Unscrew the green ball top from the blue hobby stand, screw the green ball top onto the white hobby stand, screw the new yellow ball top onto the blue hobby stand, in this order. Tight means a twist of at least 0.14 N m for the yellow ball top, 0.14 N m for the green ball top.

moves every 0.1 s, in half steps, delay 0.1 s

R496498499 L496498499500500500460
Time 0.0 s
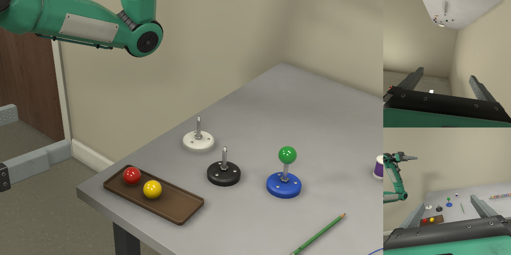C534 R457591384574507567567491427110e361662337 L509558514578507438562499579110e467644568

L501510492511500498460
L509530480528502493460
L517548468543504492461
L522558461553506488500
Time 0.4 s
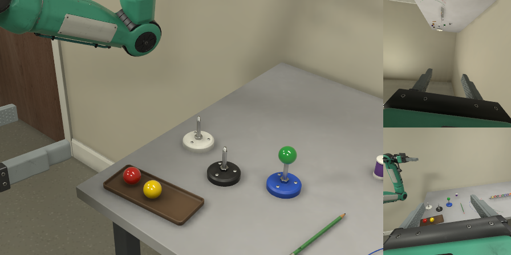C534 R457591384574507567567491427110e361662337 L511562511578513439562486577060e466644570

L523564459557508488500
L523568457559510489500
L523570457559514489500
L523570459559518489500
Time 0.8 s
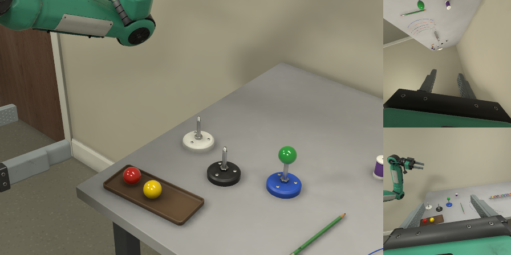C534 R457591384574507567567491427110e361662337 L517577502576532444564450558051e463641577

L523570459558520490500
L523570459558522490500
L521570458558524490500
L520570460556526492500e508424520
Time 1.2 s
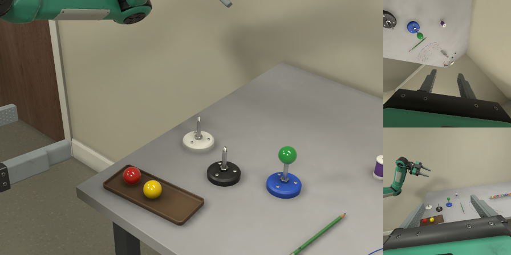C534 R457591384574507567567491427110e361662337 L523594493571551451565427519051e461630584

L519570462555528494500e523450495
L521570463553532495500e538492464
L521570463552534497500e546524446
L520572460552536497500
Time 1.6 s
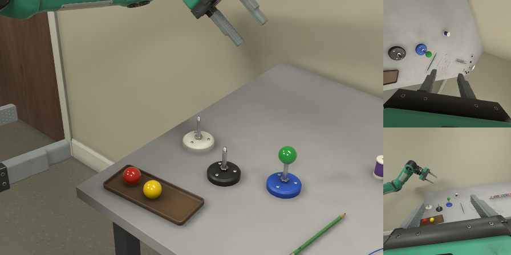C534 R457591384574507567567491427110e361662337 L528610485564566461561425473051e465620583

L519570462549536498500
R496498501 L517570462549538500500
L517570463549540500500
L519570464546542501500
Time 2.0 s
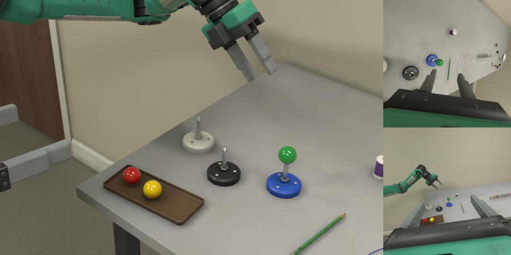C534 R457591384574507567567491427110e361662337 L533627476555579472546444431051e474626571

L516566465541540504500
L515558469537536504500
L512548477528532503500
L508540482522526503500
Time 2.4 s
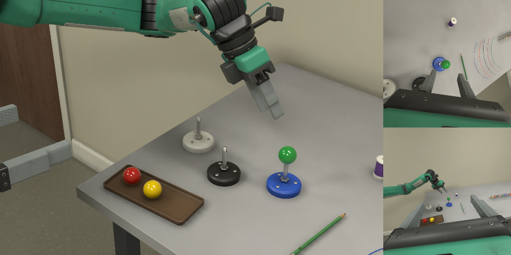C534 R457591384574507567567491427110e361662337 L538641469546587483523470408051e480629559

L504526489516516503500
L500508494
L498498499501502498500
hold
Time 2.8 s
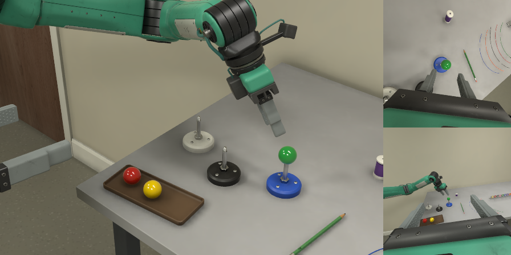C534 R457591384574507567567491427110e361662337 L539646467542590487514479403051e482630555

L497496501500500500500
L501500498504506506500
L505506498511514512500
L510510497515522518500
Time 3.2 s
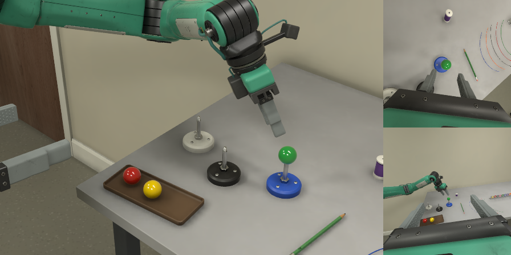C534 R457591384574507567567491427110e361662337 L539647467540591487511482402051e483630554

L511512498518530521500
L511514498519534524500
L511518498517538525500
L511520498515540524500
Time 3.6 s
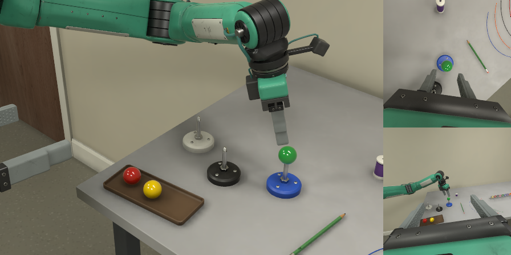C534 R457591384574507567567491427110e361662337 L543650467521598493489495401051e486628547

L510524497514542522500e517482462
L507526498511540518500e515472475
L506526500508536513500e510476484
L504528501504526508500e506490487
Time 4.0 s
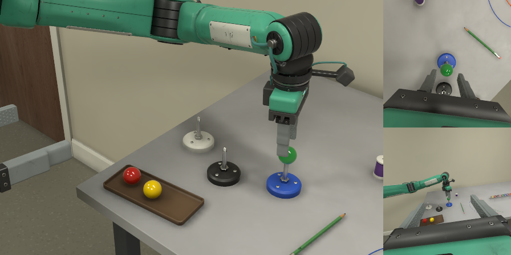C534 R457592384574507567567491427110e361662337 L545656466504600499460500409051e490624540

L500530500501512504500
L497528501501502503500
L498522499
L498512499
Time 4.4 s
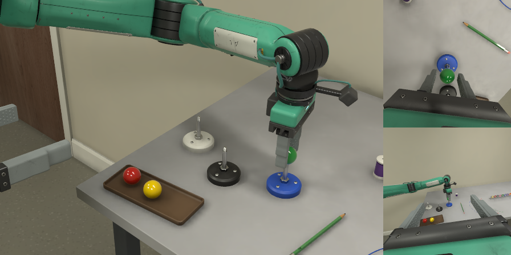C534 R457591384574507567567491427110e361662337 L546663466500600500452500412051e490624539

hold
hold
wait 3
L496496501
L496494501
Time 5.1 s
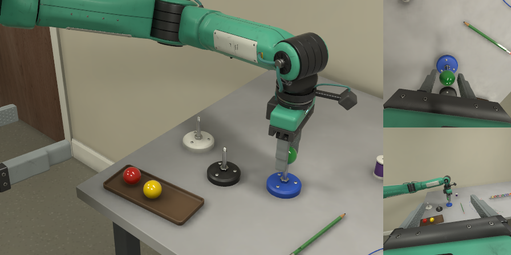C534 R457591384574507567567491427110e361662337 L546664466500600500452500412051e490624539

hold
hold
L496498499500500500460
L496498499500500500460
L498498499500500500460
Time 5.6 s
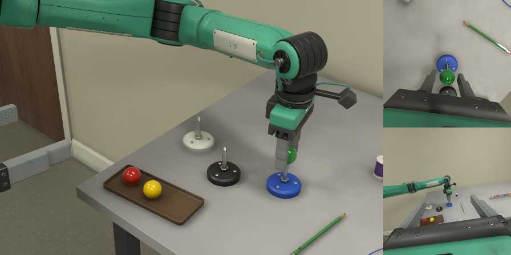C534 R457591384574507567567491427110e361662337 L546664466500600500452500412051e490624539

L496498499500500500466
hold
L496498499500474500500
L496498499500430500500
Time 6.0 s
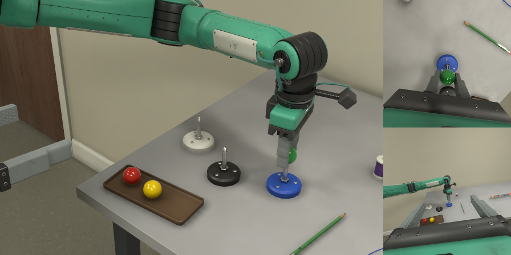C534 R457591384574507567567491427110e361662337 L546664466500600500454500411034e490624539

L496498499500402500500
L496498499500396500500
L496498499500396500500
L496498499500396500500
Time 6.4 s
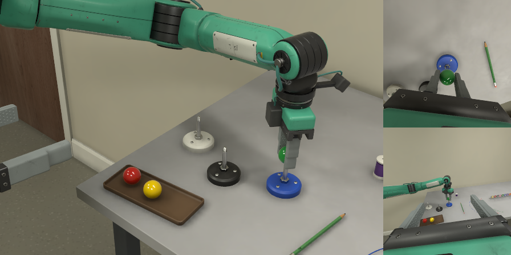C534 R457591384574507567567491427110e361662337 L546664466500600500524500403034e490626539

L496498499500396500500e499518485
L496498499500398500500
L498498499500396500500
L498498499500396500500
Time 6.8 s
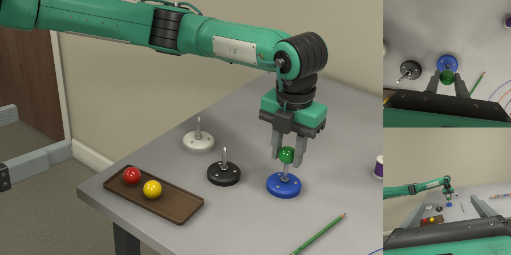C534 R457591384574507567567491427110e361662337 L546664466500600500586500449034e489629537

L498498499502396501500e501502490
L498498499502396501500
L497498501500396500500
L497498501500398500500e500504494
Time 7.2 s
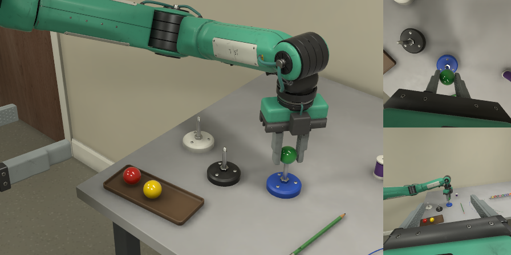C534 R457591384574507567567491427110e361662337 L546664466500600500597500526034e489630536

L497498501500396500500e503492499
L497498501500396500500
L497498501500396500500
L497498501500396500500e502500494
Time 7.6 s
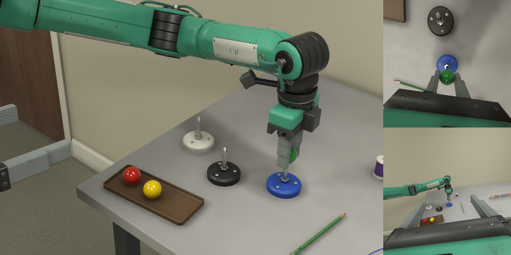C534 R457591384574507567567491427110e361662337 L546664466500600500549500587034e489630536

L496498501500396500500e503494499
L496498501500396500500
L495498502500396500500
L496496501500396500500e503494497
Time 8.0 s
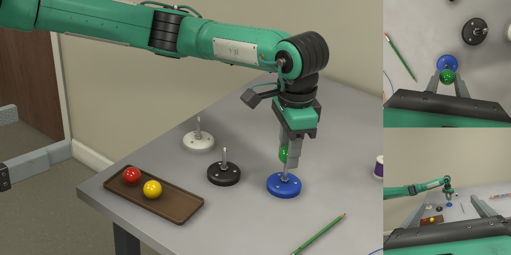C534 R457591384574507567567491427110e361662337 L546664466501600500472500596034e489630536

L496496501499396502500
L496496501500396500500
L496494501502396501500e503492497
L494494500500396500500
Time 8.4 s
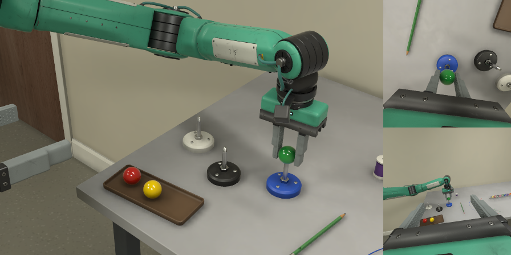C534 R457591384574507567567491427110e361662337 L546664466501600500412500547034e489631537

L494494500500398500500
L494492500499396502500
L494492500500424500500
L496492501500466500500
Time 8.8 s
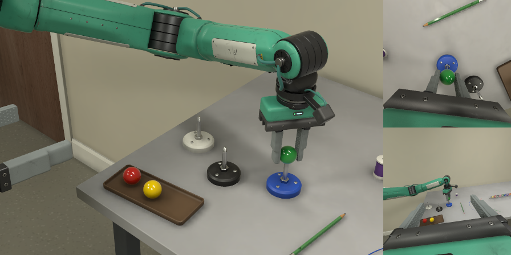C534 R457592384574507567567491427110e361662337 L546664466501600500404501473034e488631537

hold
hold
L496496499500506500510
L496498499500518500509
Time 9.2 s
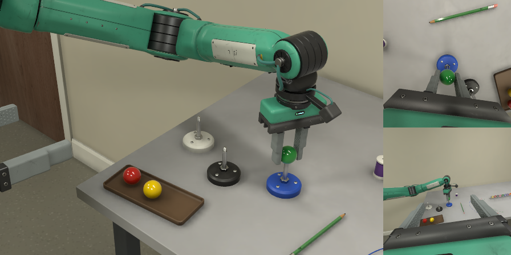C534 R457591384574507567567491427110e361662337 L546664466501600500406501466034e488632537

R496498499 L497498497500556500500
L499500497500596500500
L500498500500612500500
L497496501500614500500
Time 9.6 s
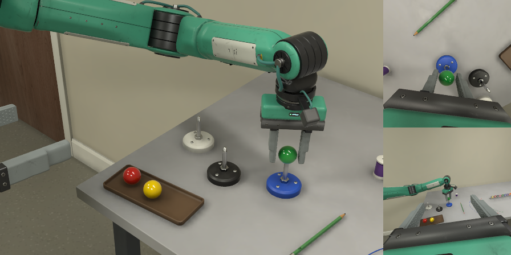C534 R457591384574507567567491427110e361662337 L546664466500600500402500518043e489630537

L497498501500614500500
L498498499500616500500
L498498499500614500500
L497498501500614500500
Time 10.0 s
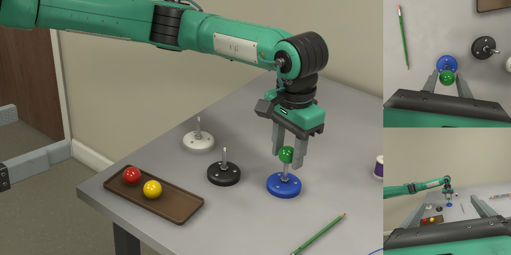C534 R457591384574507567567491427110e361662337 L546664466500600500451500587043e489627538

L497496501498614499500
L498496499498614499500
L496496499500614500500
L498498499500616500500
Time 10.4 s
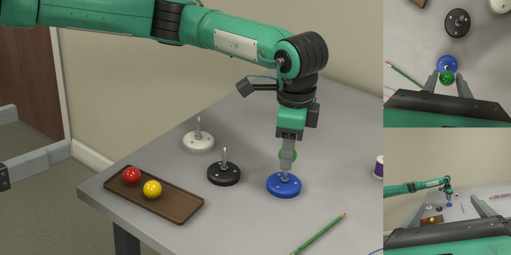C534 R457591384574507567567491427110e361662337 L546664466500600500536500593043e490624539

L498498499498614499500
L497498501498614499500
L497496501500614500500
L498496499500614500500
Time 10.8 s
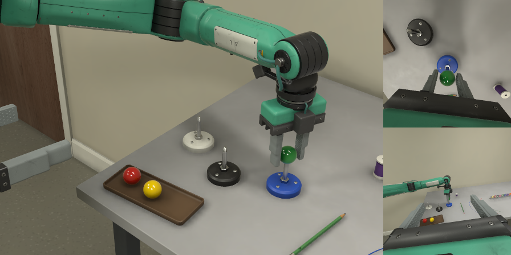C534 R457591384574507567567491427110e361662337 L546664466500600500595500532043e490621540

L498498499500614500500
L497498501500616500500
L497496501498614499500
L496496499498614499500
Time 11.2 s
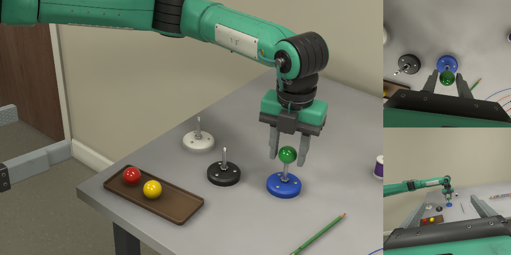C534 R457591384574507567567491427110e361662337 L546664466500600500585500447043e491619540

L496498499500614500500
L498498499500614500500
L498496499500614500500
L498496499500614500500
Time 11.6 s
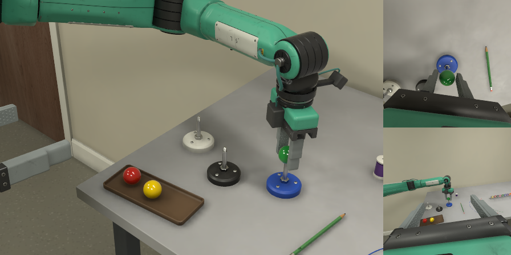C534 R457591384574507567567491427110e361662337 L546664466500600500514500401043e491618541

L497498501500616500500
L497498501500608500500
L497498501500564500500
L498498499500522500500
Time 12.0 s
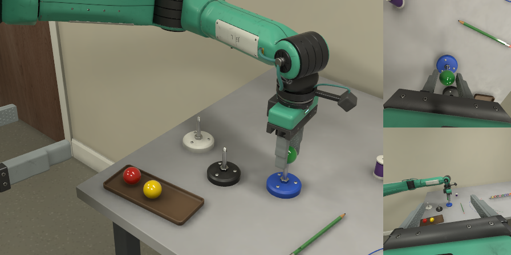C534 R457591384574507567567491427110e361662337 L546664466500600500438500421043e491616541

hold
L496496499
L496496501501498498460
L497496501501494498460
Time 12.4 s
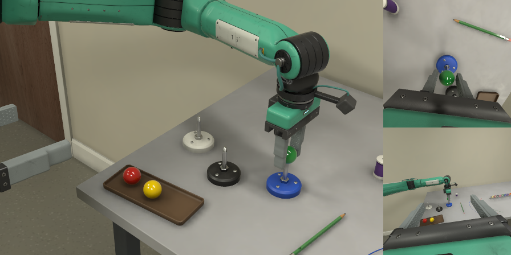C534 R457591384574507567567491427110e361662337 L546664466500600500435500424043e491616541

L497498501500482500460
L498498499500446500500
L498498499500412500500
L498498499500398500500
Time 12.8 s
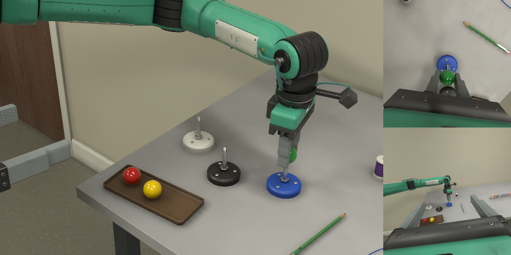C534 R457591384574507567567491427110e361662337 L546664466500600500460500408034e491616541

L498498499500394500500
L498498499500392500500
L498498499500394500500
L498498499500394500500
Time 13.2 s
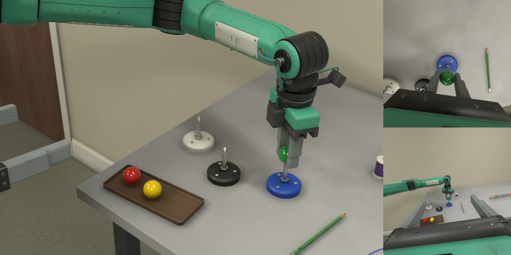C534 R457591384574507567567491427110e361662337 L546664466500600500539500408034e491618541

L497498501500394500500
L497498501500394500500
L497498501500394500500
L496498501500394500500
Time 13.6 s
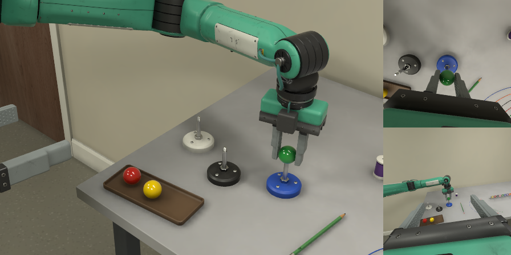C534 R457591384574507567567491427110e361662337 L546663466500600500594500465034e491619541

L496498501500394500500
L496498501500392500500
L496498501502392501500
L496498501502394501500
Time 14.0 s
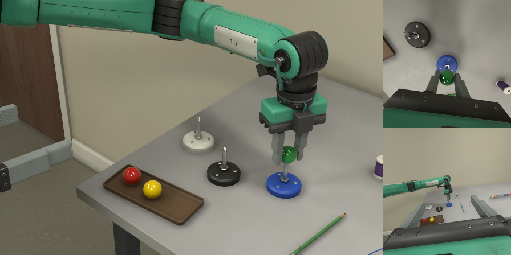C534 R457591384574507567567491427110e361662337 L546663466500600500590500544034e490621540

L496498501500394500500
L496498501500394500500
L496498501500394500500
L496498501500394500500
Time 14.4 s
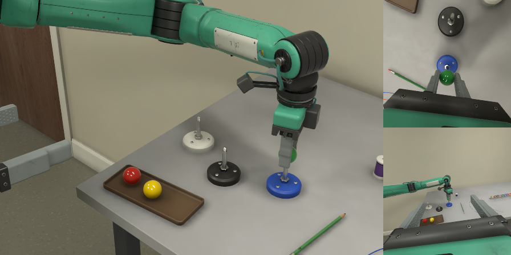C534 R457591384574507567567491427110e361662337 L546663466500600500530500596034e490623540

L496498501502394501500
L496498501502394501500
L496498501500394500500
L496496501500394500500
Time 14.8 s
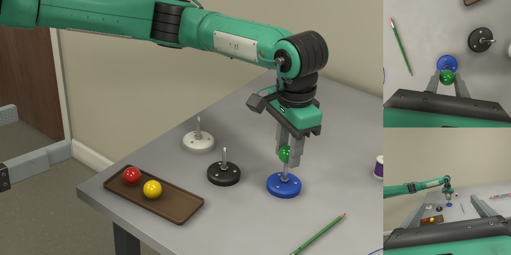C534 R457591384574507567567491427110e361662337 L546663466501600500451500587034e490625539

L496496499499392502500
L496496499499394502500
L496494499502394501500
L496494501502394501500
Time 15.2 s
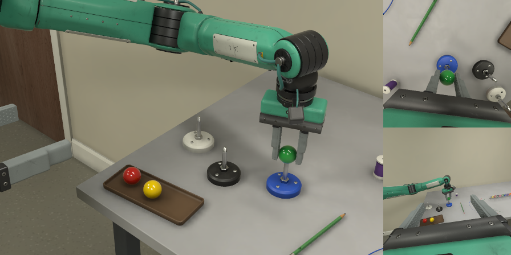C534 R457591384574507567567491427110e361662337 L546663466500600500403501524034e489628538

L496494499500400500500
L496494499500440500500
L496494499499480502500
hold
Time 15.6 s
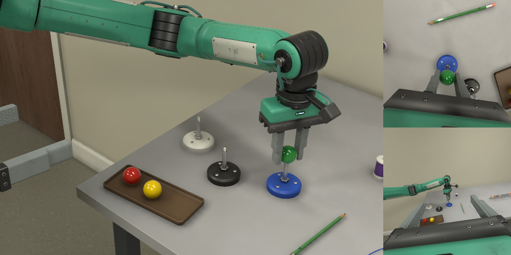C534 R457591384574507567567491427110e361662337 L546663466500600500405501467034e489630537

hold
L496496499500506500510
L496498499500518500509
L496500501499556502500
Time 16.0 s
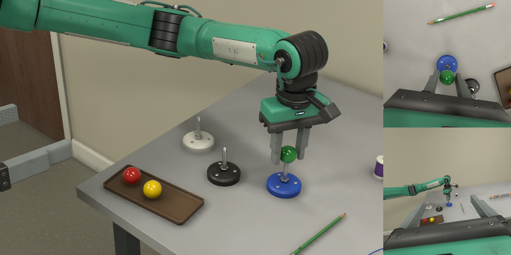C534 R457591384574507567567491427110e361662337 L546663466501600500404501470044e489630537

L497500501499594502500
L499498502500610500500
L497498501498614499500
L496496499498616499500
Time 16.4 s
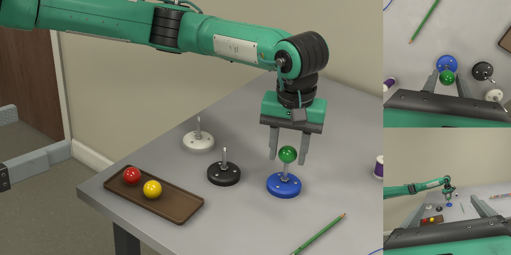C534 R457591384574507567567491427110e361662337 L546663466500600500408500539043e489628537

L498498499500614500500
L497498501500614500500
L497496501498614499500
L498496499498616499500
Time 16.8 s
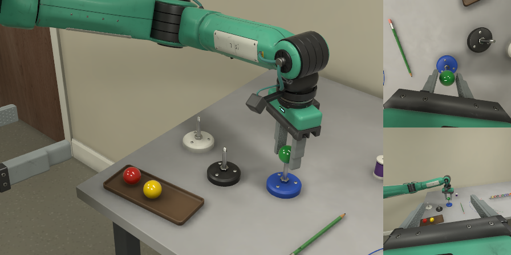C534 R457591384574507567567491427110e361662337 L546663466500600500471500596043e490625539

L498498499500616500500
L498498499501614498500
L497498501498614499500
L497496501498614499500
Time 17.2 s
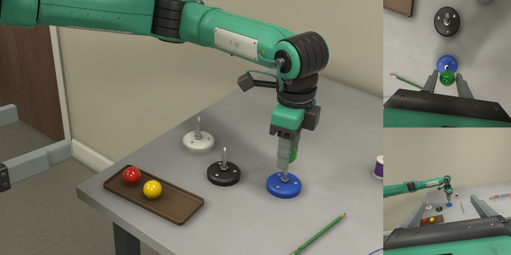C534 R457591384574507567567491427110e361662337 L546664466500600500556500583043e490622539

L497496501500614500500
L498496499500614500500
L498498499500614500500
L497498501500616500500
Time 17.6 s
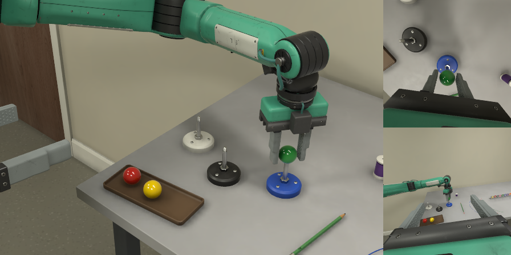C534 R457591384574507567567491427110e361662337 L546663466500600500599500510043e491620540

L496496499498614499500
L496496499498614499500
L497498501500614500500
L498498499500614500500
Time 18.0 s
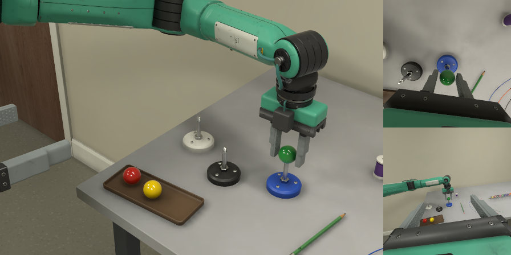C534 R457591384574507567567491427110e361662337 L546663466500600500571500430043e491618541

L498498499500614500500
L498496499500614500500
L497498501500614500500
L497498501500614500500
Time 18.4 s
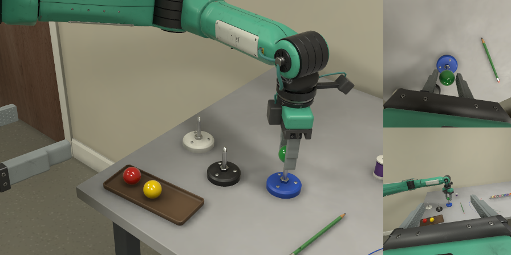C534 R457591384574507567567491427110e361662337 L546663466500600500492500400043e491617541

L496496499500606500500
L496496499500566500500
L497498501500524500500
L497498501
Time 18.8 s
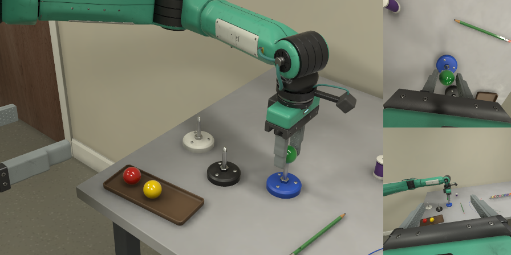C534 R457591384574507567567491427110e361662337 L546663466500600500435500424043e491615541

hold
L498498499500498500460
L498498499500494500460
L498496499500482500466
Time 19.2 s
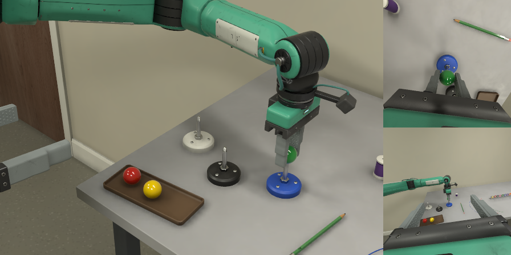C534 R457591384574507567567491427110e361662337 L546663466500600500436500423034e491615541

L498496499501446498500
L498496499501412498500
L498496499500396500500
L498496499500394500500
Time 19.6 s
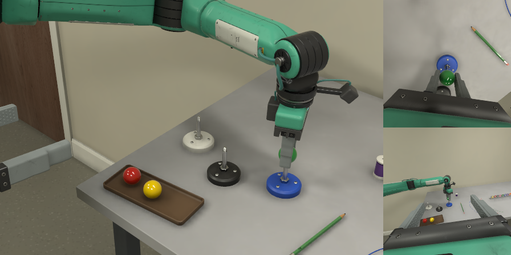C534 R457591384574507567567491427110e361662337 L546663466500600500479500402034e491616541

L498496499500394500500
L498496499500394500500
L498496499500394500500
L497496501500394500500
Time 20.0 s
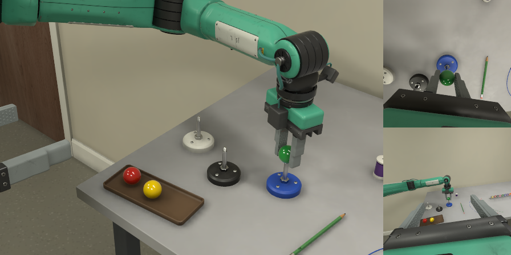C534 R457591384574507567567491427110e361662337 L546663466500600500556500417034e491618541

L497498501502394501500
L496498501502394501500
L496498501502394501500
L496498501502394501500
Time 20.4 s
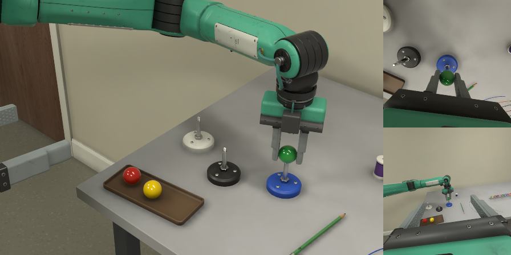C534 R457591384574507567567491427110e361662337 L546663466500600500599500484034e491619541

L496498501500394500500
L496498501500394500500
L496498501500394500500
L496498501500394500500
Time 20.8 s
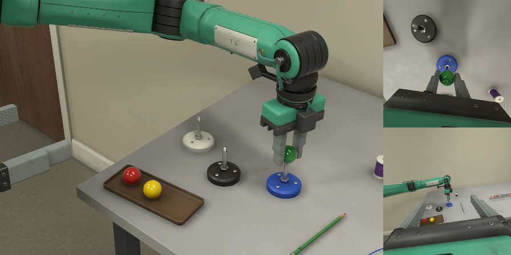C534 R457591384574507567567491427110e361662337 L546663466501600500579500561034e490621540

L496498501499394502500
L496498501499394502500
L496498501500394500500
L496498501500394500500
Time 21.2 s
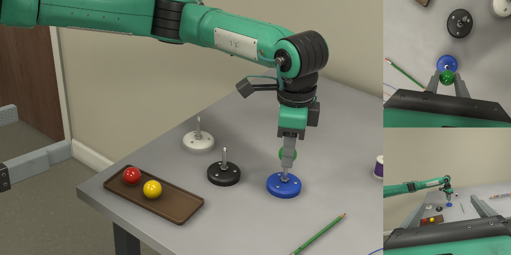C534 R457591384574507567567491427110e361662337 L546663466500600500510500600034e490623540

L496496501500394500500
L496496499500394500500
L496496499499394502500
L496494499500394500500
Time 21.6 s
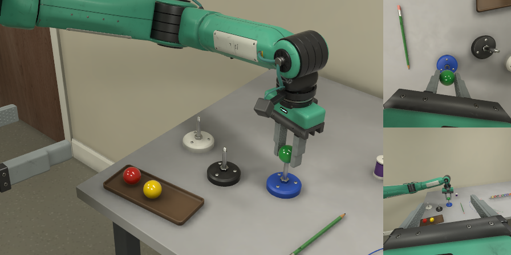C534 R457591384574507567567491427110e361662337 L546663466501600500435500576034e490625539

L496494501500394500500
L496494501500392500500
L496492501500392500500e498522482
L496492499500402500500e498520482
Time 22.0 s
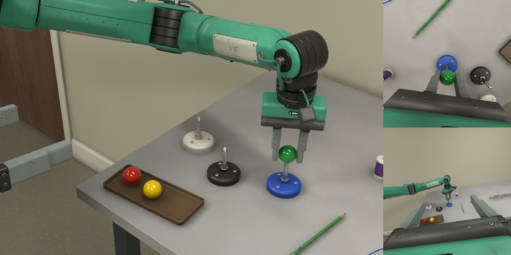C534 R457591384574507567567491427110e361662337 L546663466501600500400501504034e489628538

L496492499500440500500e500508487
L496492499500478500500e503498491
hold
hold
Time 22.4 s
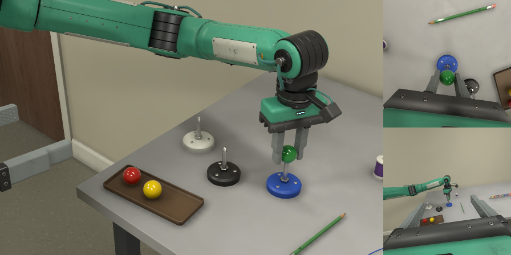C534 R457591384574507567567491427110e361662337 L546663466500600500406501467034e489630536

L496496501500506500510
L496498501500520500509
L496498499500556500500
L498500499500594500500
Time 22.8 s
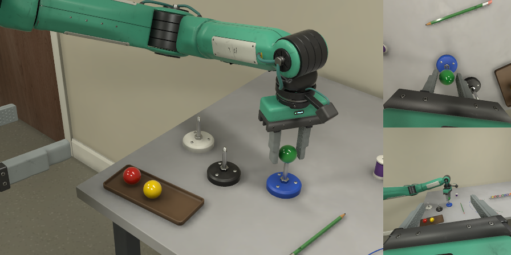C534 R457591384574507567567491427110e361662337 L546663466501600500402501479043e489630537

L497500501500612500500
L497498501500614500500
L498496499500614500500
L498498499500614500500
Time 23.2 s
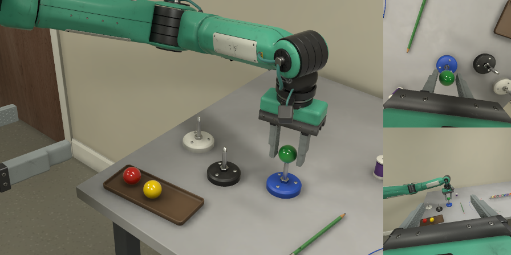C534 R457591384574507567567491427110e361662337 L546663466500600500419500558043e489627538

L497498501500616500500
L497496501500614500500
L497498501500614500500
L498498499498616499500
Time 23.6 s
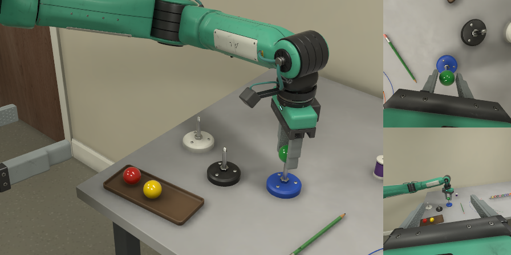C534 R457591384574507567567491427110e361662337 L546663466500600501494499600043e490624539

L498496499498614499500
L498498499500614500500
L498498499500614500500
L497496501500614500500
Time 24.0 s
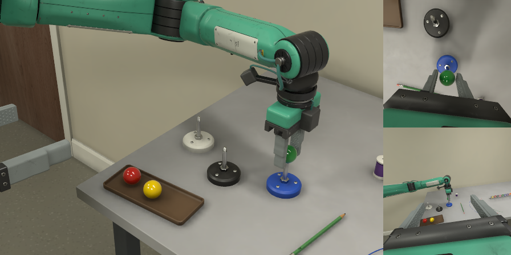C534 R457591384574507567567491427110e361662337 L546663466500600500573500569043e490622540

L497496501500614500500
L496498501500614500500
L496498499498614499500
L498496499498616499500
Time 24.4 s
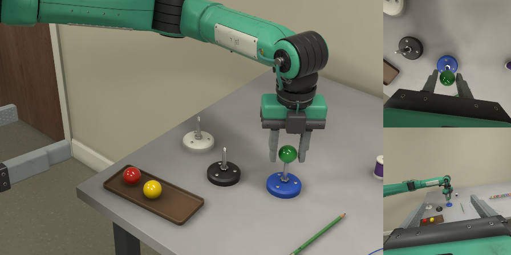C534 R457591384574507567567491427110e361662337 L546663466500600500599500488043e491619540

L498496499500614500500
L498498499500614500500
L498498499500614500500
L497496501500614500500
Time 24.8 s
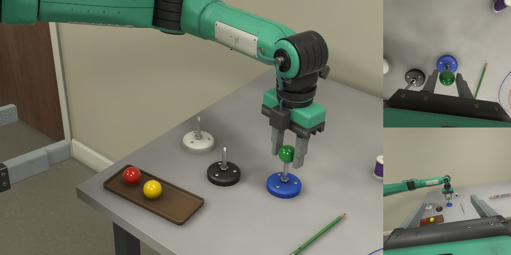C534 R457591384574507567567491427110e361662337 L546663466500600500554500416043e491618541

L497496501500616500500
L496498501500616500500
L498498499500614500500
L498498499500606500500
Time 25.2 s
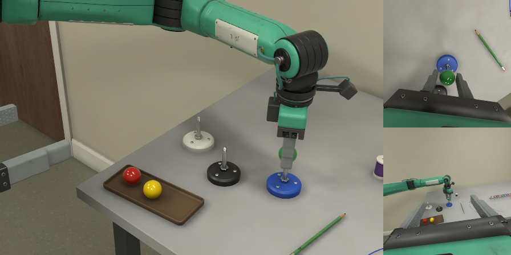C534 R457591384574507567567491427110e361662337 L546663466500600500470500405043e491616541

L498498499500566500500
L497496501
hold
L496496501500500500500
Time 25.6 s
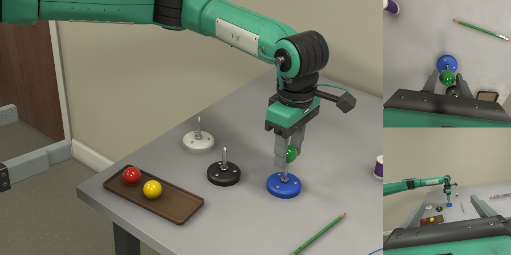C534 R457591384574507567567491427110e361662337 L546663466500600500435500424043e491615541

L496498499
L498498499500500500460
L498498499500494500460
L497498501501482498460
L498498499501448498490
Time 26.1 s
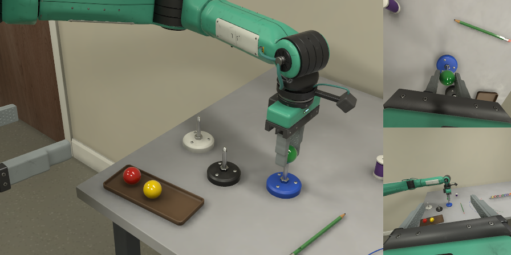C534 R457591384574507567567491427110e361662337 L546663466500600500437500422034e491615541

L498498499500412500490
L496498499500398500490
L496498499500394500500
L496498499500394500500
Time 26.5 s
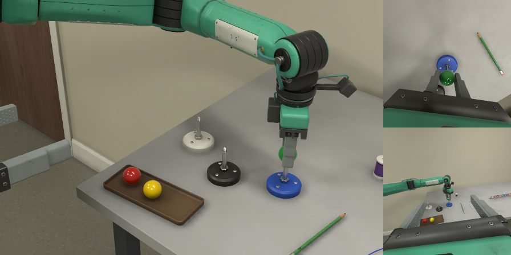C534 R457591384574507567567491427110e361662337 L546663466500600500498500400034e491616541

L496498501500394500500
L496498501500394500500
L496498499502394501500
L496498499500394500500
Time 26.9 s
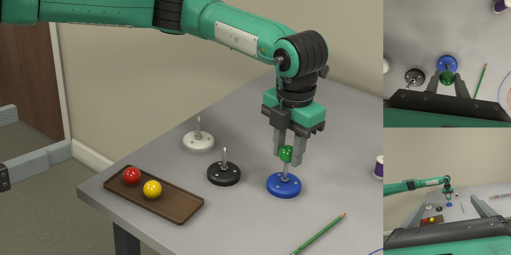C534 R457591384574507567567491427110e361662337 L546663466501600500572500430034e491618541

L496498499500394500500
L496498501499394502500
L496498501499394502500
L496498501500394500500
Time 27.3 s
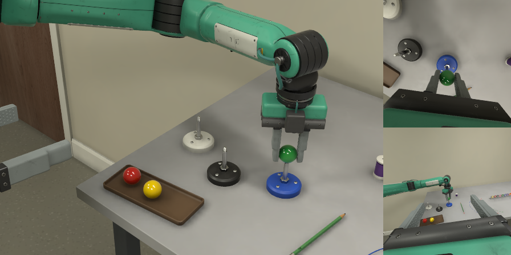C534 R457591384574507567567491427110e361662337 L546663466501600500600499504034e490619541

L496498499500394500500
L496498499499392502500
L496498501499394502500
L496498501499394502500
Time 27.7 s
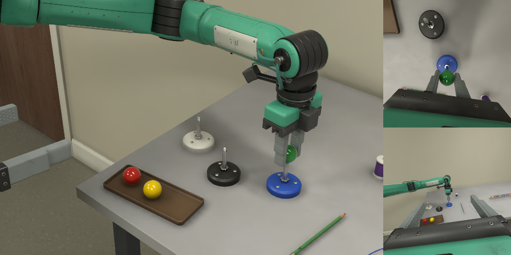C534 R457591384574507567567491427110e361662337 L546663466501600500566500575034e490621540

L496498501499394502500
L496498499499394502500
L496498499500394500500
L496496499500392500500
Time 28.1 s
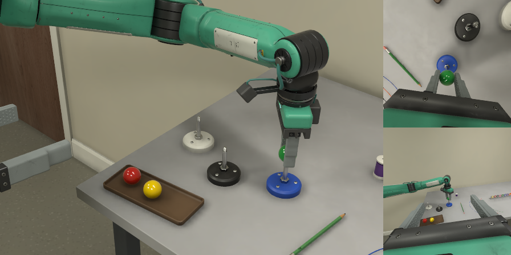C534 R457591384574507567567491427110e361662337 L546663466500600500491500600034e490623539

L496496501500394500500
L496496501500394500500
L496496501500394500500
L496494499500394500500
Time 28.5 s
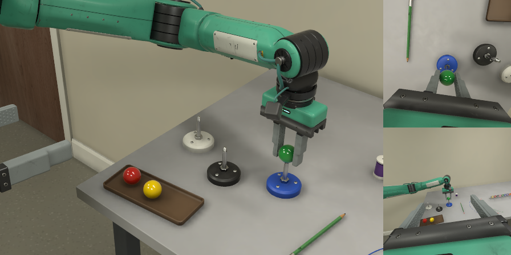C534 R457591384574507567567491427110e361662337 L546663466500600500421500561034e490626539

L496494499500394500500
L496494499500394500500
L496492501500400500500
L496492501500440500500
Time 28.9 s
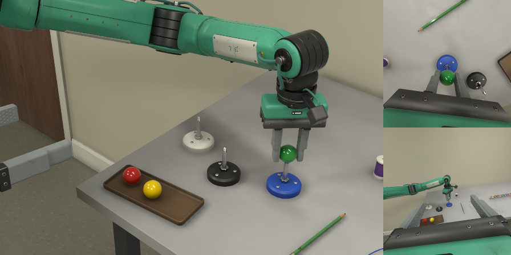C534 R457591384574507567567491427110e361662337 L546663466500600500401500486034e489628537

L496492501500478500500
hold
hold
L496496499500506500510
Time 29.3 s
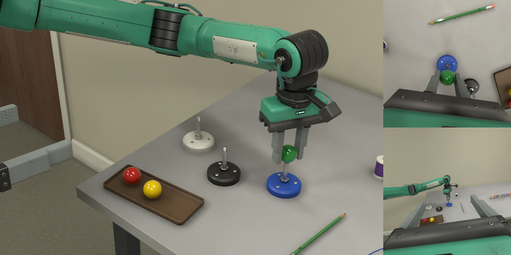C534 R457591384574507567567491427110e361662337 L546663466500600500405500468034e489629537

L496498499500520500509
L496500501500558500500
L497500501500594500500
L500498500500610500500
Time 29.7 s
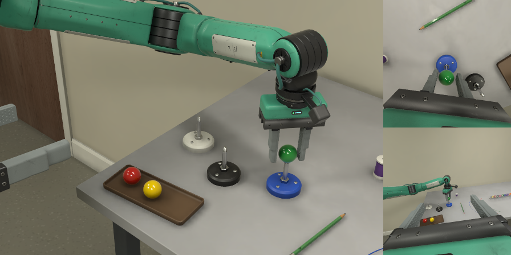C534 R457591384574507567567491427110e361662337 L546663466500600500400500499043e489629537

L500496500500614500500
L497498501500614500500
L496498501500614500500
L497496501498614499500
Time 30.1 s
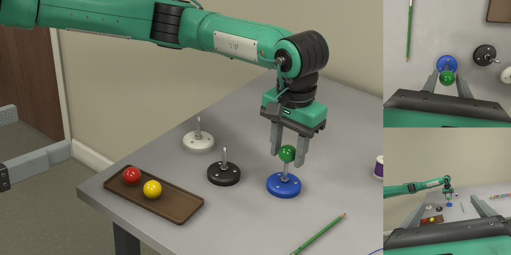C534 R457591384574507567567491427110e361662337 L546663466500600500434500576043e490625538

L498498499498614499500
L498498499500614500500
L498496499500614500500
L497496501498614499500
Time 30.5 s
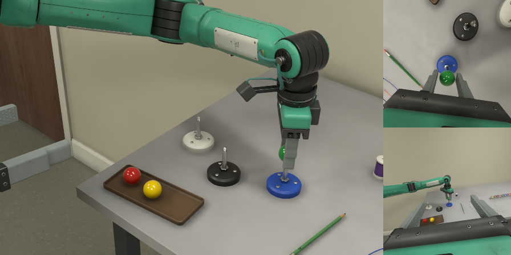C534 R457591384574507567567491427110e361662337 L546663466500600500516500599043e490623539

L497498501498614499500
L498496499500614500500
L498496499501614498500
L498498499498616499500
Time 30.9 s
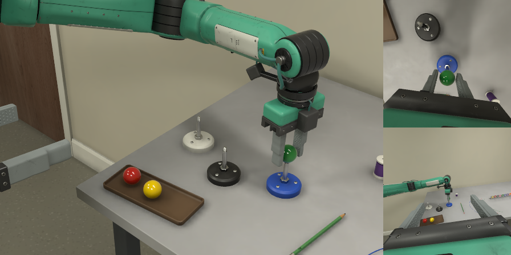C534 R457591384574507567567491427110e361662337 L546663466500600500586500551043e491620540

L497498501500616500500
L497496501500614500500
L496498499500614500500
L496498499500614500500
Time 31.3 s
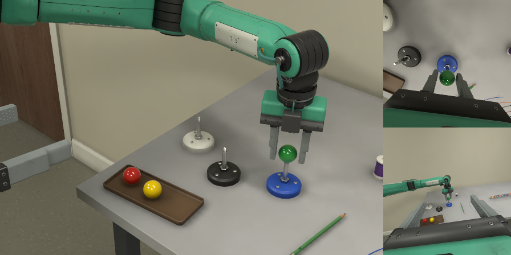C534 R457591384574507567567491427110e361662337 L546663466500600500594500466043e491618541

L497498501500614500500
L497496501500614500500
L498496499500614500500
L498498499500614500500
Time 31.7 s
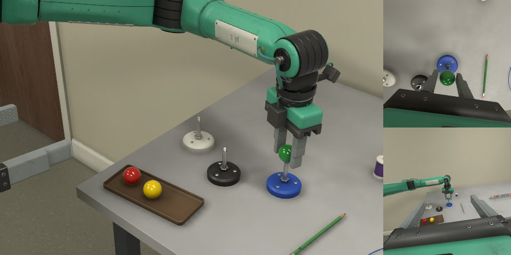C534 R457591384574507567567491427110e361662337 L546663466500600500534500406043e491617541

L498498499500614500500
L498496499500614500500
L497496501500608500500
L496498501500566500500
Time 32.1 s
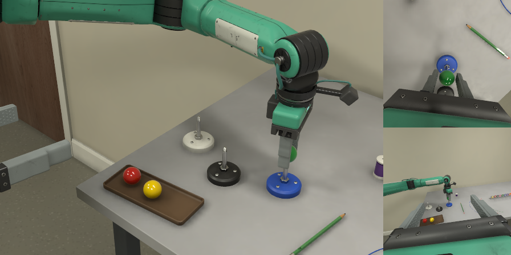C534 R457591384574507567567491427110e361662337 L546663466500600500450500413043e491615541

hold
hold
hold
L498496499500494500460
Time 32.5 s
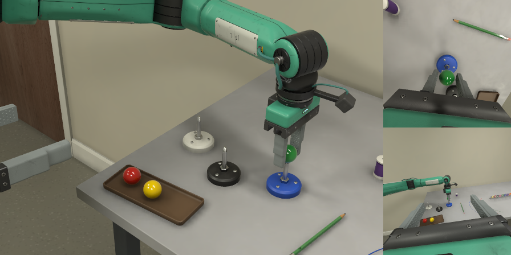C534 R457591384574507567567491427110e361662337 L546663466500600500434500425043e491615541

L498496499500482500460
L497498501500448500460
L496498499500412500500
L496498499500396500500
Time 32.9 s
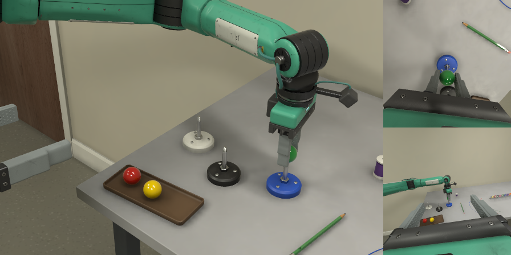C534 R457591384574507567567491427110e361662337 L546663466500600500458500409034e491615541

L496498499500394500500
L496498499500394500500
L496498499500394500500
L496498499500394500500
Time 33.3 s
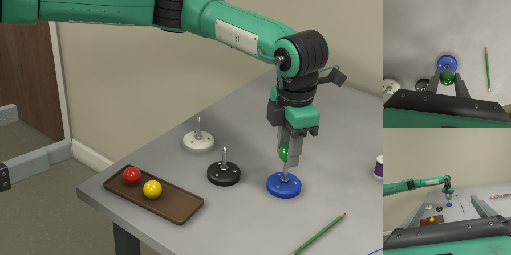C534 R457591384574507567567491427110e361662337 L546663466500600500538500407034e491617541

L496498501500394500500
L496498499500394500500
L496498499500394500500
L496498499500394500500
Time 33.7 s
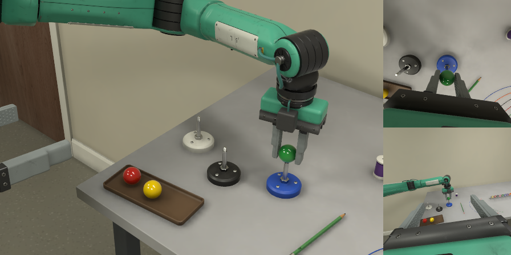C534 R457591384574507567567491427110e361662337 L546663466500600500593500464034e491618541

L496498499500394500500
L496498499500394500500
L496498499500394500500
L496498499500394500500
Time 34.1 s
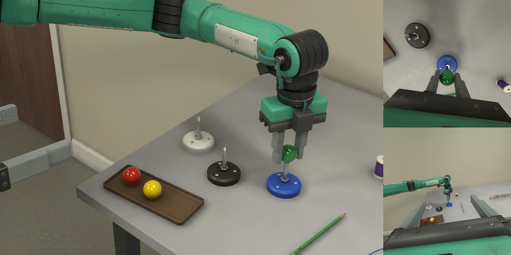C534 R457591384574507567567491427110e361662337 L546663466500600500590500543034e491620540

L496498501500394500500
L496498501500392500500
L496498499500392500500
L496498499500394500500
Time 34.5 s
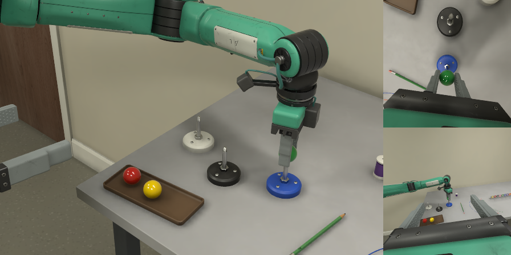C534 R457591384574507567567491427110e361662337 L546663466501600500530500595034e490622540

L496498499500394500500
L496498499500394500500
L496496501500394500500
L496496501500394500500
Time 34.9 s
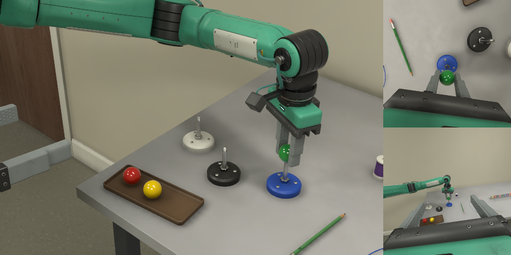C534 R457591384574507567567491427110e361662337 L546663466501600500452500588034e490624539

L496496499499394502500
L496494499500394500500
L496494499500394500500
L496494501500394500500
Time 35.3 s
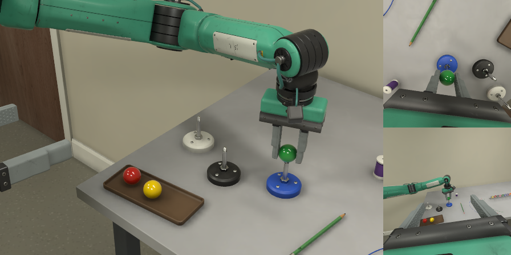C534 R457591384574507567567491427110e361662337 L546663466501600500403501525034e489627538

L496494501500400500500
L496494501499438502500
hold
L496494499500498500500
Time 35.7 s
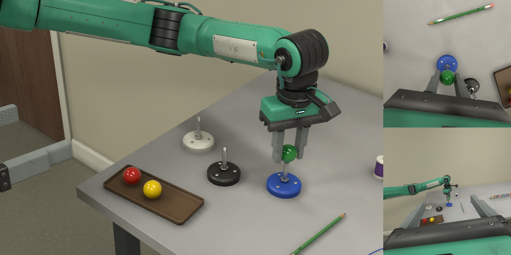C534 R457591384574507567567491427110e361662337 L546663466500600500405500468034e489629537

hold
L496494501500502500510
L496496501500506500509
L496498501500518500500
L498500499500556500500
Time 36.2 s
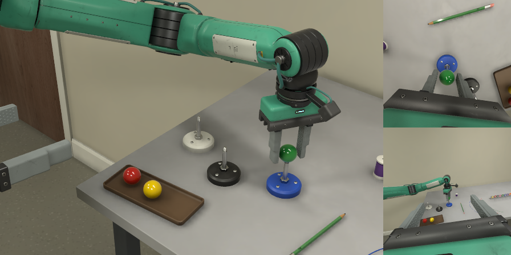C534 R457591384574507567567491427110e361662337 L546662466501600500405501470043e489629537

L500500500500594500500
L498498499500610500500
L497498501500614500500
L497498501500614500500
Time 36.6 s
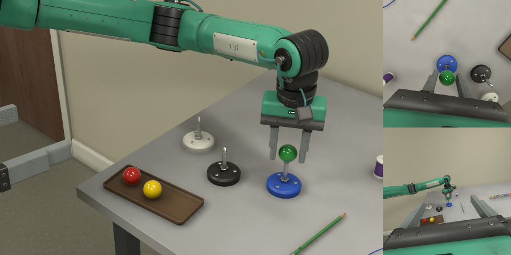C534 R457591384574507567567491427110e361662337 L546663466500600500405500530043e489627538

L497496501500614500500
L498496499500616500500
L498498499498616499500
L498498499498614499500
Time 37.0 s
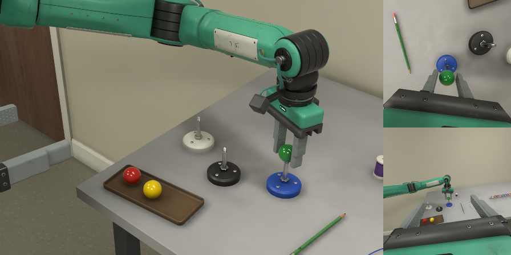C534 R457591384574507567567491427110e361662337 L546663466500600501463500593043e490624539

L497496501500614500500
L496498501500614500500
L498498499498614499500
L498496499498612499500
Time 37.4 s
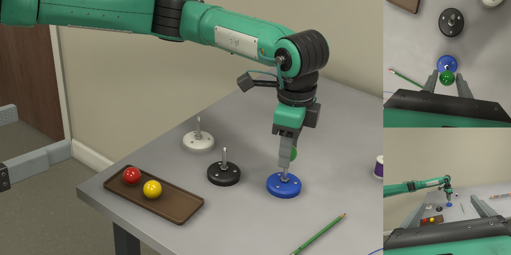C534 R457591384574507567567491427110e361662337 L546663466500600500548500588043e490621540

L497496501500614500500
L497498501500614500500
L498498499500614500500
L498496499500614500500
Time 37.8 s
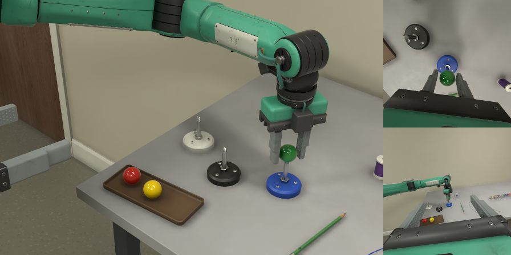C534 R457591384574507567567491427110e361662337 L546663466500600500598500520043e491619540

L498496499498614499500
L497498501498614499500
L496498501500614500500
L496496499500614500500
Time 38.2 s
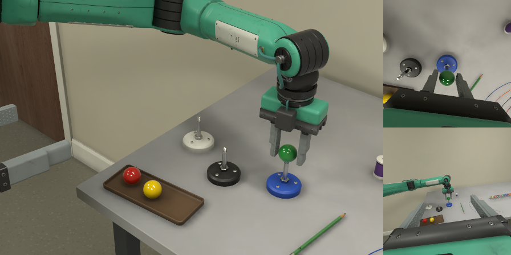C534 R457591384574507567567491427110e361662337 L546663466500600500578500437043e491617541

L498496499500614500500
L497498501500614500500
L498498499500614500500
L498498499500614500500
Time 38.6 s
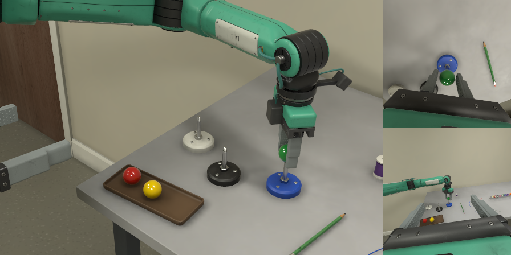C534 R457591384574507567567491427110e361662337 L546663466500600500502500400043e491616541

L498498499500608500500
L497496501500566500500
L496496501500522500500
hold
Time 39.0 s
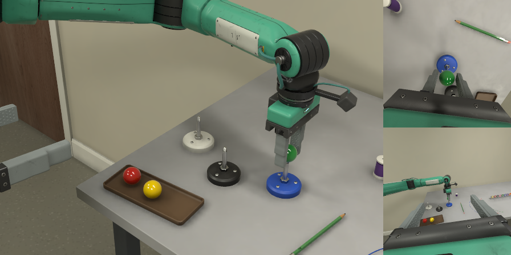C534 R457591384574507567567491427110e361662337 L546663466500600500435500424043e491615541

hold
L498498499500494500460
L498498499500482500460
L497498501500448500460
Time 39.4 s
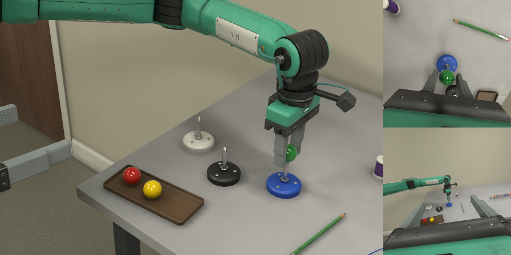C534 R457591384574507567567491427110e361662337 L546663466500600500436500423040e491615541

L496498501501412498500
L496498501500396500500
L496498499500394500500
L496498499500394500500
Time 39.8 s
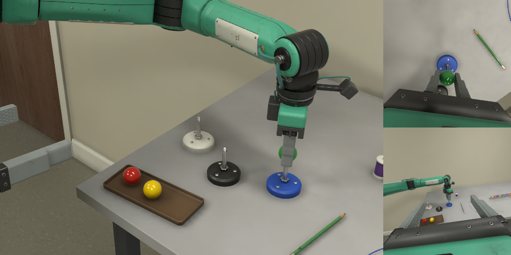C534 R457591384574507567567491427110e361662337 L546663466500600500488500401034e491616541

L496498499500394500500
L496498499500394500500
L496498499500394500500
L496498499500394500500
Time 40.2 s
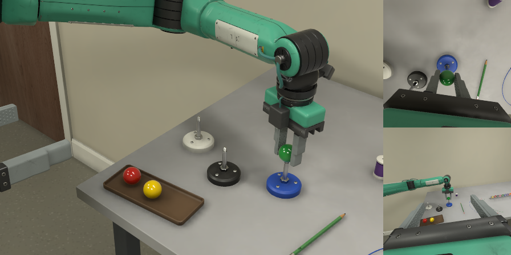C534 R457591384574507567567491427110e361662337 L546663466500600500564500423034e491617541

L496498499500394500500
L496498501500394500500
L496498501500394500500
L496498499502394501500
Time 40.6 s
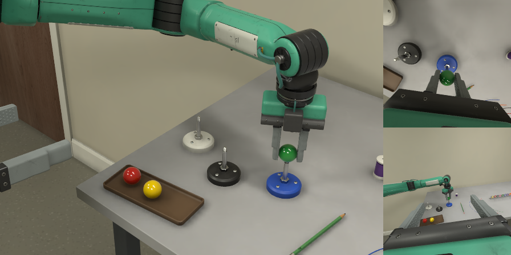C534 R457591384574507567567491427110e361662337 L546663466501600500600499494034e491619541

L496498499500396500500
L496498499500394500500
L496498501500394500500
L496498501500394500500
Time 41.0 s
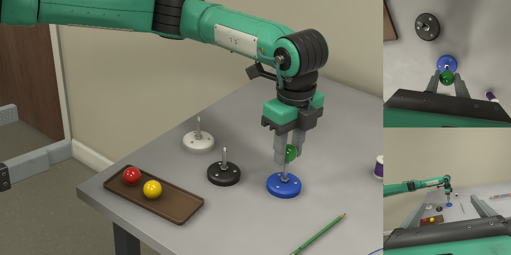C534 R457591384574507567567491427110e361662337 L546663466500600500573499568034e490621540

L496498499500394500500
L496498499500394500500
L496498499500394500500
L496498499500392500500
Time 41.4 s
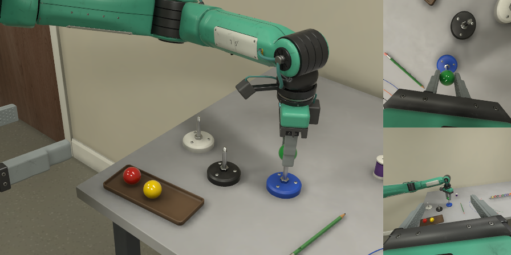C534 R457591384574507567567491427110e361662337 L546662466500600500501500600034e490623539

L496496501500392500500
L496496501500394500500
L496496499500394500500
L496494499500394500500
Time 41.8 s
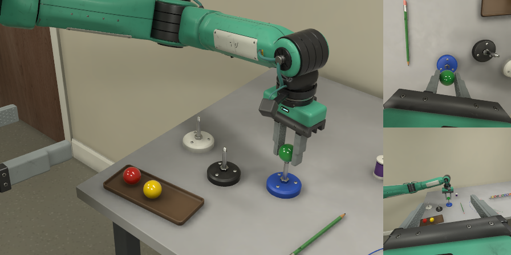C534 R457591384574507567567491427110e361662337 L546662466500600500428500569034e490625539

L496494499500394500500
L496494501500394500500
L496494501500400500500
L496494501500438500500
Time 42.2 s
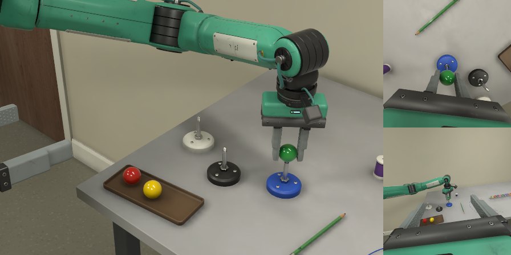C534 R457591384574507567567491427110e361662337 L546662466500600500400500495034e489628538

L496494499500480500500
hold
hold
L496496501500506500510
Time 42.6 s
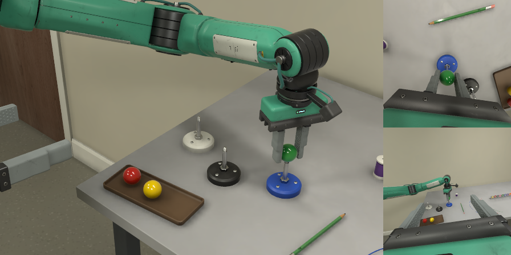C534 R457591384574507567567491427110e361662337 L546662466500600500405500468034e489629537

L496498501500518500509
L497500501500556500500
L498500499500596500500
L498498499500612500500
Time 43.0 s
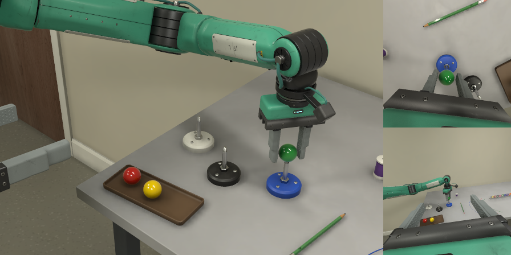C534 R457591384574507567567491427110e361662337 L546663466500600500401500488043e489628538

L498496499500614500500
L497496501500614500500
L497496501498614499500
L497498501498614499500
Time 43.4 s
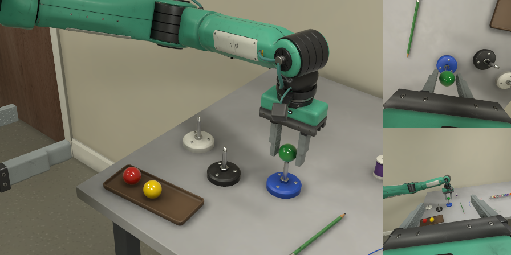C534 R457591384574507567567491427110e361662337 L546662466500600500426500568043e490625538

L498498499500614500500
L498498499500614500500
L498496499500614500500
L497498501500614500500
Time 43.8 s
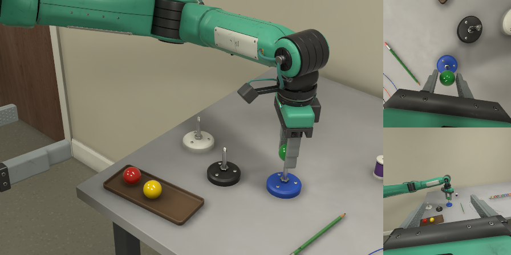C534 R457591384574507567567491427110e361662337 L546663466500600500505500600043e490622539

L497496501498614499500
L497496501498616499500
L498496499500614500500
L498498499500614500500
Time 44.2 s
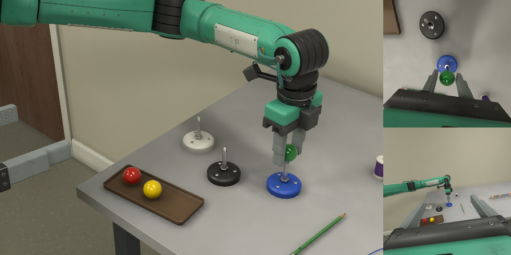C534 R457591384574507567567491427110e361662337 L546662466500600500580500560043e490620540

L498498499498614499500
L497498501498614499500
L496498501500616500500
L496496499500614500500
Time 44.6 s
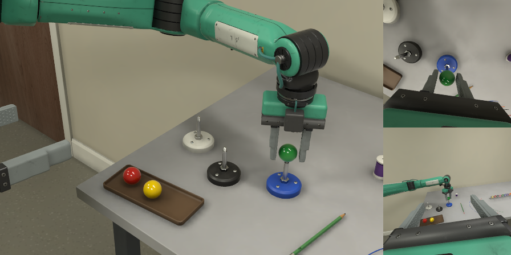C534 R457591384574507567567491427110e361662337 L546663466500600500597500477043e491618541

L498496499500614500500
L498496499500616500500
L498498499500614500500
L497498501500614500500
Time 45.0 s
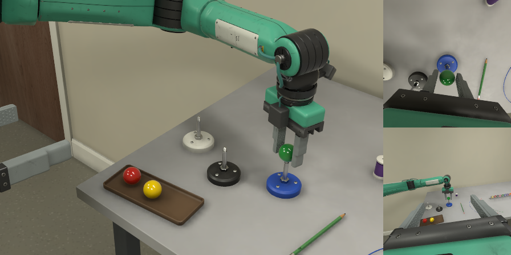C534 R457591384574507567567491427110e361662337 L546662466500600500544500410043e491616541

L497498501500614500500
L498496499500614500500
L498496499500606500500
L496498499500566500500
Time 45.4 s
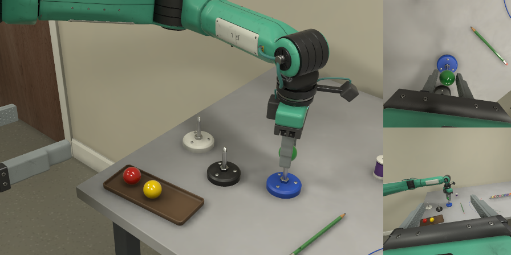C534 R457591384574507567567491427110e361662337 L546662466500600500459500409043e491615541

L496498501500522500500
L497498501
hold
L498498499500498500460
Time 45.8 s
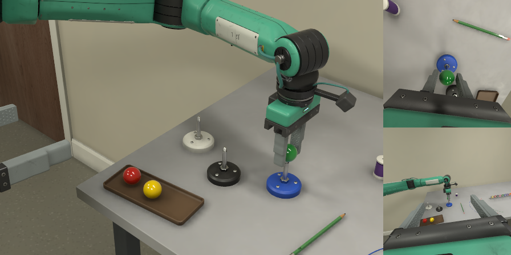C534 R457591384574507567567491427110e361662337 L546662466500600500434500425043e491615541

L498498499500494500460
L497498501500484500465
L496498501500448500500
L496498499500412500500
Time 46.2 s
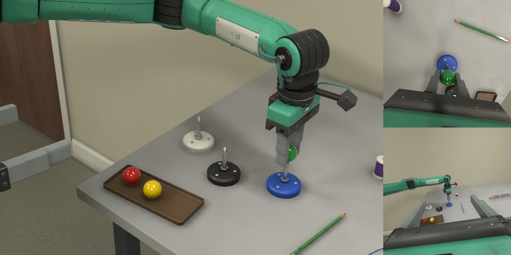C534 R457591384574507567567491427110e361662337 L546663466500600500439500421034e491615541

L496498499500396500500
L496498499500394500500
L496498499500394500500
L496498499500394500500
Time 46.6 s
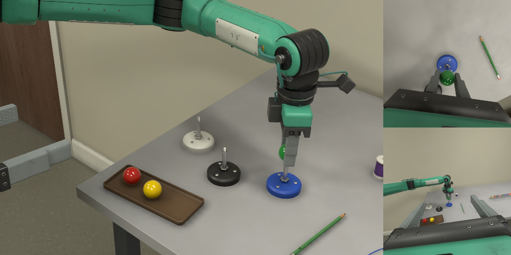C534 R457591384574507567567491427110e361662337 L546662466500600500508500400034e491616541

L496498499502394501500
L496498501502394501500
L496498501500394500500
L496498499502392501500
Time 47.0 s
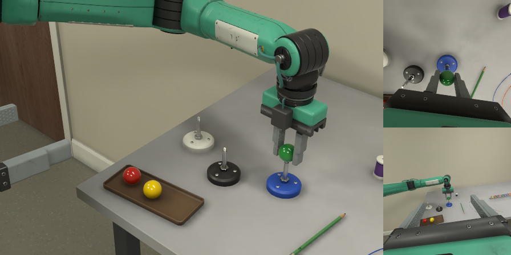C534 R457591384574507567567491427110e361662337 L546662466500600500578500437034e491617541

L496498499502394501500
L496498499500394500500
L496498499500394500500
L496498499500392500500
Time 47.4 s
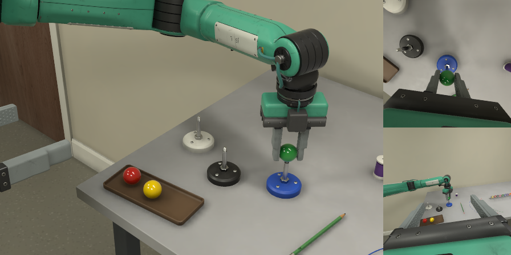C534 R457591384574507567567491427110e361662337 L546662466500600500599500513034e491619540

L496498499500394500500
L496498499500394500500
L496498499500394500500
L496498499500394500500
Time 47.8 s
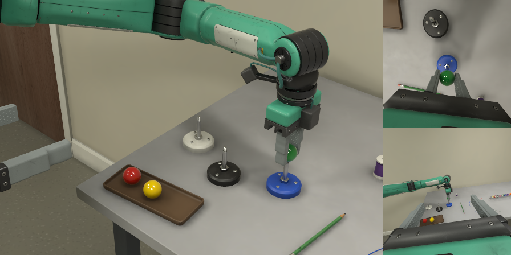C534 R457591384574507567567491427110e361662337 L546662466500600500558500581034e490621540

L496498499500392500500
L496498499500394500500
L496498499500394500500
L496496501500394500500
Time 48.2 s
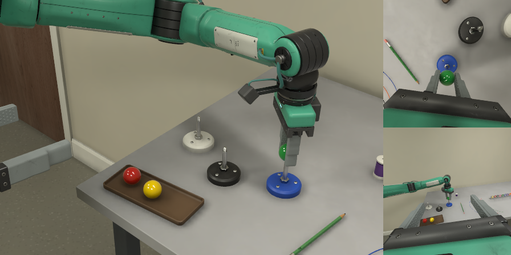C534 R457591384574507567567491427110e361662337 L546662466500600500480500598034e490623539

L496496499500394500500
L496496499500394500500
L496494499500392500500
L496494501500394500500
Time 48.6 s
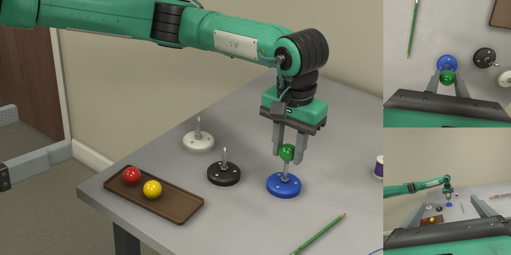C534 R457591384574507567567491427110e361662337 L546662466500600500415500553034e490625538

L496494501500394500500
L496492501500400500500
L496492501500438500500
hold
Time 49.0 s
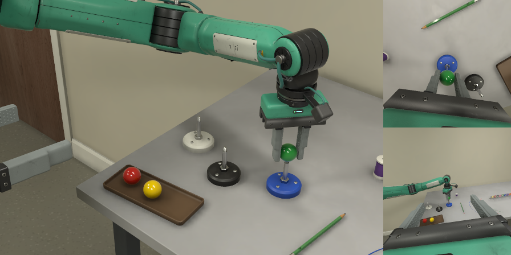C534 R457591384574507567567491427110e361662337 L546662466501600500403501477034e489628538

hold
L496492501500500500500
hold
L496494501500502500510
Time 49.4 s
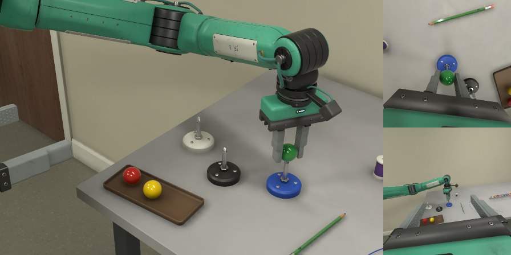C534 R457591384574507567567491427110e361662337 L546662466500600500405500468034e489628537

L496496501500506500500
L496498499500518500500
L498500499500558500500
L500500500500596500500
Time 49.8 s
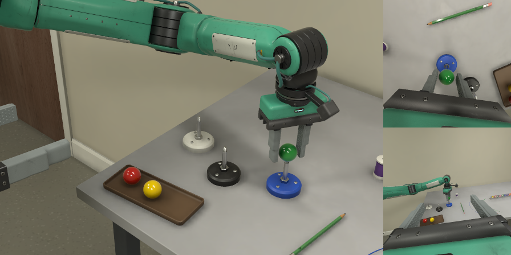C534 R457591384574507567567491427110e361662337 L546662466500600500404500473044e489628537

L500498500500612500500
L497498501500614500500
L497496501500614500500
L497496501500614500500
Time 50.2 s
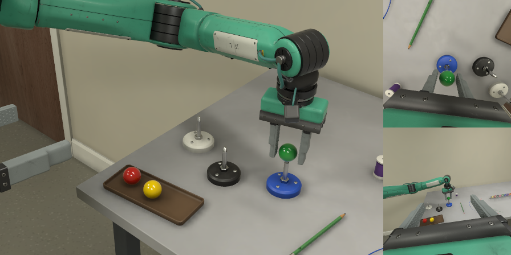C534 R457591384574507567567491427110e361662337 L546662466500600500414500551044e490625538

L497498501500614500500
L498496499498614499500
L498496499498614499500
L496498499500614500500
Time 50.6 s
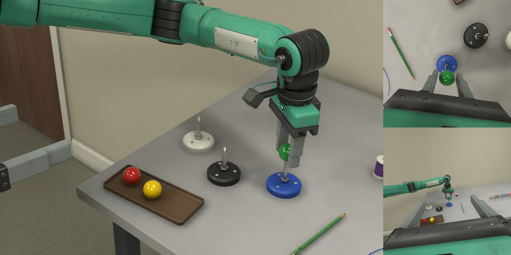C534 R457591384574507567567491427110e361662337 L546662466500600500483500599044e490623539

L496498499500616500500
L498496499498616499500
L497496501498614499500
L497498501500614500500
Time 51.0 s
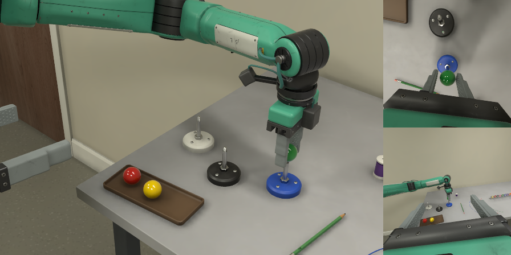C534 R457591384574507567567491427110e361662337 L546662466500600500566500575044e491620540

L497498501500614500500
L498496499498614499500
L498496499500614500500
L498498499500614500500
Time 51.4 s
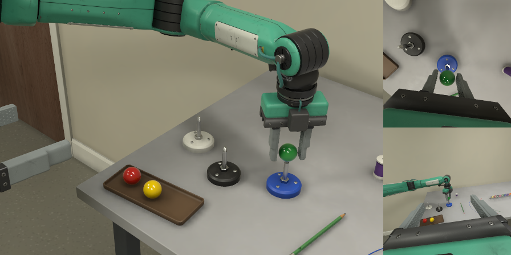C534 R457591384574507567567491427110e361662337 L546662466500600500600500498044e491618541

L498498499500614500500
L497498501500616500500
L496496501500616500500
L496496501500614500500
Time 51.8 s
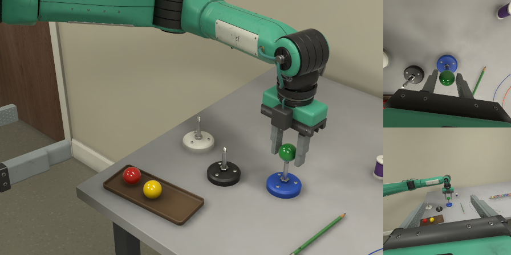C534 R457591384574507567567491427110e361662337 L546662466500600500562500422044e491617541

L498498499500614500500
L498498499500614500500
L498498499500614500500
L498496499500606500500
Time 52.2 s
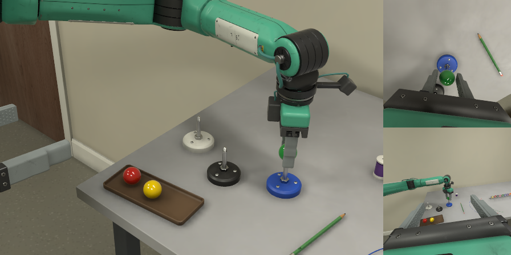C534 R457591384574507567567491427110e361662337 L546662466500600500480500402044e491615541

L497496501500566500500
L497498501500522500500
hold
L496498499500500500500
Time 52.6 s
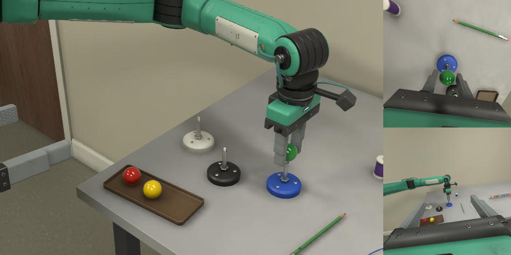C534 R457591384574507567567491427110e361662337 L546662466500600500434500425044e491614541

L496498499500498500460
L497498501500494500460
L497496501500484500464
L497496501500448500500
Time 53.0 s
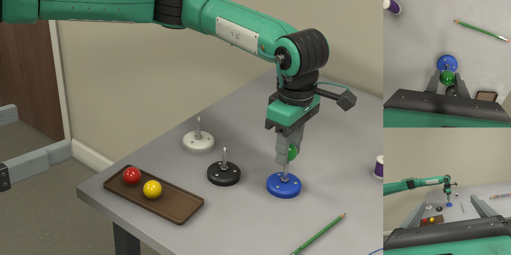C534 R457591384574507567567491427110e361662337 L546662466500600500437500423034e491615541

L498496499500412500500
L496496499500396500500
L496496499500392500500
L496496499500394500500
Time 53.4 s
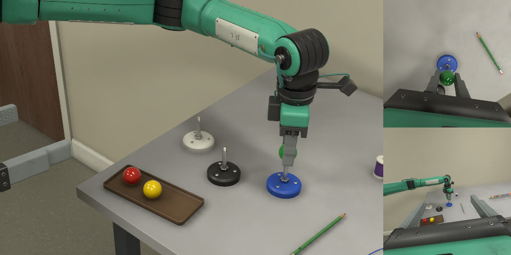C534 R457591384574507567567491427110e361662337 L546662466500600500498500400034e491615541

L496496499500394500500
L498496499500394500500
L498496499500394500500
L498496499500392500500
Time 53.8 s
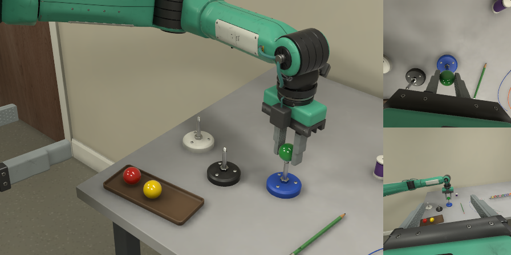C534 R457591384574507567567491427110e361662337 L546662466500600500571500429034e491617541

L498498499500394500500
L498498499500394500500
L498498499500394500500
L498498499500394500500
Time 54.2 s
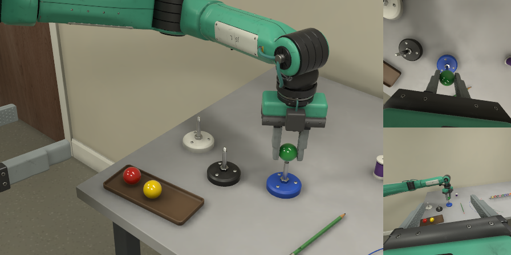C534 R457591384574507567567491427110e361662337 L546662466500600500600500504034e491619541

L498498499500394500500
L498498499500394500500
L498498499500394500500
L498498499500394500500
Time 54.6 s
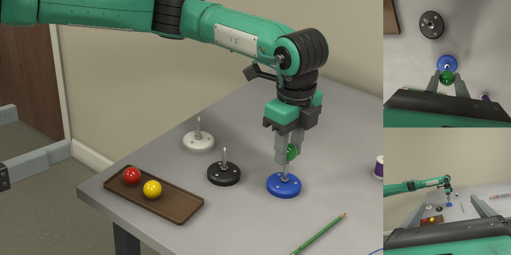C534 R457591384574507567567491427110e361662337 L546662466501600500566500575034e490620540

L498498499500394500500
L498498499500394500500
L498498499500394500500
L498496499500394500500
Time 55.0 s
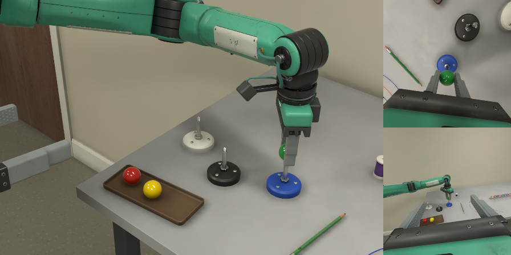C534 R457591384574507567567491427110e361662337 L546662466501600500491500600034e490622539

L497496501500392500500
L497496501500392500500
L497494501500394500500
L498494499500394500500
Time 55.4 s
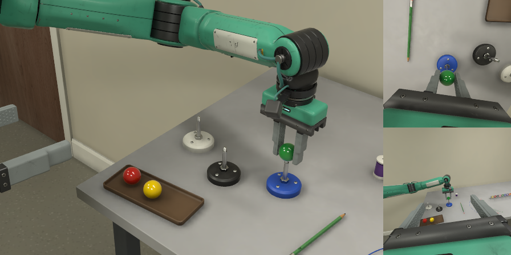C534 R457591384574507567567491427110e361662337 L546662466501600500421500561034e490625539

L498494499500394500500
L497492501500394500500
L497492501500402500500
L496492501500438500500
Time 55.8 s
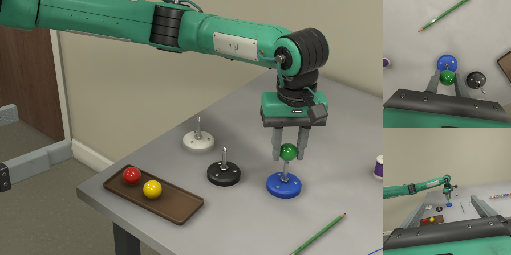C534 R457591384574507567567491427110e361662337 L546662466500600500401500485034e489627538

hold
hold
hold
L496496501500506500510
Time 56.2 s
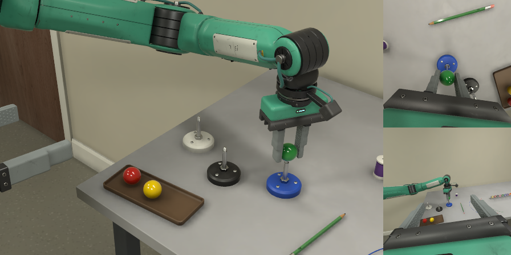C534 R457591384574507567567491427110e361662337 L546662466501600500405501468034e489628537

L496498501500518500500
L498498499500556500500
L498500499500594500500
L498500499500610500500
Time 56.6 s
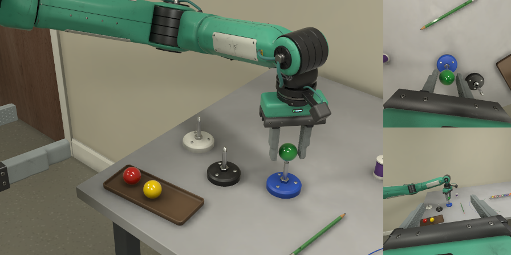C534 R457591384574507567567491427110e361662337 L546662466501600500400501498044e489627538

L498500499500614500500
L497496501500614500500
L497496501500616500500
L497498501500616500500
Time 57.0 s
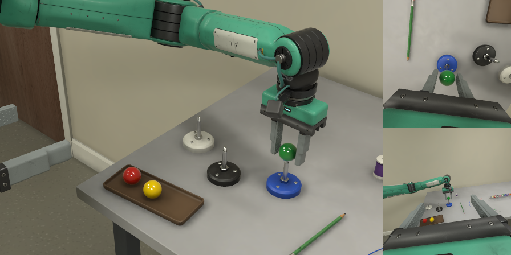C534 R457591384574507567567491427110e361662337 L546662466500600500434500575044e490624539

L498498499500614500500
L498498499498614499500
L498496499498616499500
L497496501500614500500
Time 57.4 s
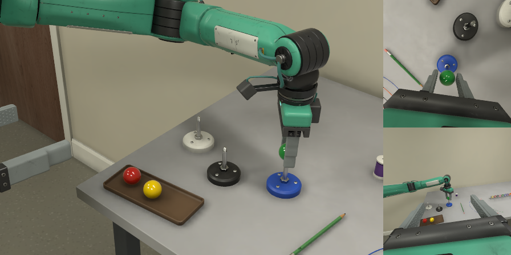C534 R457591384574507567567491427110e361662337 L546662466500600500516500599044e490622539

L497496501500614500500
L498498499500614500500
L498498499498616499500
L496498501498616499500
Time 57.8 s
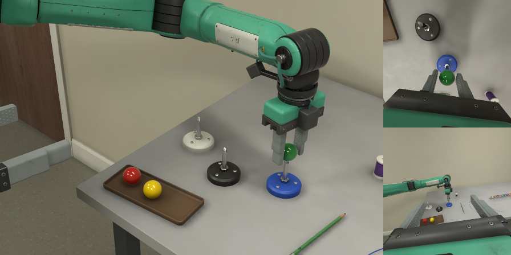C534 R457591384574507567567491427110e361662337 L546662466500600500586500551044e491620540

L496496501500614500500
L498496499500614500500
L498498499500614500500
L498498499500614500500
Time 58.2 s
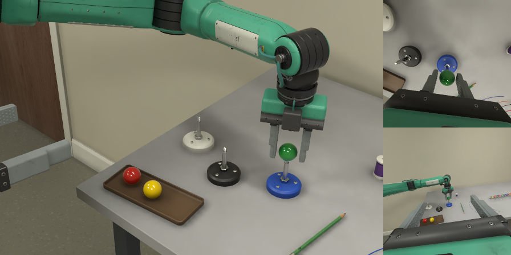C534 R457591384574507567567491427110e361662337 L546662466500600500594500466044e491618541

L498496499500614500500
L497496501500614500500
L496498501500614500500
L496498499500616500500
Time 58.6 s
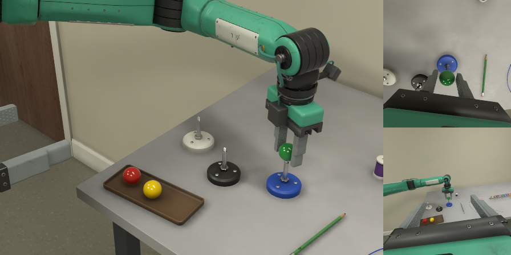C534 R457591384574507567567491427110e361662337 L546662466500600500534500406044e491616541

L498496499498614499500
L498496499500612500500
L497498501500606500500
L497498501500566500500
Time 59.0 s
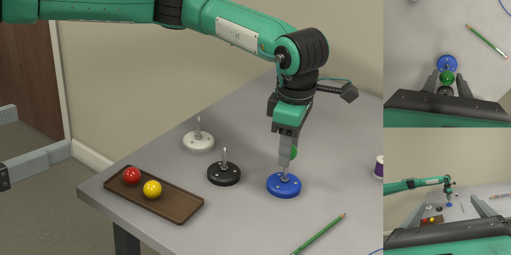C534 R457591384574507567567491427110e361662337 L546662466500600500450500413044e491615541

L497498501500522500500
hold
hold
L498498499500494500460
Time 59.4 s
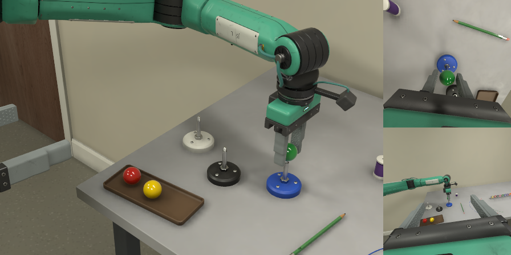C534 R457591384574507567567491427110e361662337 L546662466500600500434500425044e491614541

L498498499500482500460
L497496501500446500465
L497496501500412500500
L496496499500396500500
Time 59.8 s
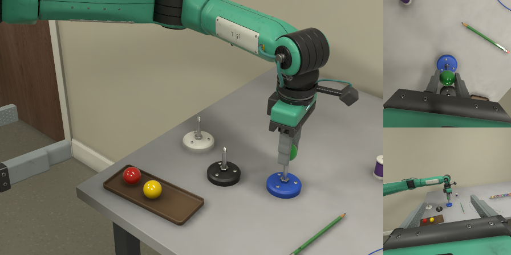C534 R457591384574507567567491427110e361662337 L546662466500600500459500409034e491615541

L496498499502394501500
L496498499500394500500
L496498499500394500500
L496498499502394501500
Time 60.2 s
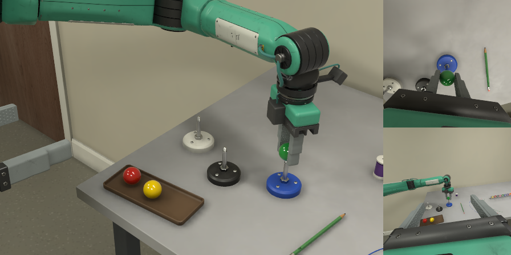C534 R457591384574507567567491427110e361662337 L546662466500600500538500407034e491616541

L496498499502394501500
L496498499502394501500
L496498499502392501500
L498498499500394500500
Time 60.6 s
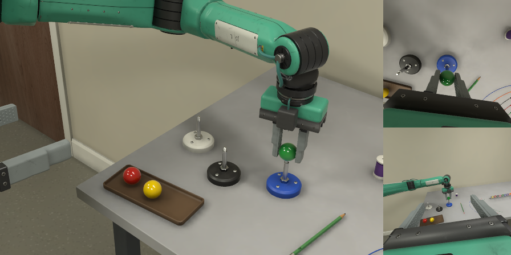C534 R457591384574507567567491427110e361662337 L546662466501600500593499464034e491618541

L498498499500394500500
L498498499500394500500
L498498499500394500500
L498498499500394500500
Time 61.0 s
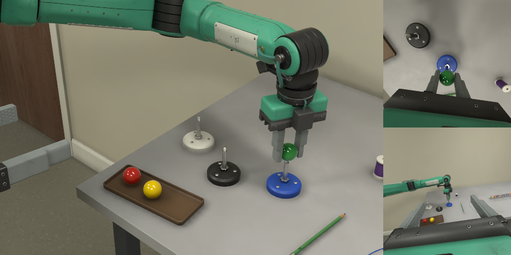C534 R457591384574507567567491427110e361662337 L546662466501600500590499543034e491619540

L498498499500394500500
L498498499500394500500
L498498499500392500500
L498498499500392500500
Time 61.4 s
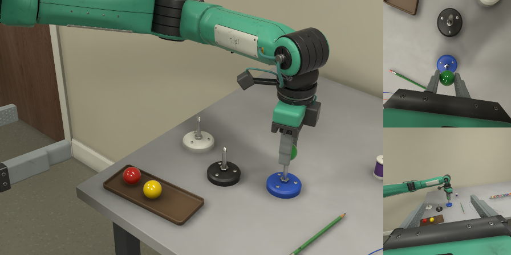C534 R457591384574507567567491427110e361662337 L546662466500600500531499595034e490621540

L498498499500394500500
L498496499500394500500
L498496499500392500500
L498496499500392500500
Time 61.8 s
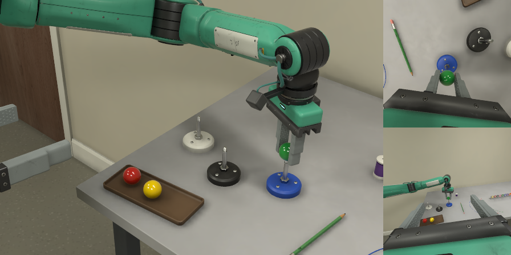C534 R457591384574507567567491427110e361662337 L546662466500600500452500588034e490623539

L498494499500394500500
L497496501500394500500
L497496501500394500500
L497496501502394501500
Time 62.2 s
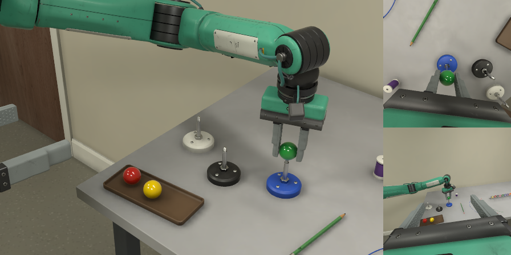C534 R457591384574507567567491427110e361662337 L546661466500600500403500525034e490626538

L498496499502400501500
L496498499500438500500
hold
L497496501501498498500
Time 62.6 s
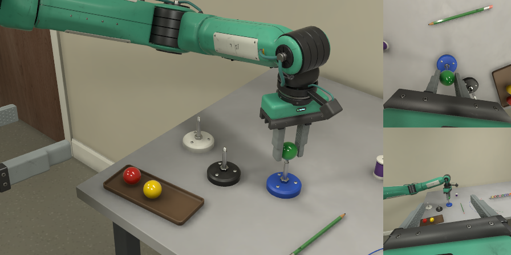C534 R457591384574507567567491427110e361662337 L546661466500600500405500468034e489628537

hold
L498498499500500500500
hold
L496494501
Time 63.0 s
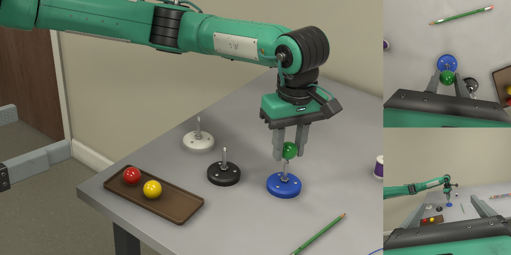C534 R457591384574507567567491427110e361662337 L546661466500600500405500467034e489628537

L495476502500502500500
L489460507500504500500
L474452521500506500500
L456454536500508500500
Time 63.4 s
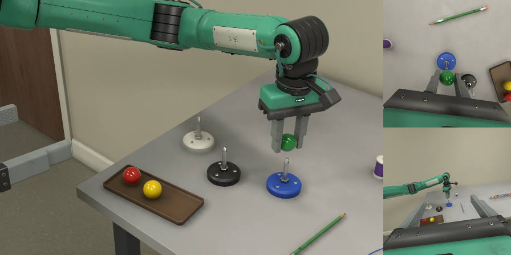C534 R457591384574507567567491427110e361662337 L544656467500600500405500470034e490626538

L440462551500510500500e482478570
L428476562500510500500e475472585
L422486568499510502500e466482586
L419492569501512503500
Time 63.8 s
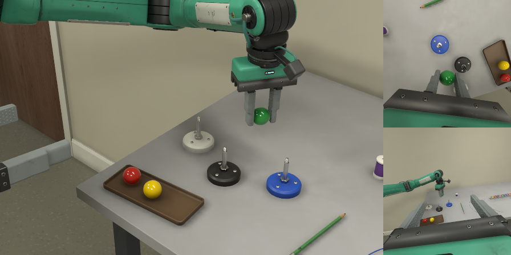C534 R457591384574507567567491427110e361662337 L531649479501600500403501476034e486622553

L422496566501512503500
L423502564499510502500
L430506561499510502500
L439508553499508502500
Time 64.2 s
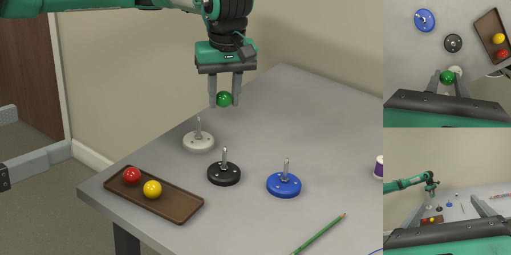C534 R457591384574507567567491427110e361662337 L515649494501600500401501484034e475617572

L450512540499506502500
L462516529500506500500
L480510516
hold
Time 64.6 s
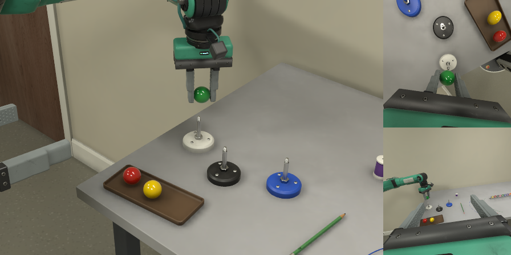C534 R457591384574507567567491427110e361662337 L505652502500600500401500490034e466611584

hold
hold
hold
L496506501
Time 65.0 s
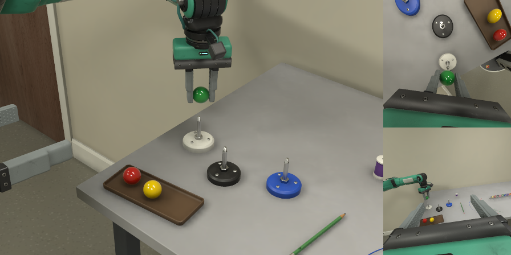C534 R457591384574507567567491427110e361662337 L505653502500600500401500490034e465611585

L494514500
L493518502
L495520502
L496522501
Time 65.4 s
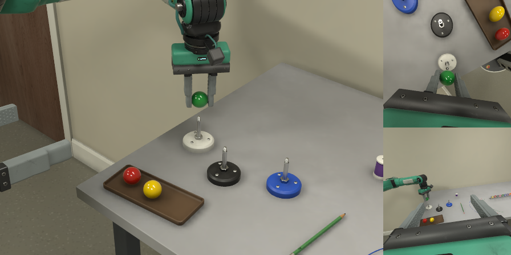C534 R457591384574507567567491427110e361662337 L505656502500600500401500490034e465611586

L496520501
L496516501
L498512499
L498508499
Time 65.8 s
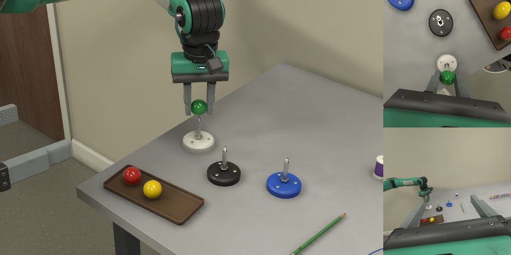C534 R457591384574507567567491427110e361662337 L504661502500600500401500490034e464611586

L496506499
hold
hold
L496500501500546500500
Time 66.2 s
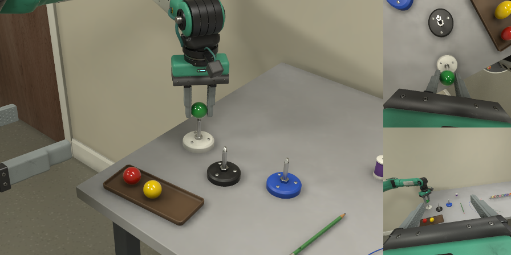C534 R457591384574507567567491427110e361662337 L504662502500600500401500490034e464611586

L496500501500592500500
L496500499500606500500
L496500499500608500500
L496500499500608500500
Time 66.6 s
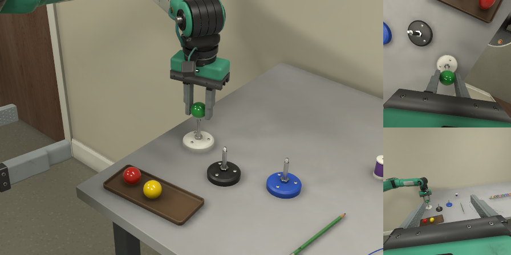C534 R457591384574507567567491427110e361662337 L504662502500600500414500551034e464611586

L496500501500610500500
L496500501500610500500
L496500501500608500500
L496500501500608500500
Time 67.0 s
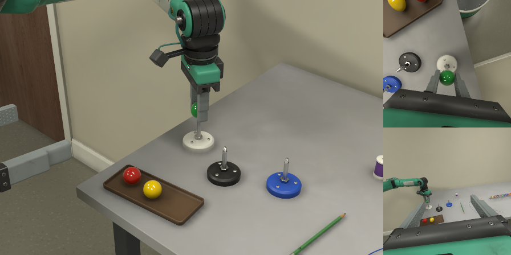C534 R457591384574507567567491427110e361662337 L504662502500600500479500598034e464612586

L496500501500610500500
L496500501500608500500
L496500501500604500500e503494499
L496500501500580500500
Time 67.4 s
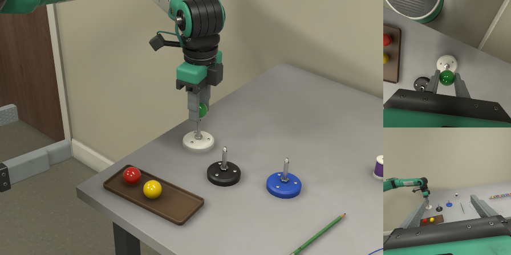C534 R457591384574507567567491427110e361662337 L504662502500600500557499582034e464612586

L496500501500552500500
L496500501500540500500
L496500501500536500500
L496500501500536500500
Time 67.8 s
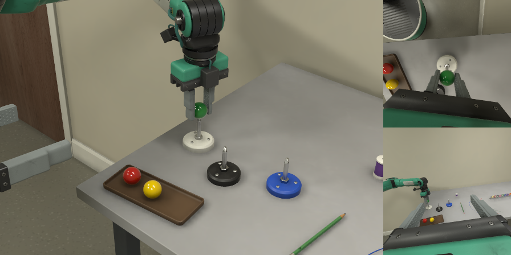C534 R457591384574507567567491427110e361662337 L504662502500600500585499553034e464611586

L496500501500536500500
L496500501500536500500
L497500501500536500500
L497500501500536500500
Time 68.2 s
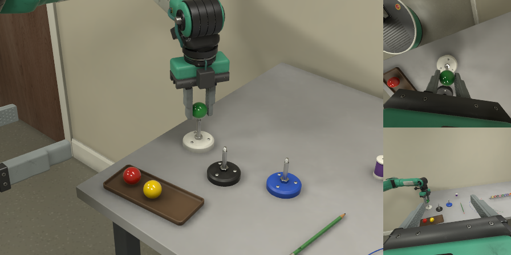C534 R457591384574507567567491427110e361662337 L504662502501600500596499528034e464611586

L497500501500536500500
L497500501500538500500
L497500501500542500500
L497500501500566500500
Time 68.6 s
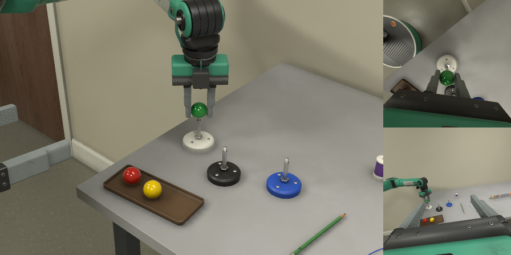C534 R457591384574507567567491427110e361662337 L504662502500600500600500500034e464611586

L497500501500594500500
L497500501500606500500
L498500499500608500500
L498500499500608500500
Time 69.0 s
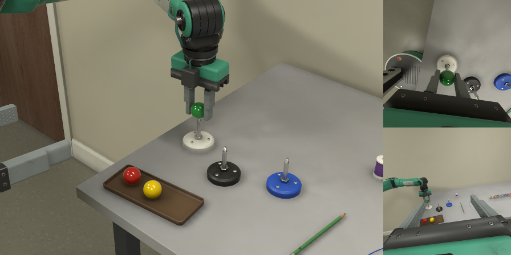C534 R457591384574507567567491427110e361662337 L505662502500600500577500436034e464611586

L498500499500608500500
L498500499500608500500
L498498499500608500500
L498496499500610500500
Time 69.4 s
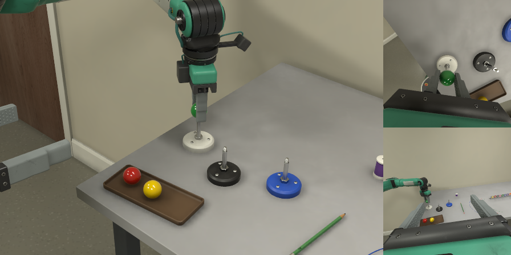C534 R457591384574507567567491427110e361662337 L505662502500600500506500400034e464611586

L498496499500608500500
L498494499500608500500
L496494499500600500500
L496492499500562500500
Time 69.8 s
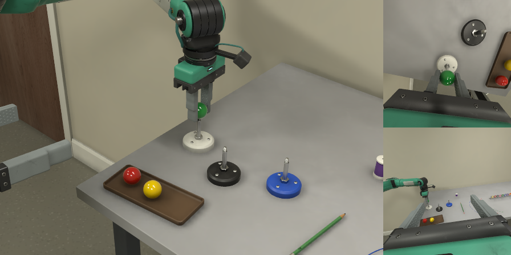C534 R457591384574507567567491427110e361662337 L505662502500600500431500428034e464611586

hold
hold
hold
L498496499500494500510
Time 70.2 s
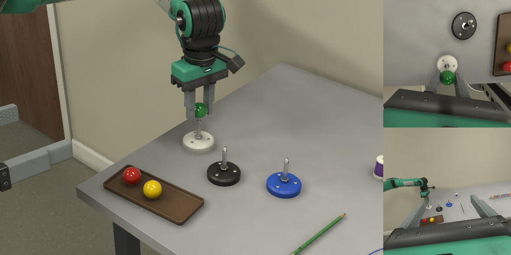C534 R457591384574507567567491427110e361662337 L505662502500600500419500441034e464611586

L498498499500482500500
L496500501500446500500e503494499
L496500501500408500500
L497498501500392500500
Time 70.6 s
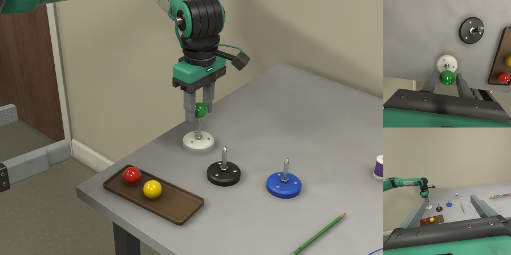C534 R457591384574507567567491427110e361662337 L504662502500600500440500420044e464610586

L496500499500388500500
L496498499500388500500
L498498499500388500500
L498498499500390500500
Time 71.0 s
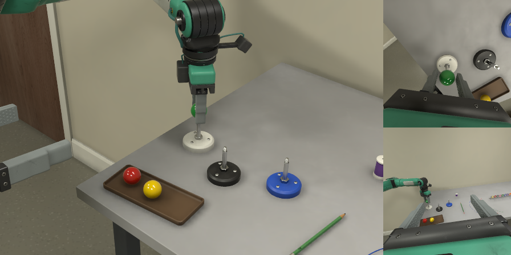C534 R457591384574507567567491427110e361662337 L504662502500600500521500402044e464610586

L498498499500390500500
L497498501500388500500
L496498501500388500500
L496498499501388498500
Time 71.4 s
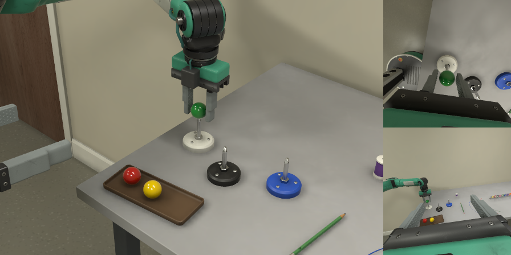C534 R457591384574507567567491427110e361662337 L505662502500600500587500451044e464611586

L498498499501388498500
L498498499500388500500
L498498499500390500500
L496498499500388500500
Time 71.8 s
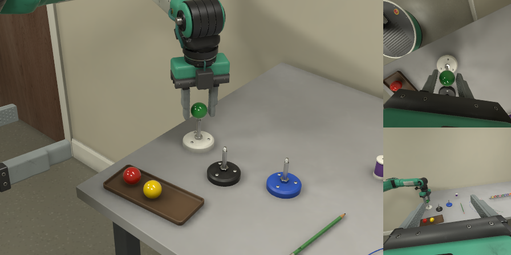C534 R457591384574507567567491427110e361662337 L504662502500600500594500534044e464611586

L496498501500388500500e503496497
L497498501500390500500
L498496499500388500500
L496498499500388500500
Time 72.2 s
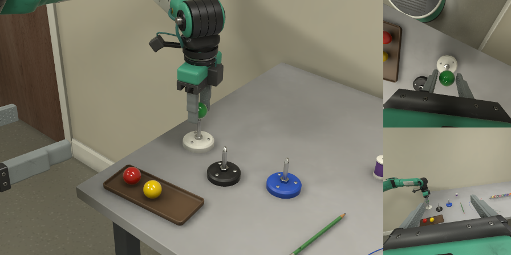C534 R457591384574507567567491427110e361662337 L504663502500600500536500593044e464611586

L498498499502390501500
L498498499502388501500
L498498499500388500500
L496498499501390498500
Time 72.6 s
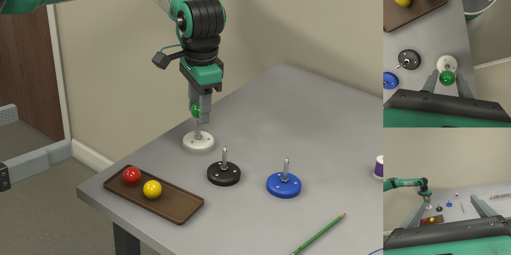C534 R457591384574507567567491427110e361662337 L504663502500600500453500588044e464611586

L496498501501388498500
L498498499500388500500
L498498499500396500500
L498498499500436500500
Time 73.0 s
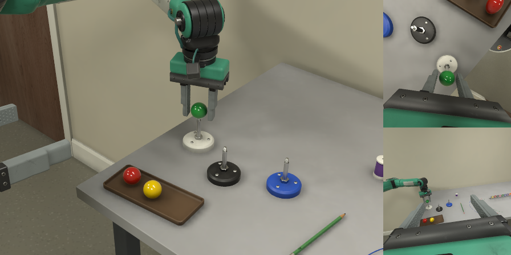C534 R457591384574507567567491427110e361662337 L504663502500600500403500523044e464612586

L497496501500478500500
L497496501500496500500
hold
L496498499500502500460
L496498499500506500460
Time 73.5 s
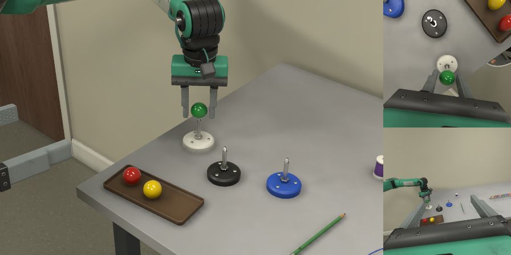C534 R457591384574507567567491427110e361662337 L504663502500600500400500504044e464612586

L498498499500518500460
L496498499500552500490
L496498499500586500490
L496498499500600500490
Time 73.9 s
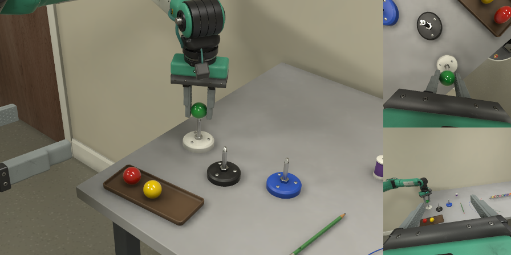C534 R457591384574507567567491427110e361662337 L505663502500600500403500523034e464612586

L496498499500602500500e503496499
L496498499500604500500
L496498499500604500500
L496498499500604500500
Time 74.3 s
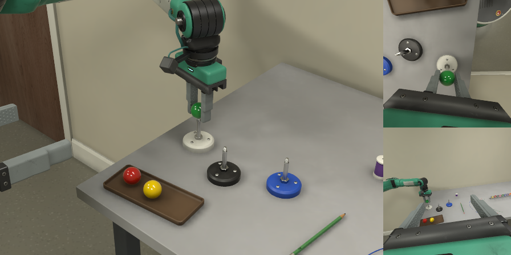C534 R457591384574507567567491427110e361662337 L505663502500600500447500585034e464611586

L496498499500604500500
L496498499500604500500
L496498499500604500500
L496498499500602500500
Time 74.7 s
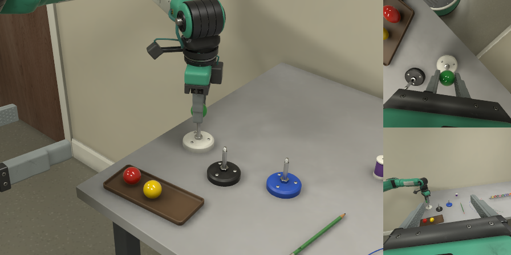C534 R457591384574507567567491427110e361662337 L505663502500600500524500597034e464611586

L496498499500604500500
L496498499500604500500
L496498499500604500500
L496498499500604500500
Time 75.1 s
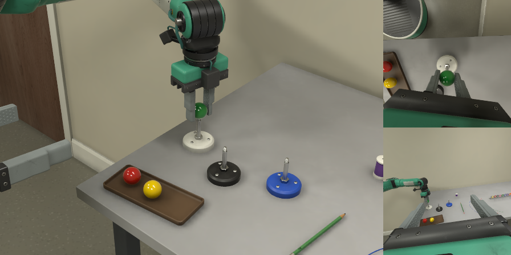C534 R457591384574507567567491427110e361662337 L505663502500600501586499551034e464611586

L496498499500604500500
L496498499499604502500
L496498501499602502500
L496498499500602500500
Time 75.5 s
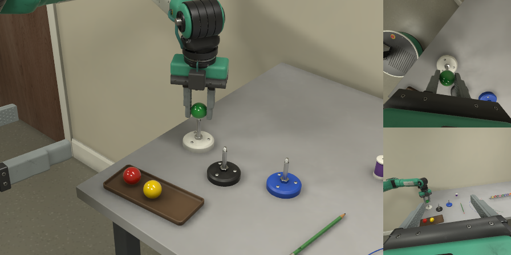C534 R457591384574507567567491427110e361662337 L504663502500600500597500474034e464611586

L496498499500604500500
L496498499499604502500e502496501
L496498499500602500500
L496498499500604500500
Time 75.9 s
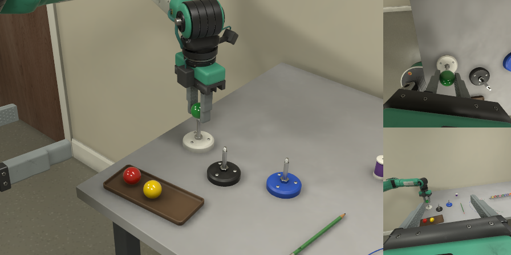C534 R457591384574507567567491427110e361662337 L504663502500600500549500413034e464611586

L496498499500604500500
L496498499500604500500
L498498499500604500500
L498498499500602500500
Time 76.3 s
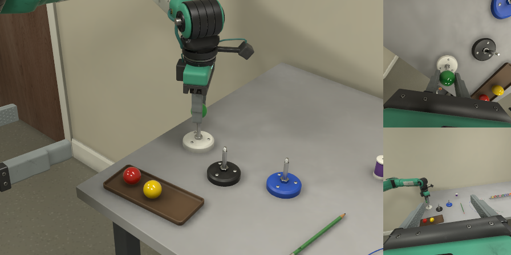C534 R457591384574507567567491427110e361662337 L504663502500600500472500404034e464610586

L498498499500596500500
L496498499500560500500
L496498499500520500500
hold
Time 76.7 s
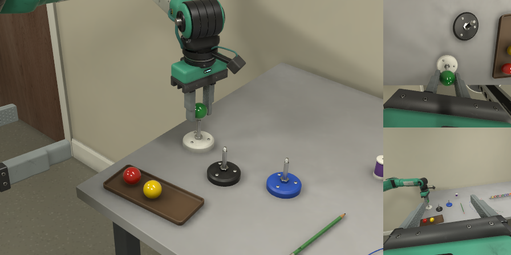C534 R457591384574507567567491427110e361662337 L504663502500600500420500440034e464611586

hold
L496498499500494500510
L496498499500482500509
L498498499500444500500
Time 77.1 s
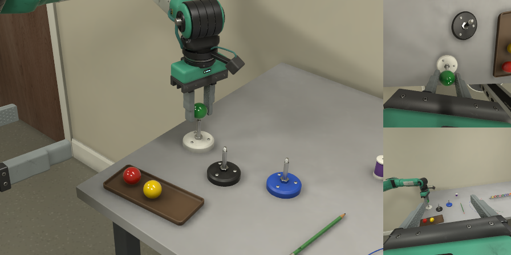C534 R457591384574507567567491427110e361662337 L504663502500600500420500440044e464611586

L497498501500408500500
L497498501500390500500
L498496499500388500500
L498496499500388500500
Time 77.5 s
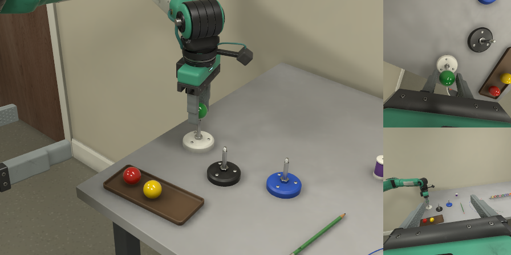C534 R457591384574507567567491427110e361662337 L504663502500600500468500405043e464611586

L498498499500388500500
L498498499500388500500e503498499
L498498499500390500500
L497496501500388500500
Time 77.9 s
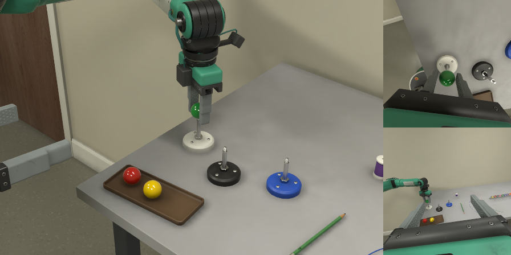C534 R457591384574507567567491427110e361662337 L504663502500600500551500414043e464611586

L496498501500388500500
L496498499500388500500
L496498499500388500500
L498498499500388500500
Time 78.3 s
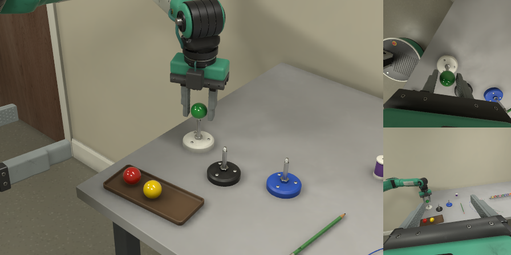C534 R457591384574507567567491427110e361662337 L504663502500600500598500482043e464611586

L498498499501388498500
L498498499501388498500
L496496499500388500500
L498496499500390500500
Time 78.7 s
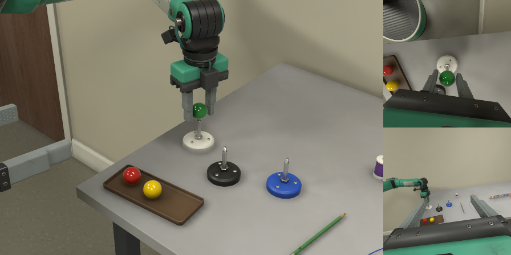C534 R457591384574507567567491427110e361662337 L504663502500600500578500563043e464611586

L498498499500388500500e503498499
L497498501500388500500
L497496501500388500500
L496498499502388501500
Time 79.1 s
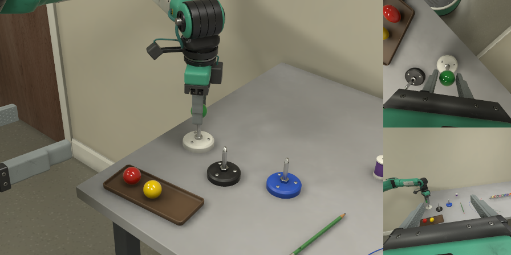C534 R457591384574507567567491427110e361662337 L505663502500600500504500600043e464611586

L496498499502388501500
L498498499500390500500
L498498499500388500500
L496498499500388500500
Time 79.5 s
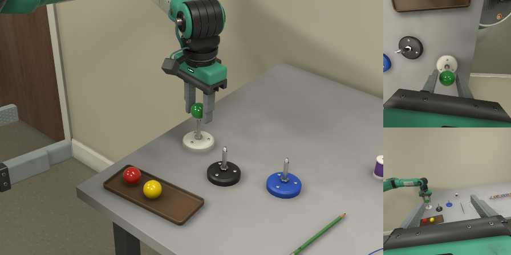C534 R457591384574507567567491427110e361662337 L504663502500600500427500568043e464611586

L496498499500396500500
L497498501500436500500
L497498501500478500500
hold
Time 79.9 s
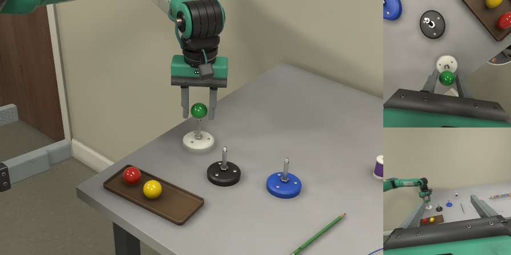C534 R457591384574507567567491427110e361662337 L504663502500600500400500505043e464612586

hold
L498496499500506500460
L498496499500518500460
L498498499501552498460
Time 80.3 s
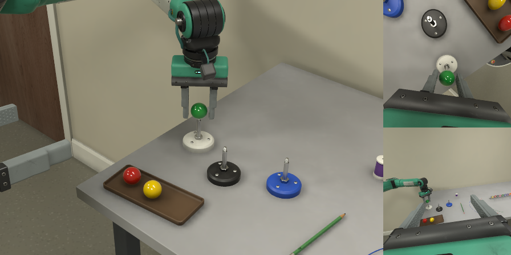C534 R457591384574507567567491427110e361662337 L504663502500600500400500505040e464612586

L496498499501586498500
L496498499500602500500
L496498499500606500500
L496498499500604500500e502496501
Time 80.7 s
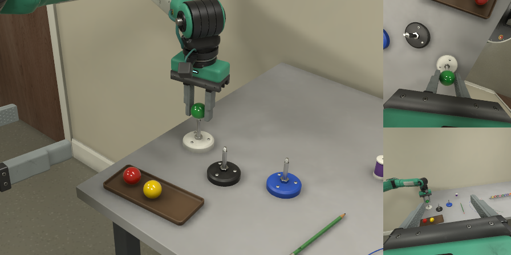C534 R457591384574507567567491427110e361662337 L505663502500600500418500558034e464612586

L496498499500604500500
L496498499500604500500
L496498499498602499500
L496498499498604499500
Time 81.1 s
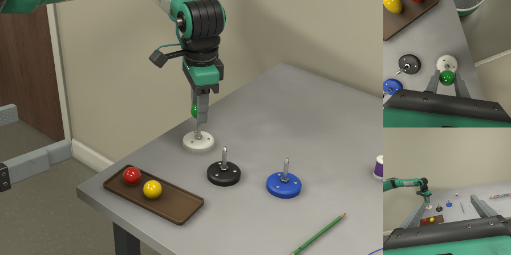C534 R457591384574507567567491427110e361662337 L505663502500600500484500599034e464611586

L496498501500606500500
L496498501500604500500
L496498501500604500500
L496498501500602500500
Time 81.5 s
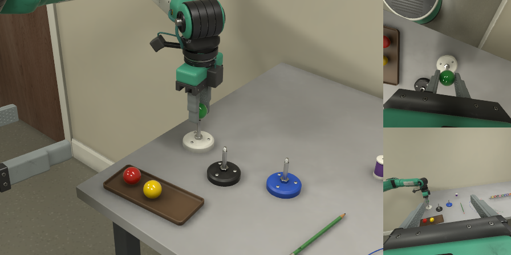C534 R457591384574507567567491427110e361662337 L505663502500600500560499580034e464611586

L496498501499604502500
L496498501499604502500
L496498501500604500500
L496498501500604500500
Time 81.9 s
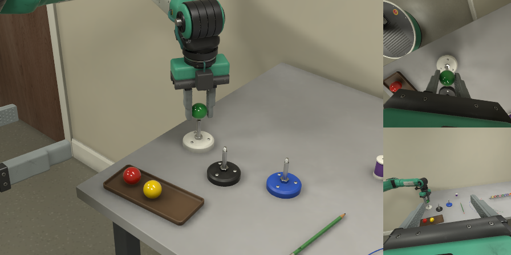C534 R457591384574507567567491427110e361662337 L505663502501600500599499514034e464611586

L496498501499604502500
L497498501500604500500
L497498501500604500500
L497498501500604500500e503496497
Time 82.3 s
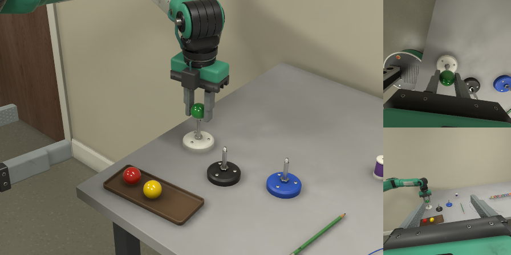C534 R457591384574507567567491427110e361662337 L504663502501600500579499439034e464611586

L497498501500604500500
L497498501500602500500
L498498499500604500500
L498498499500604500500
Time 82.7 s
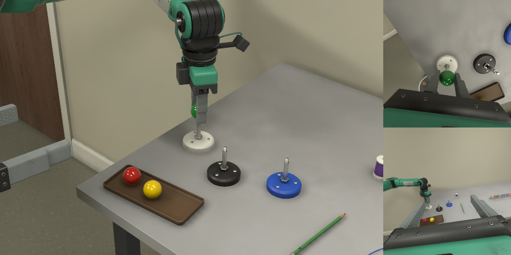C534 R457591384574507567567491427110e361662337 L504663502500600500511500401034e464610586

L498498499500604500500
L498498499500604500500
L498498499500596500500
L498498499500560500500
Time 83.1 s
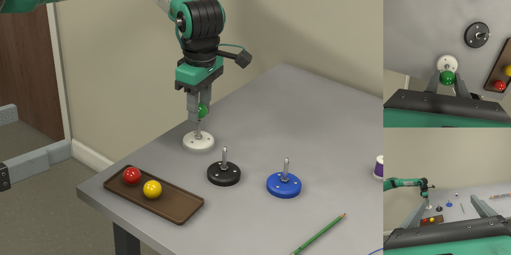C534 R457591384574507567567491427110e361662337 L504663502500600500437500422034e464611586

hold
hold
hold
L498498499500494500510
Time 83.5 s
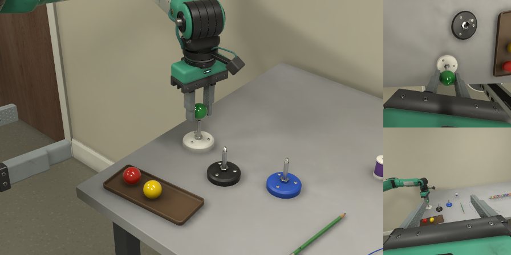C534 R457591384574507567567491427110e361662337 L504663502500600500419500442034e464611586

L498498499500482500509
L496498499500446500500
L496498499500408500500
L496498501500390500500
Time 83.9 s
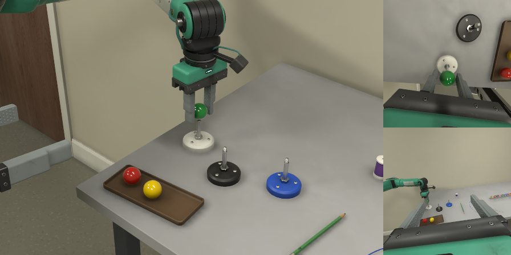C534 R457591384574507567567491427110e361662337 L504663502500600500432500427043e464611586

L497498501500388500500
L498498499500390500500
L498498499500390500500e503498499
L498496499500388500500
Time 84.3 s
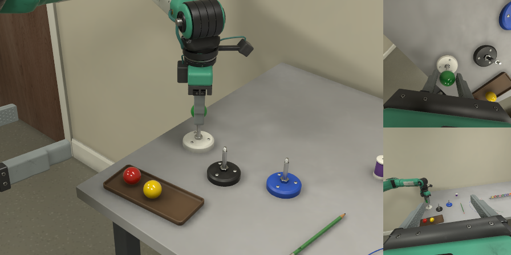C534 R457591384574507567567491427110e361662337 L504663502500600500510500400043e464611586

L496496499500388500500
L496498499502388501500
L497498501502388501500
L498498499501386498500
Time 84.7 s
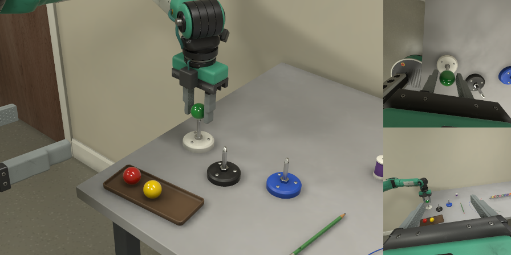C534 R457591384574507567567491427110e361662337 L504663502500600500581500442043e464611586

L496498499501388498500
L496498499500390500500
L498498499500388500500
L498498499500388500500
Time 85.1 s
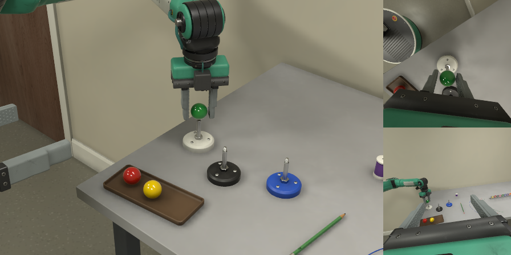C534 R457591384574507567567491427110e361662337 L504663502500600500597500524043e464611586

L497498501501388498500
L497496501501388498500
L496496499500388500500e503498499
L496498499500388500500
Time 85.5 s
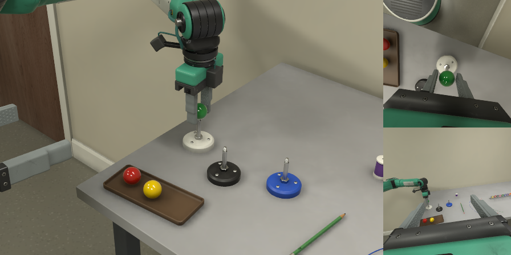C534 R457591384574507567567491427110e361662337 L504663502500600500545500589043e464612586

L498498499500390500500
L498498499500390500500
L498498499500388500500
L496498499502388501500
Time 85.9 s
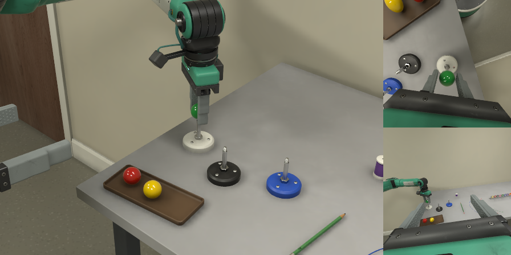C534 R457591384574507567567491427110e361662337 L504663502500600500463500593043e464611586

L496498501502388501500
L498498499500388500500
L498496499500396500500
L498496499500436500500
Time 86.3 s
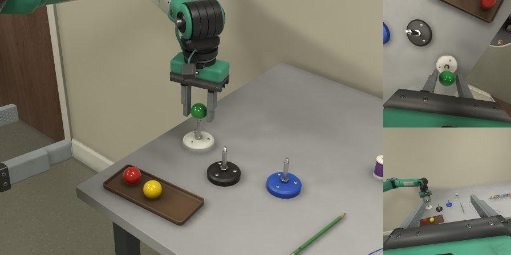C534 R457591384574507567567491427110e361662337 L504663502500600500405500532043e464612586

L498498499500478500500
hold
hold
L496498501501506498460
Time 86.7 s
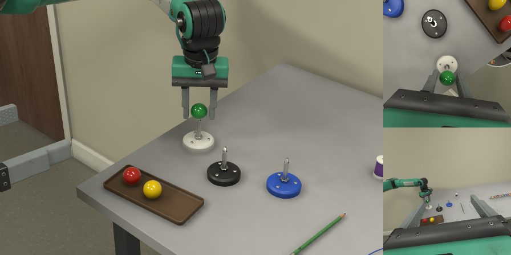C534 R457591384574507567567491427110e361662337 L505663502500600500400500504043e464612586

L496498501501518498460
L498498499500552500465
L496498499500586500500
L496498499500600500500e503498499
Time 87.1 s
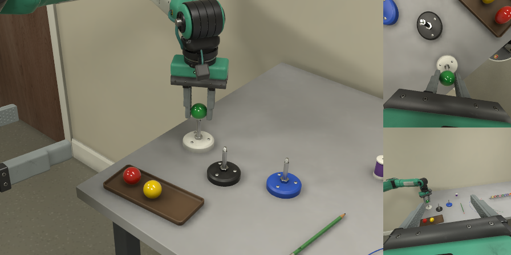C534 R457591384574507567567491427110e361662337 L504663502500600500403500523034e464612586

L496498499500604500500
L496498499500606500500
L496498501500604500500
L496498501500604500500
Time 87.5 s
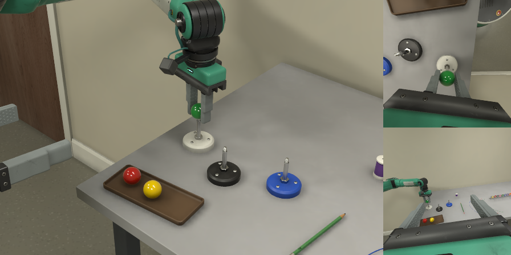C534 R457591384574507567567491427110e361662337 L504663502500600500447500585034e464611586

L496498499500604500500
L496498499500602500500
L496498499500602500500
L496498499500604500500
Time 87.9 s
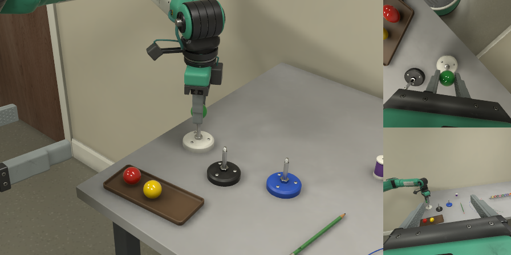C534 R457591384574507567567491427110e361662337 L504663502500600500524500597034e464612586

L496498499500606500500
L496498499500604500500
L496498499500602500500
L496498499500602500500
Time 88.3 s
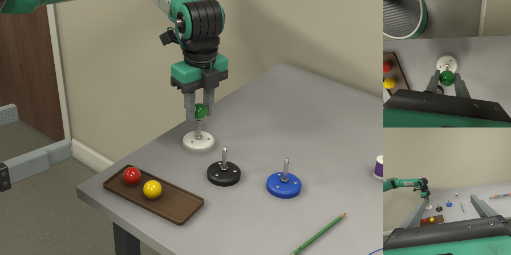C534 R457591384574507567567491427110e361662337 L504663502500600500586500551034e464612586

L496498499500604500500e502494501
L496498499500606500500
L496498499500604500500
L496498499500602500500
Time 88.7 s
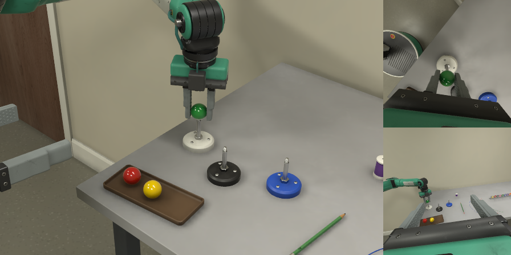C534 R457591384574507567567491427110e361662337 L504663502500600500597500474034e464611586

L496498499500602500500
L496498499500604500500
L496498499500604500500
L496498499500604500500
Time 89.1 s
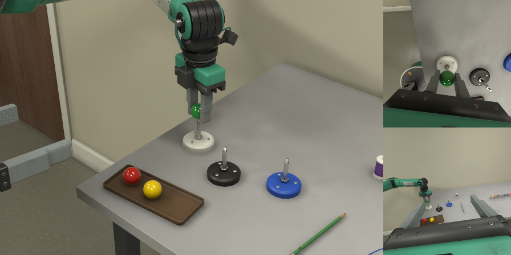C534 R457591384574507567567491427110e361662337 L504663502501600500549500413034e464611586

L496498499500604500500
L496498499500604500500
L496498499500604500500
L496498499500604500500
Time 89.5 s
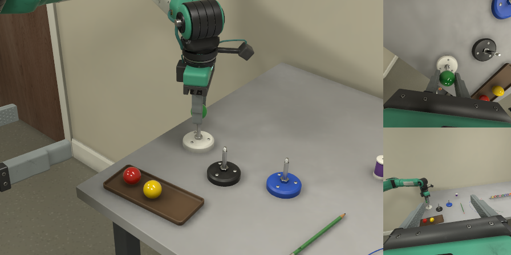C534 R457591384574507567567491427110e361662337 L504663502501600500472500404034e464611586

L496498499500596500500
L496498499500560500500
hold
hold
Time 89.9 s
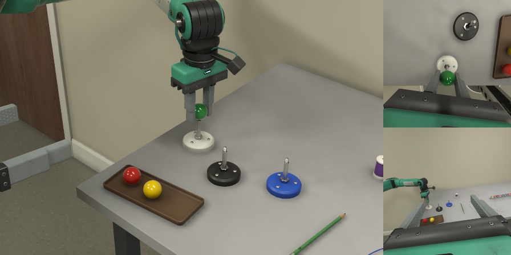C534 R457591384574507567567491427110e361662337 L504663502500600500420500440034e464611586

L496498499500500500500
hold
L496498499500498500510
L496498499500494500509
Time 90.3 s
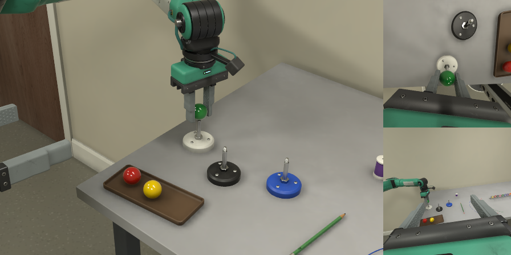C534 R457591384574507567567491427110e361662337 L504663502500600500419500442034e464611586

L497498501500482500500
L497496501500444500500
L498496499500406500500
L498498499500390500500
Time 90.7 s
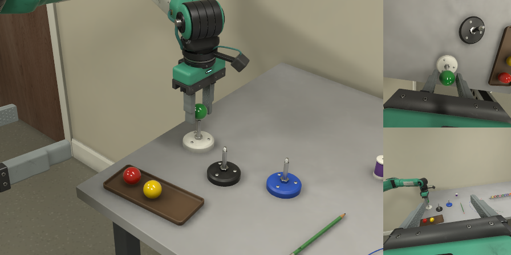C534 R457591384574507567567491427110e361662337 L504663502500600500440500420043e464611586

L498498499500388500500
L498498499500388500500e503498499
L497498501500390500500
L497496501500388500500
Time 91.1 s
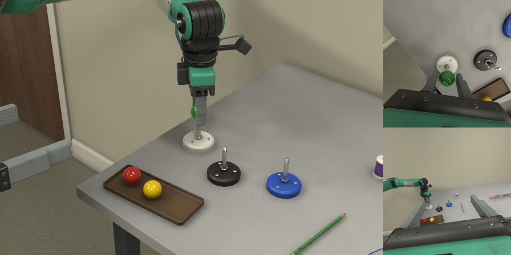C534 R457591384574507567567491427110e361662337 L505663502500600500521500402043e464611586

L496498499500390500500
L496498499500388500500
L498498499500388500500
L498496499500388500500
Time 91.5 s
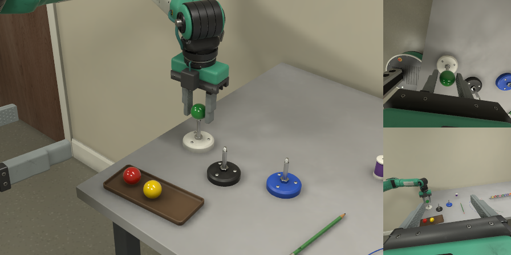C534 R457591384574507567567491427110e361662337 L504663502500600500588500452043e464611586

L496498499500388500500
L496498499500388500500
L498498499500388500500
L497498501501388498500
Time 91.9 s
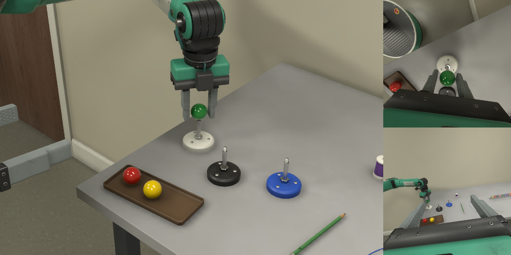C534 R457591384574507567567491427110e361662337 L504663502500600500594500535043e464611586

L497498501501390498500
L498496499500390500500e503498499
L498498499500388500500
L498498499500388500500
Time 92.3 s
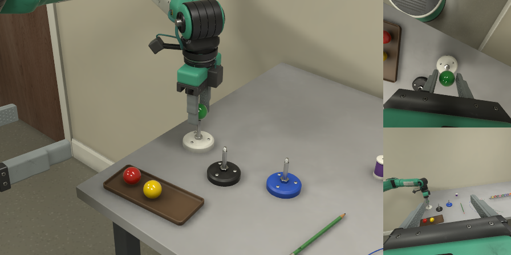C534 R457591384574507567567491427110e361662337 L505663502500600500536500593043e464611586

L496498499500388500500
L496496499502388501500
L496498499502388501500
L498498499500388500500
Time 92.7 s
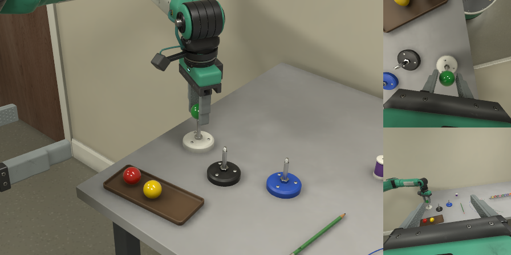C534 R457591384574507567567491427110e361662337 L504663502500600500452500588043e464612586

L497498501500390500500
L497498501500390500500
L498498499500396500500
L498496499500434500500
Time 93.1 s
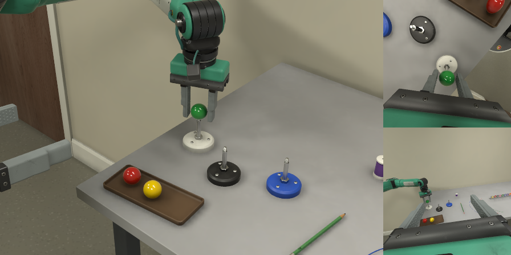C534 R457591384574507567567491427110e361662337 L504663502500600500403500523043e464612586

hold
hold
L496498499
L496498499500500500460
L498498499500506500460
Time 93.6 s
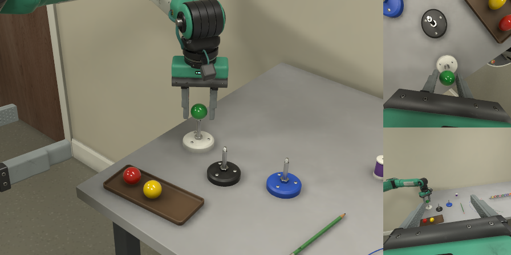C534 R457591384574507567567491427110e361662337 L504663502500600500400500504043e464612586

L498498499501518498460
L496498499501552498500
L496498499500586500500e503498499
L496498499500600500500
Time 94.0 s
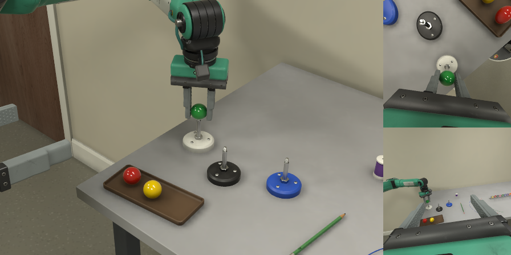C534 R457591384574507567567491427110e361662337 L504663502500600500403500523034e464612586

L496498499500602500500
L496498499500604500500
L496498499500604500500
L496498499500604500500
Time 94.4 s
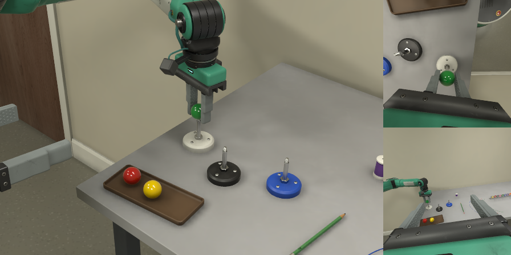C534 R457591384574507567567491427110e361662337 L504663502500600500447500585034e464612586

L496498499500604500500
L496498499500604500500
L496498499500604500500
L496498499500604500500
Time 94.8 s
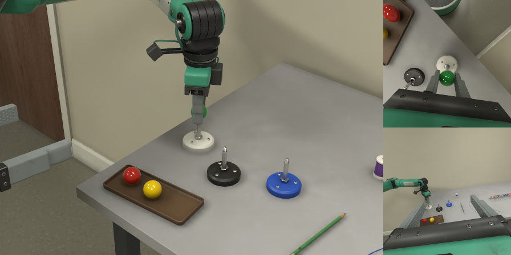C534 R457591384574507567567491427110e361662337 L504663502500600501524499597034e464612586

L496498499500604500500
L496498499499604502500
L496498499499604502500
L496498499500604500500e502494501
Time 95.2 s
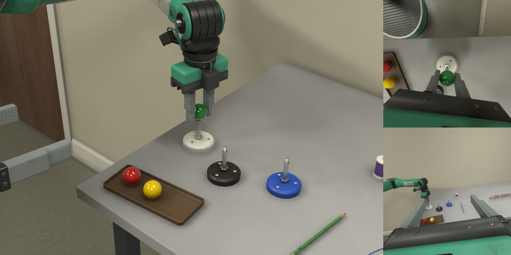C534 R457591384574507567567491427110e361662337 L505663502500600500586500551034e464612586

L496498499498602499500
L496498499499602502500
L496498499500604500500
L496498499500604500500
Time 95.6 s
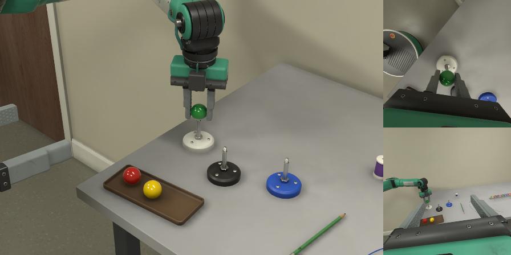C534 R457591384574507567567491427110e361662337 L504663502500600500597500475034e464611586

L496498499499604502500
L496498499500604500500
L496498501500604500500
L496498501500604500500
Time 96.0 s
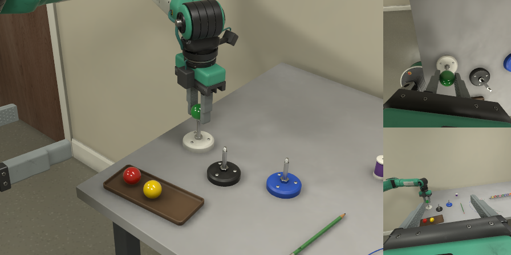C534 R457591384574507567567491427110e361662337 L504663502501600500550500413034e464611586

L496498499500602500500
L496498499500602500500
L496498499500604500500
L496498499500604500500
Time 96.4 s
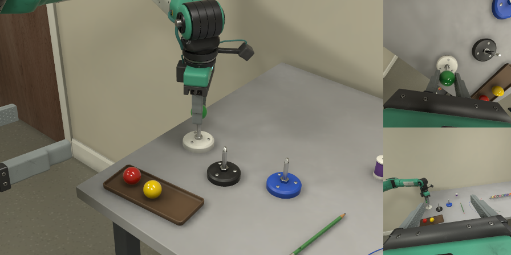C534 R457591384574507567567491427110e361662337 L504663502500600500473500404034e464611586

L496498499500598500500
L496498499500560500500
L496498499500520500500
hold
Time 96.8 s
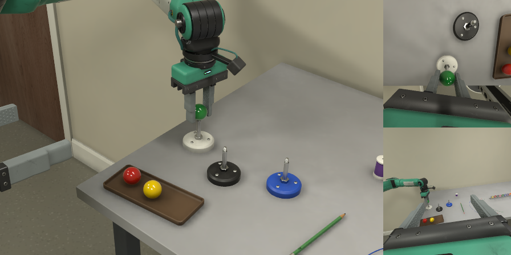C534 R457591384574507567567491427110e361662337 L504664502500600500420500440034e464611586

hold
L496498499500494500510
L496498499500482500509
L497498501500444500500
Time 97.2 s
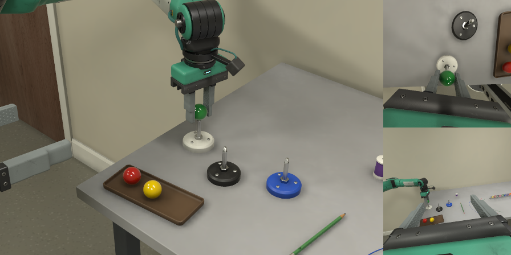C534 R457591384574507567567491427110e361662337 L504664502500600500420500440043e464611586

L499496502500406500500
L497496501500390500500
L496498499500388500500e503498499
L498498499500388500500
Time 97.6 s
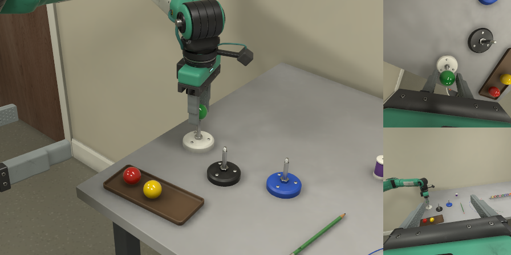C534 R457591384574507567567491427110e361662337 L504663502500600500469500405043e464611586

L498496499500390500500
L496498499500388500500
L498498499500388500500
L497498501500388500500
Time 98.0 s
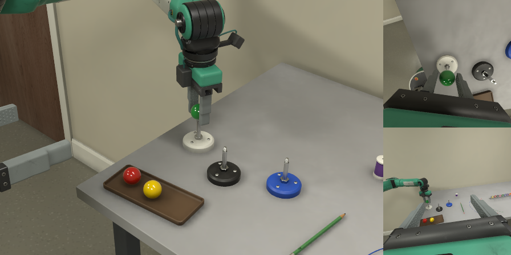C534 R457591384574507567567491427110e361662337 L504663502500600500551500414043e464611586

L497498501500388500500
L498498499500388500500
L496498499500388500500
L496498499500388500500
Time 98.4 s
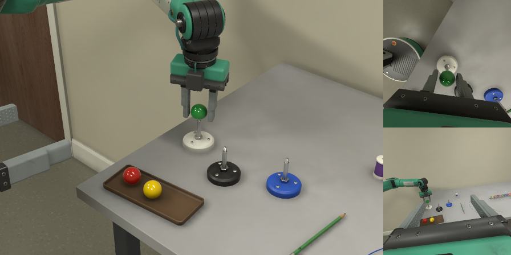C534 R457591384574507567567491427110e361662337 L504663502500600500598500482043e464611586

L498498499500390500500
L498498499500388500500e503498497
L498496499502388501500
L498496499503388499500
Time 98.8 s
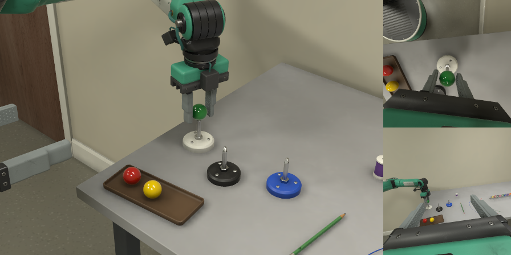C534 R457591384574507567567491427110e361662337 L504664502500600500578500563043e464611586

L496498499501388498500
L496498501500390500500
L497498501500388500500
L498498499500388500500
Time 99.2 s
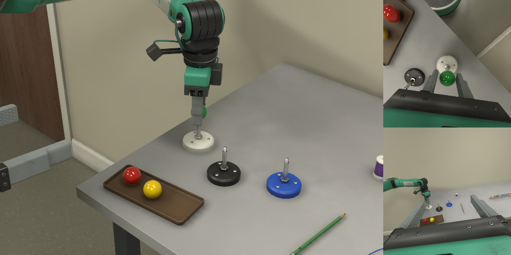C534 R457591384574507567567491427110e361662337 L504664502500600500503500600043e464611586

L498498499500390500500
L498498499500390500500
L496498499500388500500
L496498499502388501500
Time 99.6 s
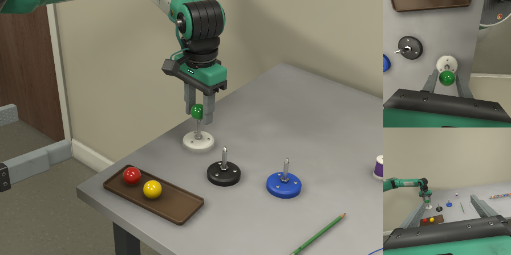C534 R457591384574507567567491427110e361662337 L505664502500600500427500568043e464612586

L498496499502396501500
L498496499500436500500
L497498501500478500500
hold
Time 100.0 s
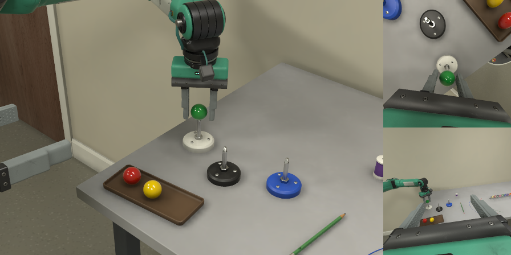C534 R457591384574507567567491427110e361662337 L504663502500600500400500505043e464612586

hold
L496498499500506500460
L496498499500518500460
L496498499500552500466e503498499
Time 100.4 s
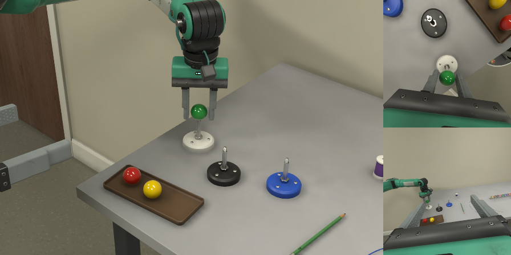C534 R457591384574507567567491427110e361662337 L504664502500600500400500505035e464612586

L496498499501586498500
L496498499498602499500
L496498499498606499500
L496498499500604500500
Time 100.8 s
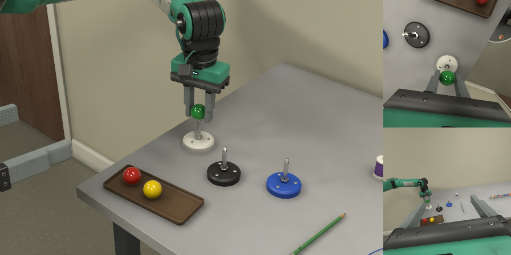C534 R457591384574507567567491427110e361662337 L505664502500600500418500558034e464612586

L496498499500604500500
L496498499498604499500
L496498499498604499500
L496498499498604499500
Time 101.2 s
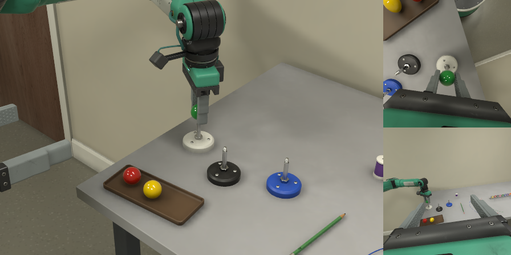C534 R457591384574507567567491427110e361662337 L505664502500600500484500599034e464612586

L496498501498604499500
L496498501498604499500
L496498501500604500500
L496498501500604500500e503496499
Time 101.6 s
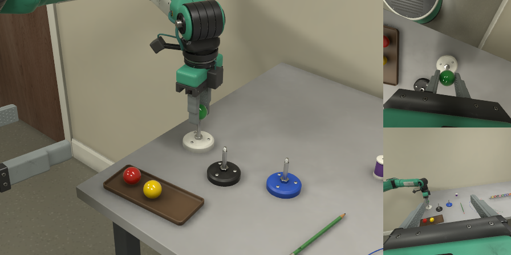C534 R457591384574507567567491427110e361662337 L505664502501600500559499580034e464612586

L496498501499598502500
L496498501499574502500
L496498501500548500500
L496498501500536500500
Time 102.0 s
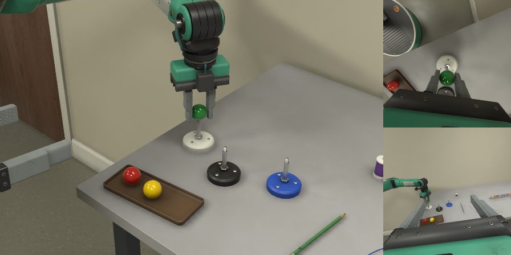C534 R457591384574507567567491427110e361662337 L505664502501600500597499523034e464611586

L496498501499534502500
L496498501500534500500
L496498501500540500500
L497498501500564500500
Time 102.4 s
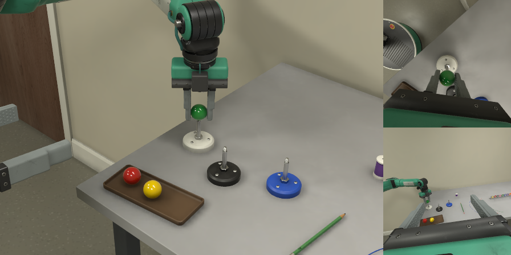C534 R457591384574507567567491427110e361662337 L504664502501600500600499496034e464611586

L497498501500588500500
L497498501502600501500
L497498501500604500500
L497498501500604500500
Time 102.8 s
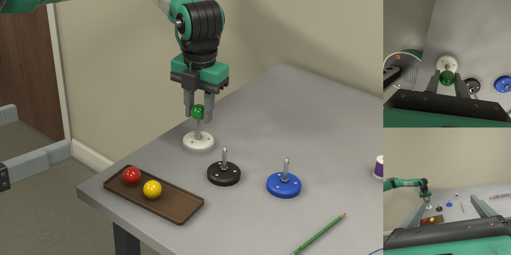C534 R457591384574507567567491427110e361662337 L504664502500600500579500439034e464611586

L497498501502602501500
L497498501500604500500
L498498499500604500500
L498498499500604500500
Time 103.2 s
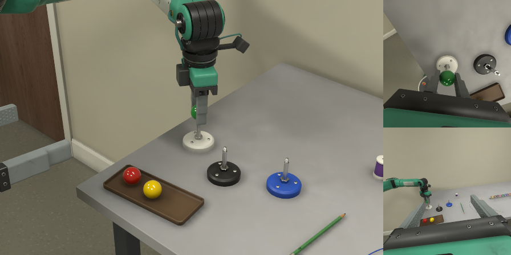C534 R457591384574507567567491427110e361662337 L504664502500600500512500401034e464611586

L498498499500604500500
L498498499501604498500e503498499
L498498499500596500500
L498498499500560500500
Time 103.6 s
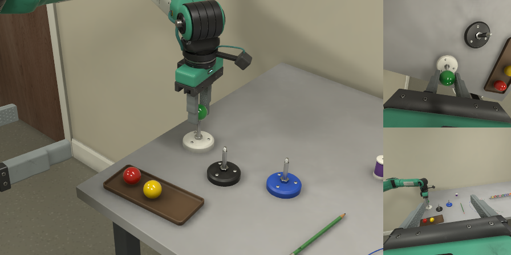C534 R457591384574507567567491427110e361662337 L504664502500600500437500422034e464611586

hold
hold
hold
L498498499500494500510
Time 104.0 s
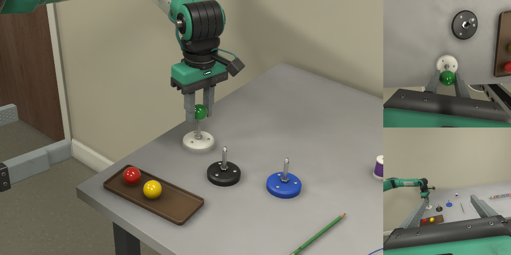C534 R457591384574507567567491427110e361662337 L504664502500600500419500441034e464611586

L498498499500482500509
L496498499500446500500
L496496499501408498500
L497496501501392498500
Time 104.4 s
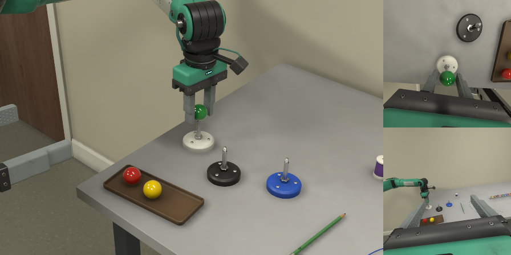C534 R457591384574507567567491427110e361662337 L504664502500600500432500426043e464611586

L497498501500388500500
L498498499500388500500
L498498499500388500500
L496498499500388500500
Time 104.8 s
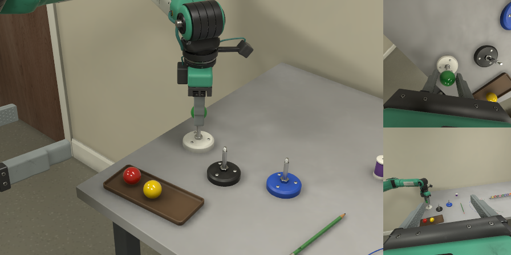C534 R457591384574507567567491427110e361662337 L504664502500600500510500401043e464611586

L496498499500388500500e503496499
L498498499500388500500
L498496499501390498500
L496498499501390498500
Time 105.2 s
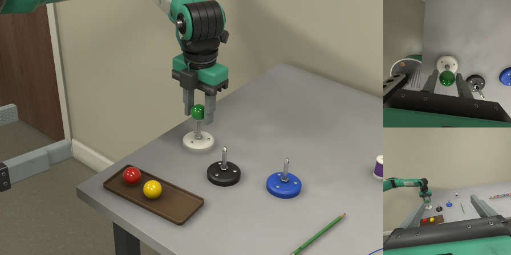C534 R457591384574507567567491427110e361662337 L504664502500600500582500443043e464611586

L498498499500388500500
L497498501500386500500
L497496501500388500500
L496496499500388500500
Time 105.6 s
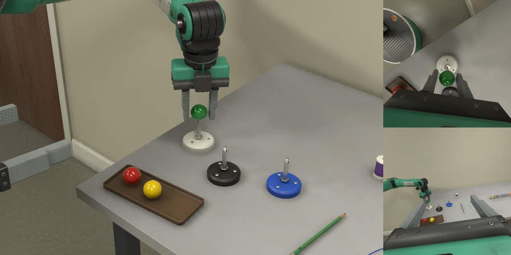C534 R457591384574507567567491427110e361662337 L504664502500600500597500524043e464611586

L496498499500390500500
L498498499501390498500
L498498499501388498500
L496498499500386500500
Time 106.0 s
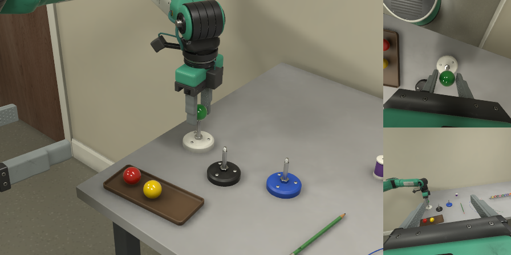C534 R457591384574507567567491427110e361662337 L504664502500600500546500589043e464611586

L498498499500388500500
L498498499500388500500
L497498501500388500500
L496498501500388500500e503498497
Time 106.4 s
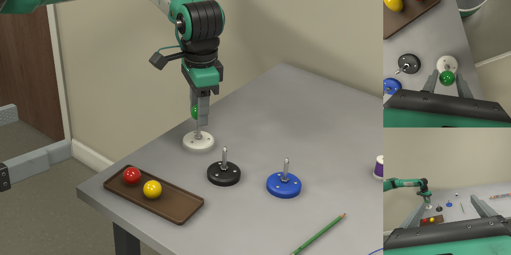C534 R457591384574507567567491427110e361662337 L504664502500600500462500593043e464612586

L496496499500388500500
L498496499500390500500
L498498499502396501500
L498498499500436500500
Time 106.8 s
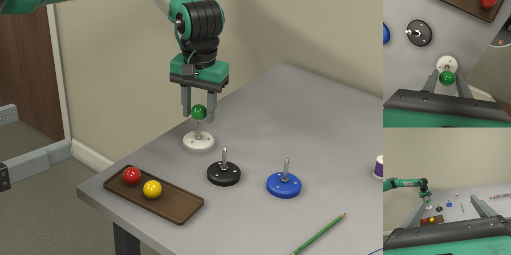C534 R457591384574507567567491427110e361662337 L504664502500600500405501532043e464611586

L498498499500480500500
hold
L496498499500500500500
hold
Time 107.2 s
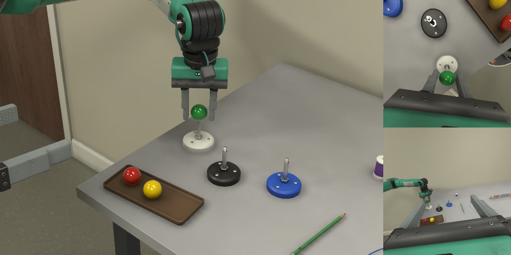C534 R457591384574507567567491427110e361662337 L504664502500600500400500504043e464612586

L498496499500502500460
L497496501500506500460
L498498499500516500460
L496498501500550500490
L496498501498586499490
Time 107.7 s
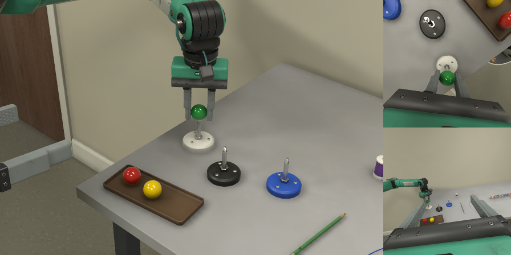C534 R457591384574507567567491427110e361662337 L504664502500600500400500510034e464612586

L497498501500602500490
L498498499501604498500
L498498499501604498500
L498498499500604500500
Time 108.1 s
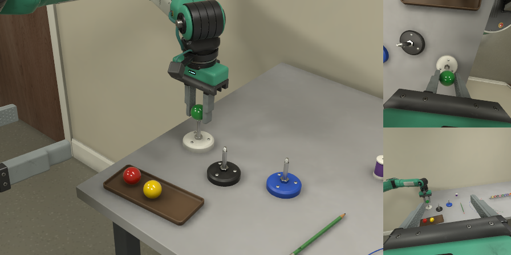C534 R457591384574507567567491427110e361662337 L504664502500600500431500573034e464612586

L498498499498604499500
L498498499498604499500
L498498499500604500500e502494501
L498498499498602499500
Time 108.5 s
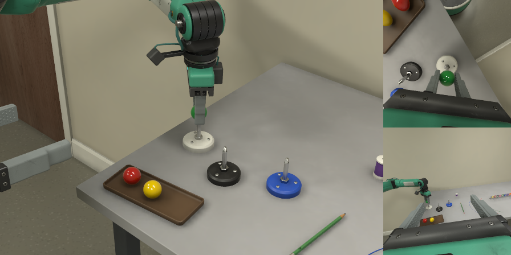C534 R457591384574507567567491427110e361662337 L504664502500600500504500600034e464612586

L496498499498604499500
L496498499500606500500
L496498499500604500500
L496498499498598499500
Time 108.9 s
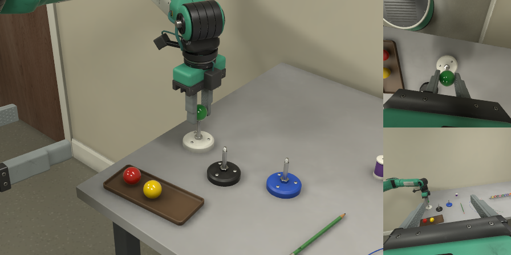C534 R457591384574507567567491427110e361662337 L504664502500600501575499567034e464611586

L496498499499574502500
L496498499500548500500
L496498499500536500500
L496498499499534502500
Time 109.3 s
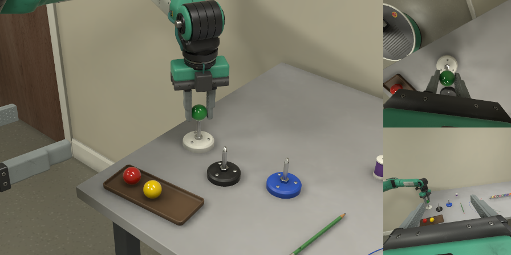C534 R457591384574507567567491427110e361662337 L504664502501600500599499516034e464611586

L496498499500534500500
L496498499500540500500
L496498499499564502500
L496498499500590500500
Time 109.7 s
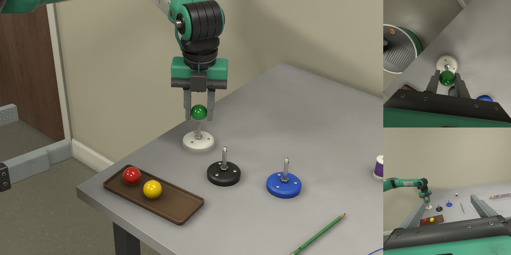C534 R457591384574507567567491427110e361662337 L505664502501600500599500488034e464611586

L496498499500600500500
L496498499499602502500
L496498499500604500500
L496498499500604500500
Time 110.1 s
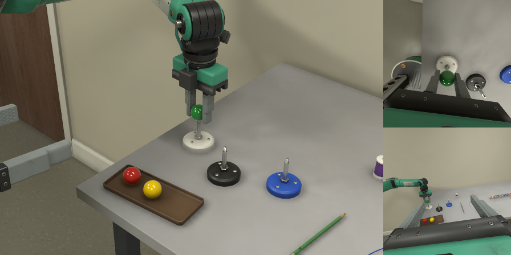C534 R457591384574507567567491427110e361662337 L505664502500600500566500425034e464611586

L496498499500602500500
L496498499500604500500
L496498501500604500500
L496498501500602500500
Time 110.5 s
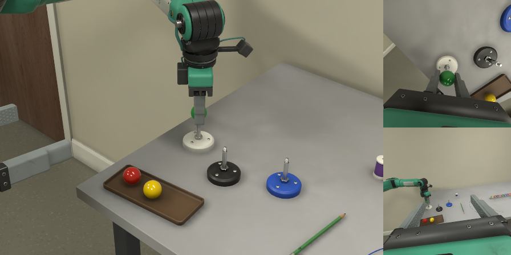C534 R457591384574507567567491427110e361662337 L505664502500600500492500400034e464611586

L496498501500604500500
L496498499500596500500e506494496
L496498499500560500500
hold
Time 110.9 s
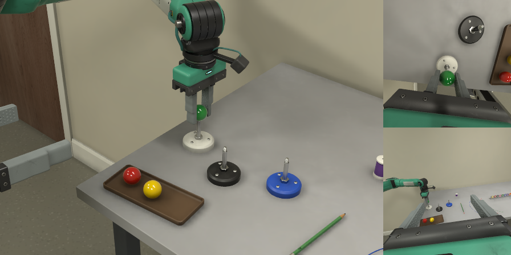C534 R457591384574507567567491427110e361662337 L505664502500600500425500434034e464610586

hold
L496498501500500500500
L496498501500500500510
L496498501500494500509
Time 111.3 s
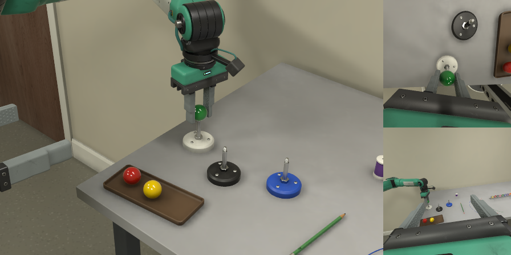C534 R457591384574507567567491427110e361662337 L505664502500600500419500441034e464610586

L496498501500482500500
L498498499500446500500
L498498499500408500500
L498498499500392500500
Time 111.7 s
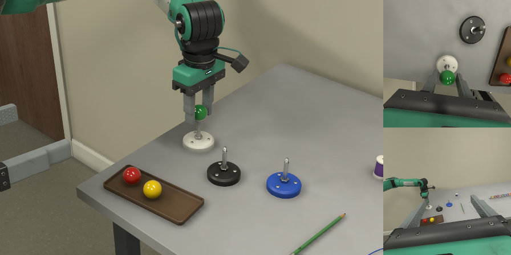C534 R457591384574507567567491427110e361662337 L504664502500600500440500420043e464610587

L498496499500388500500
L498496499500388500500
L498498499500390500500
L498498499500388500500
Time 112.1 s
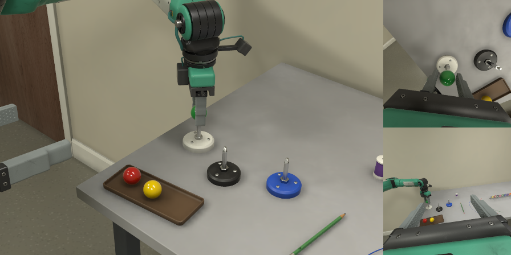C534 R457591384574507567567491427110e361662337 L504664502500600500520500402043e464610586

L498498499500388500500
L496498499500388500500
L496498501500388500500
L497498501500388500500
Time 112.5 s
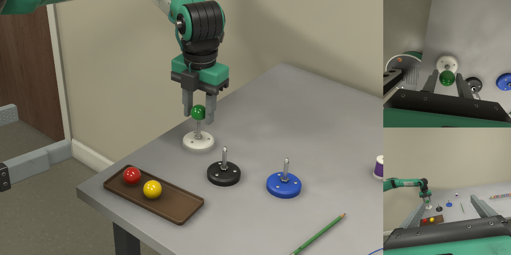C534 R457591384574507567567491427110e361662337 L504664502500600500587500451043e464611586

L498498499500388500500
L498498499500388500500
L498496499500388500500
L498496499500390500500
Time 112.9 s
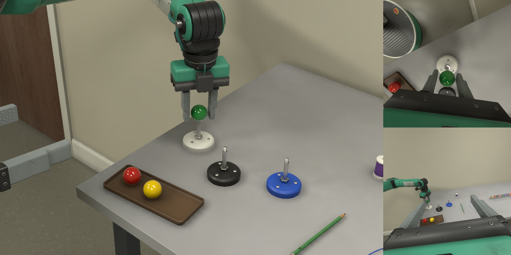C534 R457591384574507567567491427110e361662337 L504664502500600500594500535043e464611586

L496498501502390501500
L496498501502388501500
L498498499501388498500e503496497
L498498499501388498500
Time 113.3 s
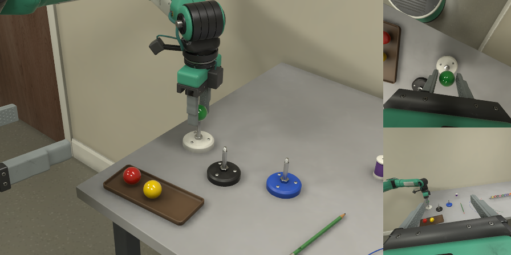C534 R457591384574507567567491427110e361662337 L504664502500600500535500594043e464612586

L498496499500388500500
L496498499500390500500
L498498499500388500500
L498498499500388500500
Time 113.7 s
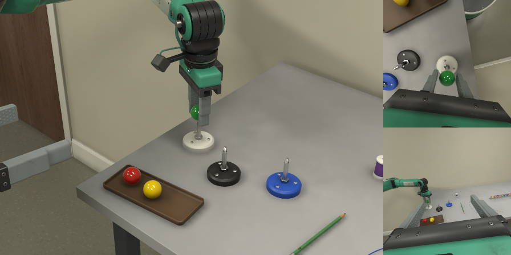C534 R457591384574507567567491427110e361662337 L504664502500600500453500588043e464611586

L496498501500390500500
L496498501502390501500
L498496499502396501500
L498498499500436500500
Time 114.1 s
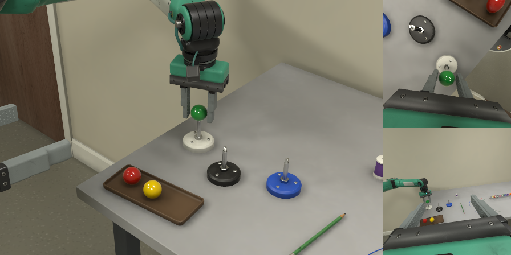C534 R457591384574507567567491427110e361662337 L504664502500600500403500523043e464612586

L498498499500478500500
L498498499500496500500
hold
L496498499500502500460
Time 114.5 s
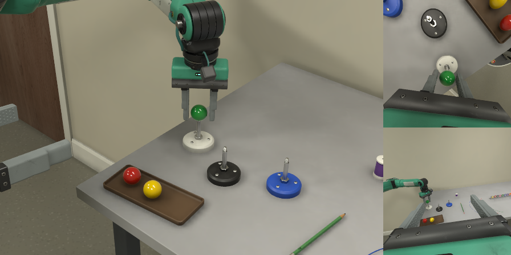C534 R457591384574507567567491427110e361662337 L505664502500600500400500504043e464612586

L496498501500506500460
L497498501500518500462
L497498501500552500500
L497498501501586498500
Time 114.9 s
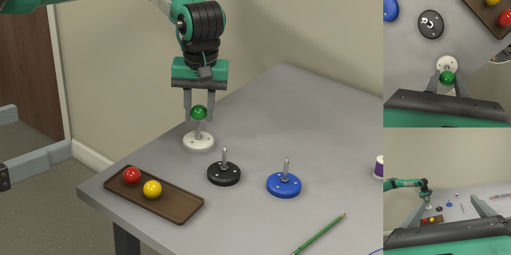C534 R457591384574507567567491427110e361662337 L504664502500600500401500516034e464612586

L498498499501600498500
L498498499500602500500
L498498499498604499500
L498498499498604499500
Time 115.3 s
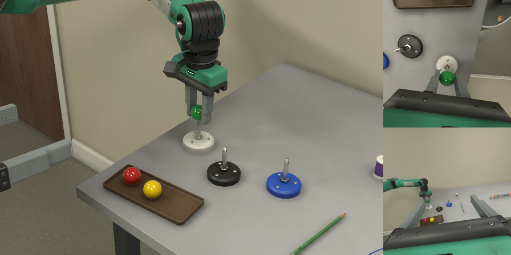C534 R457591384574507567567491427110e361662337 L504664502500600500439500579034e464612586

L497498501500604500500
L498498499500604500500e502496501
L498498499498604499500
L498498499498604499500
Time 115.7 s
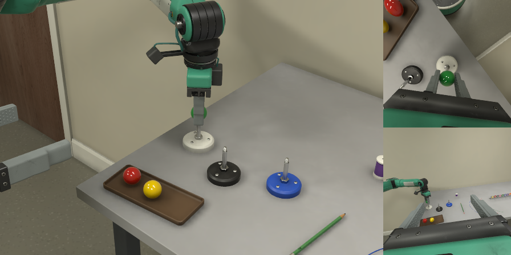C534 R457591384574507567567491427110e361662337 L504664502500600500514500599034e464612586

L496498499500604500500
L496498499500602500500
L496498499499602502500
L496498499499604502500
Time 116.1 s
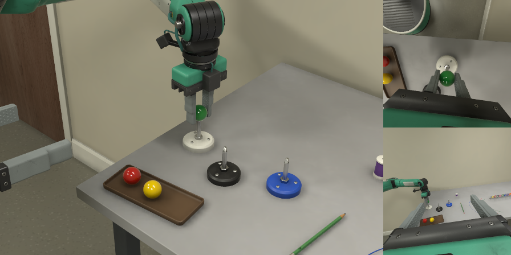C534 R457591384574507567567491427110e361662337 L504664502500600501580499559034e464611586

L496498499498604499500
L496498499497604501500
L496498499499604502500
L496498499500604500500
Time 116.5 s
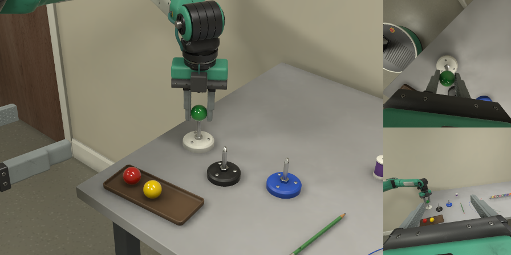C534 R457591384574507567567491427110e361662337 L505664502500600500599500484034e464611586

L496498499500604500500
L496498499500604500500
L496498499500602500500
L496498499500604500500
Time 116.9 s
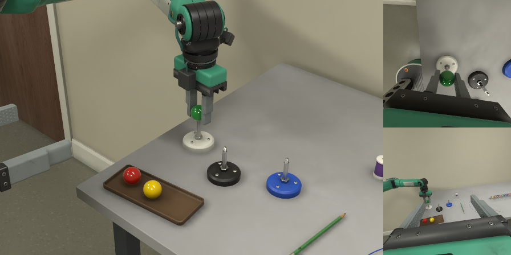C534 R457591384574507567567491427110e361662337 L505664502500600500558500418034e464611586

L496498499500604500500e503498499
L496498499500604500500
L496498499500604500500
L496498501500604500500
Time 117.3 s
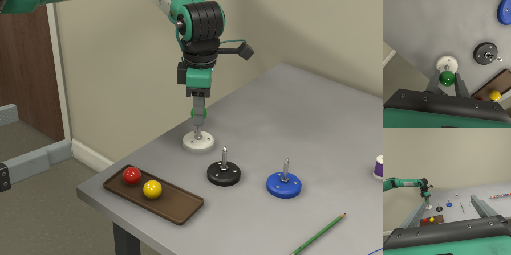C534 R457591384574507567567491427110e361662337 L505664502500600500482500402034e464611586

L496498501500604500500
L496498501500596500500
L496498499500560500500
hold
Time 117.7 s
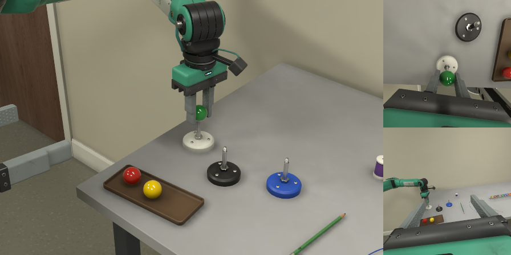C534 R457591384574507567567491427110e361662337 L505664502500600500421500438034e464611586

hold
L496496501500500500500
hold
L496498501500498500510
L496498501500494500509
L498496499500482500500
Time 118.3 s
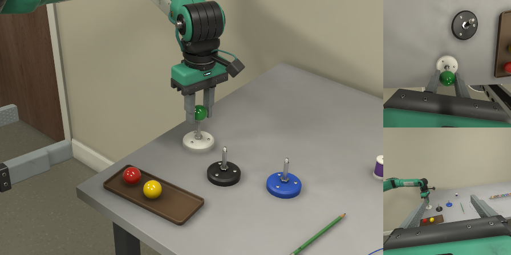C534 R457591384574507567567491427110e361662337 L504664502500600500419500441041e464611586

L498496499500444500500
L498498499500406500500
L498498499500390500500
L498498499500390500500
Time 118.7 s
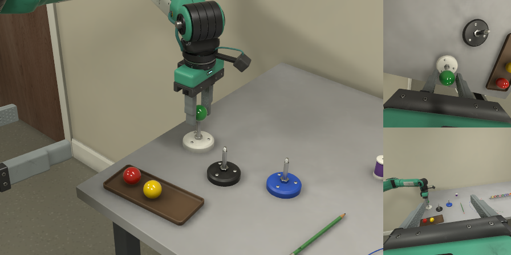C534 R457591384574507567567491427110e361662337 L504664502500600500449500414043e464611586

L497498501500388500500e504498495
L497498501500388500500
L498496499501388498500
L496498499500390500500
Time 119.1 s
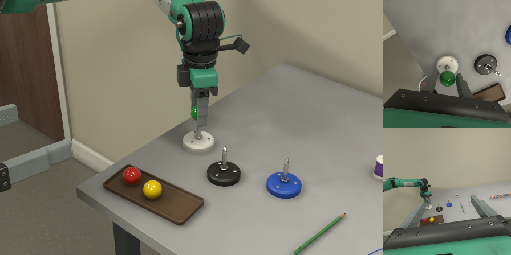C534 R457591384574507567567491427110e361662337 L504664502500600500532500405043e464611586

L496498499500390500500
L498496499500388500500
L498496499500388500500
L498498499500388500500
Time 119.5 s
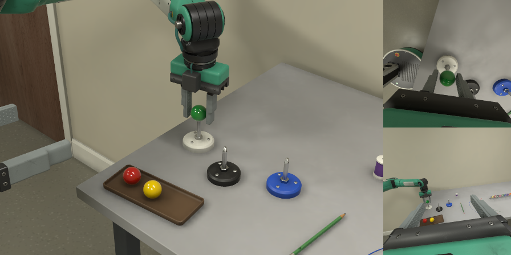C534 R457591384574507567567491427110e361662337 L504664502500600500592500461043e464611586

L496500499500388500500
L496498501500388500500
L497496501500388500500
L498496499500388500500e503500497
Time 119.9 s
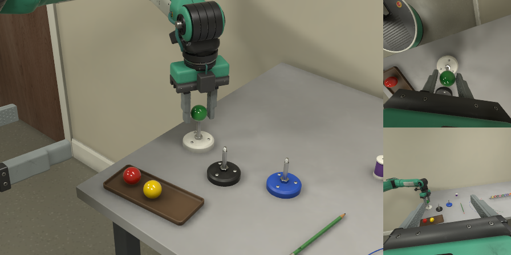C534 R457591384574507567567491427110e361662337 L504664502500600500589500545043e464612586

L498498499502388501500
L498498499502390501500
L496498499500390500500
L498498499501388498500
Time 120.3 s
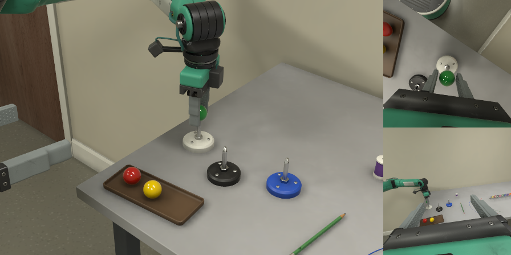C534 R457591384574507567567491427110e361662337 L504664502500600500525500597043e464612586

L497498501501388498500
L496498499500388500500
L496498499500388500500
L498498499502390501500e506498496
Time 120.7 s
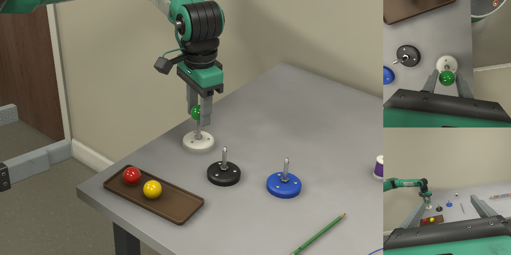C534 R457591384574507567567491427110e361662337 L504664502500600500443500582043e464612586

L498496499500388500500
L498496499500396500500
L496498501500436500500
L497498501500478500500
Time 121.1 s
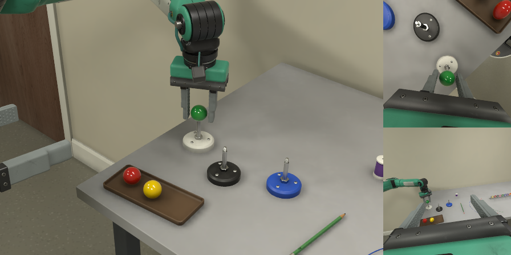C534 R457591384574507567567491427110e361662337 L504664502500600500401500513043e464611586

hold
hold
L496498499500506500460
L496498499500518500460
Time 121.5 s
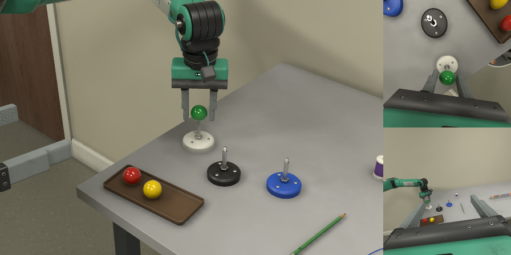C534 R457591384574507567567491427110e361662337 L504664502500600500400500503043e464611586

L498498499500552500460
L496498499500588500490
L496498499500604500490
L496498499500606500490
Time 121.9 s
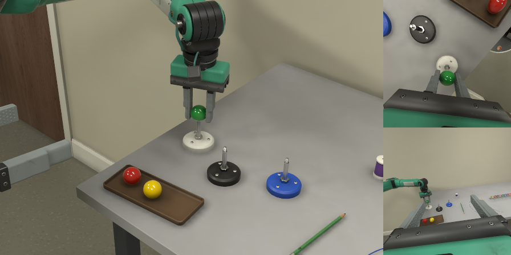C534 R457591384574507567567491427110e361662337 L505664502500600500409500541034e464611586

L496498499500606500500
L496498499500606500500
L496498499500606500500
L496498499500606500500
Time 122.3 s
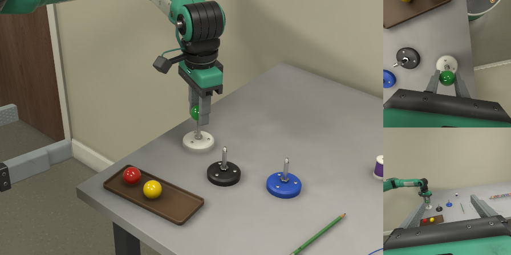C534 R457591384574507567567491427110e361662337 L505664502500600500467500594034e464612586

L496498501500604500500
L496498501500606500500
L496498501500608500500
L496498499500606500500
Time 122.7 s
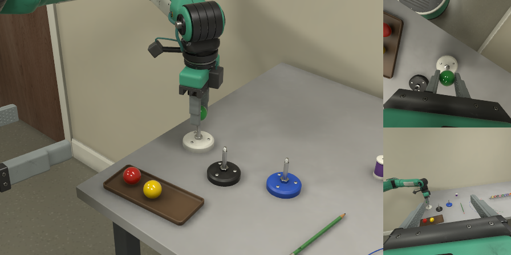C534 R457591384574507567567491427110e361662337 L505664502500600500546499589034e464612586

L496498499500604500500
L496498499500600500500
L496498501500576500500
L496498501499550502500
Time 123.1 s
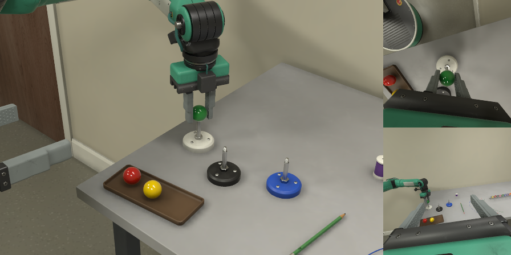C534 R457591384574507567567491427110e361662337 L505664502501600500595499530034e464612586

L496498501499538502500
L496498501500534500500
L496498501500534500500
L496498501500540500500
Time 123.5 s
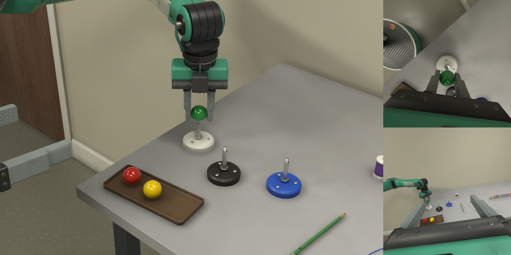C534 R457591384574507567567491427110e361662337 L504664502501600500600499496034e464612586

L496498501500564500500e503496497
L496498501500590500500
L496498501500604500500
L497498501500606500500
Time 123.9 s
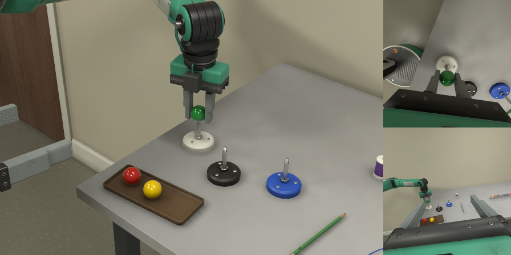C534 R457591384574507567567491427110e361662337 L504664502501600500587499450034e464611586

L498498499500606500500
L498498499500606500500
L498498499500606500500
L497498501500604500500
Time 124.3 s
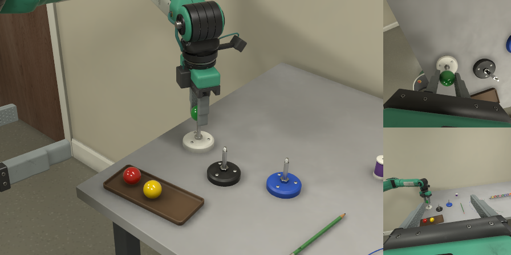C534 R457591384574507567567491427110e361662337 L504664502500600500523500403034e464611586

L497498501500590500500
L498498499500574500500
L498498499500556500500
L496498499500540500500
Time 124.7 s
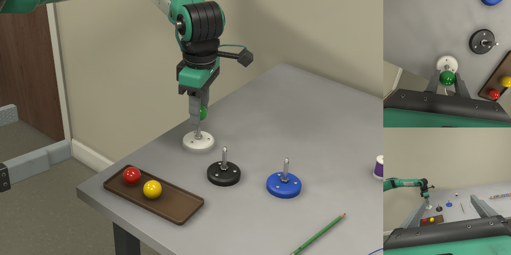C534 R457591384574507567567491427110e361662337 L504664502500600500456500410034e464611586

L496498499500522500500
hold
hold
L498498499500500500510
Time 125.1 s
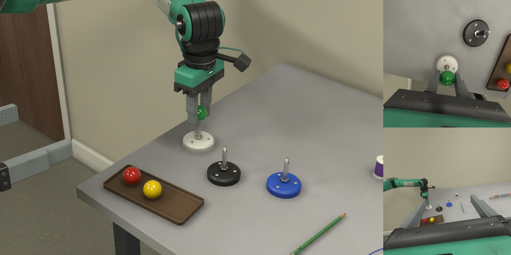C534 R457591384574507567567491427110e361662337 L504664502500600500440500420034e464611586

L498498499500500500509
hold
hold
hold
hold
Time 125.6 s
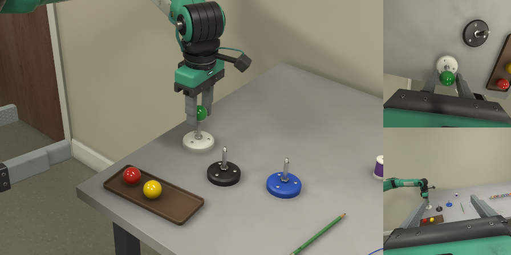C534 R457591384574507567567491427110e361662337 L505664502500600500440500420043e464611586

L496478499499486497503
L495456496496472494500
L492444487489460488500
L486442472485452482500
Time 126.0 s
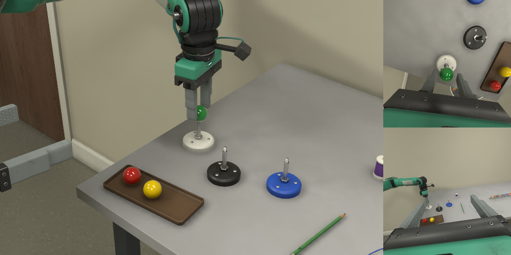C534 R457591384574507567567491427110e361662337 L504659502503600498453499412046e464610587

L473448455481448481500
L464460439477444481500
L455474427475440487500e522516478
L452486424475438493500e536526462
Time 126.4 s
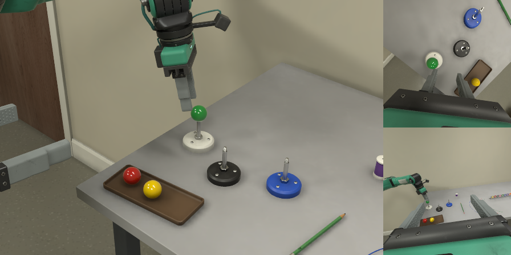C534 R457591384574507567567491427110e361662337 L498649491521597487492489401046e463608587

L450498424475438498500
L448508425477438500500
L447520427475436504500
L448528431477438507500
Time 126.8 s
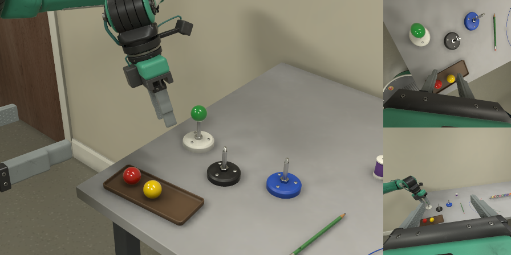C534 R457591384574507567567491427110e362662337 L488649474530594482537471412046e472616577

L457536441480444508500
L466542452482452509500
L476544471485460507500
L486538487487468506500
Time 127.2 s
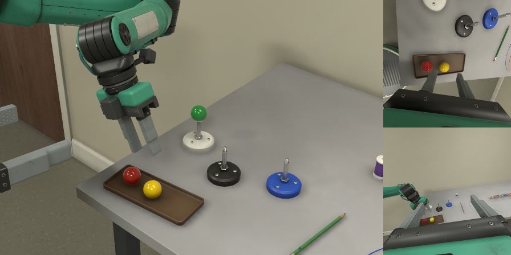C534 R457591384574507567567491427110e361662337 L479658462532593480570463439046e479629562

L491522495492482504500
hold
hold
hold
L503502497503492510500
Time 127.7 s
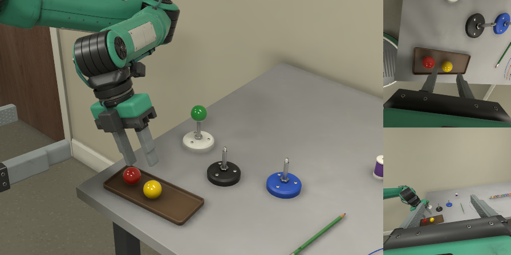C534 R457591384574507567567491427110e361662337 L478662461532593480577462449046e478633560

L506506494507482522500
L509512492510474527500
L510516491509468529500
L509520492509464529500
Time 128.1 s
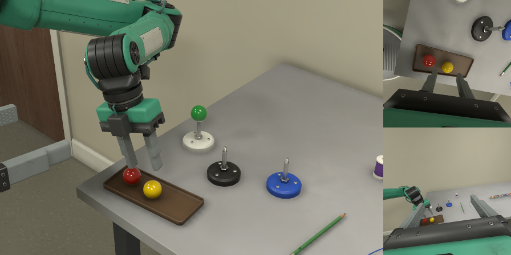C534 R457591384574507567567491427110e361662337 L480664460521597487587475458046e480635555

L509524492510462527500e512498472
L506530494508460520500e510496478
L503532497506460513500e502508482
L500532500504474508500
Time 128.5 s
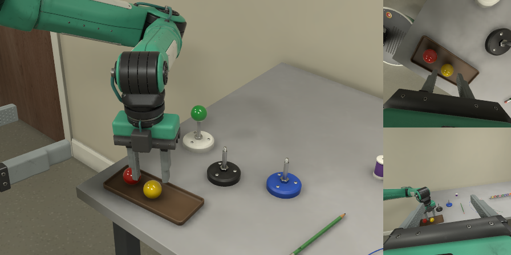C534 R457591384574507567567491427110e361662337 L482670458504600497599496484046e482636550

L500530500503492503500
L498526499
L498518499
L497510501
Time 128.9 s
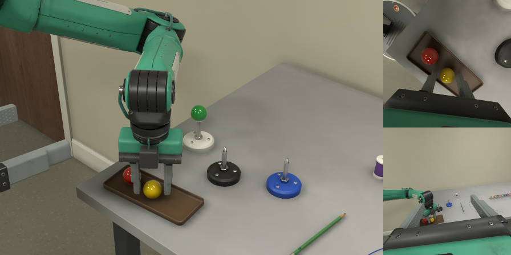C534 R457591384574507567567491427110e361662337 L482677457500600500600500496046e482639549

hold
hold
hold
L498498499500500500460
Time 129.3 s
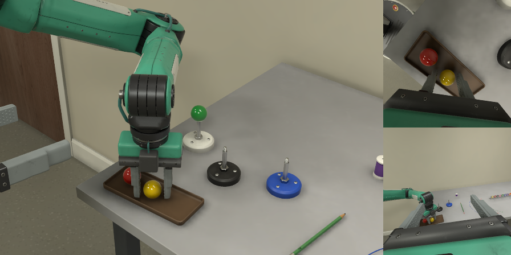C534 R457591384574507567567491427110e361662337 L482679458500600500600500495046e481639549

L498498499500500500460
L500498500500500500466
hold
L497498501
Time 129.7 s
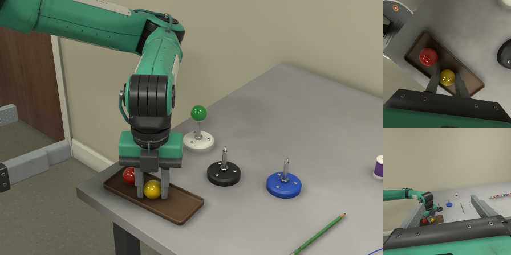C534 R457591384574507567567491427110e361662337 L483679457500600500600500495034e481639549

hold
hold
hold
L498486499500486500500
L498476499500472500500
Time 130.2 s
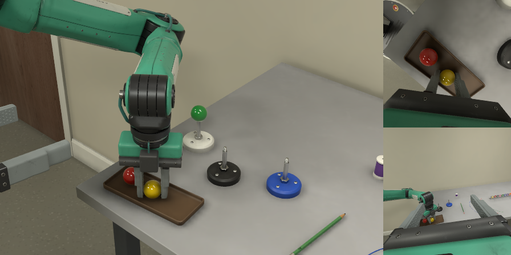C534 R457591384574507567567491427110e361662337 L482679458500600500600500495034e481639549

L498466499500462500500e512478496
L500458500500452500500e516468497
L504450501500444500500e516464497
L506448502500440500500e516458497
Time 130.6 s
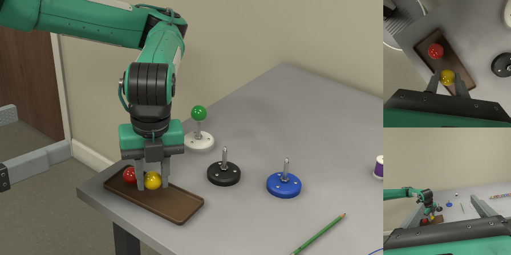C534 R457591384574507567567491427110e361662337 L483672457500600500597500524034e483635548

L510448501501438498500e517448500
L516450503500436500500e513458498
L524454504500436500500e511464499
L532460505500438500500e509464499
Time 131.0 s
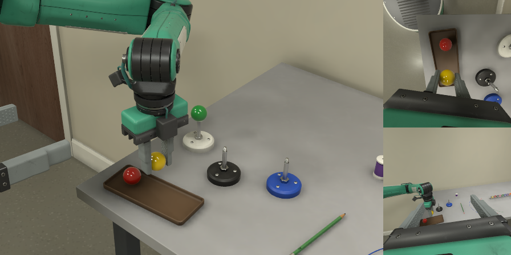C534 R457591384574507567567491427110e361662337 L485661458500600500575500566034e486625549

L536464506500438500500e506472502
L540470507500436500500
L544474507501436498500
L546478507501438498500
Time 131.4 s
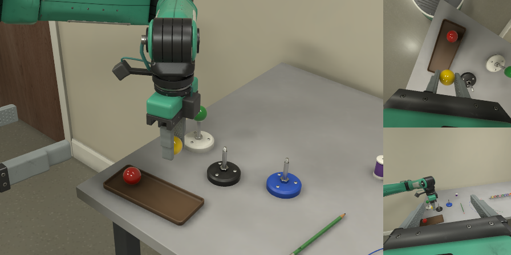C534 R457591384574507567567491427110e361662337 L494653459500600500535500594034e488619549

L547482506500438500500e505476498
L547486506500436500500e506468502
L548488508501436498500e504486495
L548490508501438498500e503500491
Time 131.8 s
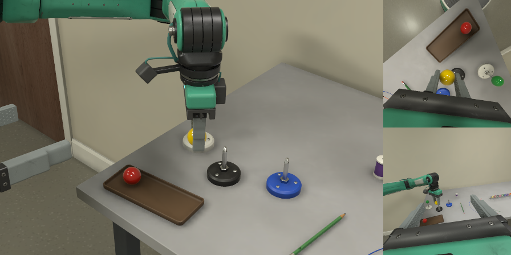C534 R457591384574507567567491427110e361662337 L505650460500600500487500599034e488615550

L549494506500438500500e504500489
L551496507500436500500e504500489
L550496509501436498500e504500489
L548496508501436498500e504500489
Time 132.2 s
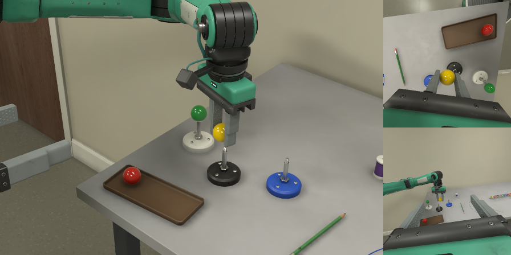C534 R457591384574507567567491427110e361661337 L516648462500600500442500581034e489614548

L548498508500438500500e505502487
L549500506500438500500e505502485
L549502506501438498500e506502483
L549502506501436498500e507500481
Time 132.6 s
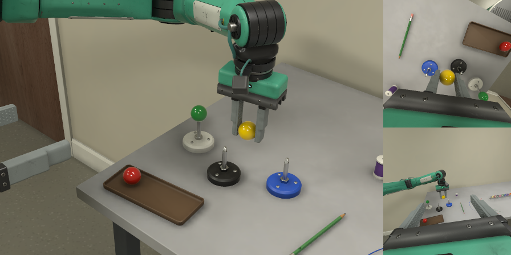C534 R457591384574507567567491427110e361662337 L528649464499600500410499544034e490614546

L548504508501436498500
L546504507501440498500
L542506506500444500500
L537508504500450500500
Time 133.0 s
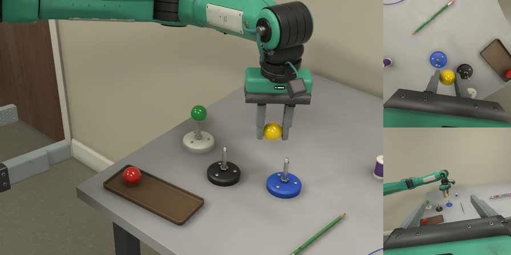C534 R457591384574507567567491427110e361662337 L539650465500600500400500497034e491615543

L528512505501458498500
L518512504501468498500
L508506503500482500500
hold
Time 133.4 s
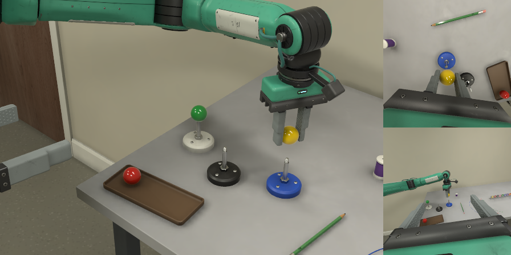C534 R457591384574507567567491427110e361662337 L546653466500600500406500465034e491616540

hold
hold
L496504499
L496512499
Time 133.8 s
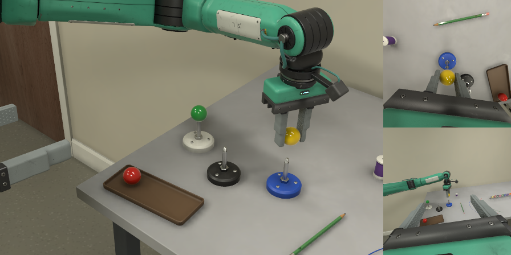C534 R457591384574507567567491427110e361662337 L546653466500600500407500463034e491616540

L497518501
L497522501
L496522501
L496518501
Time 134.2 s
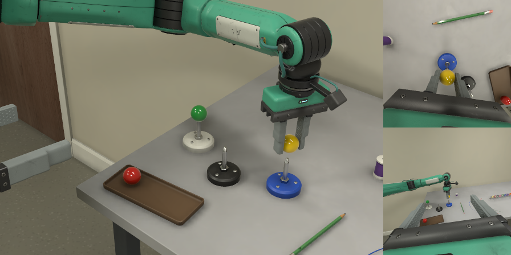C534 R457591384574507567567491427110e361662337 L546658466499600500407500463034e491617540

L498514499
L498512499
L498510499
L497506501
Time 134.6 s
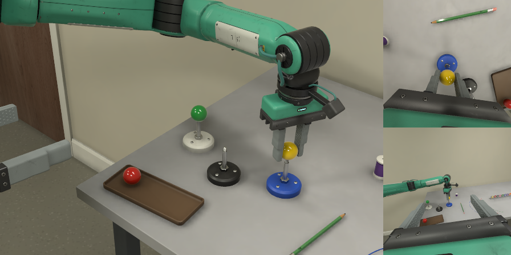C534 R457591384574507567567491427110e361662337 L546662466500600500407500463034e491619540

hold
hold
L498502499499546497500
L498502499498592499500
L498502499500608500500
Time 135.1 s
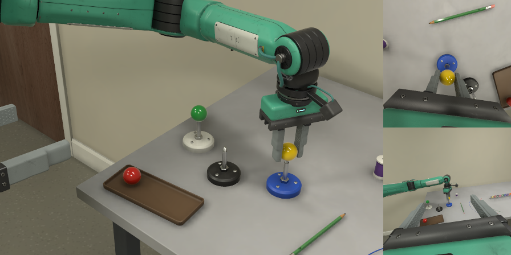C534 R457591384574507567567491427110e361662337 L546662466500600500403500476034e491619541

L498502499501608498500
L498502499500610500500
L498502499500610500500
L498502499500608500500
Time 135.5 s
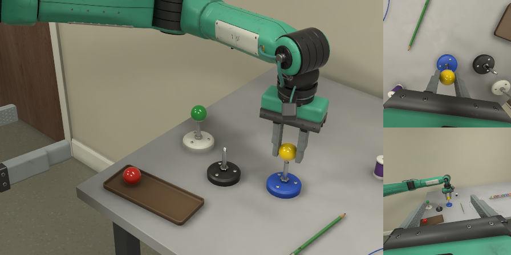C534 R457591384574507567567491427110e361662337 L546662466500600500416500555034e491618541

L498500499500610500500
L498500499498610499500
L498500499498608499500
L498500499498608499500
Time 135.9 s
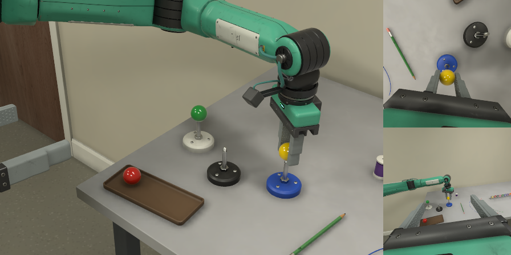C534 R457591384574507567567491427110e361662337 L546662466500600500484500599034e491616541

L496500499498604499500
L496500499498580499500
L497500501500552500500
L497500501500540500500
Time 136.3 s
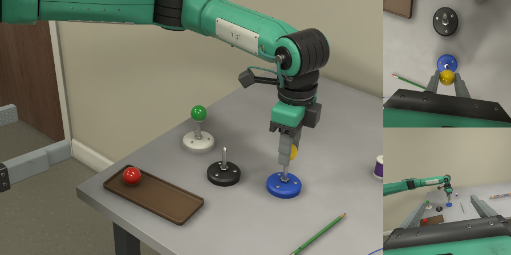C534 R457591384574507567567491427110e361662337 L546662466500600500554499584034e491615541

L497500501500536500500
L497500501500536500500
L497500501500536500500
L497500501500534500500
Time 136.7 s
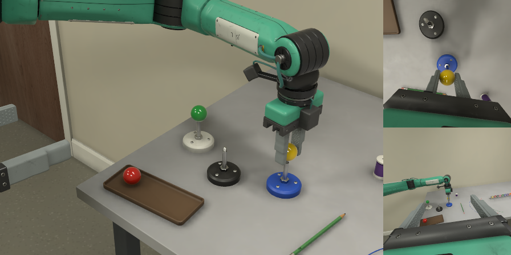C534 R457591384574507567567491427110e361662337 L546662466501600500576499565034e491615541

L497500501500536500500
L497500501500536500500
L497500501500536500500
L497500501500536500500
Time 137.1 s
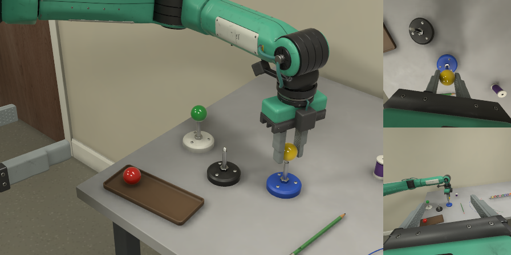C534 R457591384574507567567491427110e361662337 L546662466501600500591499542034e491615541

L497500501499540502500
L497500501499566502500
L497500501500594500500e504488495
L497500501500606500500
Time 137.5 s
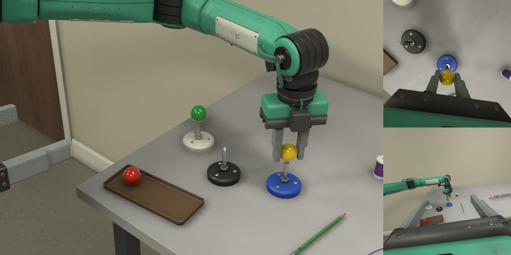C534 R457591384574507567567491427110e361662337 L546662466500600500600500506034e491614541

L497500501500608500500
L497500501500606500500
L497500501500608500500
L497498501500608500500
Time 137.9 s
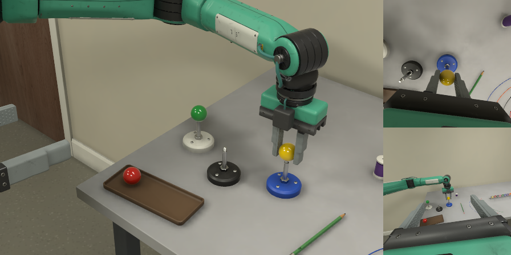C534 R457591384574507567567491427110e361662337 L546662466500600500573500432034e491612542

L497496501500608500500
L497496501500608500500
L497494501500608500500
L497492501500608500500
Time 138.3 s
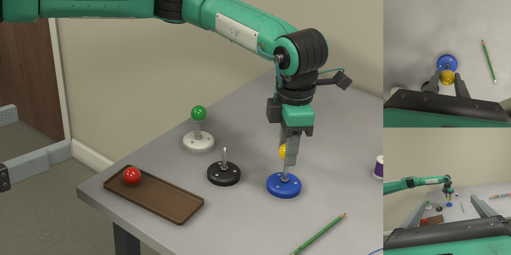C534 R457591384574507567567491427110e361662337 L546662466500600500499500400034e491611542

L497492501500600500500
L498490499500562500500
L498490499500522500500
hold
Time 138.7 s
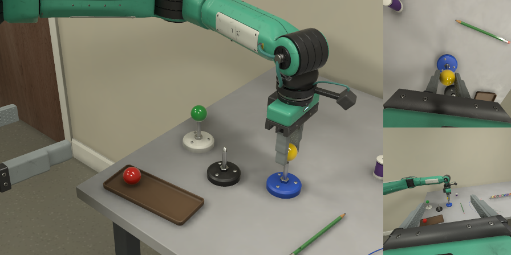C534 R457591384574507567567491427110e361662337 L546662466500600500436500423034e491611542

hold
L498494499500494500510
L498496499500482500509
L498496499500444500500
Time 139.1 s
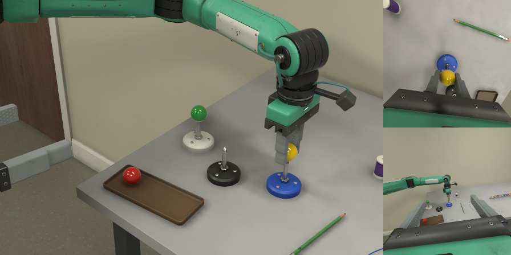C534 R457591384574507567567491427110e361662337 L546662466500600500436500423039e491611542

L498500499500408500500
L498500499500392500500
L497500501500390500500
L497498501500390500500
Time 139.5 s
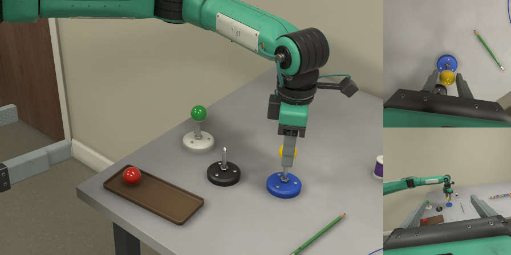C534 R457591384574507567567491427110e361662337 L546662466500600500491500400043e491612542

L497498501500390500500e502500494
L498498499500390500500
L498496499500390500500
L496498499502390501500
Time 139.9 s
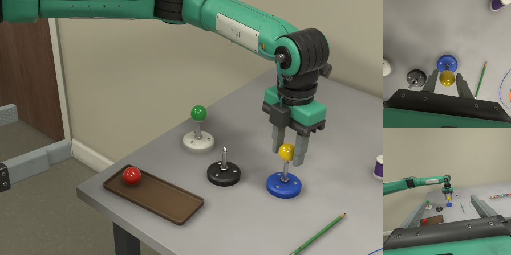C534 R457591384574507567567491427110e361662337 L546662466500600500568500427043e491612542

L497498501502390501500
L497498501501390498500
L497498501501390498500
L496498499500390500500
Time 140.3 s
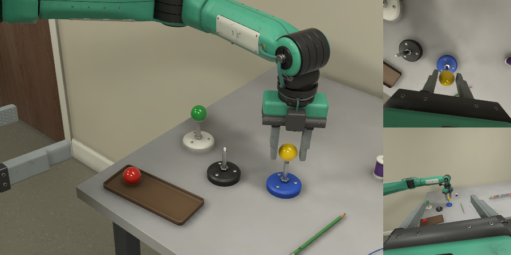C534 R457591384574507567567491427110e361662337 L546662466500600500600500503043e491613542

L498498499500390500500
L498498499500390500500
L498498499500388500500
L496498501501390498500
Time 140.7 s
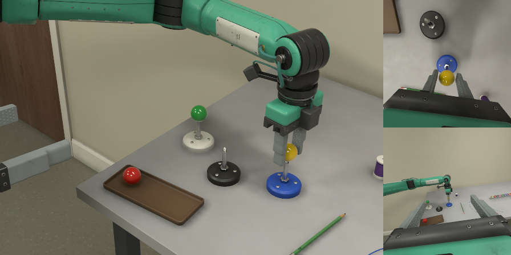C534 R457591384574507567567491427110e361662337 L546662466500600500564500577043e491615541

L496498501501390498500
L498496499500390500500e503500492
L498498499500390500500
L498498499500388500500
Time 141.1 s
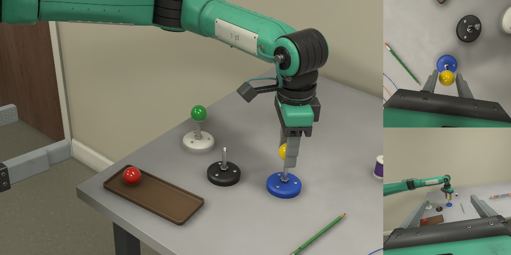C534 R457591384574507567567491427110e361662337 L546662466500600500486500599043e491616541

L498498499500390500500
L497498501500390500500
L496498501500390500500
L496496499500388500500
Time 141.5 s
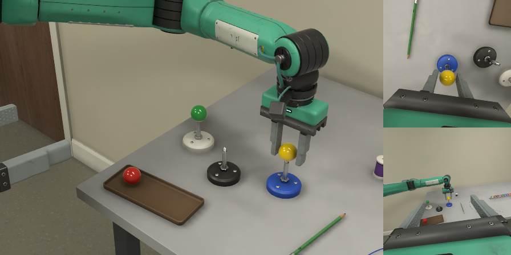C534 R457591384574507567567491427110e361662337 L546663466500600500416501555043e491617541

L496498499502398501500
L498498499502438501500
L498498499500478500500
hold
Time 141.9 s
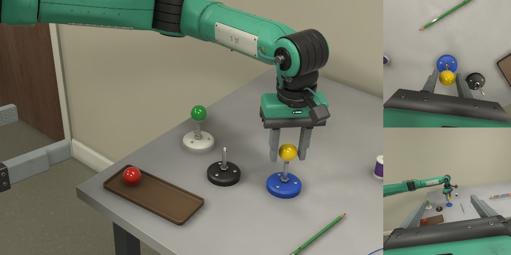C534 R457591384574507567567491427110e361662337 L546662466500600501401500489043e491619540

hold
L497498501500506500460
L497498501500518500460
L498498499500552500462
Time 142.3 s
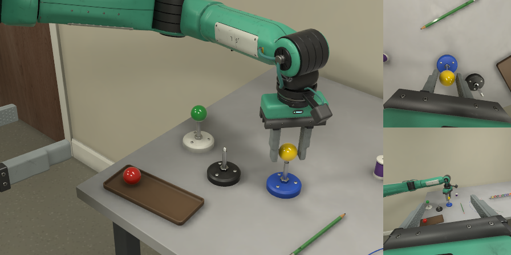C534 R457591384574507567567491427110e361662337 L546663466500600500401500488038e491619540

L496498499500586500500
L496496499500600500500
L496496499500604500500
L496496499498604499500
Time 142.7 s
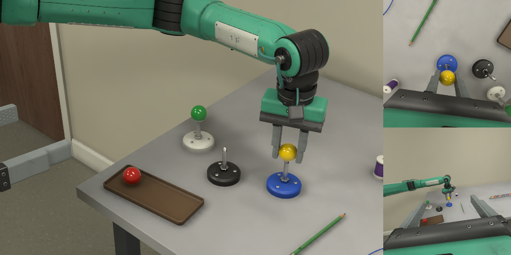C534 R457591384574507567567491427110e361662337 L546663466500600500410500543034e491618541

L496496501500602500500
L496496501500604500500
L496496501500604500500
L496496501500604500500
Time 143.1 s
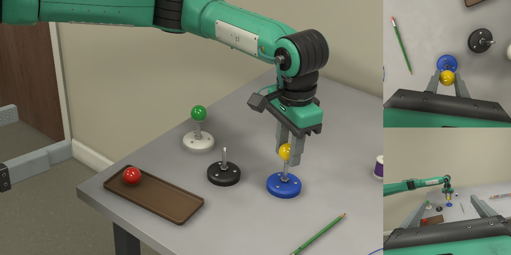C534 R457591384574507567567491427110e361662337 L546663466500600500467500594034e491617541

L496496501500604500500
L496496501500604500500
L496496501500604500500
L497496501500602500500e504486495
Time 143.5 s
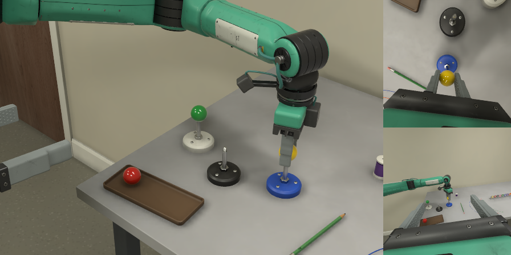C534 R457591384574507567567491427110e361662337 L546663466501600500545500590034e491616541

L497496501499602502500
L497496501500604500500
L497496501500604500500
L497496501499602502500
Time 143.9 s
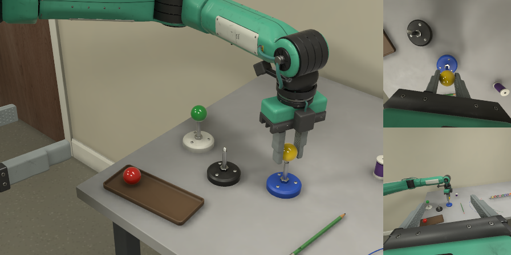C534 R457591384574507567567491427110e361662337 L546663466501600500595499531034e491613542

L497496501500602500500
L497496501500604500500
L497496501500604500500
L497496501500604500500
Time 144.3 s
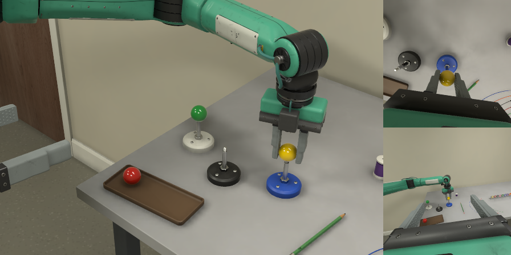C534 R457591384574507567567491427110e361662337 L546663466500600500589500454034e491613542

L497496501500602500500
L497496501500602500500
L499496502500604500500
L500496500500604500500
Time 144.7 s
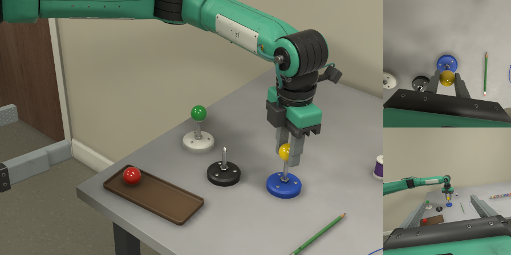C534 R457591384574507567567491427110e361662337 L546663466500600500530500405034e491612542

L500496500500602500500
L498496499500602500500
L498496499500596500500
L498496499500560500500
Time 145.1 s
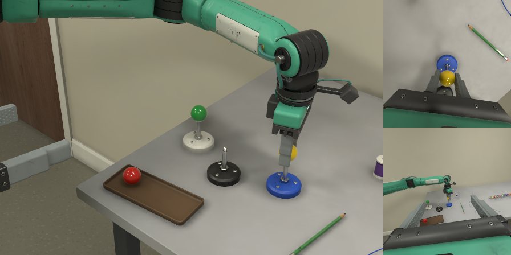C534 R457591384574507567567491427110e361662337 L546663466500600500453500412034e491611542

L498496499500520500500
hold
hold
L498496499500494500510
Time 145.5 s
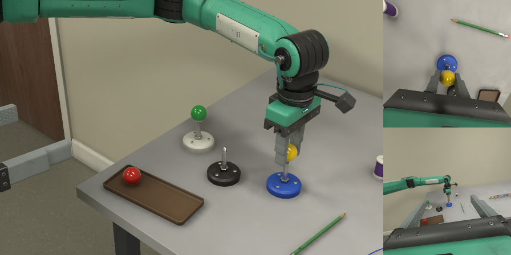C534 R457591384574507567567491427110e361662337 L546663466500600500432500427034e491611542

L498496499500482500500
L498496499500446500500
L497498501500408500500
L497498501501390498500
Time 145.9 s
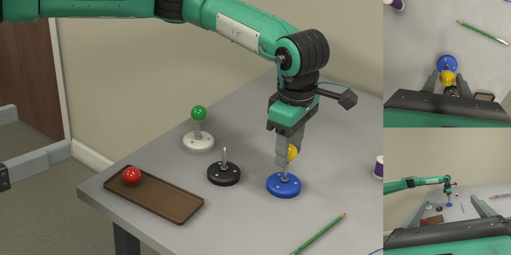C534 R457591384574507567567491427110e361662337 L546663466500600500447500415044e492611542

L497498501501388498500e501500496
L496498501500390500500
L496496499500390500500
L498498499500388500500
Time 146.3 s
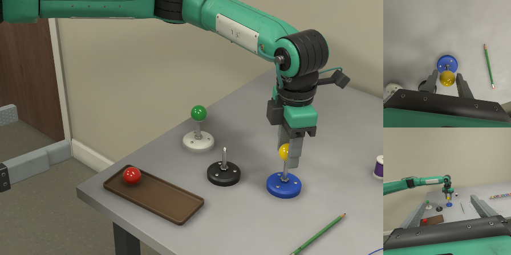C534 R457591384574507567567491427110e361662337 L546663466500600500529500404044e491612542

L498498499500388500500
L497498501500390500500
L497498501500390500500
L497498501500388500500
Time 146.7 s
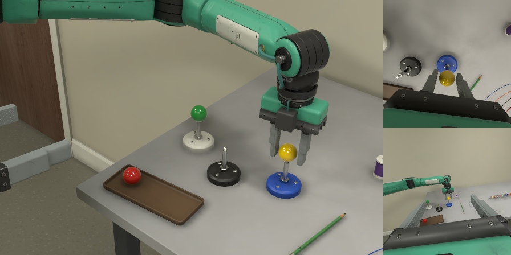C534 R457591384574507567567491427110e361662337 L546663466500600500591500458044e491613541

L496498499501388498500
L496496499501388498500
L498496499500388500500
L497498501500390500500
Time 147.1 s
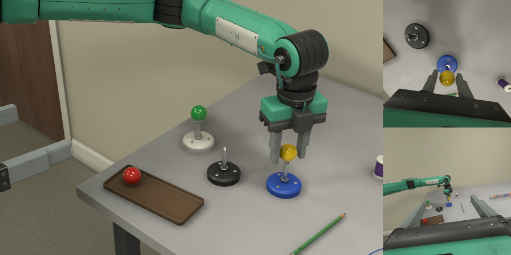C534 R457591384574507567567491427110e361662337 L546663466500600500591500542044e491615541

L497498501500390500500e502500494
L498498499500388500500
L498496499500388500500
L496498501500390500500
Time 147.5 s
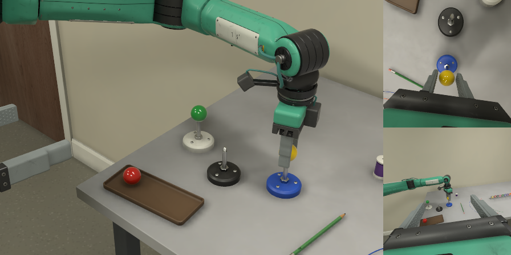C534 R457591384574507567567491427110e361662337 L546663466500600500528500596044e491615541

L496498501502390501500
L498498499502388501500
L498498499501388498500
L498498499501388498500
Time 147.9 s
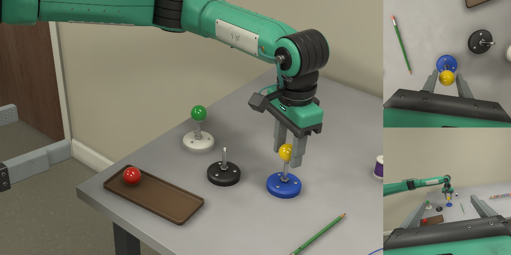C534 R457591384574507567567491427110e361662337 L546663466500600500446500584044e491617541

L498496499500390500500
L496496499500390500500
L496498501500398500500
L497498501500436500500
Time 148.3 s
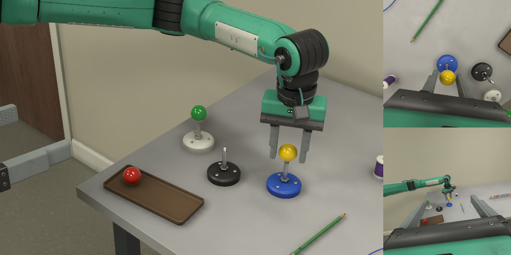C534 R457591384574507567567491427110e361662337 L546663466500600500401500515044e491619541

L498498499500478500500
hold
L498498499500500500500
L497498501500500500460
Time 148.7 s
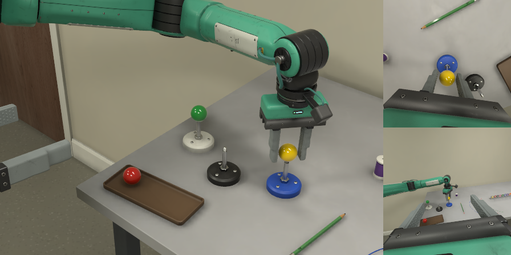C534 R457591384574507567567491427110e361662337 L546663466500600500401500486044e491619540

L496498501500506500460
L497496501500518500460
L498496499500552500490
L498496499500586500490
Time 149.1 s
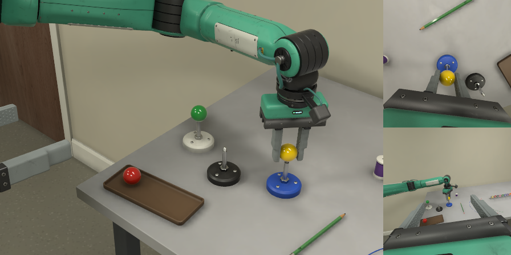C534 R457591384574507567567491427110e361662337 L546663466500600500400500492034e491619541

L498496499500600500490
L498496499500604500500
L497496501500602500500
L496496501500602500500
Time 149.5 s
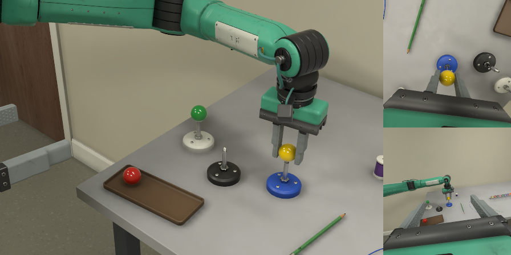C534 R457591384574507567567491427110e361662337 L546663466500600500420500560034e491618541

L496496501500604500500
L496496501500604500500e503486497
L496496501500604500500
L496496501500602500500
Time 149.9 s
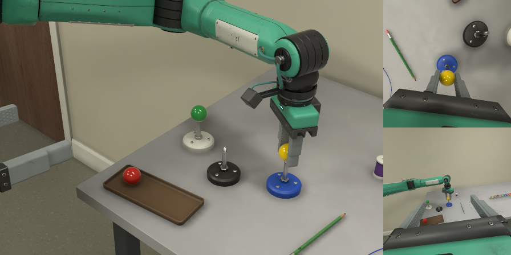C534 R457591384574507567567491427110e361662337 L546663466500600500486500599034e491616541

L496496501500604500500
L497496501500598500500
L497496501500574500500
L497496501500548500500
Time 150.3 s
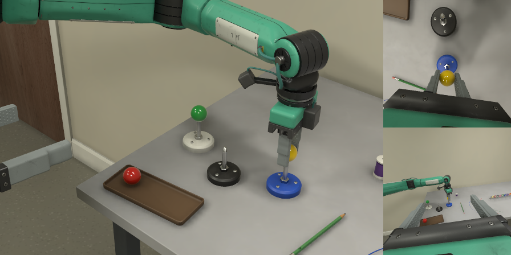C534 R457591384574507567567491427110e361662337 L546663466500600500559500580034e491615541

L497496501500536500500
L497496501500534500500
L497496501500534500500
L497496501500540500500
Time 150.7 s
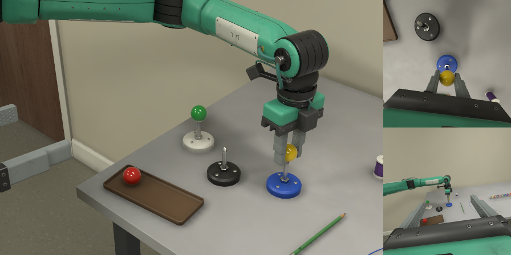C534 R457591384574507567567491427110e361662337 L546663466500600500582500557034e491614542

L497496501500564500500
L497496501500588500500
L497496501500600500500
L497496501500604500500
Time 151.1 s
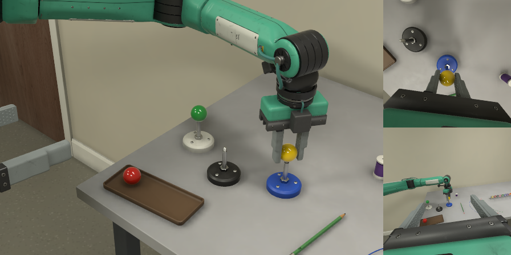C534 R457591384574507567567491427110e361662337 L546663466500600500599500512034e491614542

L497496501500604500500
L497496501500602500500
L497496501500604500500
L497496501500604500500
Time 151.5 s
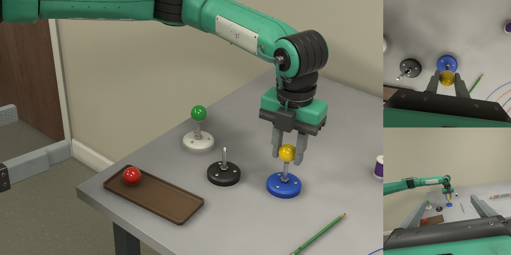C534 R457591384574507567567491427110e361662337 L546663466500600500578500438034e491613542

L497496501500604500500
L497496501500604500500
L497496501500602500500
L497496501500602500500
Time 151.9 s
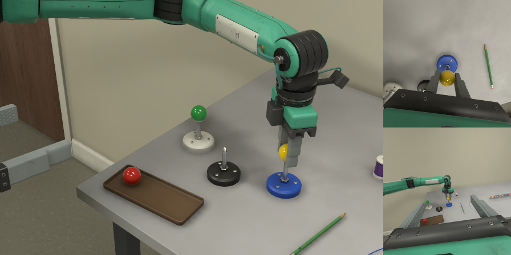C534 R457591384574507567567491427110e361662337 L546663466500600500511500401034e491612542

L498496499500602500500
L498496499500596500500
L498496499500560500500
hold
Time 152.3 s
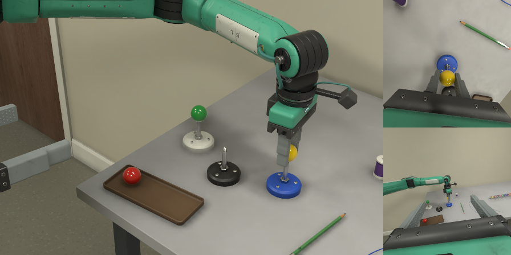C534 R457591384574507567567491427110e361662337 L546663466500600500439500421034e491612542

hold
L498496499500500500500
L498496499500500500510
L498496499500494500500
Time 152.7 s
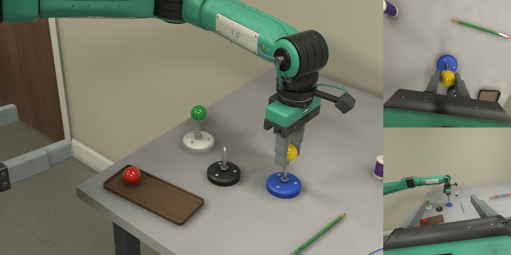C534 R457591384574507567567491427110e361662337 L546663466500600500432500427034e491611542

L497498501500482500500
L497498501500446500500e501496496
L497498501500408500500
L496498499500392500500
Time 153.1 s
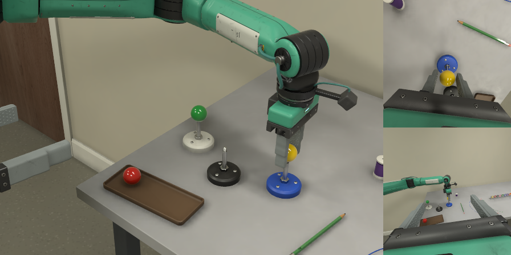C534 R457591384574507567567491427110e361662337 L546663466500600500448500414044e491611542

L496498499500388500500
L497498501500390500500
L497498501500390500500
L497498501500388500500
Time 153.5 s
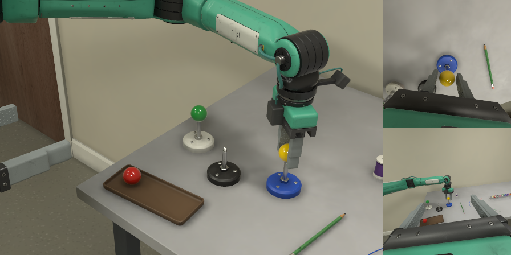C534 R457591384574507567567491427110e361662337 L546663466500600500529500404044e491612542

L498498499500388500500
L496498499500390500500
L496496499500390500500
L497496501500388500500
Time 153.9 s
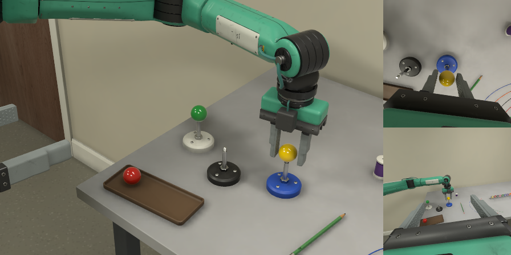C534 R457591384574507567567491427110e361662337 L546663466500600500591500459044e491613542

L497498501500388500500
L498498499500390500500
L498498499502388501500
L497498501502388501500e503500492
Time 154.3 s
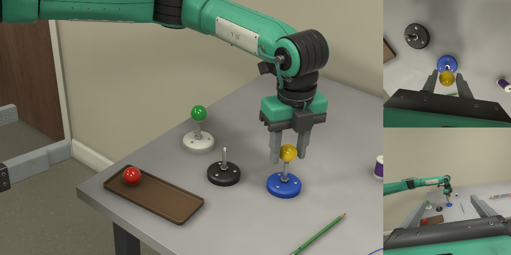C534 R457591384574507567567491427110e361662337 L546663466500600499591500541044e491615542

L496498501501390498500
L498496499501388498500
L498498499500388500500
L496498499500388500500
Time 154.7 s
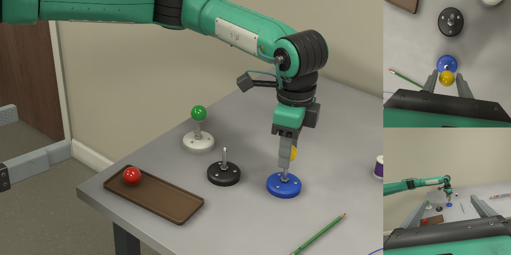C534 R457591384574507567567491427110e361662337 L546663466500600500528500596044e491615541

L496498501500388500500
L497496501500390500500
L498496499500390500500
L498498499502388501500
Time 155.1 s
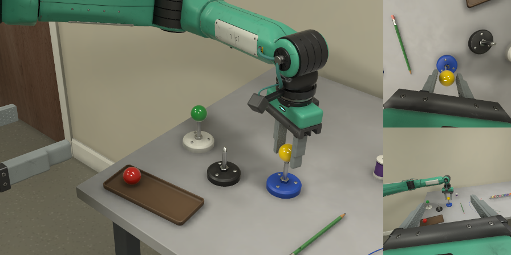C534 R457591384574507567567491427110e361662337 L546663466500600500446500584044e491617541

L498498499502388501500
L496498499500390500500
L496498501500396500500
L497498501500436500500
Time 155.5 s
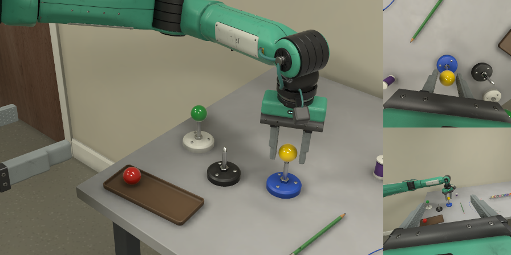C534 R457591384574507567567491427110e361662337 L546663466500600500401500515044e491619541

hold
L498496499500498500500
hold
L498496499500500500460
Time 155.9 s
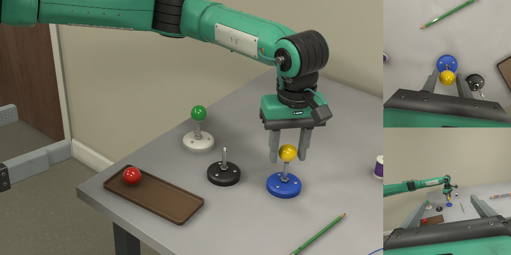C534 R457591384574507567567491427110e361662337 L546663466500600500401500487044e491620540

L498498499500506500460
L497498501500518500460
L497498501500552500500
L497498501500586500500
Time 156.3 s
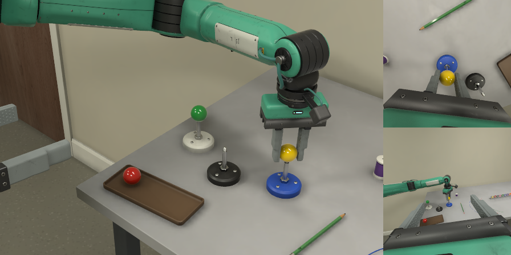C534 R457591384574507567567491427110e361662337 L546663466500600500400500493034e491619540

L497498501500600500500
L497498501500602500500e503486497
L497498501500604500500
L497498501498604499500
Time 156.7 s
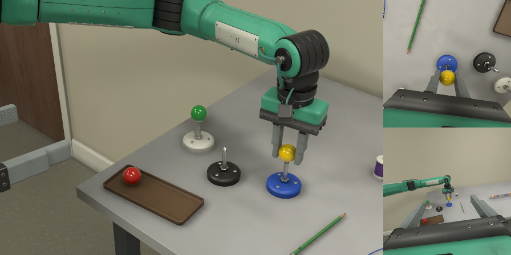C534 R457591384574507567567491427110e361662337 L546663466500600500420500560034e491617541

L497498501498602499500
L497498501500604500500
L497498501500604500500
L498498499498602499500
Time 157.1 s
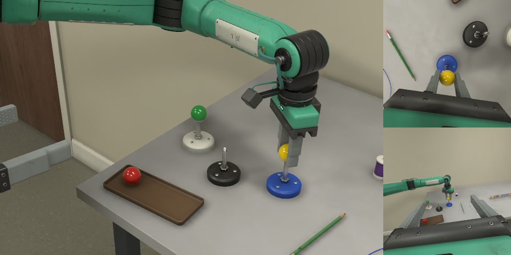C534 R457591384574507567567491427110e361662337 L546663466500600500486500599034e491616541

L497498501498604499500
L497498501498604499500
L497498501500604500500
L497498501500604500500
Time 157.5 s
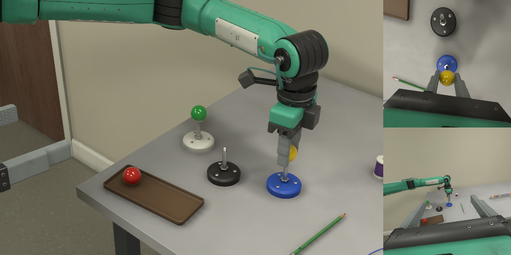C534 R457591384574507567567491427110e361662337 L546663466500600500561499580034e491615541

L497498501499604502500
L497498501499602502500
L497498501500602500500
L497498501500604500500
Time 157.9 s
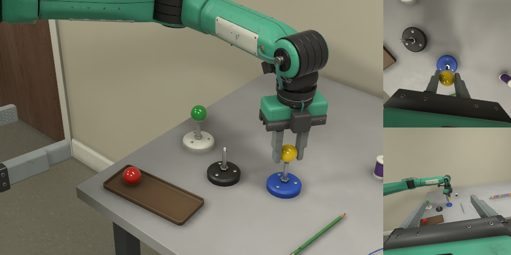C534 R457591384574507567567491427110e361662337 L546663466500600500599499512034e491614542

L497498501499604502500
L497498501499602502500
L497498501500602500500
L497498501500604500500
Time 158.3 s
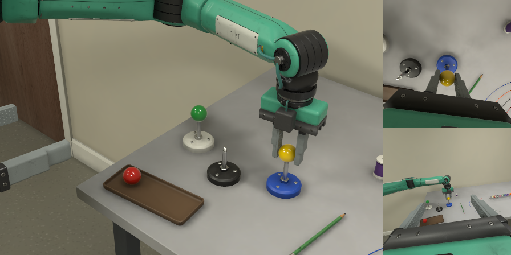C534 R457591384574507567567491427110e361662337 L546663466500600500579500438034e491613542

L497498501500604500500
L497498501500602500500
L497498501500602500500e505490491
L497498501500604500500
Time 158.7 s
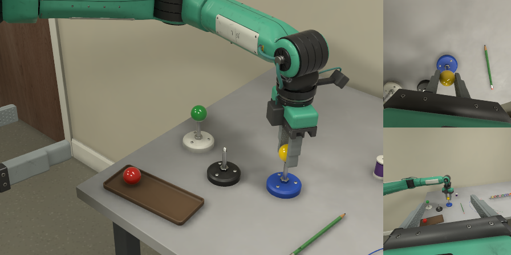C534 R457591384574507567567491427110e361662337 L546663466500600500512500401034e491612542

L497498501500604500500
L497498501500596500500
L497498501500560500500
hold
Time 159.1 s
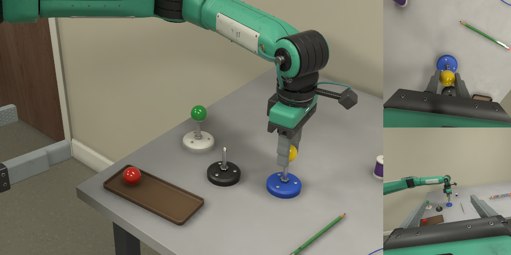C534 R457591384574507567567491427110e361662337 L546663466500600500439500421034e491611542

hold
L497498501500500500500
hold
L497498501500498500510
L497498501500494500500
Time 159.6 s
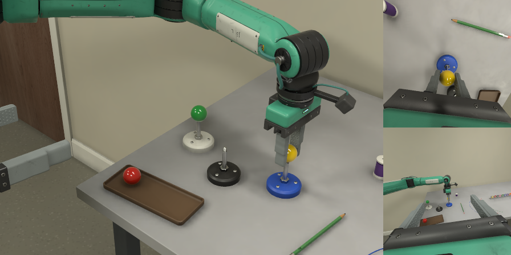C534 R457591384574507567567491427110e361662337 L546663466500600500432500427034e492611542

L498498499500482500500
L498496499500444500500
L496496499501408498500
L496498499501392498500
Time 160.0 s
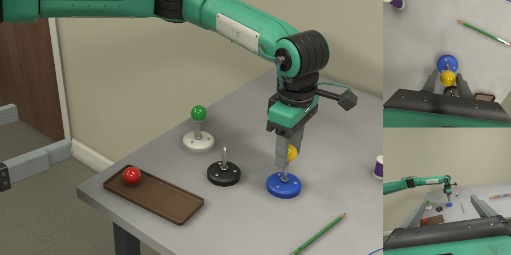C534 R457591384574507567567491427110e361662337 L546663466500600500448500414044e491611542

L498498499500388500500
L498498499500388500500
L498498499500390500500
L497498501500388500500
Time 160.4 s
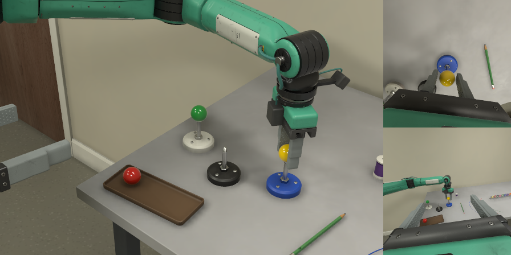C534 R457591384574507567567491427110e361662337 L546663466500600500529500404044e491612542

L497496501500390500500
L496496501500388500500
L496498499500388500500e503500492
L498498499501388498500
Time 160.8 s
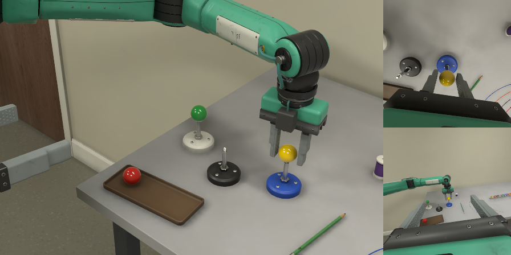C534 R457591384574507567567491427110e361662337 L546663466500600500591500459044e491614542

L498496499501388498500
L497498501500388500500
L497498501500390500500
L498498499500388500500
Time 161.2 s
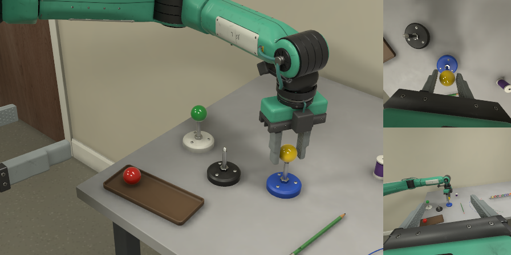C534 R457591384574507567567491427110e361662337 L546663466500600500591500542044e491614542

L496498499500388500500
L496498501500388500500
L497498501500388500500
L498498499502390501500
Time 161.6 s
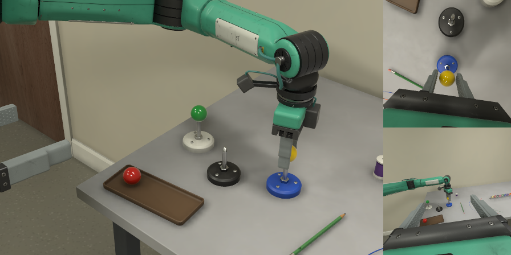C534 R457591384574507567567491427110e361662337 L546663466500600500528500596044e491616542

L498498499502388501500
L498496499501388498500
L498498499501390498500
L496498501500390500500e503502492
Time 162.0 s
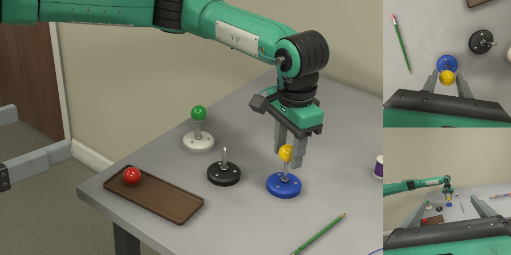C534 R457591384574507567567491427110e361662337 L546663466500600500446500584044e491617541

L496496499500388500500
L498496499500388500500
L498498499500396500500
L497498501500436500500
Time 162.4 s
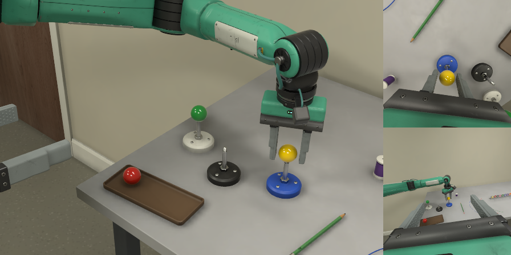C534 R457591384574507567567491427110e361662337 L546663466500600500401500514044e491618541

L496498501500478500500
hold
hold
L498498499500506500460
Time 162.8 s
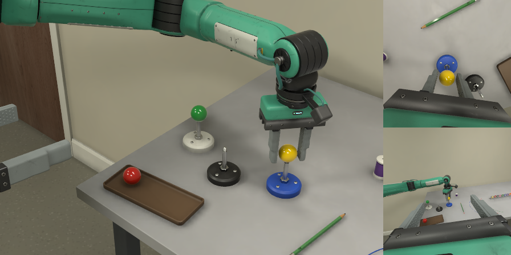C534 R457591384574507567567491427110e361662337 L546663466500600500401500485044e491619541

L498498499500518500460
L498496499500552500460
L497496501500586500490
L497496501500602500490
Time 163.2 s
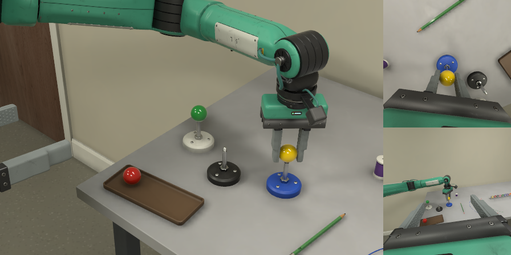C534 R457591384574507567567491427110e361662337 L546663466500600500400500505034e491619541

L497496501500604500490
L498496499500602500500
L498496499500604500500
L498496499500604500500
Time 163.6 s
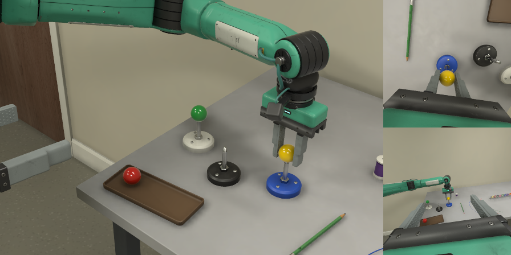C534 R457591384574507567567491427110e361662337 L546663466500600500433500574034e491617541

L497496501500604500500
L497496501498604499500
L497496501500602500500
L497496501500604500500
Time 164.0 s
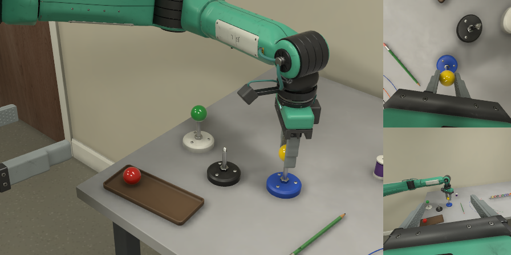C534 R457591384574507567567491427110e361662337 L546663466500600500506500600034e491616541

L497496501498604499500
L497496501500604500500
L497496501500604500500
L497496501500604500500
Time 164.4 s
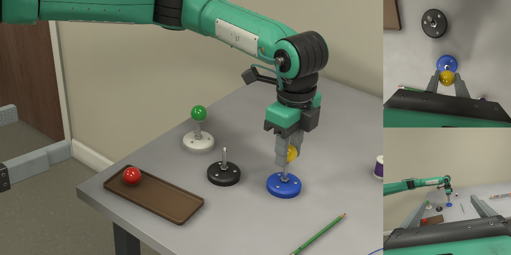C534 R457591384574507567567491427110e361662337 L546663466500600500575499566034e491615541

L497496501500602500500e504486495
L497496501500602500500
L497496501500604500500
L497496501500604500500
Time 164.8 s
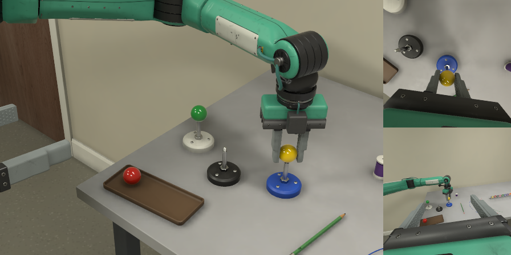C534 R457591384574507567567491427110e361662337 L546663466501600500600499492034e491613542

L497496501500602500500
L497496501500604500500
L497496501500604500500
L497496501500604500500
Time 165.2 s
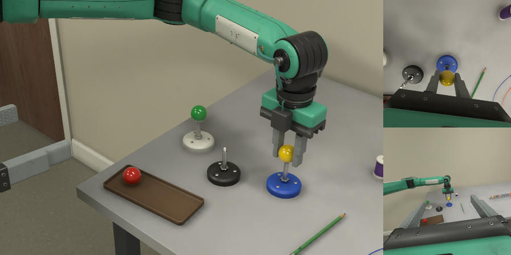C534 R457591384574507567567491427110e361662337 L546663466501600500565500424034e491612542

L497496501500604500500
L497496501500604500500
L497496501500604500500
L497496501500604500500
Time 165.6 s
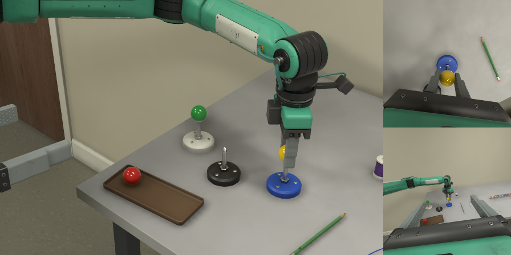C534 R457591384574507567567491427110e361662337 L546664466500600500490500400034e491612542

L498496499500596500500
L498496499500560500500
hold
hold
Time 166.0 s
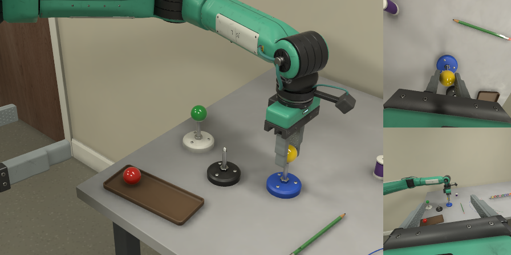C534 R457591384574507567567491427110e361662337 L546664466500600500432500427034e491611542

L497496501
L497496501500500500510
L497496501500494500500
L498498499500482500500
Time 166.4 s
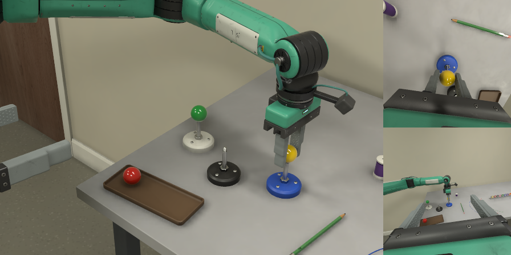C534 R457591384574507567567491427110e361662337 L546663466500600500431500427044e491611542

L498498499500446500500
L496498499500408500500
L496498501500392500500
L497498501500388500500
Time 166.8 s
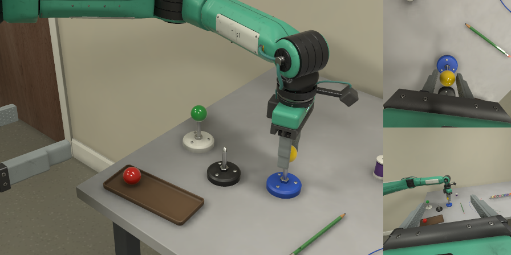C534 R457591384574507567567491427110e361662337 L546663466500600500465500406044e491612542

L498496499500388500500e503498492
L498498499500388500500
L498496499500388500500
L497498501500388500500
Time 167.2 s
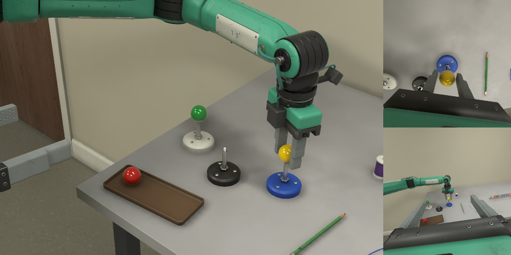C534 R457591384574507567567491427110e361662337 L546663466500600500548500412044e491612542

L497498501500388500500
L496498501500388500500
L496498499500388500500
L498498499502390501500
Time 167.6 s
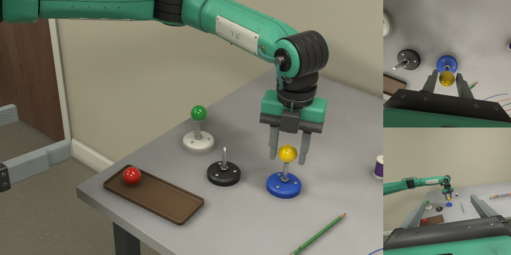C534 R457591384574507567567491427110e361662337 L546663466500600500598500479044e491613542

L498496499502388501500
L498496499501388498500
L497498501501388498500
L497498501500390500500
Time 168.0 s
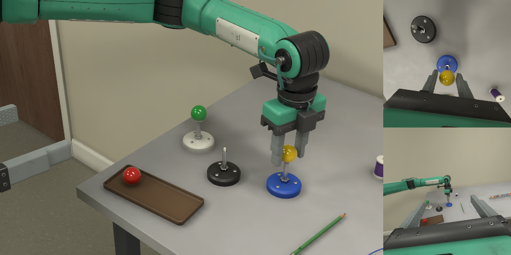C534 R457591384574507567567491427110e361662337 L546663466500600500580500560044e491615541

L496498499500390500500
L496498499500388500500
L497498501500388500500e502502494
L497496501500388500500
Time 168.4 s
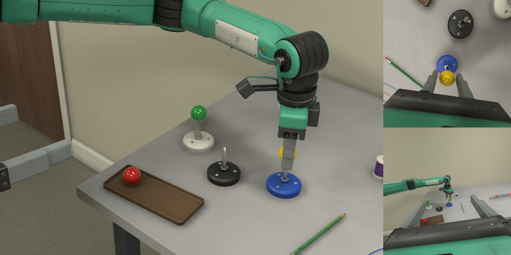C534 R457591384574507567567491427110e361662337 L546663466500600500507500600044e491616541

L498496499500388500500
L498498499502390501500
L498498499502390501500
L496498499501388498500
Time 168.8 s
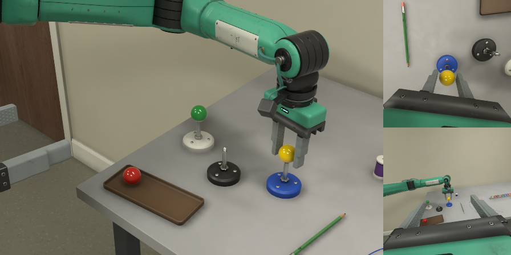C534 R457591384574507567567491427110e361662337 L546663466500600500429500571044e491617541

L496498501501388498500
L497498501500396500500
L498498499500436500500
L498498499500478500500
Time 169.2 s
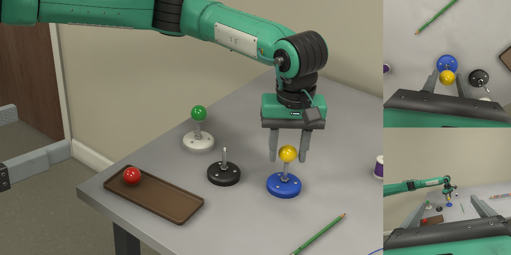C534 R457591384574507567567491427110e361662337 L546663466500600500400500495044e491619541

hold
hold
L496496501500506500460
L497496501500518500460
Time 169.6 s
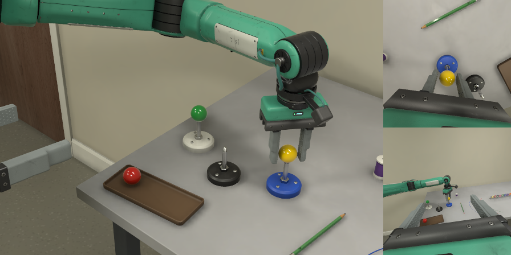C534 R457591384574507567567491427110e361662337 L546663466500600500401500485044e491619541

L498498499500552500464
L498498499500586500500
L498498499500600500500
L496498499500604500500
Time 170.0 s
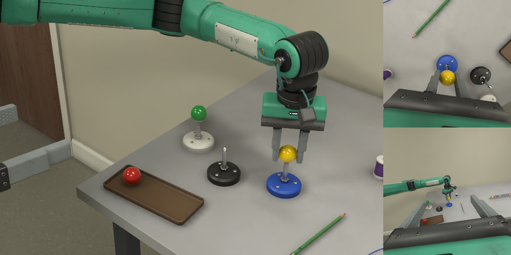C534 R457591384574507567567491427110e361662337 L546663466500600500403500524034e491619541

L496498499500604500500
L496498501500604500500
L496498501500602500500
L496498501500604500500
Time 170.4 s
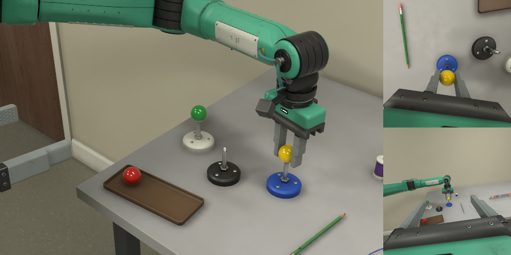C534 R457591384574507567567491427110e361662337 L546663466500600500449500586034e491617541

L496498501500604500500
L496498501500604500500e503486497
L496498501500604500500
L496498501500604500500
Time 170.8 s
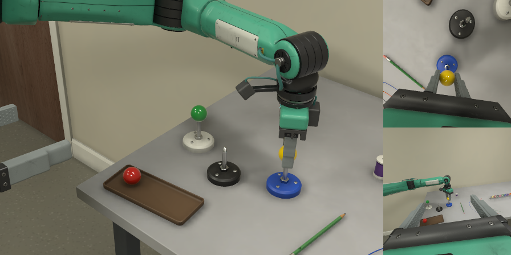C534 R457591384574507567567491427110e361662337 L546663466500600500525500597034e491615541

L496498501500604500500
L497498501500598500500
L497498501500574500500
L497498501500548500500
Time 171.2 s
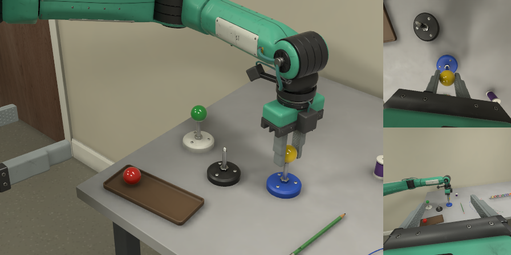C534 R457591384574507567567491427110e361662337 L546664466501600500586499551034e491614542

L497498501500536500500
L497496501500534500500
L497496501500534500500
L497496501500540500500
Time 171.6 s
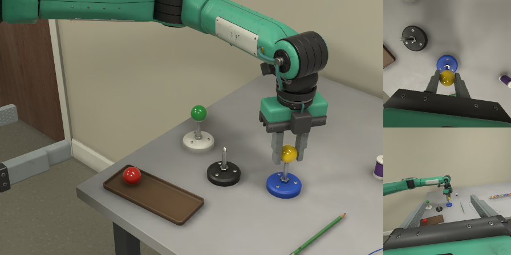C534 R457591384574507567567491427110e361662337 L546664466500600500598500521034e491614542

L497496501500564500500
L497498501500588500500
L497496501500600500500
L497496501500604500500
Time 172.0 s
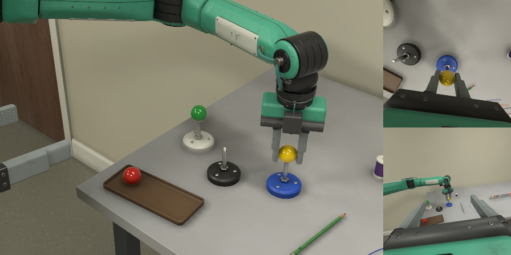C534 R457591384574507567567491427110e361662337 L546664466500600500596500473034e491613542

L497496501500604500500
L497496501500602500500
L497496501500602500500
L497496501500604500500
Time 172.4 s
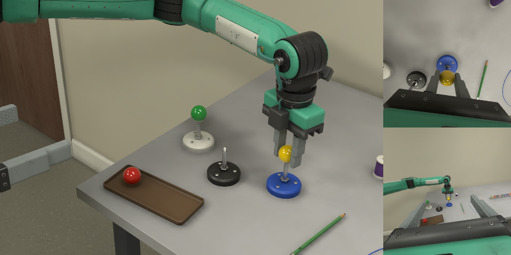C534 R457591384574507567567491427110e361662337 L546664466500600500549500413034e491612542

L497496501500604500500
L498496499500604500500
L498496499500602500500
L498496499500596500500
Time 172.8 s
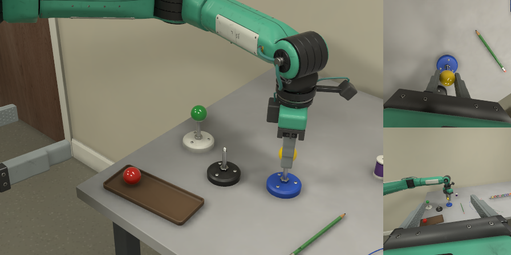C534 R457591384574507567567491427110e361662337 L546664466500600500472500404034e491612542

L498496499500560500500
L498496499500522500500
hold
hold
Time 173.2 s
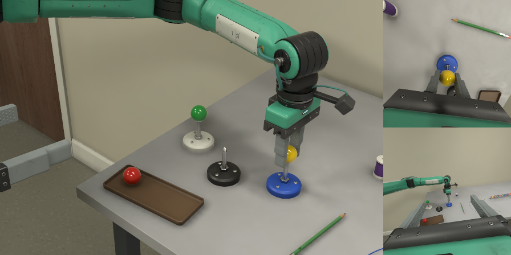C534 R457591384574507567567491427110e361662337 L546664466500600500431500427034e491611542

L498496499500494500510
L498496499500482500500
L497498501500444500500
L497500501500408500500e501498496
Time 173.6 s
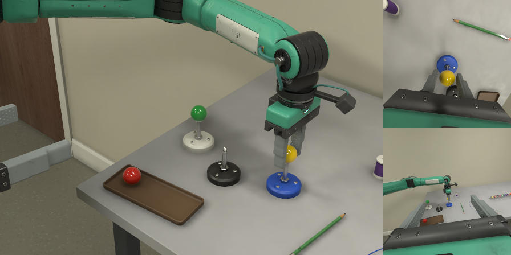C534 R457591384574507567567491427110e361662337 L546663466500600500436500423044e491611542

L497498501500392500500
L498496499500388500500
L496498499500388500500
L496498501500390500500
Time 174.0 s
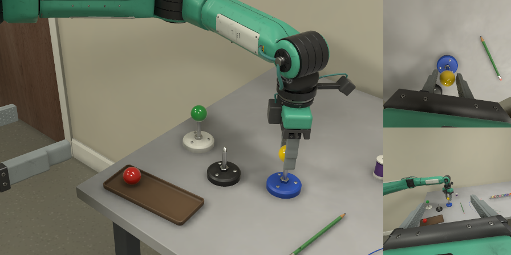C534 R457591384574507567567491427110e361662337 L546663466500600500508500400044e491611542

L497498501500388500500
L498496499500388500500
L498498499500388500500
L497498501501388498500
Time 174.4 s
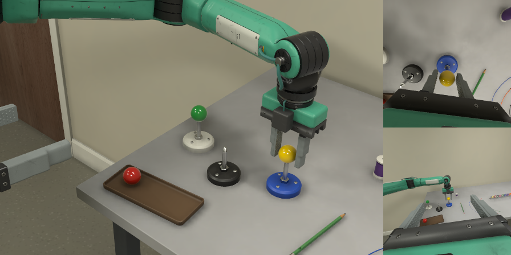C534 R457591384574507567567491427110e361662337 L546663466500600500581500441044e491613542

L497498501500388500500
L496498499500388500500
L496498499500388500500
L498496499500388500500
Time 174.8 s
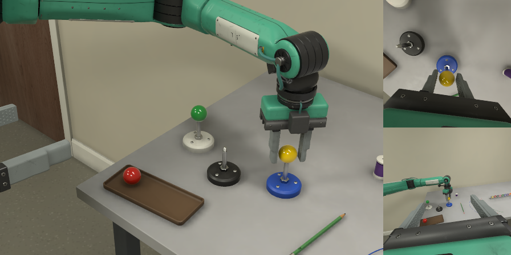C534 R457591384574507567567491427110e361662337 L546664466500600500598500522044e491614542

L497496501500390500500
L497498501502390501500
L497498501502390501500
L496498499500388500500e502498494
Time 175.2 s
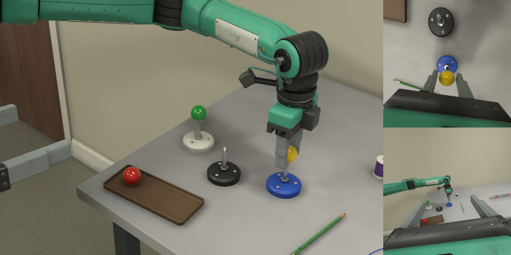C534 R457591384574507567567491427110e361662337 L546664466500600500547500588044e491616541

L496498499501388498500
L498496499501388498500
L498498499500388500500
L497498501500388500500
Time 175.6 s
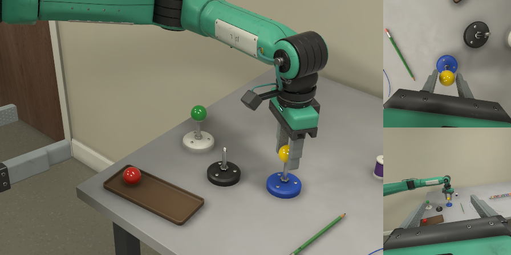C534 R457591384574507567567491427110e361662337 L546664466501600500465500593044e491616541

L497498501500388500500
L498498499500388500500
L496498499500390500500
L496496499500396500500
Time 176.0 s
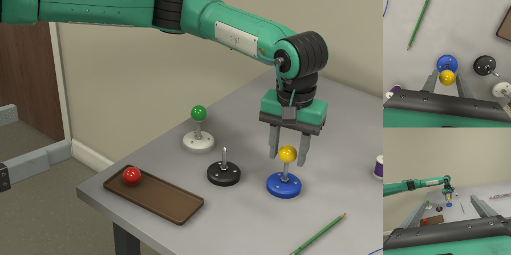C534 R457591384574507567567491427110e361662337 L546664466500600500406500534044e491618541

L498498499500436500500
L497498501500478500500
hold
hold
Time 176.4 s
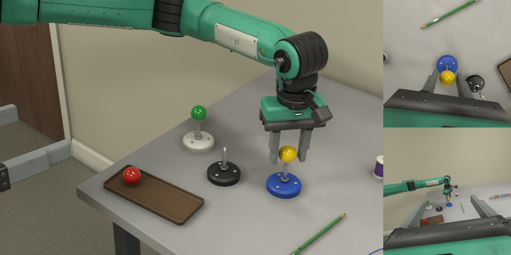C534 R457591384574507567567491427110e361662337 L546664466500600500401500485044e491619541

L498498499500508500460
L498498499500518500460
L496496499500552500460
L498496499500586500490
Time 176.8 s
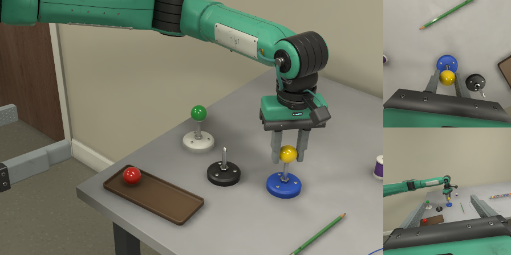C534 R457591384574507567567491427110e361662337 L546664466500600500400500491034e491619541

L498496499500600500490
L498496499500604500490
L496496499500604500500
L496496499500604500500
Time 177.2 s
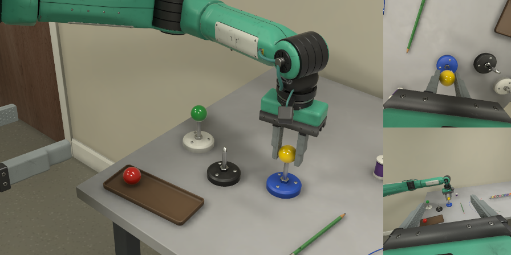C534 R457591384574507567567491427110e361662337 L546664466500600500419500559034e491618541

L496496501500604500500
L496496501500604500500
L496496501500604500500
L496496501500604500500
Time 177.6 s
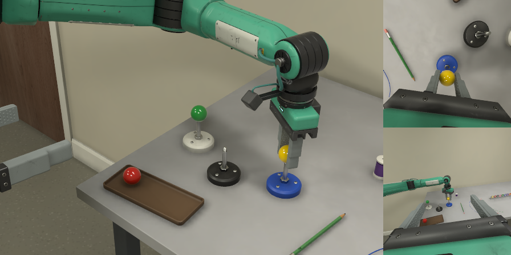C534 R457591384574507567567491427110e361662337 L546664466500600500486500599034e491616541

L496496501500604500500
L496496501500604500500
L496496501500604500500
L497496501500604500500
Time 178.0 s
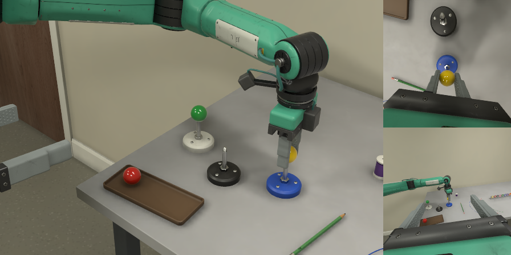C534 R457591384574507567567491427110e361662337 L546664466500600500561500580034e491615541

L497496501500602500500
L497496501500598500500
L497496501500574500500e504488495
L497496501500548500500
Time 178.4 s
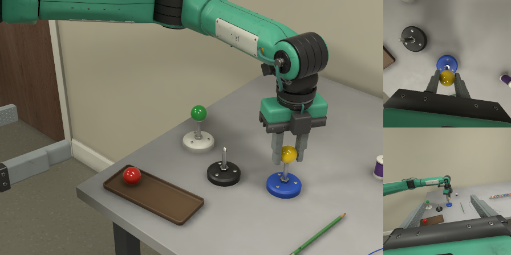C534 R457591384574507567567491427110e361662337 L546664466500600500599500514034e491614541

L497496501500536500500
L497496501500534500500
L497496501500534500500
L497496501500538500500
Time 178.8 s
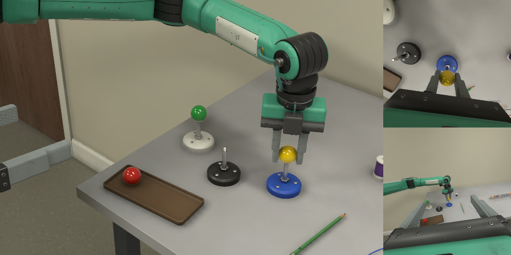C534 R457591384574507567567491427110e361662337 L546664466500600500598500481034e491613542

L497496501500564500500
L497496501500590500500
L497496501500602500500
L497496501500602500500
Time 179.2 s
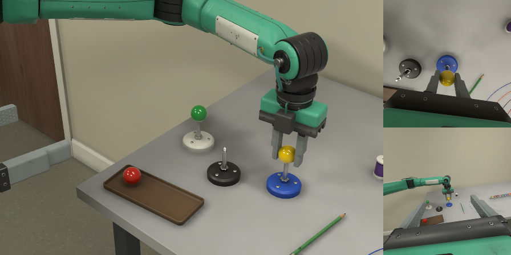C534 R457591384574507567567491427110e361662337 L546664466500600500578500438034e491612542

L497496501500602500500
L497496501500604500500
L497496501500604500500
L498496499500604500500
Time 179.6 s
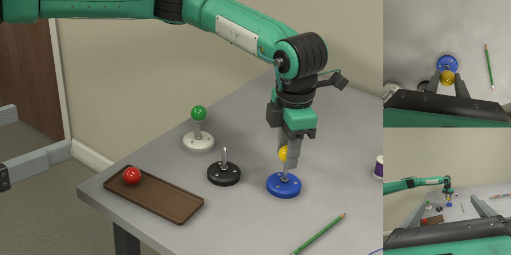C534 R457591384574507567567491427110e361662337 L546664466500600500510500401034e491612542

L498496499500604500500
L498496499500596500500
L498496499500558500500
L498496499500520500500
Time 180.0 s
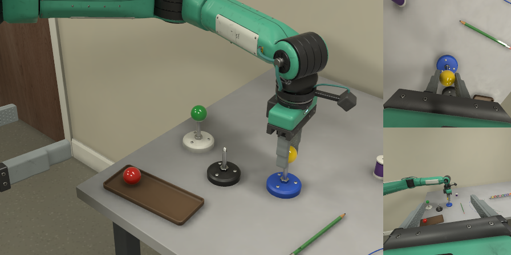C534 R457591384574507567567491427110e361662337 L546664466500600500438500421034e491611542

L498496499500504500500
hold
hold
L498496499500494500510
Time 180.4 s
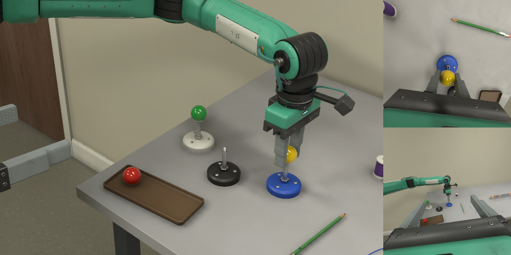C534 R457591384574507567567491427110e361662337 L546664466500600500431500428034e491611542

L498496499500480500500
L498496499500444500500
L498496499500406500500
L498496499500390500500
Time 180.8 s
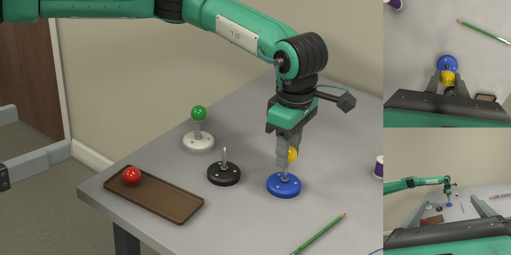C534 R457591384574507567567491427110e361662337 L546664466500600500447500415034e491612542

L498496499500386500500e503496492
L497498501500386500500
L497498501500388500500
L496500501500388500500
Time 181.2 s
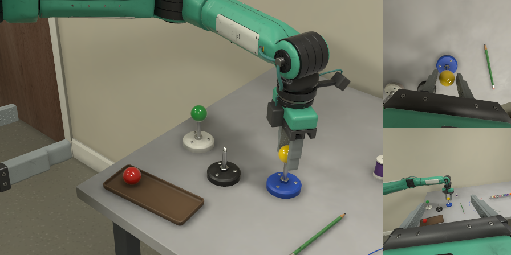C534 R457591384574507567567491427110e361661337 L546664466500600500529500404044e491611542

L498498499500388500500
L498496499500388500500
L498496499501390498500
L497498501501388498500
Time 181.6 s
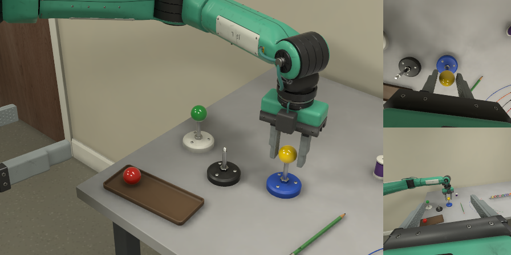C534 R457591384574507567567491427110e361662337 L546664466500600500591500459044e491613542

L496498501500388500500
L496498501500390500500
L498498499500388500500
L498498499500388500500
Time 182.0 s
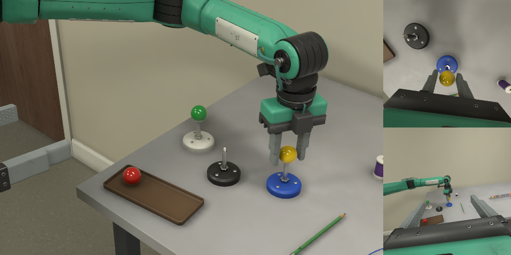C534 R457591384574507567567491427110e361662337 L546664466500600500591500542044e491614542

L498498499500388500500
L497498501500388500500
L497496501500388500500
L496496499500388500500
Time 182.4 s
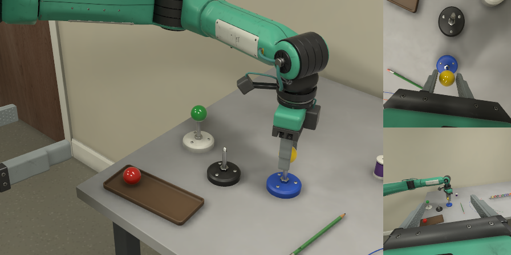C534 R457591384574507567567491427110e361662337 L546664466500600500527500596044e491616541

L496498499502388501500
L498498499502388501500
L498498499500390500500e502500494
L497498501500390500500
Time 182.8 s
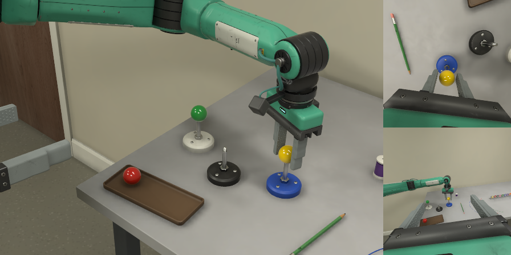C534 R457591384574507567567491427110e361662337 L546664466500600500445500583044e491618541

L497496501500388500500
L496498499502388501500
L496498499502396501500
L498498499500436500500
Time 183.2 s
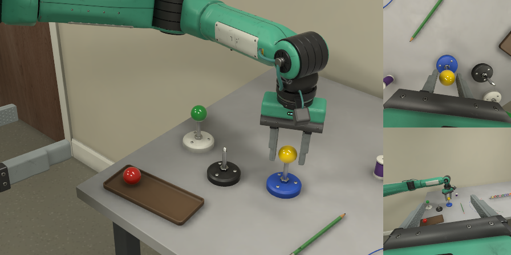C534 R457591384574507567567491427110e361662337 L546664466500600500401500513044e491618541

L497498501500478500500
hold
hold
L498496499501506498460
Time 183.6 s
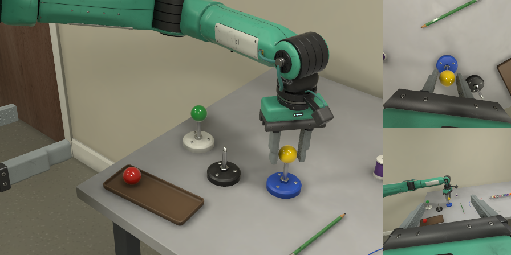C534 R457591384574507567567491427110e361662337 L546664466500600500401500484044e491619541

L498496499501518498460
L498498499500552500460
L497498501500586500490
L497498501500602500490
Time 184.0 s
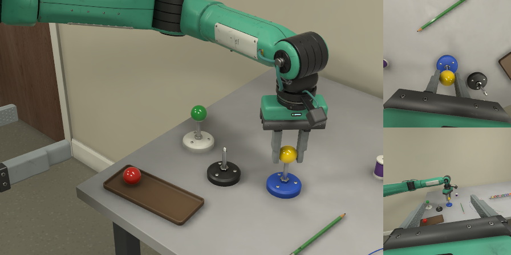C534 R457591384574507567567491427110e361662337 L546664466500600500400500504034e491618541

L497498501500604500490
L497498501500604500500
L497498501500604500500
L497498501500602500500
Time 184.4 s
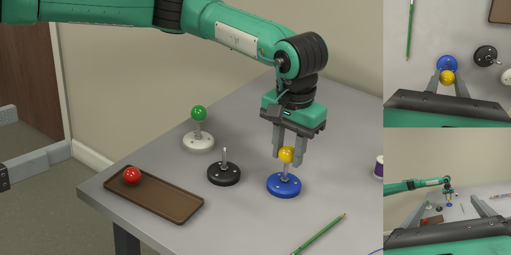C534 R457591384574507567567491427110e361662337 L546664466500600500432500574034e491617541

L497498501500604500500
L497498501500604500500
L497498501500604500500
L497498501500604500500
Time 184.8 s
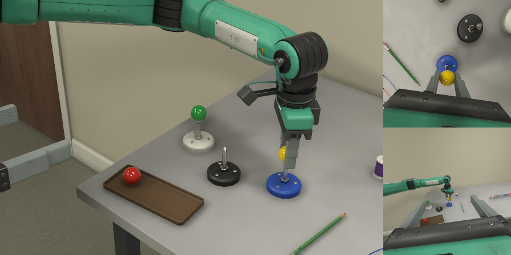C534 R457591384574507567567491427110e361662337 L546664466500600500505500600034e491616541

L497498501500604500500
L497498501500602500500
L497498501500604500500
L497498501500604500500
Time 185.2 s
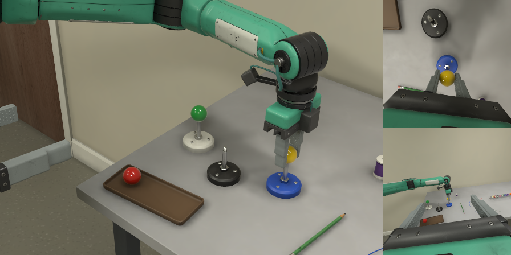C534 R457591384574507567567491427110e361662337 L546664466500600500575500567034e491615542

L497498501500604500500
L497498501500604500500e504488493
L497498501500604500500
L497498501500604500500
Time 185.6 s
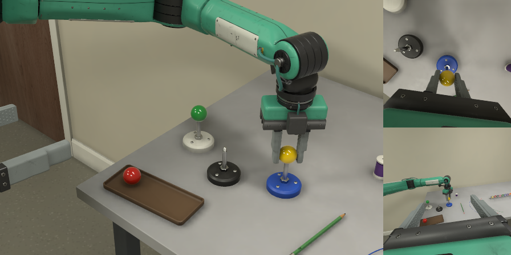C534 R457591384574507567567491427110e361662337 L546664466500600500600500493034e491613542

L497498501500604500500
L497498501500604500500
L497498501500604500500
L497498501500604500500
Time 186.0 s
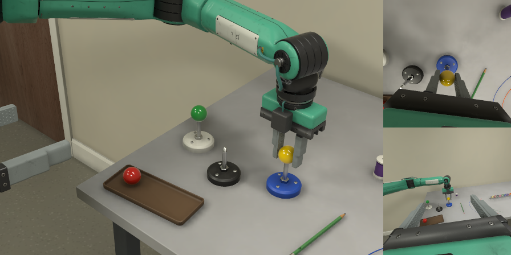C534 R457591384574507567567491427110e361662337 L546664466500600500565500424034e491612542

L497498501500602500500
L497498501500604500500
L497498501500604500500
L497498501500604500500
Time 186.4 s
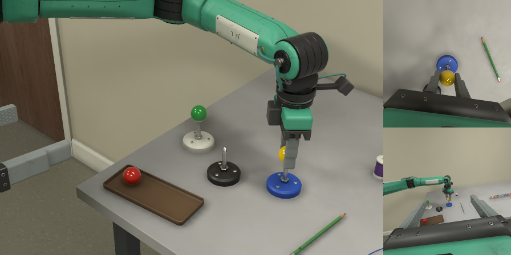C534 R457591384574507567567491427110e361662337 L546664466500600500491500400034e491612542

L497498501500596500500
L497498501500560500500
L497498501500520500500
hold
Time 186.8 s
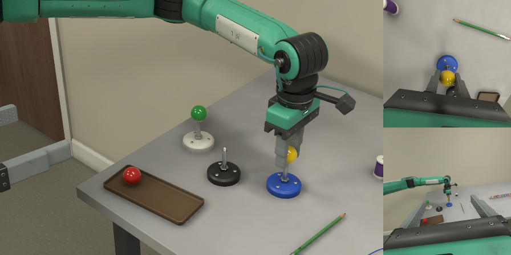C534 R457591384574507567567491427110e361662337 L546664466500600500432500426034e491611542

hold
L497498501500494500510
L497498501500482500509
L498498499500446500500
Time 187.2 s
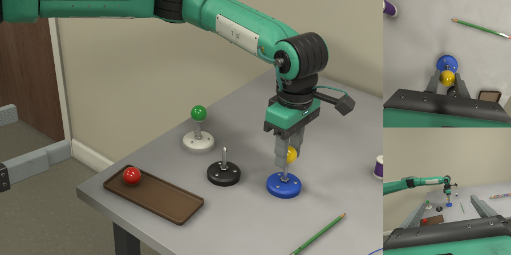C534 R457591384574507567567491427110e361662337 L546664466500600500433500426037e491611542

L498496499500408500500
L496496499500392500500
L496498499500388500500
L498498499500386500500e502496494
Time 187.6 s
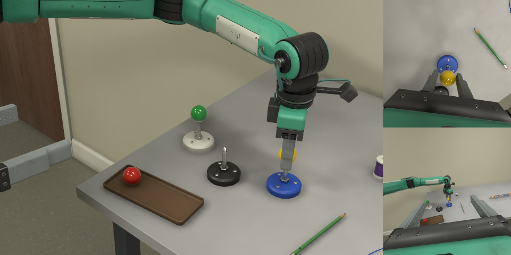C534 R457591384574507567567491427110e361662337 L546664466500600500486500401043e491612542

L498498499500388500500
L498496499501390498500
L497498501500388500500
L497496501500388500500
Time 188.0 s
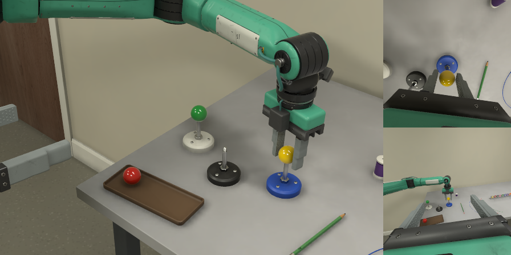C534 R457591384574507567567491427110e361662337 L546664466500600500566500425043e491612542

L497496501500388500500
L496498499500388500500
L496498499500388500500
L498498499501388498500
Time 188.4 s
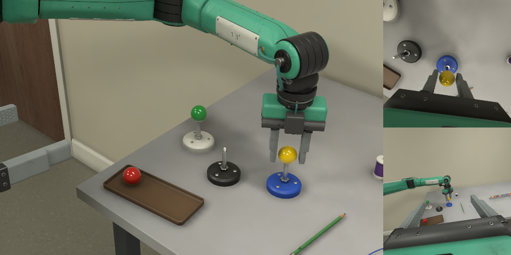C534 R457591384574507567567491427110e361662337 L546664466500600500600500501043e491613542

L497498501501388498500
L497498501500388500500
L498498499500388500500
L498498499500388500500
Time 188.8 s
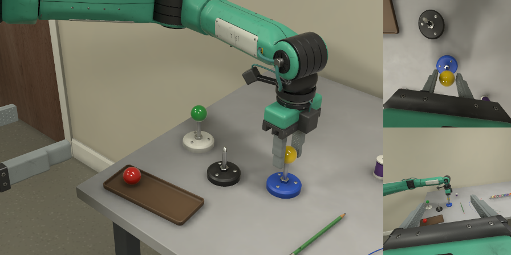C534 R457591384574507567567491427110e361662337 L546664466500600500565500576043e491615542

L496498499500388500500
L496496499500390500500
L497496501500388500500
L497498501502388501500
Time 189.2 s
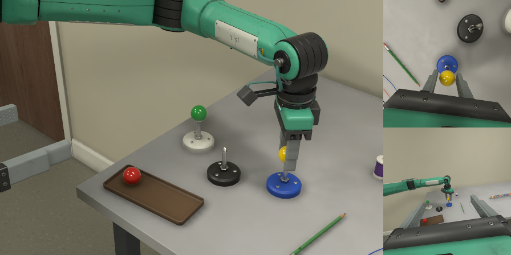C534 R457591384574507567567491427110e361662337 L546664466500600500485500599043e491616541

L498498499502390501500
L498498499500388500500
L496498499500386500500e502500494
L496498501500388500500
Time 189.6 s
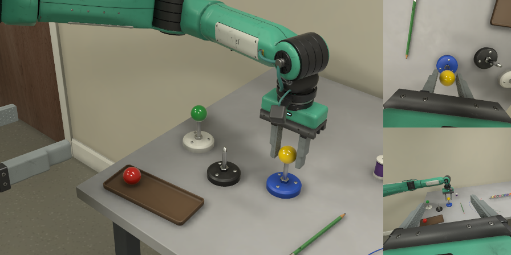C534 R457591384574507567567491427110e361662337 L546664466500600500416500553043e491618541

L498496499500396500500
L498496499500434500500
hold
hold
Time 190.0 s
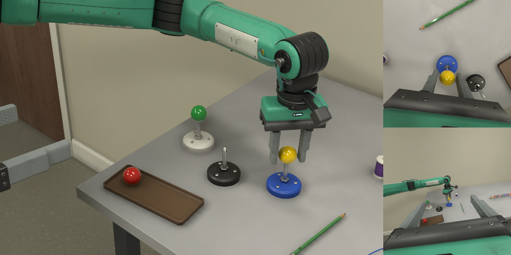C534 R457591384574507567567491427110e361662337 L546664466500600500401500485043e491618541

hold
L497498501500506500460
L497498501500518500460
L497498501500552500466
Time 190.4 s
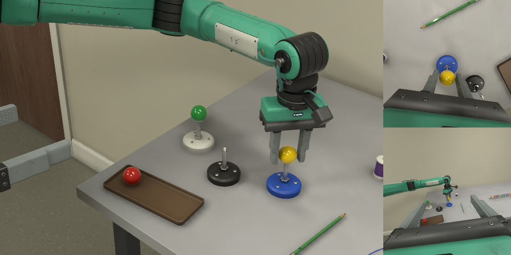C534 R457591384574507567567491427110e361662337 L546664466500600500401500486034e491619541

L497498501500588500500
L497498501500604500500
L497498501500606500500
L498498499500606500500
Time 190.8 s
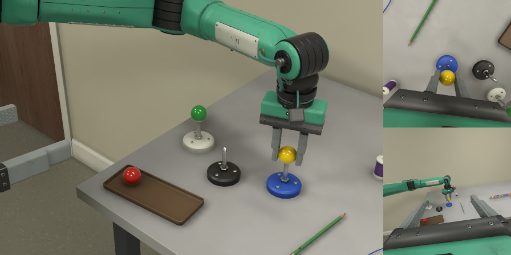C534 R457591384574507567567491427110e361662337 L546664466500600500409500542034e491618541

L498498499500606500500
L497498501498606499500
L497498501498606499500
L497498501500606500500
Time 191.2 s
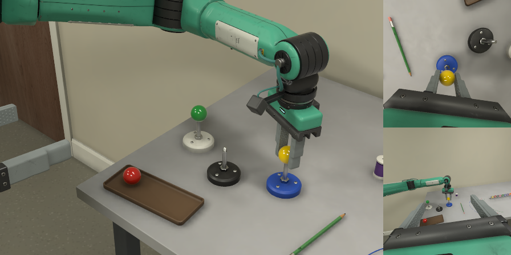C534 R457591384574507567567491427110e361662337 L546664466500600500468500595034e491616541

L497498501500606500500
L497498501498608499500
L497498501498606499500
L497498501500604500500
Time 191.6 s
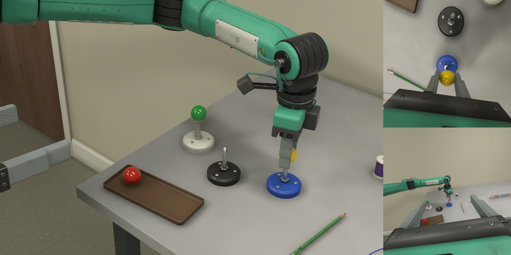C534 R457591384574507567567491427110e361662337 L546664466500600500548500588034e491615541

L497498501500606500500
L497498501500606500500
L497498501500606500500
L497498501500606500500
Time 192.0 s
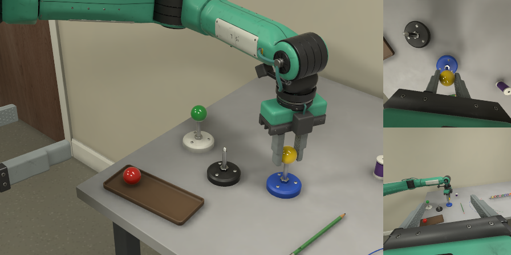C534 R457591384574507567567491427110e361662337 L546664466501600500596499526034e491614542

L497498501500606500500
L497498501500606500500e504490493
L497498501500606500500
L497498501500606500500
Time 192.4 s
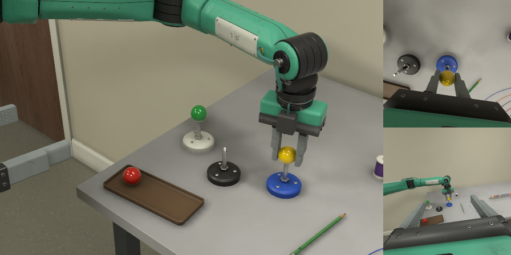C534 R457591384574507567567491427110e361662337 L546664466501600500585500448034e491613542

L497498501500606500500
L497498501500608500500
L497498501500604500500
L497498501500590500500
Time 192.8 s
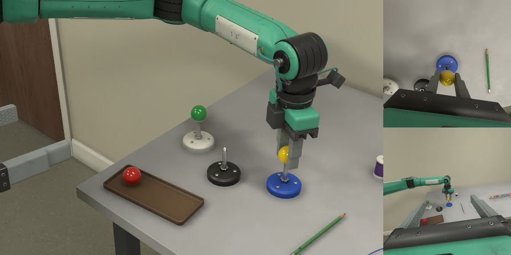C534 R457591384574507567567491427110e361662337 L546664466500600500520500402034e491612542

L497498501500576500500
L497498501500556500500
L497498501500538500500
L497498501500520500500
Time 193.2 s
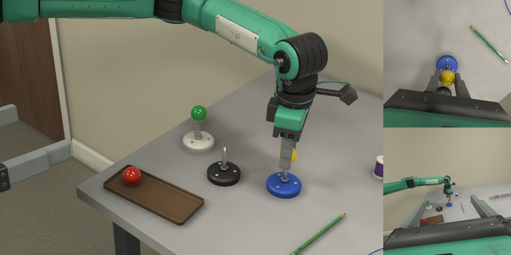C534 R457591384574507567567491427110e361662337 L546664466500600500463500407034e491612542

hold
hold
L497498501500540500500
L497498501500576500500
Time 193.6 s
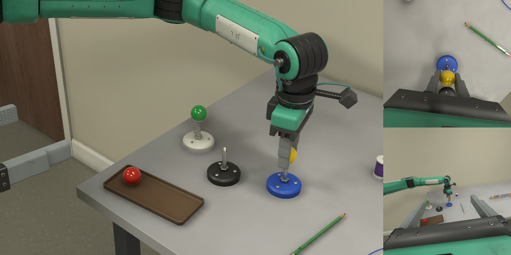C534 R457591384574507567567491427110e361662337 L546664466500600500455500411034e491612542

L497498501500554500500
L497498501500518500500
hold
hold
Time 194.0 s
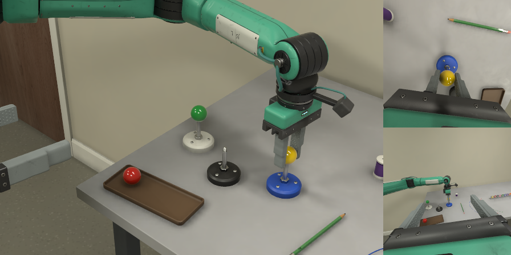C534 R457591384574507567567491427110e361662337 L546664466500600500426500432034e491611542

L497498501500502500510
L497498501500502500509
hold
hold
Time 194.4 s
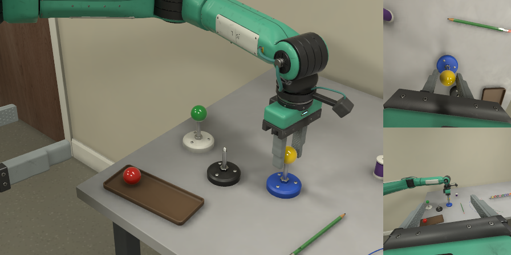C534 R457591384574507567567491427110e361662337 L546664466500600500426500433043e491611542

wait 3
L496474499501490498527
L494450500499480496500
L484428503496474488500
L477418507492468480500
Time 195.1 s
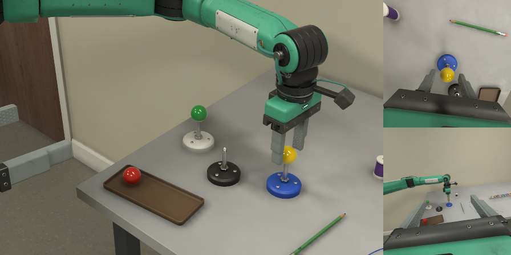C534 R457591384574507567567491427110e361662337 L546659466502600500431501428066e491610543

L469414510486464472500
L464416511483464469500e478474558
L464426511481470468500
L465438509483474471500
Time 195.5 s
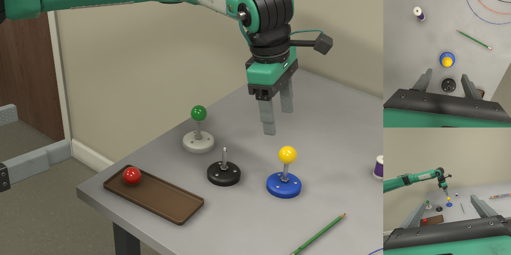C534 R457591384574507567567491427110e361662337 L540641468522597493452505412070e487604555

L470452507484480478500
L477464505487484483500
L486480504493492489500
hold
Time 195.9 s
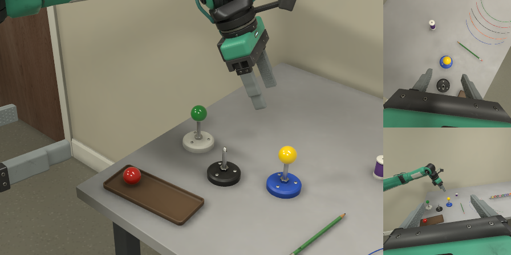C534 R457591384574507567567491427110e361662337 L533631470541590487468501405070e483602563

L498498499500500500500
hold
hold
hold
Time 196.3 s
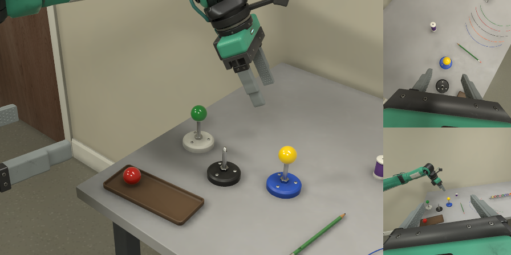C534 R457591384574507567567491427110e361662337 L533630470543589487469501405070e483602564

hold
hold
hold
hold
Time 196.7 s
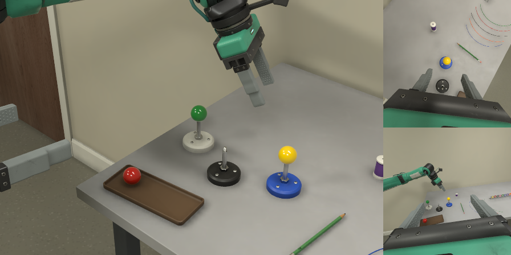C534 R457591384574507567567491427110e361662337 L533630470543589487469501405070e483602564

hold
hold
hold
hold
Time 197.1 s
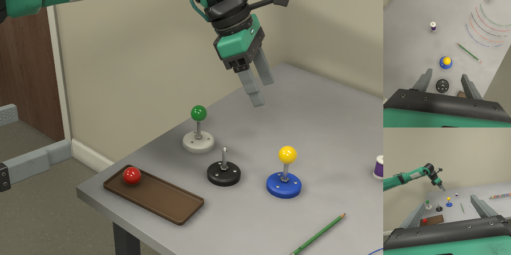C534 R457591384574507567567491427110e361662337 L533630470543589487469501405070e483602564

done
